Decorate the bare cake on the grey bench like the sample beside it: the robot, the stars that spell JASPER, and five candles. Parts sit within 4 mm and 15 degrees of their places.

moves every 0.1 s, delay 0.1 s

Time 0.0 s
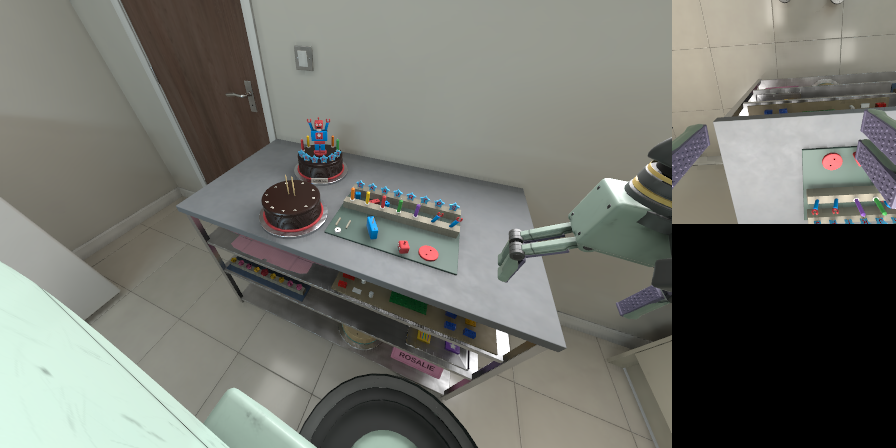C545 R576564290500600500412500547120e586543210

hold
B501502499
B503506497
B505511494
B508517491
B510523487
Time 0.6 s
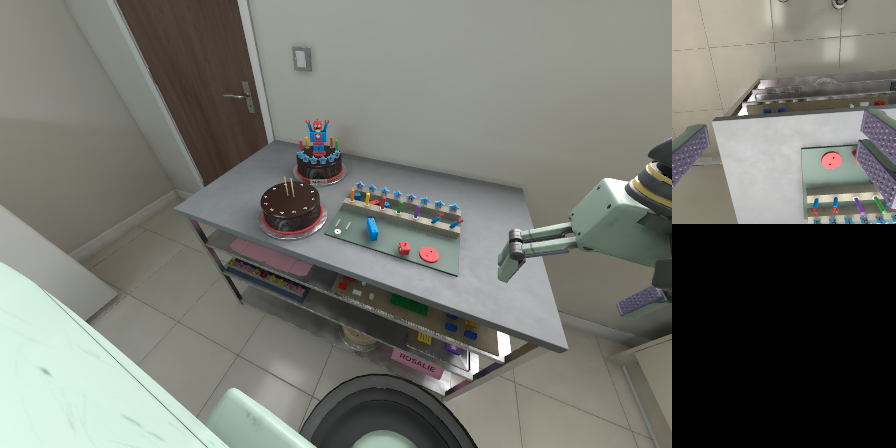C545 R576564290500600500412500547120e586543210

B513528485
B515533482
B517536481
B518538479
B519539478
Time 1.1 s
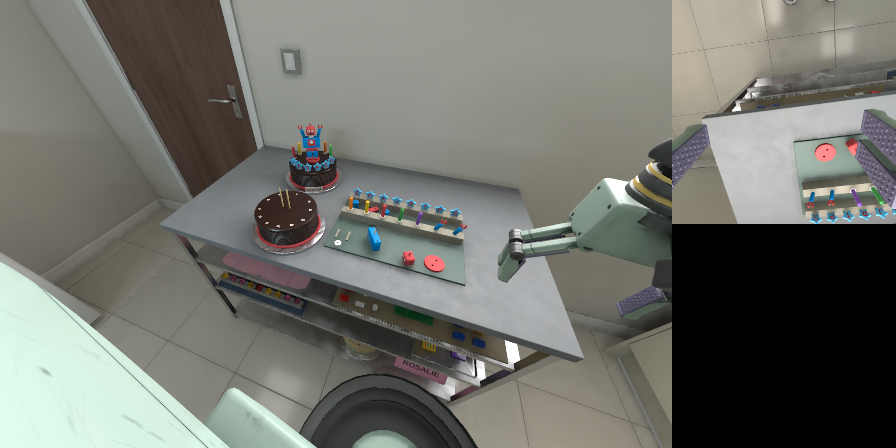C545 R576564290500600500412500547120e586543210

B519540478
B519541478
B519541478
B518539479
B517537480
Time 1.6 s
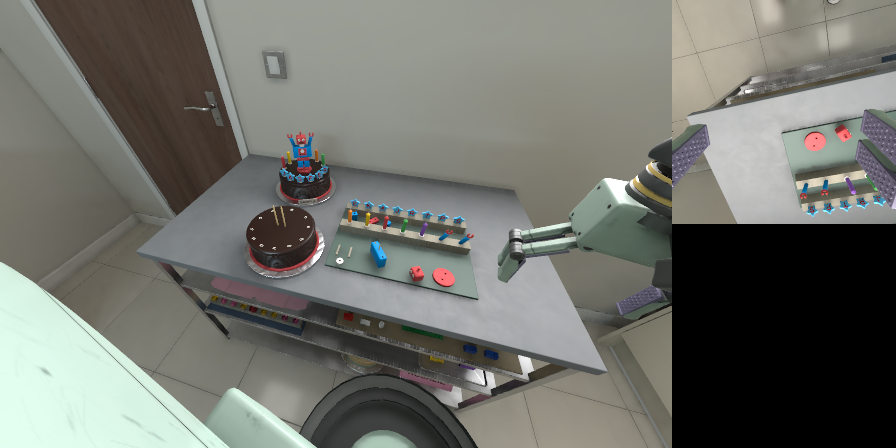C545 R576564290500600500412500547120e587543209

B516534481
B514530483
B512525486
B510521489
B507516492
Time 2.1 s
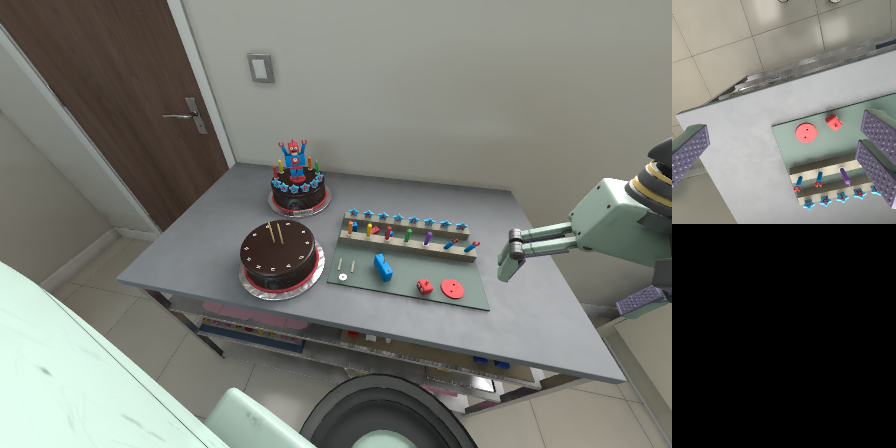C545 R576564290500600500412500547120e586543210

B504511494
hold
hold
hold
hold
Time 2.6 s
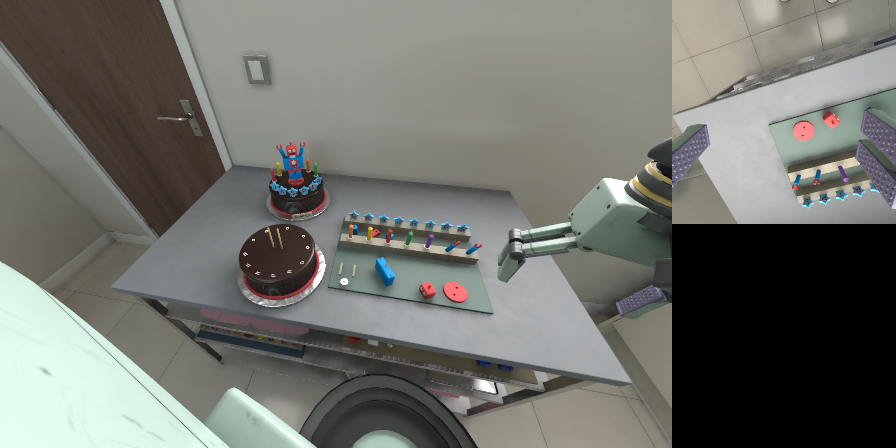C545 R576564290500600500412500547120e586542210

hold
R497498505e496490501
R493496512500499500500e496484507
R485492522500496500500e503486521
R479488532500493500500e509488537
R474485541500490500500e511488550
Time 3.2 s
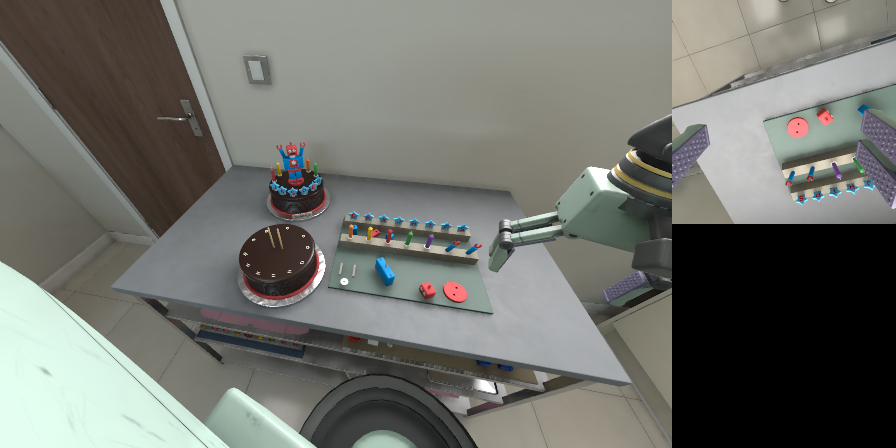C545 R572561297500600500410500544120e587536219

R471484545500489500500e508487557
R469483546500488500500e502484556
R469484546501488500500e499487557
R472489542501490500500e497492551
R477495536501492500500e494493541
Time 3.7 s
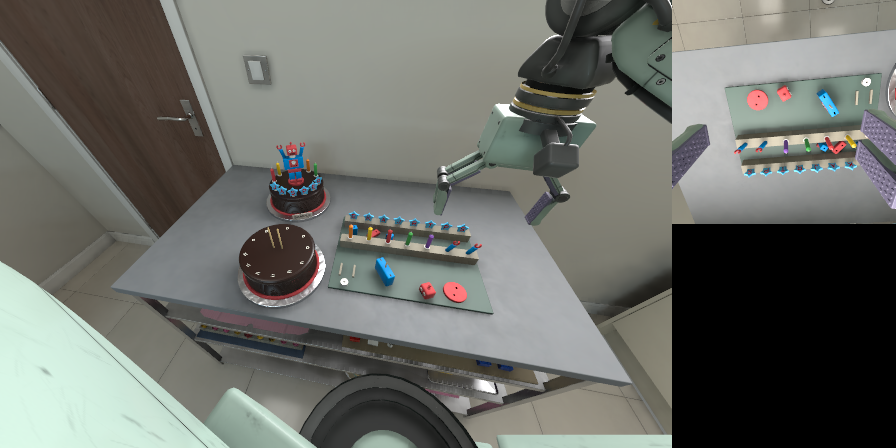C545 R556552321500600499403500524120e588529249

R485501524
R493505512
R498506504
R499504502
hold
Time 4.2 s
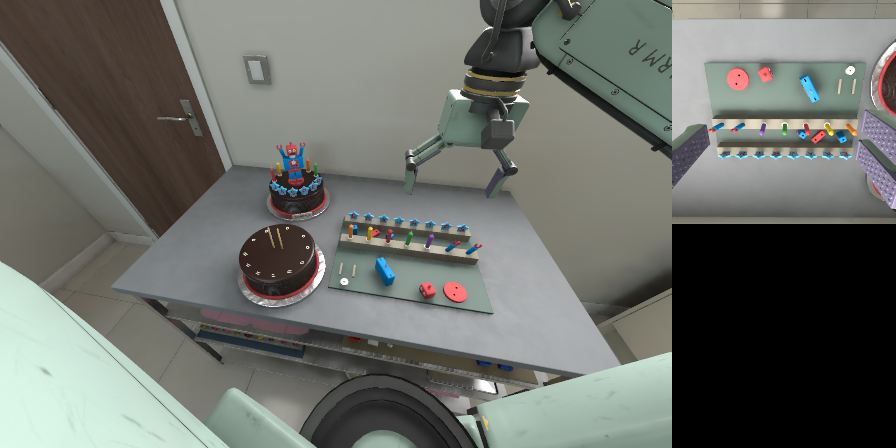C545 R550553331500600500402500519120e587528257

hold
hold
R505505499500500500460
R510511498500502500460
R518519498500509500460
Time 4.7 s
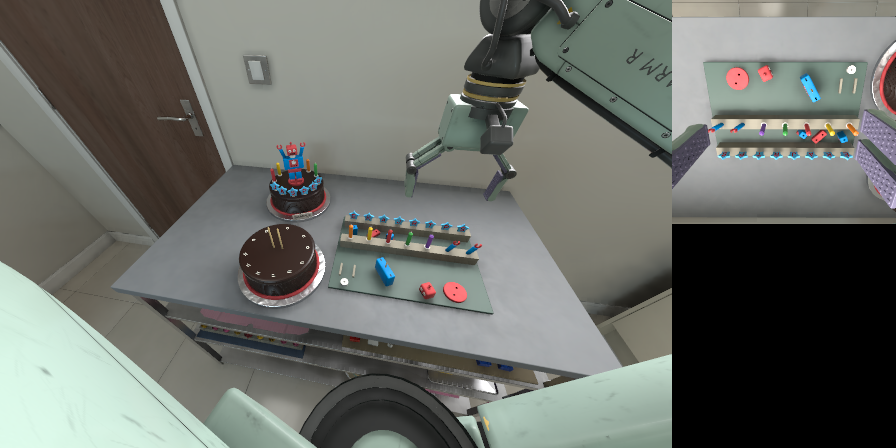C545 R552556330500600500402500520115e588530255

R524527497500518500460
R526531497500527500464e505506478
R527534496500534500500e502503476
R525534496500537500500e501502478
R525536497500538500500e506512484
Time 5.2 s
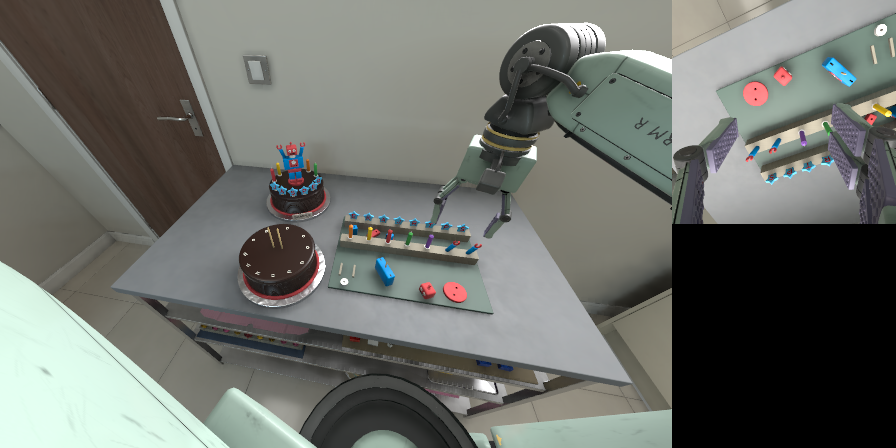C545 R565573329500600500425500566072e590533245

R523537498500537500500e509519488
R521539498501538500500
R518540497500538500500
R517540497500538500500e507518492
R514540499500537500500e509523495
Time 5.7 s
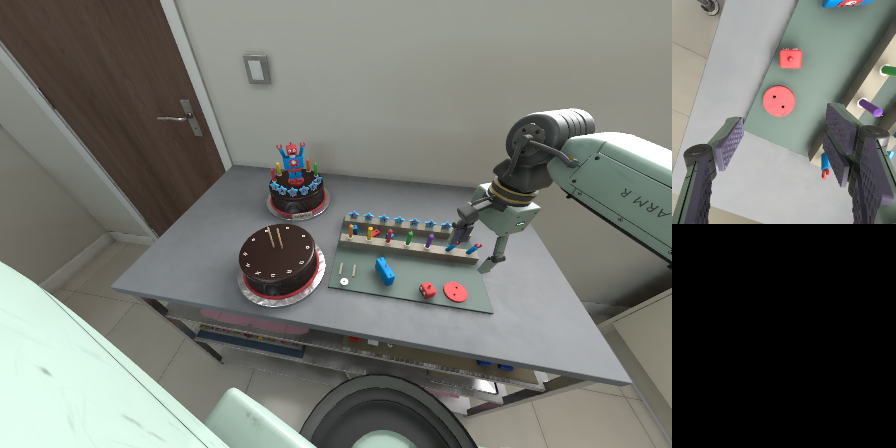C545 R577596327499600500493500600072e594542239

R511543499500536500500e506516495
R508542498500529499500e504512495
R505539499501521499500e503511497
R502529500501511500500
R501517500500504500500
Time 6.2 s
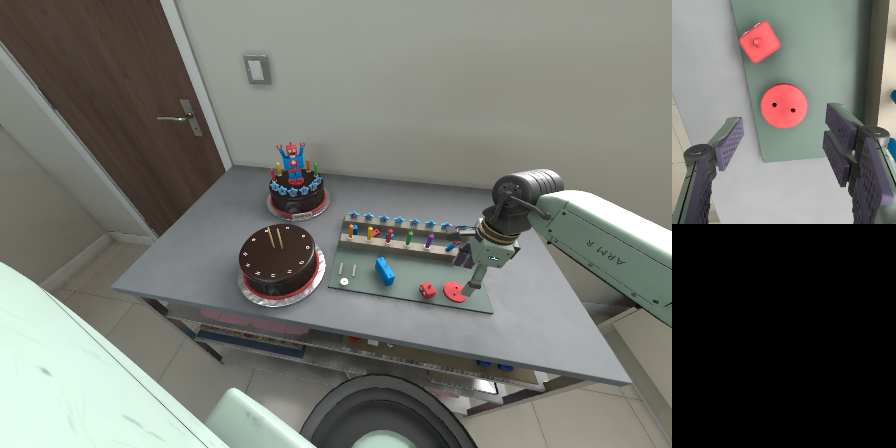C545 R580615327500600500533500594072e596549238

R500508500
R500505500
hold
hold
hold
R501505500
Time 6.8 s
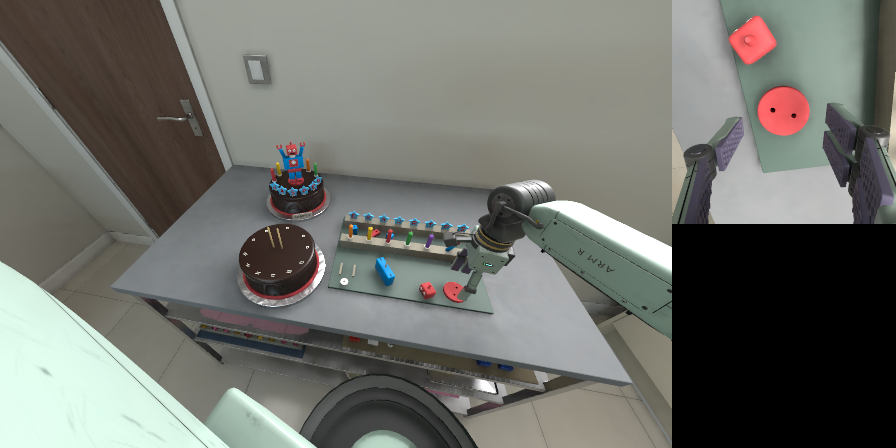C545 R581617327500600500533500594072e597550238

R501512499500501500500
R501518499
R501520500
R500517500
R500511500
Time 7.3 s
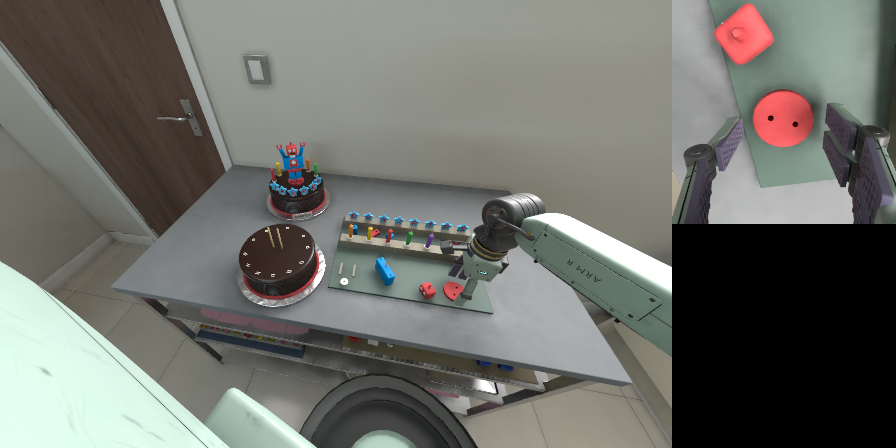C545 R581626326500600500534500594072e598554238

R500505500
hold
hold
R500500500500500500481
hold
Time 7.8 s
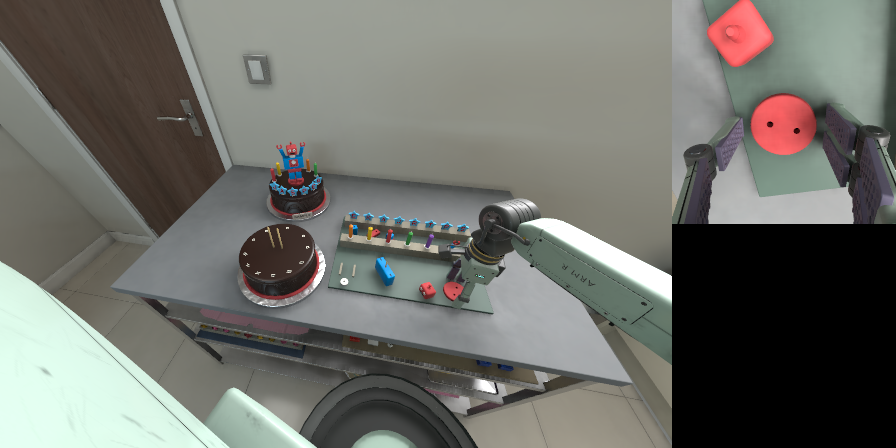C545 R581627326500600500534500594067e598554238

hold
hold
hold
hold
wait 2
R500493500
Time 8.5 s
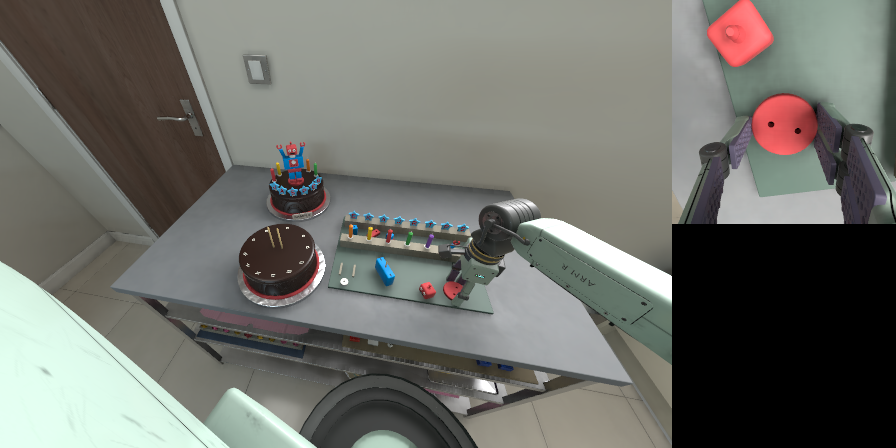C545 R581627326500600500534500594056e598554238

R499485500
R492474501500501500500
R482466503500503500500
R466464507500507500500
R453467509500512500500e496484521
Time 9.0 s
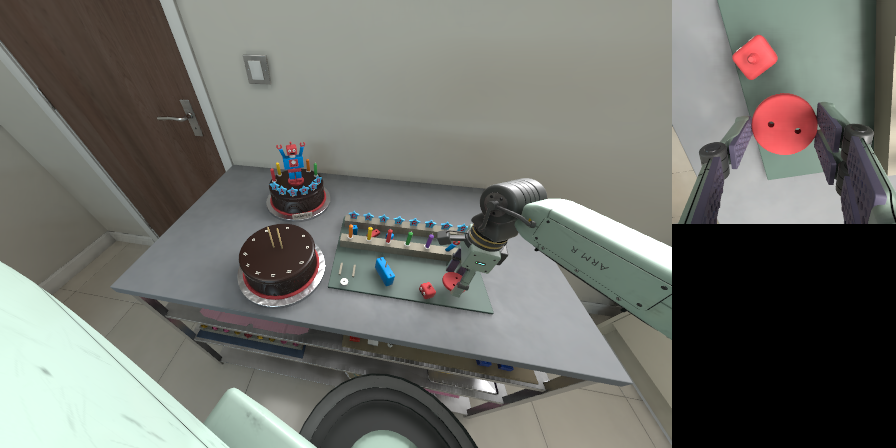C545 R573613328500600500539500592056e596546240

R445472511500516500500e498492529
R444479511500518501500e499498534
R443482511500518501500e497497538
R442483510500519501500e494497542
R442484511500519500500e490496546
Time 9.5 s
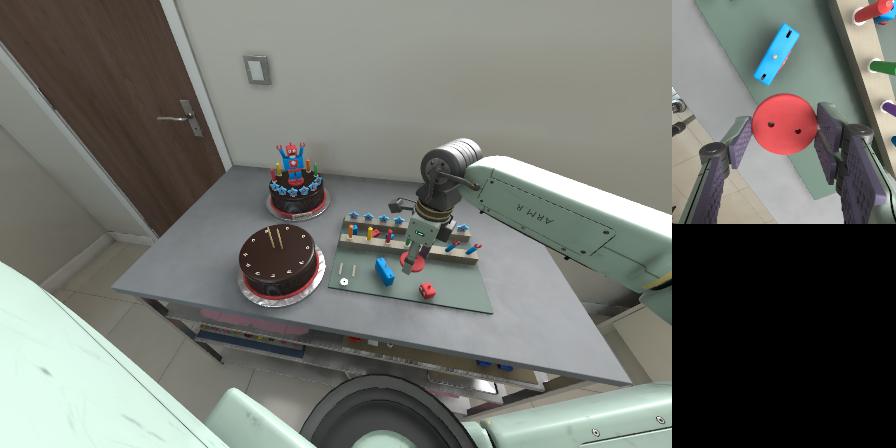C545 R542601334500600501567499574056e594543259

R441484511500519501500e487501552
R441484512500520501500e482495551
R441484511500520501500e477495552
R441483511500519500500e473496552
R441483511500519501500e468497552
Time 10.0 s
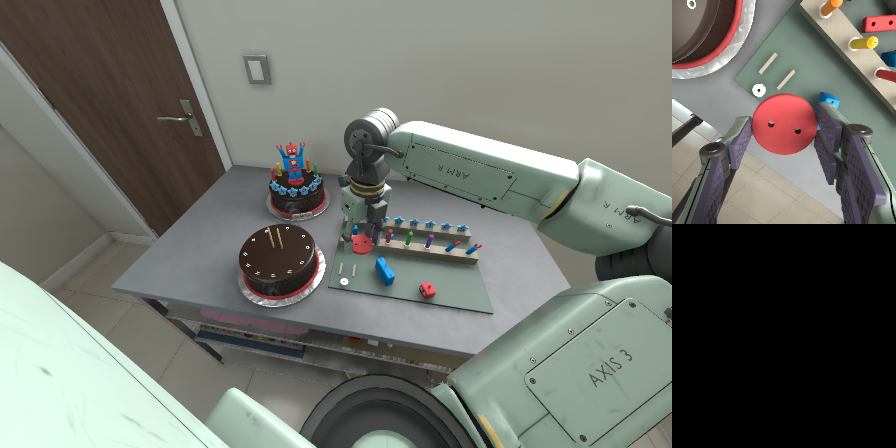C545 R510592340501600500589500546056e583540288

R442484511500519501500e465495547
R442484511501519500500e461494544
R442484511501518500500e457494541
R441484511500516501500e454497539
R447489510500511501500e456497531
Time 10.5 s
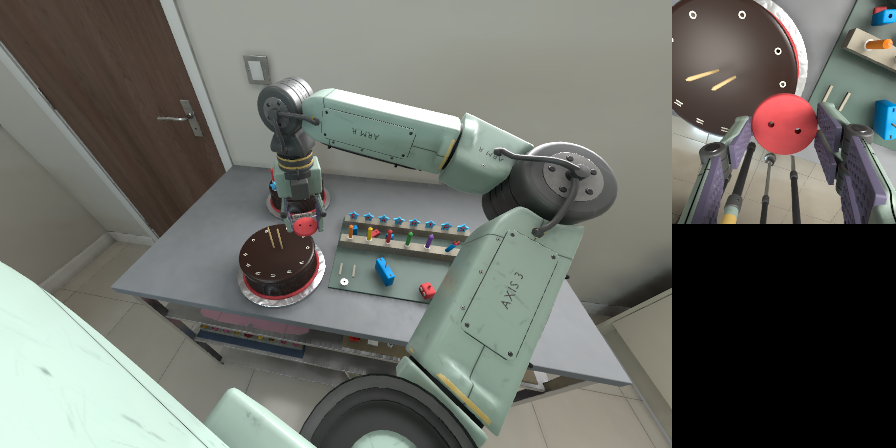C545 R475582346500600499599500512056e560538312

R453495509501506501500
R470502506501503500500
R485506504
R495506502
R499503501
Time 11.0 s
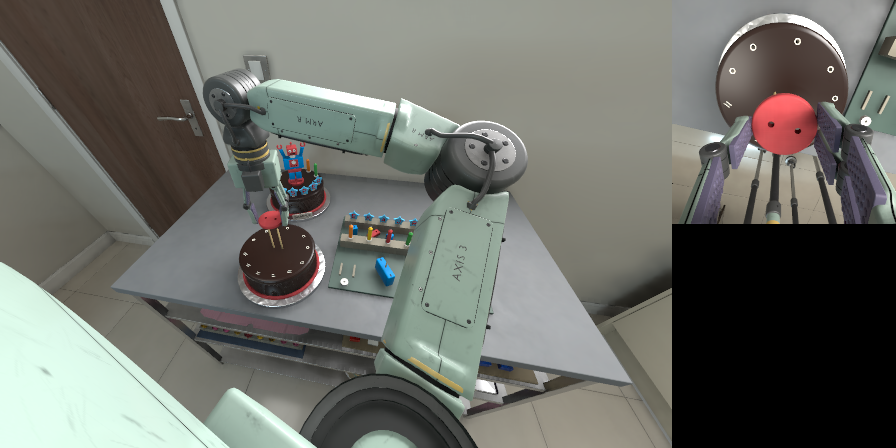C545 R463583349500600500600500508056e547536319

R500501500
hold
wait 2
R500505500501501500500
R500511499501502500500
R500513499
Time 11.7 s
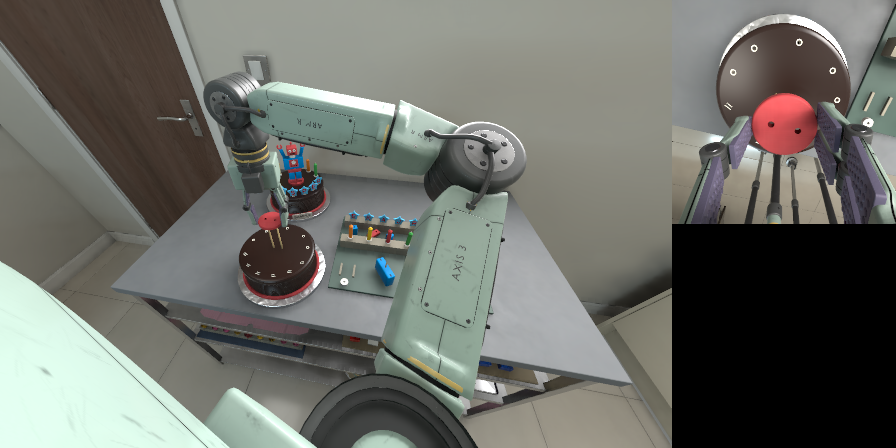C545 R463586349500600501600500506056e548537319

R500512500
R500514500
R500517500
R500518500
R500519500
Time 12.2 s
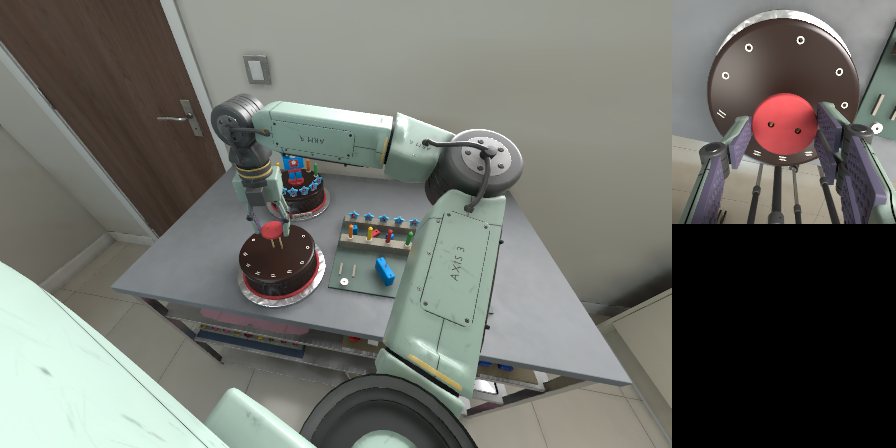C545 R463593349500600501600500506056e549540320

R500520500
R500520500
R500520500
R500519500
R500515500
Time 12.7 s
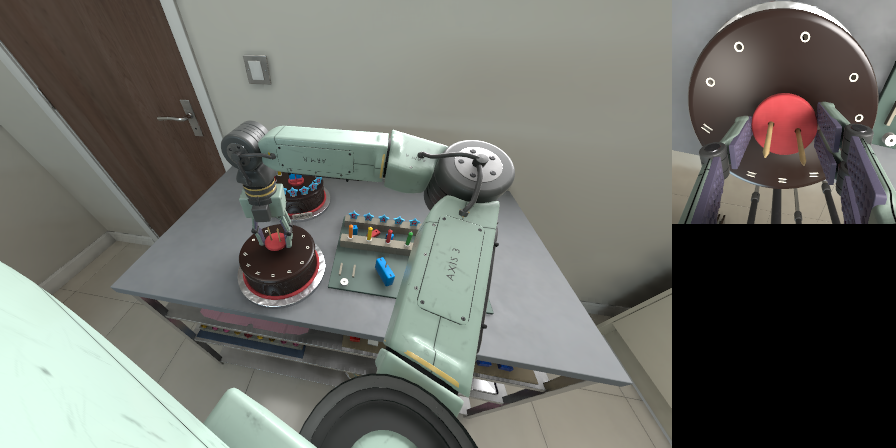C545 R463605349500600501600500506056e550545322

R499510500
R500506500
hold
hold
R500502500500500499510
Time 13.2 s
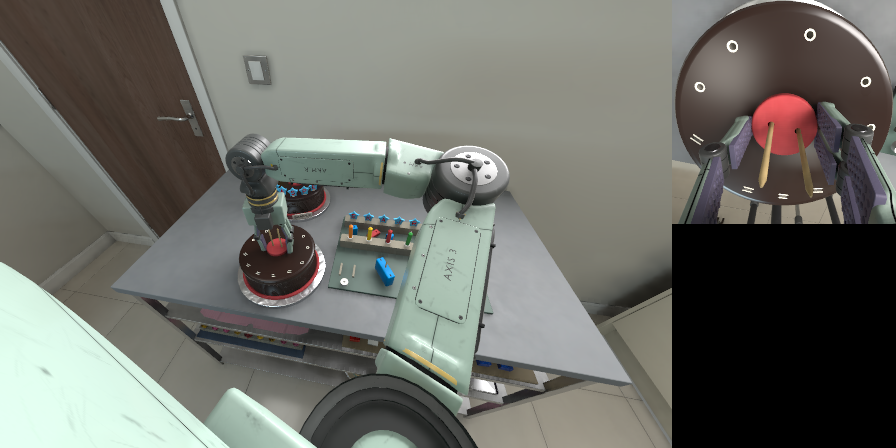C545 R463608349500600501600500506056e550546322

hold
hold
hold
hold
hold
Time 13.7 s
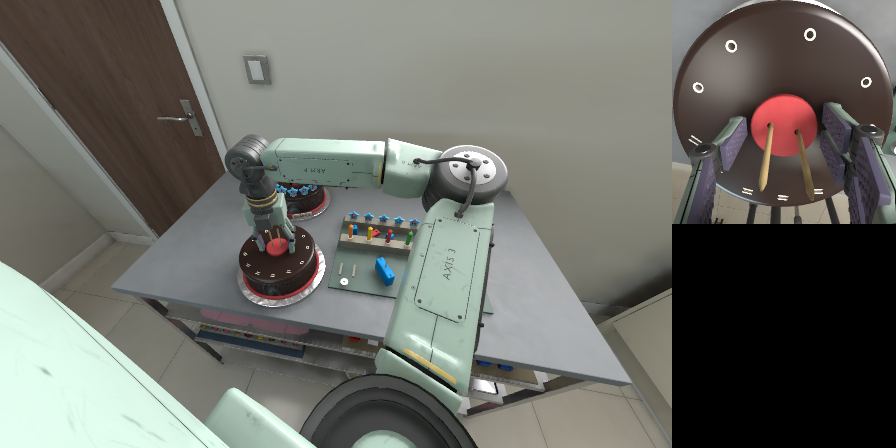C545 R463608349501600501600499506066e549545322

R500496500
R500490500
R501478500
R501465500500501500500e499488495
R501452500500504500500e498487495
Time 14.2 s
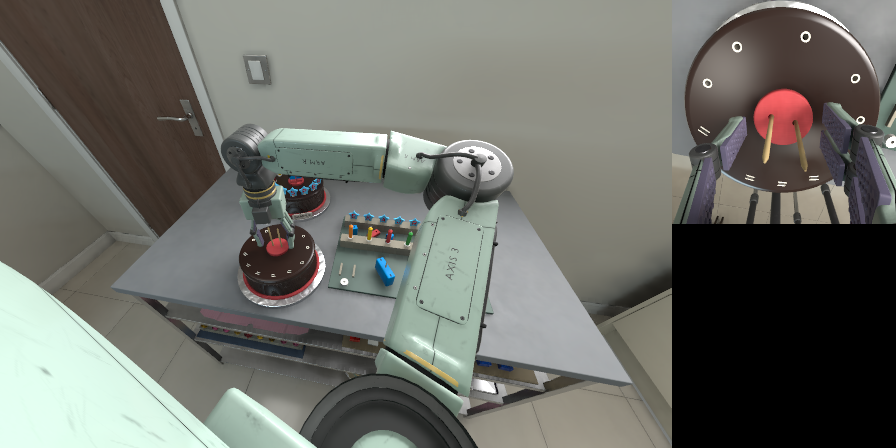C545 R463596349501600501600499505066e549542321

R504444500500509500500e497490497
R511443500500516500460e501485492
R520445501500522500500
R532459501499525500500
R544477501499526500500
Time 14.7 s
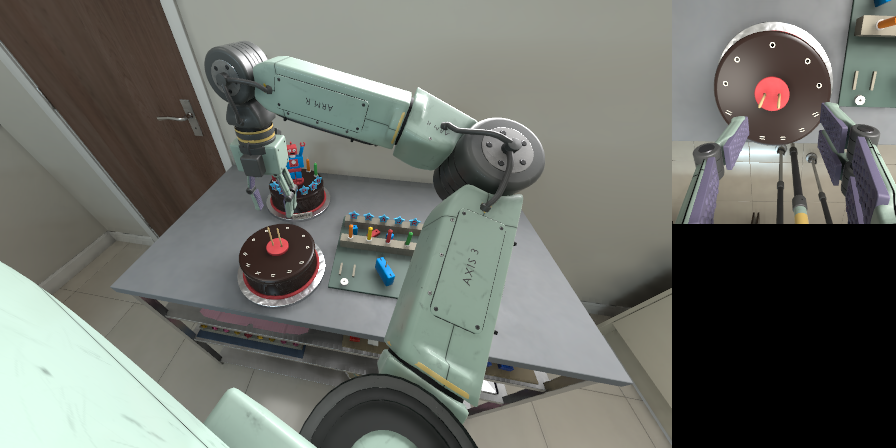C545 R472570349501600501597500474056e552532314

R552497504500526500500
R556510509500527500500
R554517517500527500500e532509478
R549519526500527500500
R543519535499527500500
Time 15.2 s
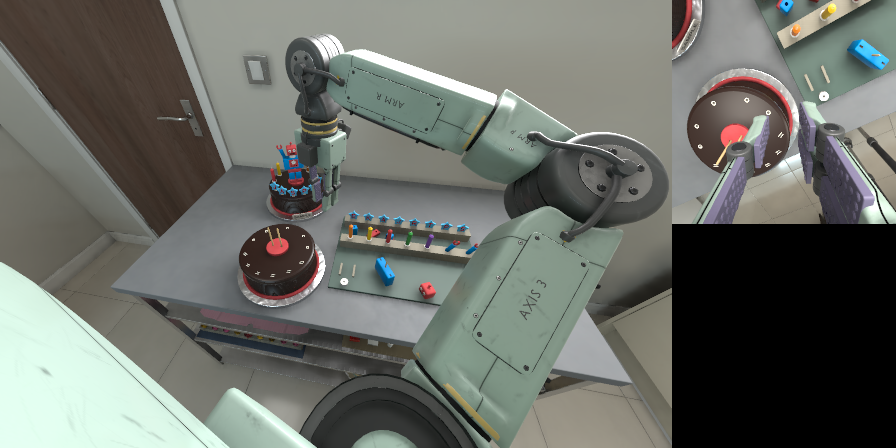C545 R500575356500600501572501430026e569534301

R537519543499527500500
R531524545500527500500
R526534542501526499500
R519542534501522499500
R512546522501514499500
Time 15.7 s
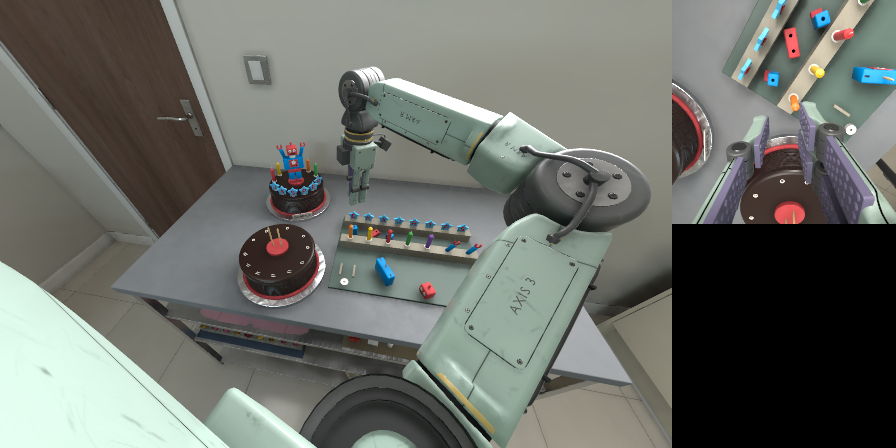C545 R517591377500600499531499405026e569540305

R505539512501507500500e504520507
R501525505
R500513501
R500506500
R500504500
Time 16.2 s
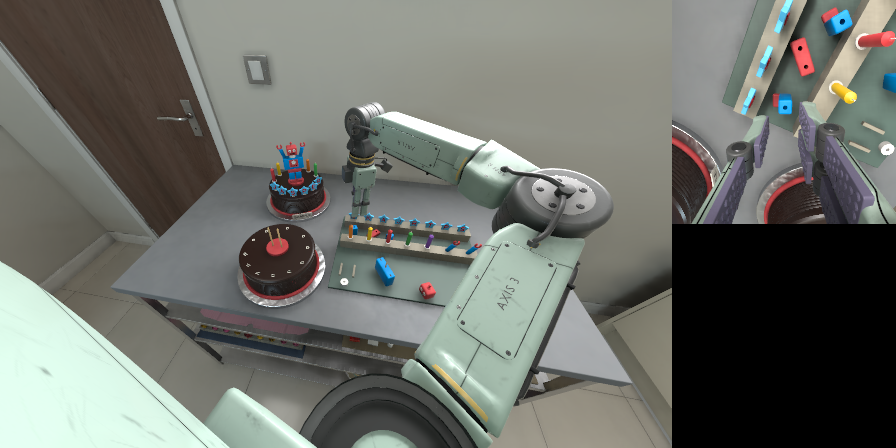C545 R518603380500600500525500403026e571546307

hold
hold
hold
R500505500
R500510500
R501515500
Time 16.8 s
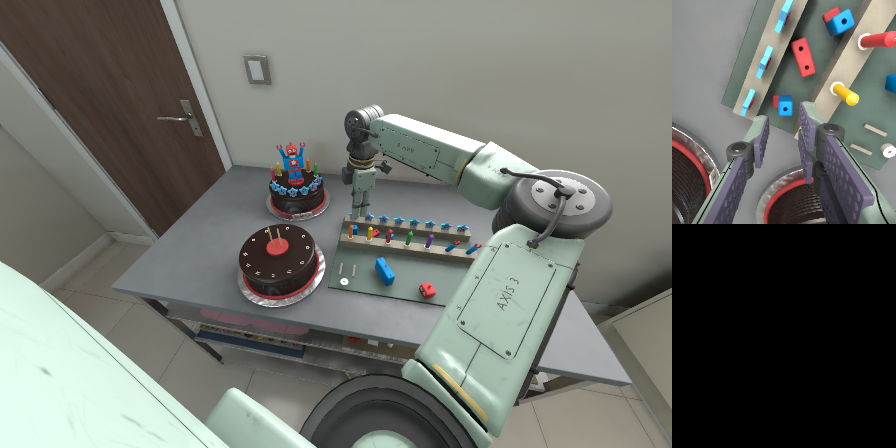C545 R518606380500600500525500403026e571547307

R501517500
R501518500
R500518500
R500519500
R499518499
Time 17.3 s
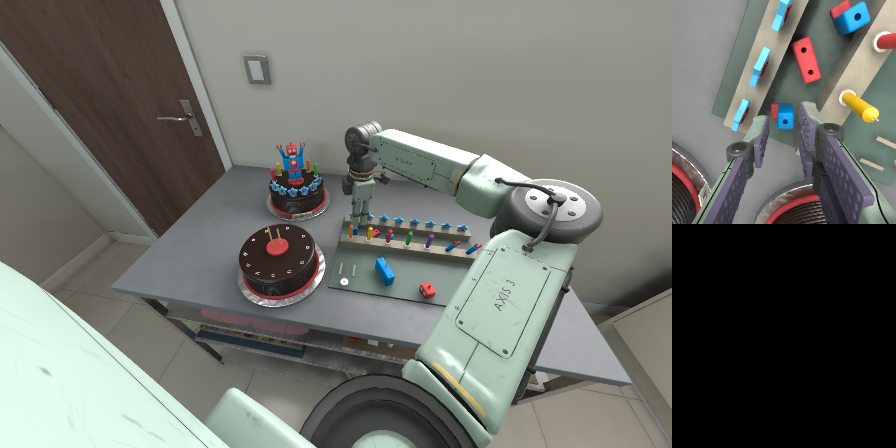C545 R519615380500600500525500403026e572552308

R499514499
R499509499
R500505500
hold
R500500500
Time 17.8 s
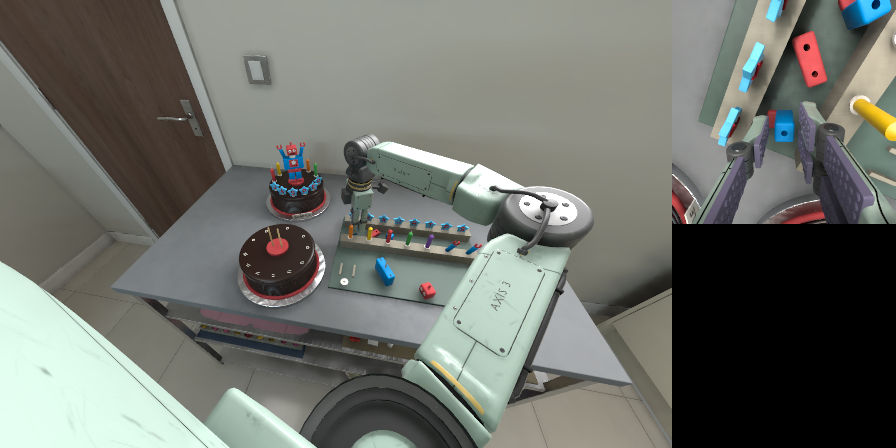C545 R518620380500600500525500403026e573554308

R500499500500500500486
hold
R500500500
hold
hold
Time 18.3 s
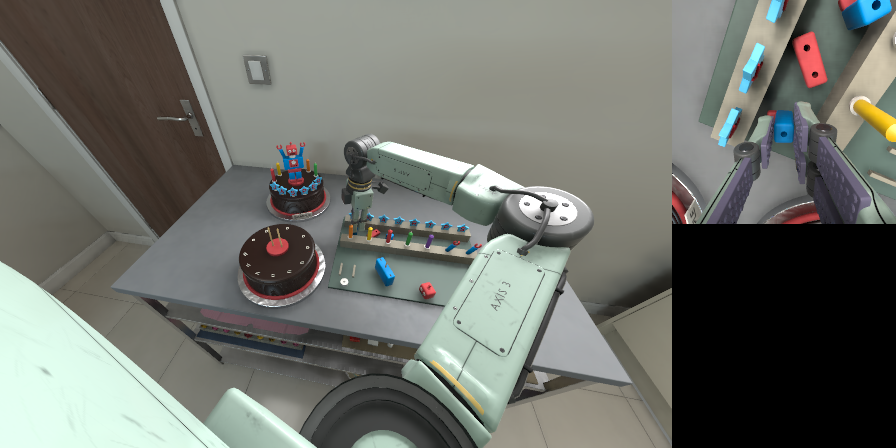C545 R518620380500600500525500403017e573554308

hold
R500494500
R500487500
R500480500
R500476500
R500474500
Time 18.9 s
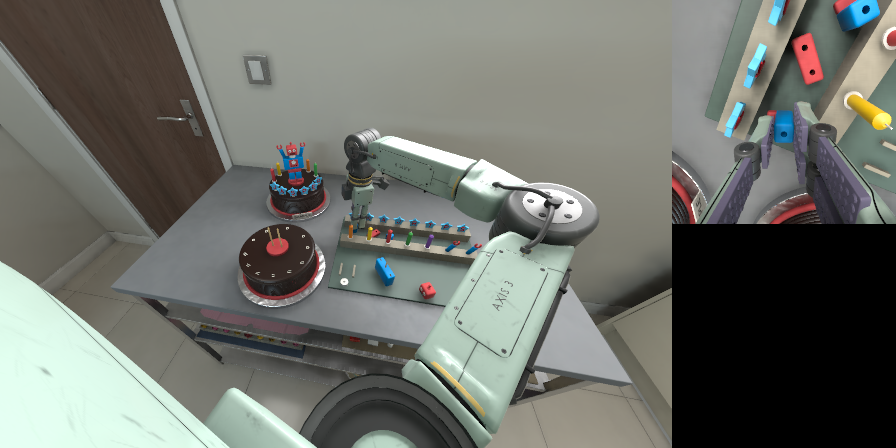C545 R518613380500600500525500403017e572550307

R498471499500497500500
R495466497500487500500
R490462495500475500500
R486463492500465499500
R482470489499460499500
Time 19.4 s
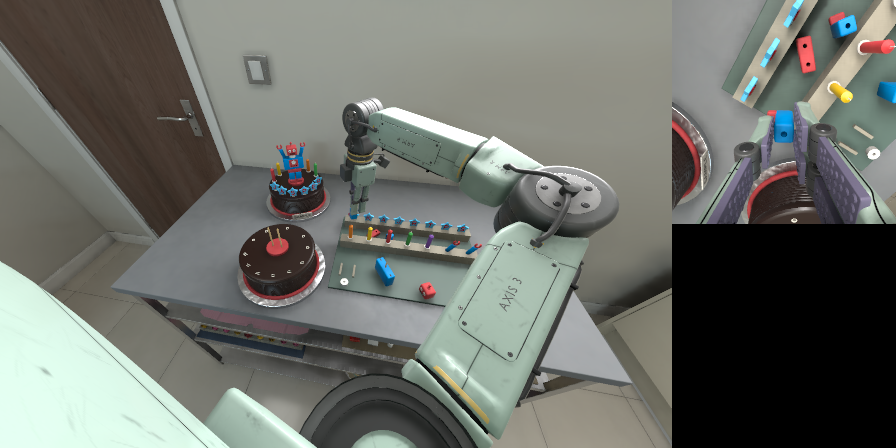C545 R515596379500600501550501413017e569543307

R479476487499458500500e494500506
R476479486500456500500
R474483485500457500500
R473486485499457500500
R472488484499457500500
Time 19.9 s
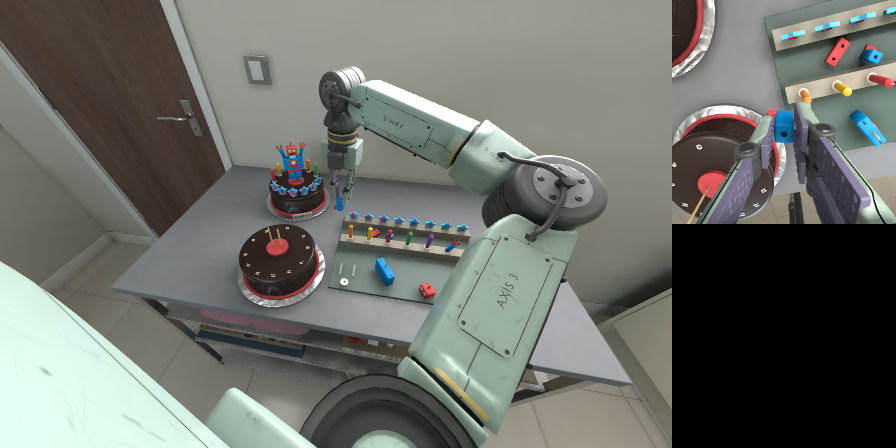C545 R503584371500600501597500475017e566543310

R472490483500457500500
R471492483500457500500
R470493483499457500500
R471494483499458500500e486509514
R471494483499457501500e486499509
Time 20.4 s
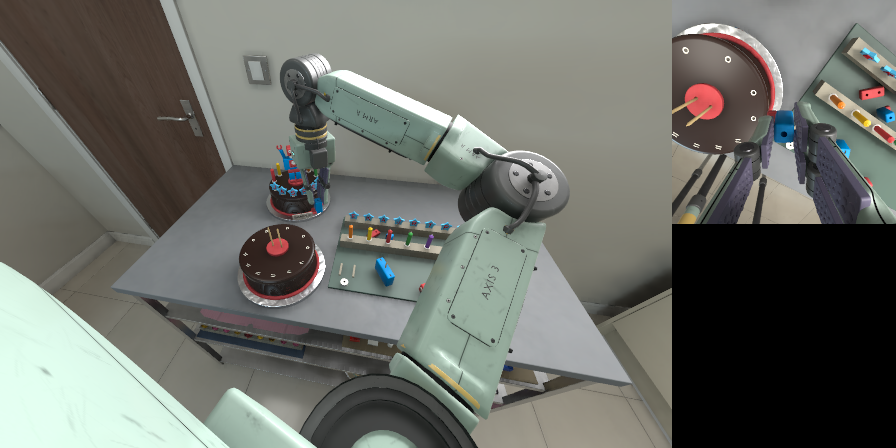C545 R485579361501600500580499560017e559545316

R471494483499457500500e485491506
R470493482500459500500
R467496480500464501500
R467500481500473501500
R476505486500485500500
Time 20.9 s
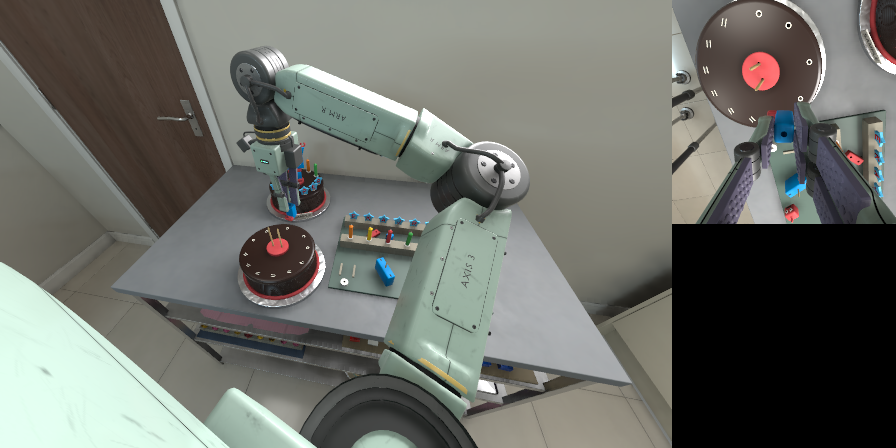C545 R470576352500600500526500596017e549543322

R488507493500495500500
R495506497
R498504499
R499502499
hold
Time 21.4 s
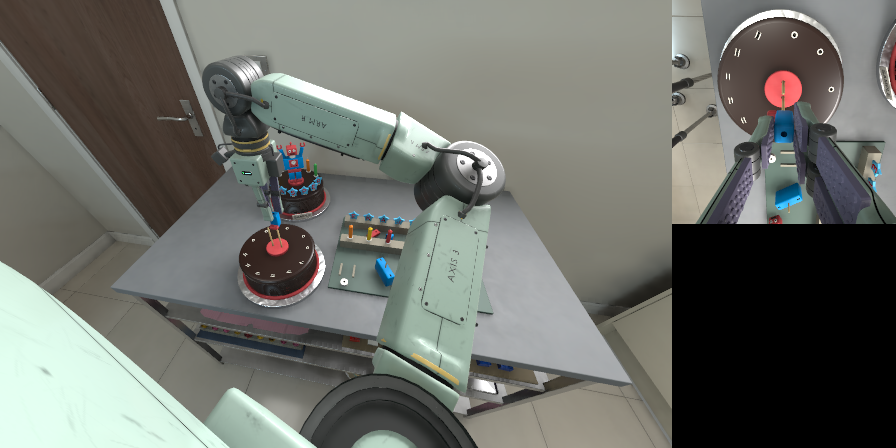C545 R465579349500600500518500598017e547544323

R500500500
hold
hold
R500503501499499499500
R499505501
R499506500499499499500
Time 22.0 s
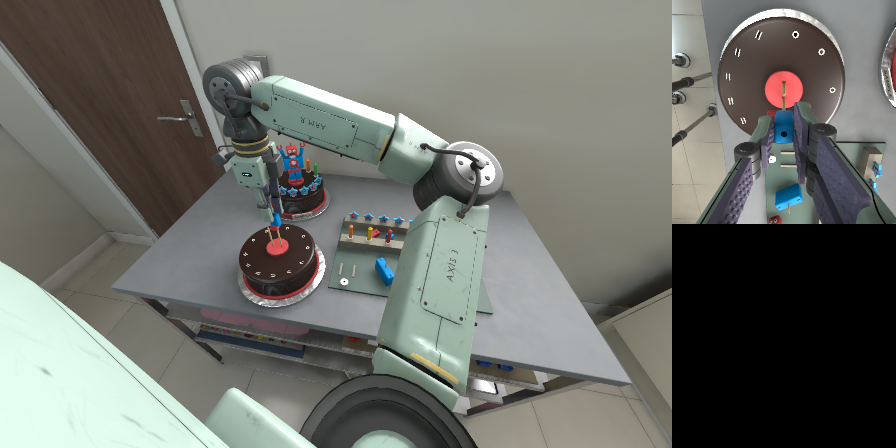C545 R464580349501600499517500599017e547545323

R500506500
R500510500
R500514500
R500517500
R501518500
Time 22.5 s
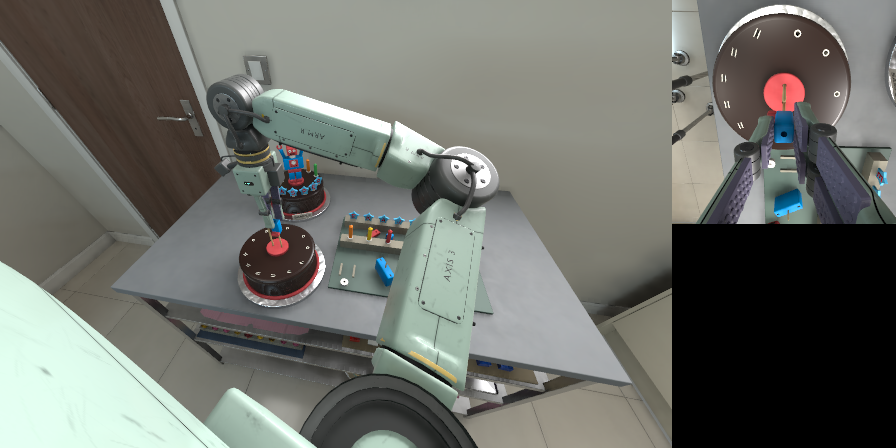C545 R464586349501600499517501599017e547548324

R500518500
R500518500
R500518499
R500518500
R500514500
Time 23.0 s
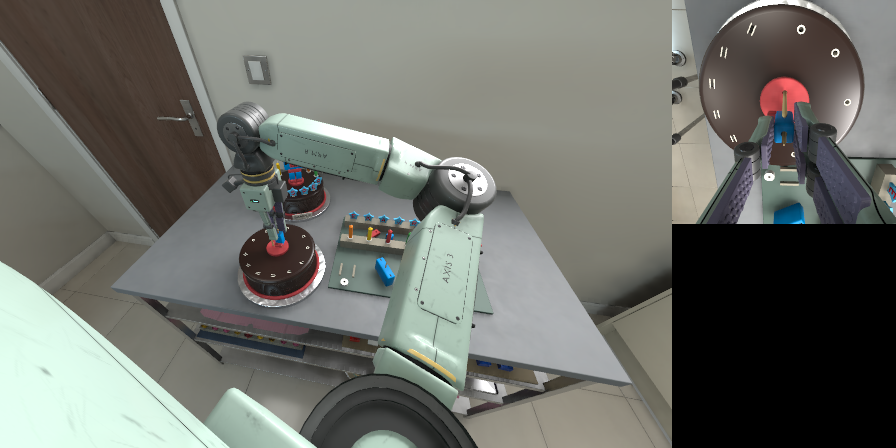C545 R465596349501600499517501599017e549552325

R500510500
R500505500
hold
hold
R500502500500500500510
hold
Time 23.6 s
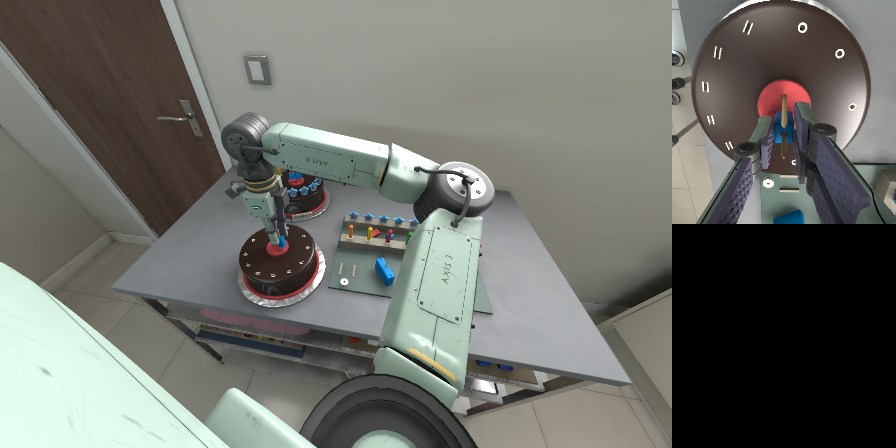C545 R464599349501600499516501599017e549553325

hold
hold
R500495500
R500489500
R500478501500501500500
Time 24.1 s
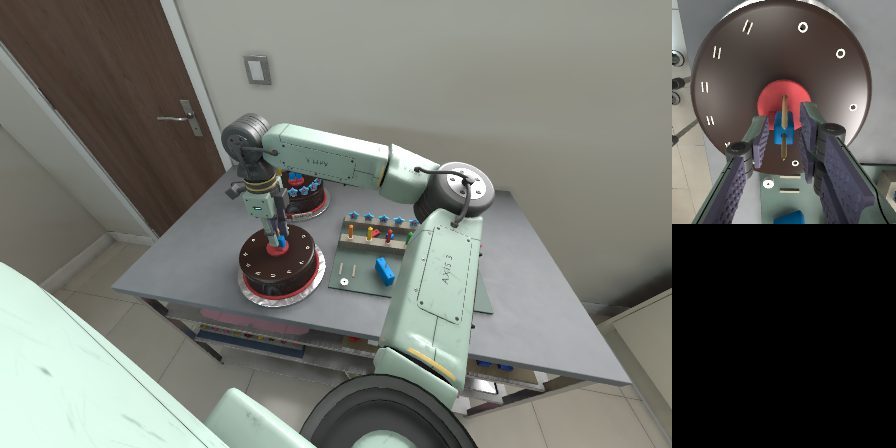C545 R465597349501600499517501599027e549553325

R501467501
R507465504500507500495
R517474510500517500500
R525485515500528499500
R527496516501537499500
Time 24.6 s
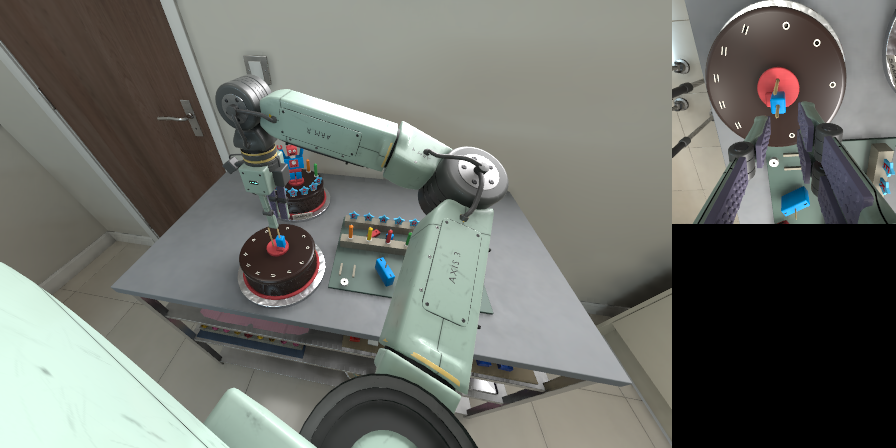C545 R470583352501600499534501594022e551544321

R527502516501542500500e517494487
R526505516501543500500e516497488
R526507516501543500500
R526509516501543500500
R526509515500542500500
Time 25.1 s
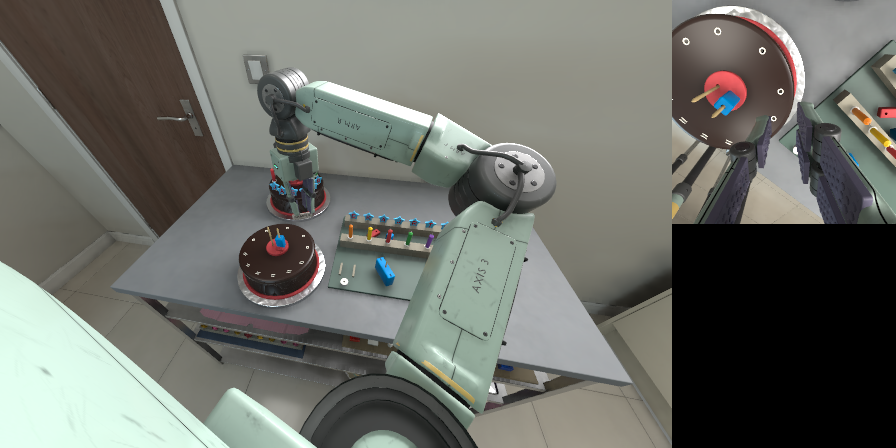C545 R485585361501600500594500535022e560541314

R526510515500543500500
R525511515501543500500
R525511515501543499500e508497492
R525510515501543499500e510509497
R525511516501543500500e510511498
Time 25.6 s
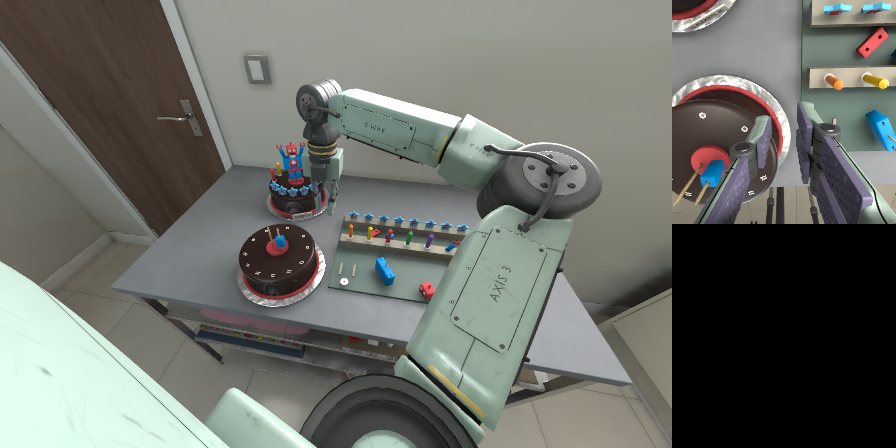C545 R498591369501600500593499463022e565541309

R525511516501543500500e508504495
R526511515500543500500
R525513515500539500500
R527518516500534500500
R522518513501523500500
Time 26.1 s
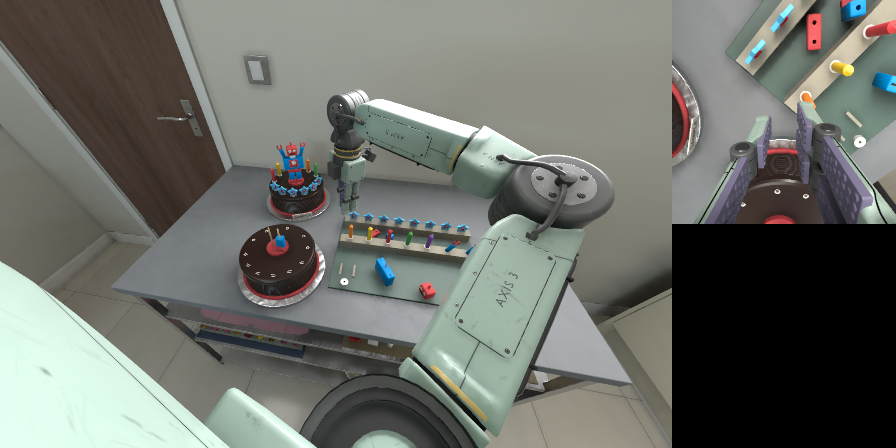C545 R512598377500600499541499409022e569542307

R513515508501510500500
R506510504
R502506501
R501503500
R501501500500500500500
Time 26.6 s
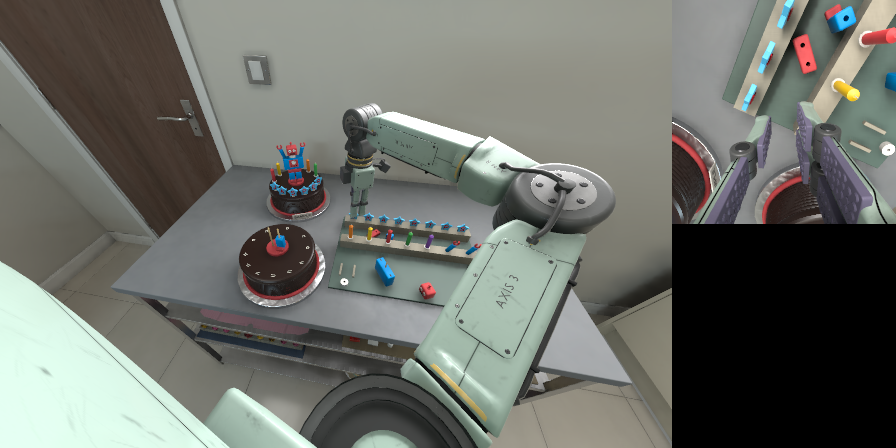C545 R517604380500600500527500404022e570544307

hold
hold
hold
R501498496500496500503
R502496492499491499500
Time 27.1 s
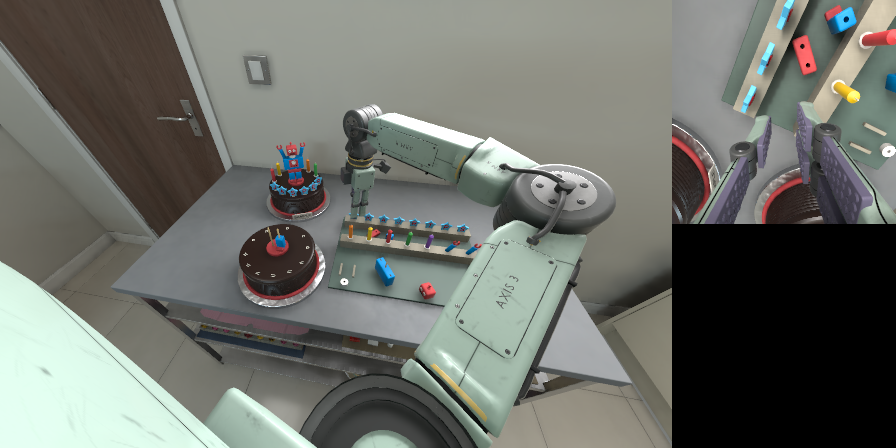C545 R518604380500600500529500404023e571544306

R504494489499481499500
R504493489498471499500
R505493488497464499500
R505493487496459499500
R505492486496457500500
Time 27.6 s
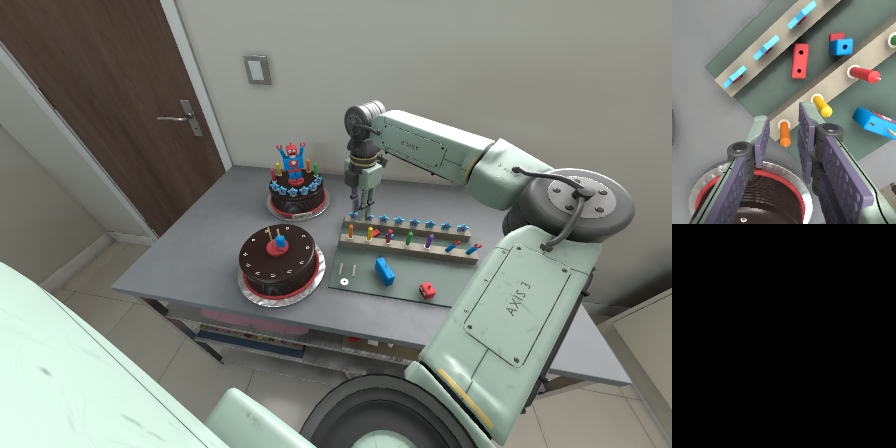C545 R520600373503600497575496434025e573545304

R505492486496457501500
R505493487495458501500
R506493487495457501500
R505494486495458501500
R505495486495458501500
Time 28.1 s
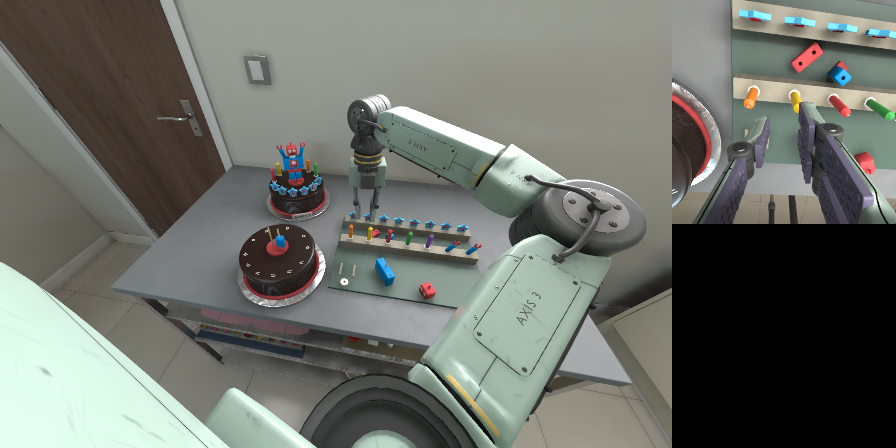C545 R523596366506600492600495509025e576547302

R505496486495461502500e503496494
R505498487495467502500e504494492
R504501489497479501500
R503505492498490501500
R502505495499496500500
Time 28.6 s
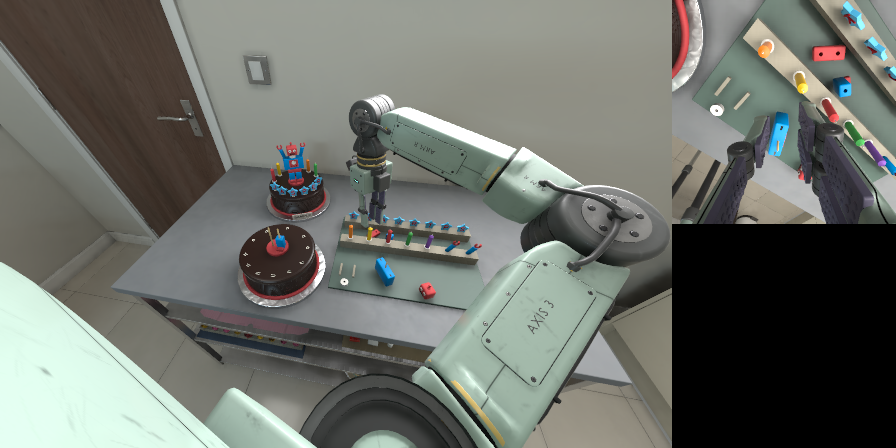C545 R525596359508599489582500557025e579547298

R501503498
hold
hold
hold
B504498500
B515493500
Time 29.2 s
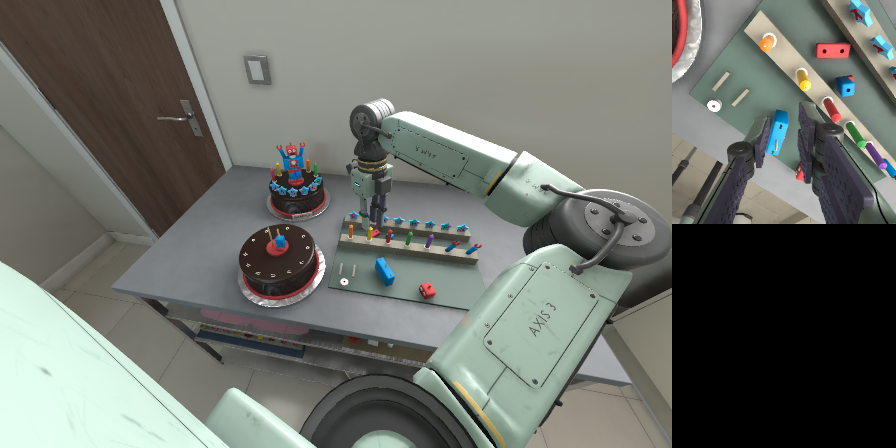C545 R526597359509599489582499557025e579548298

B530487500
B540483500
B542482500
B535485500
B521491500
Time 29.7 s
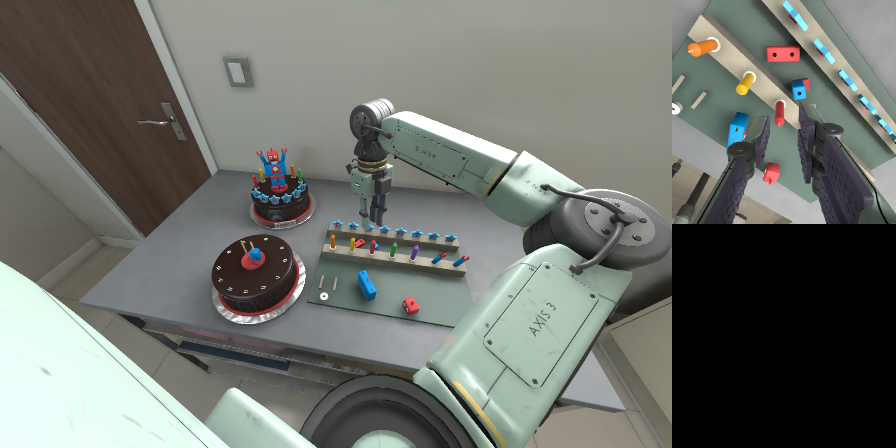C545 R525597359508599489582500557025e579548298

hold
hold
hold
hold
hold
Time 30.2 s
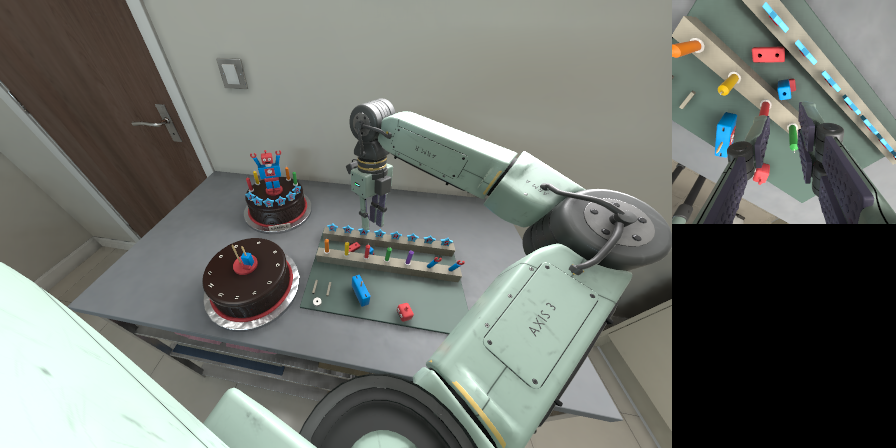C545 R525597359508599489582500557025e579548298

hold
R500505500
R501511500
R501514500
R500511500
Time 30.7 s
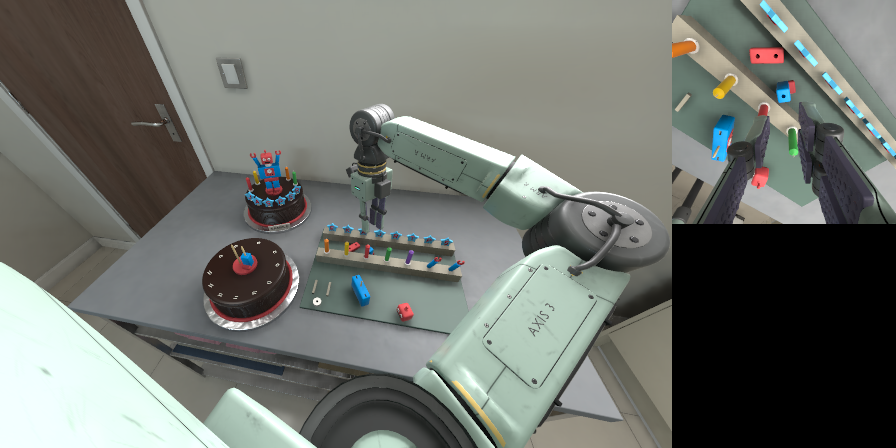C545 R526600359508599489582500557025e580549298

R500508500
R500505500
hold
hold
hold
R500505499500499500500
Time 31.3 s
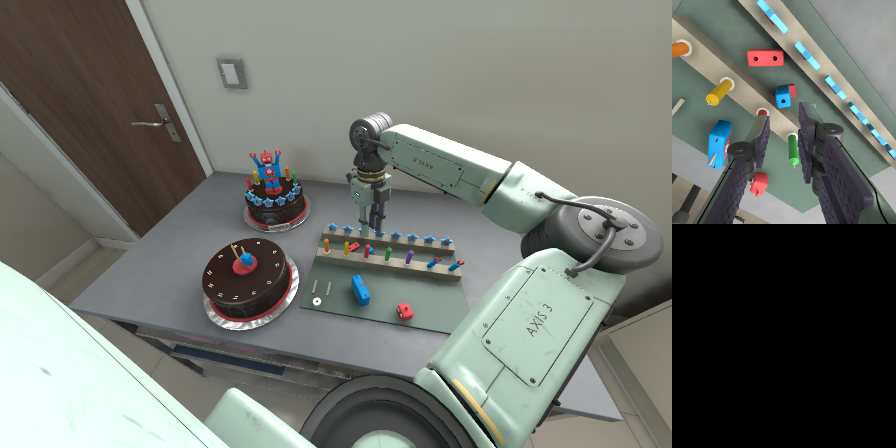C545 R526603359508599489582500557025e580551298

R500511499
R500516499500498500500
R501519499500498500500
R501520499
R500519500
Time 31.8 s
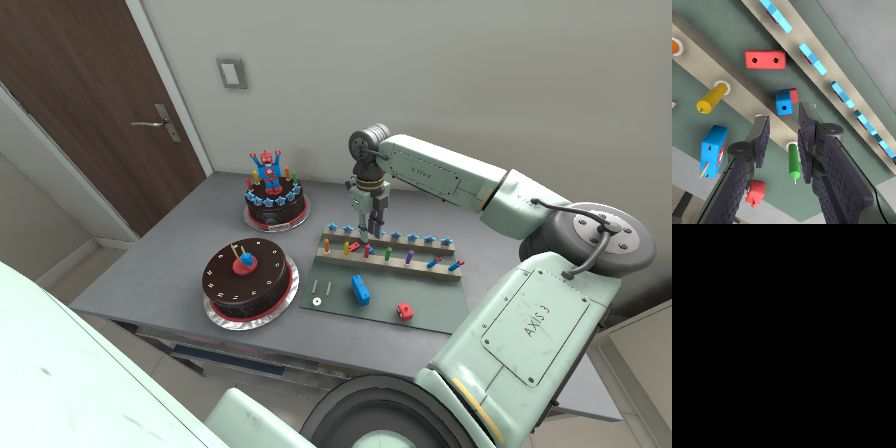C545 R526610358509599489581500559025e581555298

R500519500
R501518499
R501515499
R501511499
hold
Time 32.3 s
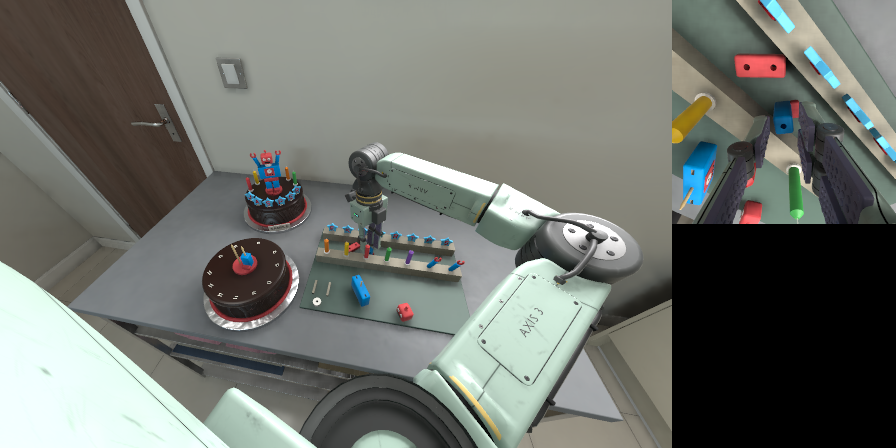C545 R526620358509599489581500559025e582559299

R500501500
R500501500500500500487
hold
hold
hold
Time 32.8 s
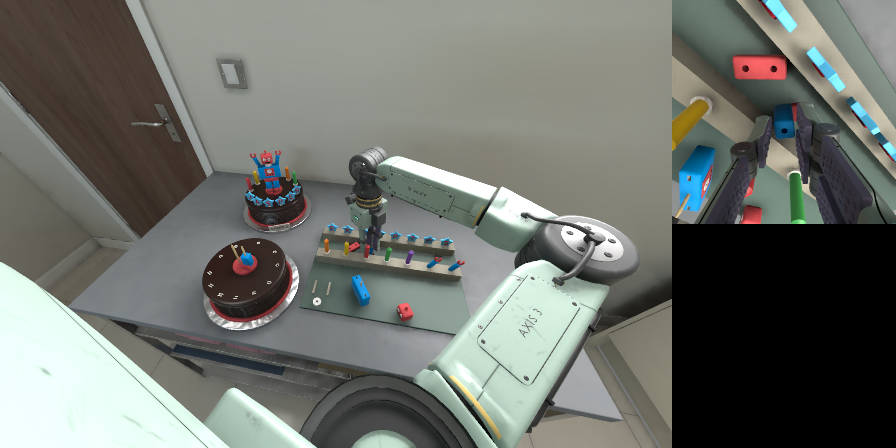C545 R526621358509599489581500559018e582559299

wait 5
R500501500
hold
hold
R500494500
R500487500
R500481500
R500478500
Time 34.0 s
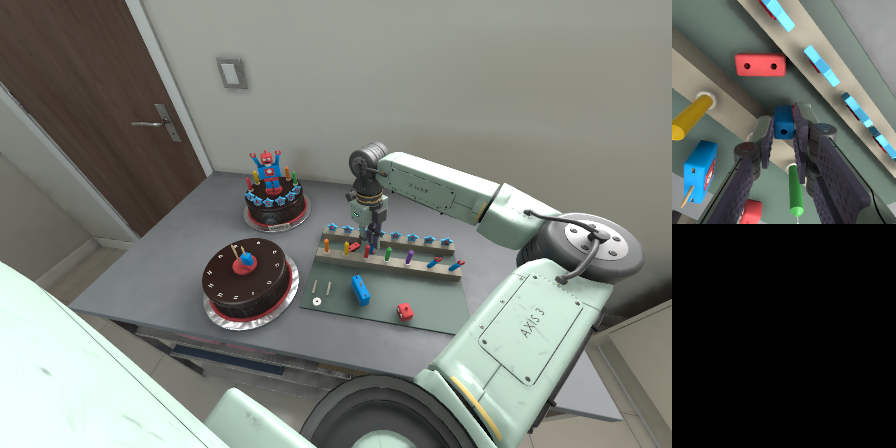C545 R526616358509599489581500559018e582556298

R500476500
R499475500500499500500
R494470498500495501500
R487466496499490502500
R479469494499478503500
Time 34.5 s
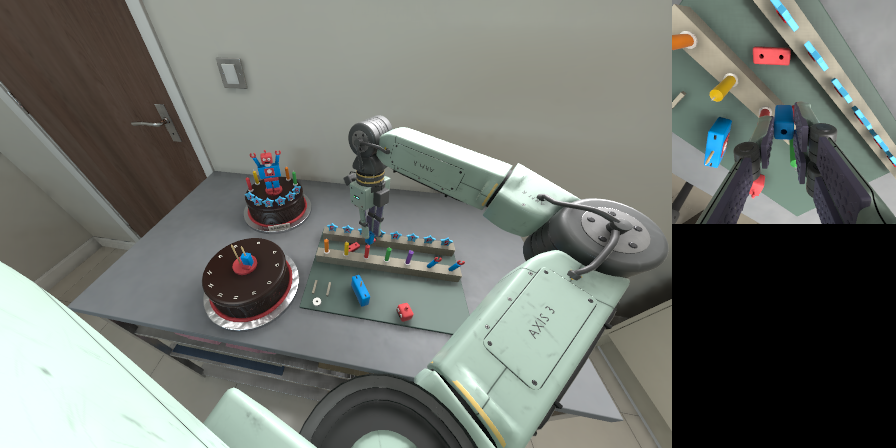C545 R522599357508599490573501568018e580549298

R473473493499466505500e490486506
R471480492498459506500e490490507
R472484492499457506500e492500510
R473488493499458506500e493506512
R473489493499458506500e491495508
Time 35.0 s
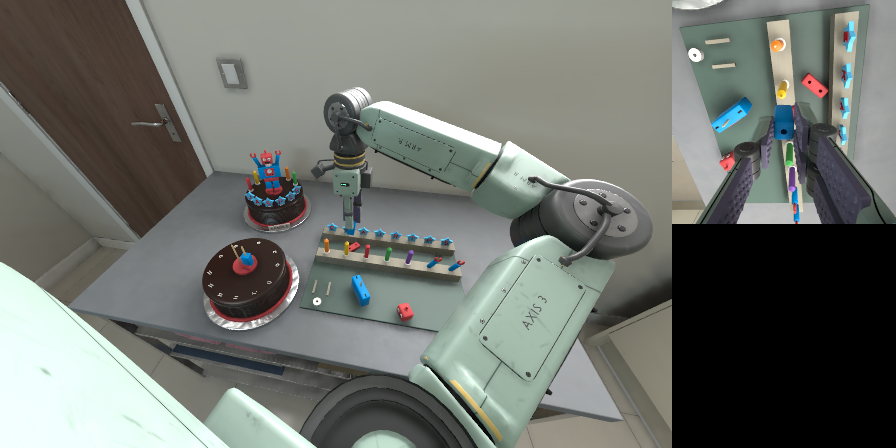C545 R507589353504600493505507600018e575547303

R472489492500458506500e490493507
R472489492501457506500
R472491492501457505500e489504513
R471492492501457505500e488496510
R471491492502458504500e487498511
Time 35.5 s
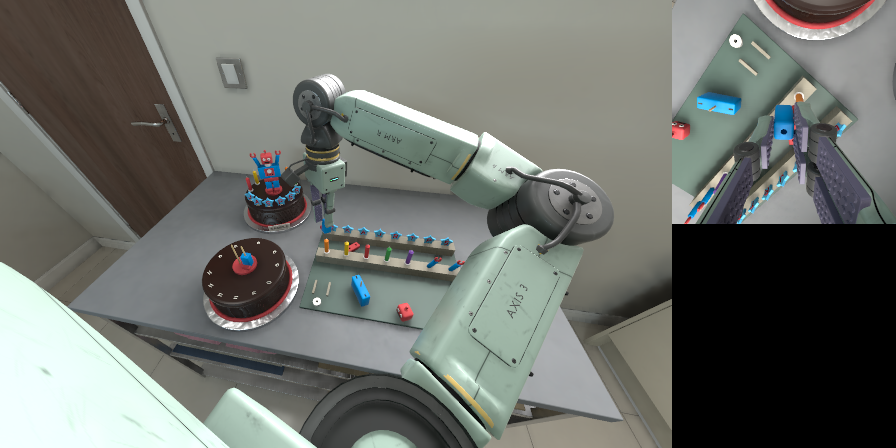C545 R493584349500600495437503577018e569545308

R472490492502458504500e486506515
R471491493502456504500e486499512
R471492493503457504500e485494510
R472491492504458504500e485501512
R471491491504457503500
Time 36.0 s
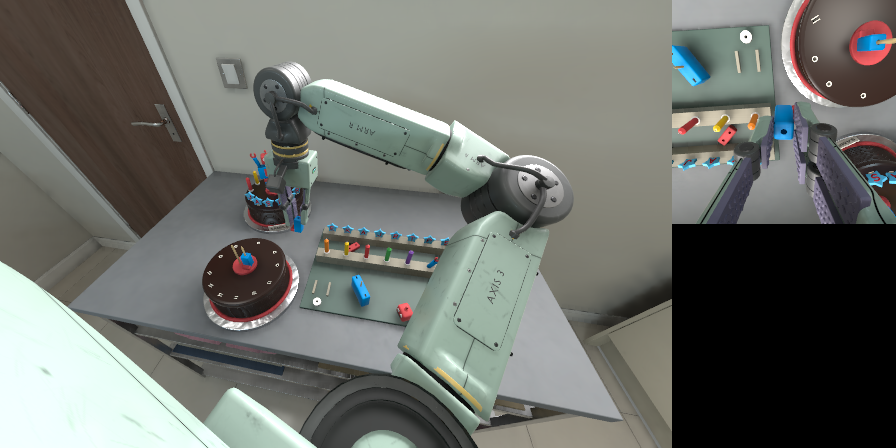C545 R476578344494600499400494500018e561545315

R472492492504457503500e481498512
R471492492504457503500e482494509
R471492492505458502500e480500512
R471493492506458502500e479507515
R469495492506457502500
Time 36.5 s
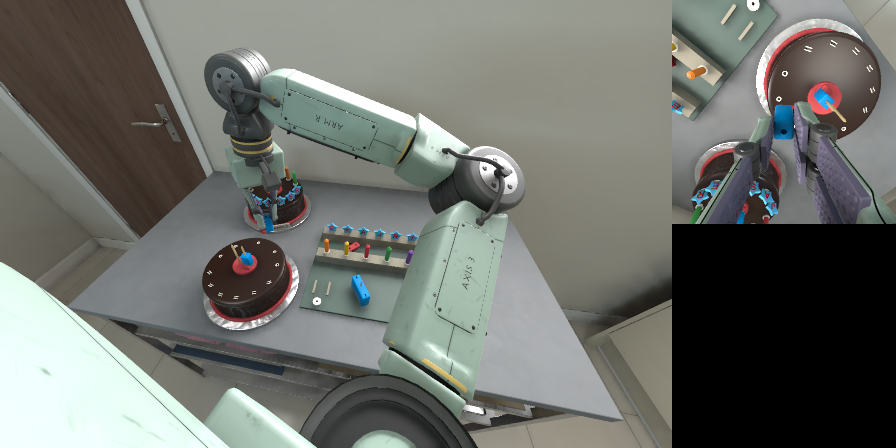C545 R460574340490599502432495427018e550546322

R468497491506459501500
R465503490505467501500
R465510490504476501500
R477513493502487501500
R489512497501495501500
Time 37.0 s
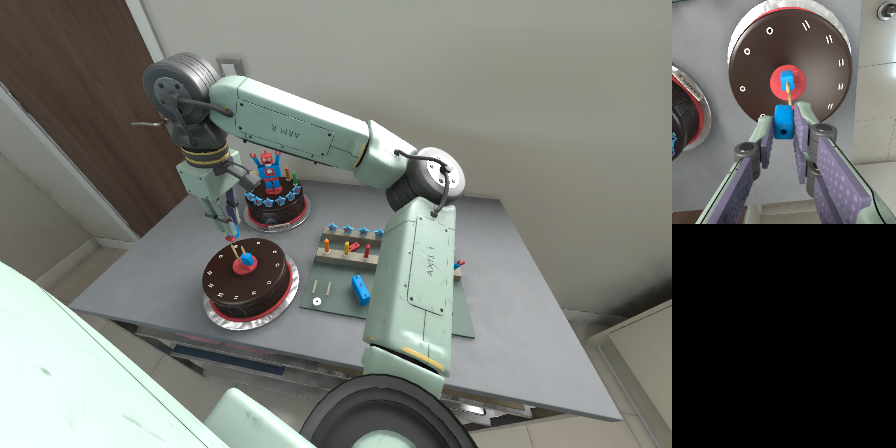C545 R444578335487599504472500404018e537550329

R498509499
R499505500
hold
R500501500
hold
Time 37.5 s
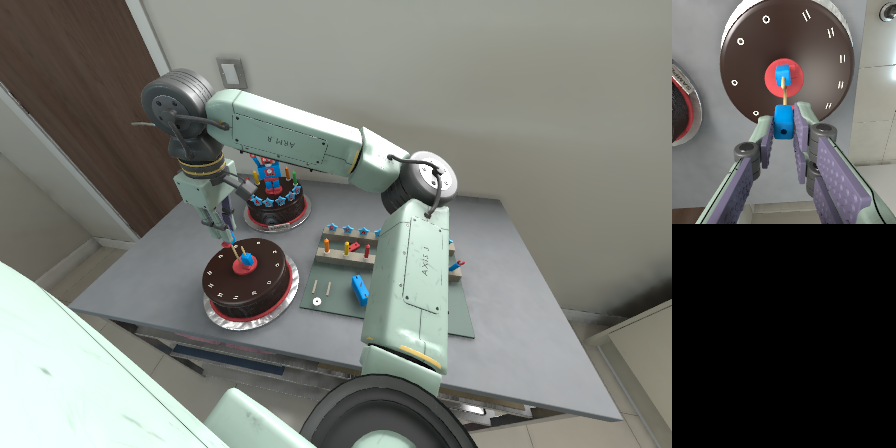C545 R444580335487599504472500404018e536551330

hold
R500501500499499500500
R501503499
R501504499499499500500
R500505500
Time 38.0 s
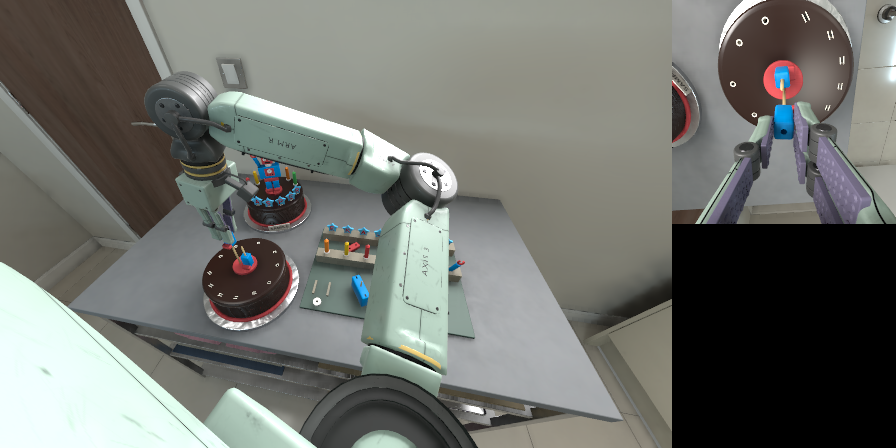C545 R444581335487599503473499404018e537552330

R500509500
R500514500
R500517500
R500517500
R500518500
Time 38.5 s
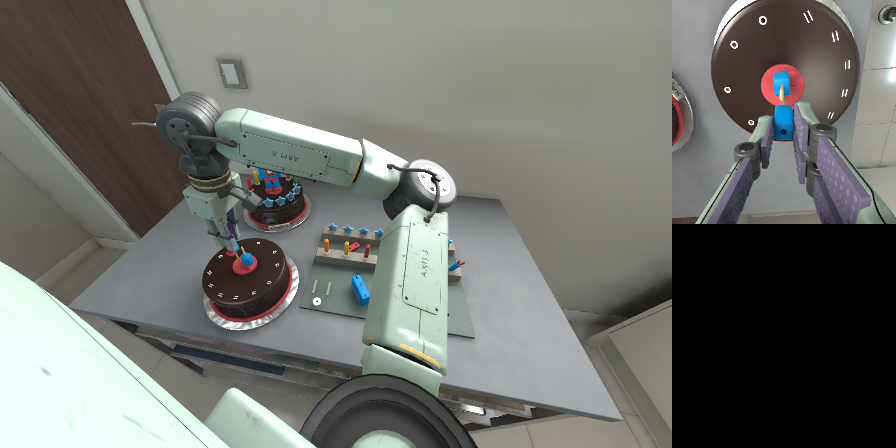C545 R444588335487599503473499404018e538556330

R500518500
R501518500
R501517500
R500514500
R500509500
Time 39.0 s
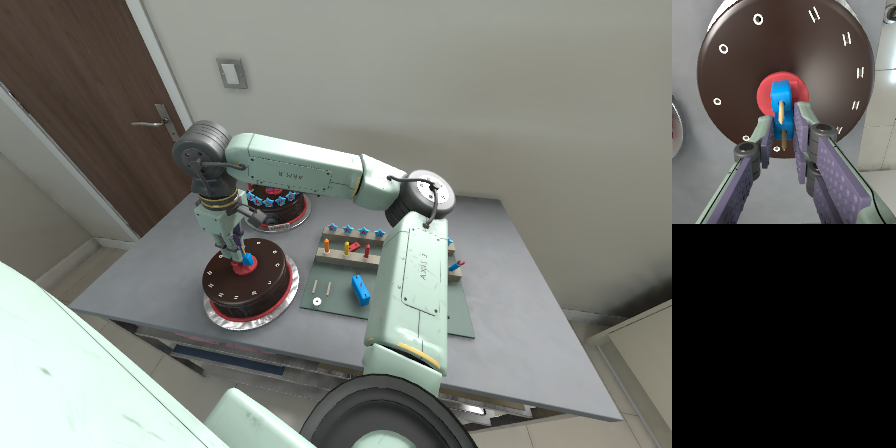C545 R444598335487599503473499404018e539561331

R500505500
hold
hold
R500500500500500500510
R500500500500500500509
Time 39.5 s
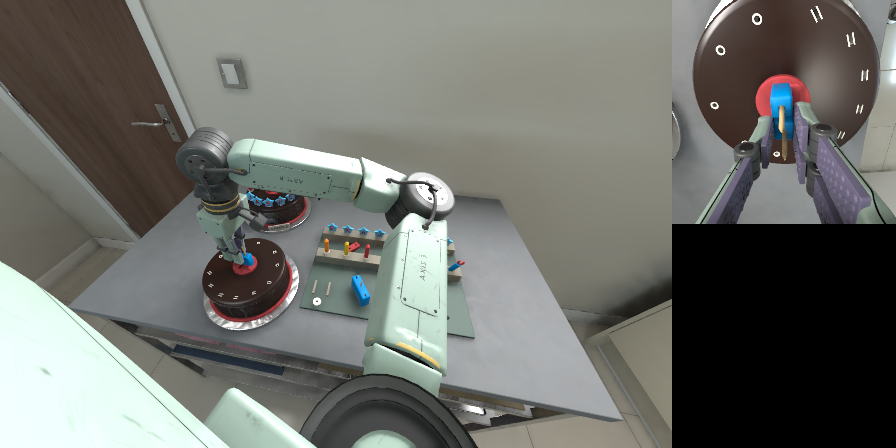C545 R444599335487599503473499404019e540562331

hold
R500500500
R500497500
R500491500
R500481500
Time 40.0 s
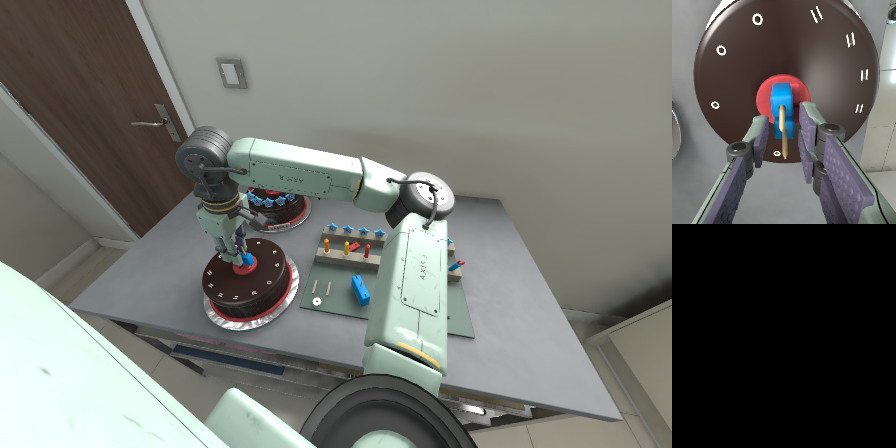C545 R444597335487599503473499404027e539561331

R500471500
R508469503500501500535
R521475509499504500500
R536484515498510500500
R547492519497519499500
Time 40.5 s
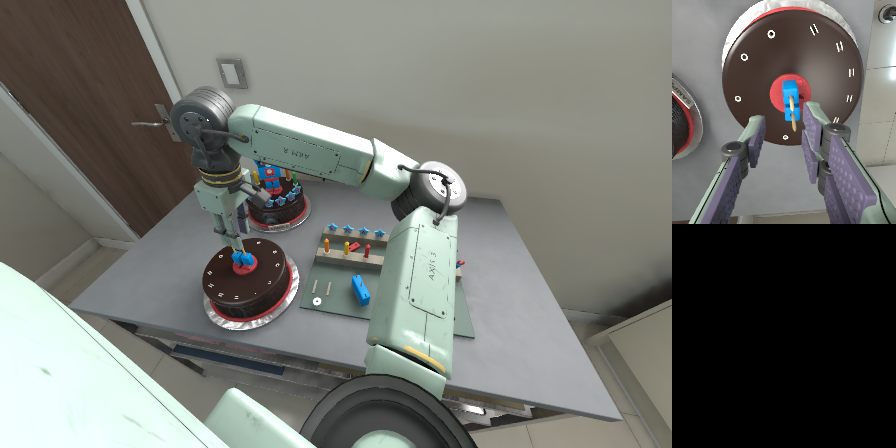C545 R453584339487599502466498406041e545555327

R551497520497525498500e539489477
R552500521497527497500e539481472
R553501522497529497500e536486472
R553502521496529497500
R553505521497529497500
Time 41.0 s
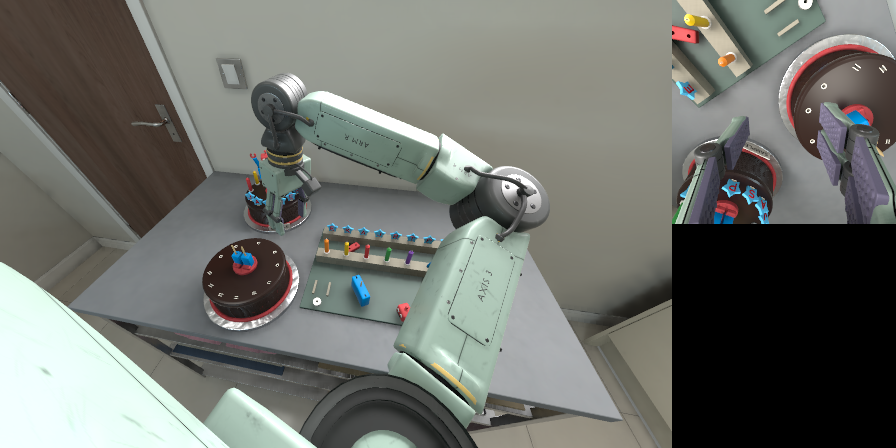C545 R484584351492600501421495439062e565550314

R552509521498529497500
R550515521498529497500
R548523520498529497500
R542532517499529497500
R534540513499528497500
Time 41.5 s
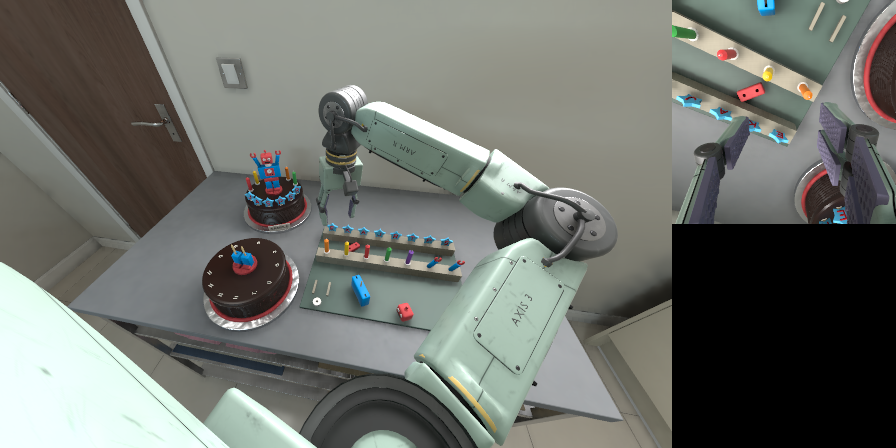C545 R507594360497600500401497484062e577553304

R525546510499523497500
R515546506500515498500
R507538503501508499500
R503524501
R501512500
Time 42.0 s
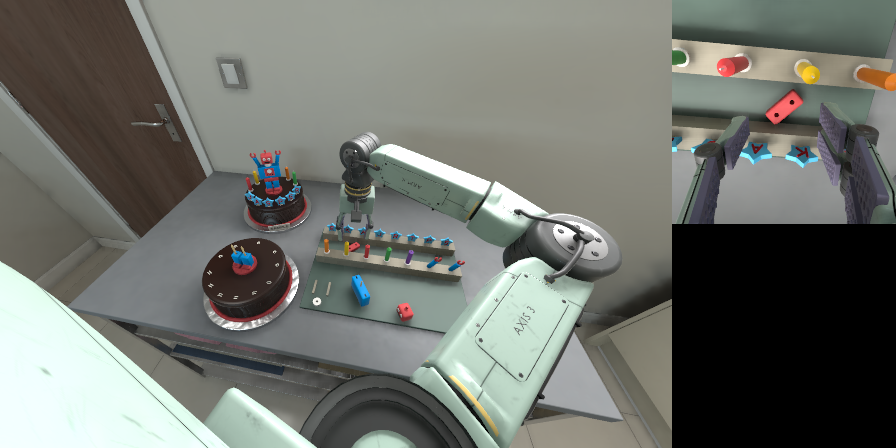C545 R515615364500600500401500510062e581561301

R500506500
R500503500
hold
hold
hold
R499506501
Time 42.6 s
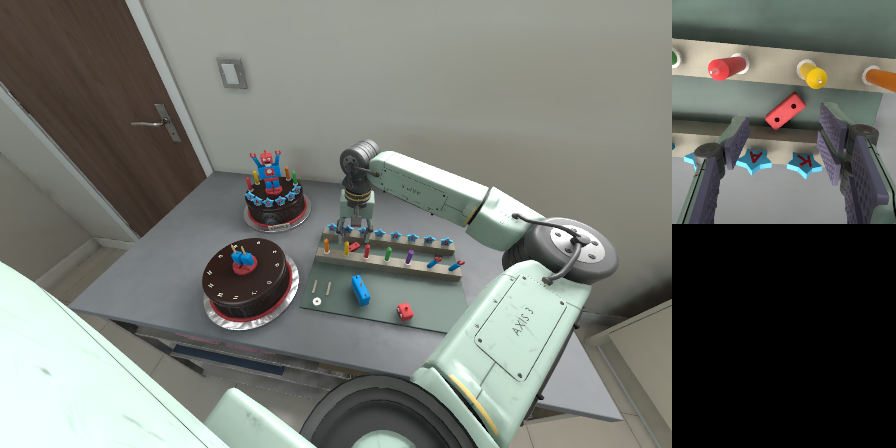C545 R516617364500600500401500510062e581562301

R499512502
R499519501
R499522500
R500519500
R500512500
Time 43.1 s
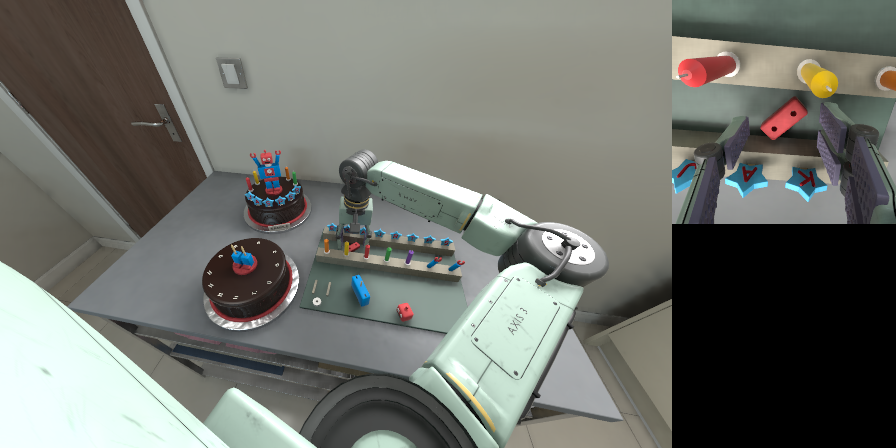C545 R515625364500600500401500510062e581567302

R500505500
hold
R500500500
R500500500500500500481
hold
hold
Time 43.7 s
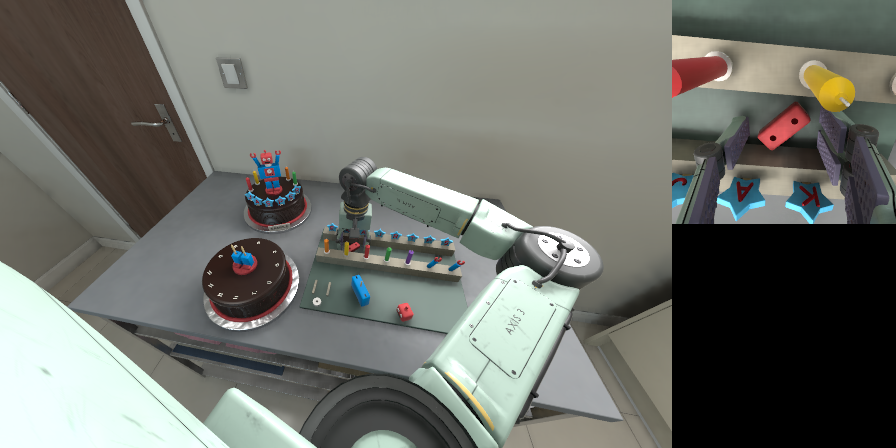C545 R515627364500600500401500510061e581567302

hold
hold
hold
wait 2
R500494500
R500487500
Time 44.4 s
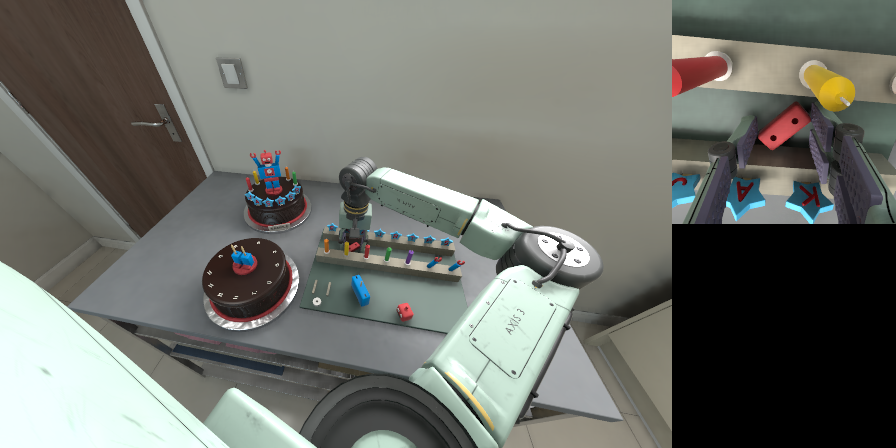C545 R515626364500600500400500510047e581567302

R500481500
R500478500
R500475500
R498470500
R491462497499502500500
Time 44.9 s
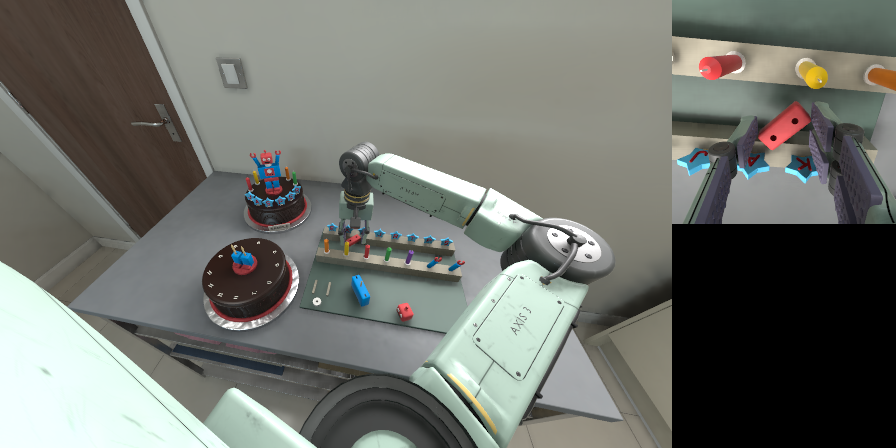C545 R515615364500600500401500510047e580560302

R482457492500505500500
R469460487500510499500
R458466482500515500500
R452473480499518500500
R449476479499520500500
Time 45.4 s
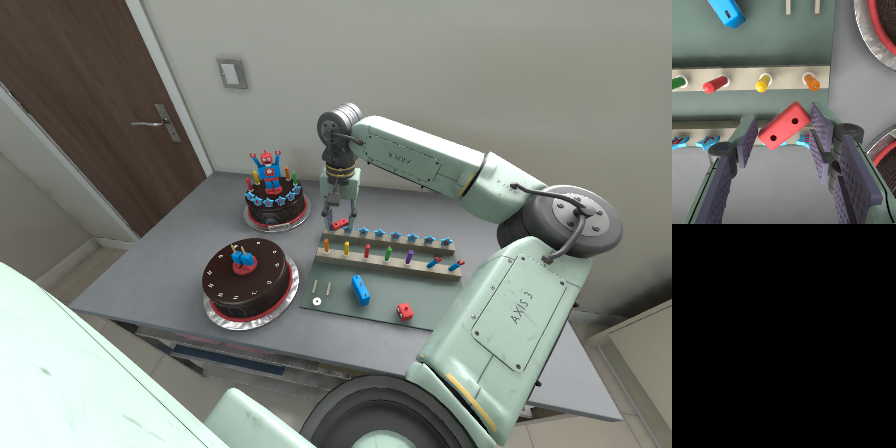C545 R497593357501600500405500531047e571546307

R447479478500520500500
R447481478500520501500e469483517
R448483478500520501500e467490519
R448484478500520501500e463490519
R446486478500519500500e459494521
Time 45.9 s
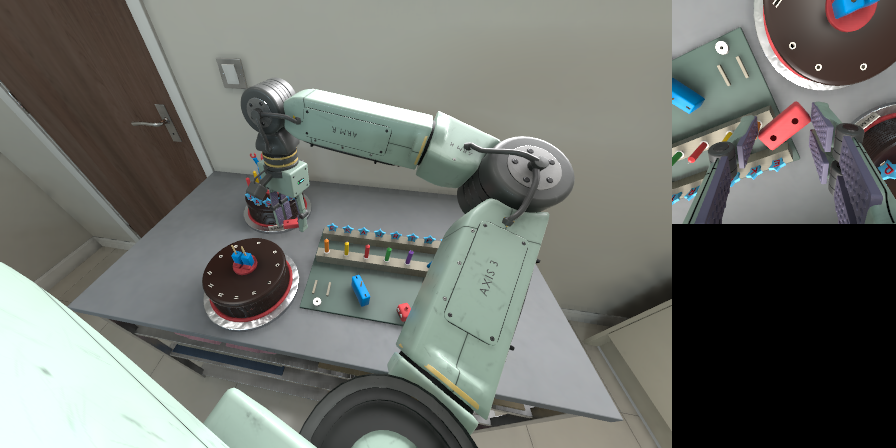C545 R471584346501600500421500561047e552536317

R448490478500518501500e460495518
R454500481500514501500e462505519
R462509484500508501500e468511517
R477513491500503501500e482509510
R491512496
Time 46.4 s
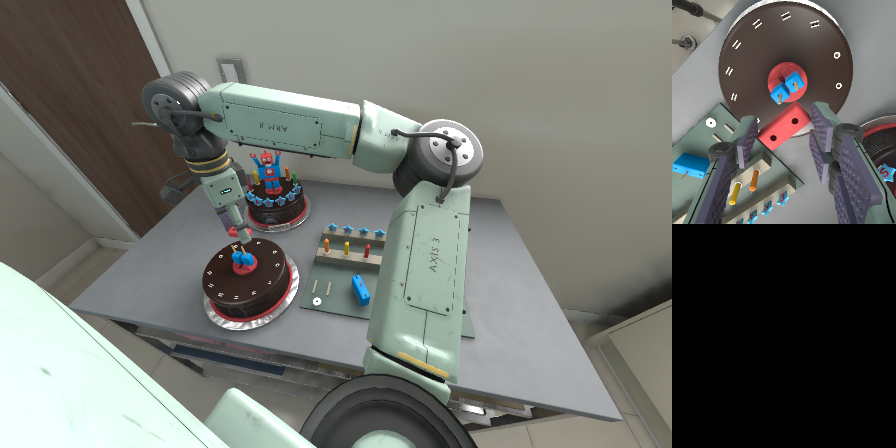C545 R447583335501600500438500578047e534538325

R498508499
R500505500500500500500
hold
hold
R500500500
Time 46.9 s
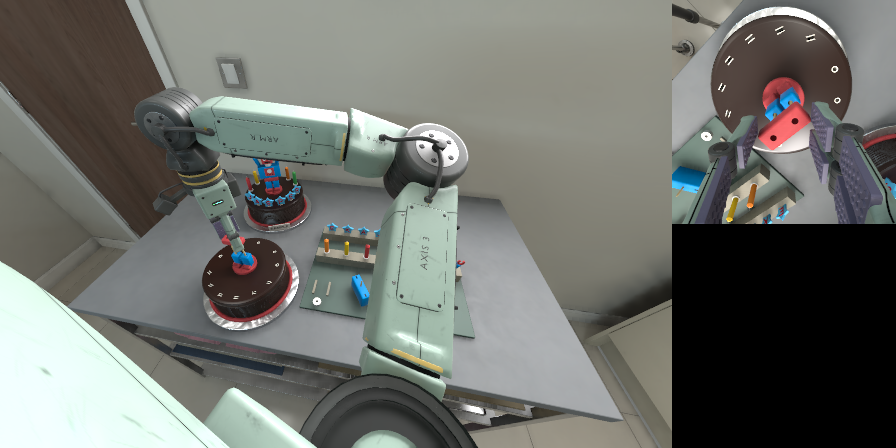C545 R445586335500600500438500579047e534539326

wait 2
R501502500
R501504500
R501506500
R500506500
R500509500
R500512499
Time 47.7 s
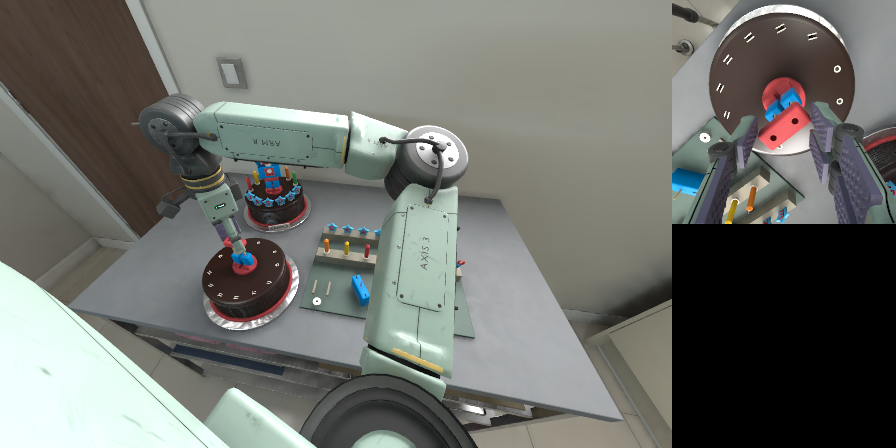C545 R446589335500600500438500579047e535541326

R500514500
R500514500
R500513500
R500510500
hold
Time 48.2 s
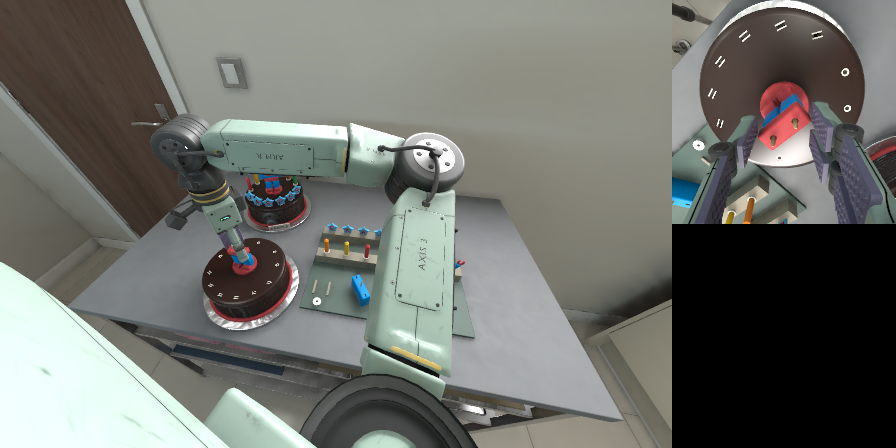C545 R446596335500600500438500579047e535544327

R500501500
hold
hold
R500501500500500500510
hold
hold
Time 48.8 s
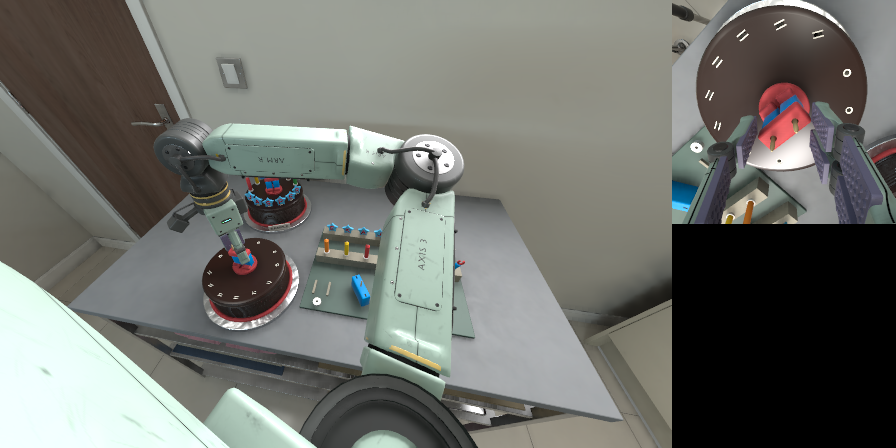C545 R446597335500600500438500579056e535544327

hold
R500496500
R500490500
R504484501500500500525
R511481504500501500500
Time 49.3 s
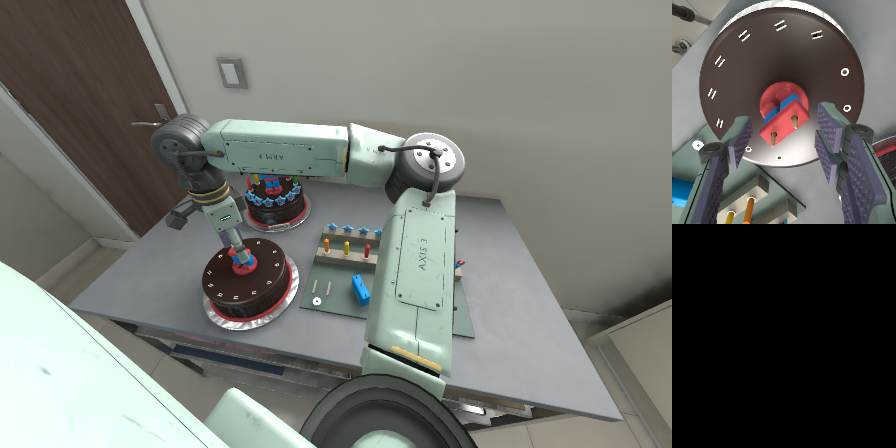C545 R447592335500600500438500579061e536542327

R524486508500502500500
R539497513500504500500
R550507515500506500500
R556512516500507500500
R557515511499508500500
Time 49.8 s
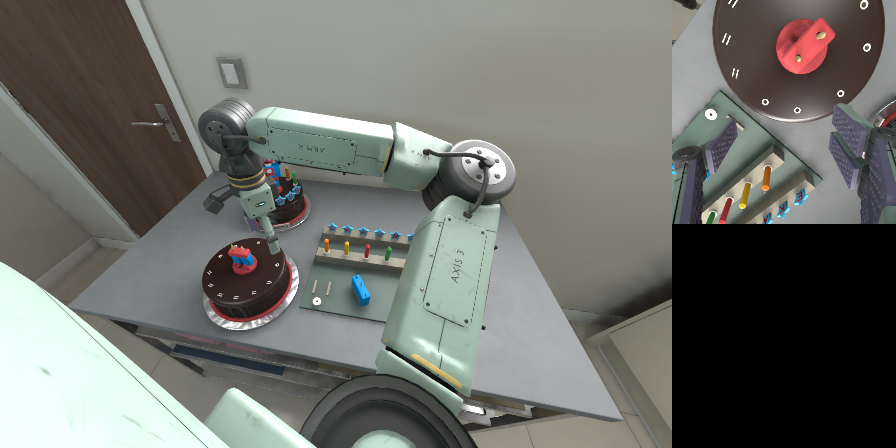C545 R471593342499600500447499584082e555545319

R557517504499508499500
R557517495500508499500
R556517486500509499500
R555516478500509499500
R551516472500508500500
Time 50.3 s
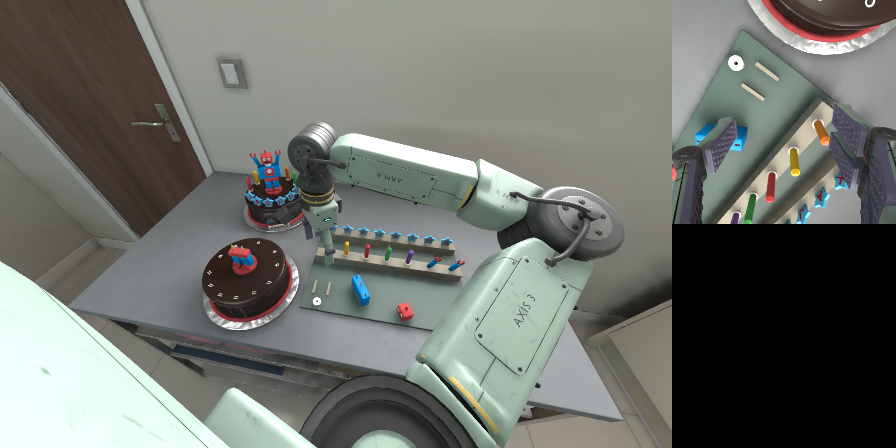C545 R499601337500600500459500591082e580552299

R545517471500507500500
R540519474499505499500
R529519481499503499500
R516515489
R506510495
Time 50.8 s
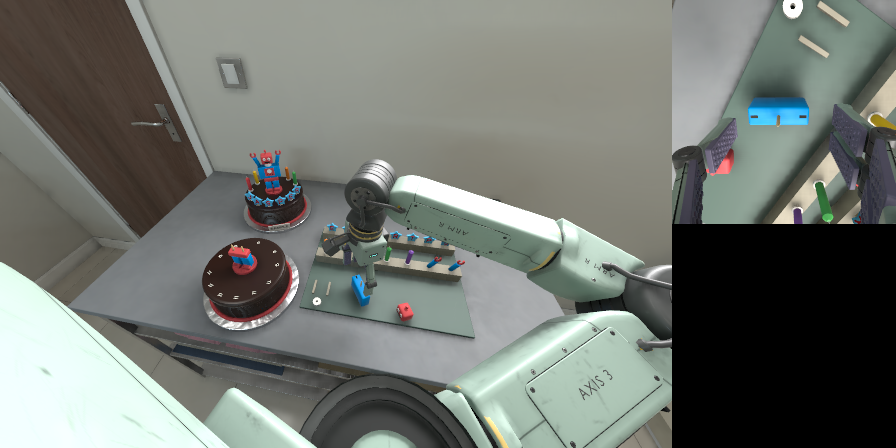C545 R517611325500600500467500594082e594560278

R502505499
R501503500
hold
hold
hold
R500506501
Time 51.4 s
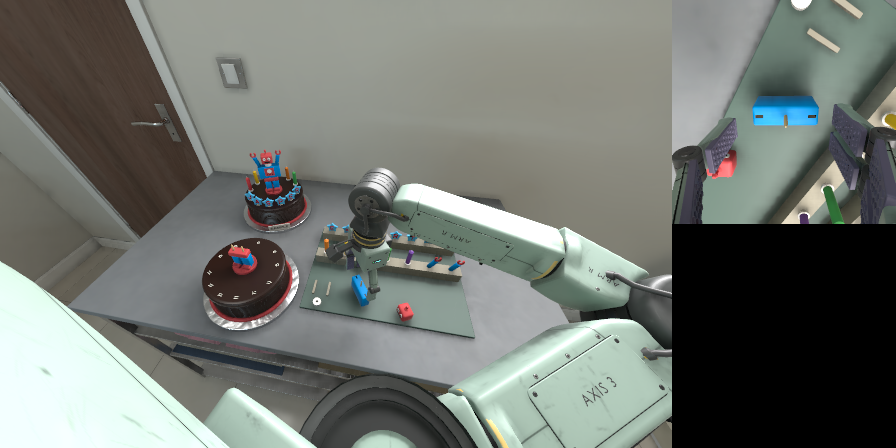C545 R518612325500600500467500594082e594561277

R500512501
R499519501
R499522500
R500518500
R500511500
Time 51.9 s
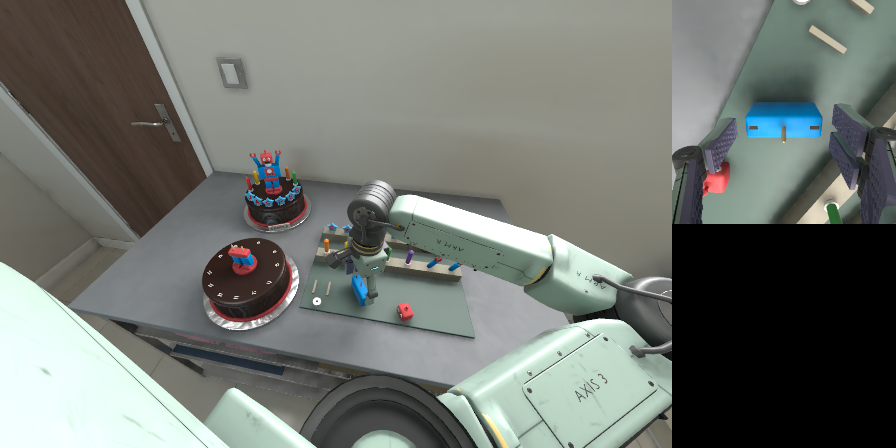C545 R518621325500600500467500594082e594565278

R500505500
hold
hold
R500500500500499500481
hold
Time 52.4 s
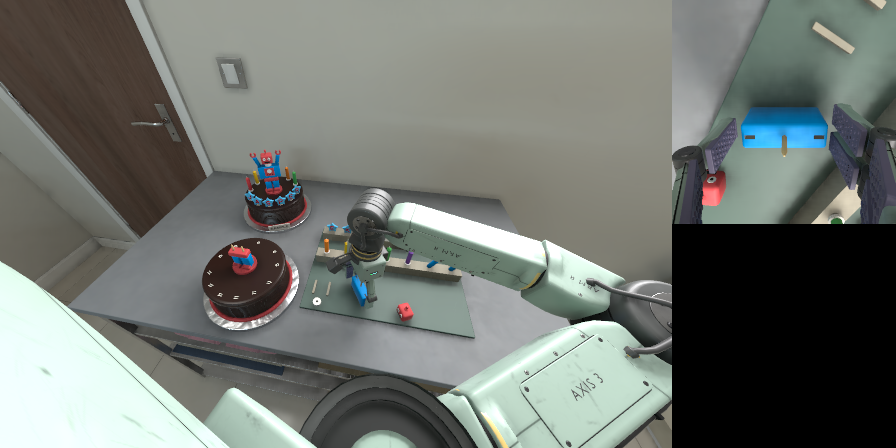C545 R518623325500600500466500594080e594566278

R500500500500500500500
hold
hold
hold
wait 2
R500494500
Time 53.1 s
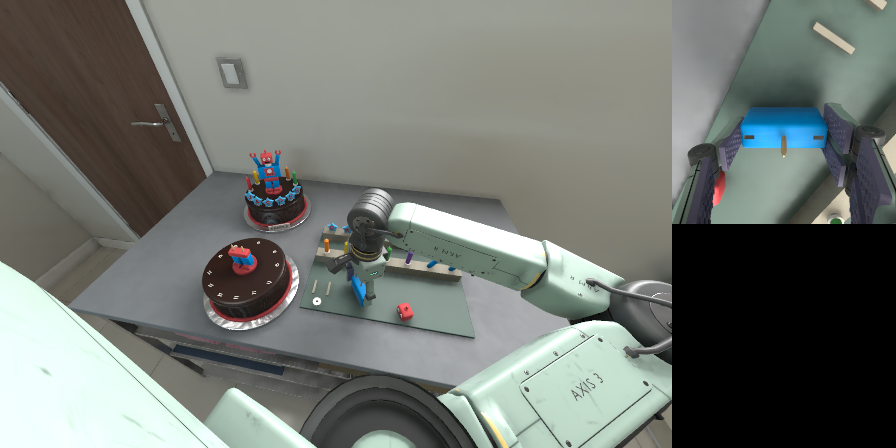C545 R518623325500600500466500594068e594566278

R499485500500501500500
R496472501500505500500
R491461502500510500500
R483459502500520500500
R475460503500530500500
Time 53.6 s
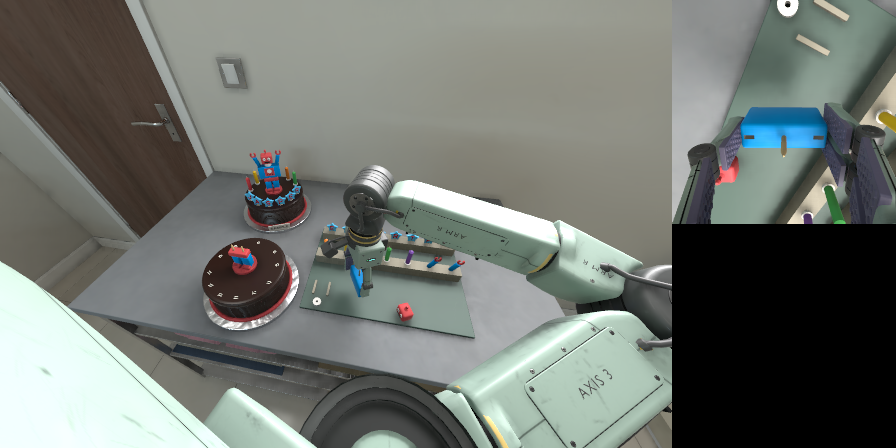C545 R514607326500600500483500598068e591556281

R469463504500536500500
R465468505500537500500e476464522
R463473505500536501500e474478528
R460476506500537501500e472486533
R459479506500538500500e469488533
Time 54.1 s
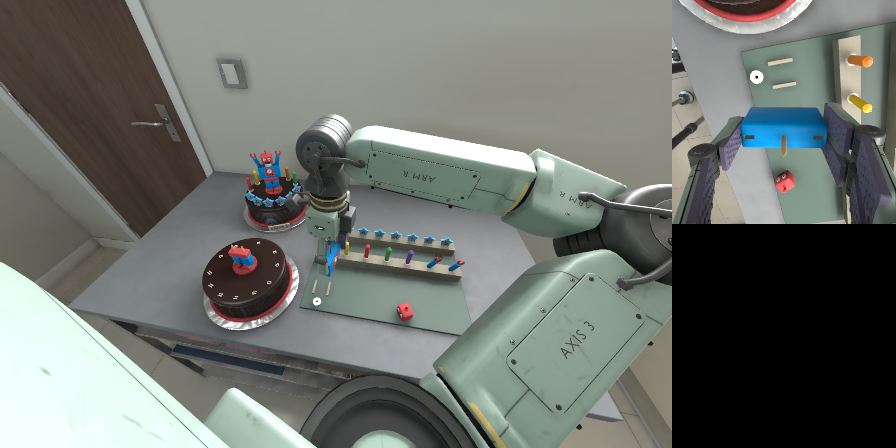C545 R495590329500600500548500588068e578540295

R458480505500538500500e467492534
R457482505501537500500e465497535
R457483506501537500500e463496532
R456484506500538501500e461493527
R455485506500538501500e460493524
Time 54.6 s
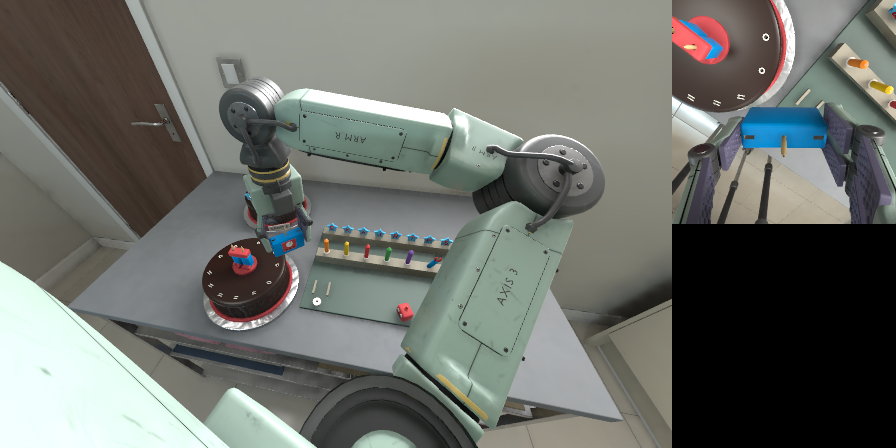C545 R469580332501600499596500529068e558535312

R454487506501537500500e457495524
R454490506501534500500e457497521
R457499506501525501500e459507522
R463508505501515501500e467511518
R478512503500507501500e481508510
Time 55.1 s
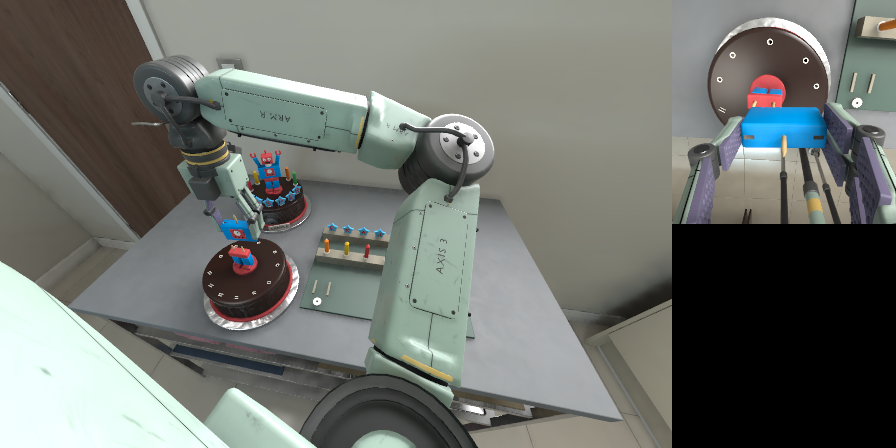C545 R448578335501600500599499484068e535536324

R491511501e494505504
R498508501e500504502
R500505500500500500500
hold
R500500500
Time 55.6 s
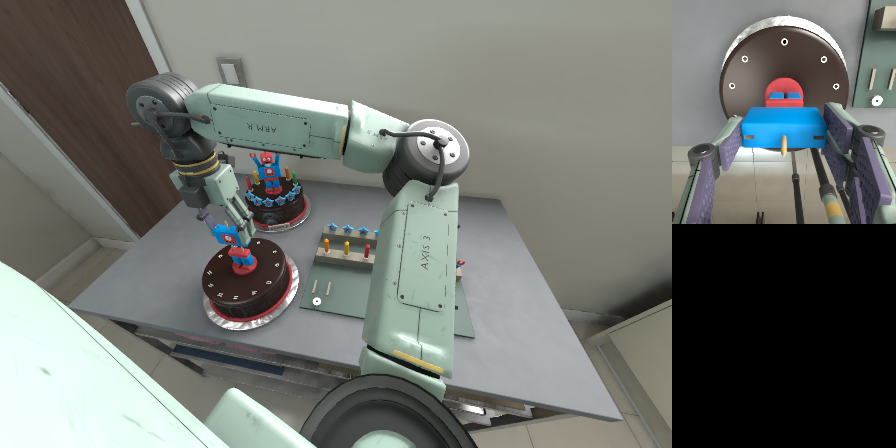C545 R445582335500600500598500482068e534538325

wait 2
R501502499
R501504499
R500505499
R500506500
R500509500
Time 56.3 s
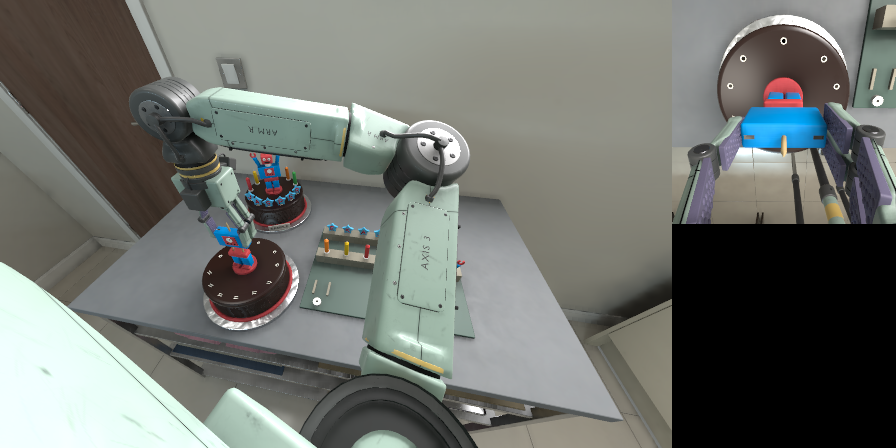C545 R446583335500600500598500482068e534538326

R500512500
R500511500
R500508500
R500505500
hold
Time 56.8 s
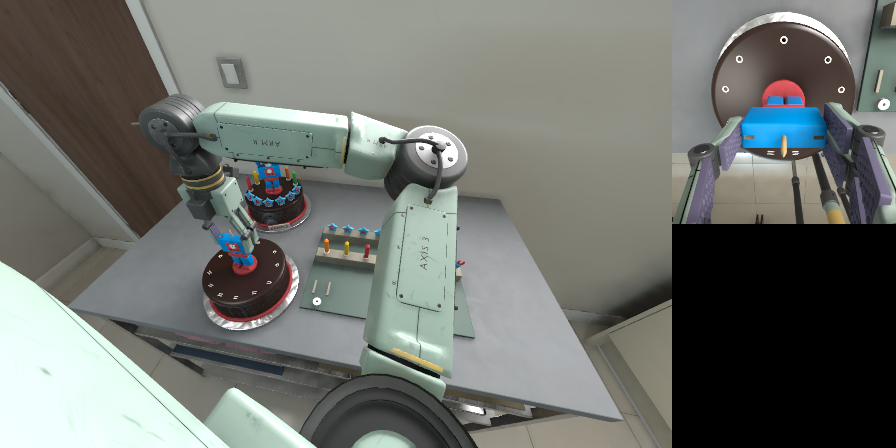C545 R446589335500600500598500482068e534540326

hold
R500502500500500500510
R500502500500500500509
hold
hold
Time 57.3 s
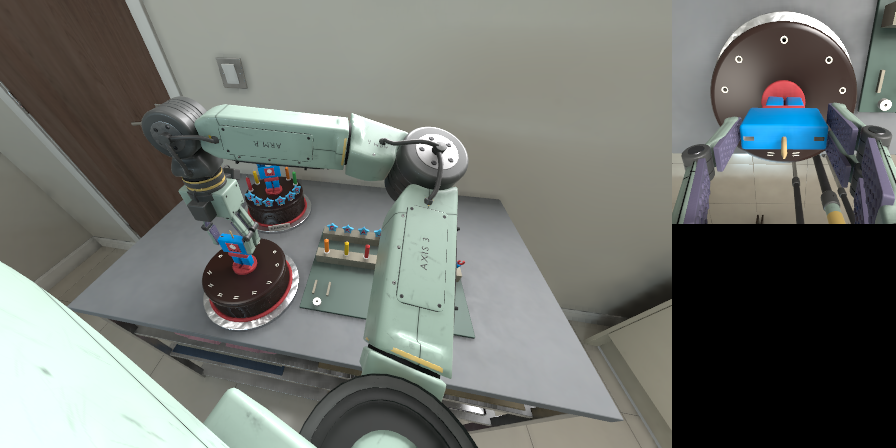C545 R446589335500600500598500482077e535541326

R500495499
R500489500
R500479500
R501469499
R507463497500502500460
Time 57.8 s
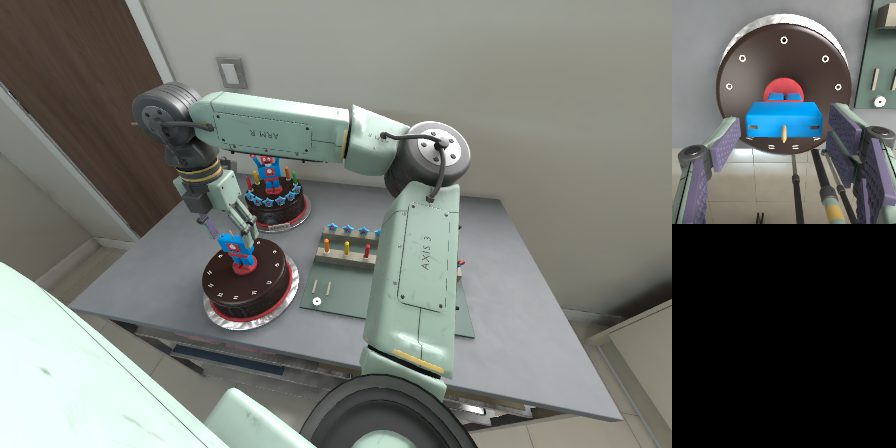C545 R446578335500600500598500482077e534537325

R518461494500504500460e511485489
R532471489500505500460e525491486
R546492484500507500465e542500482
R554512482500508499500e552509479
R555526482499509499500e555517477
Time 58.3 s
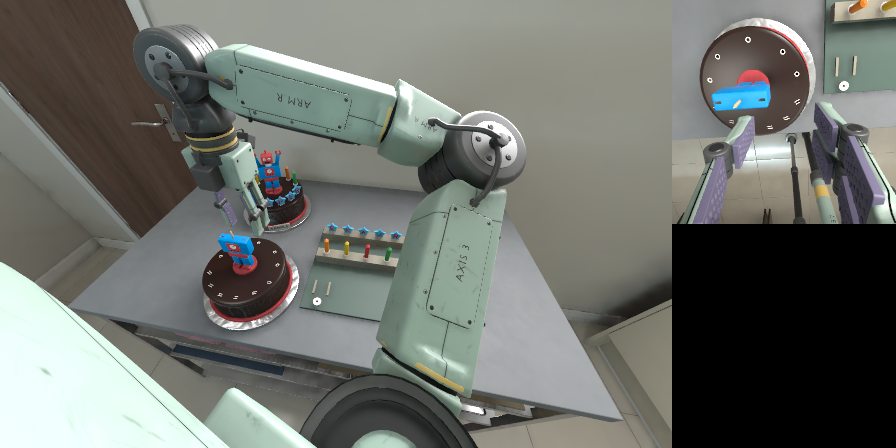C545 R465571328500600501596500472043e551534316

R550537483499509499500e552523477
R545545484499509500500e547528477
R537552487499509500500e539529479
R528557490500509499500e530528483
R519558493500508499500e522527488
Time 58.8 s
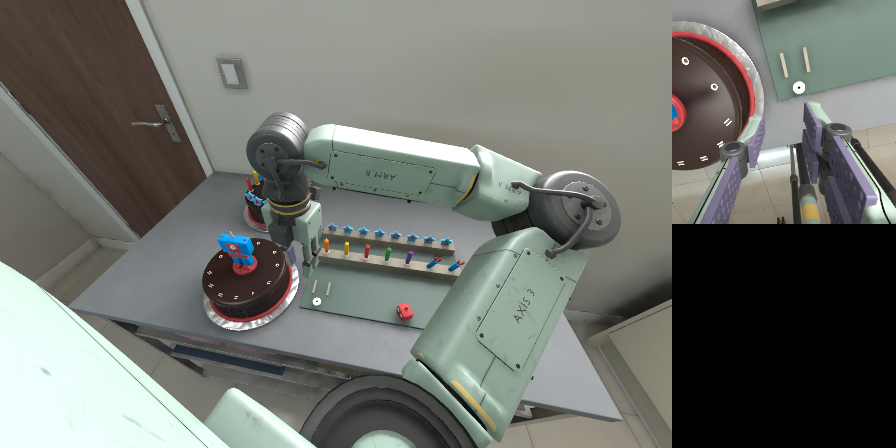C545 R486596321500600500590500456034e574549304

R512556496500506500500
R506542498500503500500
R502526499
R501514499
R500507500
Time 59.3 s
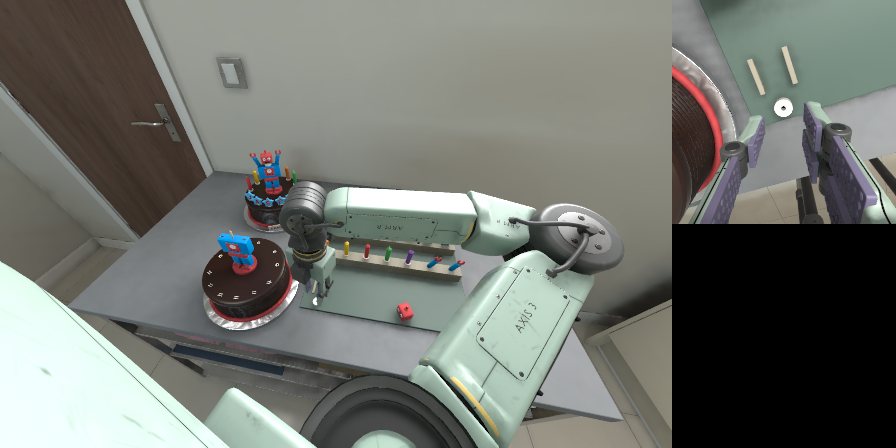C545 R490616319500600500587500451034e579557302

hold
R500501500
hold
hold
R500506501
R500513501
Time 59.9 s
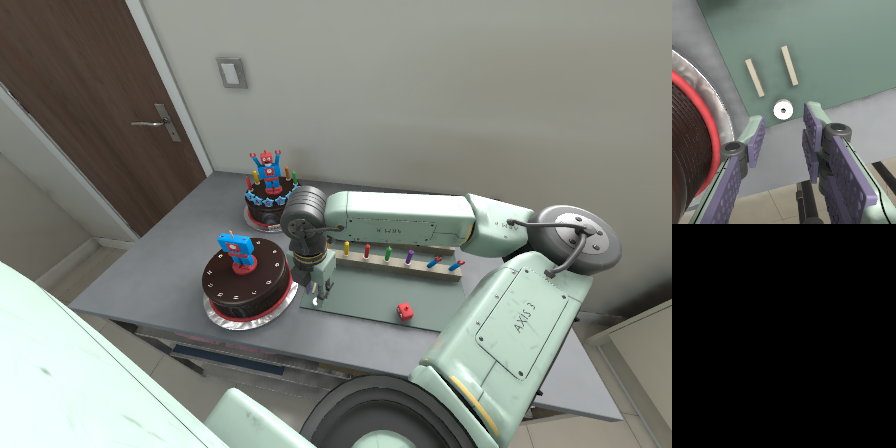C545 R490618319500600500587500451034e579558303

R500519501
R500521501
R500517500
R500512499
hold
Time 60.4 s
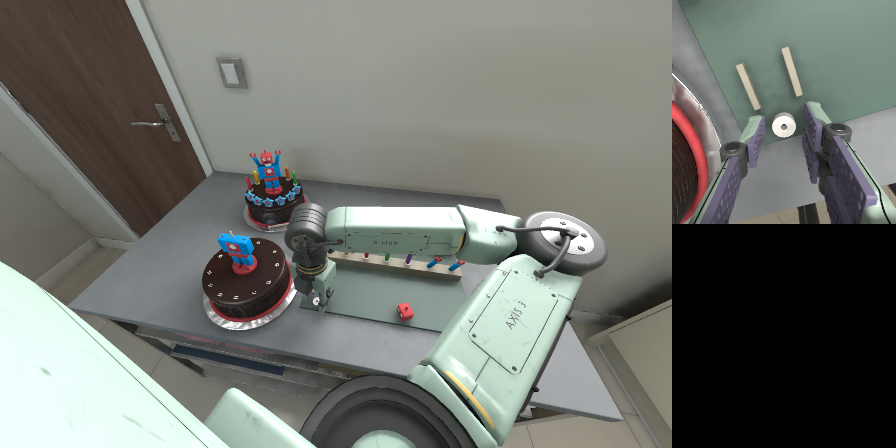C545 R490627320500600500587500451034e579562304

R500501500
R500501501500500500490
R500500501500500500481
hold
hold
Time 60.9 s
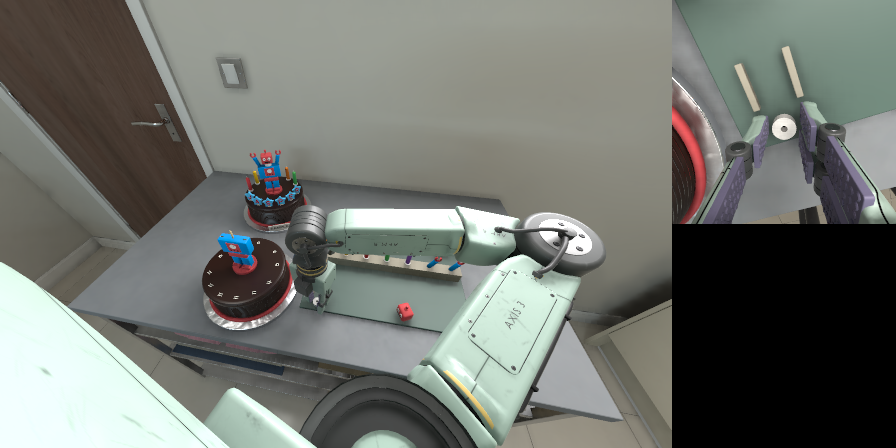C545 R490627320500600500587500451019e579562304

hold
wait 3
R500494500e500501500
R500486500
R499474500500501500500
R497462501500503500500
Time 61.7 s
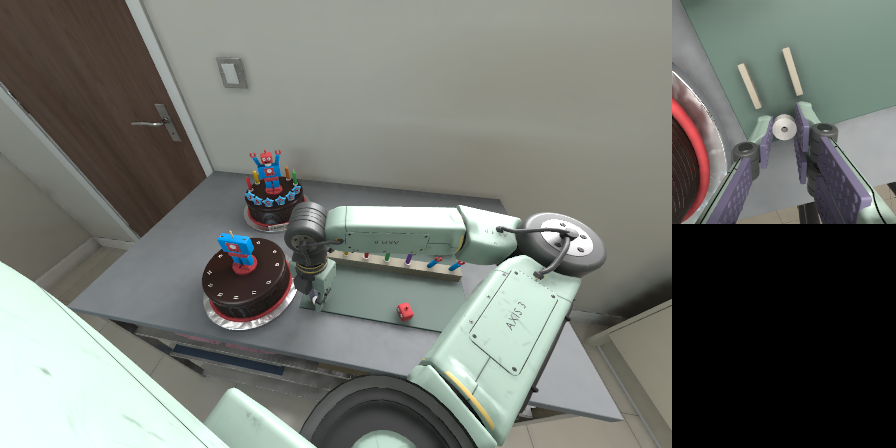C545 R490623320500600500587500451019e579559303

R493452502499506500500
R490446504499509500500
R484445505500511500500e481470508
R478447507500511500500
R470450510500511500500
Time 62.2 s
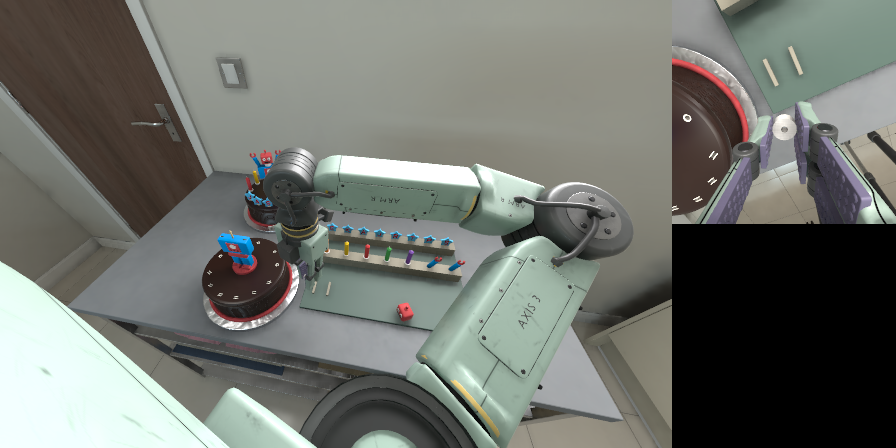C545 R484596322500600501579500438019e571544306

R465456512500511500500e463469516
R458460514500512500500e456483526
R454468515500511500500e453486525
R451473517500511500500e449483520
R452479517500510500500e450493521
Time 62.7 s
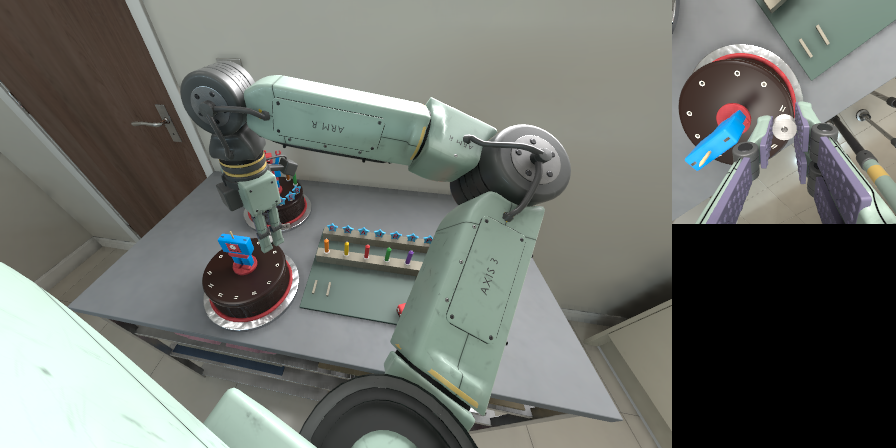C545 R463574329501600500564499423019e547532316

R458491514501507501500e458503520
R466504512501504501500
R480510507
R492510503
R498509501
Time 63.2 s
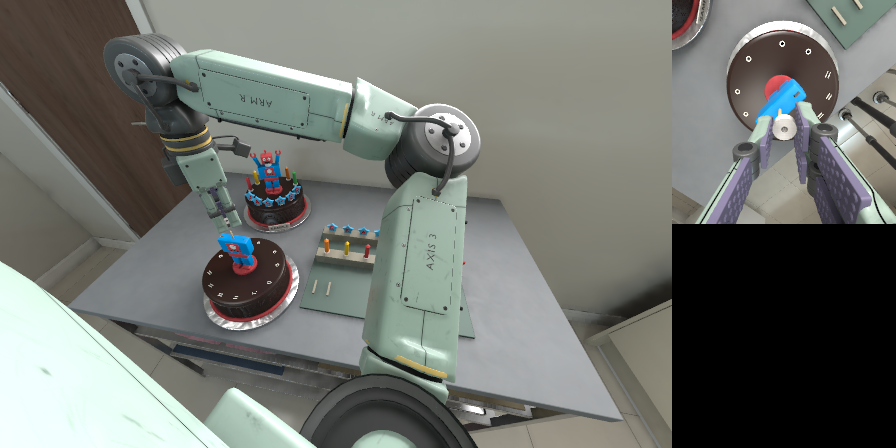C545 R446573335500600500557500418019e533533323

R500505501
R500502500
hold
hold
hold
R500502501
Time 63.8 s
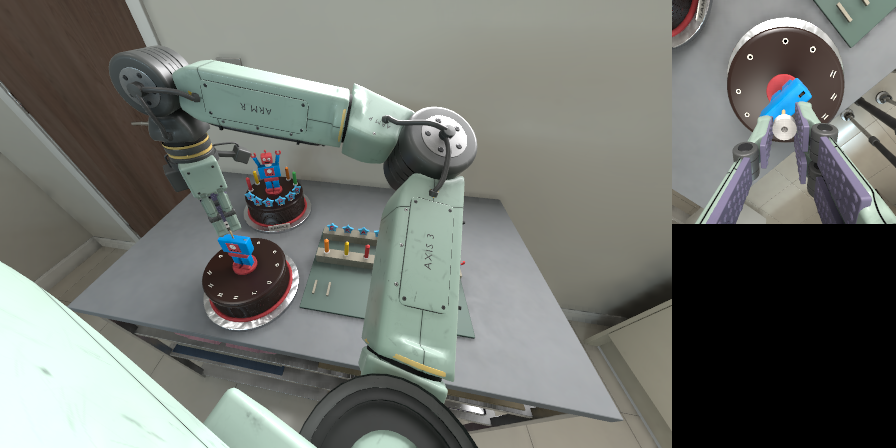C545 R446574335500600500557500418019e533533323

R501505501
R501506501
R500507500
R500510500
R500514500
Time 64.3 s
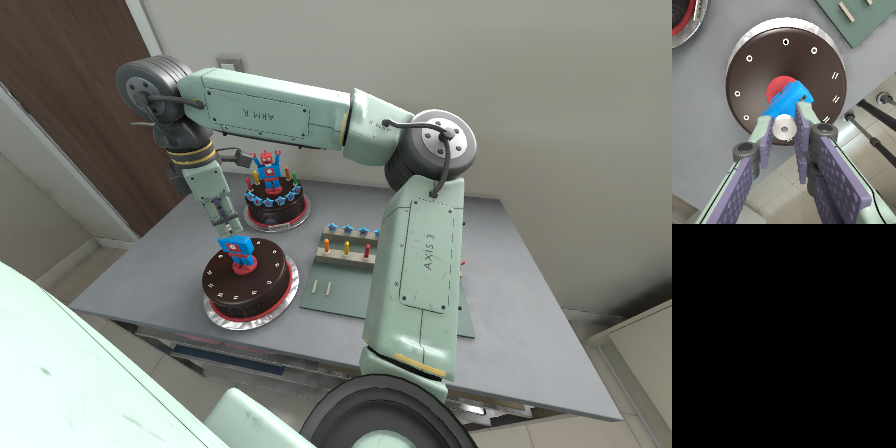C545 R446578335500600500557500418019e534535324

R500515500
R500512500
R500507500
hold
hold
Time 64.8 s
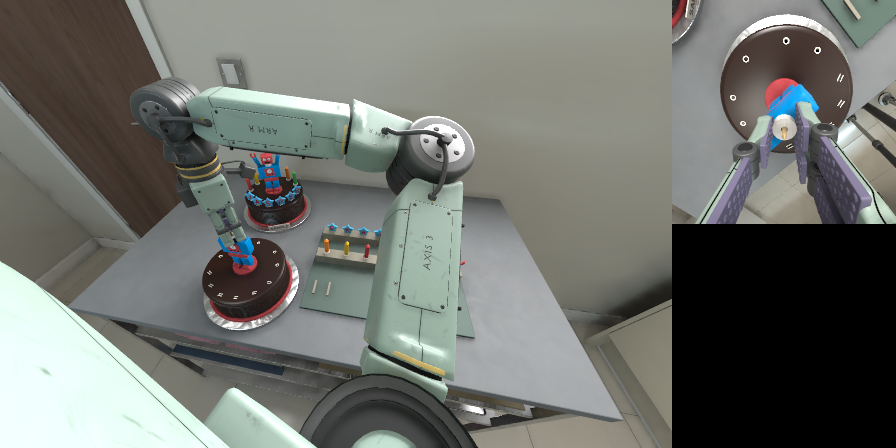C545 R446583335500600500557500418019e534536325

R500501500500500500510
hold
hold
hold
hold
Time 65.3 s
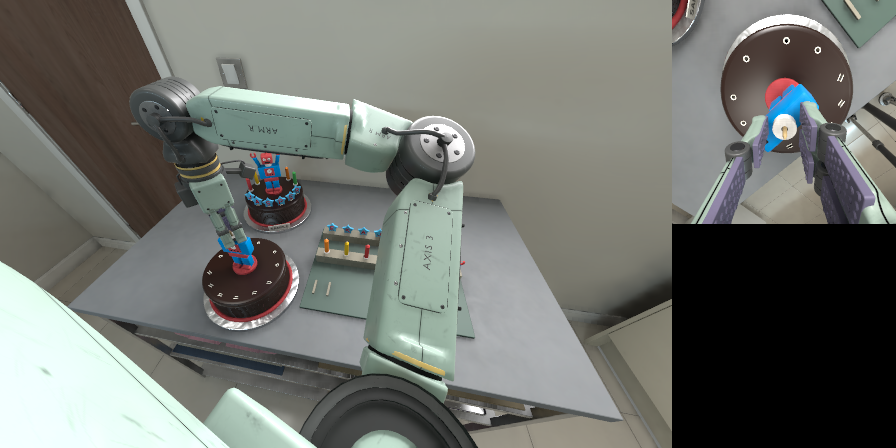C545 R446583335500600500557500418028e534536325

hold
R500498500
R500491500
R506484500500501500491
R516481500e512497495
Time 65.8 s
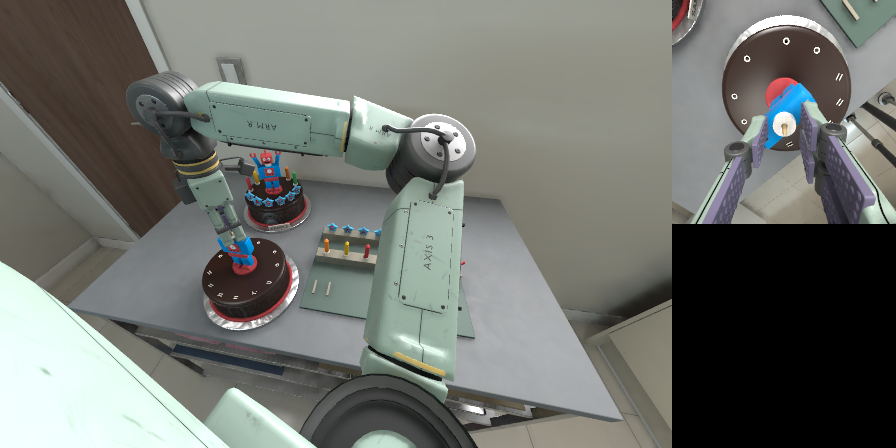C545 R447579335500600500557500418027e535535323

R531487502500502500500
R548498503500505500500
R559505503500508501500
R561509503499511501500e555514474
R561511503499513501500e553518471
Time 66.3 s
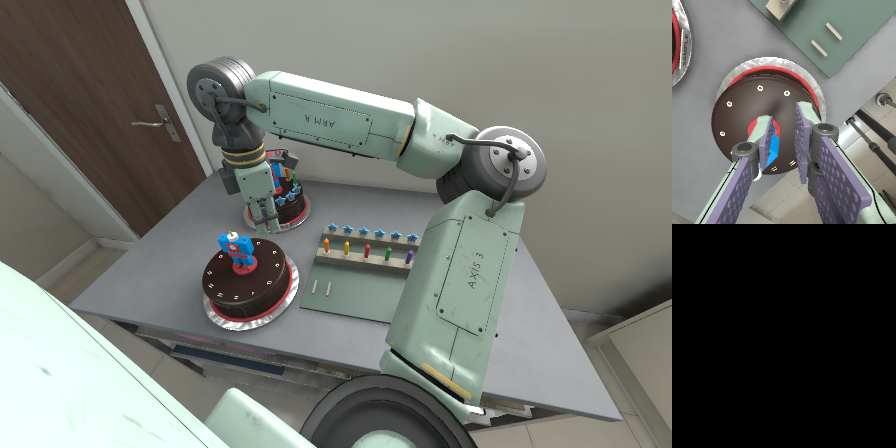C545 R472578336498600501547501412020e558538314

R561512503500514501500e550518467
R562512503500514501500e547518463
R562512503499514501500e543510456
R561512503499513501500e537502450
R562511503500513501500
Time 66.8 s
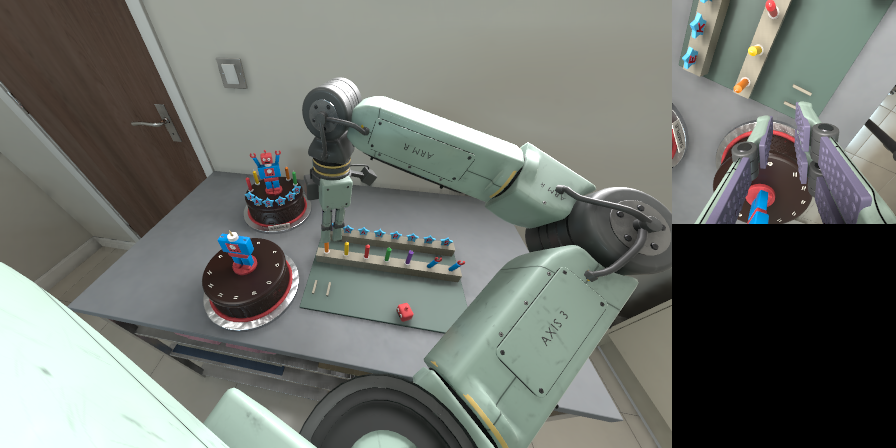C545 R509585338495600501520502402020e583546291

R562511503500514501500
R563512504499514501500
R562512503499514501500e517502455
R561512503499514501500e512497457
R560511503499513500500e510506466
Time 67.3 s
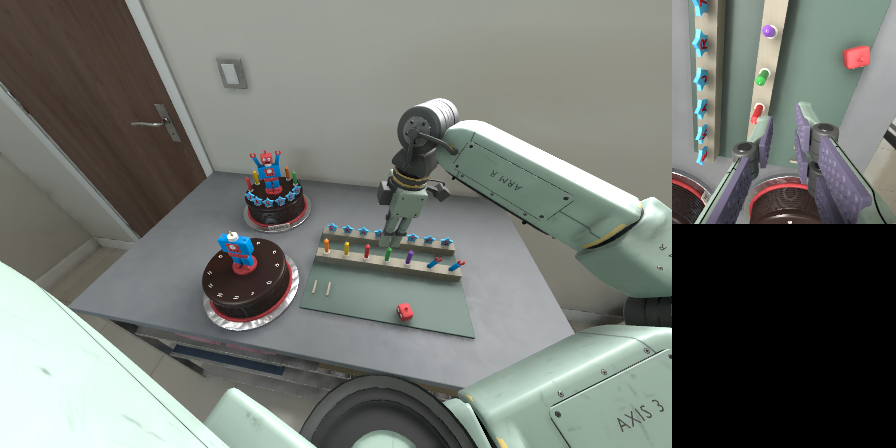C545 R539591339492600501497501400020e595550267

R562512504500512501500
R558514504500509501500
R552516502500506500500
R537516502500503499500
R520514502
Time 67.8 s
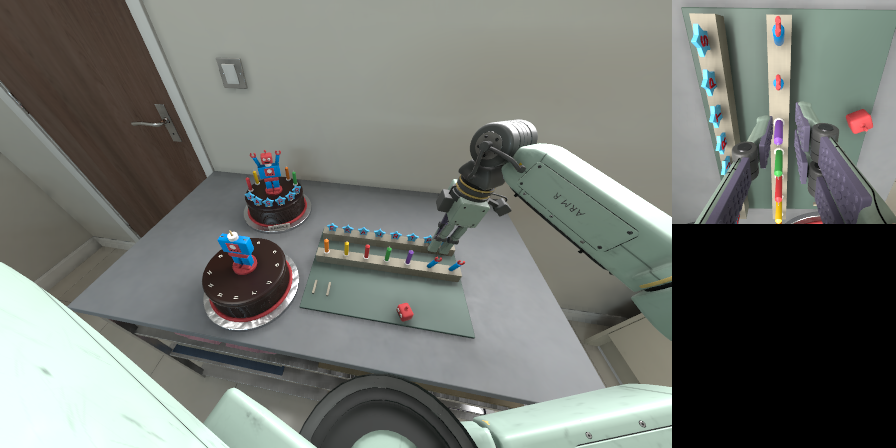C545 R568599341491600502482500402020e598557255

R507509501
R503505501
R501503500
hold
hold
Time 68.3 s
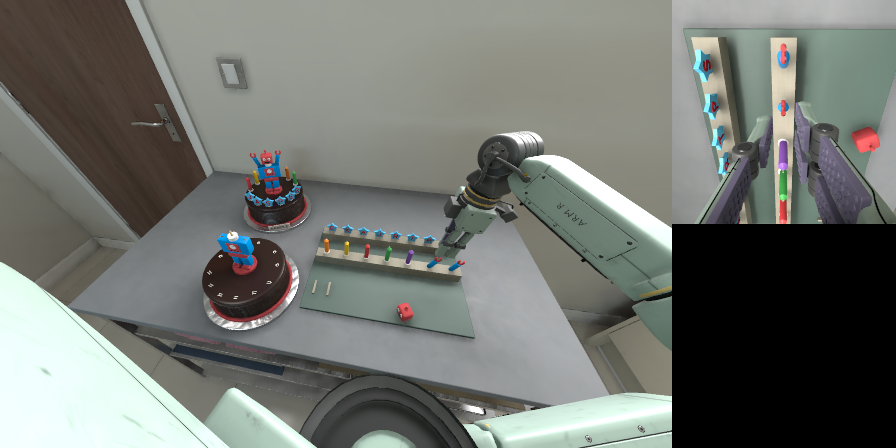C545 R570602341491600502482500402020e599559254

hold
R500506501
R500513501
R499520501
R500522501
R500518500
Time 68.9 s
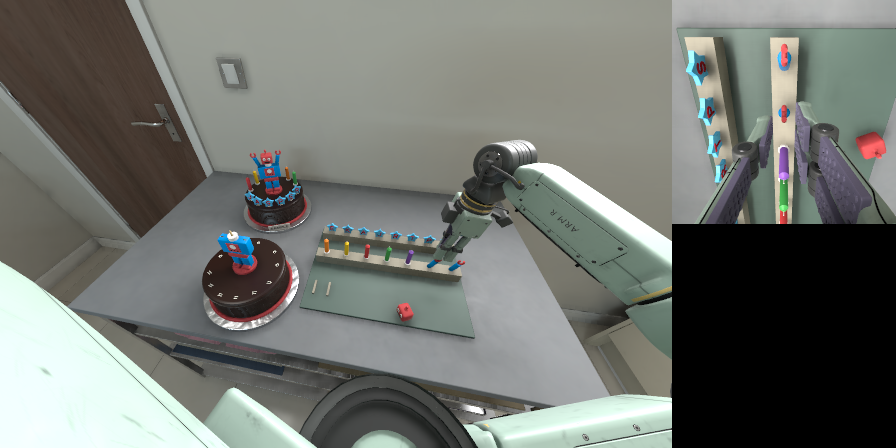C545 R570608341491600502482500402020e599562254

R500512500
hold
hold
R500500500
R500500500500500500480
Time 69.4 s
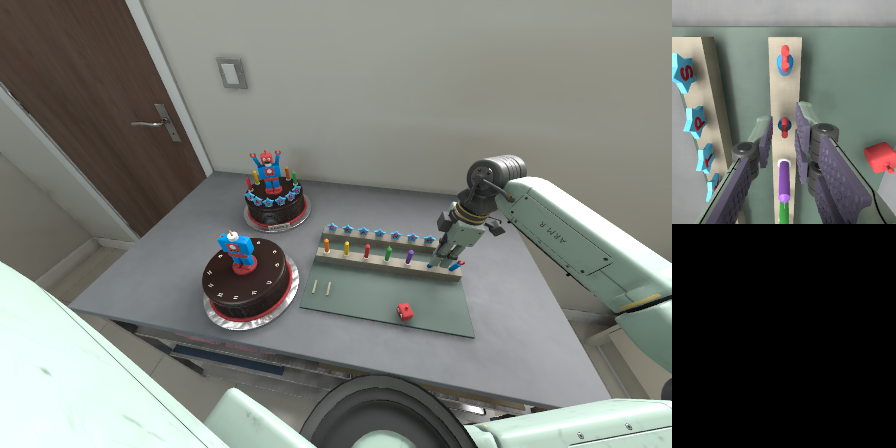C545 R570612341492600502482500402020e599564254

hold
hold
hold
hold
hold
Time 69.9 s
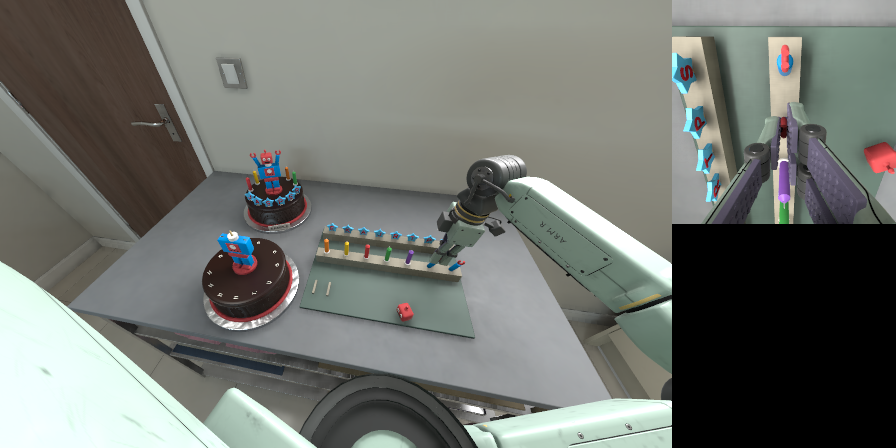C545 R570612341491600502482500402005e599564254

hold
hold
R500494500
R500487500
R500480500
R499474500e498490503
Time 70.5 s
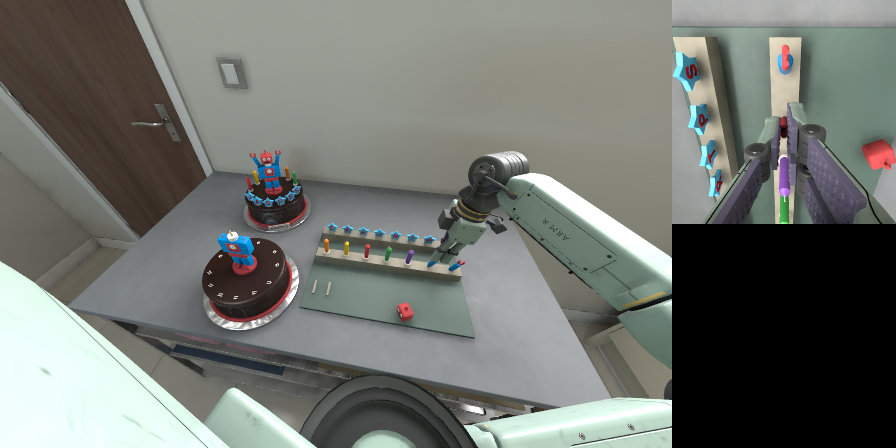C545 R570609341491600502482500402005e599561254

R495465501e497486506
R487458503500497500500
R473458506500490500500
R459464509501482499500
R454472510502475499500
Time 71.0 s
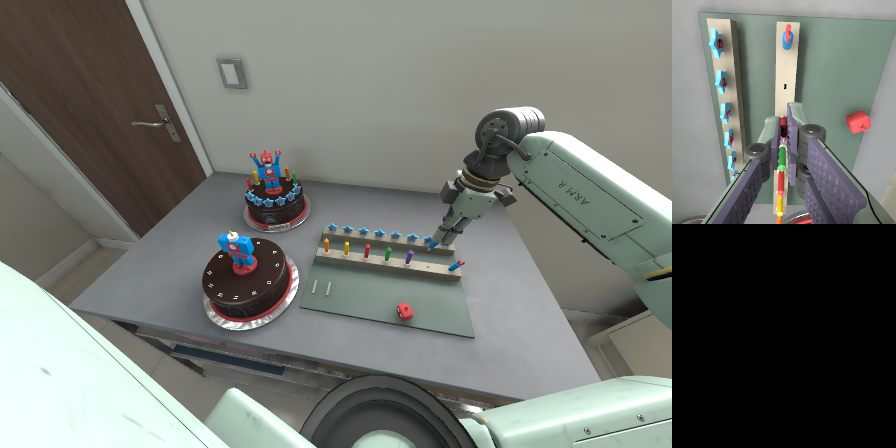C545 R561589343492600502492501400005e596551262

R452478510502468499500e487479528
R453483510502465499500e485480529
R452485511503464499500
R452486510503463499500
R453487509502463499500
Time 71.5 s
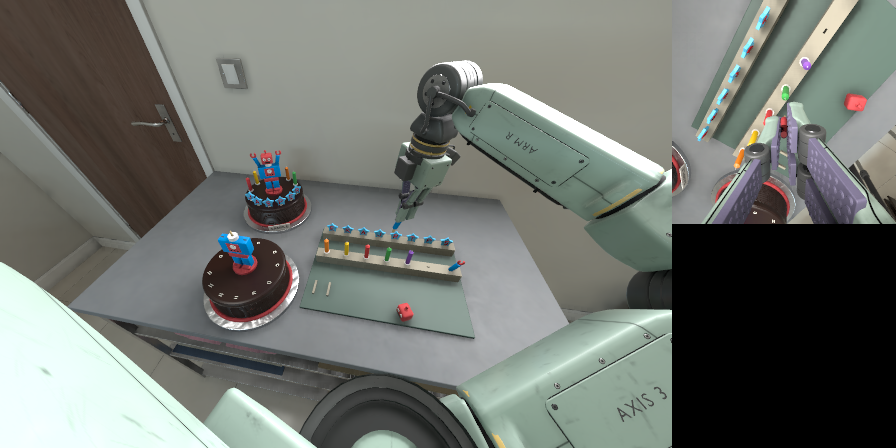C545 R535578349494600502551505414005e588543279

R453487507501464499500
R451486506502464499500
R452486503502464499500
R453487501502464499500e474500535
R453487500501464499500
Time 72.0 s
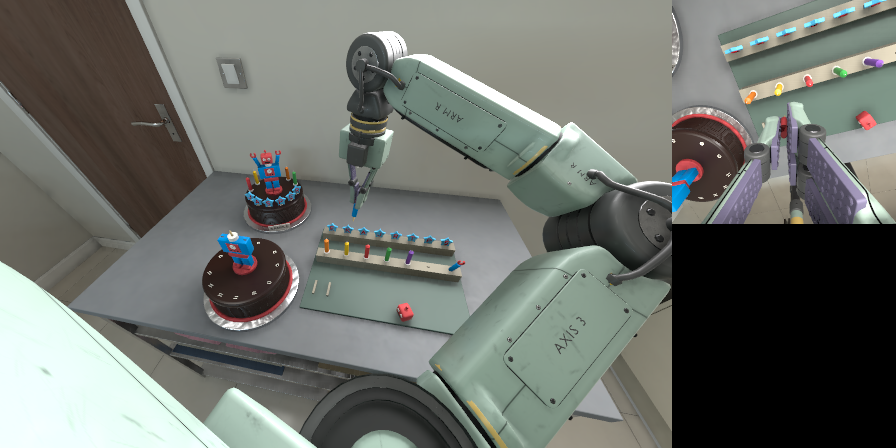C545 R507569352496600501596504474005e575541299

R453487498501465499500
R451486495501464499500
R452486493501464500500
R453486492501464500500
R453486490501463499500
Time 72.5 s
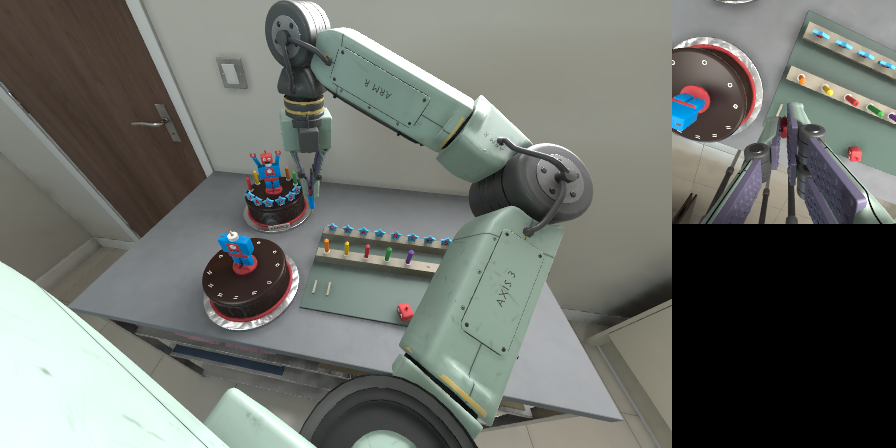C545 R483563350497600500594502533005e557539315

R453487488501463499500e461490518
R453488487501464499500e462486512
R452490486500464499500e460489512
R452493485500465500500e457496514
R450500485500468500500e456502514
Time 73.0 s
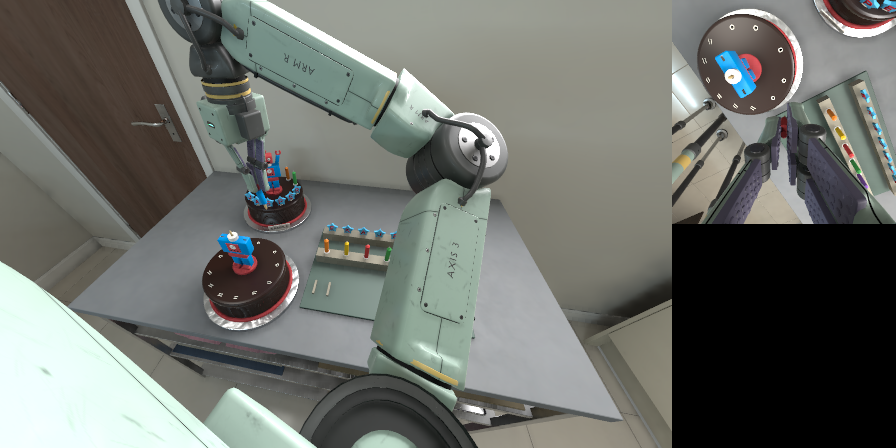C545 R457556343500600500551500586005e534534323

R451508485500473500500
R460521488500482500500
R472530492500491500500
R487526496500497501500
R496516498
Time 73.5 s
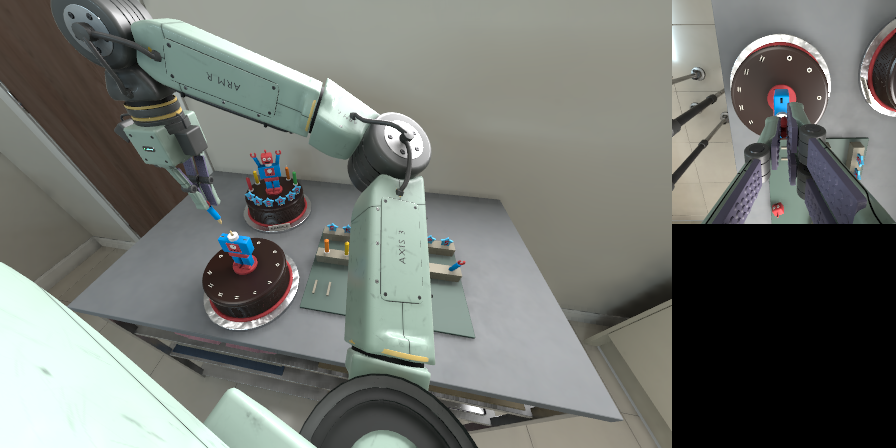C545 R436566337501600500518500598005e520538328

R499508499
R500505500
hold
hold
hold
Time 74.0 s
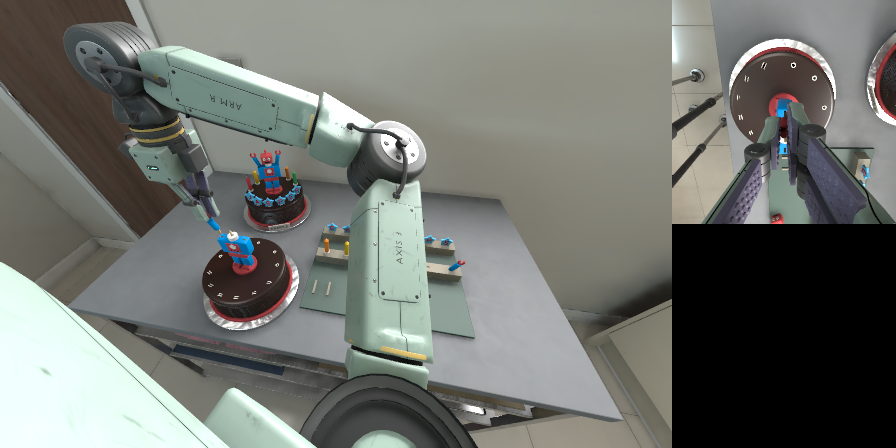C545 R436569336500600500518500598005e521539329

R501501501
R501502502
R501503501
R501503500
R500503500
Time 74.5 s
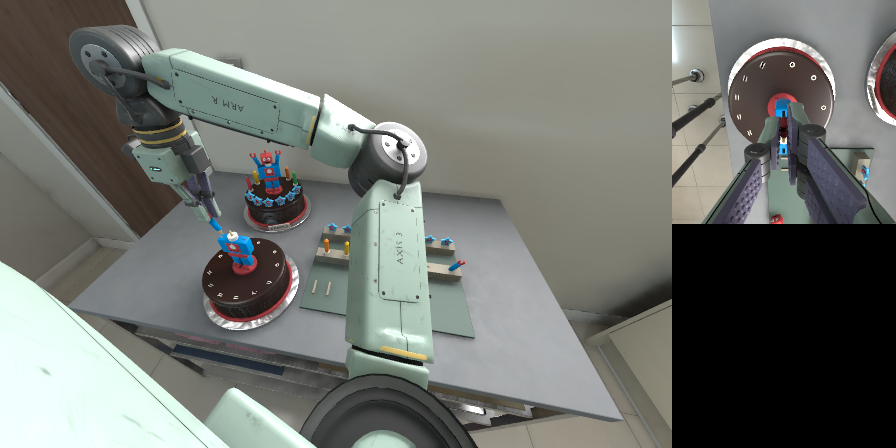C545 R437570337500600500518500598005e521540329

R500504500
R500506500
R500507500
R500507500
hold
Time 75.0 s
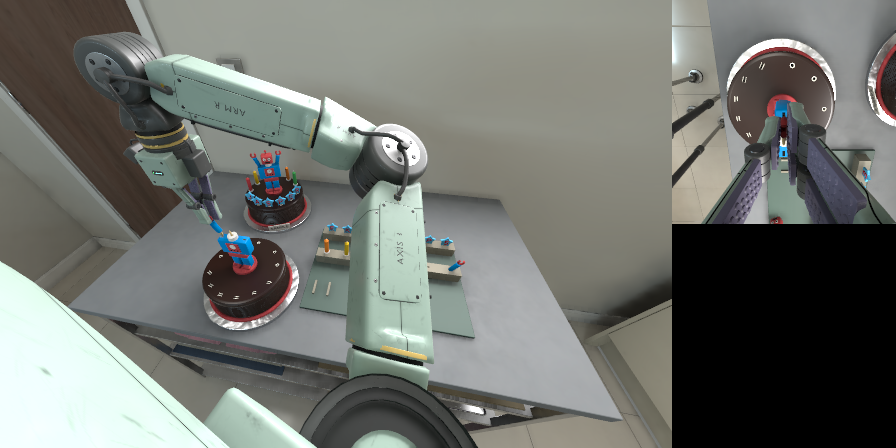C545 R436571337500600501518499598005e521541330

hold
R501502501
R501498501
R501494500
R500490499
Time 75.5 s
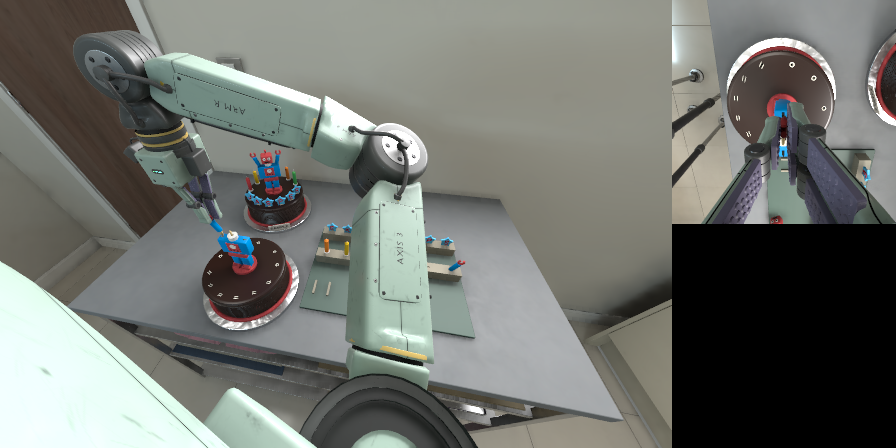C545 R437569337500600500518500598005e521540329

hold
hold
R500500501
hold
hold
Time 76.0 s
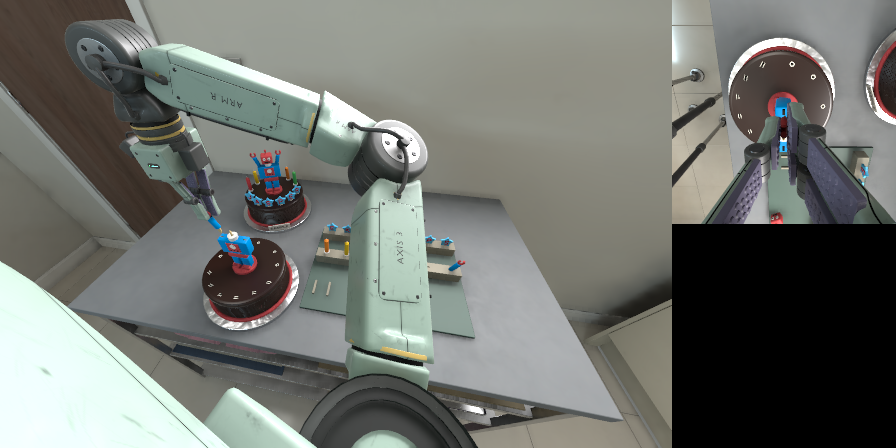C545 R437568337500600500518500598005e521539329

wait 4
R499501499
R498503498
R498504498
R499504499
R500505500
R501506500
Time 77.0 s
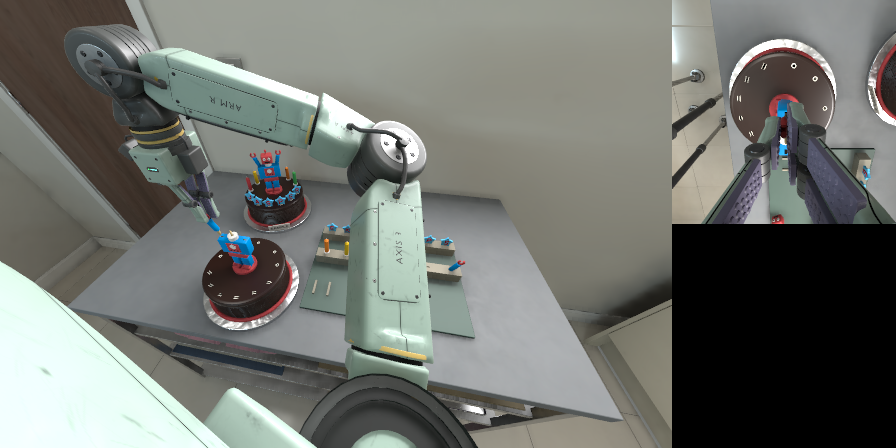C545 R436570336500600500518500598005e521540329

R501507500
R500506500
R500504500
hold
hold
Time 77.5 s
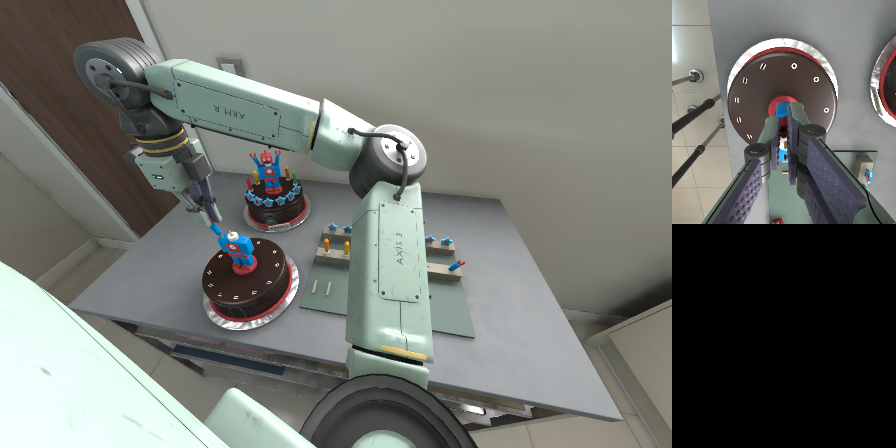C545 R436573336500600500518500598005e521541329

hold
R499504500
R500508500
R500506500
R500502500
hold
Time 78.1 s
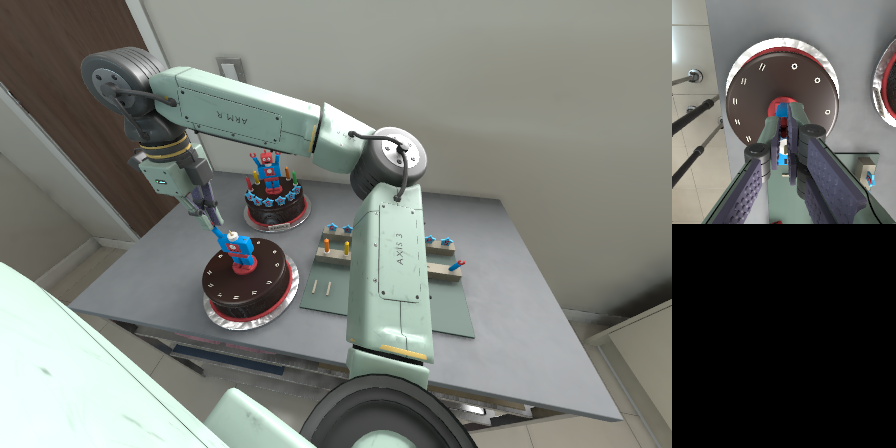C545 R436575336500600500518500598005e522542330

hold
R500500500500500500510
R500500500500500500509
hold
hold
R500497500
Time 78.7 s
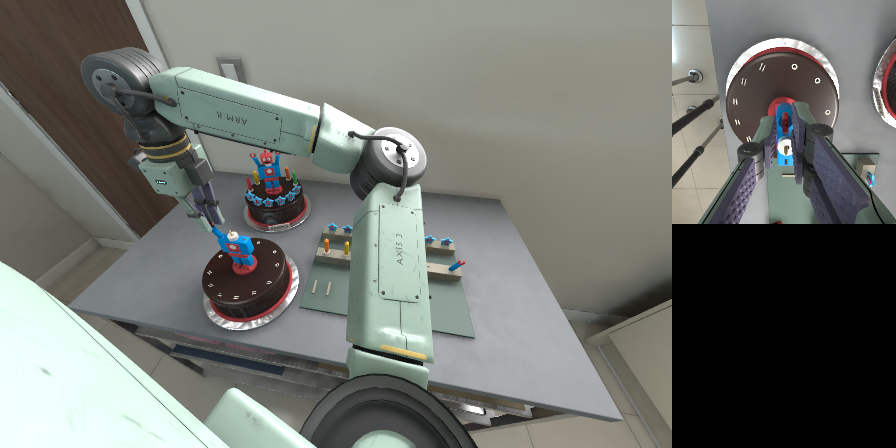C545 R436575336500600500518500598015e522542330

R500490500
R500480500
R500471500
R506470500500500500505e497489496
R516477500
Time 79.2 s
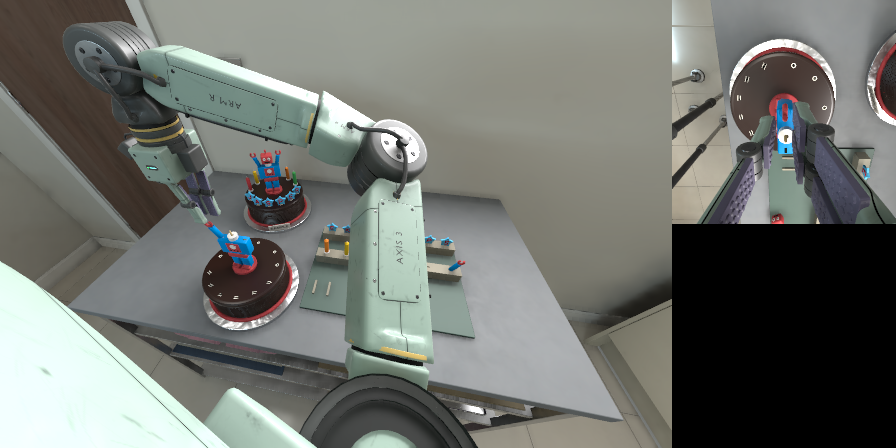C545 R437564336500600500518500598016e520537328

R531488501
R546500501
R557509501e558501484
R561514502500500501500e562505480
R560516501e561506474
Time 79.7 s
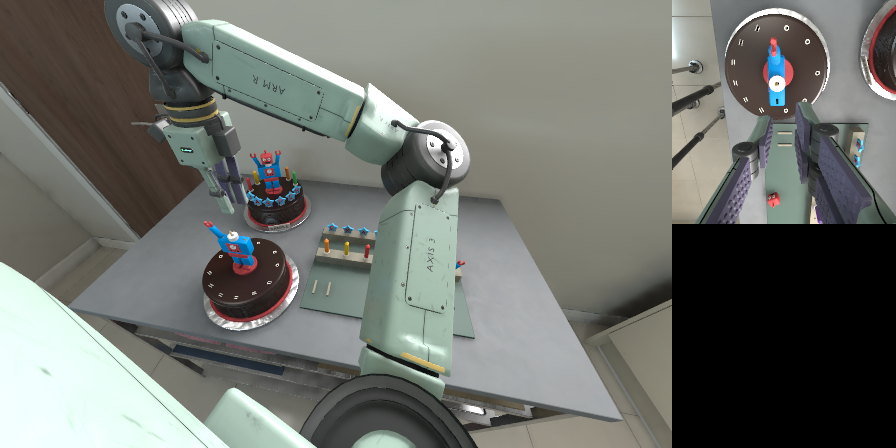C545 R462564337499600501518499598020e544538322

R561517501e559508470
R560516501500500501500e556505463
R561516501e553508460
R561516501500500501500e547506456
R560516501e542509455
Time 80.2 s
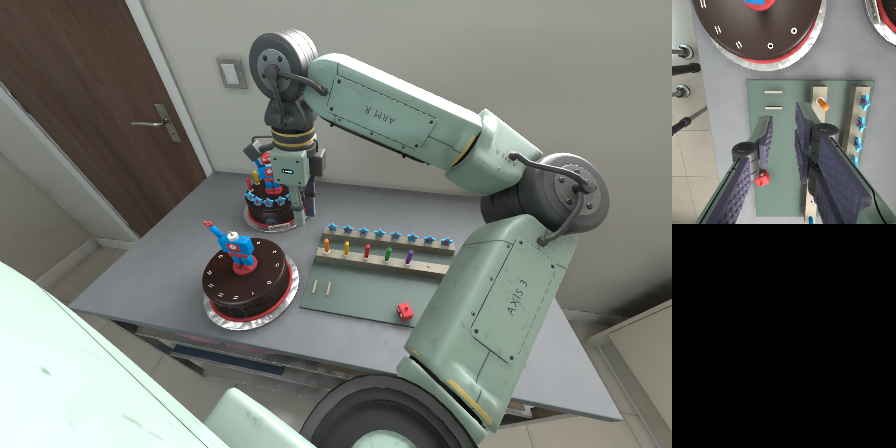C545 R491572337497600501518499598020e574543301

R561516501500500501500e538507451
R560516501e532509453
R561516502e527505451
R560516502500500501500e522507453
R560515501e517504454
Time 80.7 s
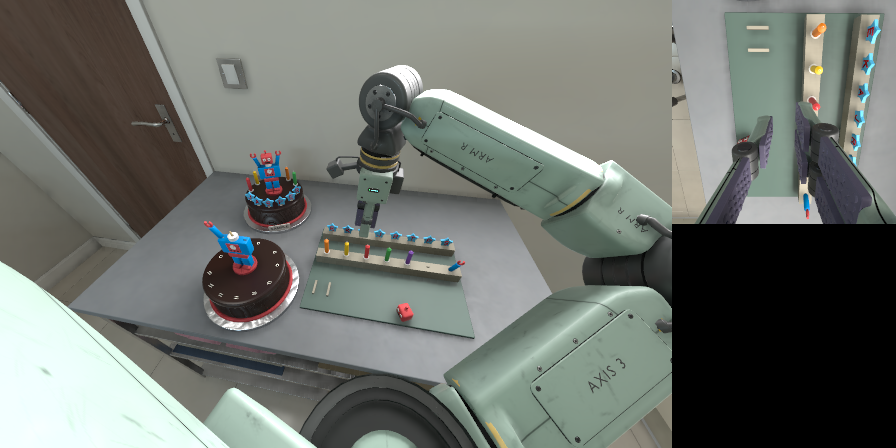C545 R528582338494600501518500598020e592548274

R559515501500500501500e513505459
R560515501e511511465
R560516501500500500500e507505467
R560517502500500500500e505503471
R560516502501500500500e505509477
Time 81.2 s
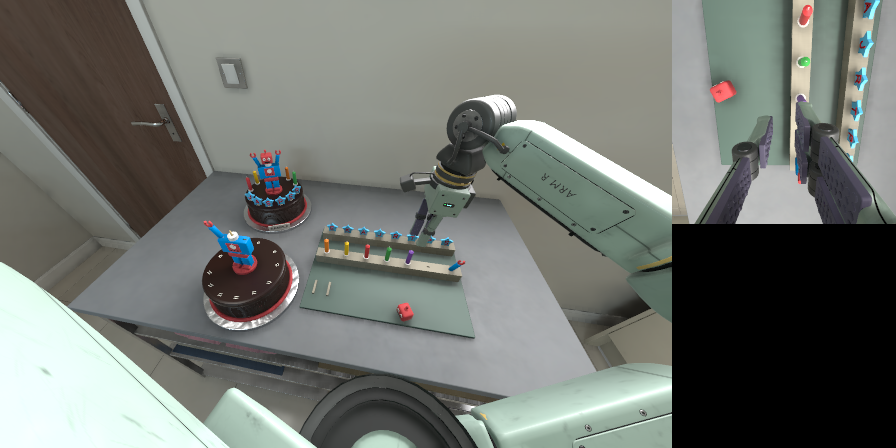C545 R558590338492600501518500598020e597551255

R555517501501500500500
R550520501500500500500
R535519501
R519515501
R507510501
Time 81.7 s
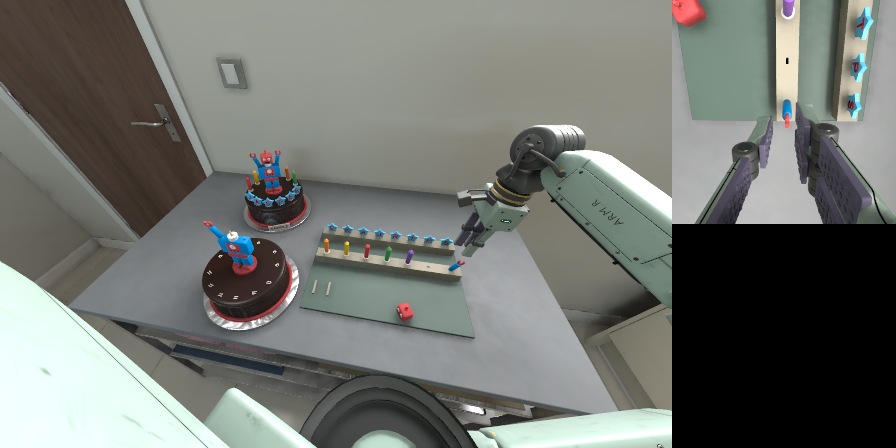C545 R583599338491600502518500598020e599558249

R502506501
R501503501
hold
hold
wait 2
R500506500
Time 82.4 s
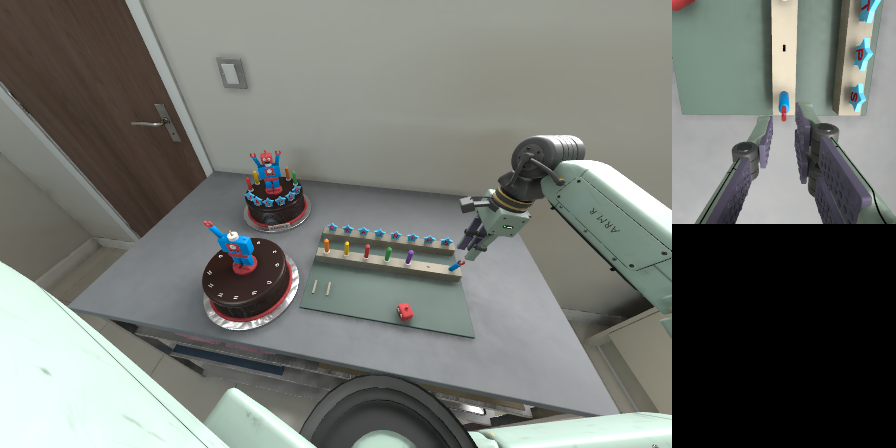C545 R584602339491600502518500598020e599559249

R500513500
R500519500
R500522500
R500518500
R499512500
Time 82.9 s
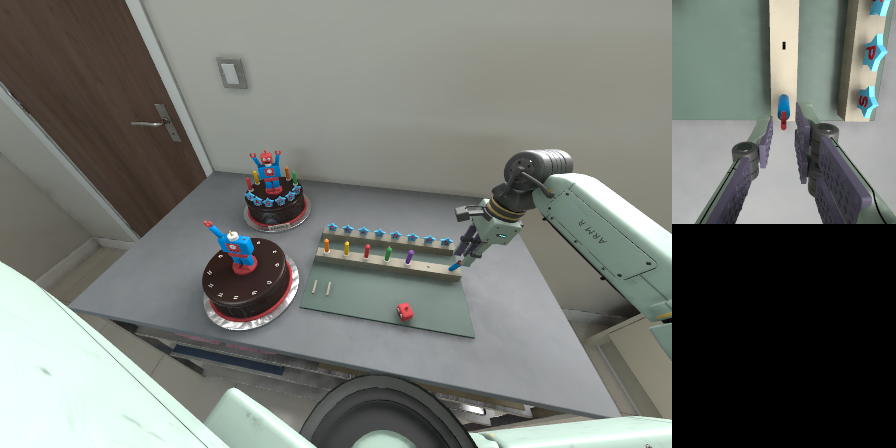C545 R584610339491600502518500598020e600564249

R500506500
hold
hold
R500499500500500500480
hold
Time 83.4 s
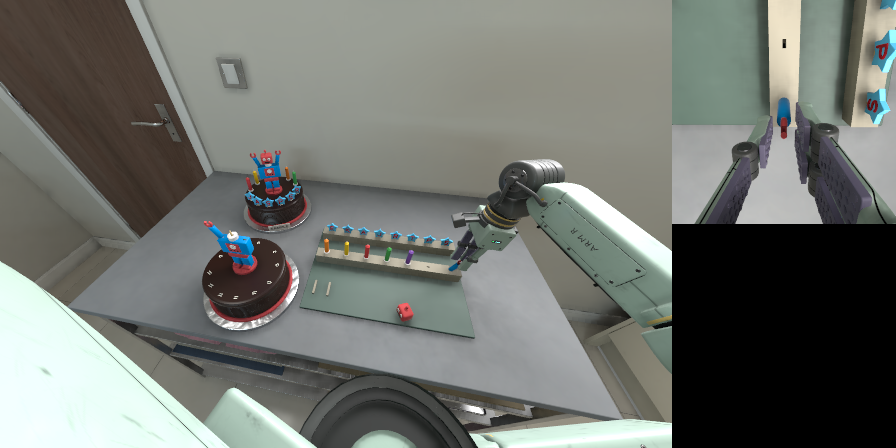C545 R584612339491600502518500598020e600564249

R500500500
hold
hold
hold
hold
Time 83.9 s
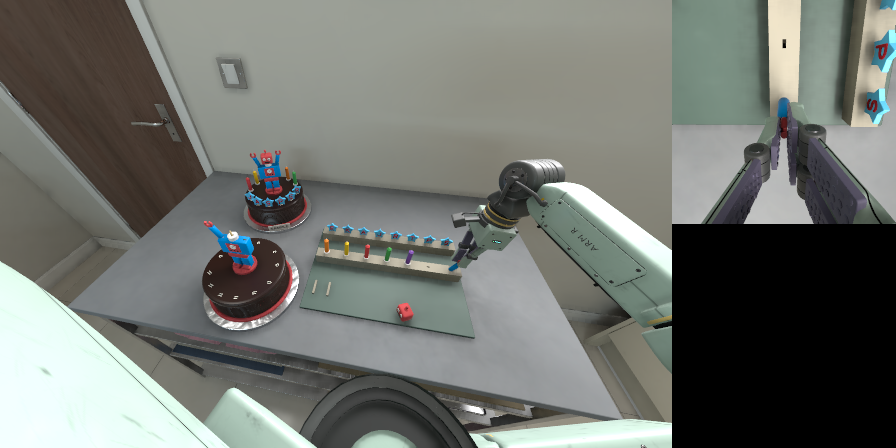C545 R584612339491600502518500598005e600564249

hold
R500494500
R500487500
R500480500
R499476500
R495470499
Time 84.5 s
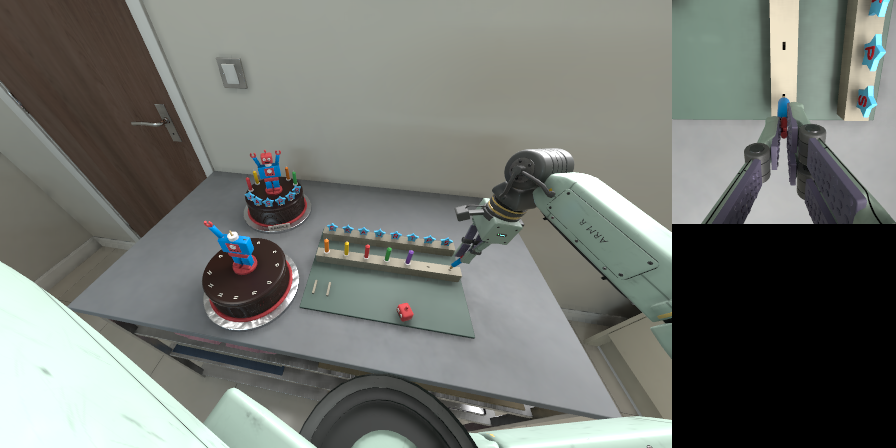C545 R584603338492600502518500598005e599560249

R488467499
R471469499
R455475499
R445481498500500499500
R442485497
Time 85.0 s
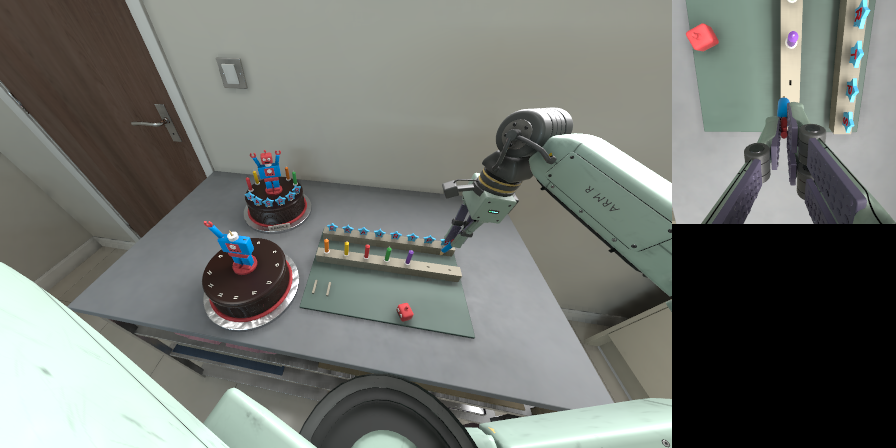C545 R566590338493600502518499598005e597551253

R441486497499500500500
R440486497499500499500
R439486498
R440487498500500500500
R441487498499500500500e484482532
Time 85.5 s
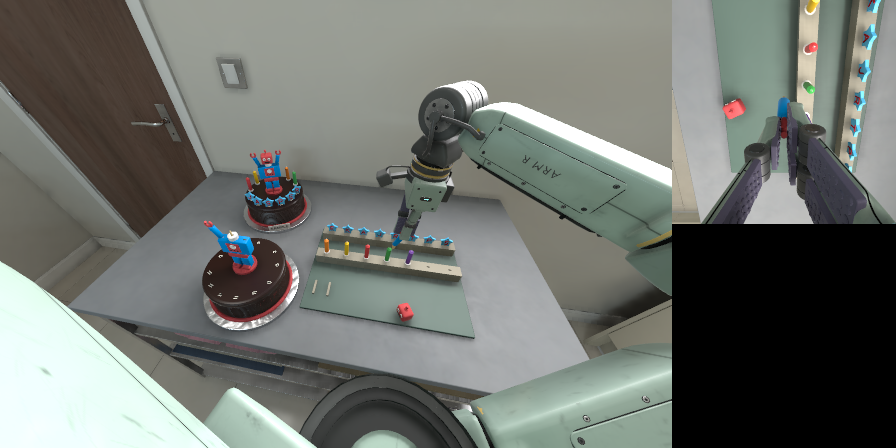C545 R534582336495600501518499598005e591539266

R441487498499500499500e482488540
R440486498e480493545
R441487497500500499500e477495546
R440486497e471494547
R440486497500500499500e465494547
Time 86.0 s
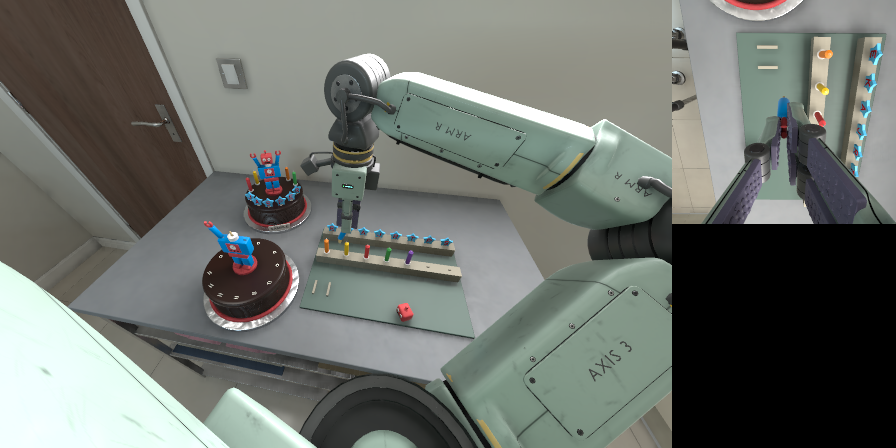C545 R501575335498600501518500598005e578534289

R441486498e461499549
R440487498500500499500e456496545
R441487498e451497542
R441487497e449496535
R446492497500500500500e453492525
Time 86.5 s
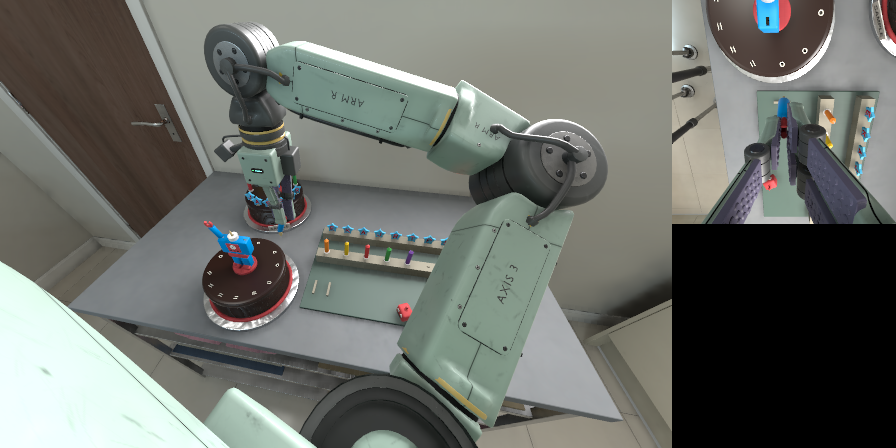C545 R466567333500600500518500598005e553531313

R456498498e460497520
R471503499e474506517
R486507500e489511512
R495506500e496508506
R498504500
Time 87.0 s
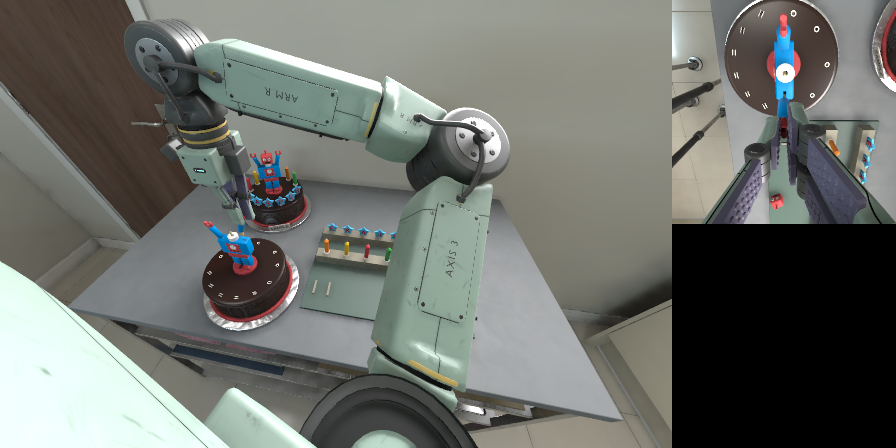C545 R455569333500600500518500598005e540533321

hold
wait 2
R501501501
R501502502
R500503501
R500503500
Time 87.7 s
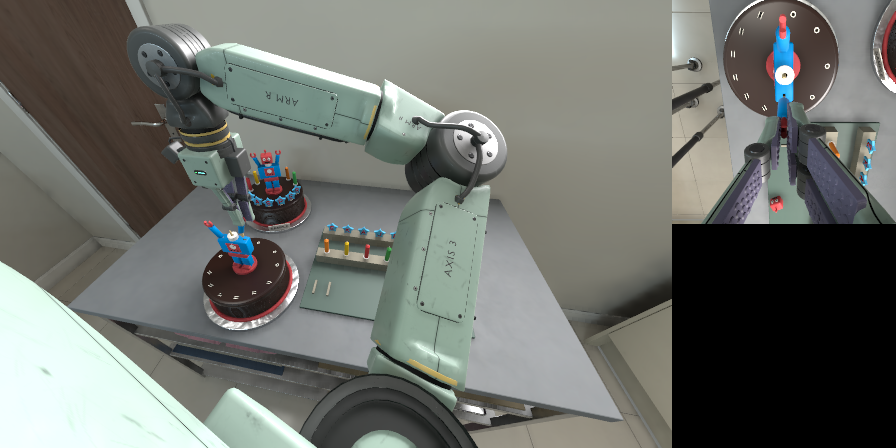C545 R455570334500600500518500598005e541534321

R500503500
R500504500
R500506500
R500506500
R500504500
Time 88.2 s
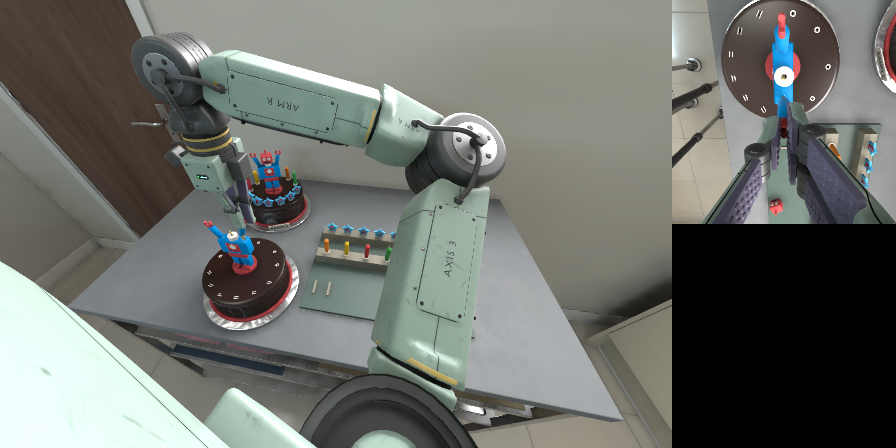C545 R455572334500600500518500598005e541535321

hold
hold
hold
R500504500
R500508500
R500506500
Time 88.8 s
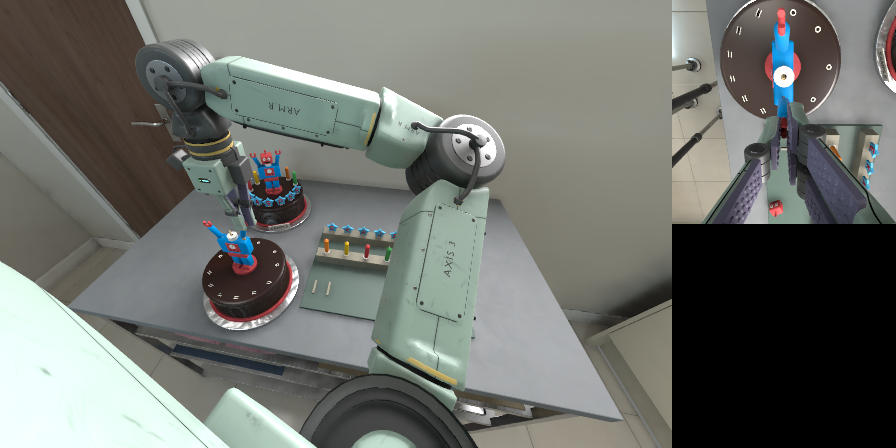C545 R455574334500600500518500598005e542536321

R500502500
hold
hold
R500500500500500500510
R500500500500500500509
hold
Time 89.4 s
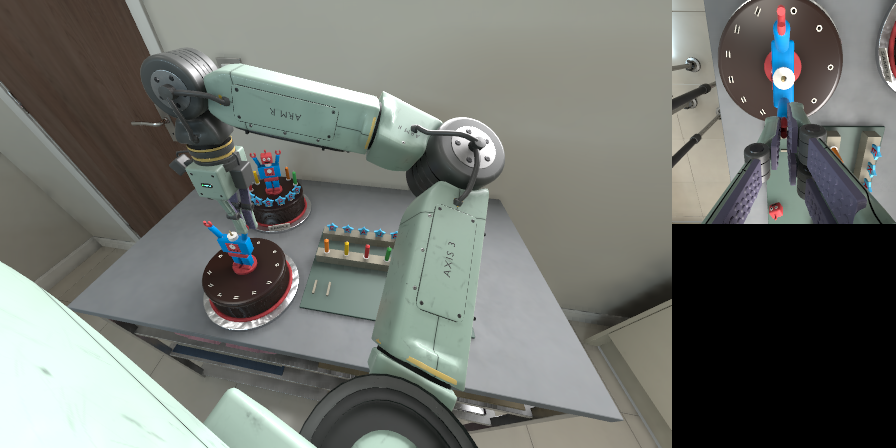C545 R455575334500600500518500598010e542536321

hold
R500496500
R500490500
R504484499500500500527
R511482497
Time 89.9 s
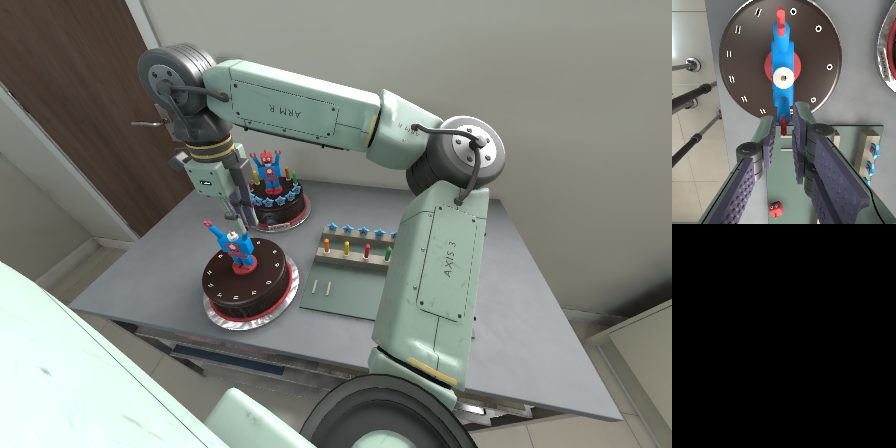C545 R455572334500600500518500598015e542534321

R524488494500503500500
R539500491500507500500
R551510488500513500500
R555516487500518500500
R555518487499521499500
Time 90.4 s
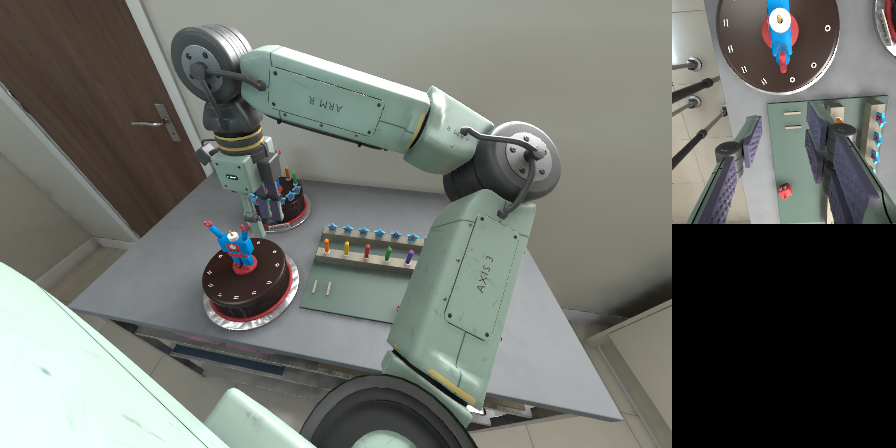C545 R474571329500600501532499595042e562536309

R555519487499522499500e548516463
R556520486499523500500
R556521486499523500500
R555521487499523499500e539513445
R555522487500523499500e533504434
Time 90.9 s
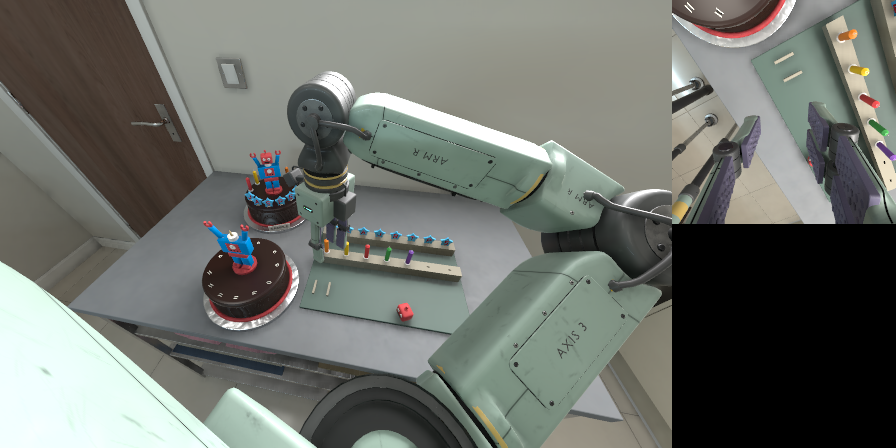C545 R504582322499600500568500574042e587545285

R555525487500522499500e528508433
R553527487500522499500
R550532488499522500500e517519442
R546536489499521500500e509507441
R539539490500517499500e504507451
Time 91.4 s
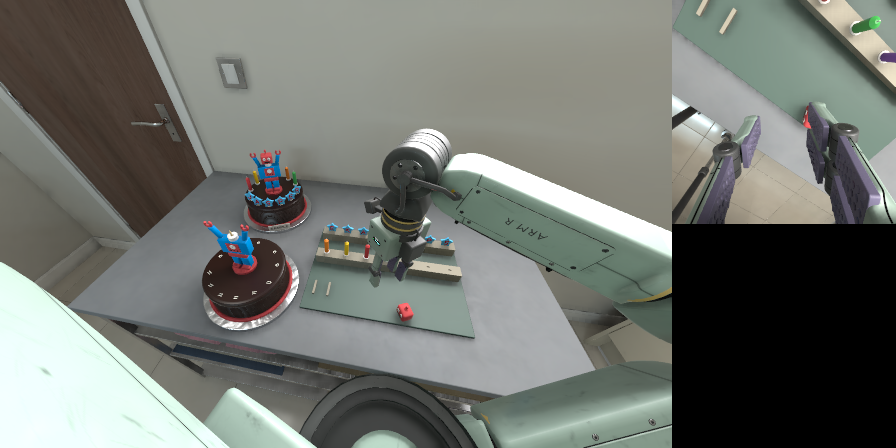C545 R532597315499600500592501540042e597552250

R530540492500511499500
R518534496500506499500
R508524499
R502512500
R500506500
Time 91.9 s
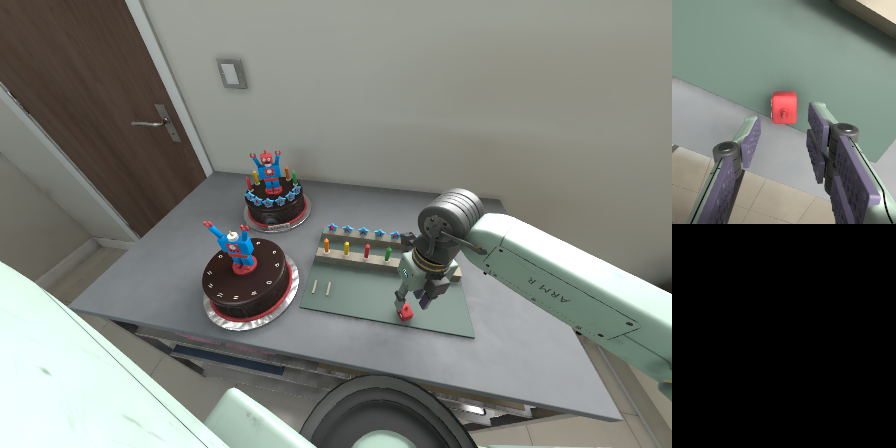C545 R544614312500600500597500525042e599559240

R500503500
hold
hold
hold
R500506500
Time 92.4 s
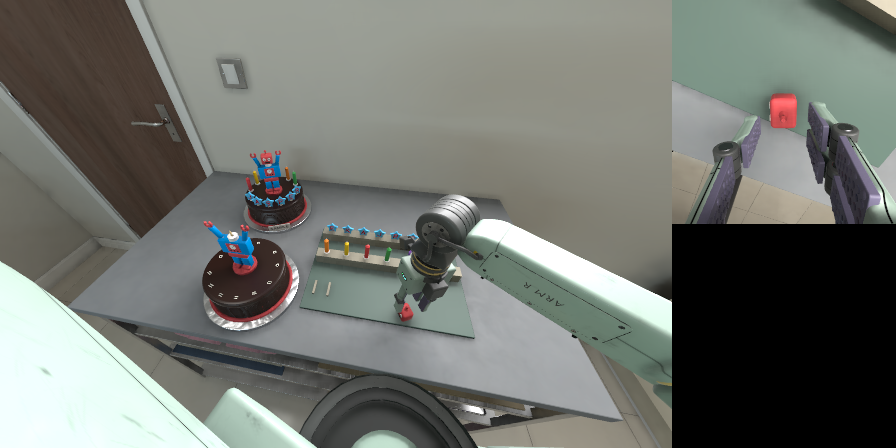C545 R544615312500600500597500525042e599559240

R500512500
R500519500
R500522500
R500517500
R500511500
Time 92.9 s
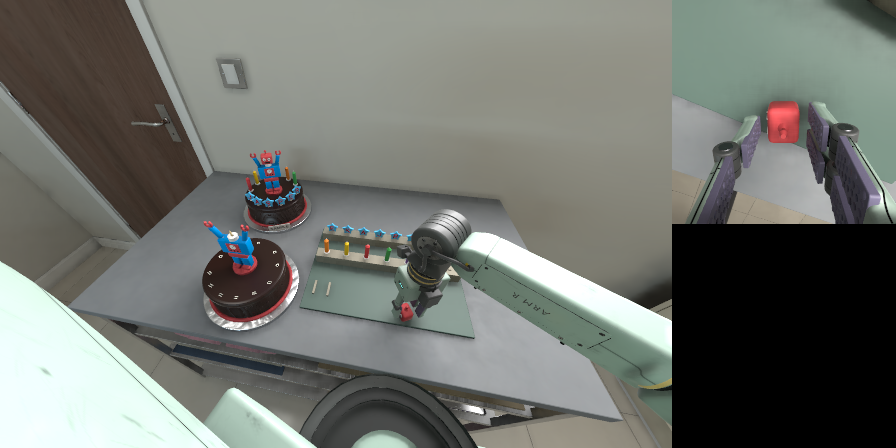C545 R544625312500600500597500525042e600563241

R500506500
hold
hold
R500499500500500500481
hold
hold
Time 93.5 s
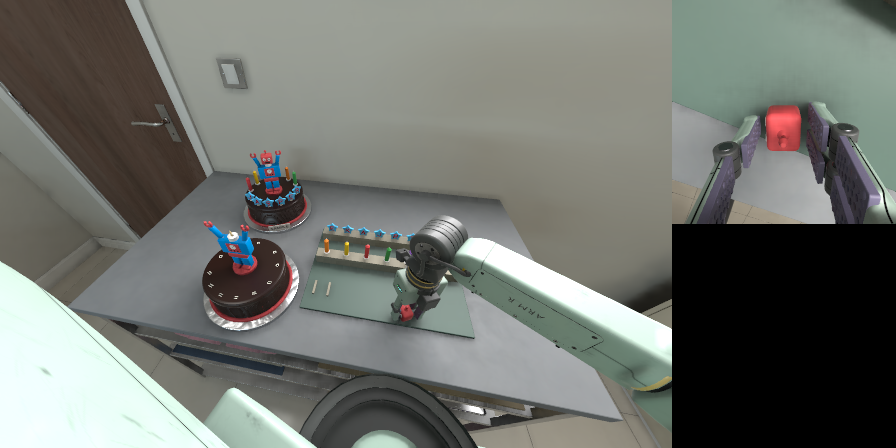C545 R544626312500600500597500525040e600564241

hold
hold
hold
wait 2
R500493500
R498484500
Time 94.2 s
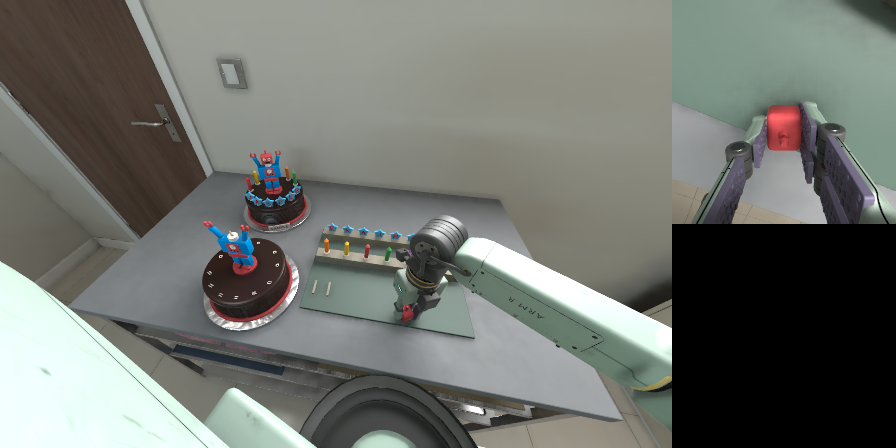C545 R544626312500600500597500525027e600563241

R488472503500499500500
R475463506500497500500
R464460509500491500500
R456460510500486501500
R451460511500483501500
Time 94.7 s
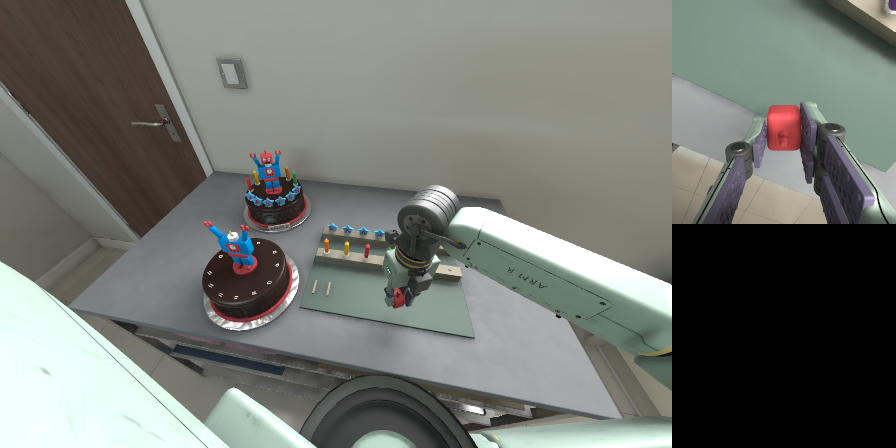C545 R532608315501600500594499534027e597551256

R451462511499482500500
R450461512500480500500
R450462512500480501500
R451462512500481501500e469480549
R450461512500481501500
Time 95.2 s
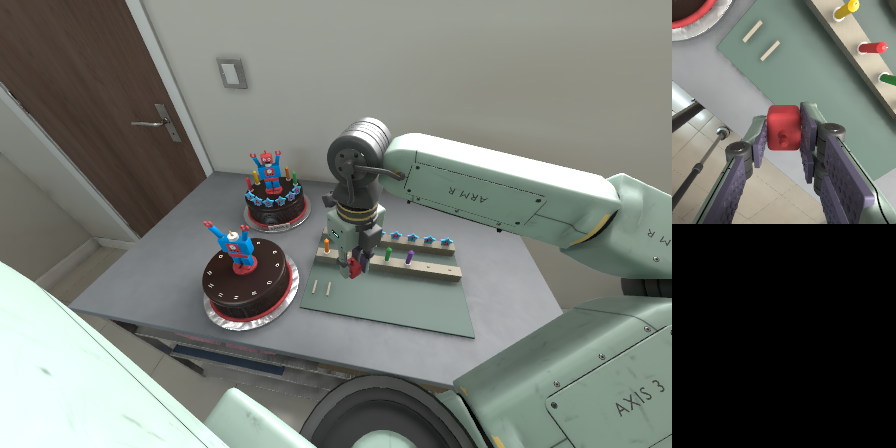C545 R505587321500600500576499565027e583537284

R449463512500481500500
R449463512500480500500e456492551
R448464512500480501500e453497549
R447468513500481501500e449491539
R446472513500481500500e446486531
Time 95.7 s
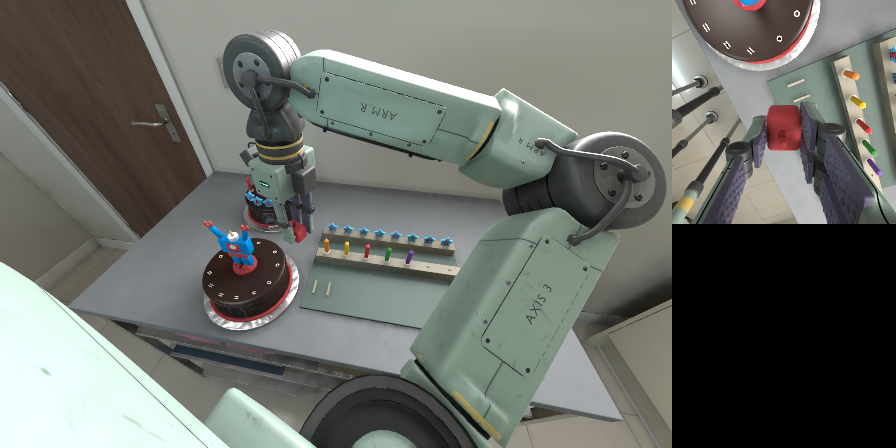C545 R477566327500600500548500588027e558530308

R444477513501481500500
R447490513501484501500
R453505512501488501500
R467522509501492501500
R480534506501495500500
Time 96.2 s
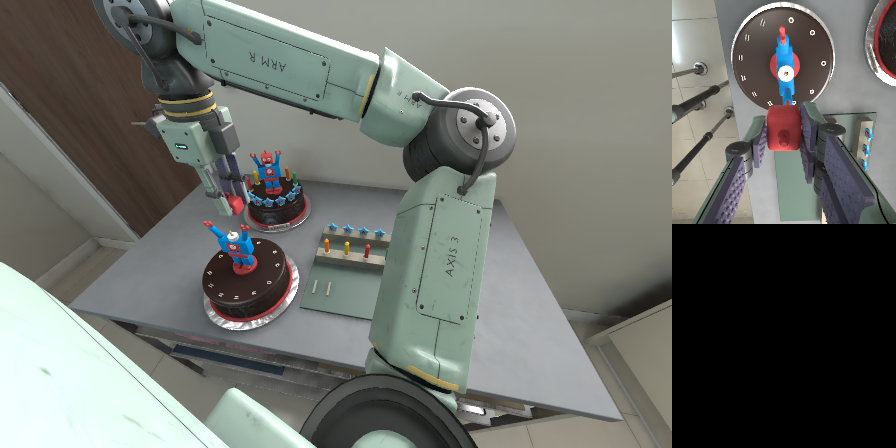C545 R448563334501600500519500598027e534528320

R491530503
R497521502500500501500
R500511501
R500506501
R500502500
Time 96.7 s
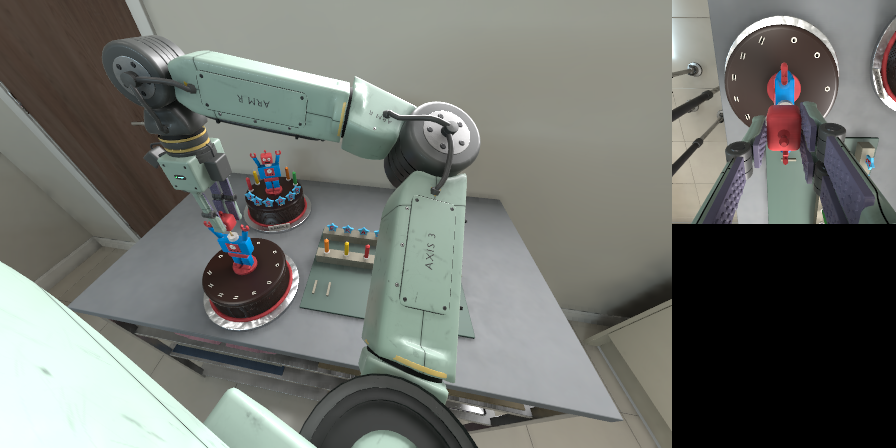C545 R446572335500600500518500598027e533532323

hold
hold
hold
R500502500500499498500
R500504501501498497500
R500505501
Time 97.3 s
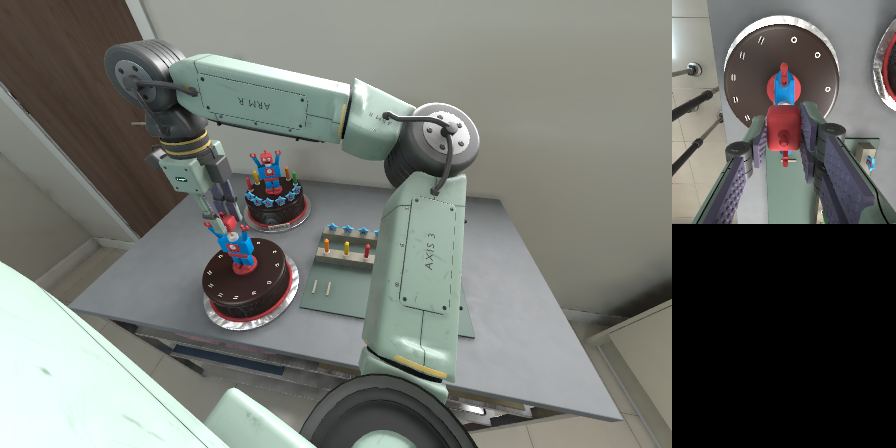C545 R446573335502600500517499599027e532532323

R500506500500500499500
R500508500
R500510500
R500509500
R500507500
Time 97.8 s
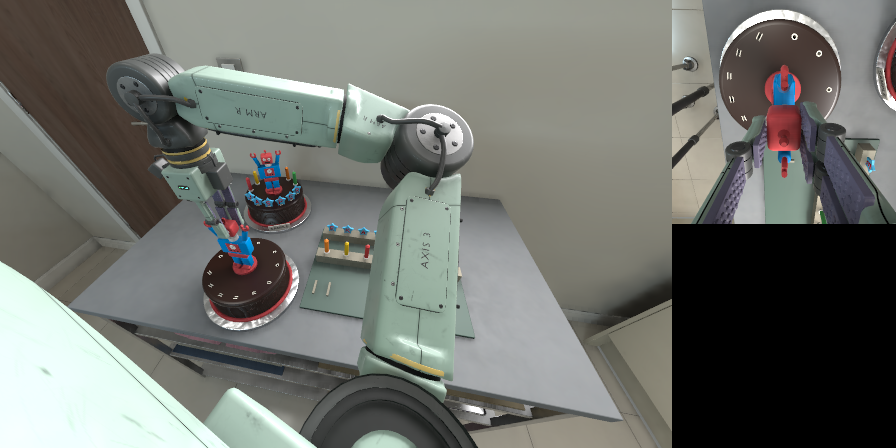C545 R446578335503600501516499599027e532533324

R500504500
hold
hold
R500501500500500500510
hold
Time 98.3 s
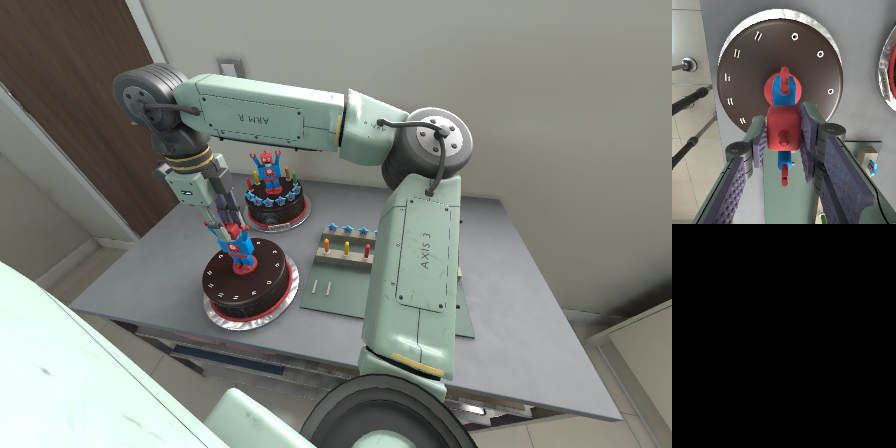C545 R446579335503600501516499599027e532534324

hold
hold
R500496500
R500489500
R500480500
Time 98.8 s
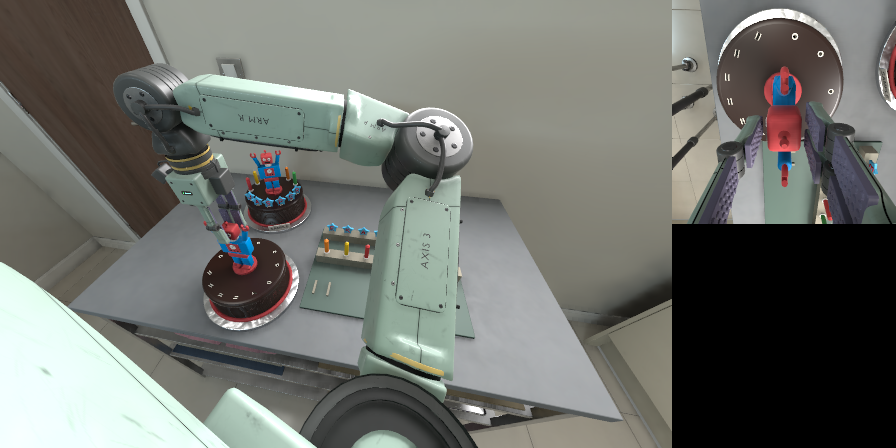C545 R446578335503600501516499599038e532533323

R501473500
R510472502500500500482
R525477506
R542487511500500498500
R554500513499500496500
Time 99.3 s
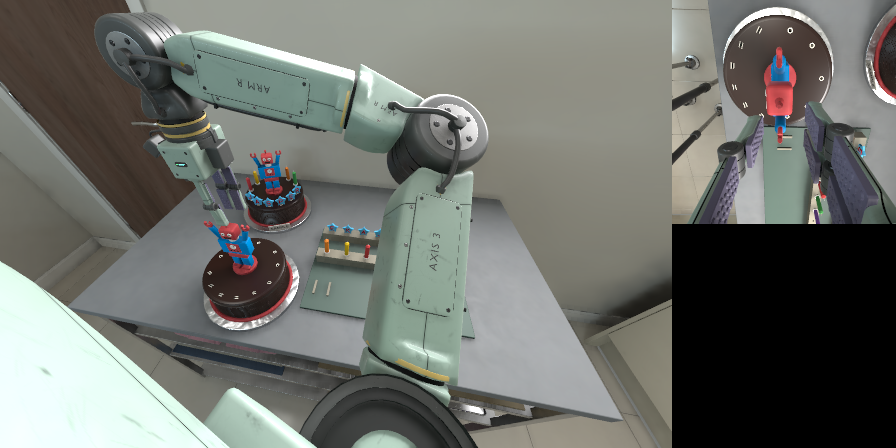C545 R456565337504600501516498599027e538529319

R560511514499500496500
R561517514499500495500
R561520514498501494500
R560521514498501494500
R560522514499500494500e534509478
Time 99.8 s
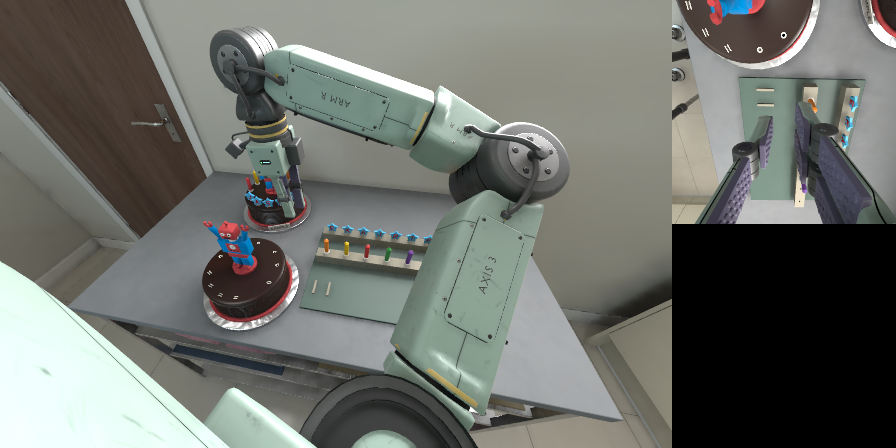C545 R485572344511599499517500599020e561537311

R560522514499500494500e532503473
R560521514499500494500e529505475
R560520514499500494500e526509478
R560521514499501494500e522500474
R559521514499501494500e518497474
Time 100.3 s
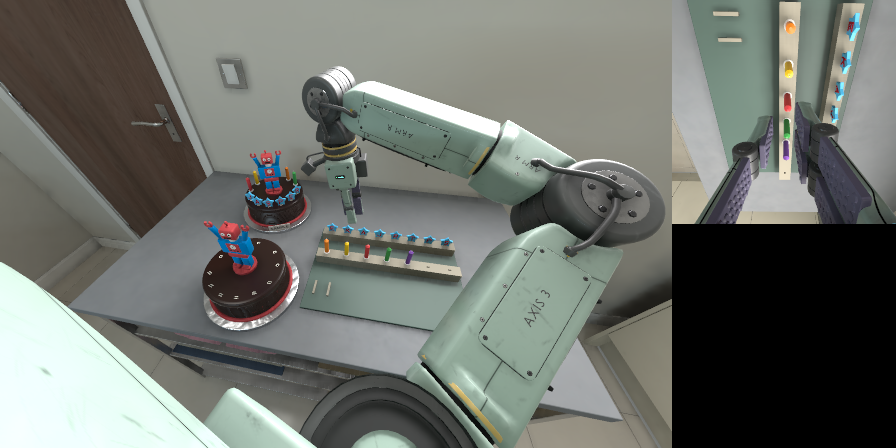C545 R518584351521598496517500599020e576540297

R560520514500500494500
R559521514500500494500
R559521514499500495500
R559521514499500495500
R557522514500500496500
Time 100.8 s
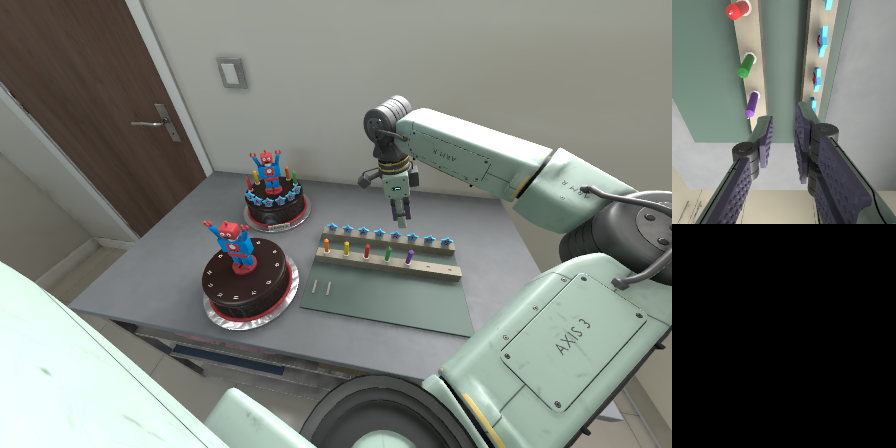C545 R554596360531595494518501598020e584544288

R550524513501500497500
R536522510501500498500
R518517505
R506510503
R502506501
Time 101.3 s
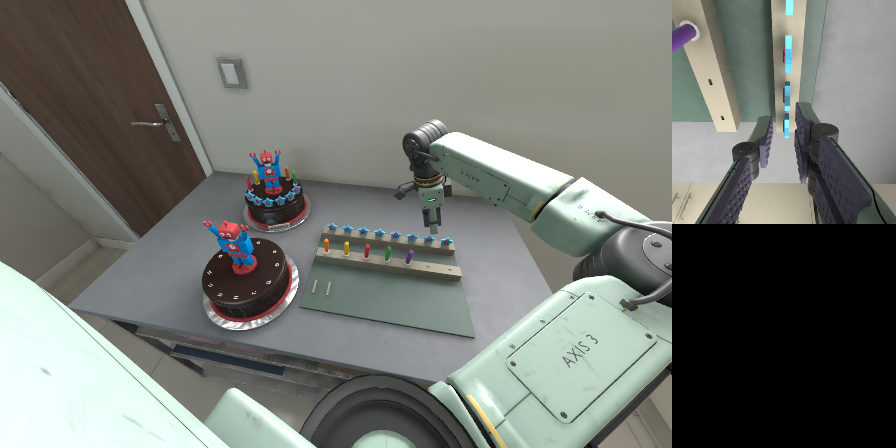C545 R571606363534594494518500598020e588550285

R501503501
hold
hold
hold
hold
R500506500501499500500
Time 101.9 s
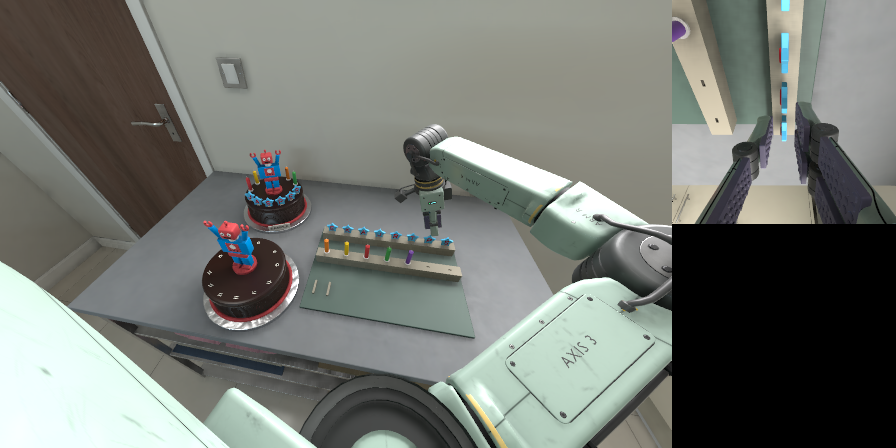C545 R571607364534594494518500598020e588550285

R500513500
R500520500501499500500
R500522500
R500519500
R500512500
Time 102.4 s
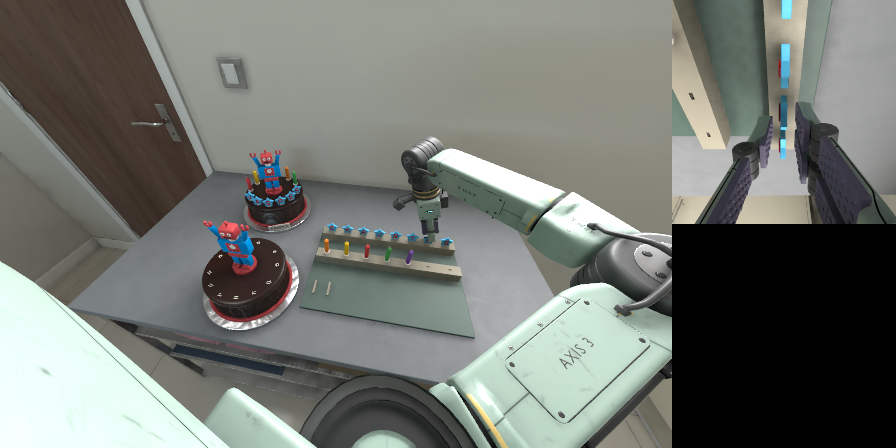C545 R571616364534594496517498599020e589554285

R500505500
hold
R500500500
R500500500500500500480
hold
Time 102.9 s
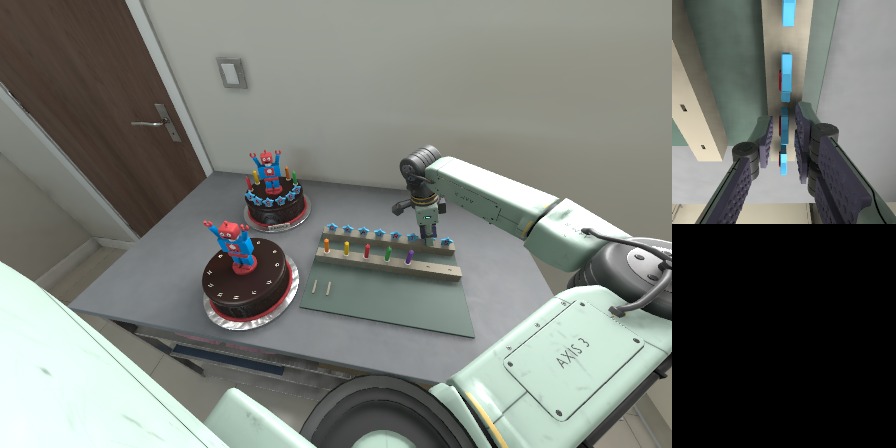C545 R571618364534594496517498599020e590555285

hold
hold
hold
hold
hold
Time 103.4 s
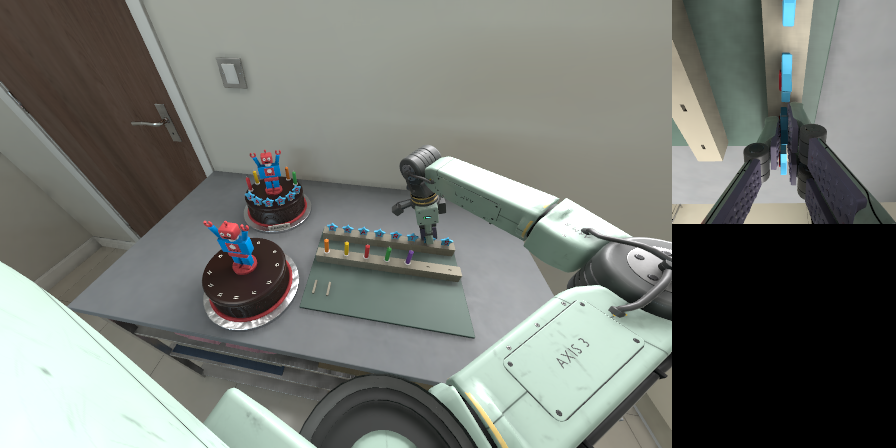C545 R571618364534594496516498599005e590555285

hold
R500494500
R500487500
R500481500
R500477500
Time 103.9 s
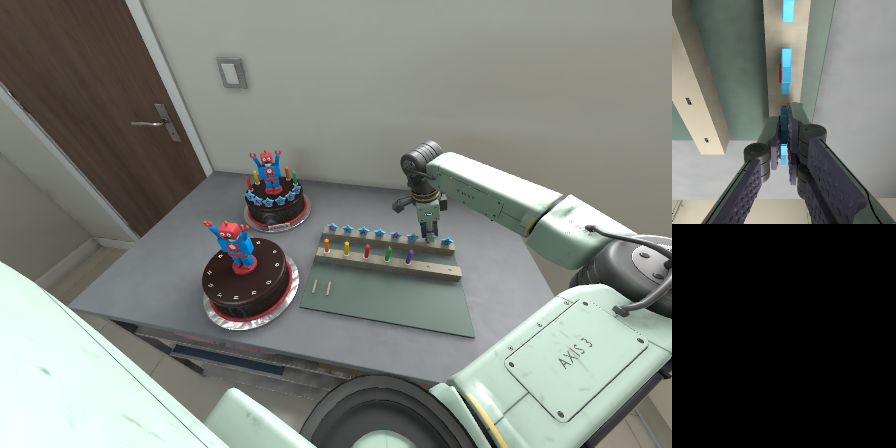C545 R571613364534594496516498599005e589553284

R500472500
R498467499
R489465492
R479466485
R467473475e498486493
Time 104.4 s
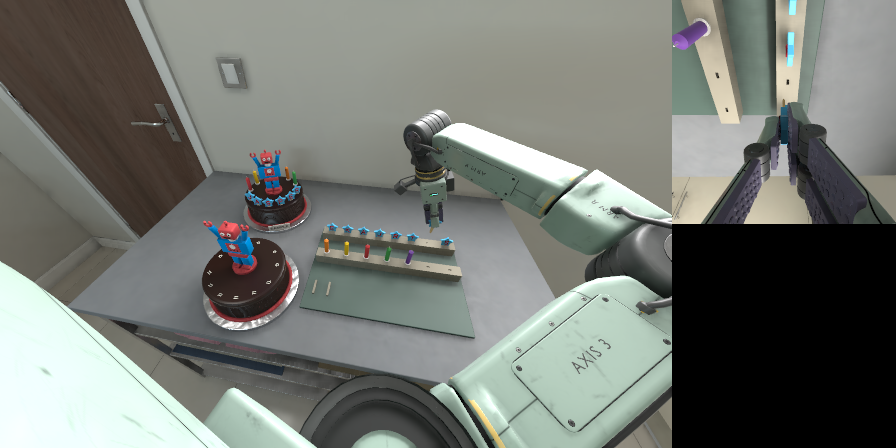C545 R566596360534594496516498599005e587544282

R457482468
R452492465499499500500
R450497463
R451500464499499501500
R449501465499499501500
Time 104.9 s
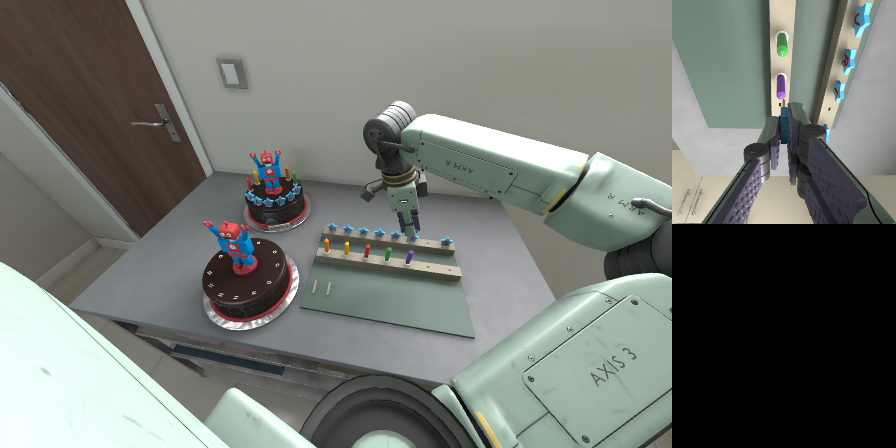C545 R541591342535594497514497599005e585538281

R447502468
R446502470499499501500
R445502472498499501500
R444501475498499501500e472490532
R442501478499499501500e469501542
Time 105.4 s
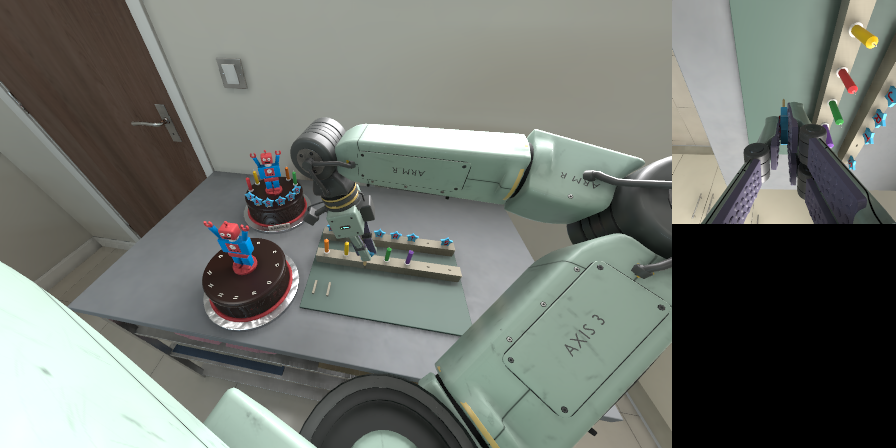C545 R512591326535594497512499599005e574531293

R441502481499499501500e462501543
R440502484499499501500e456505546
R438501487499499501500e449506545
R439502490e445499536
R439502491500499501500e442504533
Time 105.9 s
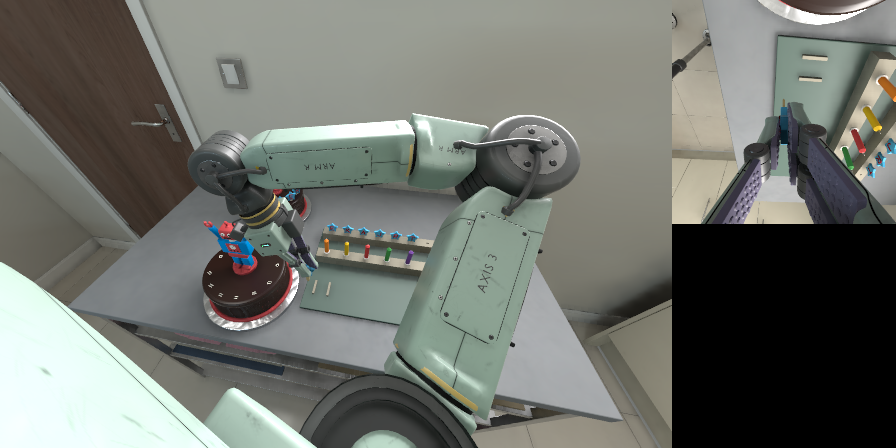C545 R480592318535594496510500599005e549531316

R437501491e439511532
R438503492500499501500e438508524
R445506493
R454509494500499501500
R470510497
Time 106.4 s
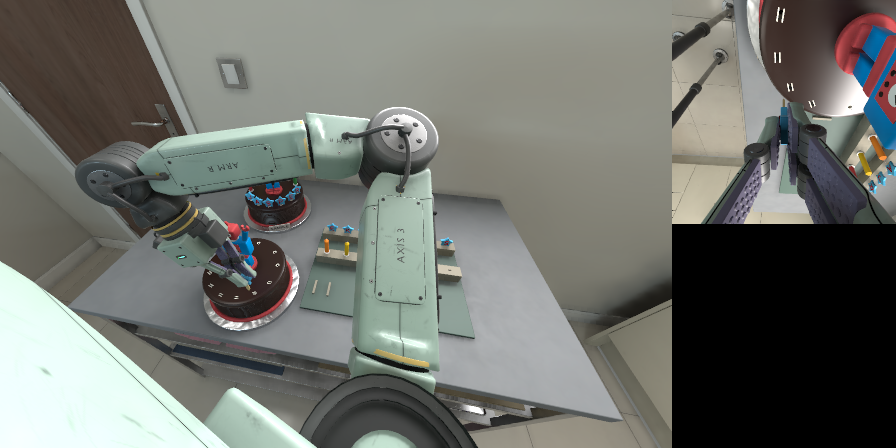C545 R448595313535594497508500600005e518534327

R486510499
R495508500
R498505500
R499502500
hold
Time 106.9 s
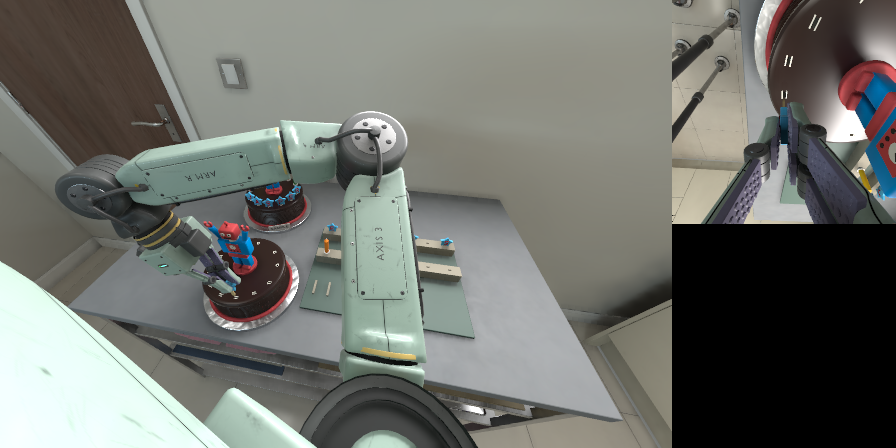C545 R445597313534594497508500600005e514536328

hold
R500502501
R500505501
R500506501
R500506500
R500506500
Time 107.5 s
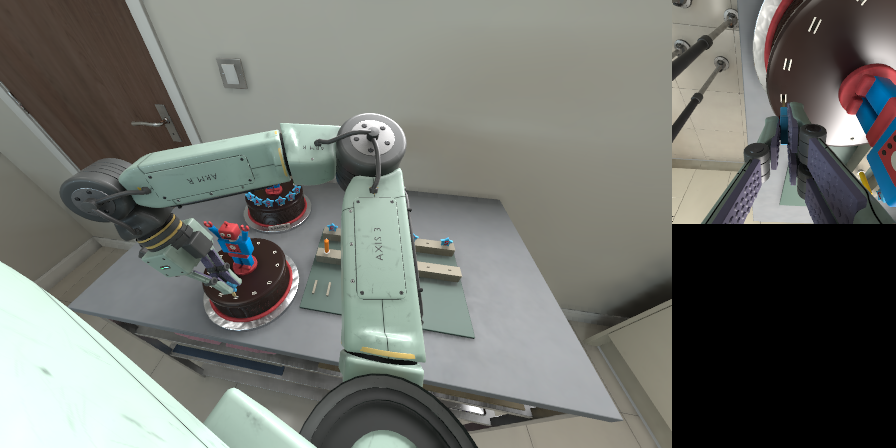C545 R445599314534594497508500600005e514537328

R500507500
R500505500
hold
hold
R500506500
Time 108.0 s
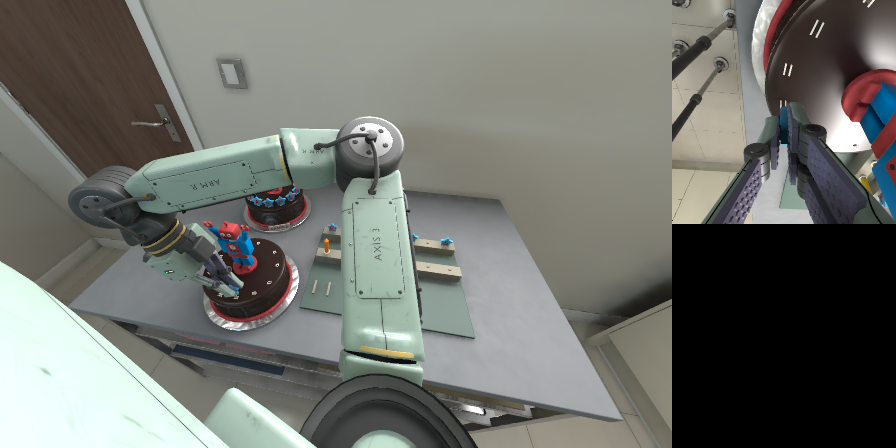C545 R445602313534594497508500600005e514538329

R500511500
R500511500
R500508500
R500505500
hold
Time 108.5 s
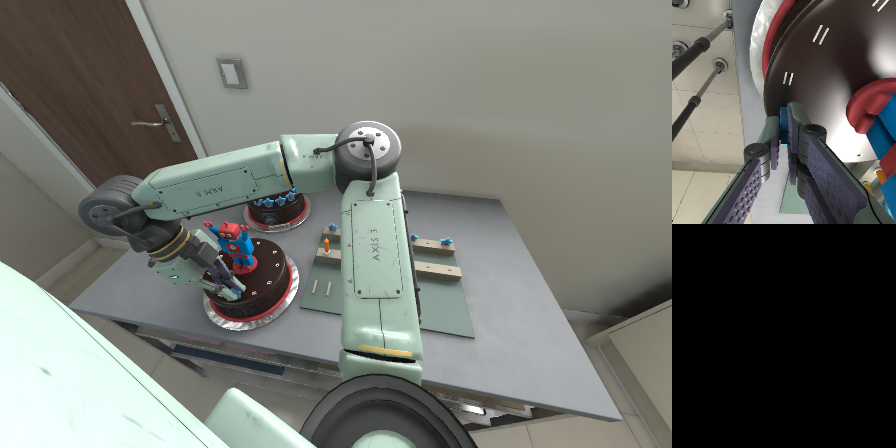C545 R445606313534594497508500600005e513540330

hold
R500501500500500500510
R500501500500500500509
R500501500
hold
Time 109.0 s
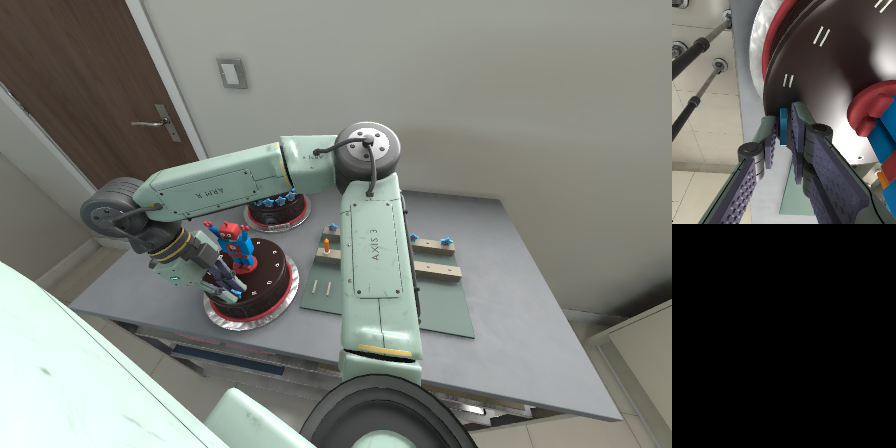C545 R445606313534594497508500600015e513540330

R500496500
R500489500
R500480500
R501473500
R511470501500500500505
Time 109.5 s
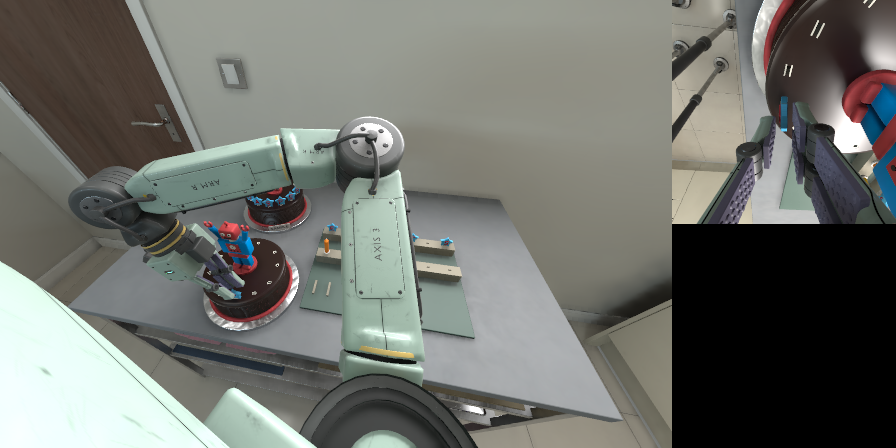C545 R446599313534594497508500600015e514536328

R527470503
R545476505500501500500
R557487506
R563498507499501499500
R564504507499501499500
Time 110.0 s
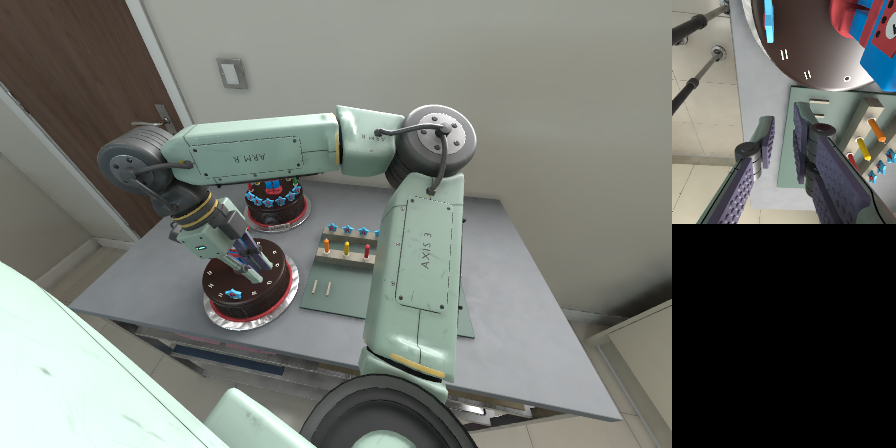C545 R470589316533594497509500600020e539533321

R565506508500502499500
R565507508
R563508510500501499500e556507460
R564509514500502499500e552504454
R562508516e543498451
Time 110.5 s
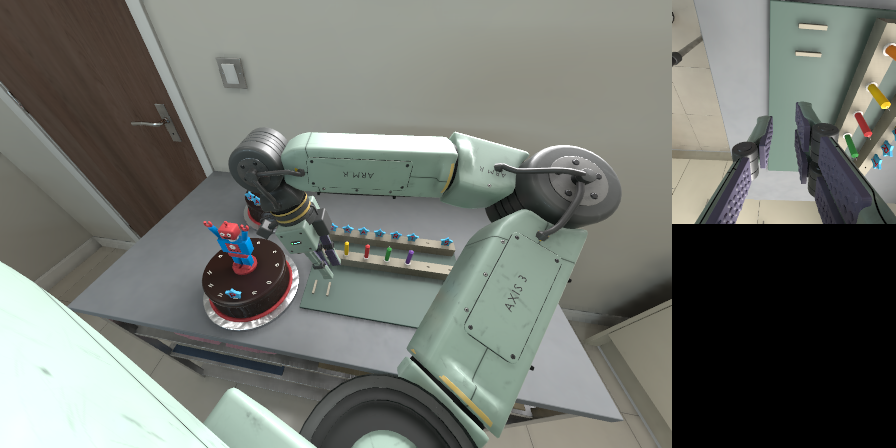C545 R507593322533594496513500599020e571539302

R562508519500501499500e538503453
R561508522500501499500e531507458
R558508525500501500500e522501461
R557508528500502500500e516501468
R558507530
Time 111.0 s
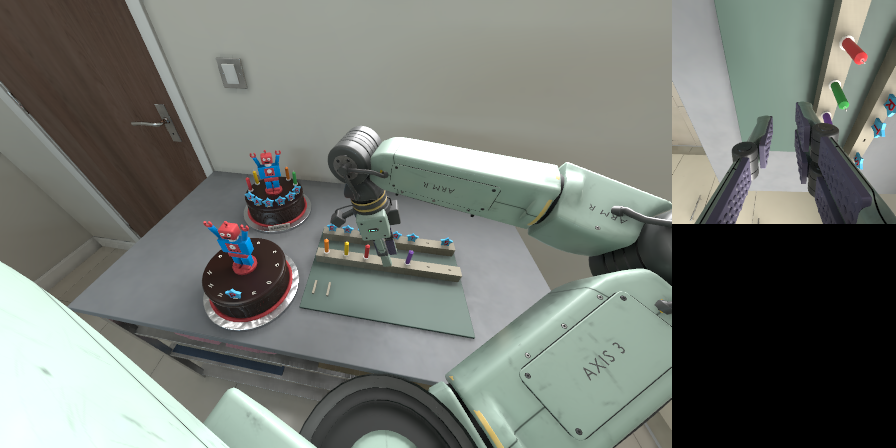C545 R540597335533594494516501599020e587540280

R556508533501501499500
R555508535501501499500
R554508535
R554508535501501499500
R551511534
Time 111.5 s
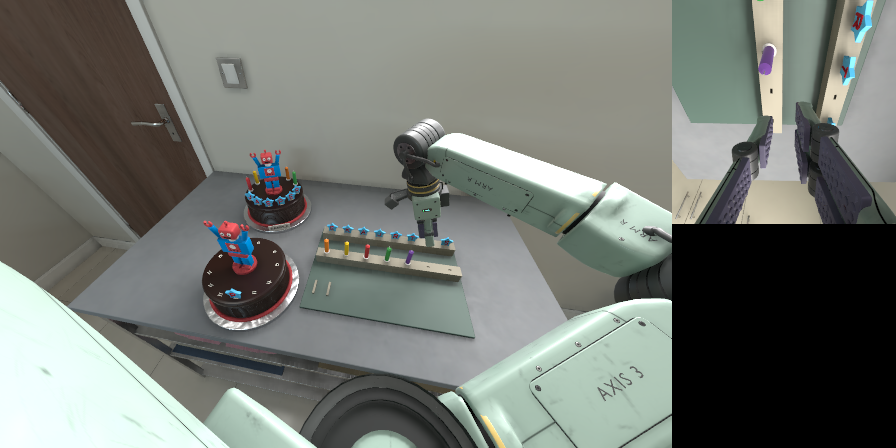C545 R567600351533594493518501598020e591547276

R545514531
R534514524
R519513513
R508511506
R503507504
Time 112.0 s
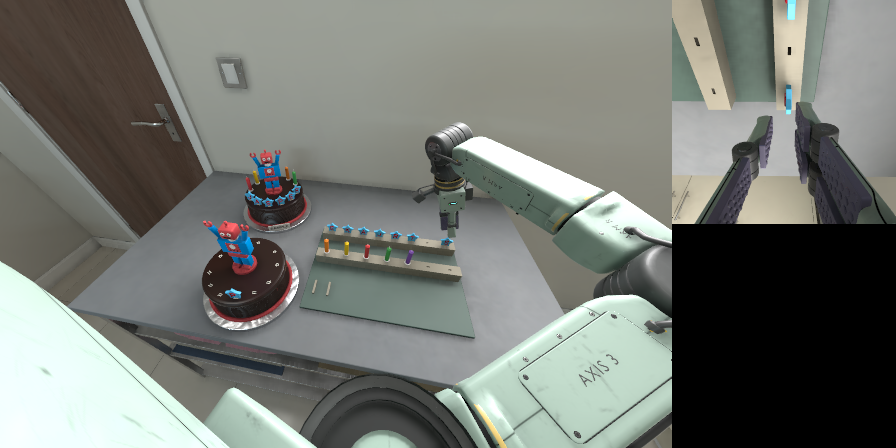C545 R582607361533594494518500598020e591551279

R501503502
hold
hold
hold
R500507501
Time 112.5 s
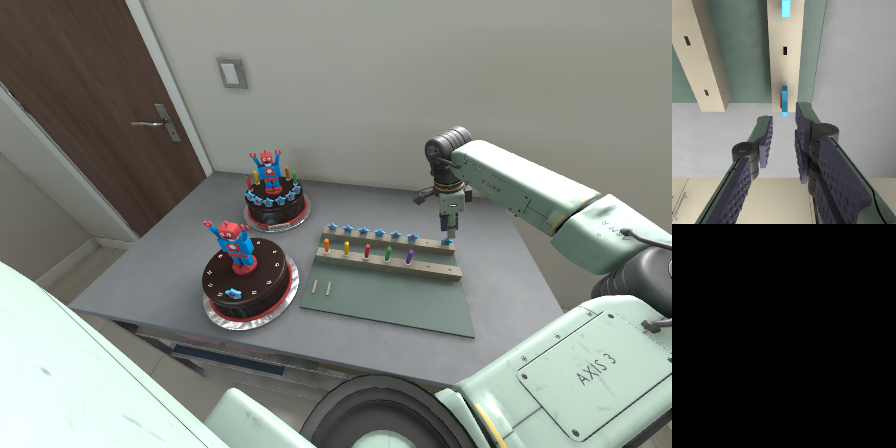C545 R582607362534594494518500598020e591551280

R501514501501499500500
R501520500501498500500
R501522500
R500519500
R500512500
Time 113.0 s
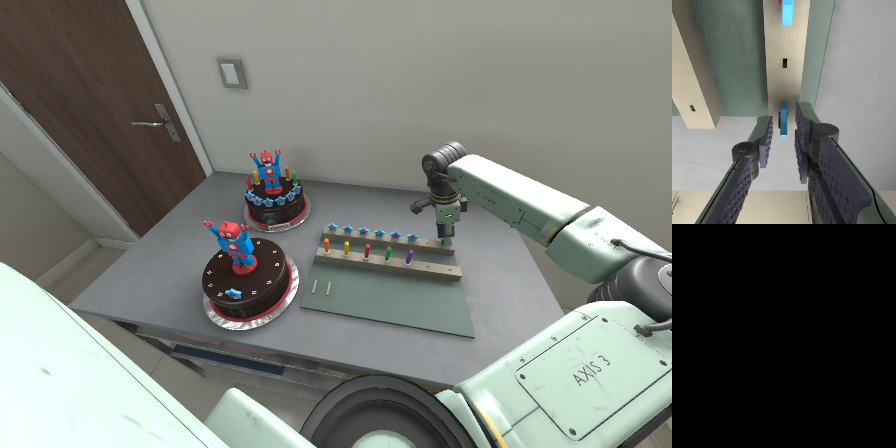C545 R583617362534594496516499599020e592556279

R500506500
hold
hold
R500500500500500500480
hold
hold
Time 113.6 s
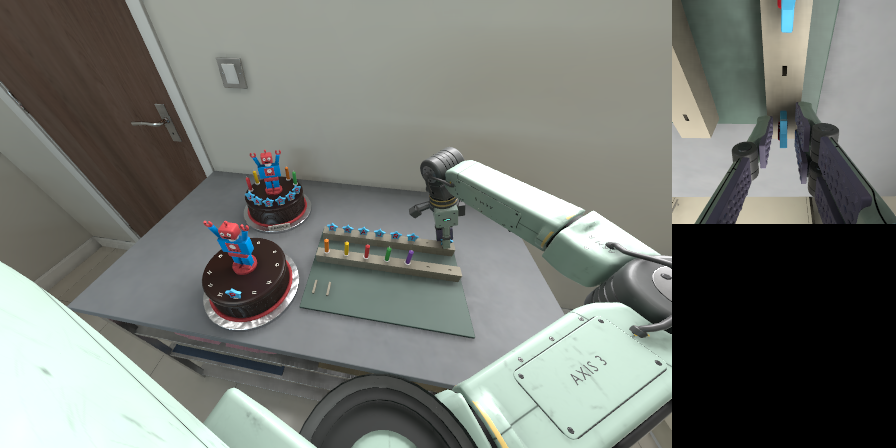C545 R583618362534594496516499599017e592557279

hold
hold
hold
hold
hold
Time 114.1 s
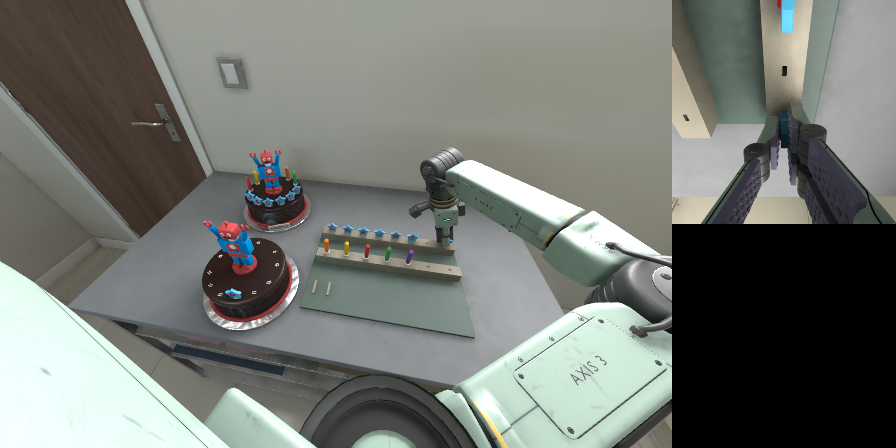C545 R583618362534594496516499599006e592557279

R500494500
R500486500
R500480500
R500477500
R499470500e497488499
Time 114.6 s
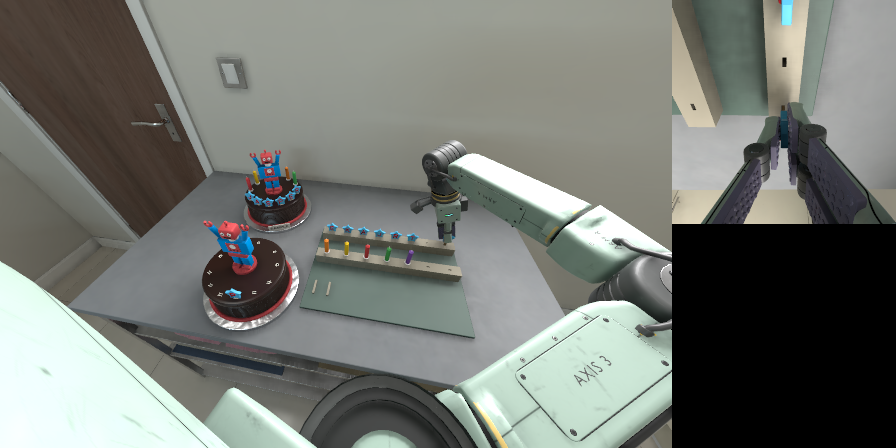C545 R582611362534594496516499599005e591553279

R496463498e496486500
R484461493
R470463486
R456471480500501500500
R447480476
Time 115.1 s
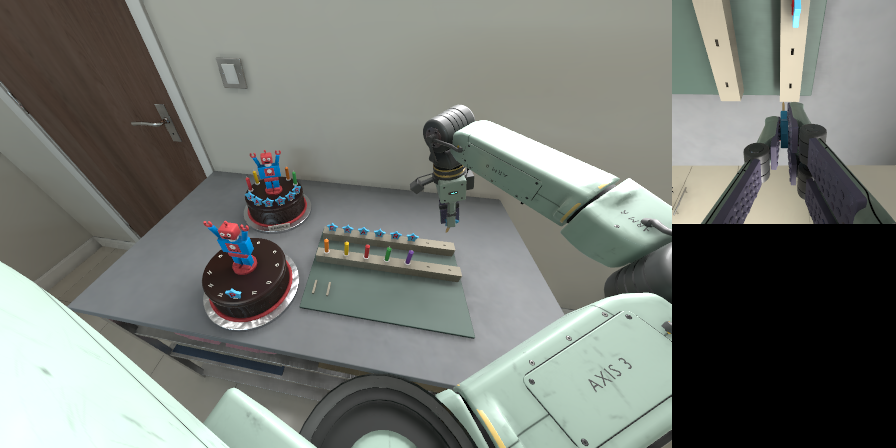C545 R573593358534594496516498599005e589543278

R442488474499501500500
R442492474499502500500
R440494473499502501500
R442495474499502501500
R441496474
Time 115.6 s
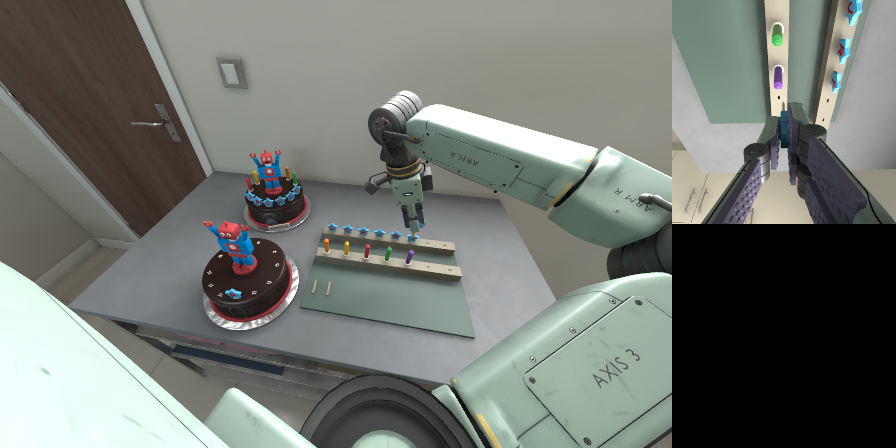C545 R542587344534594496519498598005e583536283

R440496474499502501500
R441496474
R440495473499502501500
R440495473e470494533
R439495473499502501500e467498537
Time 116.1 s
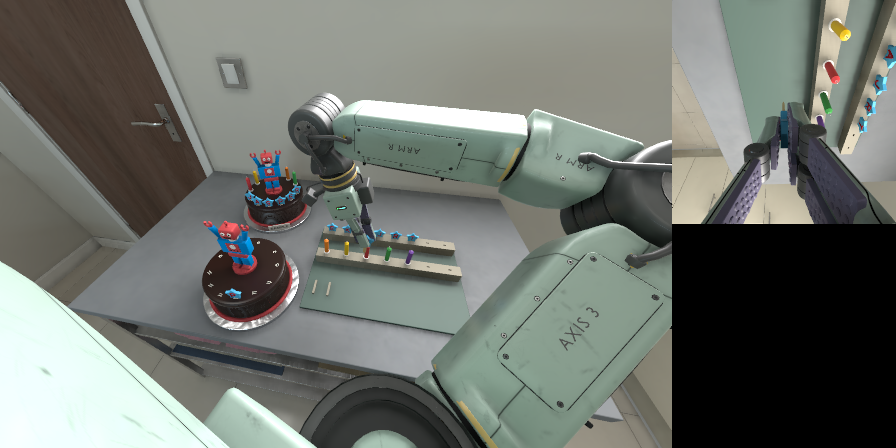C545 R507584328534594494521498598005e569528296

R440496473e462503540
R440495473499502501500e456503540
R439495474e451506540
R440495476499502501500e447502533
R439496478e441506531
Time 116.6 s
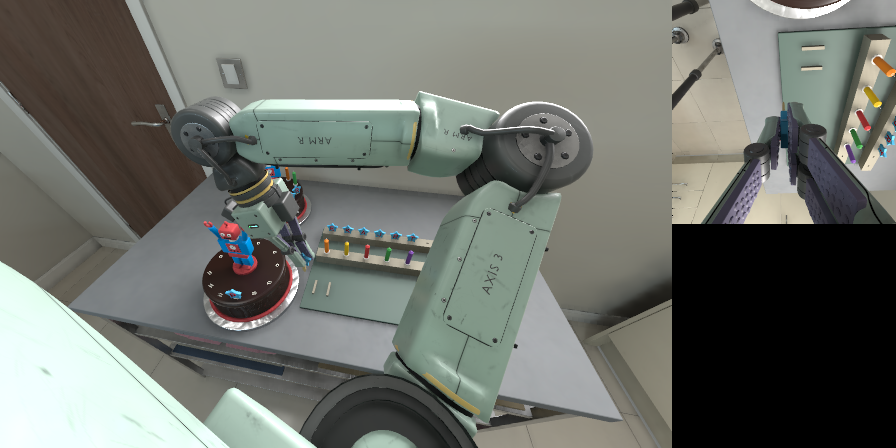C545 R478581316534594493524499597005e545529316

R437495481e437502524
R437496491499502501500e438497514
R439498500e440496508
R447507509500501501500e449504508
R459520515
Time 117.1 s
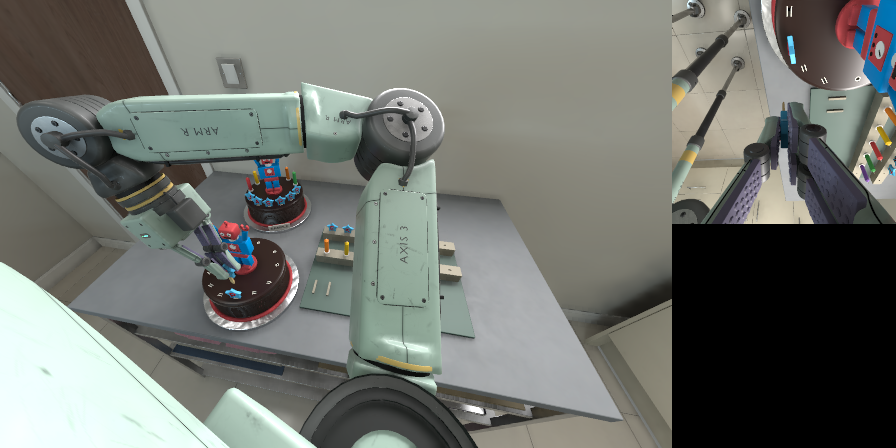C545 R446579310534594490526501597005e513529324

R473535514
R485543509
R493535504
R497522501
R499511500
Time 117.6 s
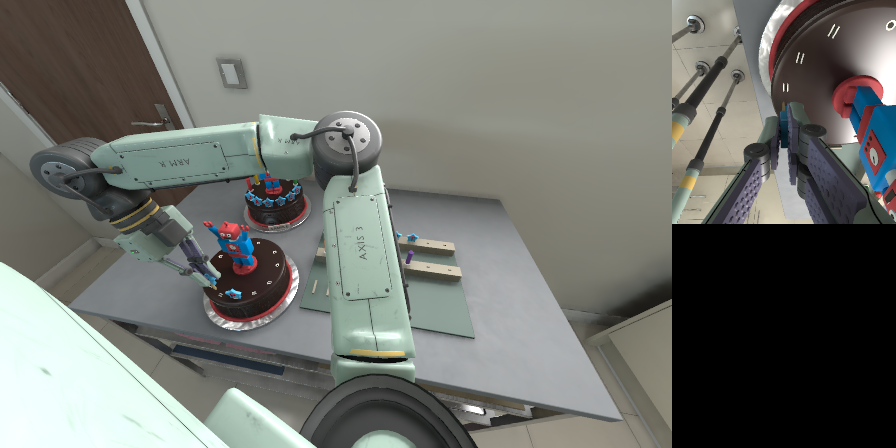C545 R435596315533594490526501596005e505537328

R500505500500501500500
R501502501
hold
hold
hold
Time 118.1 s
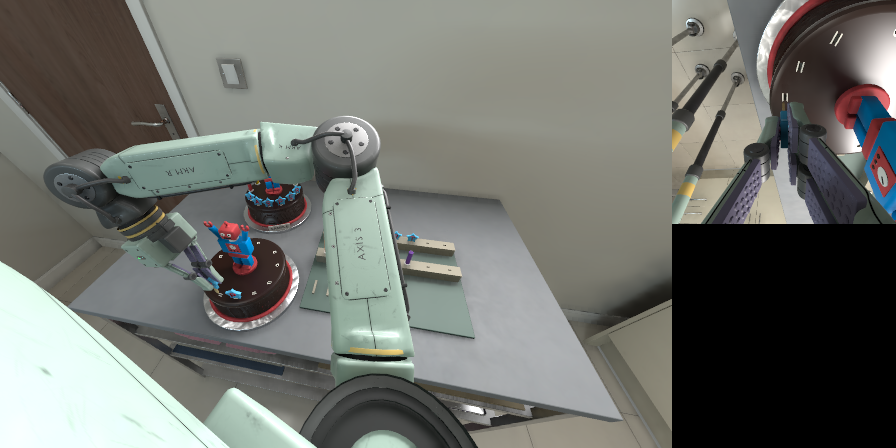C545 R436598315533594490527501596005e505538329

R500503501
R500505501
R500506501
R500506500
R500507500
R500507500
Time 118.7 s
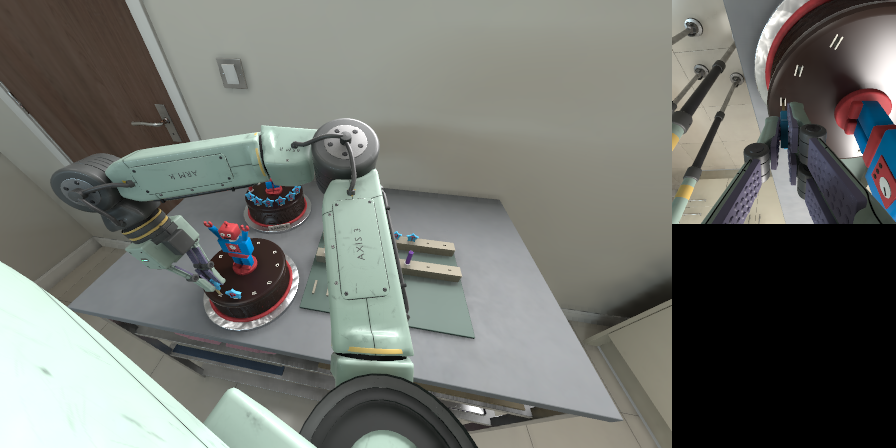C545 R436601316533594490527500596005e505539329

hold
R500501500
hold
hold
R500506500
R500511500
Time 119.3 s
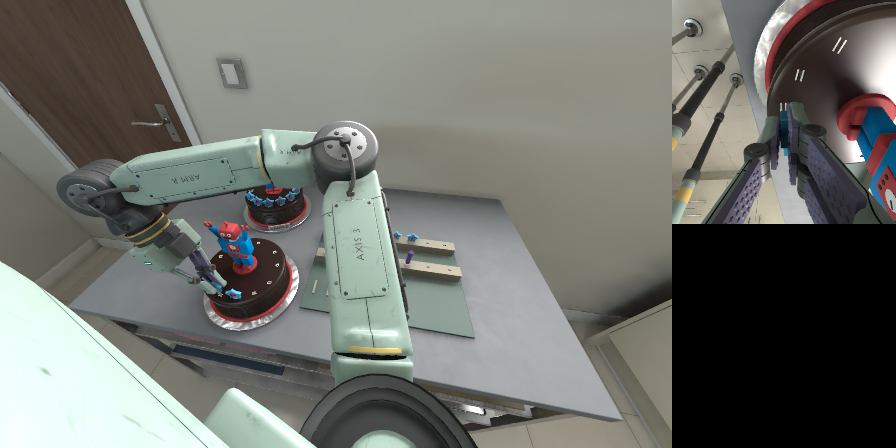C545 R436603316533594490527501596005e505540330

R500512500
R500509500
R500505500
hold
hold
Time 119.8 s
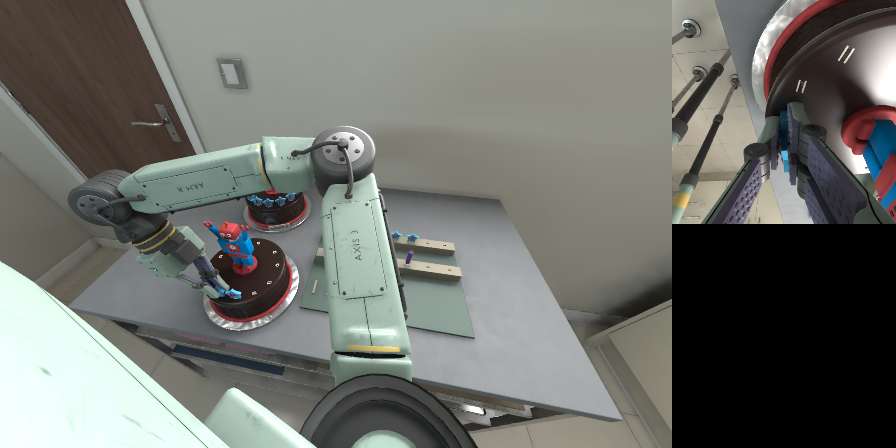C545 R436607316533594490527500596005e505542330

R500501500500500500510
R500501500500500500509
hold
hold
R501497501
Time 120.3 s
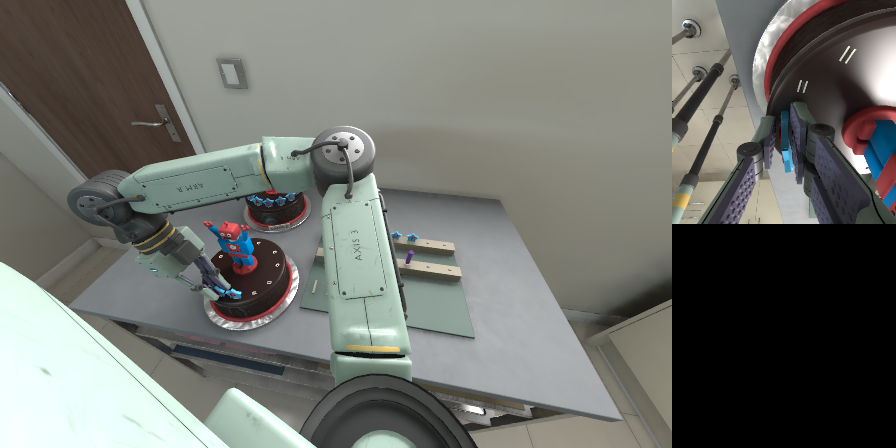C545 R436607315533594490527500596014e505542330

R501490501
R500481500
R501472499
R511469499500500500505
R528471499
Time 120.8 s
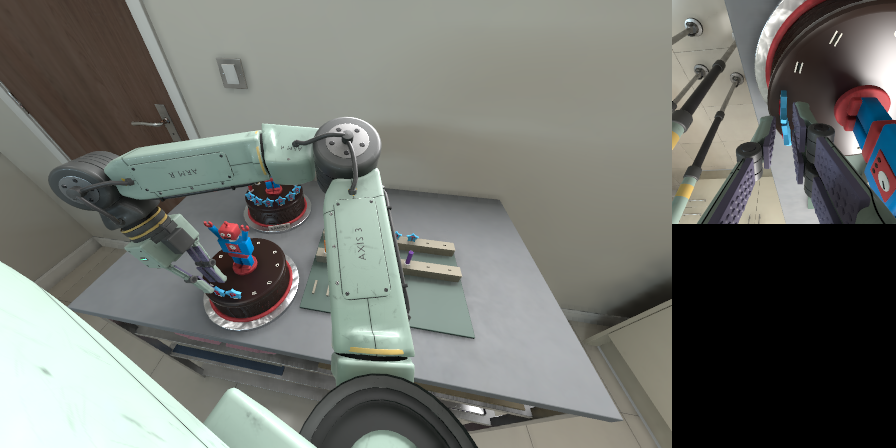C545 R439594315533594490527500596017e508536328

R545478499500499501500
R557489498
R564498498500498501500
R565504498500498502500
R564507501500499502500
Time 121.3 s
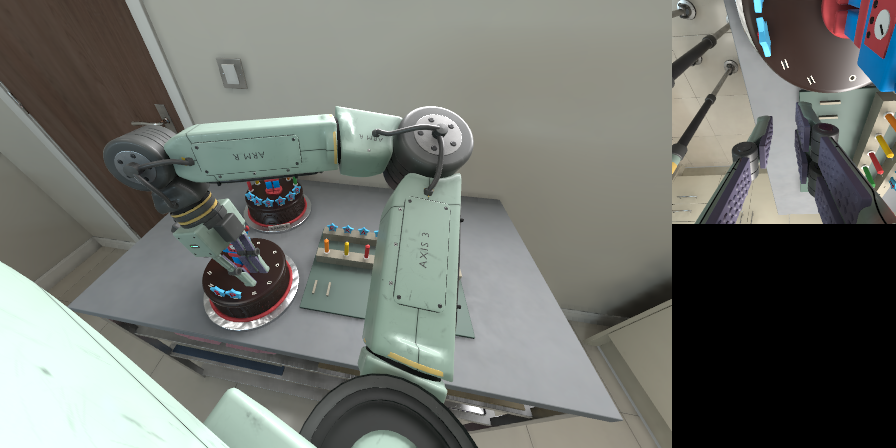C545 R467590314529595492525500597020e540534321

R564509507500499501500
R562510516500498501500
R559511526500498501500e554514466
R551511535500498501500e541508468
R545510544500498501500e528504474
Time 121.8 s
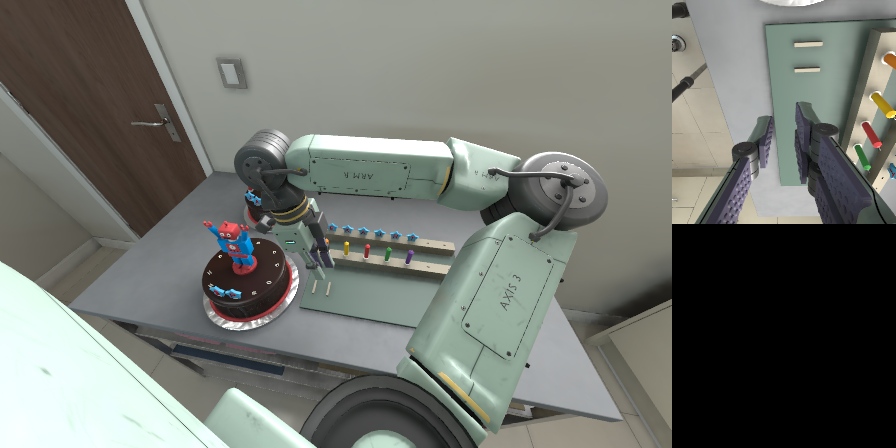C545 R499595325526596493522501598020e570542305

R537510552501498502500e516500482
R531509557501498502500e507504494
R527509560501498501500
R524510562502498501500
R522512559502498501500
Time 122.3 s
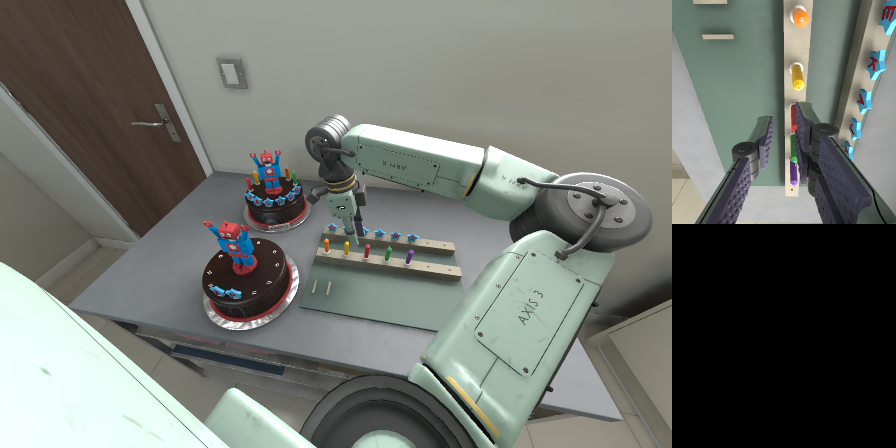C545 R516600355523597494519501598020e574546303

R519514552
R514515540
R507514523
R503511510
R501506504
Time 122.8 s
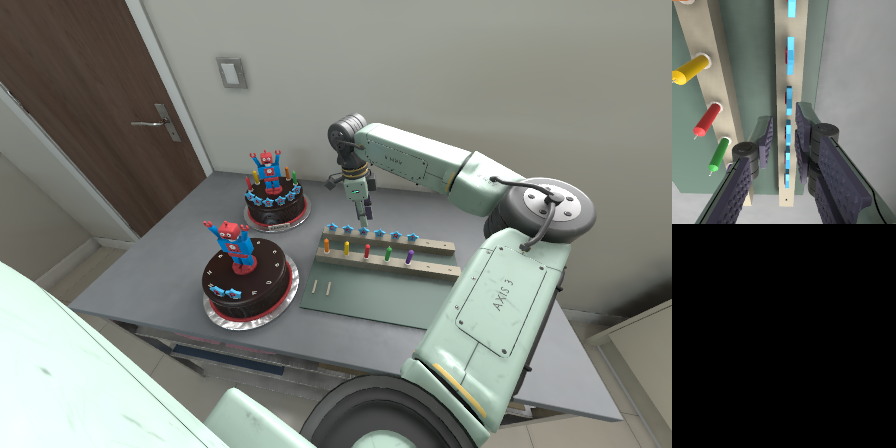C545 R523607372522597495518501598020e571551309

R500503502
hold
hold
hold
R500507500501499500500
R500513501502499500500
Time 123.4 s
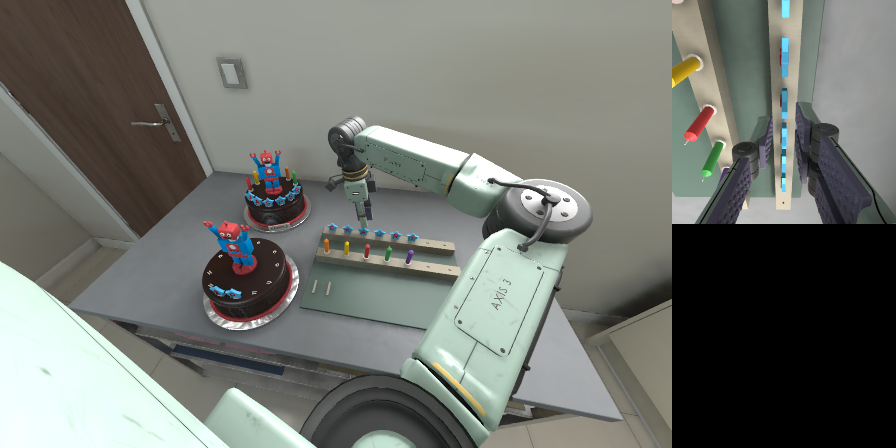C545 R523608372523597496517500598020e571552309

R500519501
R500522500
R500519499
R500512500
R500506500
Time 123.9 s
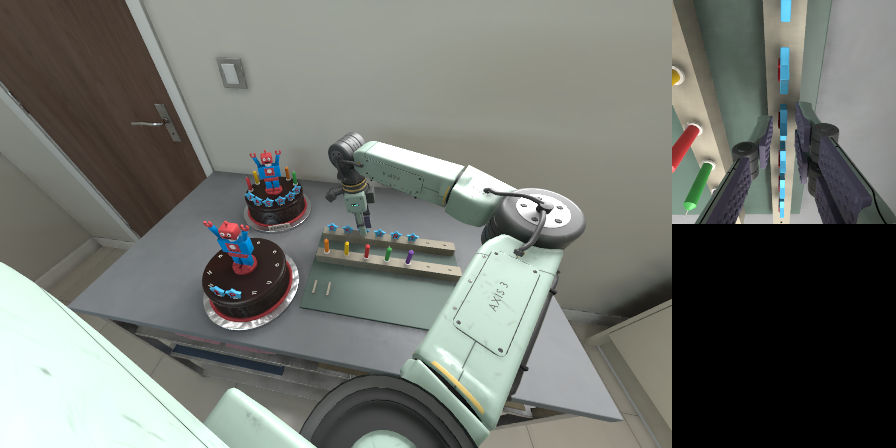C545 R523617373523597498517498599020e572556309

hold
hold
R500500500501499500480
hold
R500500500500500500500
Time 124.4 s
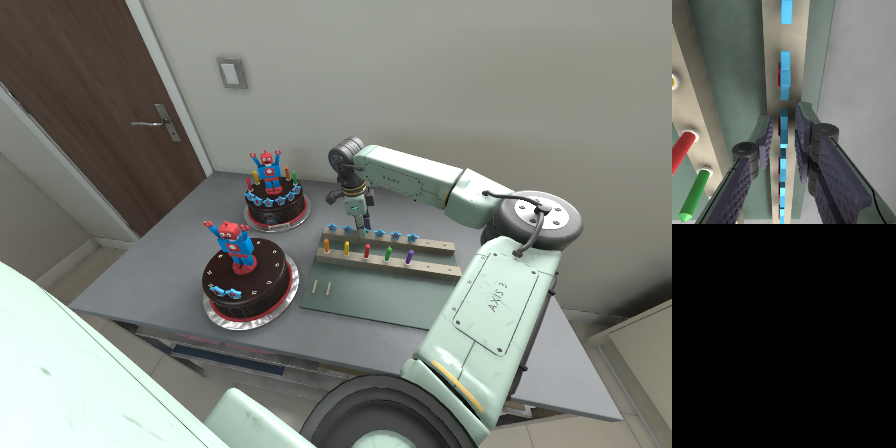C545 R523618373523597499516498599017e573556309

hold
hold
hold
hold
hold
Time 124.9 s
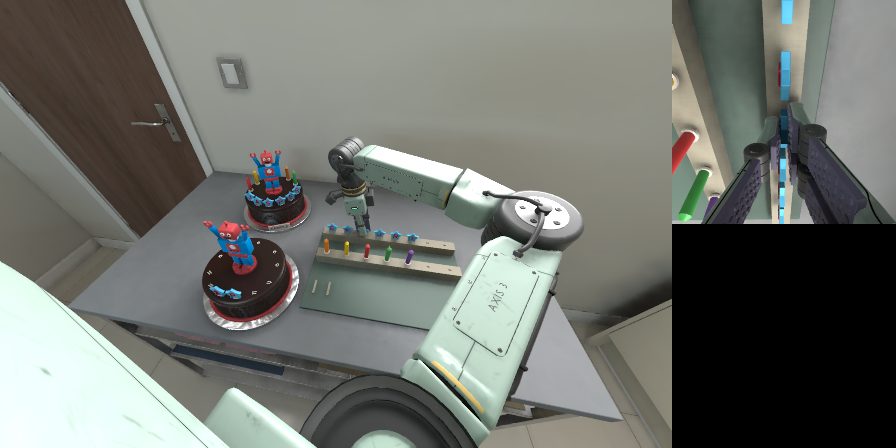C545 R523618373523597498517498599006e572556309

R500493500
R500486500
R500481500
R500477500
R500470500
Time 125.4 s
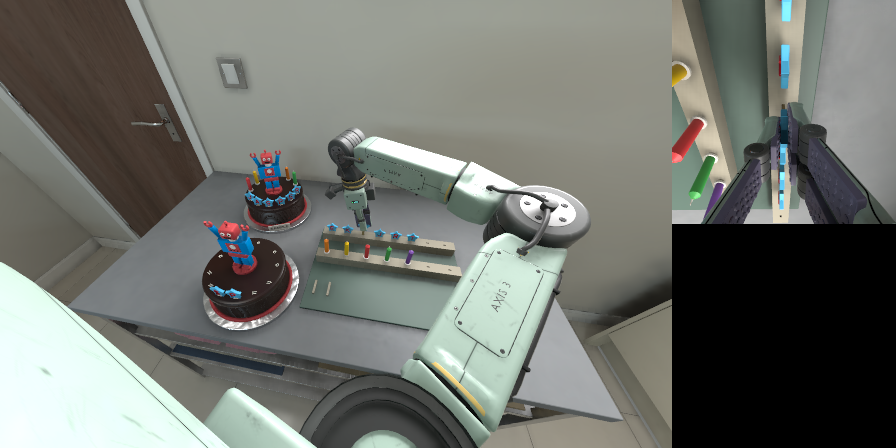C545 R523610373523597498516498599005e572552308

R498464498
R489460488
R478462477500501500500
R468469466499503500500
R462478459499504500500
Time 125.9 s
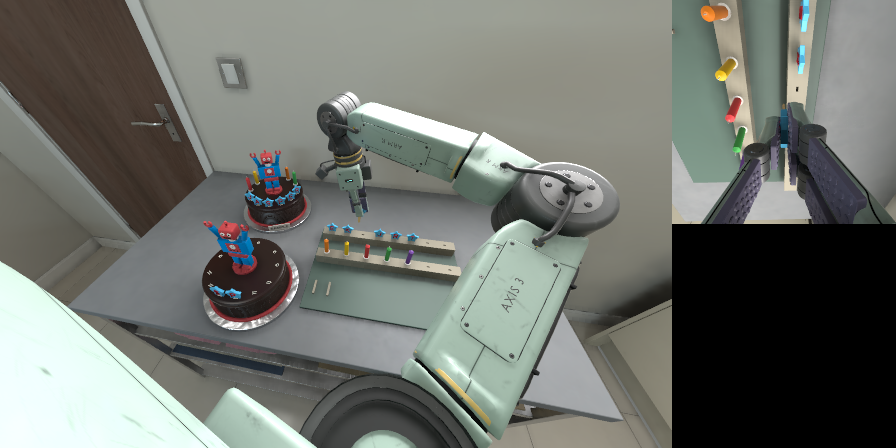C545 R512590361523597498519498598005e569542306

R458485456499504500500
R456489454499505501500
R456492454498505501500
R456493454498505501500
R455494454499506501500
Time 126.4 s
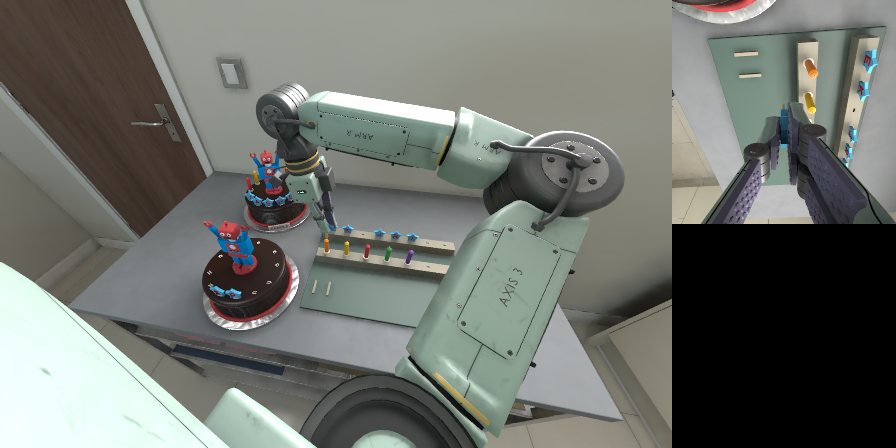C545 R491585339522597496526498596005e561533308

R454494456499506501500e473495517
R452493458499505500500e467501523
R450493462499505500500e460503526
R447493467499505501500e453502525
R444493474499505501500e447504524
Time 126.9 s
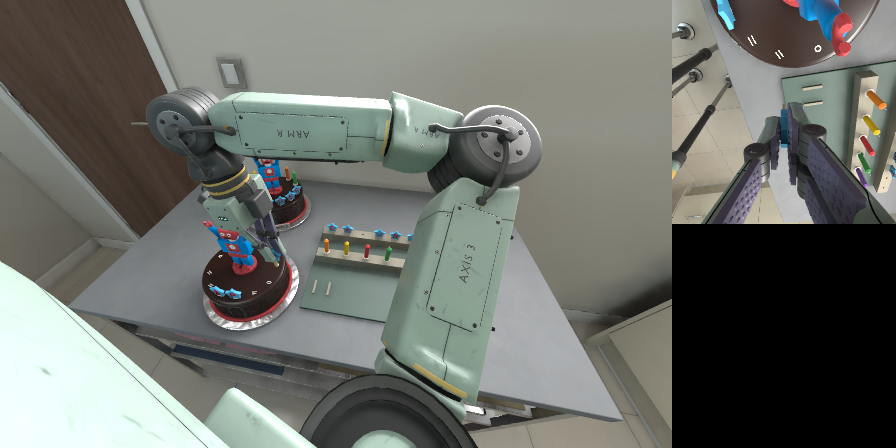C545 R462580316521597493536499593005e541531319

R442494487499505501500e442507522
R440497501499505501500e442505516
R445507512499504501500
R451519517500504501500
R465534516
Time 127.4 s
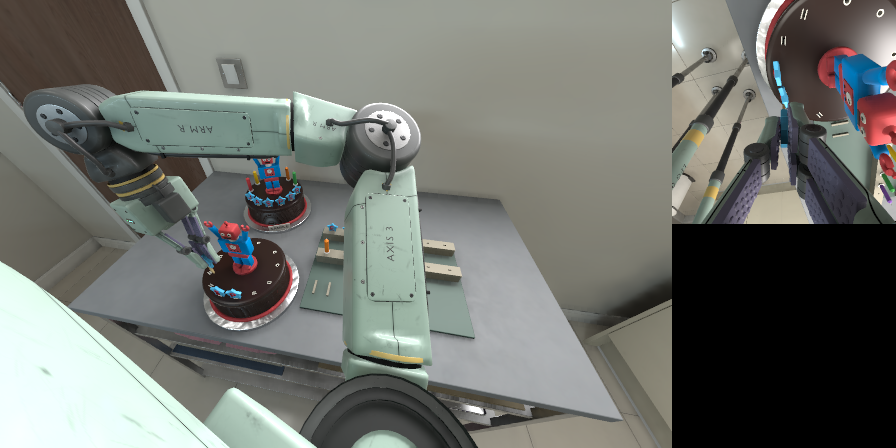C545 R435583318521597489543500590005e512534327

R480541510
R491533505500501501500
R497520502
R500510501
R500506501
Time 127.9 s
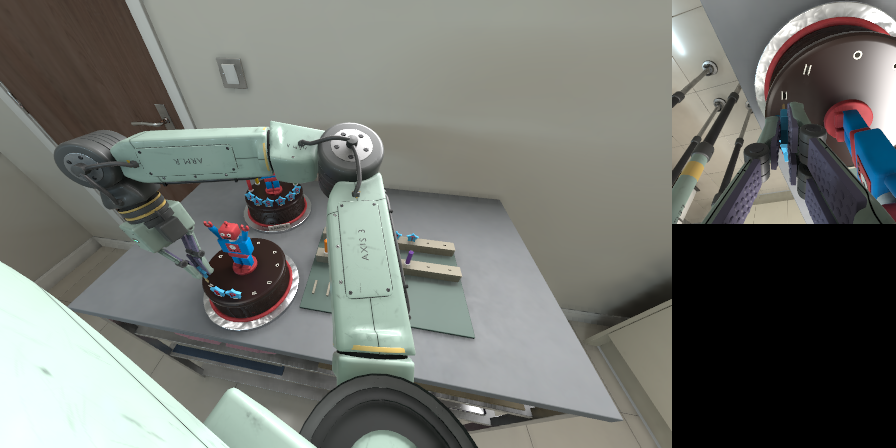C545 R429597321520597489545501589005e507541330

hold
hold
hold
R499503500
R499505501
R499506501
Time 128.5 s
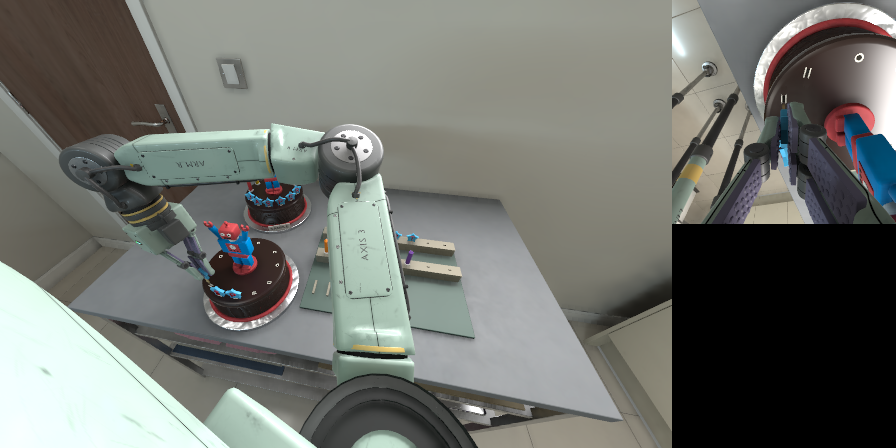C545 R429598321520597489545501589005e507541330

R499506500
R500507500
R500507500
R500504500
hold
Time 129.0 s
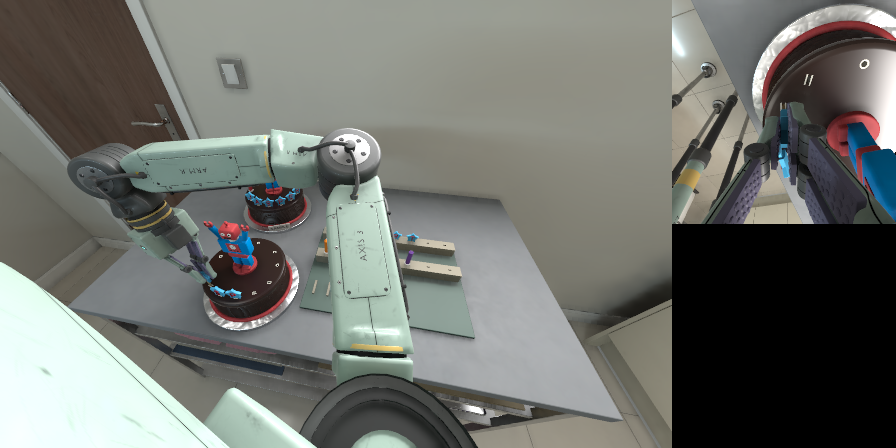C545 R429602321520597489545501589005e507543331

hold
hold
R500506500
R500512500
R500512500
R500509500
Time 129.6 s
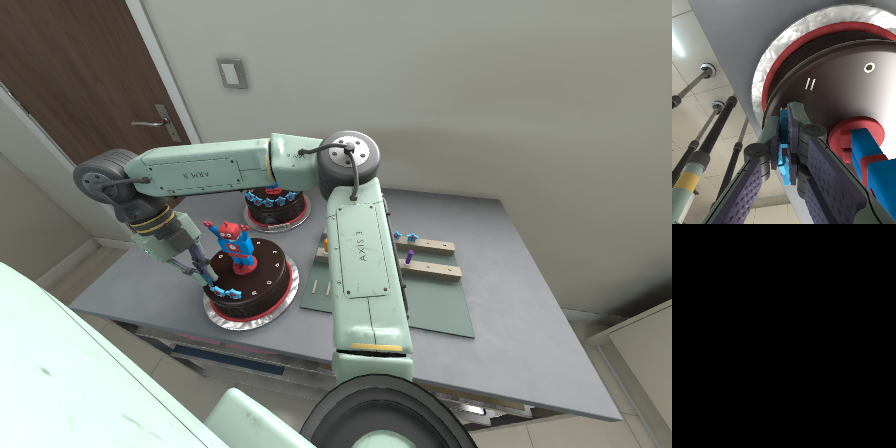C545 R429605321520597489545501589005e507544332

R500505500
hold
hold
R500501500500500500510
R500501500500500500509
hold
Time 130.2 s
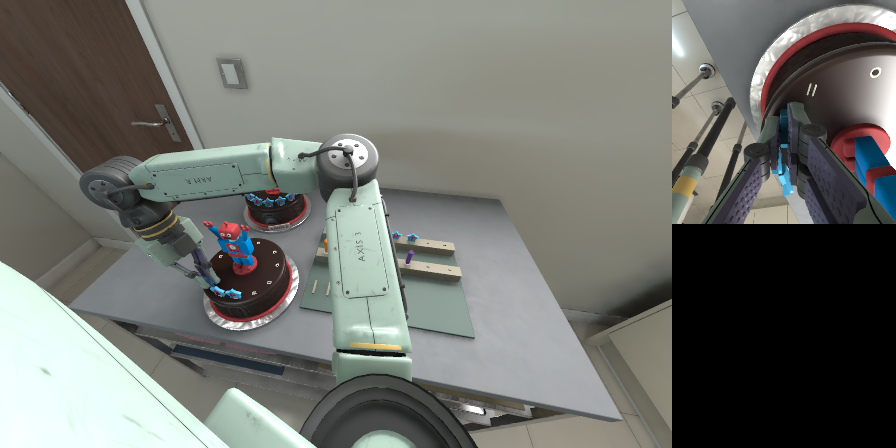C545 R429606321520597489545500589007e506545332

hold
R500500500
hold
R500497500
R500490500
R500482500
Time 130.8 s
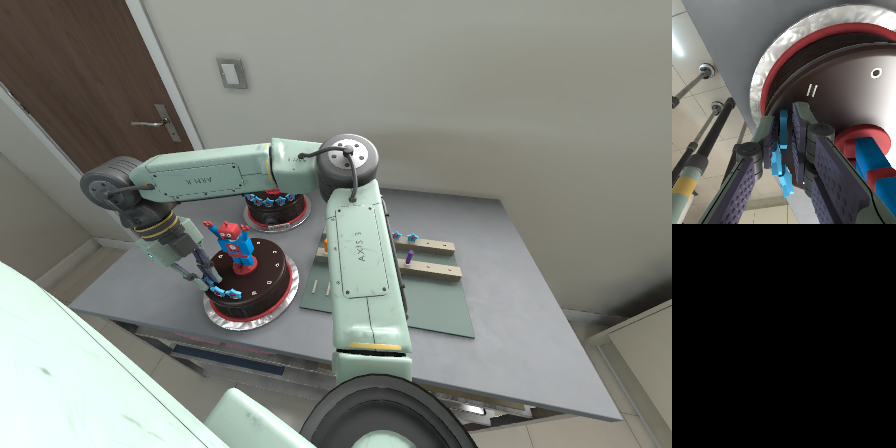C545 R429605321520597489545501589015e507544331

R500475500
R502465499
R506455497500499500500
R515454493500498500505
R527462487500498499500
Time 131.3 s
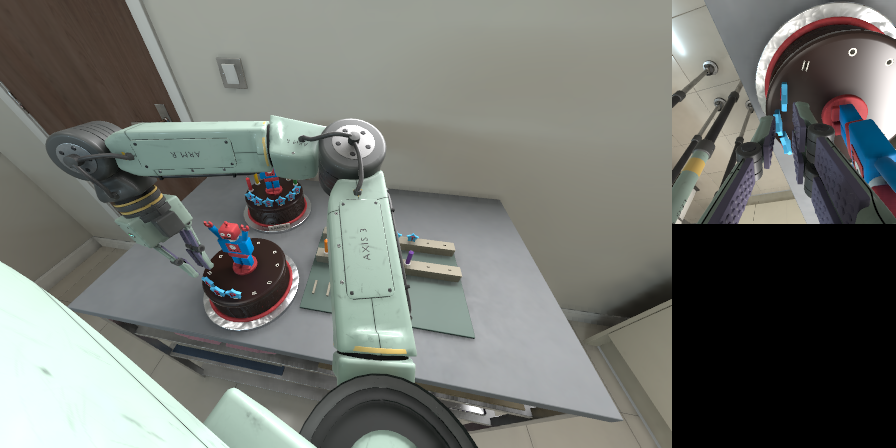C545 R430587320520597490544501590015e509535328

R541476483500497498500
R551493482500496498500
R557506489499496498500
R558512503498496497500e551515496
R557514516499496497500
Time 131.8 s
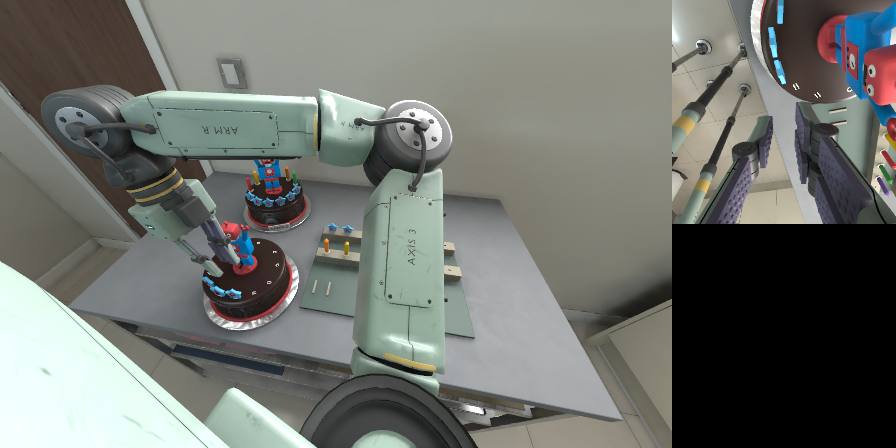C545 R458581314523597491537499593020e534534324

R555514524499496497500
R553515530499496497500e545510484
R550515534499496498500e541504480
R549514536499495498500e536504480
R548514538500495498500e530500479
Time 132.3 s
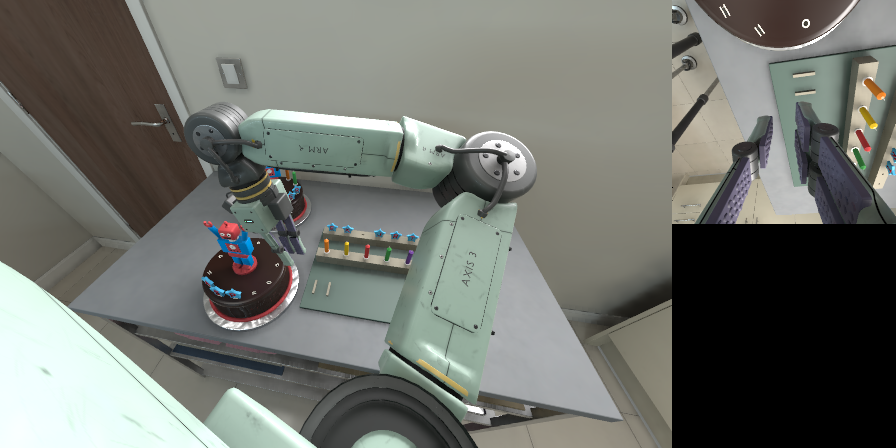C545 R484588328527596492531500595020e558540315

R546514539500496497500e525502482
R547514540500496497500e521507486
R546515539500495498500e516499485
R547515540500495498500e514498486
R547514540500496498500
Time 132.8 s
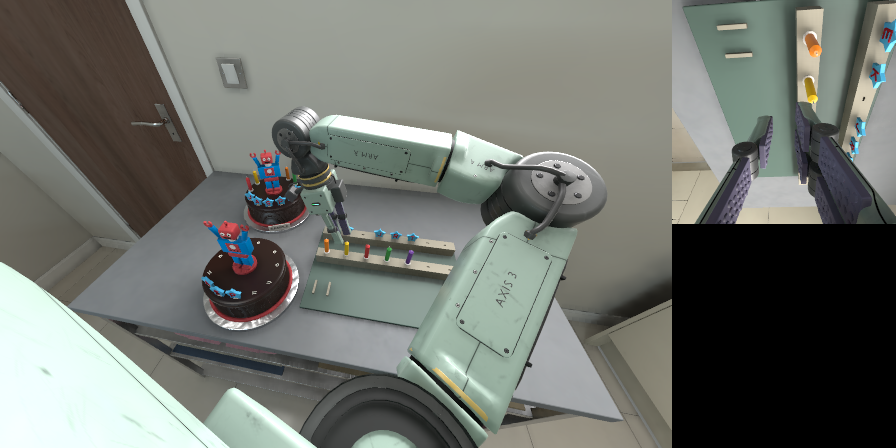C545 R509595349531595493523500597020e568541306

R546514539500496498500
R544516537
R537518532501498499500
R527519524
R515516513
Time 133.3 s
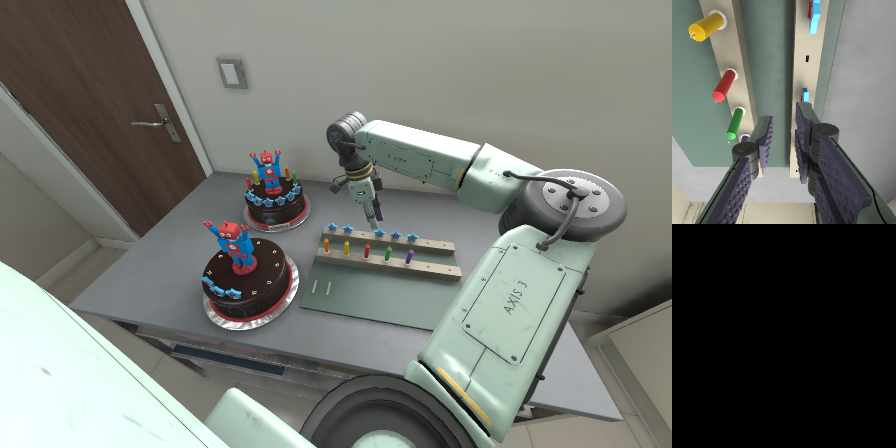C545 R532604368533594493518501598020e573547305

R506511506
R502506503
R501503502
hold
hold
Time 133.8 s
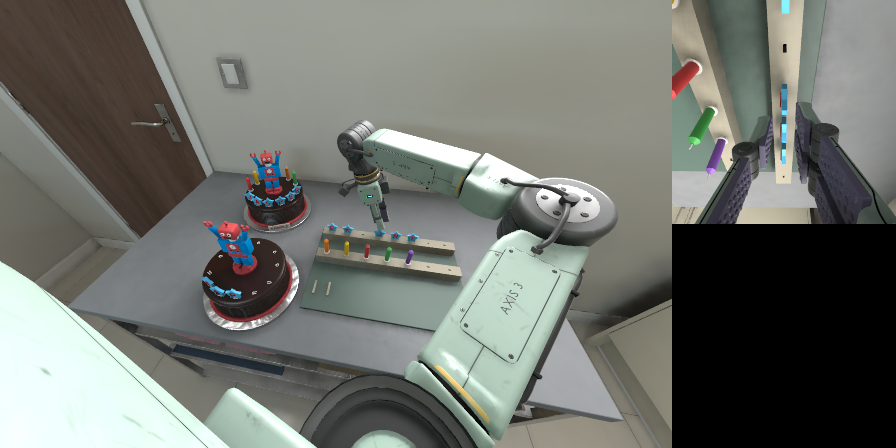C545 R535608371533594494518500598020e573549306

hold
R500506499
R500512499501499499500
R501518500
R501521500501500500500
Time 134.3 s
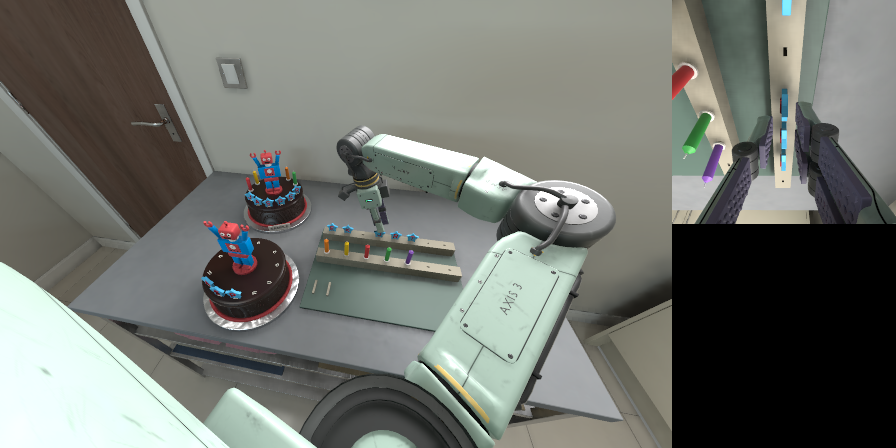C545 R535612370534594495517499599020e574550306

R500518500
R500512500
R499505500
hold
R500500500
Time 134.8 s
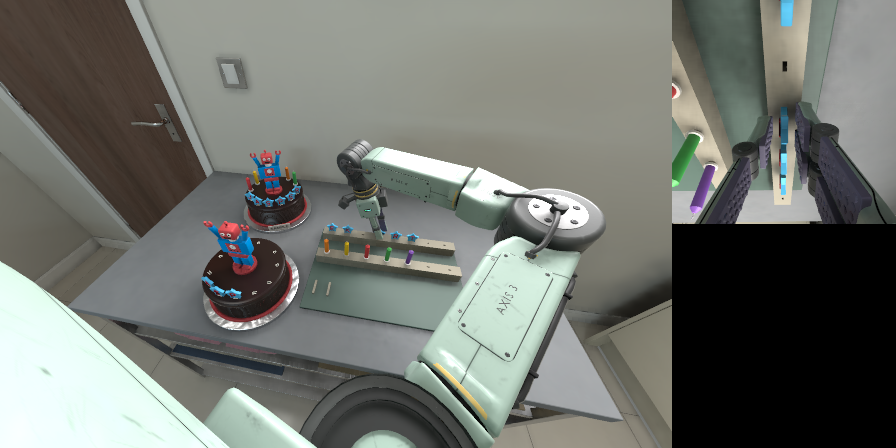C545 R535618370534594495517499598020e574553306

R500500500500500500480
hold
R500500500
hold
hold
hold
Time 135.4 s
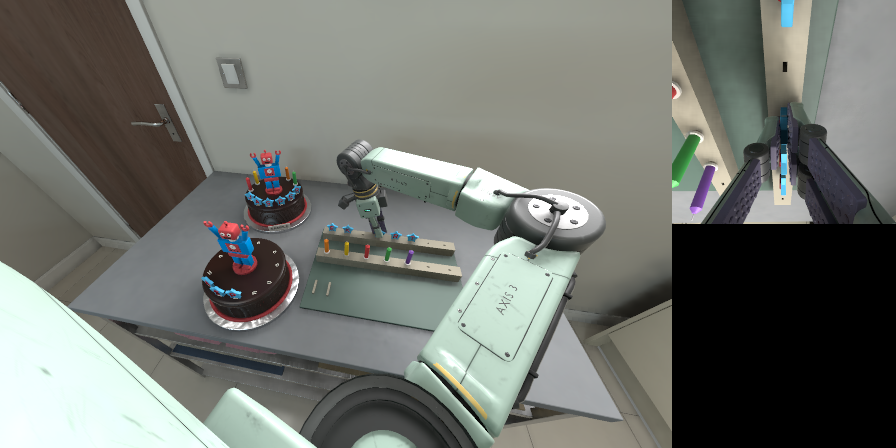C545 R535618370534594495517499598006e574553306

hold
hold
R500494500
R500487500
R500481500
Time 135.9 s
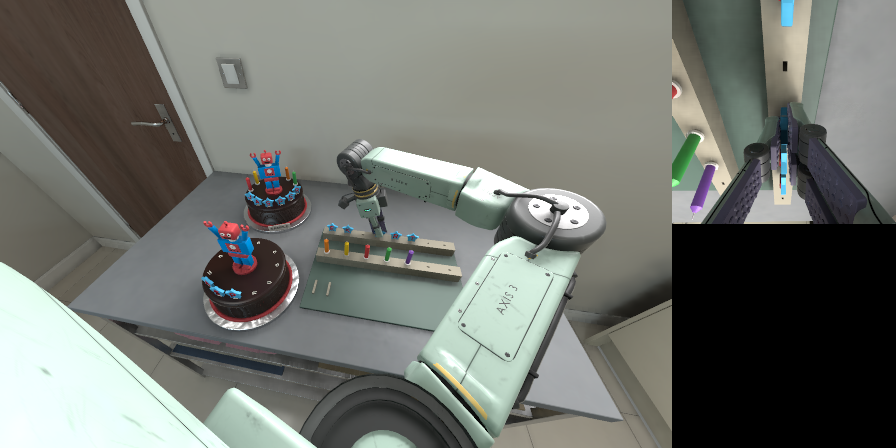C545 R535615370534594495517499598005e574552306

R500477500
R500472500
R498468498
R490468490
R480472479
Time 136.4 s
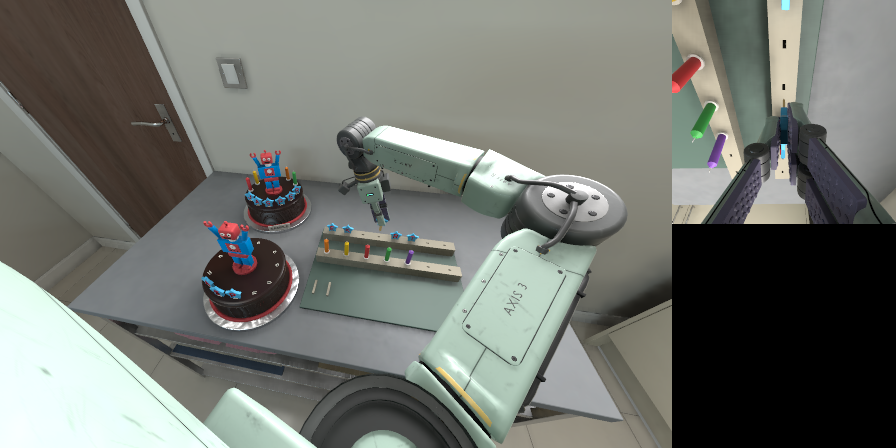C545 R533600368534594496517498598005e573544304

R469479468500502500500
R461485460499504500500
R457489456499505501500
R456491455499506501500
R456491454499507501500
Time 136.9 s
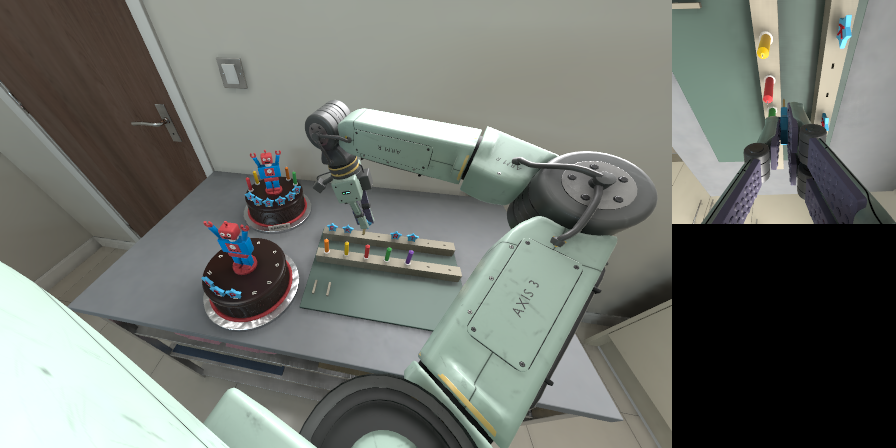C545 R513592348533594494524498597005e569536303

R457491455499508501500
R457491455499508501500
R456491456499507501500e479495515
R454491457499507501500e474501521
R453491459498507501500e469504525
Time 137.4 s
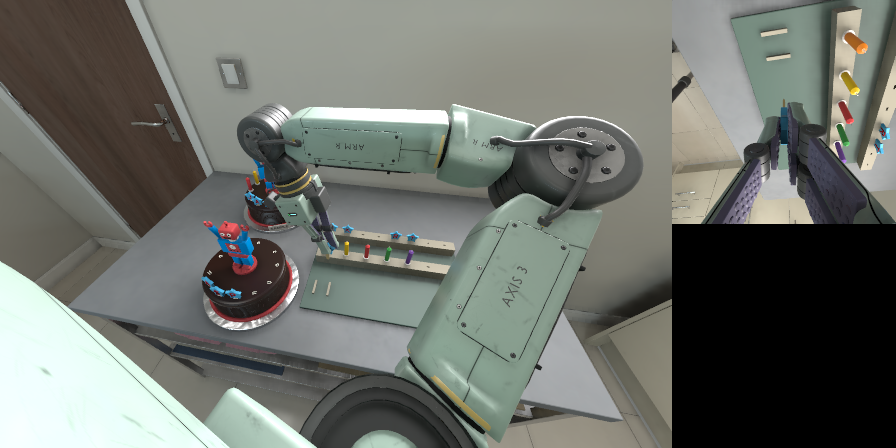C545 R492587326532594490535498594005e558531309

R450491461498507501500e462500525
R447490464499507501500e455501526
R444490471499508500500e448501525
R442490480499508500500e443505524
R441491494499507501500e443508521
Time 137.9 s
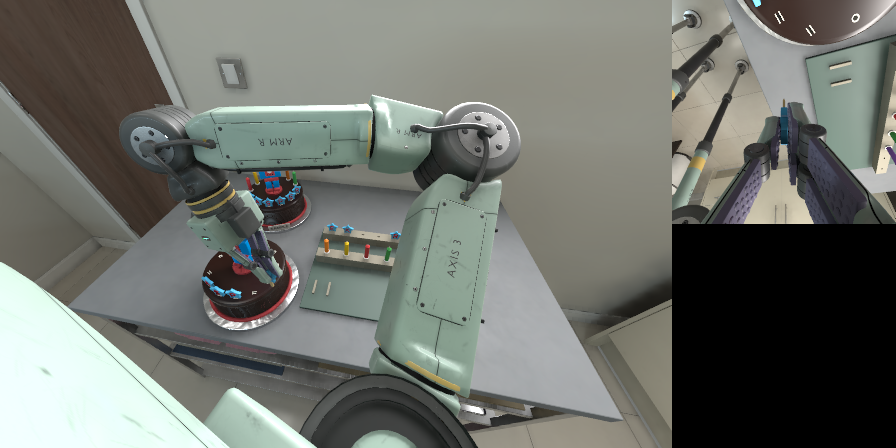C545 R464582308530594485547499588005e532531322

R442493509499506501500e445506514
R446496525499507501500e450505509
R451500537500507501500
R456510542500506500500
R460522541501505500500
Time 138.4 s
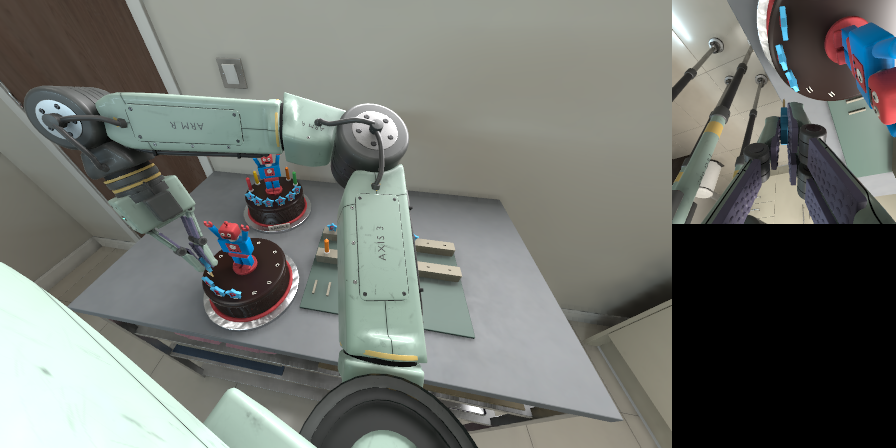C545 R436579318528594479557501582005e506535328

R470534531e472514504
R482539519501501501500e485514504
R491531510501501501500
R496519505
R499510502
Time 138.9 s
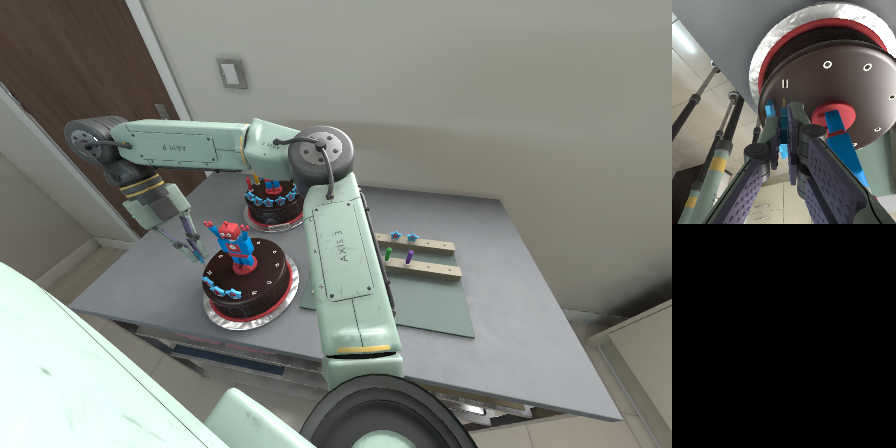C545 R424595330527594479560500580005e497542330

R500506501
R500503501
hold
hold
hold
R500503500
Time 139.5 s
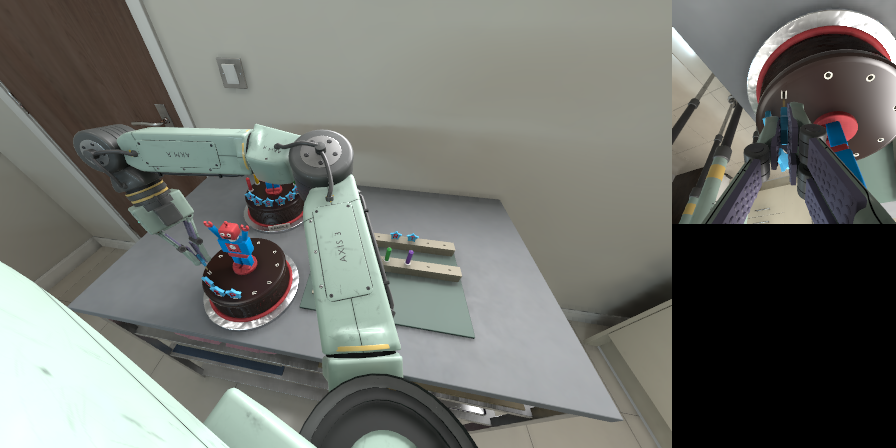C545 R424597330527594479560500580005e497543330

R500505500
R500506500
R500506500
R500507500
R500507500
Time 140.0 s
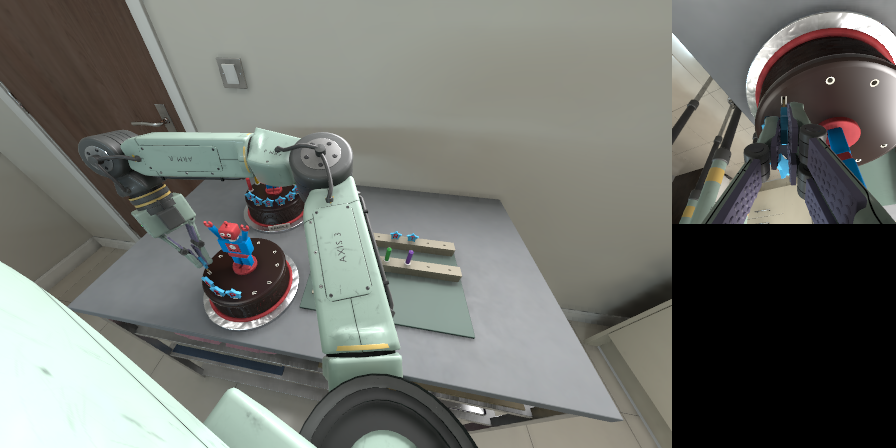C545 R424600330527594479560500580005e497544331

R500505499
hold
hold
hold
R500505501
R500511500
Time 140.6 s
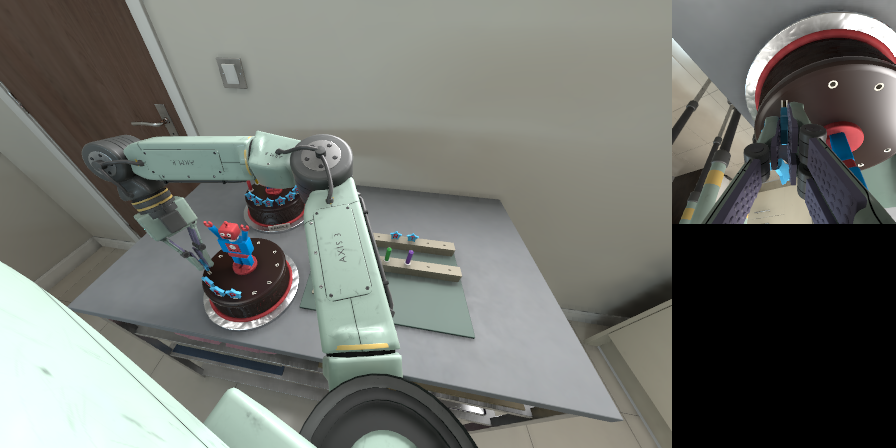C545 R424602330527594479560500580005e497545331

R500512500
R500509500
R500505500
hold
hold
R500501500500500500510
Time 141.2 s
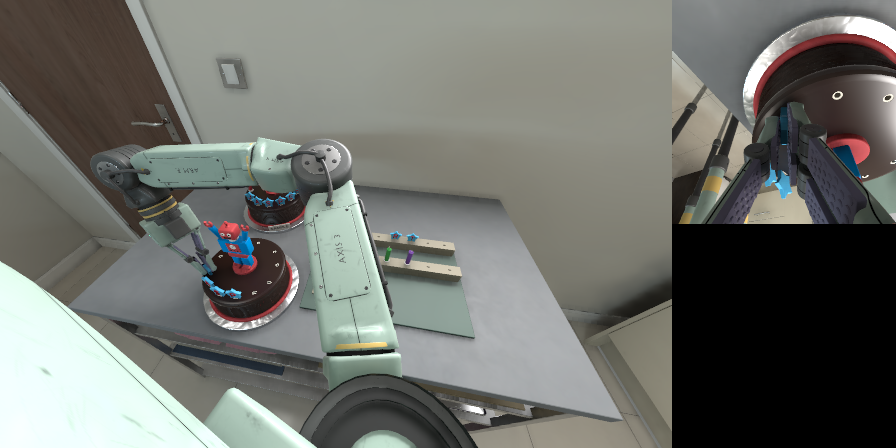C545 R424606330527594479560500580005e497547332

R500501500500500500509
hold
hold
hold
hold
R500496500
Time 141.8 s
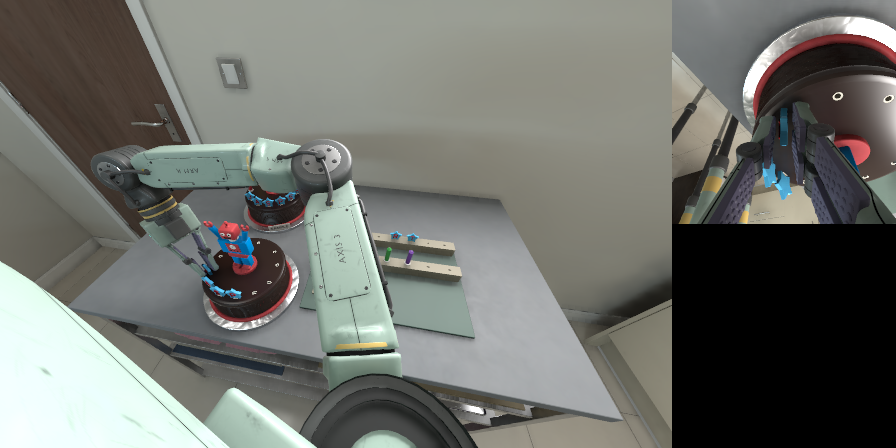C545 R424606330527594479560500580015e497547331

R500490500
R500482500
R500475500
R503466498500500500505
R508457494500499500500
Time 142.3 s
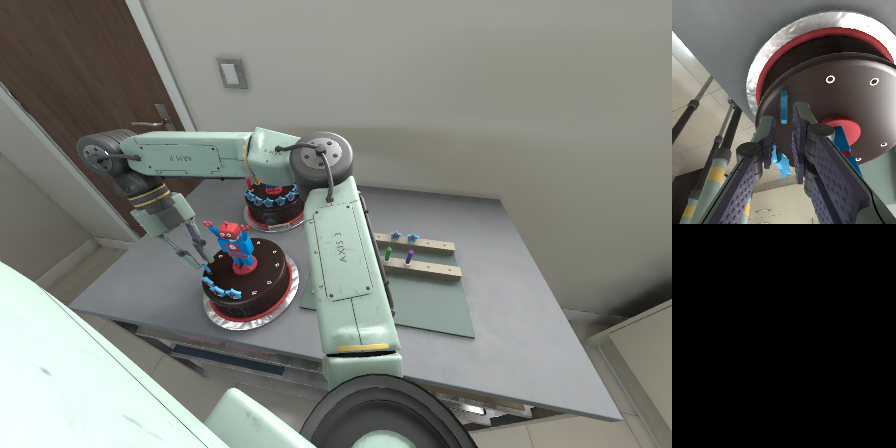C545 R425595330527594479560500580016e498542330

R518456488500498500500
R530460478500496500500
R541471471500494500500
R547485466500493500500
R551496468499493500500
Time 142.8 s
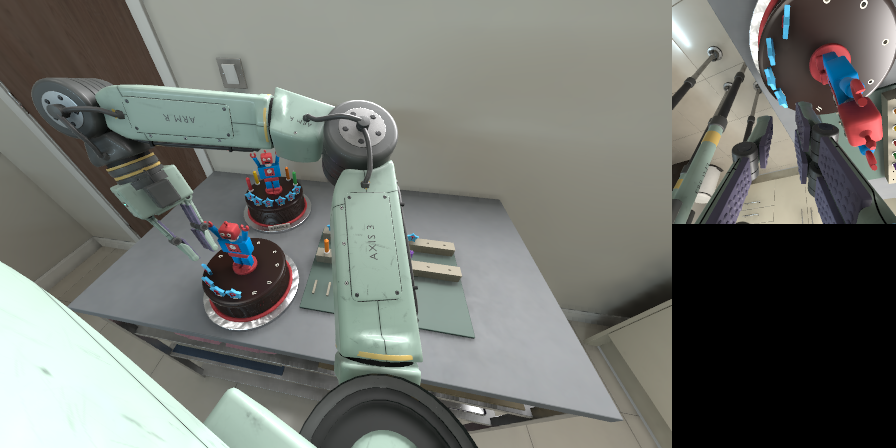C545 R442577317528595483553500585020e515530325

R553502474499494499500
R555505487499494499500
R554507505499493499500
R550508524499493499500
R543509539499493500500
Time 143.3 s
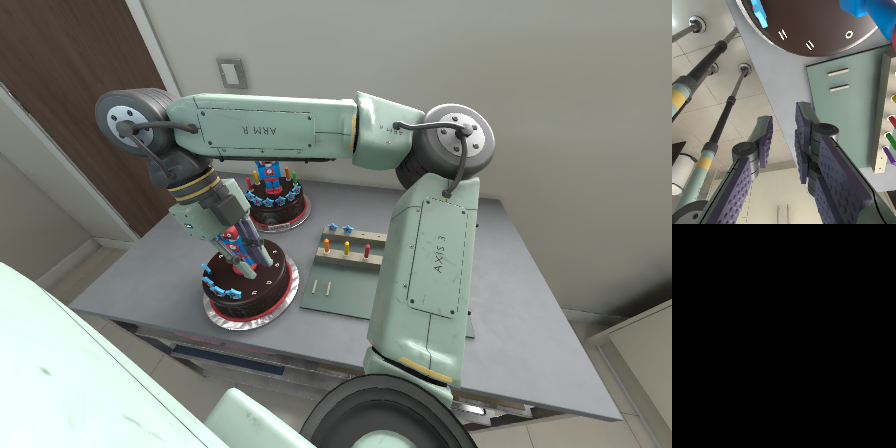C545 R470579315530595486542500591020e541534321

R535509549499493499500e526515496
R530508555500493499500e517507495
R526508557500493499500e511503496
R523509558501492499500e505503499
R521512558501492499500e500496498
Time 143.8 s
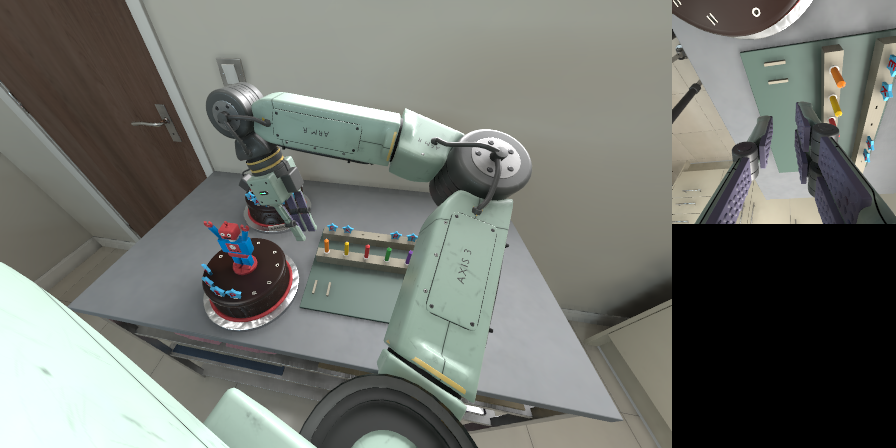C545 R486584344532594489530501595020e550539319

R521515557501493500500e497496499
R521520556501493500500e497507505
R520527554501493499500
R517535546501495499500
R512539533
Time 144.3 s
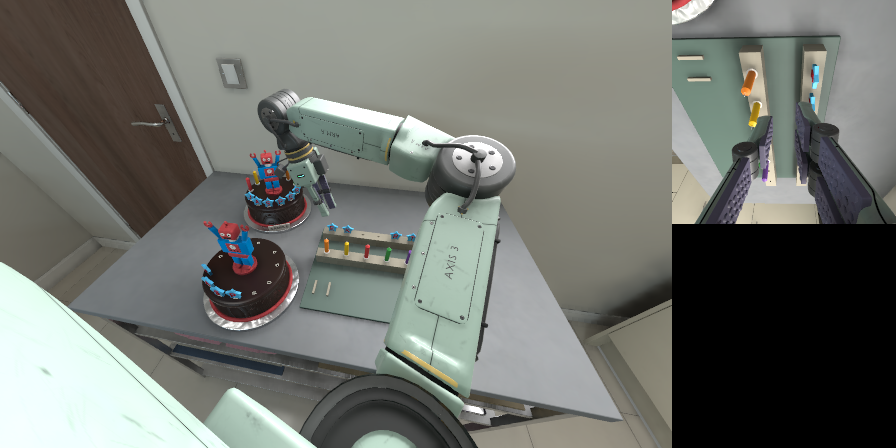C545 R497596372533594492519501598020e548544322

R507535520502498500500
R503524509
R501514503
R500507501
R500504501500500500500
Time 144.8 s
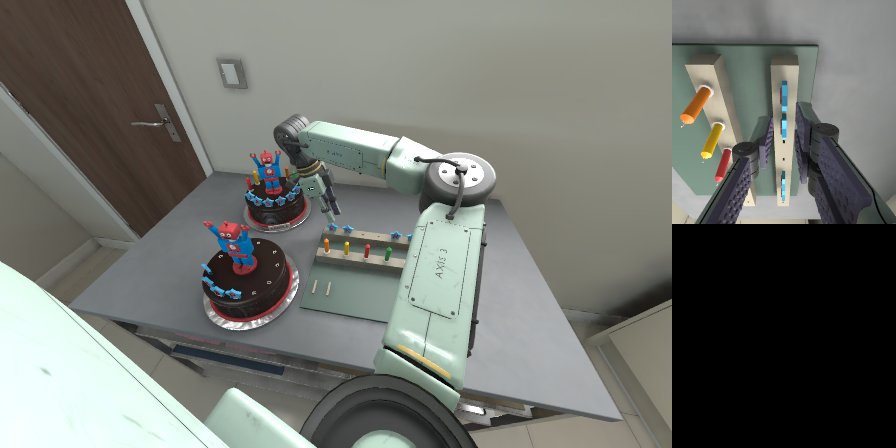C545 R499607377534594494518500598020e549549324

hold
R500501500
hold
hold
R500506500501500500500
R500513500
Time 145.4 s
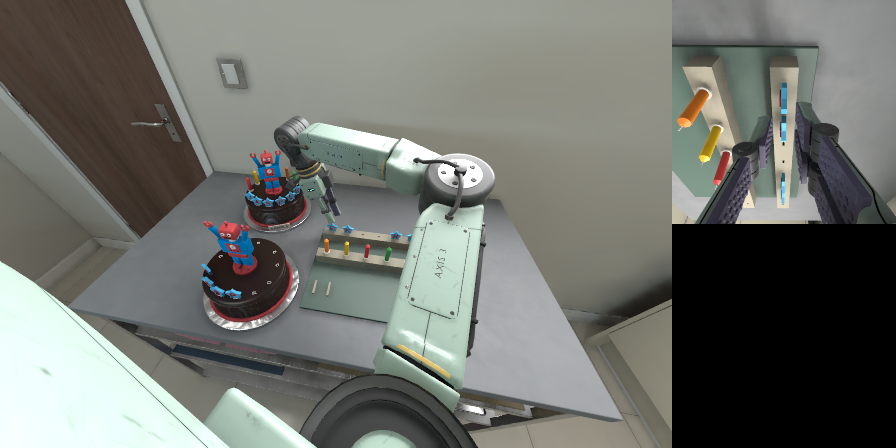C545 R499609377534594495518499598020e549550324

R500520500501499500500
R499523499e500503501
R499519499e499498500
R500511500e498496500
R500506500e499498500
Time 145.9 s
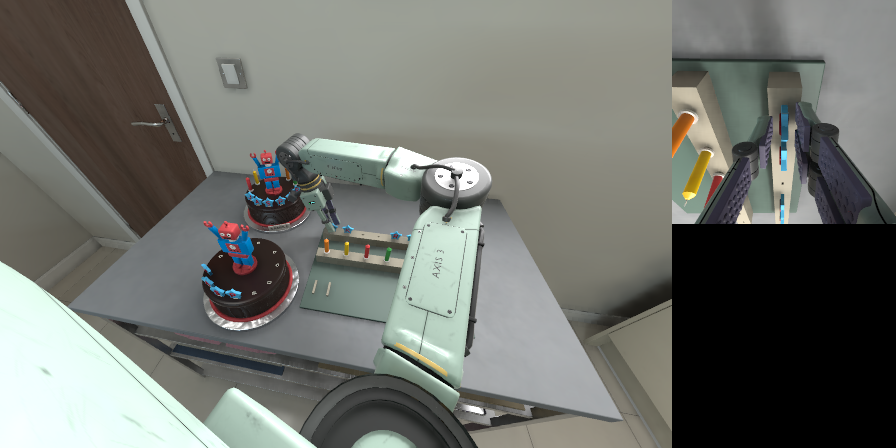C545 R498618377534594495517499599020e549551325

hold
hold
R500499500500500500480
hold
hold
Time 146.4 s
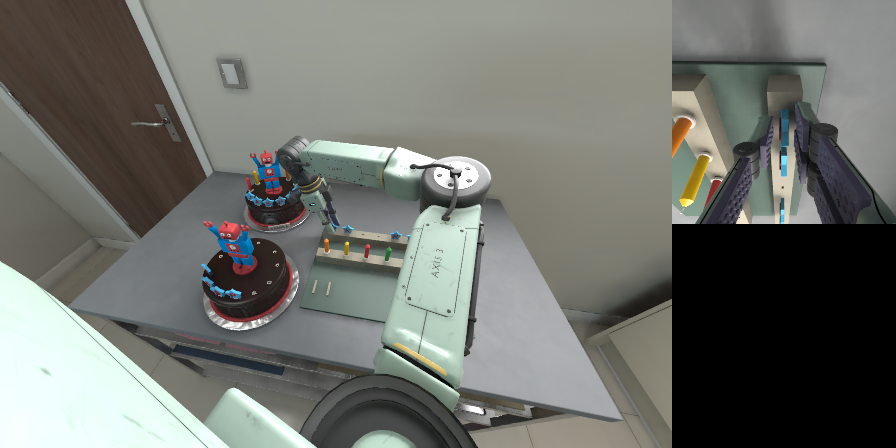C545 R498618377534594495517499599009e549551325

hold
hold
hold
hold
hold
R500494500
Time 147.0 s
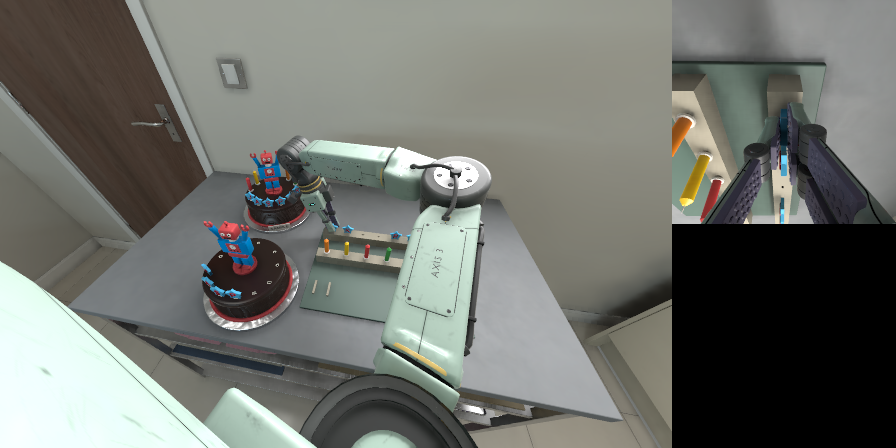C545 R498618377534594495517499599006e549551325

R500488500
R500482500
R500478500
R500471500
R500467498
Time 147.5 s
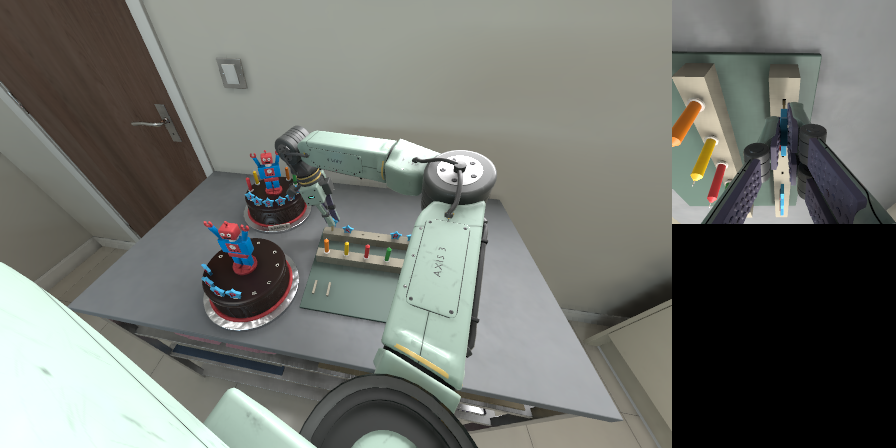C545 R498610377534594496517499599005e548546323

R497463488
R494463475500499500500
R490471460500497500500
R487480448499495500500
R485487442499494500500
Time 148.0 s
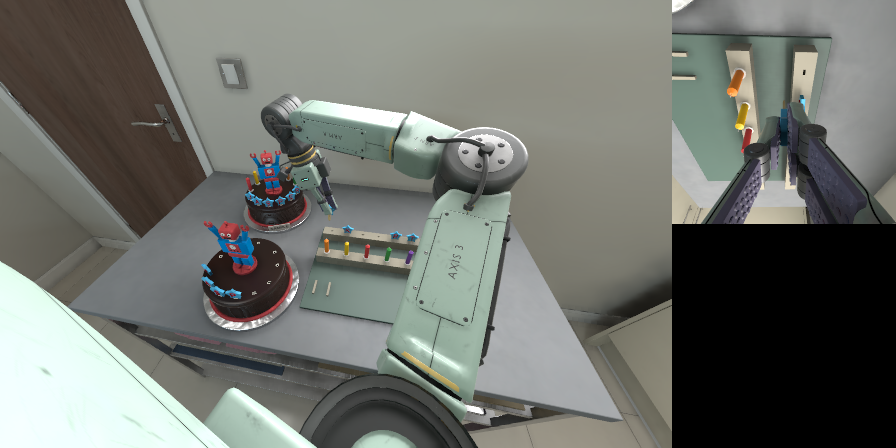C545 R495592364534594498514498599005e552535316

R485492441498494500500
R484495441498495500500
R483496441498495500500
R480497443498495500500e495502504
R475497444498494500500e487506512
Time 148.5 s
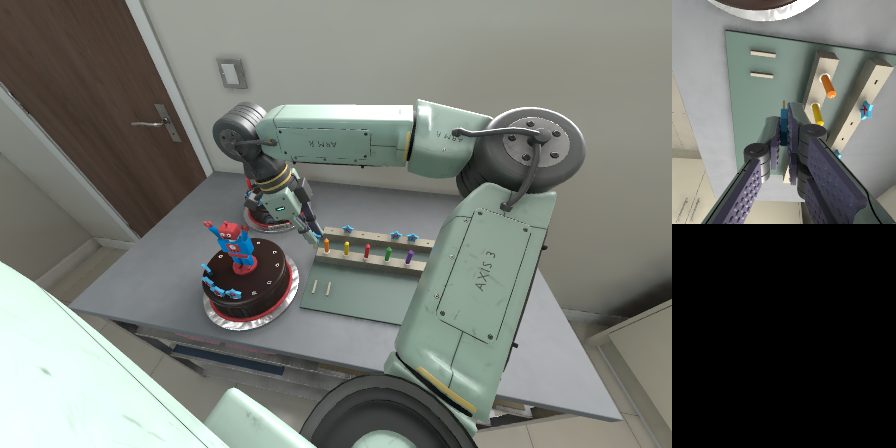C545 R486588332534594501502498600005e553530312

R468498452498494500500e474497514
R461498461498495500500e462499520
R454500481499495500500e453509526
R451505499499495500500e450509523
R458516506e458509517
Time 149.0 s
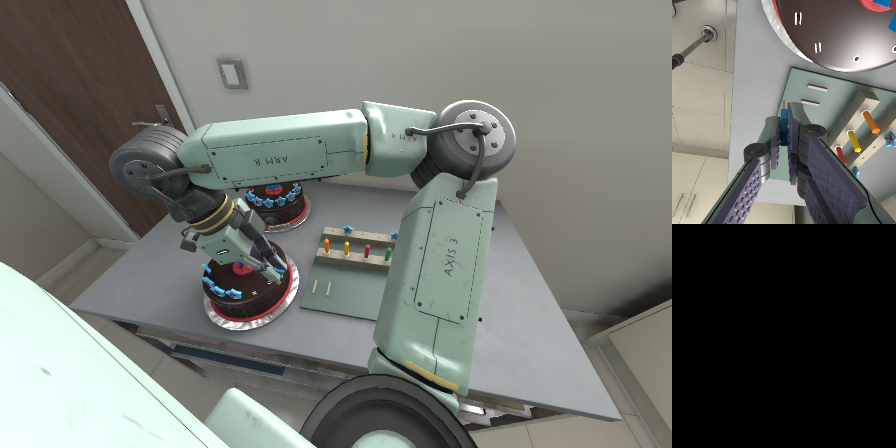C545 R466587314535594503492500600005e532531323

R469524506500498501500
R483523504
R493516503
R498509501
R500505500
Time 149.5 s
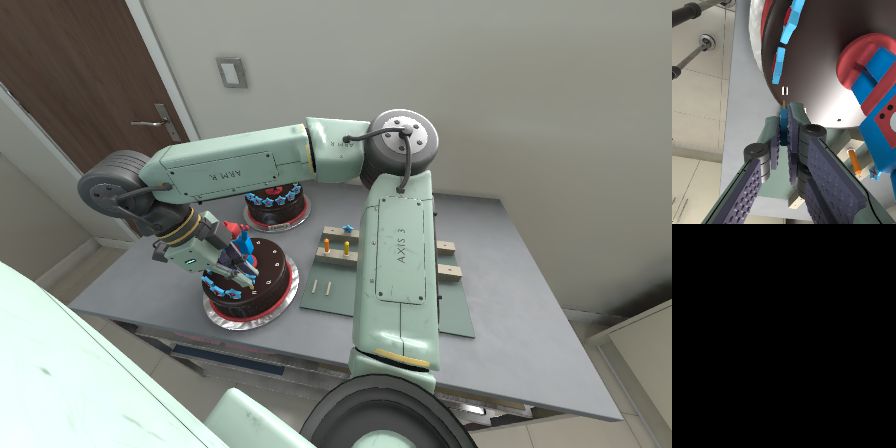C545 R455596316534594503489500599005e523535327

hold
hold
hold
R498501500
R497503500
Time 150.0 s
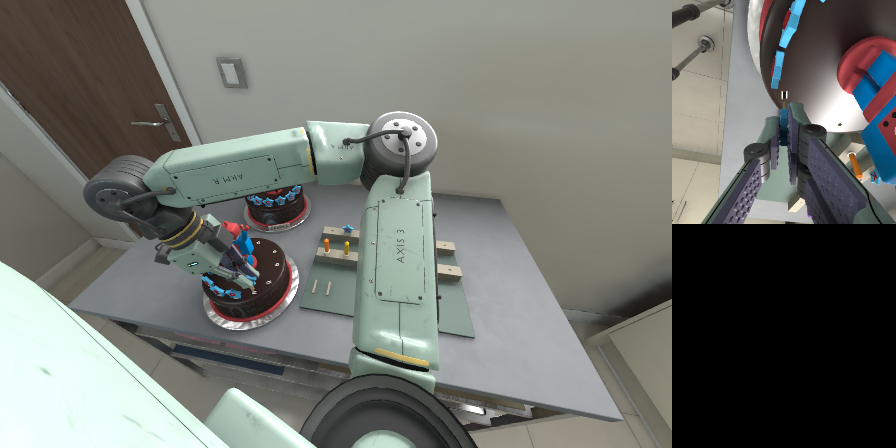C545 R454597316534594503489500599005e523536327

R498504500
R500503500
R500504500
R500505500
R500506500
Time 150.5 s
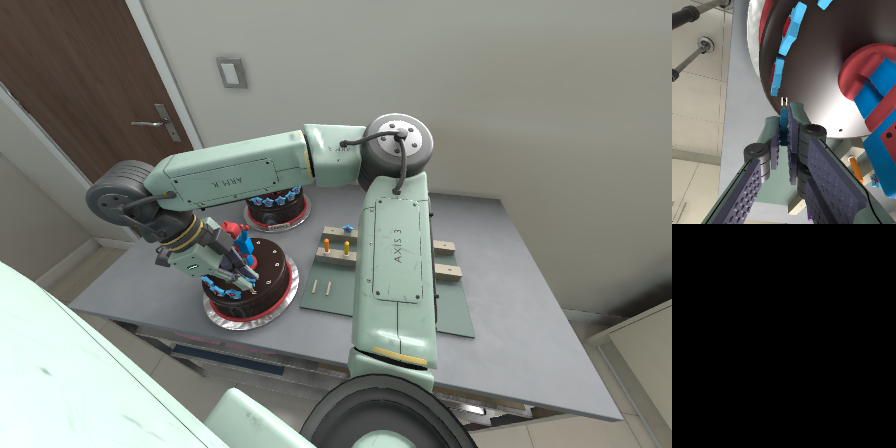C545 R454600316534594503489500599005e522537327

R500506500
R500505500
hold
hold
hold
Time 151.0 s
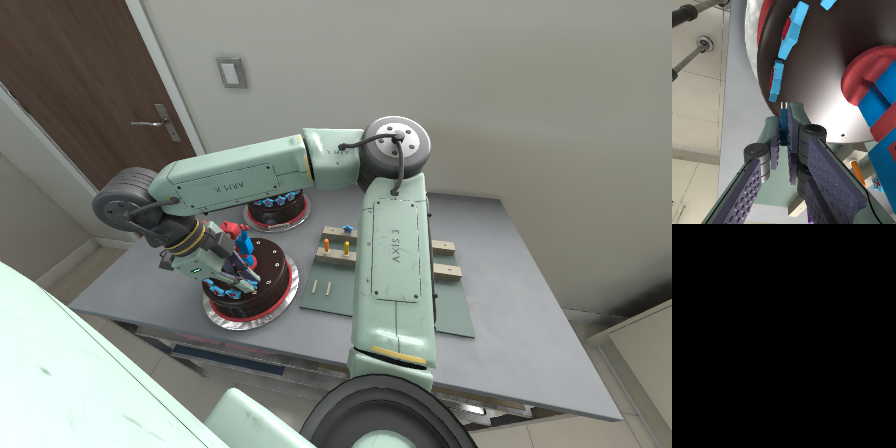C545 R454601316535594503489500599005e522537328

R499505500
R499511500
R499511500
R499509500
R499505499
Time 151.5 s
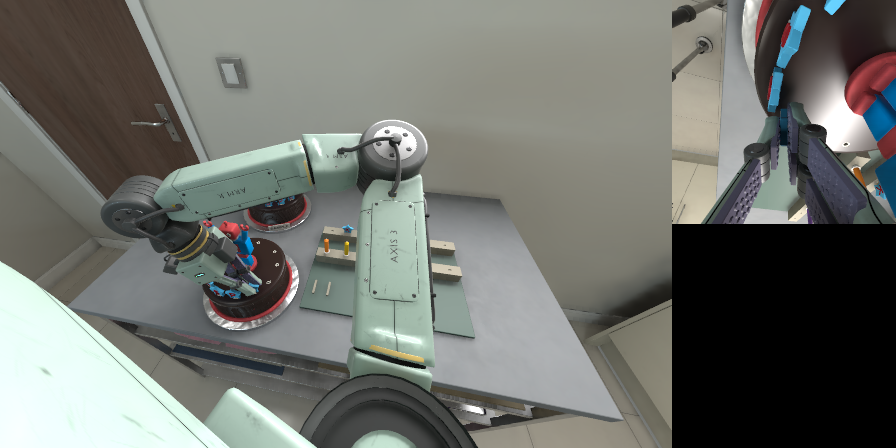C545 R454606316535594503489500599005e522539329

hold
hold
R499501500499500501510
R499501500499500501509
R500500500500500500500
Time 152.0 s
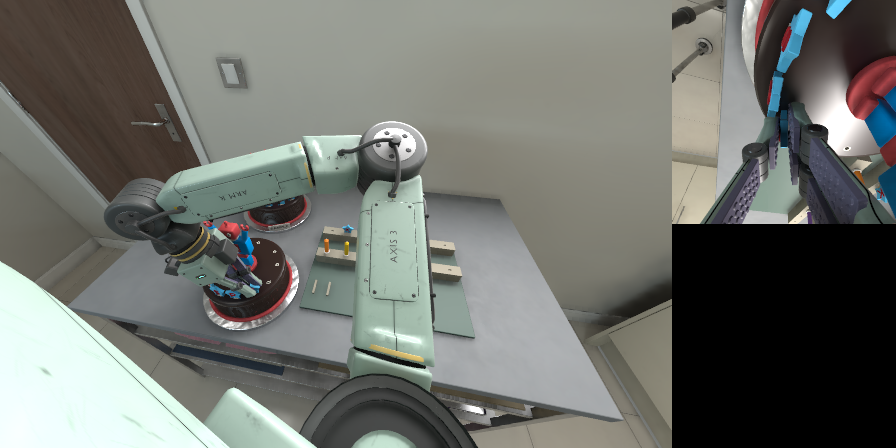C545 R454606316534594503489501599014e522540329

hold
R500496500
R500490500
R500482500
R501475500
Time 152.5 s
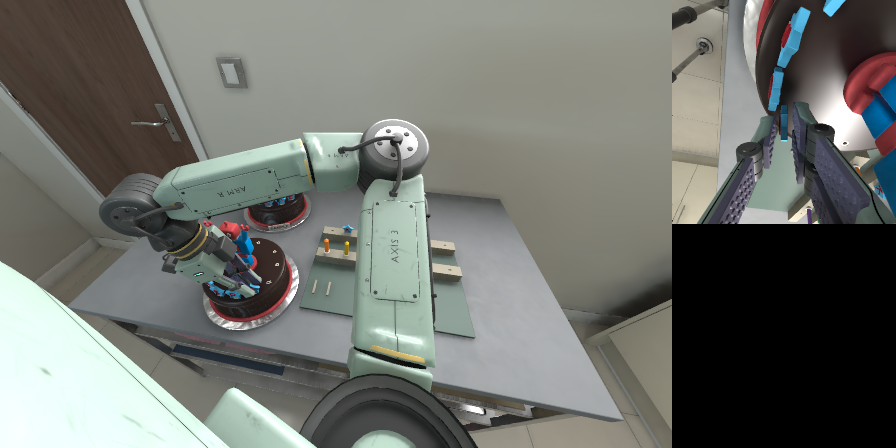C545 R454600316534594503489500599015e522538328

R507473497500500500505
R519477493500501501500
R532487495500502503500
R544497503501503505500
R550504514501503507500
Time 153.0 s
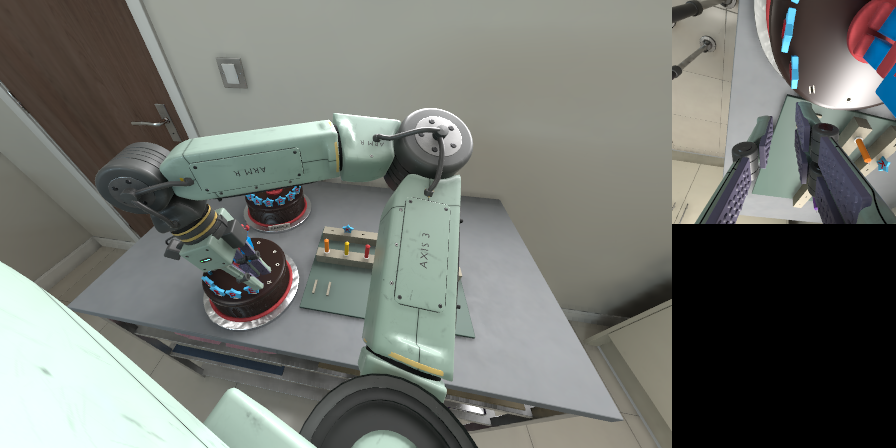C545 R467592315530595504491499600020e539535322

R553507524501504509500
R551507531501505510500
R552507535501506510500e563520460
R552506536501506510500e555517456
R550506535501505510500e544515457
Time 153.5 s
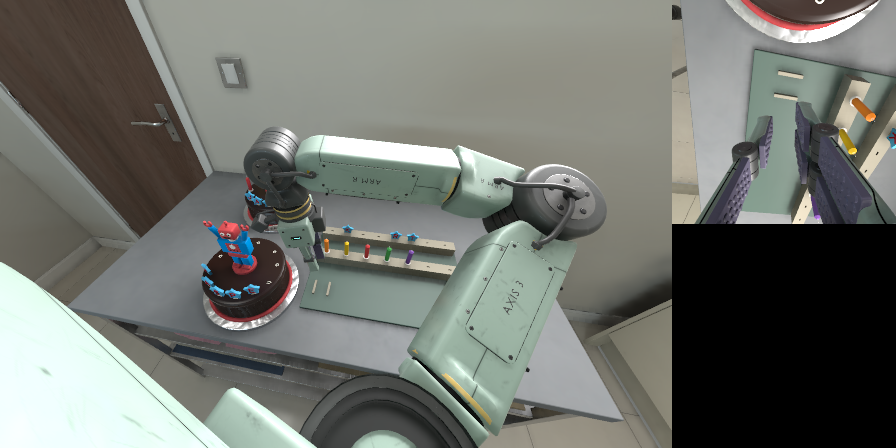C545 R495596331511599503502496600020e574547304

R550506536500505510500e537511457
R551506537500505510500e530516463
R550506536501505510500
R549506535501505510500
R550507536500505510500
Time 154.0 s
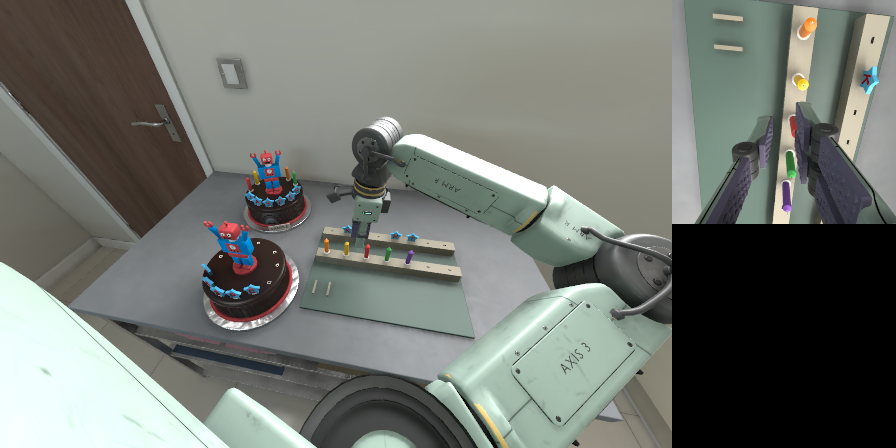C545 R523599350491600503512498599020e590558285

R550507535500505509500
R546509533500504507500
R542511530500503504500
R531513523500502502500
R516513513
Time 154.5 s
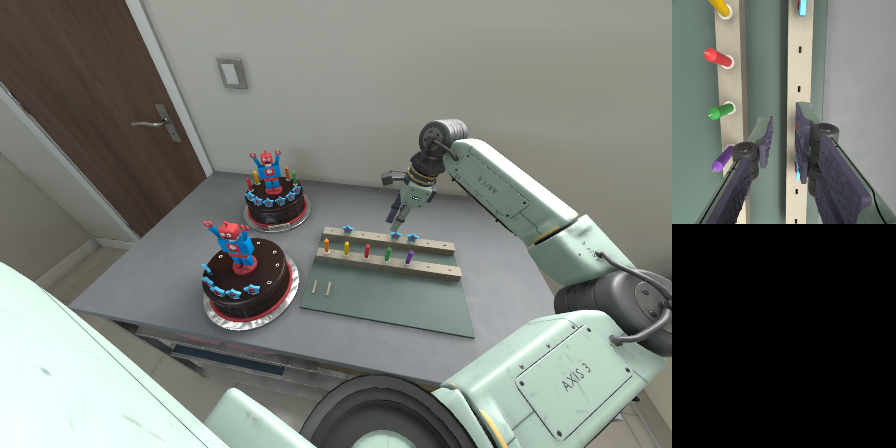C545 R547605367479598503519501598020e592567283

R505510506
R501506503
hold
R500500500
R500500500
hold
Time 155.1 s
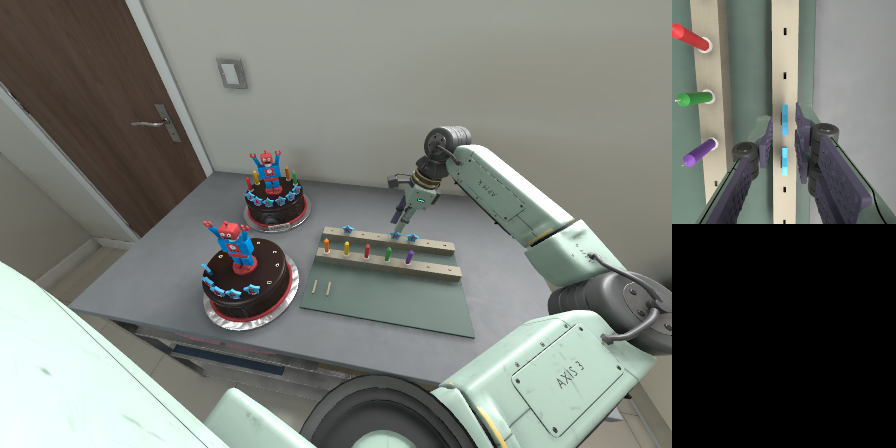C545 R548608368480598504518500598020e592569283

hold
R500506500501499500500
R501512500
R501519500501500500500
R500522501501500500500
R500518500
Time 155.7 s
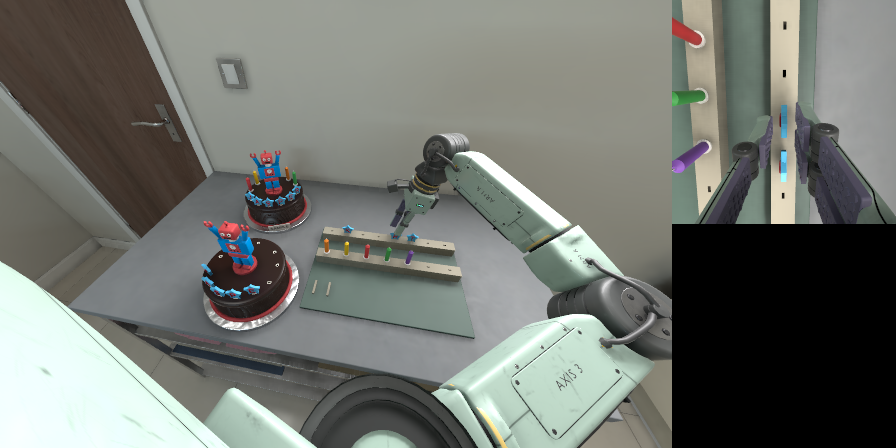C545 R548614368480598505518499598020e593573282

R501512500
hold
hold
R500500500500500500480
hold
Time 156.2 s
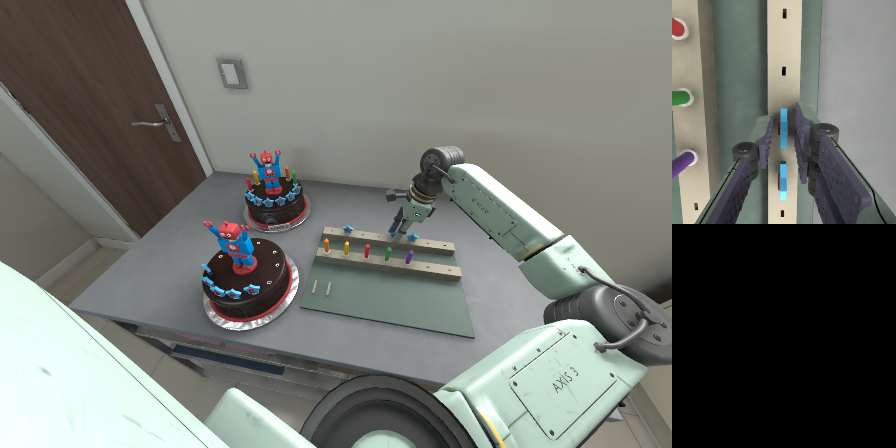C545 R549618368480598505518498598020e593574282

hold
hold
hold
hold
hold
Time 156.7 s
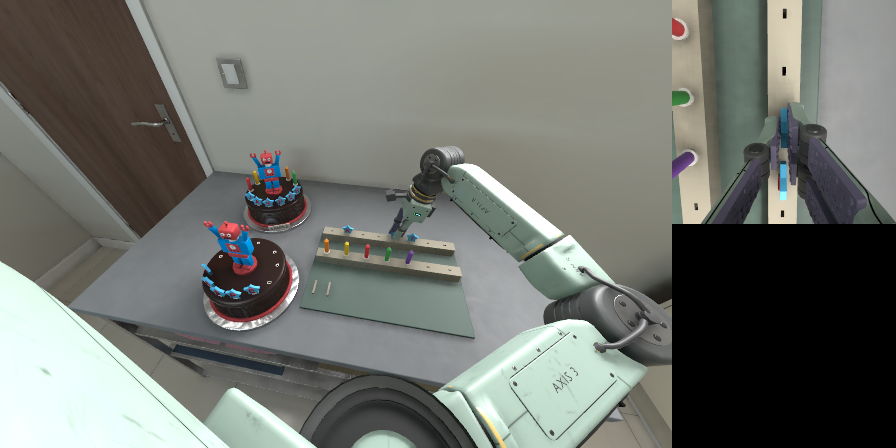C545 R549618368480598505518498598006e593574282

hold
R500493500
R500486500
R500481500
R499476500
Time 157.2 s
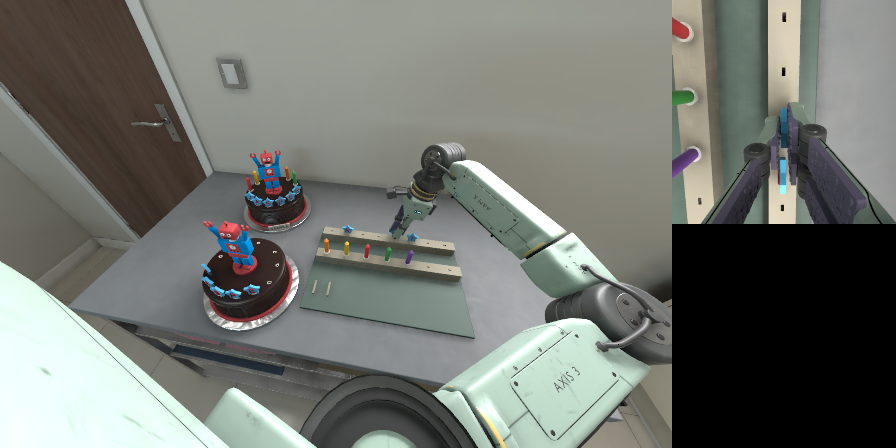C545 R549613368479598505518498598006e593572282

R496468498
R489462494500499500500
R475460487500496499500
R461465480499493499500
R452475474499491500500
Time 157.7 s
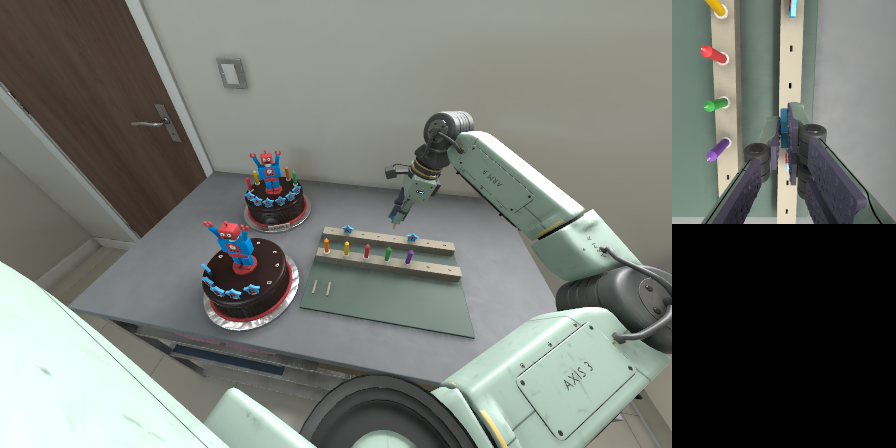C545 R541596364480598505514498599006e591561284

R447484471499490500500
R444491470499489500500
R442496470499489501500
R441501469499490501500
R444503470499490501500
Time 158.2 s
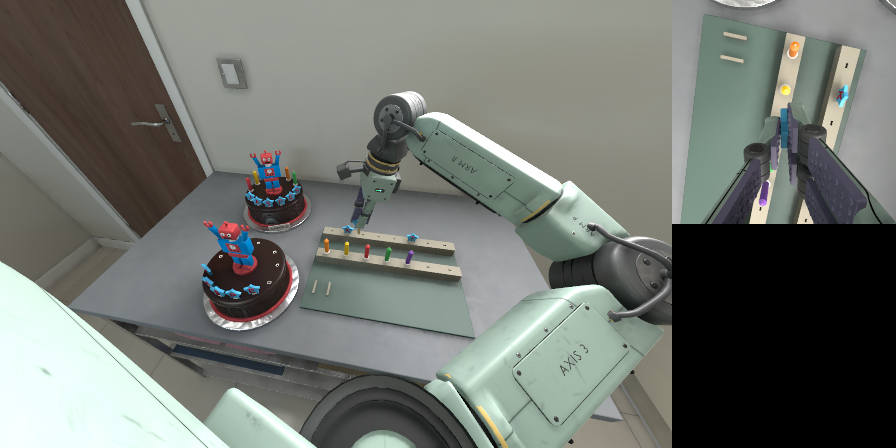C545 R508589346481598500493499600006e586556291

R444504470499490501500
R442504469499490501500
R442504470499490501500
R443505470499490501500
R448508472499493501500
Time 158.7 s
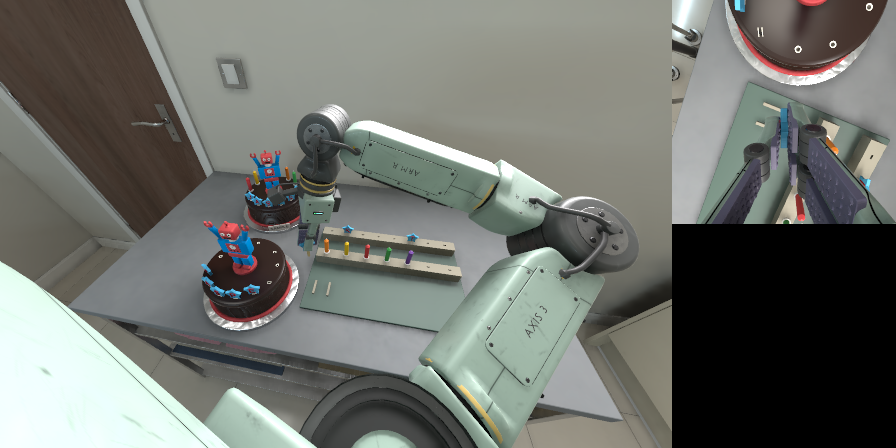C545 R480591332481598496476500597006e573551307

R455511476499496502500
R471511486
R486511493
R495508498
R497505499500500500500
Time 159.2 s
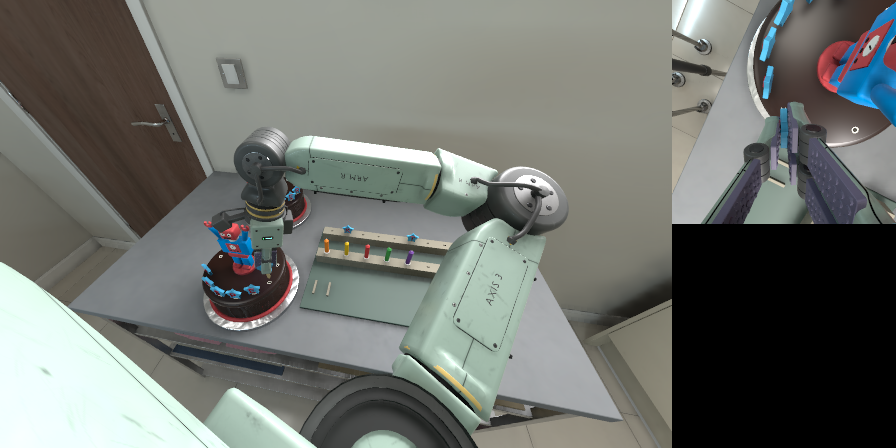C545 R464596323480598493471501596006e565550314

hold
hold
hold
R501502501
R501505501
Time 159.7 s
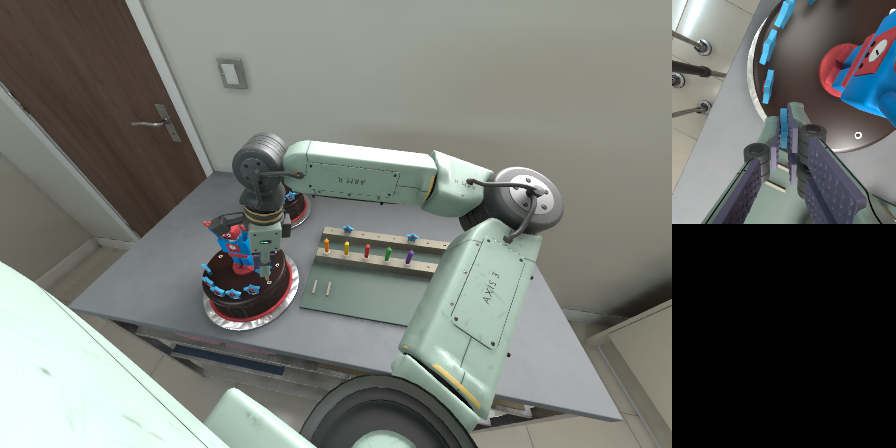C545 R464598323480598493471501596006e564550314

R501506500
R501506500
R500507500
R500507500
R500504500
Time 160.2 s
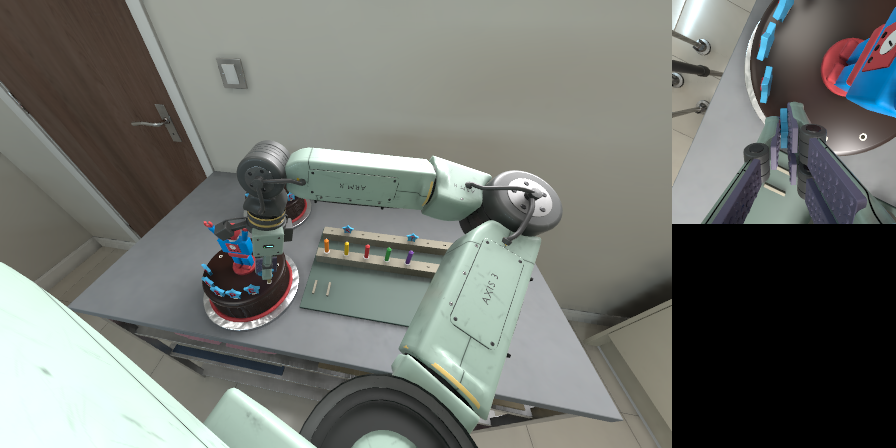C545 R464601323480598493471501596006e565551314

hold
hold
R500506500
R500512500
R501512500
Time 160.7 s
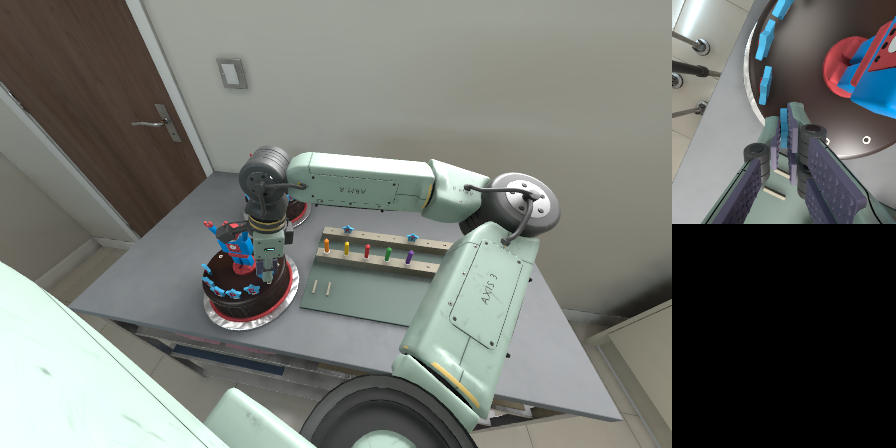C545 R464604323480598493471501596006e565553315

R501509500
hold
hold
hold
R500501500500500500510
R500501500500500500509
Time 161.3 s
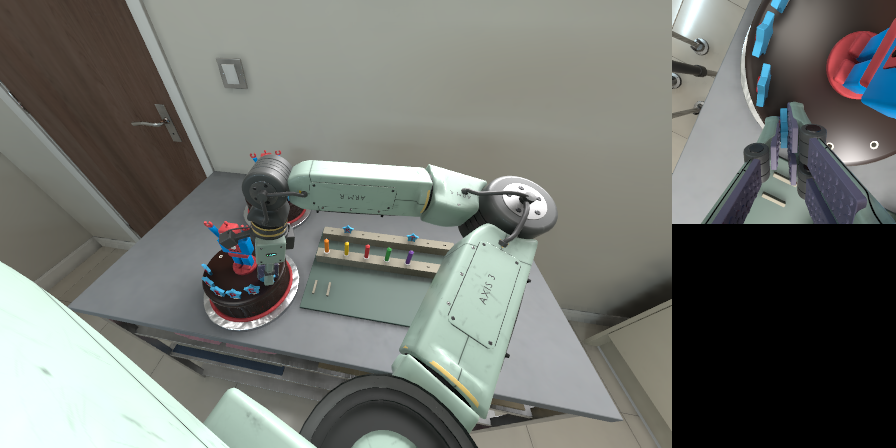C545 R464606323480598493471500596006e565554315

hold
hold
R500496500
R500491500
R500484500
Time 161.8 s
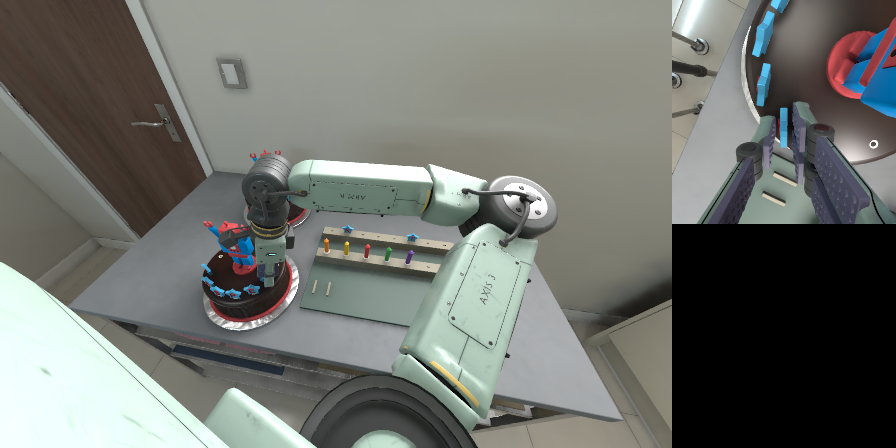C545 R464604323480598493471500596015e565553315

R501477500
R507475503500500499509
R518477509500501499500
R532484515500502498500
R545490520500504496500e524504479
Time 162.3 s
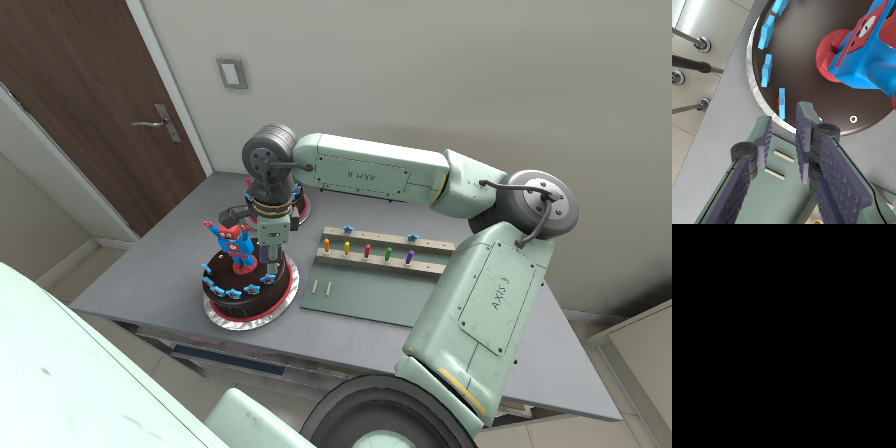C545 R472593327481598494472501596024e570549310

R550496522501506494500e524504477
R554499524501506493500
R553501523501506493500
R554502524501507493500
R553504524502506494500
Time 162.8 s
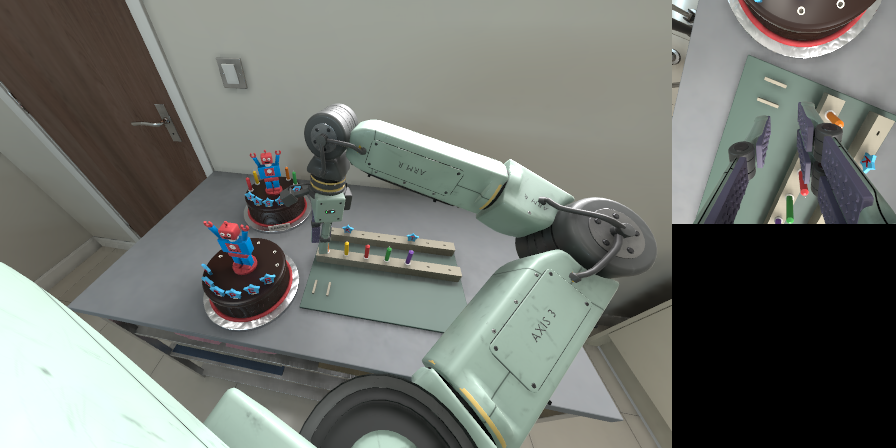C545 R503592340493600497485502599024e581551297

R554508524502506493500
R548514521502505494500
R539521518501504496500
R526522512501502497500
R512517506501501498500
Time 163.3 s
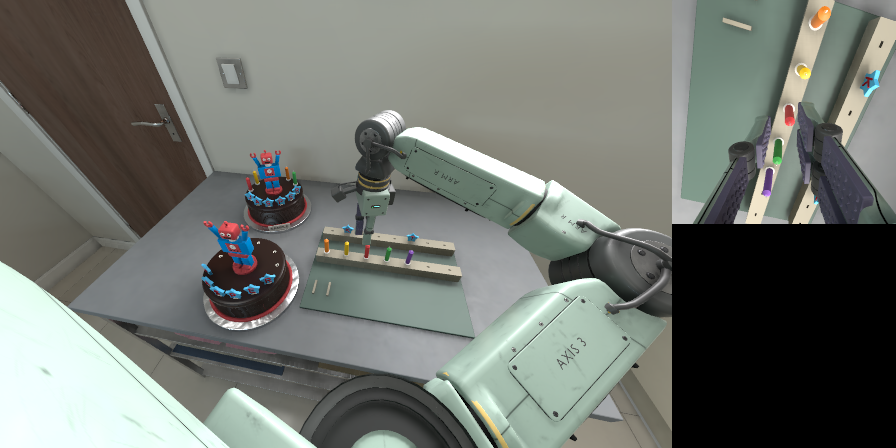C545 R523601349500600499492501600024e588556288

R503511502
R501506501
R501503500
R500501500
hold
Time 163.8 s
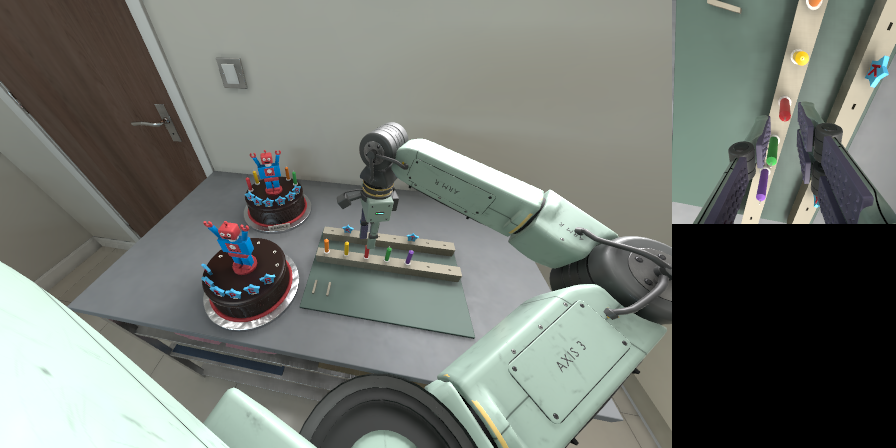C545 R524603349500600500492500600024e588557288

hold
hold
R500506500
R499513500
R499519500
R499521500
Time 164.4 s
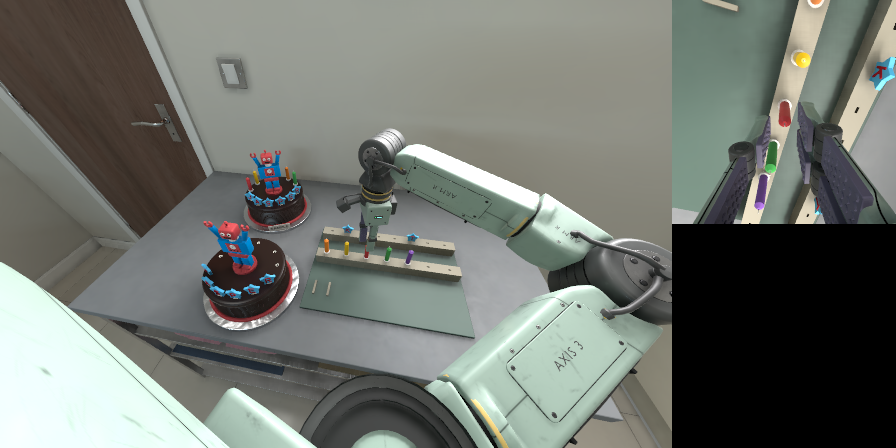C545 R524609349500600500492500600024e589559288

R500518500
R500511500
R500506500
hold
hold
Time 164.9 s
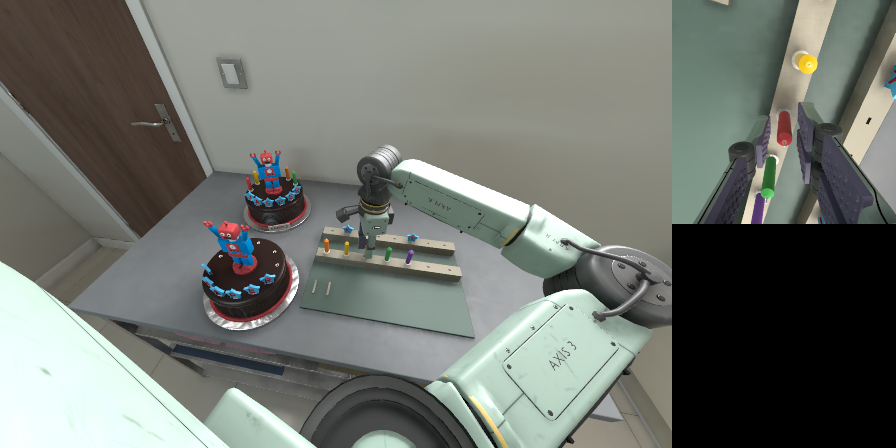C545 R524614350500600500492500600024e589562288

R500499500500500499484
hold
R500500500500500500500
hold
hold
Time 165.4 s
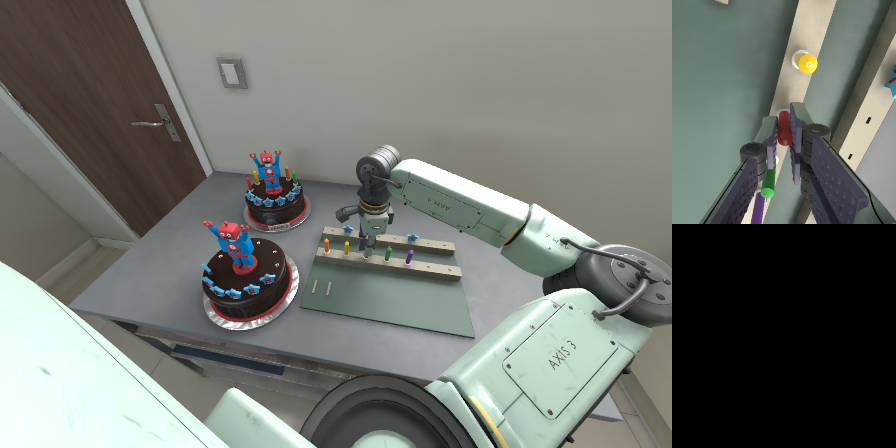C545 R524613350501600500492500600010e589562288

hold
R500500500500500500497
hold
hold
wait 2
R500494500
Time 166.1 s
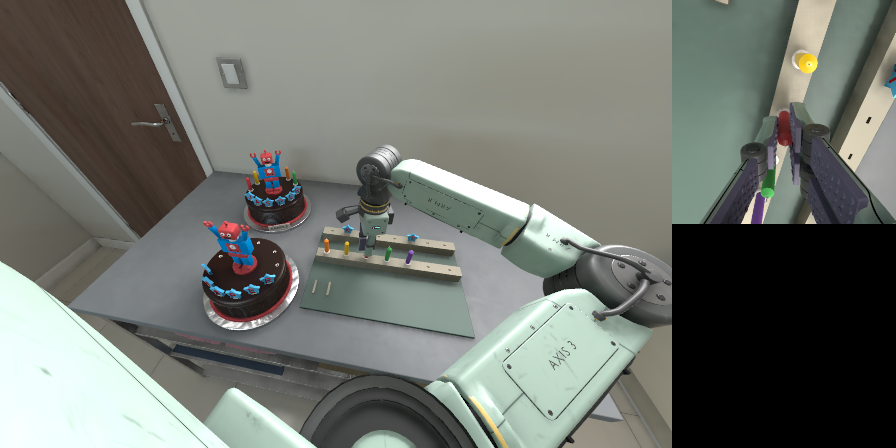C545 R524613350501600500492500600009e589562288

R500487500
R500480500
R500476500
R500468500
R497460501e492467498
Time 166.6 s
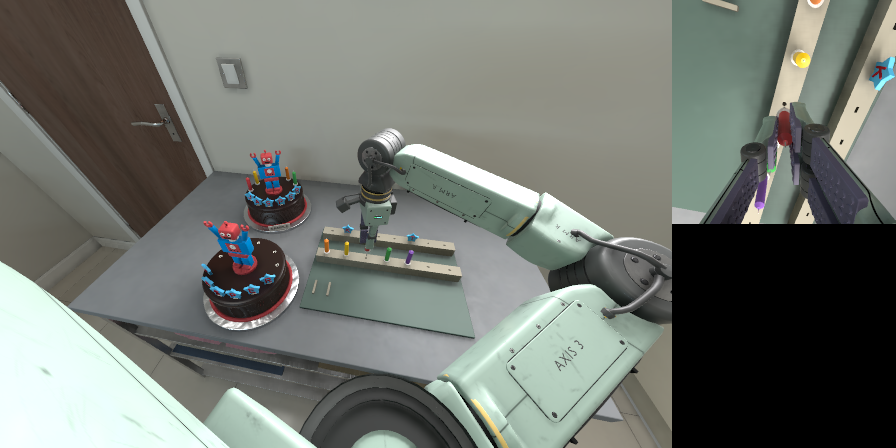C545 R524599349500600500492500600009e588556288

R486455505500501500500e485459504
R474456509500503500500e477465516
R459466513500506500500e471478530
R448478517500508500500e465486539
R441488519500509500500
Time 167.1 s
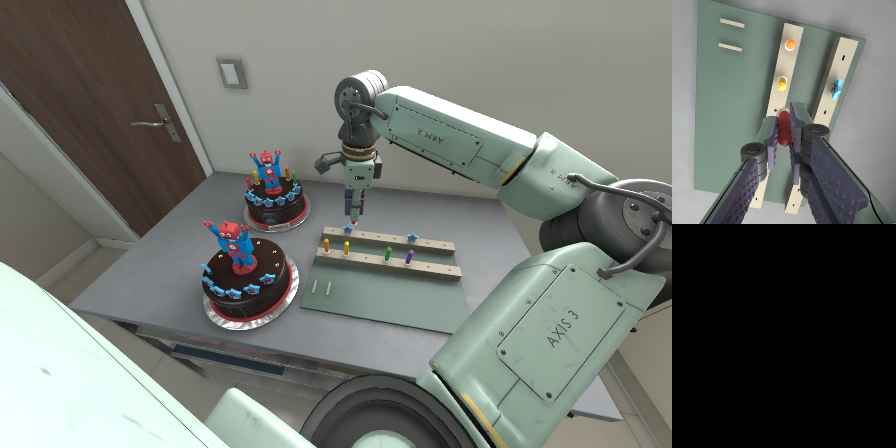C545 R504581356501600500502500600009e575540299

R441496519500509500500
R440502519500509500500
R439505519500509501500
R440507518501510501500
R440508515501510500500
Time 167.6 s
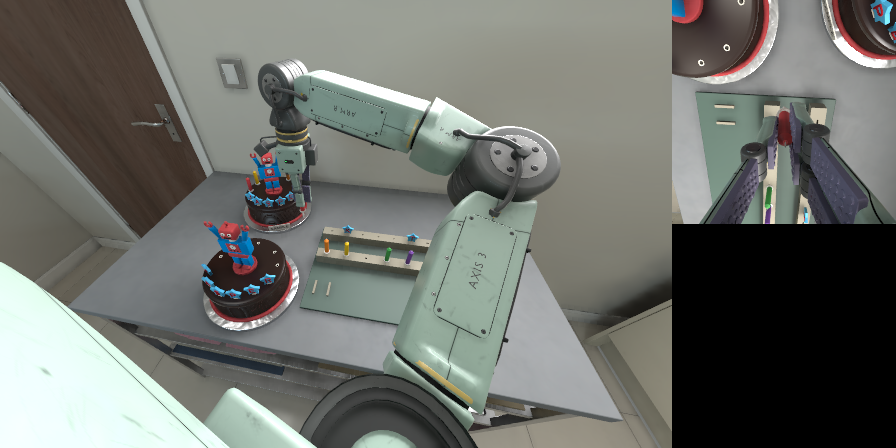C545 R474582365501600499517501598009e549536318

R437509511501509500500e448507526
R438509506501509501500e450509522
R441509496501509501500e454504514
R443508484501509501500e458501509
R454507468501509500500e473507507
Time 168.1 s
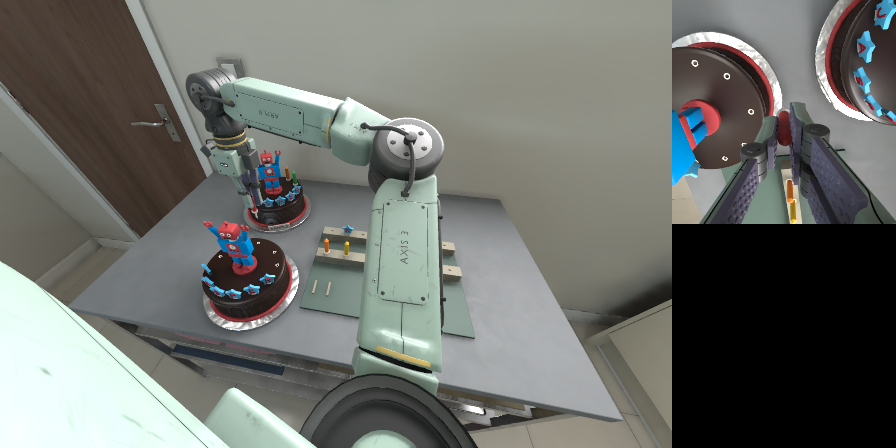C545 R442586365500600499534501594009e523538328

R464507454501508500500e484509506
R475508451501505501500
R481510457500503501500
R488512471
R495511487
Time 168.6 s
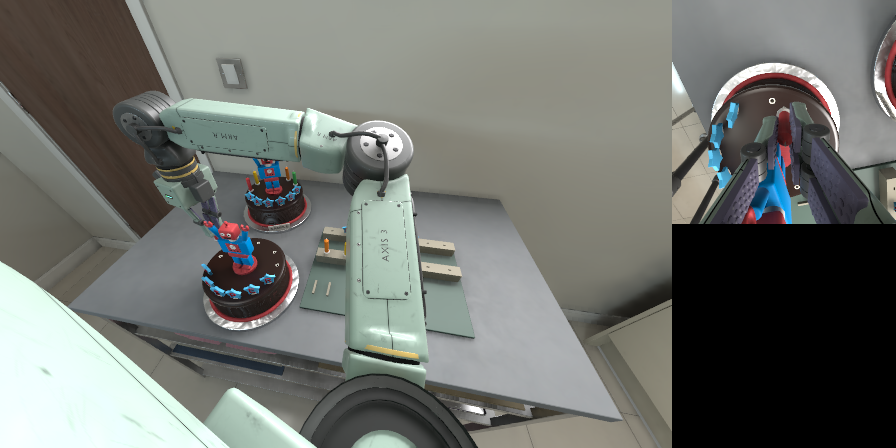C545 R428591343500600500542500591009e517540330

R499508496
R499505498
hold
hold
hold
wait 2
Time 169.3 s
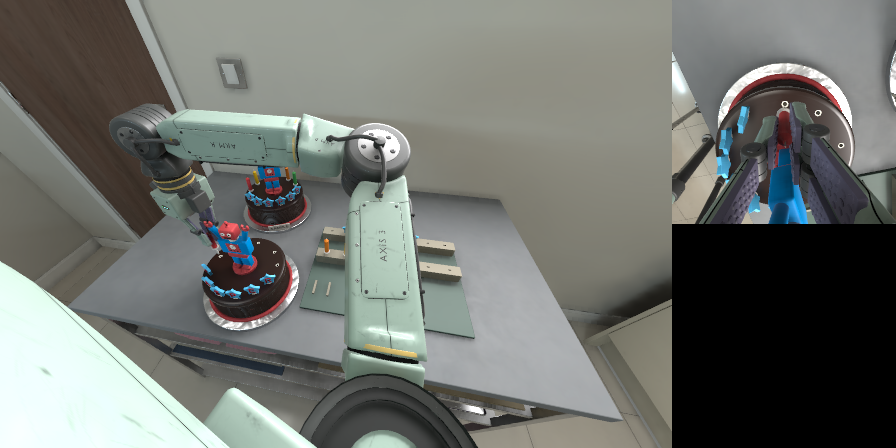C545 R427593342500600500542500591009e516540330

hold
R500502500
R499505500
R499506500
R500507500
R500510500
R500513500
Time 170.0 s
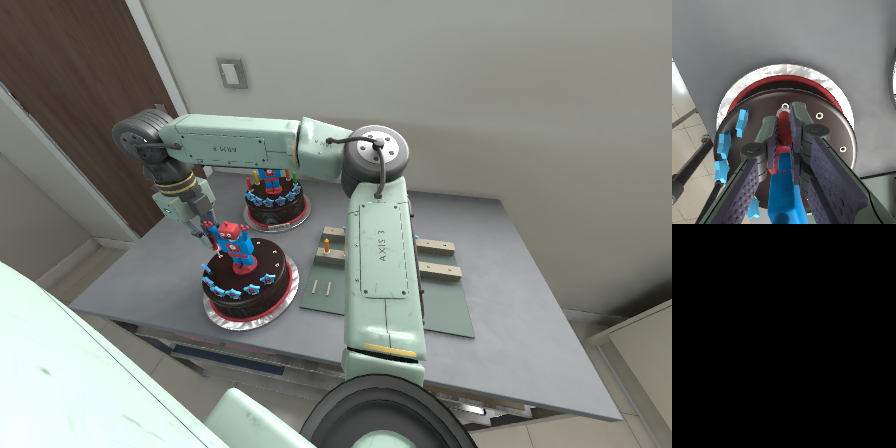C545 R427597342500600500542500591009e516542330

R500514500
R500511500
R500505500
R500502500
hold
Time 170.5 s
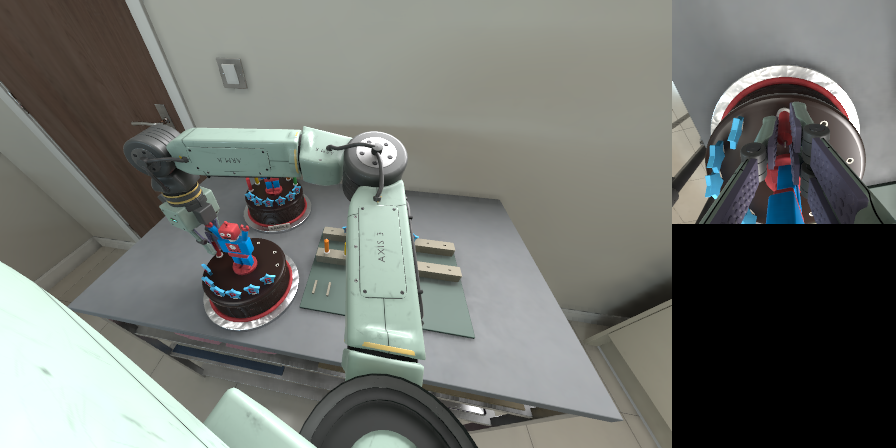C545 R427601342500600500542500591009e517544331

hold
R500501500500500500510
hold
hold
hold
R500496500
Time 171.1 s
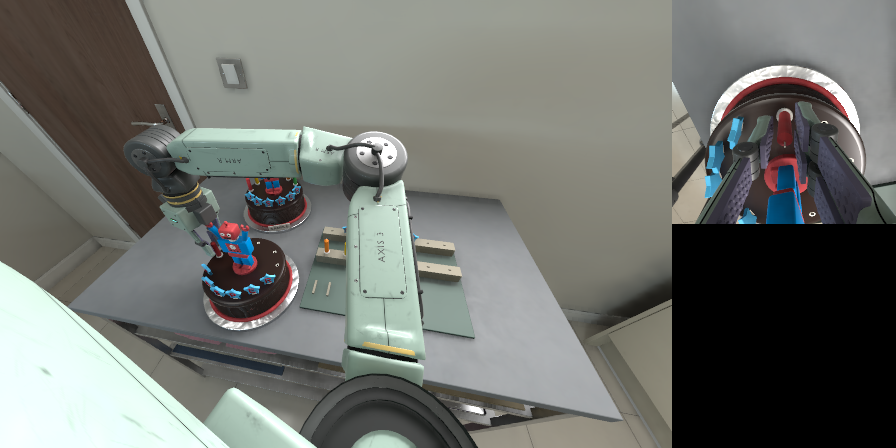C545 R427601342500600500542500591019e517544331

R500490500
R500482500
R500475500
R502470503500501500505
R506466509
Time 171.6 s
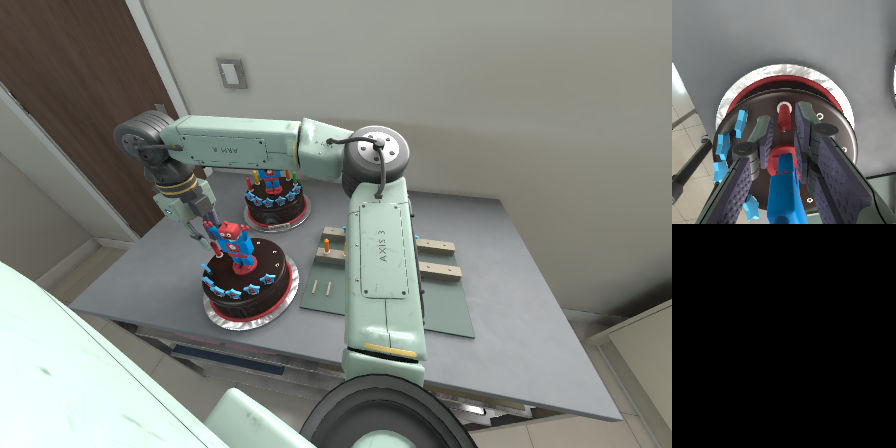C545 R427591342500600500543500590020e516539329

R514469520500503500500
R523482533500506500500
R534496537500509500500
R545507531500511499500
R553512521500511499500
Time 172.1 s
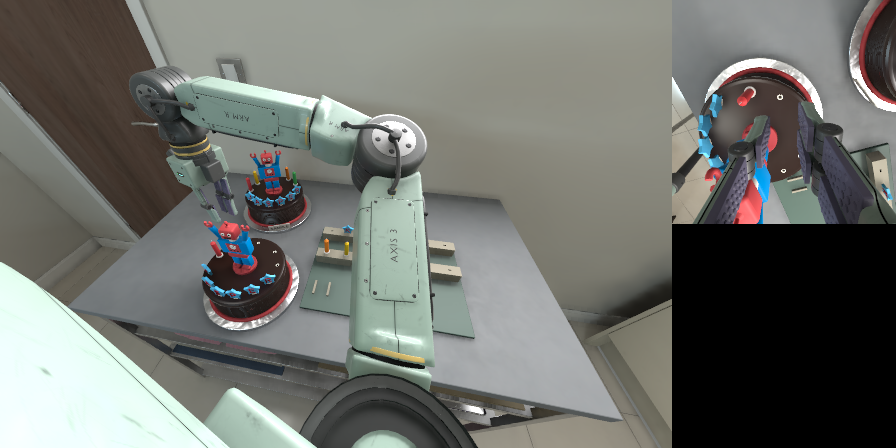C545 R439583356500600500552501586024e526537327

R558513510500511500500
R559512502500511500500
R560513496500512500500
R559513493500512500500
R560512491500511499500
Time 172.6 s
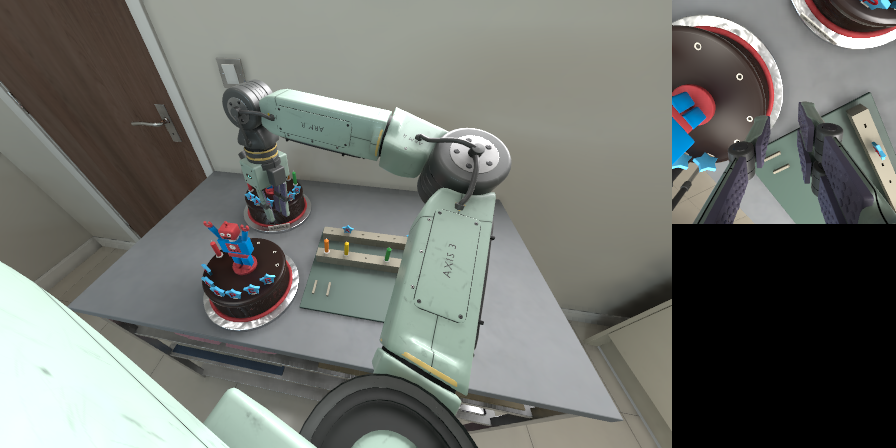C545 R471590358499600500569500572024e555540317

R559512490500511499500
R559513490499511499500
R556515490499509500500
R548517492499506500500e533514471
R535516494e523513479
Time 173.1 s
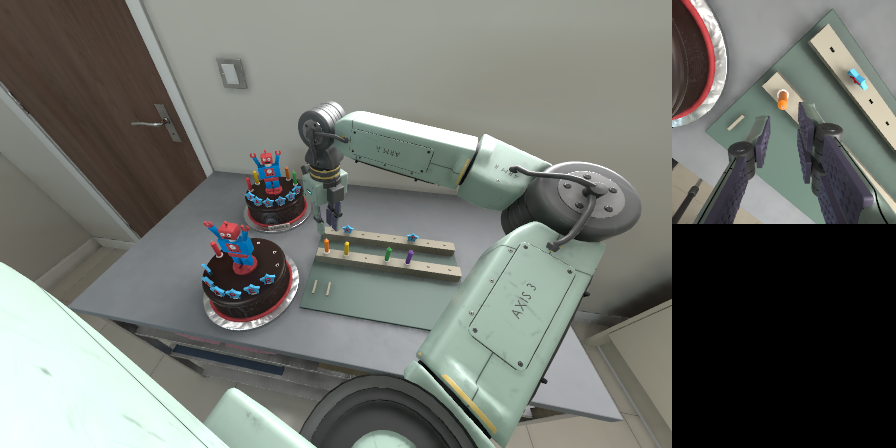C545 R502597353499600500581500558025e577545299

R519514497500501499500e512509489
R507510499
R503506500
hold
hold
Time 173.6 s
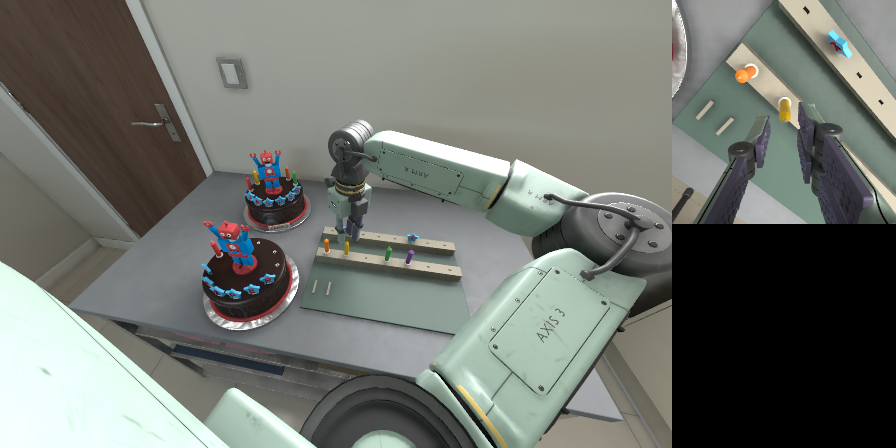C545 R510603352500600500582500557024e581547296

R500500500
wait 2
R500506499
R499513499
R500520500
R500522500
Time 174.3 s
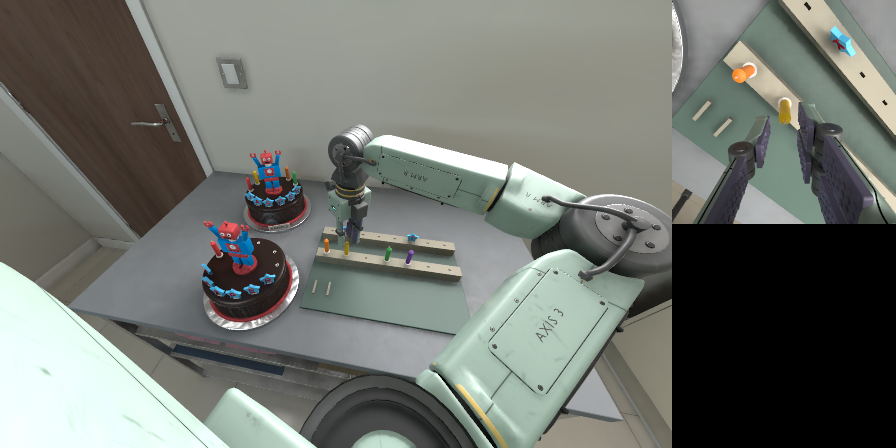C545 R510608352500600500582500557024e581549296

R500518499
R500511500
R499506500
hold
R500500500
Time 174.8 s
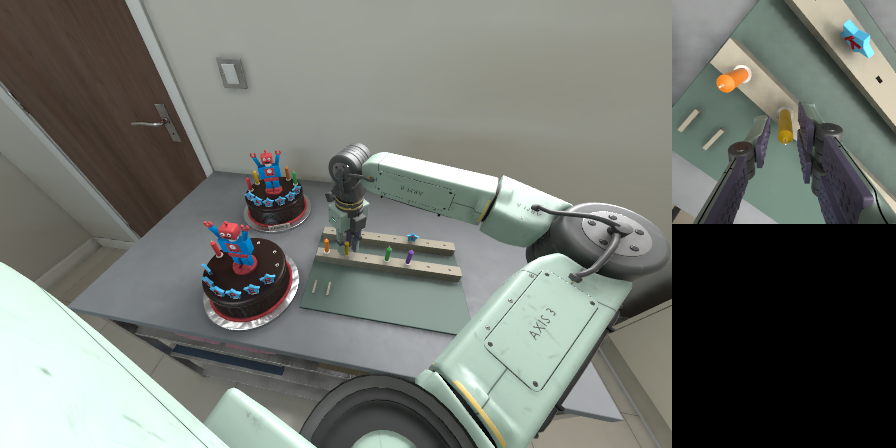C545 R509614352500600500582500557024e581552297

R501500500500500500483
hold
hold
hold
hold
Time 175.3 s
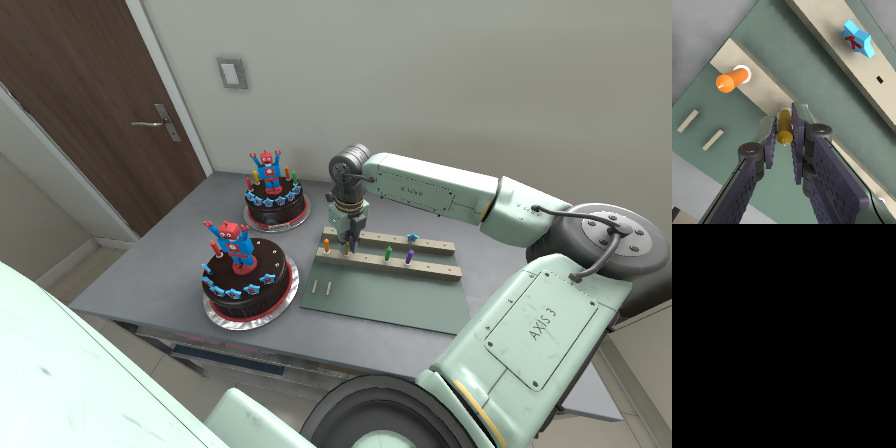C545 R510614352500600500582500557011e582552297

hold
hold
hold
R500493500
R500486500
R500480500
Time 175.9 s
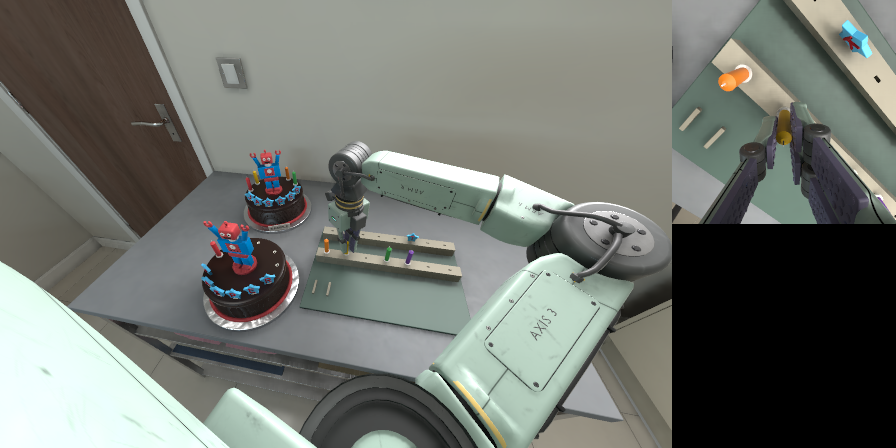C545 R510610352500600500582500557011e581551296

R499477500
R498468500
R495463500499501500500
R480462500499503499500
R462466499500506499500
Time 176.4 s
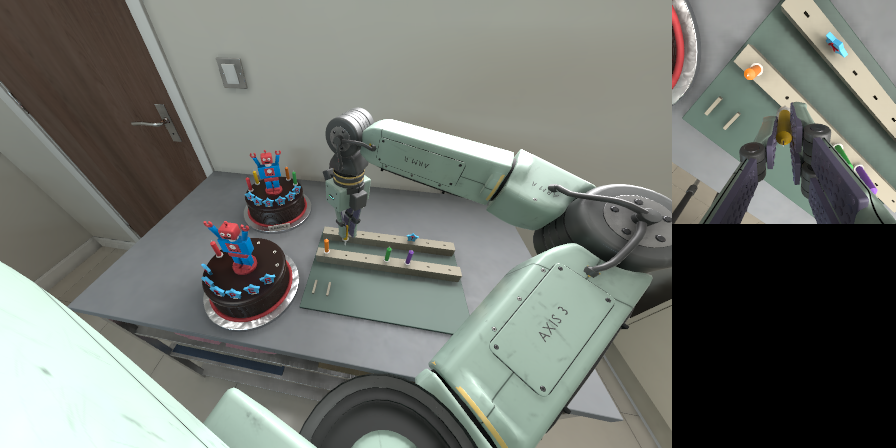C545 R506593352500600500584500555011e577542297

R448475499500510500500e468490531
R441484499500513501500e464498535
R437491499500514501500e458498536
R437494498500514500500e455501535
R437496498501514500500e452498530
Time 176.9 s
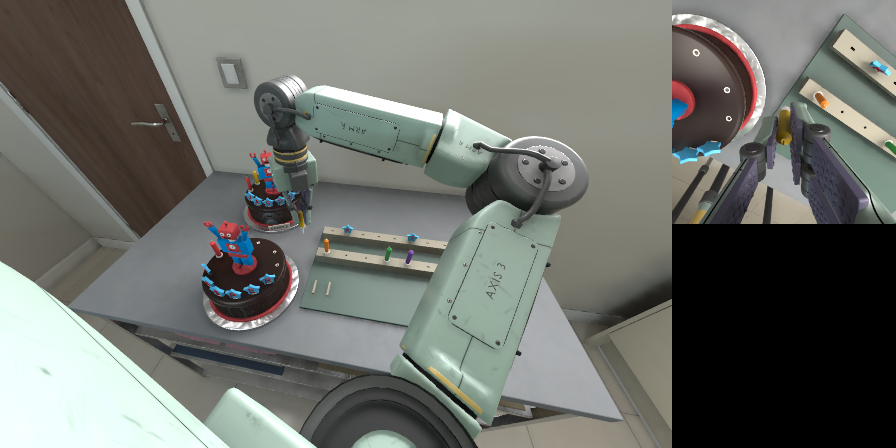C545 R471584351501600499595500532011e555538316

R438498499501513501500e450495524
R436500499501514501500e447504525
R438504498500513501500e447508522
R446514499500510501500e453507516
R457519499501507501500
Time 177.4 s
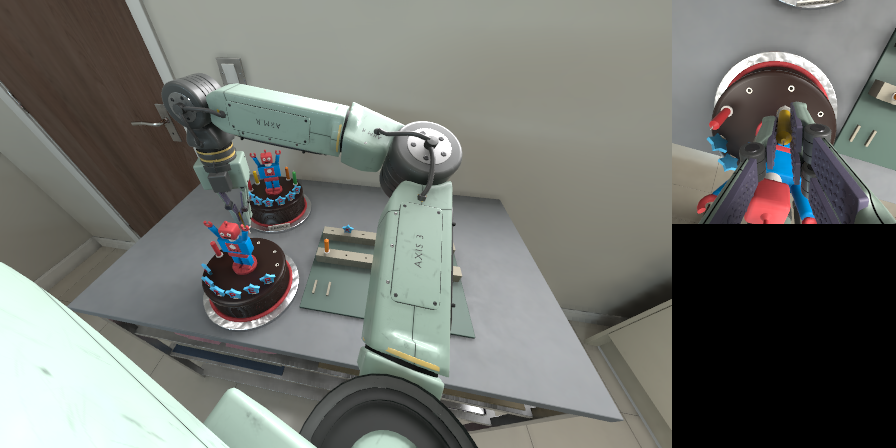C545 R439587350501600499599500510011e527539328

R474519500
R490515500
R499510501
R500506500500500500500
hold
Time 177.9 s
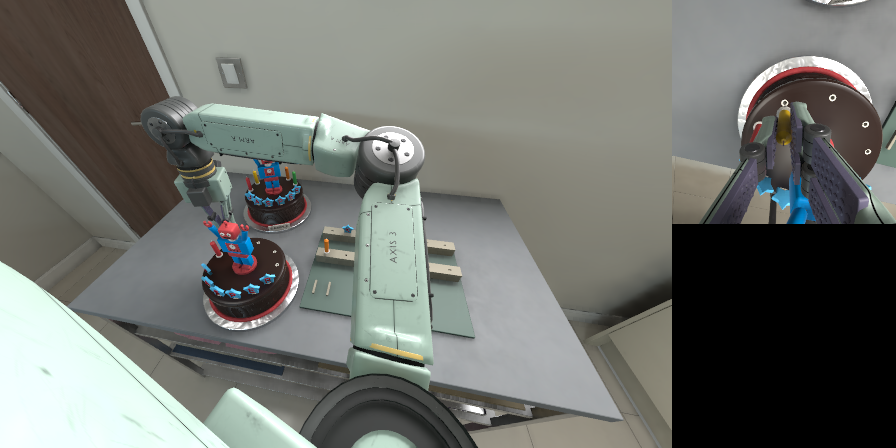C545 R434593350500600500600500508011e522542330

hold
hold
R501502500
R501505500
R501506500
R500506500
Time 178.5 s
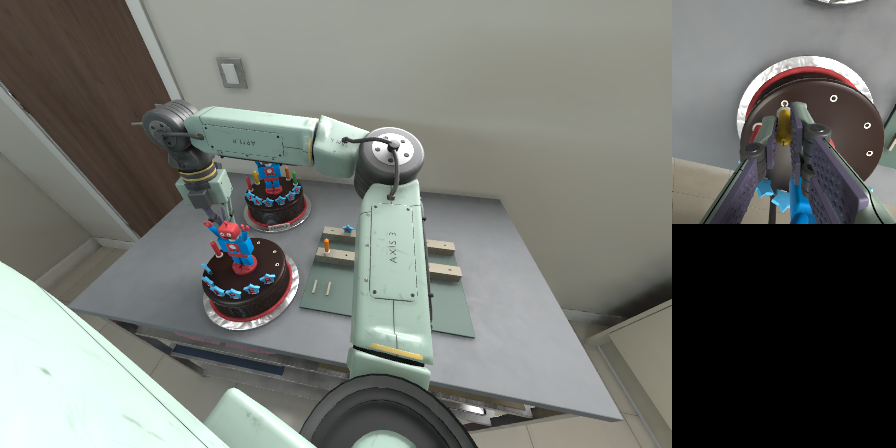C545 R434595350500600500600500509011e522542330

R500510500
R500514500
R500514500
R500511500
hold
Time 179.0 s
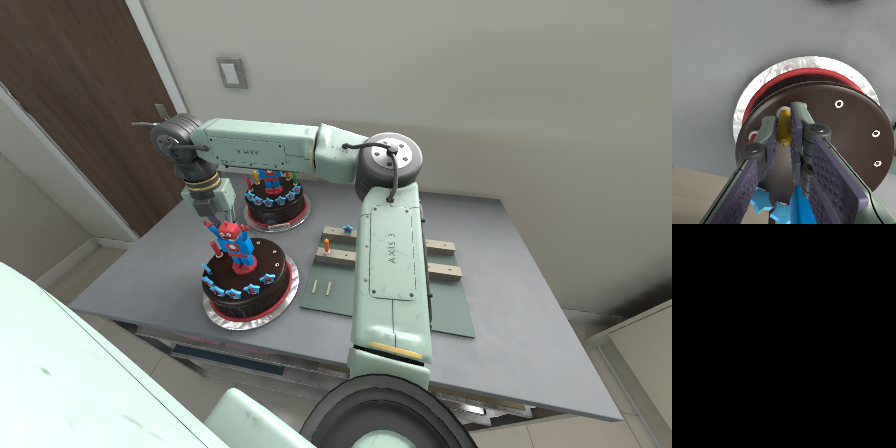C545 R434601350500600500600500509011e522545331

hold
hold
R500500500500500500510
R500500500500500500509
hold
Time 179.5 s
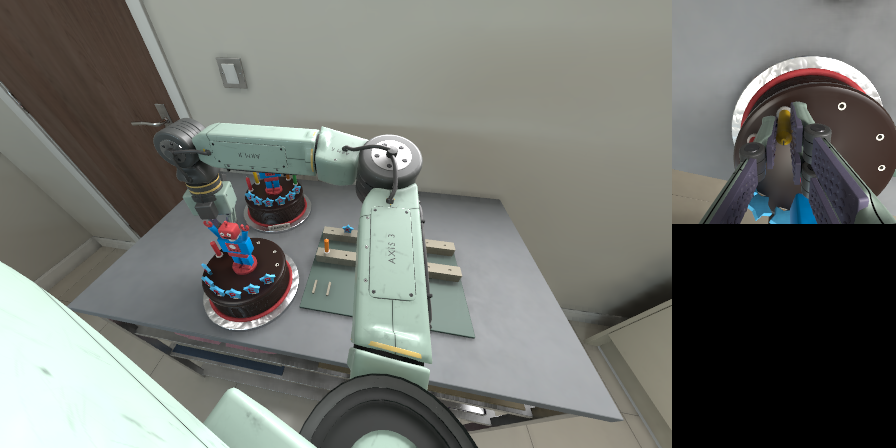C545 R434601350500600500600500509016e522545331

hold
R500497500
R500491500
R500483500
R500476500
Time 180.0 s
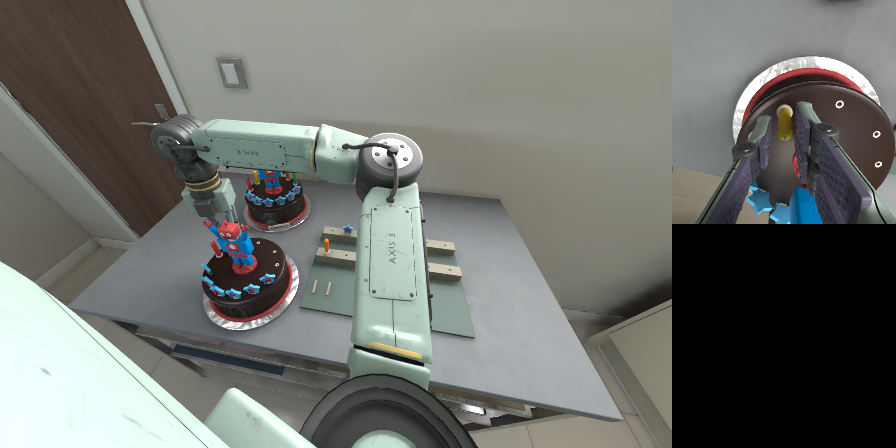C545 R434598350500600500600500509020e522543330

R506471500500500500505
R516469499
R531473499
R547481498
R557491498e551501485
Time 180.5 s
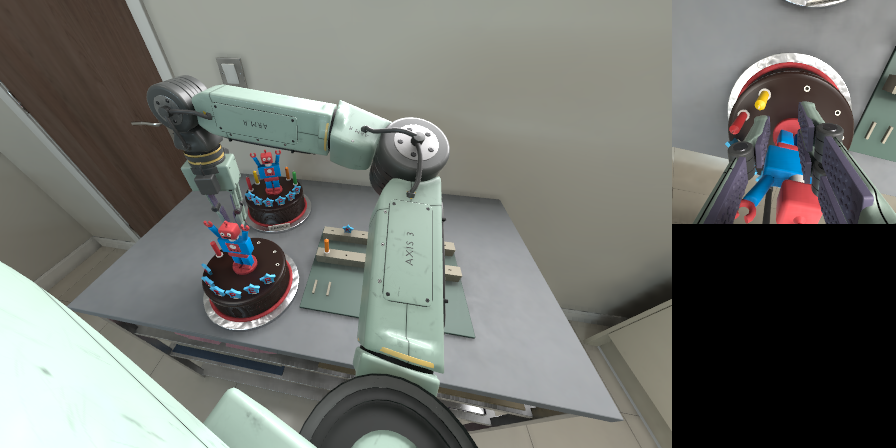C545 R447583349500600500600500509025e533537325

R561498498e554506483
R561503498e553509480
R561506497
R561507497
R561507498
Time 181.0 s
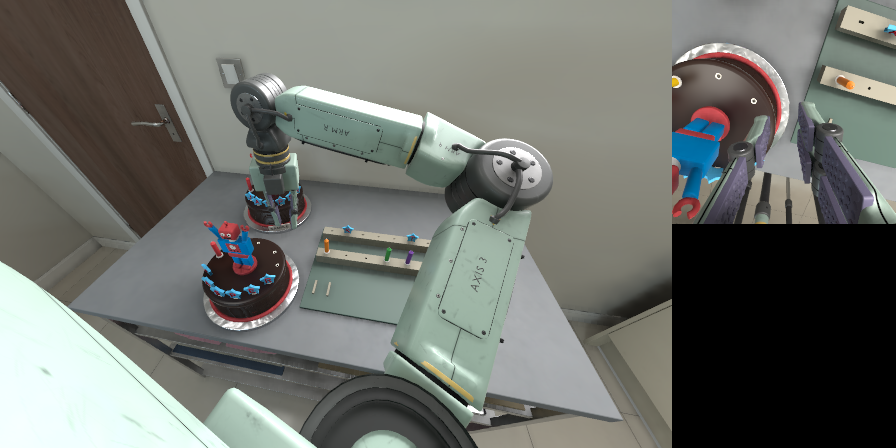C545 R483585348500600500600500509025e561542313

R561506498
R559506497
R561506497
R560506498e532502457
R560507498e528500456
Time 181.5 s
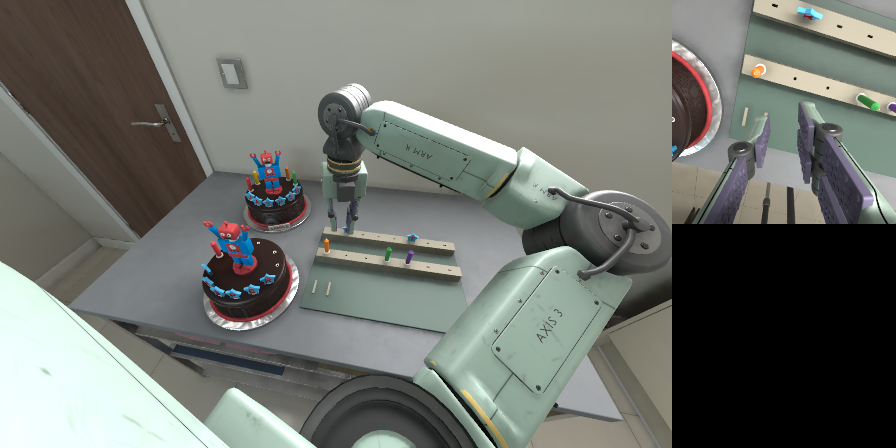C545 R512588346499600500600501509025e583547293

R560507497e525506459
R559509497e520501458
R559513498e517501459
R553518498500501499500
R542524498
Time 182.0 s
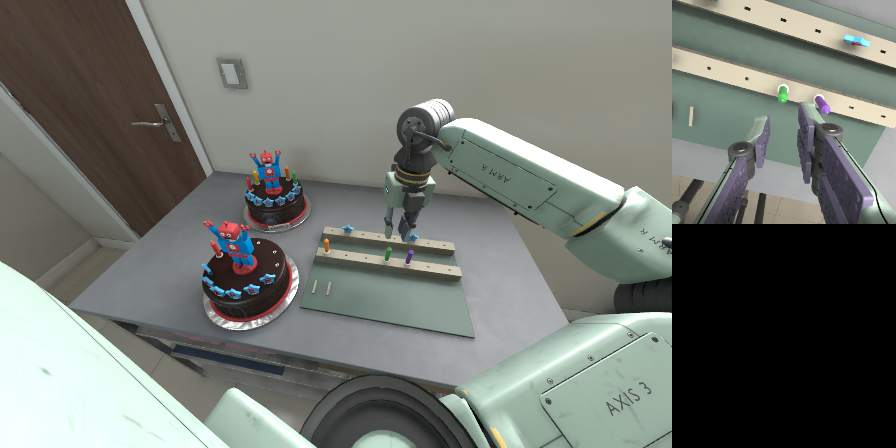C545 R546596345500600500600500508025e593550271

R528524499
R514518500
R504510500
R500506500
R500503500
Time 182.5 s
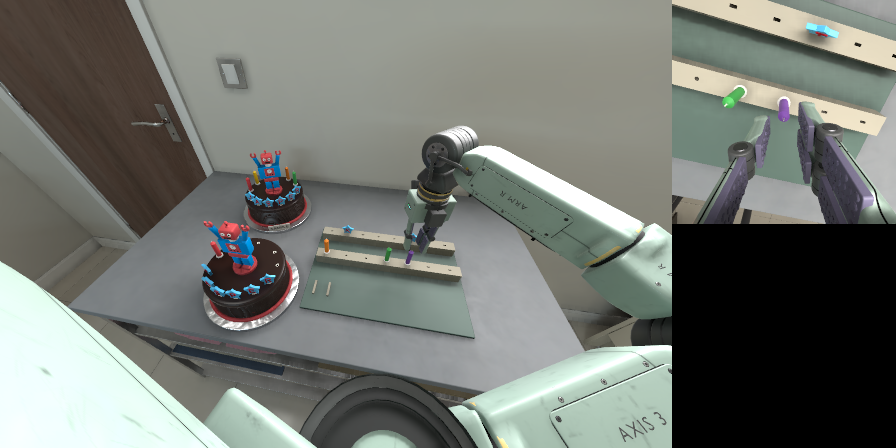C545 R552603344500600500600500508025e596556267

hold
hold
R499506500
R499513499
R500519499
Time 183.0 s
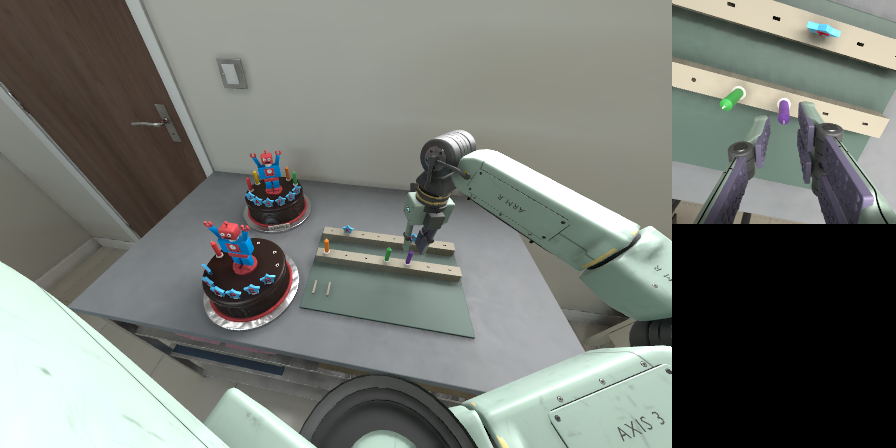C545 R552607344500600500600500508025e596557267

R500521500
R500517500
R500512500
R500506500
hold
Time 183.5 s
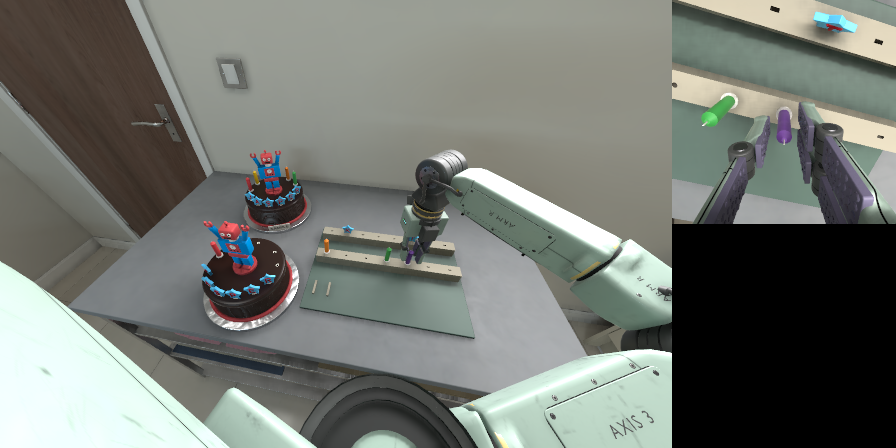C545 R552614344500600500600500508025e597561267

hold
R500500500500500500483
hold
hold
hold
hold
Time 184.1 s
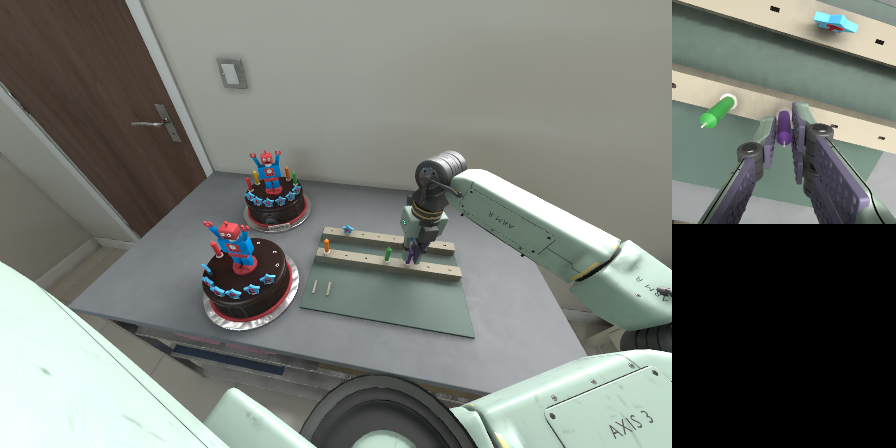C545 R552614344500600500600500508010e597561267

hold
hold
hold
R500493500
R500486500
R500480500
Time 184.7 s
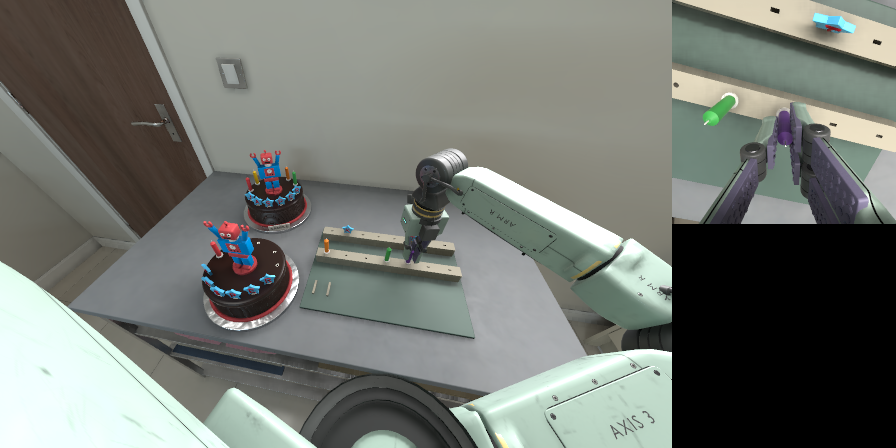C545 R552611344500600500600500508010e597559267

R499476500
R499468500
R495462499
R479462495
R462468491500502500500
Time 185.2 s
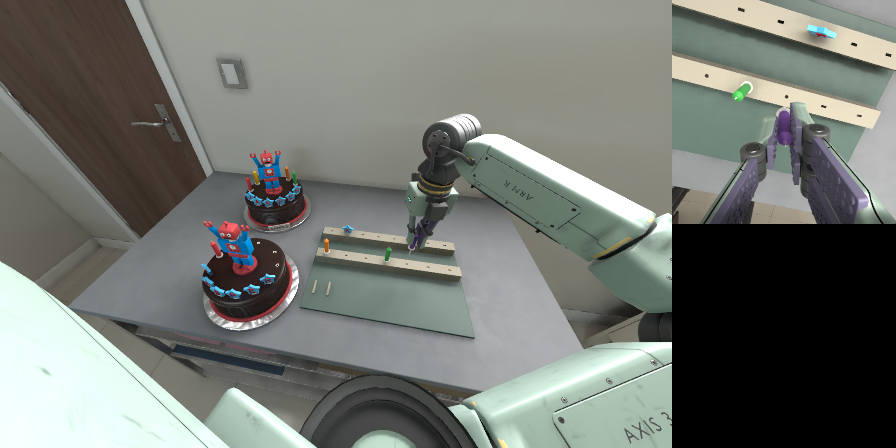C545 R545591343500600500600500507010e594550268

R449478487500504500500
R442489486499505500500e487483522
R438497486499505500500
R436500488500505501500
R437501493500505501500e478494540
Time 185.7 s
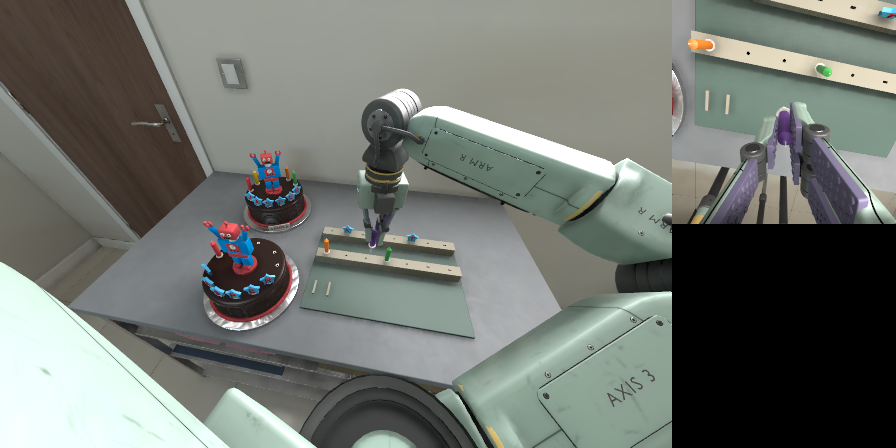C545 R517587337501600500600499499010e586539280

R435501497500505501500e472498549
R435502504500505501500e466505555
R437502509500506501500e460502552
R438502515500506501500e454502549
R440501520500505501500e451508547
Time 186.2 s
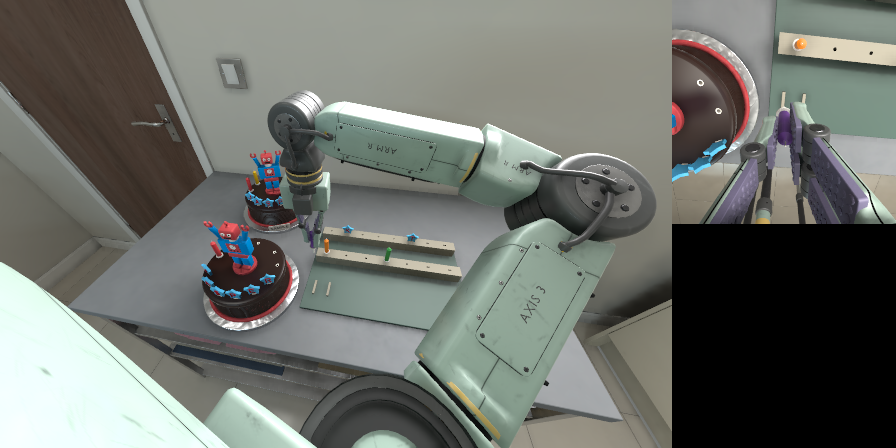C545 R479588341501600499599499488010e566539308

R440501523500505501500e448506541
R442502525501505501500e446499532
R446505524501503500500
R454509521
R471511515501501501500
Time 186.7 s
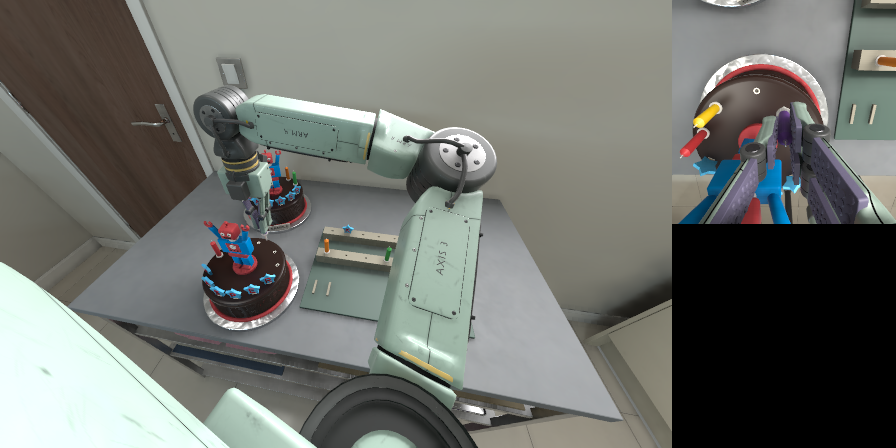C545 R452590351501600499599499483010e537540325

R487511508
R497507504
R498504503
R499502502
hold
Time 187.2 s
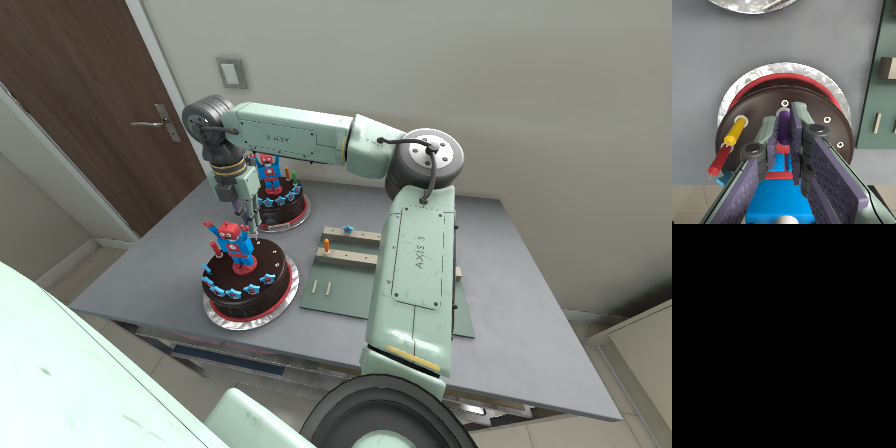C545 R448593353500600500598500482010e534541327

hold
hold
R501502500
R502505500
R502507500
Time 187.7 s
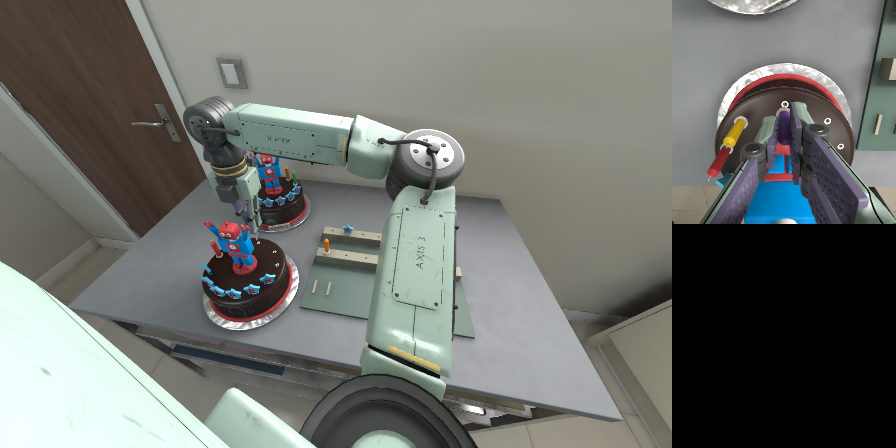C545 R449595354500600500598500482010e535542327

R501507500
R500510499
R500514500
R500514500
R500511500
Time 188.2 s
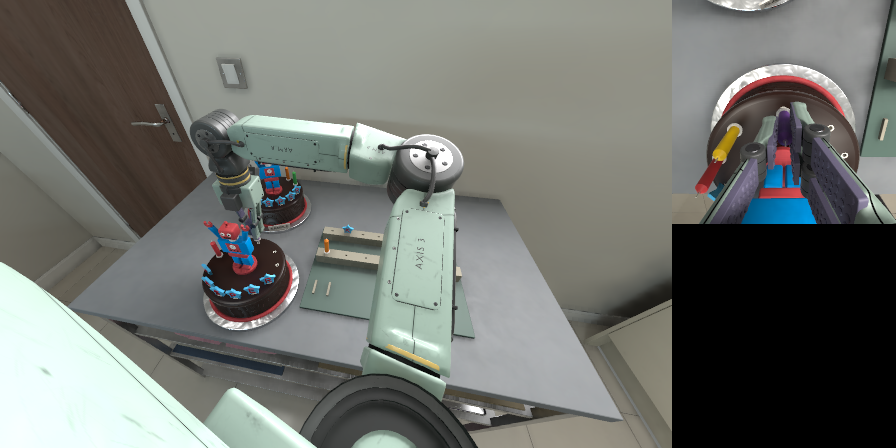C545 R449601353500600500598500482010e536544328

R500506500
hold
hold
R500501500500500500509
hold
hold
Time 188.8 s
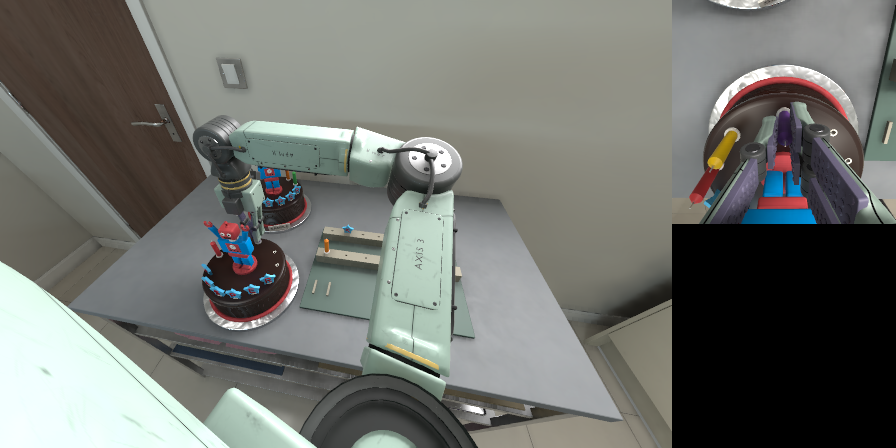C545 R449601354500600500598500482011e536545328

hold
hold
hold
R500497500
R500491500
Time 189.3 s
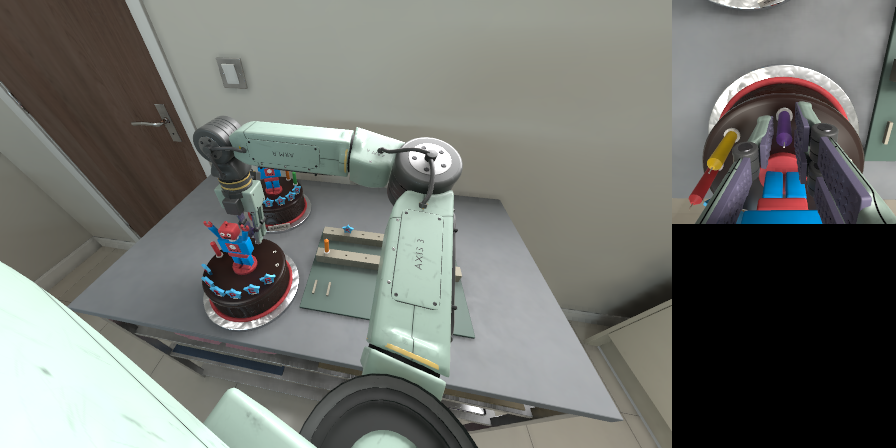C545 R449601353500600500598500482019e536545328

R500483500
R500477500
R504472500500500500505
R512469500
R526475501
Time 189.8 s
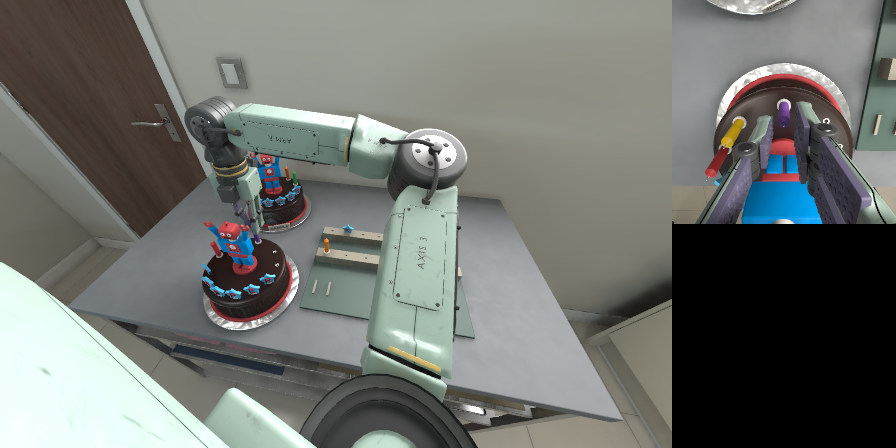C545 R450590353500600500598500482023e537539325

R542485502
R552498502e542506484
R557508502
R556515502
R555521501
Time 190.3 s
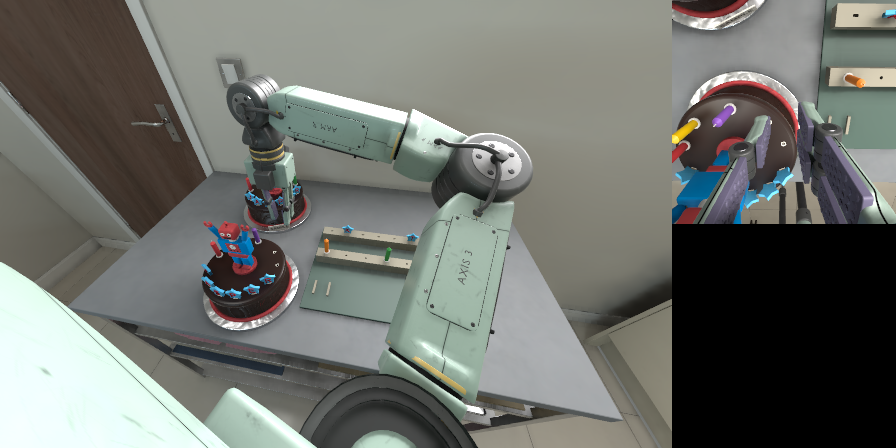C545 R475587354499600500598501482024e559542315

R547525501
R536530501
R523528501
R512520500
R503511500
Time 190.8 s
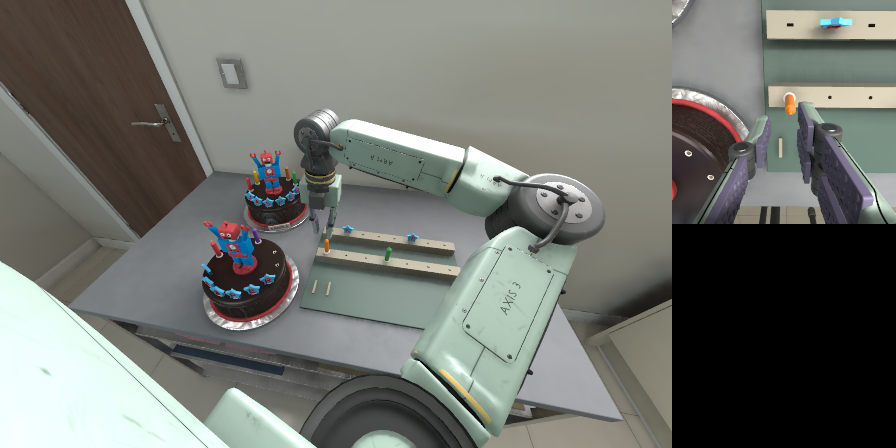C545 R495601355499600500598501482024e572550307

R500505500
R500503500
hold
hold
hold
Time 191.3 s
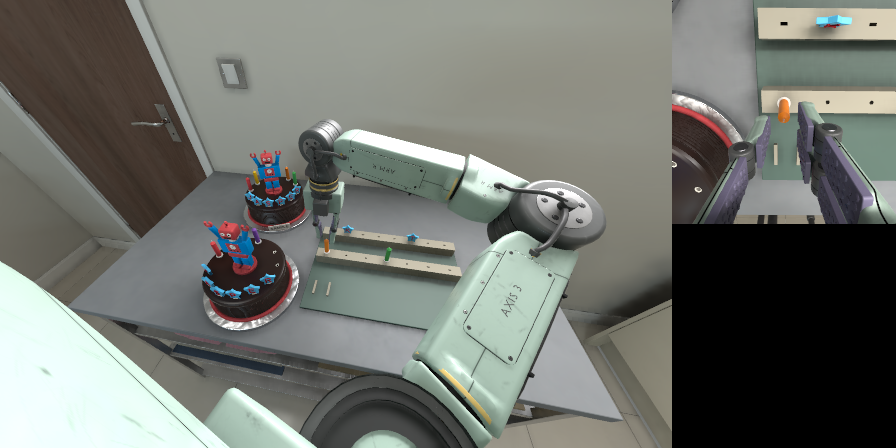C545 R496603355500600500598500482024e572551307

R499505500
R499512500
R500519500e501512503
R500521501
R499517500
R500511500
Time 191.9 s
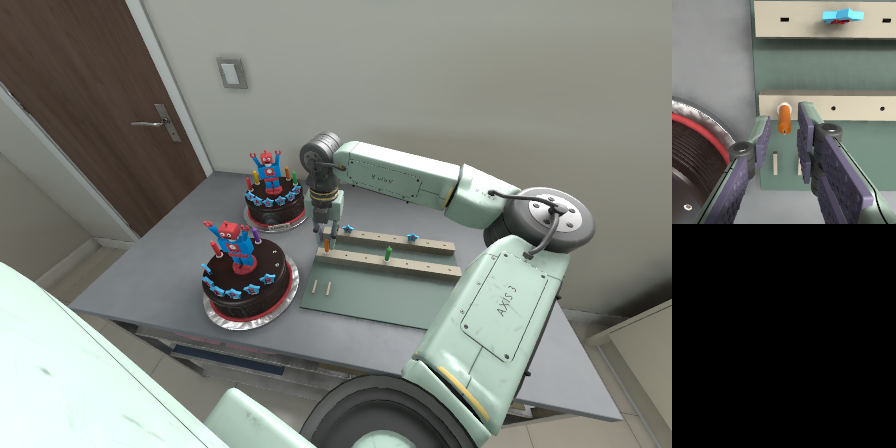C545 R495612355500600500598500482024e573555308

hold
hold
R500500500
R500500500500500500483
hold
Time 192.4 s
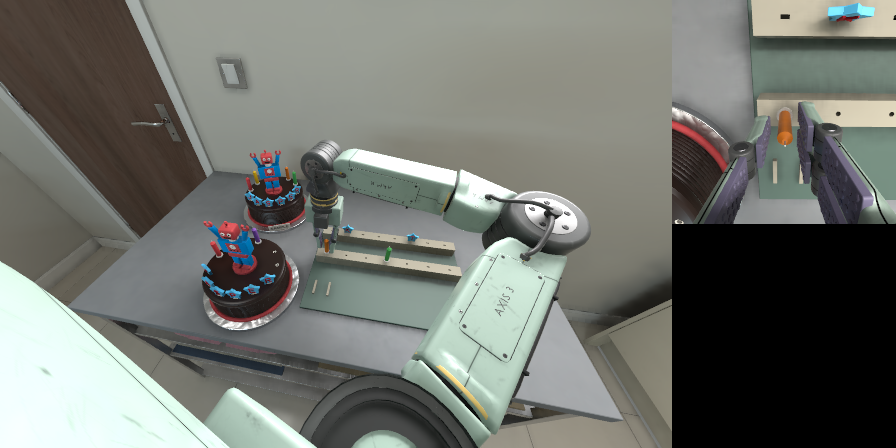C545 R495613355500600500598500482022e573556308

hold
hold
hold
hold
hold
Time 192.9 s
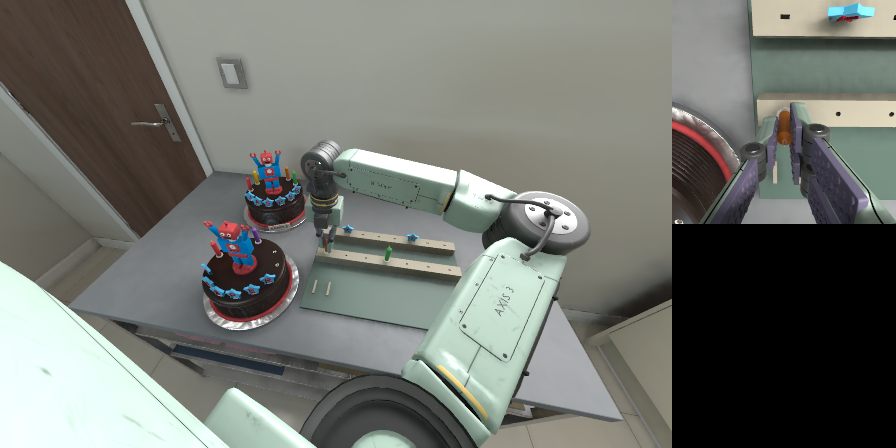C545 R495613355500600500598500482010e573556308

hold
R500494500
R500488500
R500483500
R499479500
R496473499500502500500
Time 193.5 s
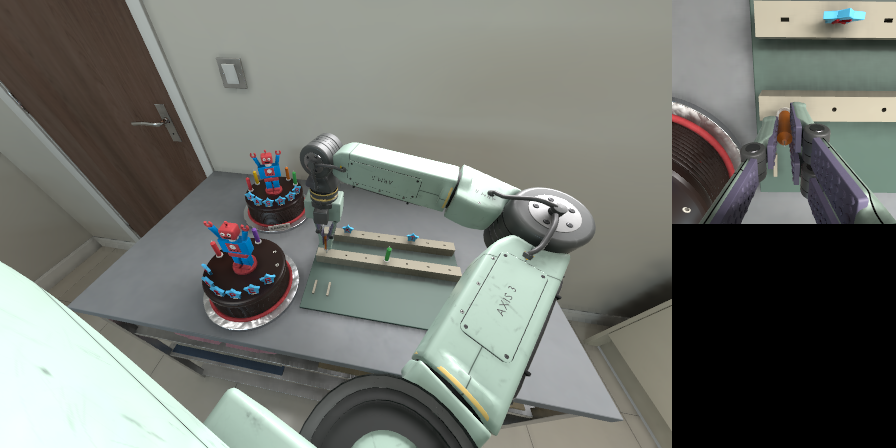C545 R495608355500600500598500482010e572552308

R490468497500504500500
R477467494500507500500
R462470490500510500500
R451479487500511500500
R447488486500512500500
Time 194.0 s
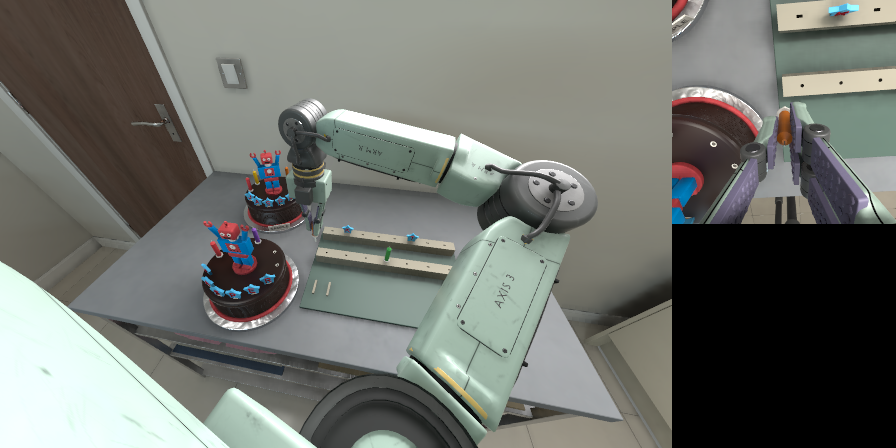C545 R483592351500600500595500470010e561541313

R452497487500510500500e465495521
R459502489500507500500e470510523
R474506494e481513517
R489508497500501501500
R496507498500501501500
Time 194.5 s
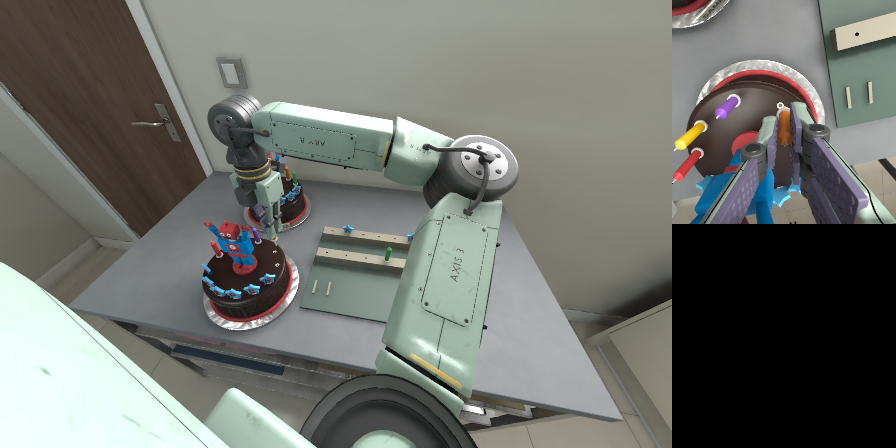C545 R462591346500600500591500458010e548542322

R498504499
hold
hold
hold
R500503501
R500505501
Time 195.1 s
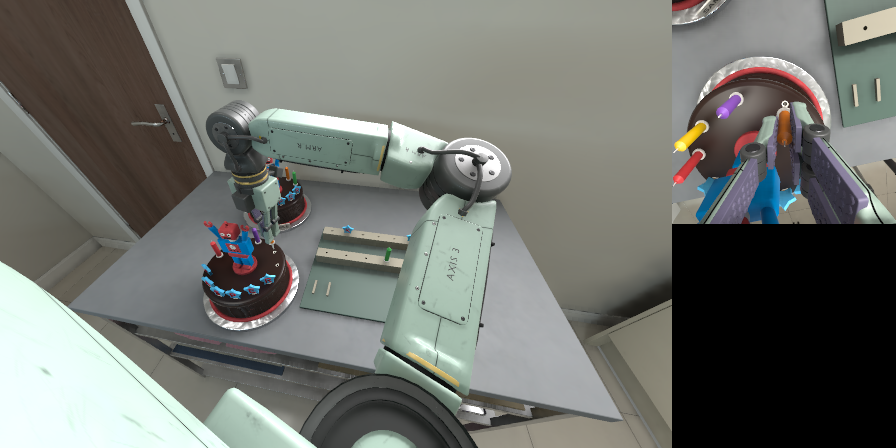C545 R461593346500600500590500457010e548543322

R500507500
R500507500
R500510500
R500513500
R501513500
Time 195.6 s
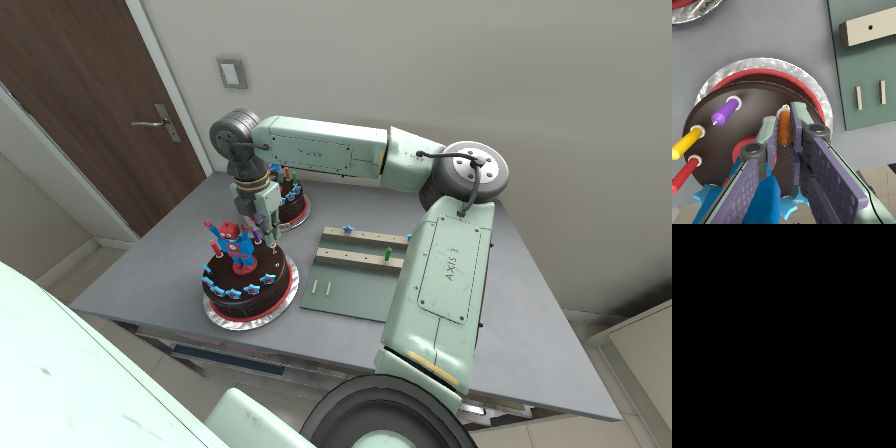C545 R461598346500600500590500457010e548545323

R501511500
R500506500
hold
hold
R500501500500500500510
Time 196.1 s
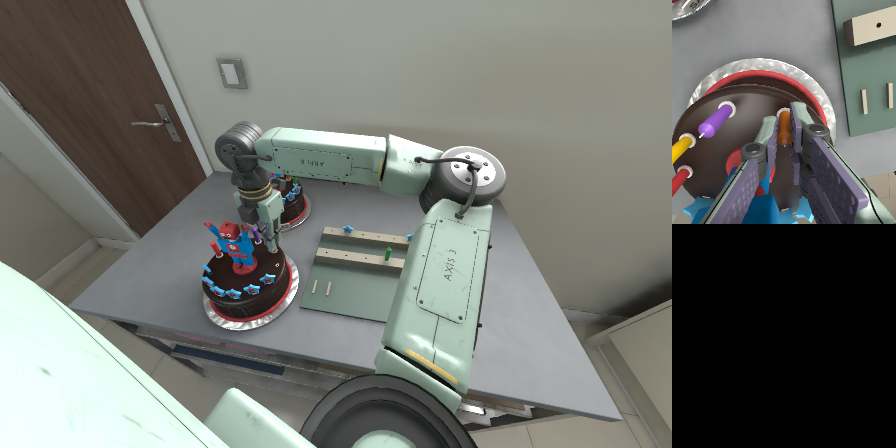C545 R461601346500600500590500457009e549546323

hold
hold
hold
hold
hold
R500496500
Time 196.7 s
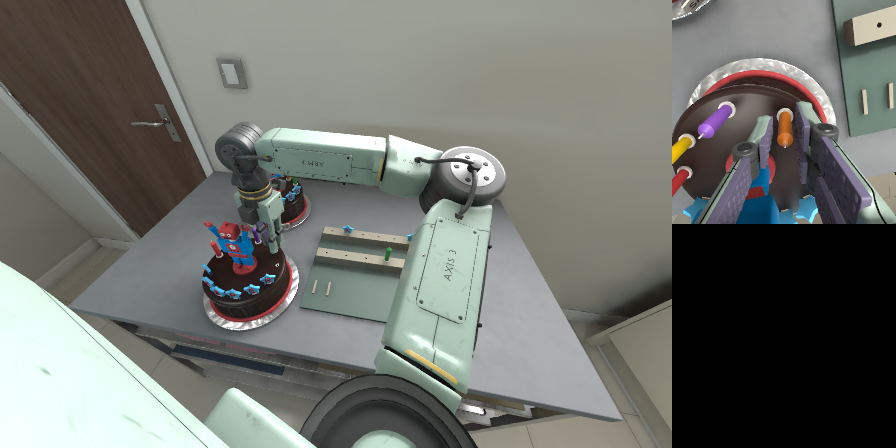C545 R461602346500600500590500457020e549546323

R500490500
R500483500
R500477500
R505473500500500500505
R513471500500501500500
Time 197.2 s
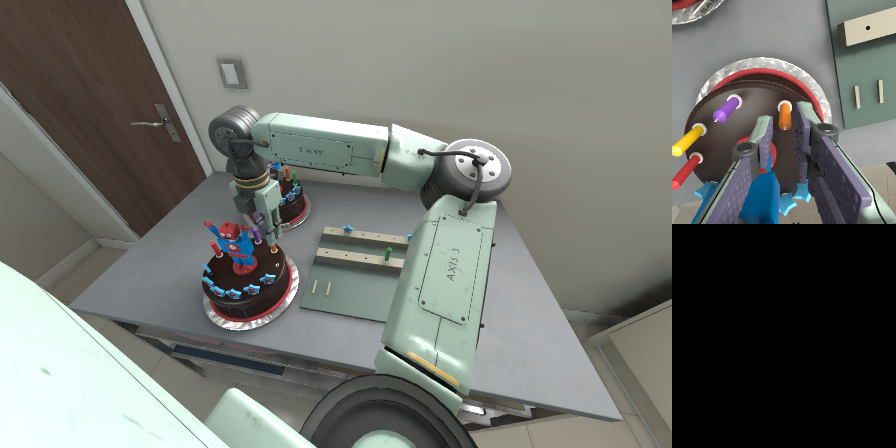C545 R462592346500600500590500457020e549542321

R527477501499504500500e519495487
R543486501499508500500e532500480
R554497501500511500500e541504474
R557505501500512499500e543507470
R557510501500513499500e540510469
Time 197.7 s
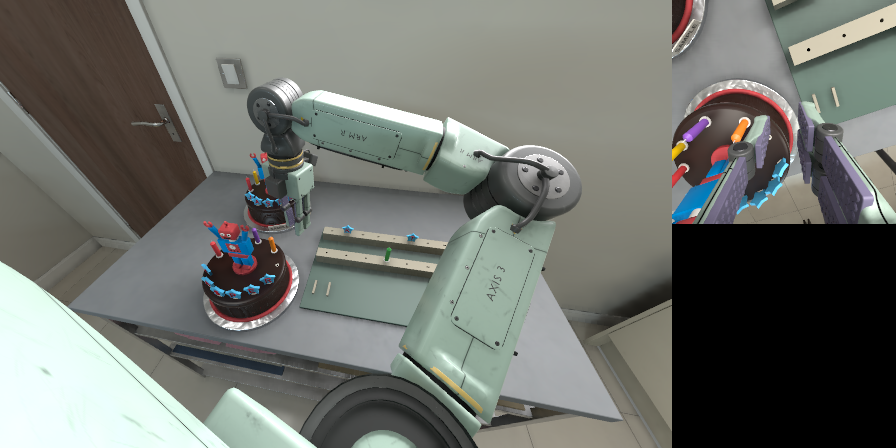C545 R489587346500600500581500442025e566542309

R557513501500513500500
R556513501499513500500
R557513501499513499500
R558514501500513499500
R557514501500513499500
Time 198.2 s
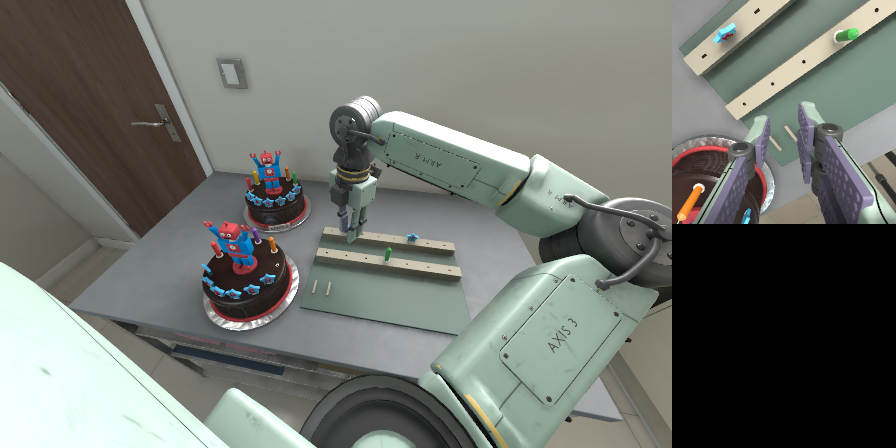C545 R516593347499600500566500425025e585548290

R553516501500511499500
R544518501500507499500e516516475
R531516501500504500500
R517513501
R506509500500500499500
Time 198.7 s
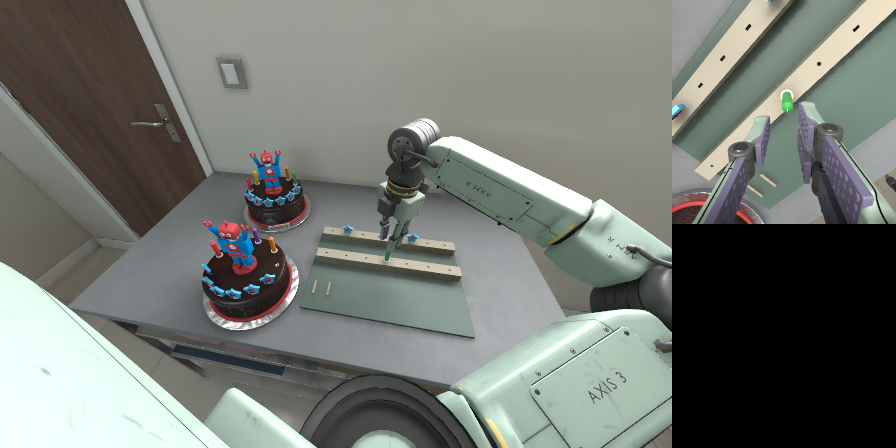C545 R537601347499600500556500417025e593555277

R501505500
R501502500
R500501500
hold
hold
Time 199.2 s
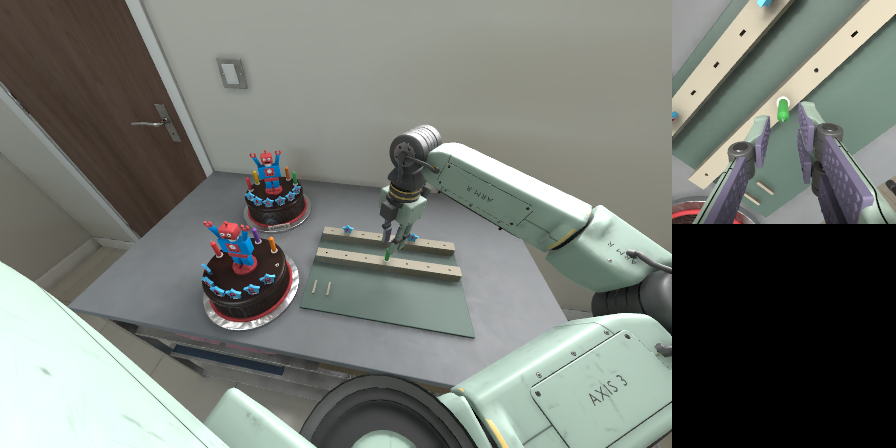C545 R538603347500600500557500418025e593556277

R500500500
R500503500
R500509501
R500516501
R500522501
R500521500
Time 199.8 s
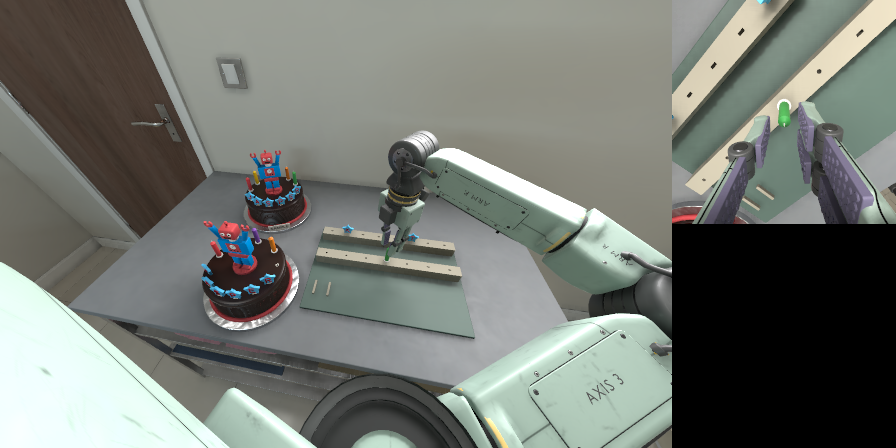C545 R538609347500600500557500418025e594559277

R500514500
R500508500
hold
R500501500
R500500500500500500483
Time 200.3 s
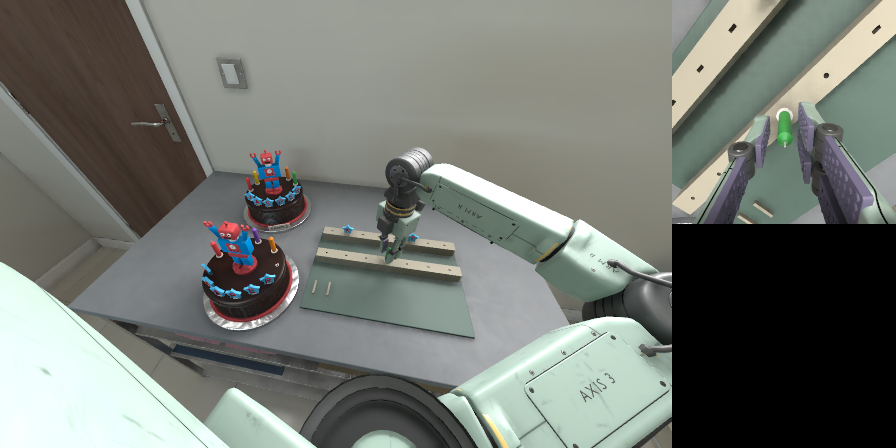C545 R538614347500600500557500418025e594561277

hold
hold
hold
hold
hold
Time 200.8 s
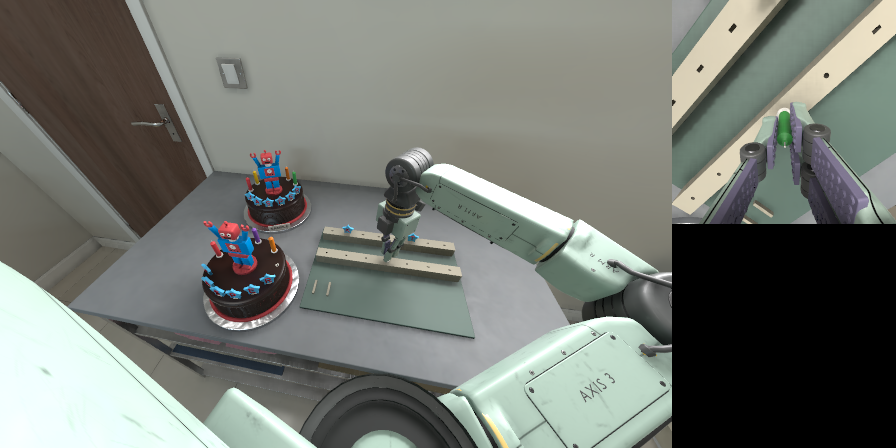C545 R538614347500600500557500418010e594561277

hold
hold
R500494500
R500487500
R500481500
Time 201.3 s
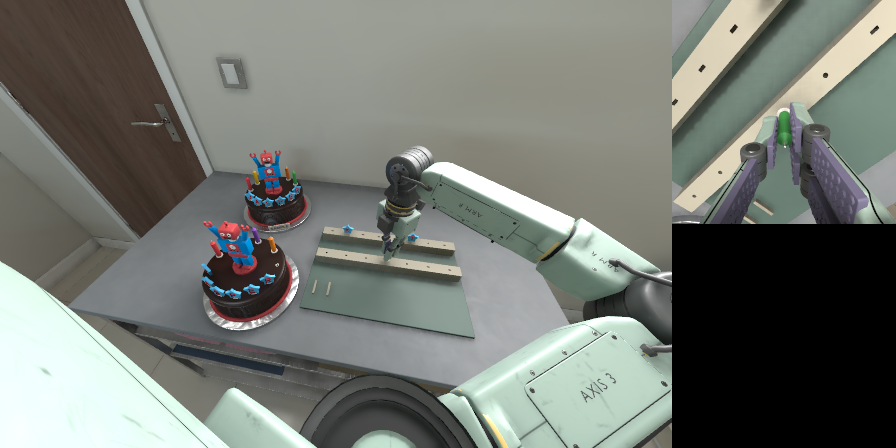C545 R537610347500600500557500418010e594559277

R500478500
R500472500
R496469499e496488503
R484471497500501500500
R469477495500502500500
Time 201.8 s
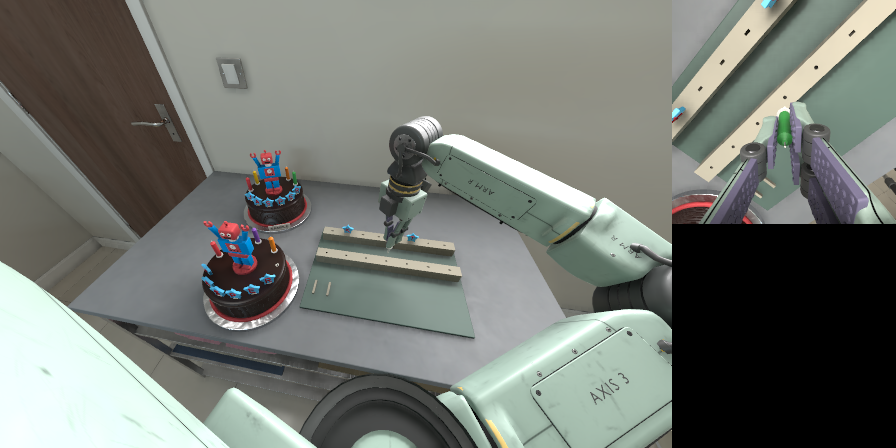C545 R533595346500600500556500417010e591552279

R454485493500504500500
R445491492500506500500
R441494490500507500500
R439496489500508501500
R438496490499508501500e470484533
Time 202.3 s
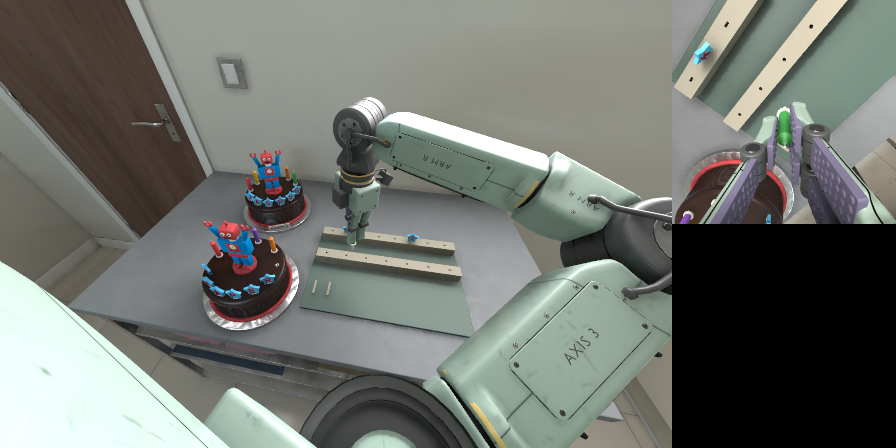C545 R505591342500600500547500412010e580541292

R440496491499507501500e468498540
R440497490500507501500e464499540
R440498490500507500500e460491534
R445501491500506500500e460491529
R455505493500504501500e467507529
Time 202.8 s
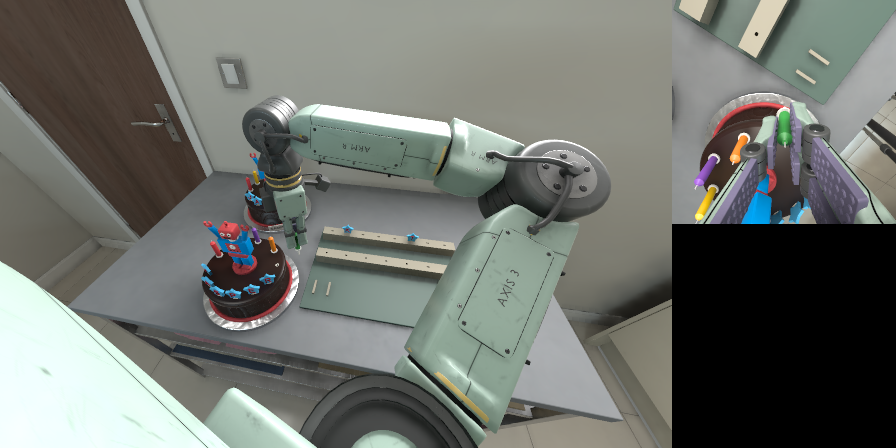C545 R474589337501600500535499406010e560537312

R473508496e480513521
R487509498e491509510
R495507499e498504503
R498504500e499502501
R500502500e501501500
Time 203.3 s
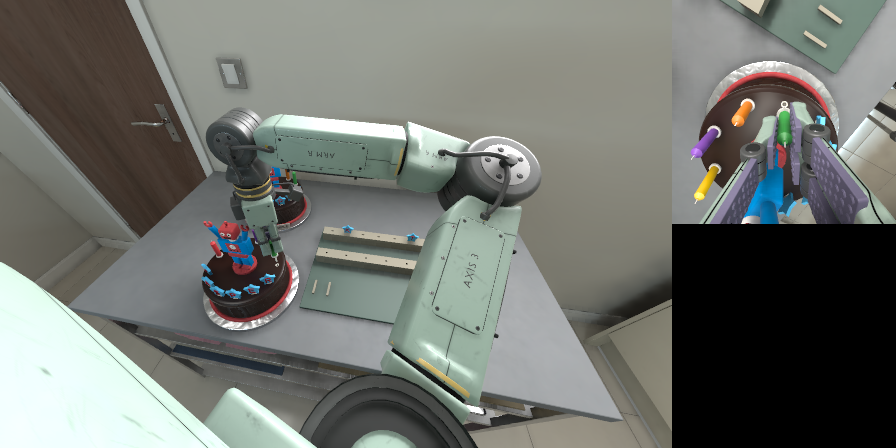C545 R465593336500600500534500406010e553540318

Re500501500
R500500500
hold
hold
R500502500
R500505500
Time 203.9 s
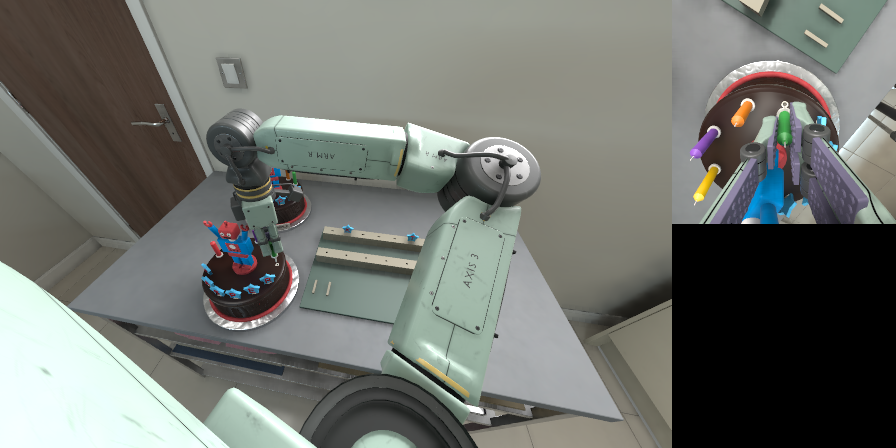C545 R465594335500600500534500406010e554541318

R500506500
R500506500
R500510500
R500513500
R500513500
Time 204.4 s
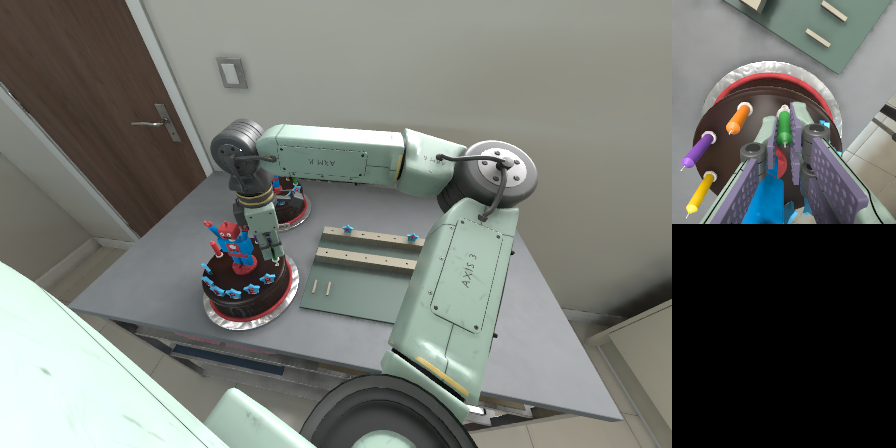C545 R465598335500600500534500406010e554543319

R500511500
hold
R500502500
hold
hold
R500501500500500499509
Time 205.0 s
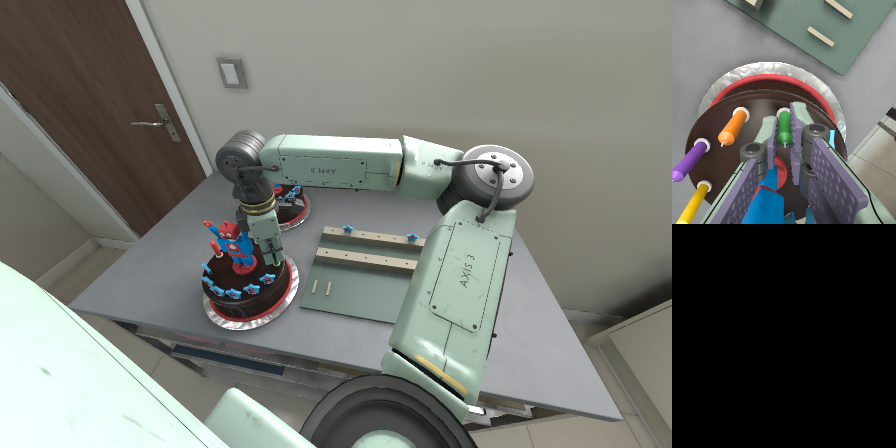C545 R465601335499600500534500406010e554544319

hold
hold
hold
R500498500
R500491500
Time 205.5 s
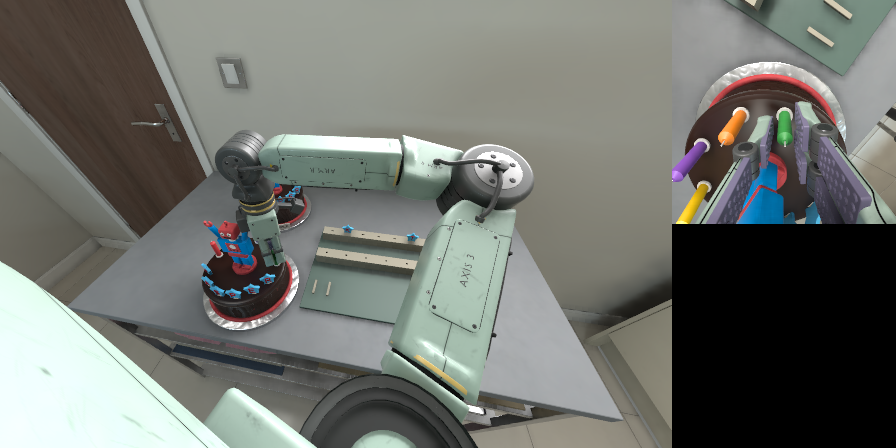C545 R465601335500600500534500406019e554543319

R500483500
R500476500
R504468500500500500540e501490495
R510460500500500500540e505488491
R521457499500500500540e513487485
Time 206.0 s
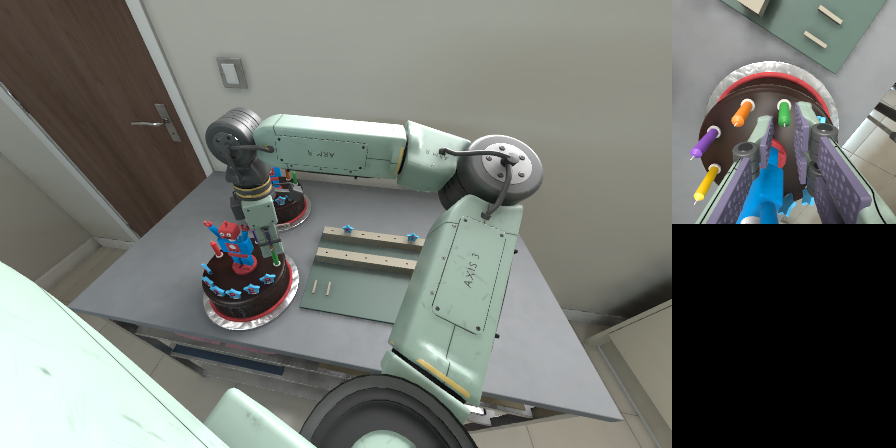C545 R466589335500600500534500406021e555538316

R533457498500500500540e521489479
R543460497500500500540e528494475
R549466496500500500540e530499473
R549472496500500499540e529502474
R545480496499500499540
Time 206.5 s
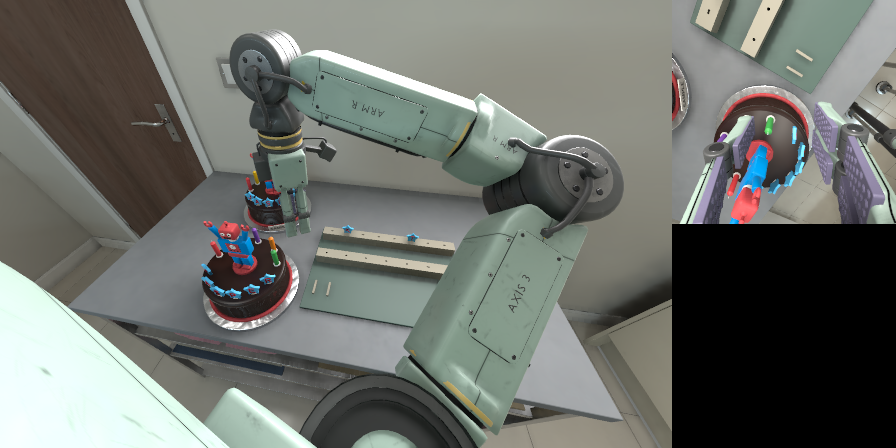C545 R489566334499600501534501406066e569536303

R535489498499500499540
R520499499500500499540
R509504500500500499536
R504504500
R502503500
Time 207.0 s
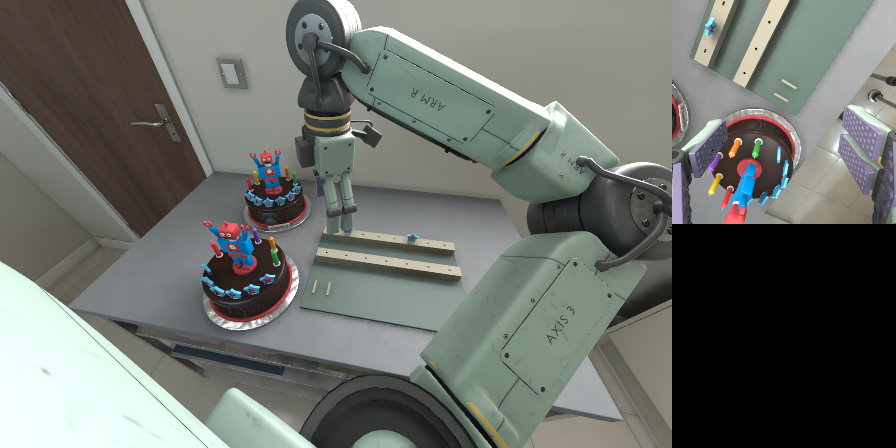C545 R500564333500600500534500406105e575538297

hold
hold
hold
hold
hold
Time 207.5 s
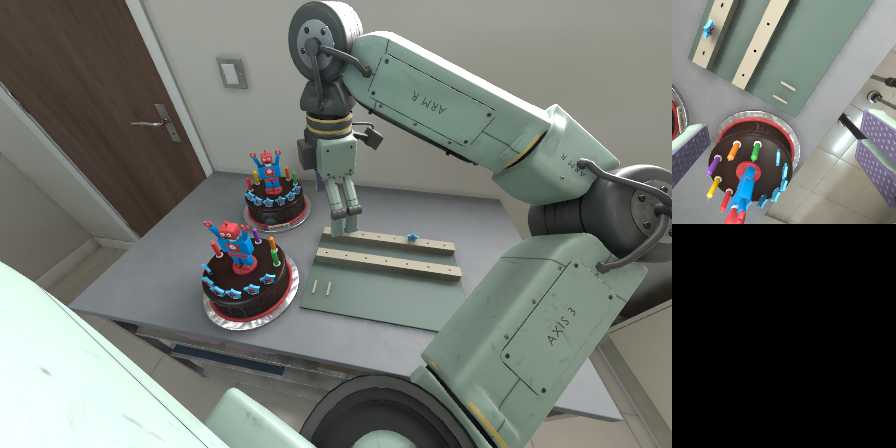C545 R500565333500600500534500406119e575538297

hold
hold
hold
hold
hold
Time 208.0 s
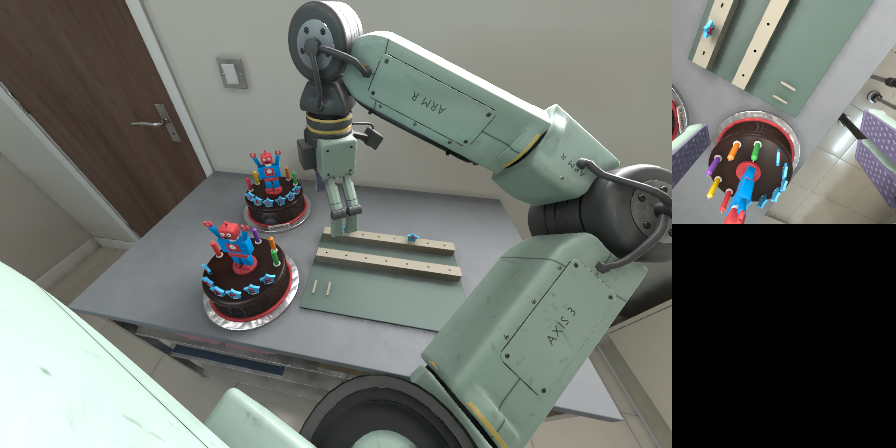C545 R500565333500600500534500406119e575538297

done
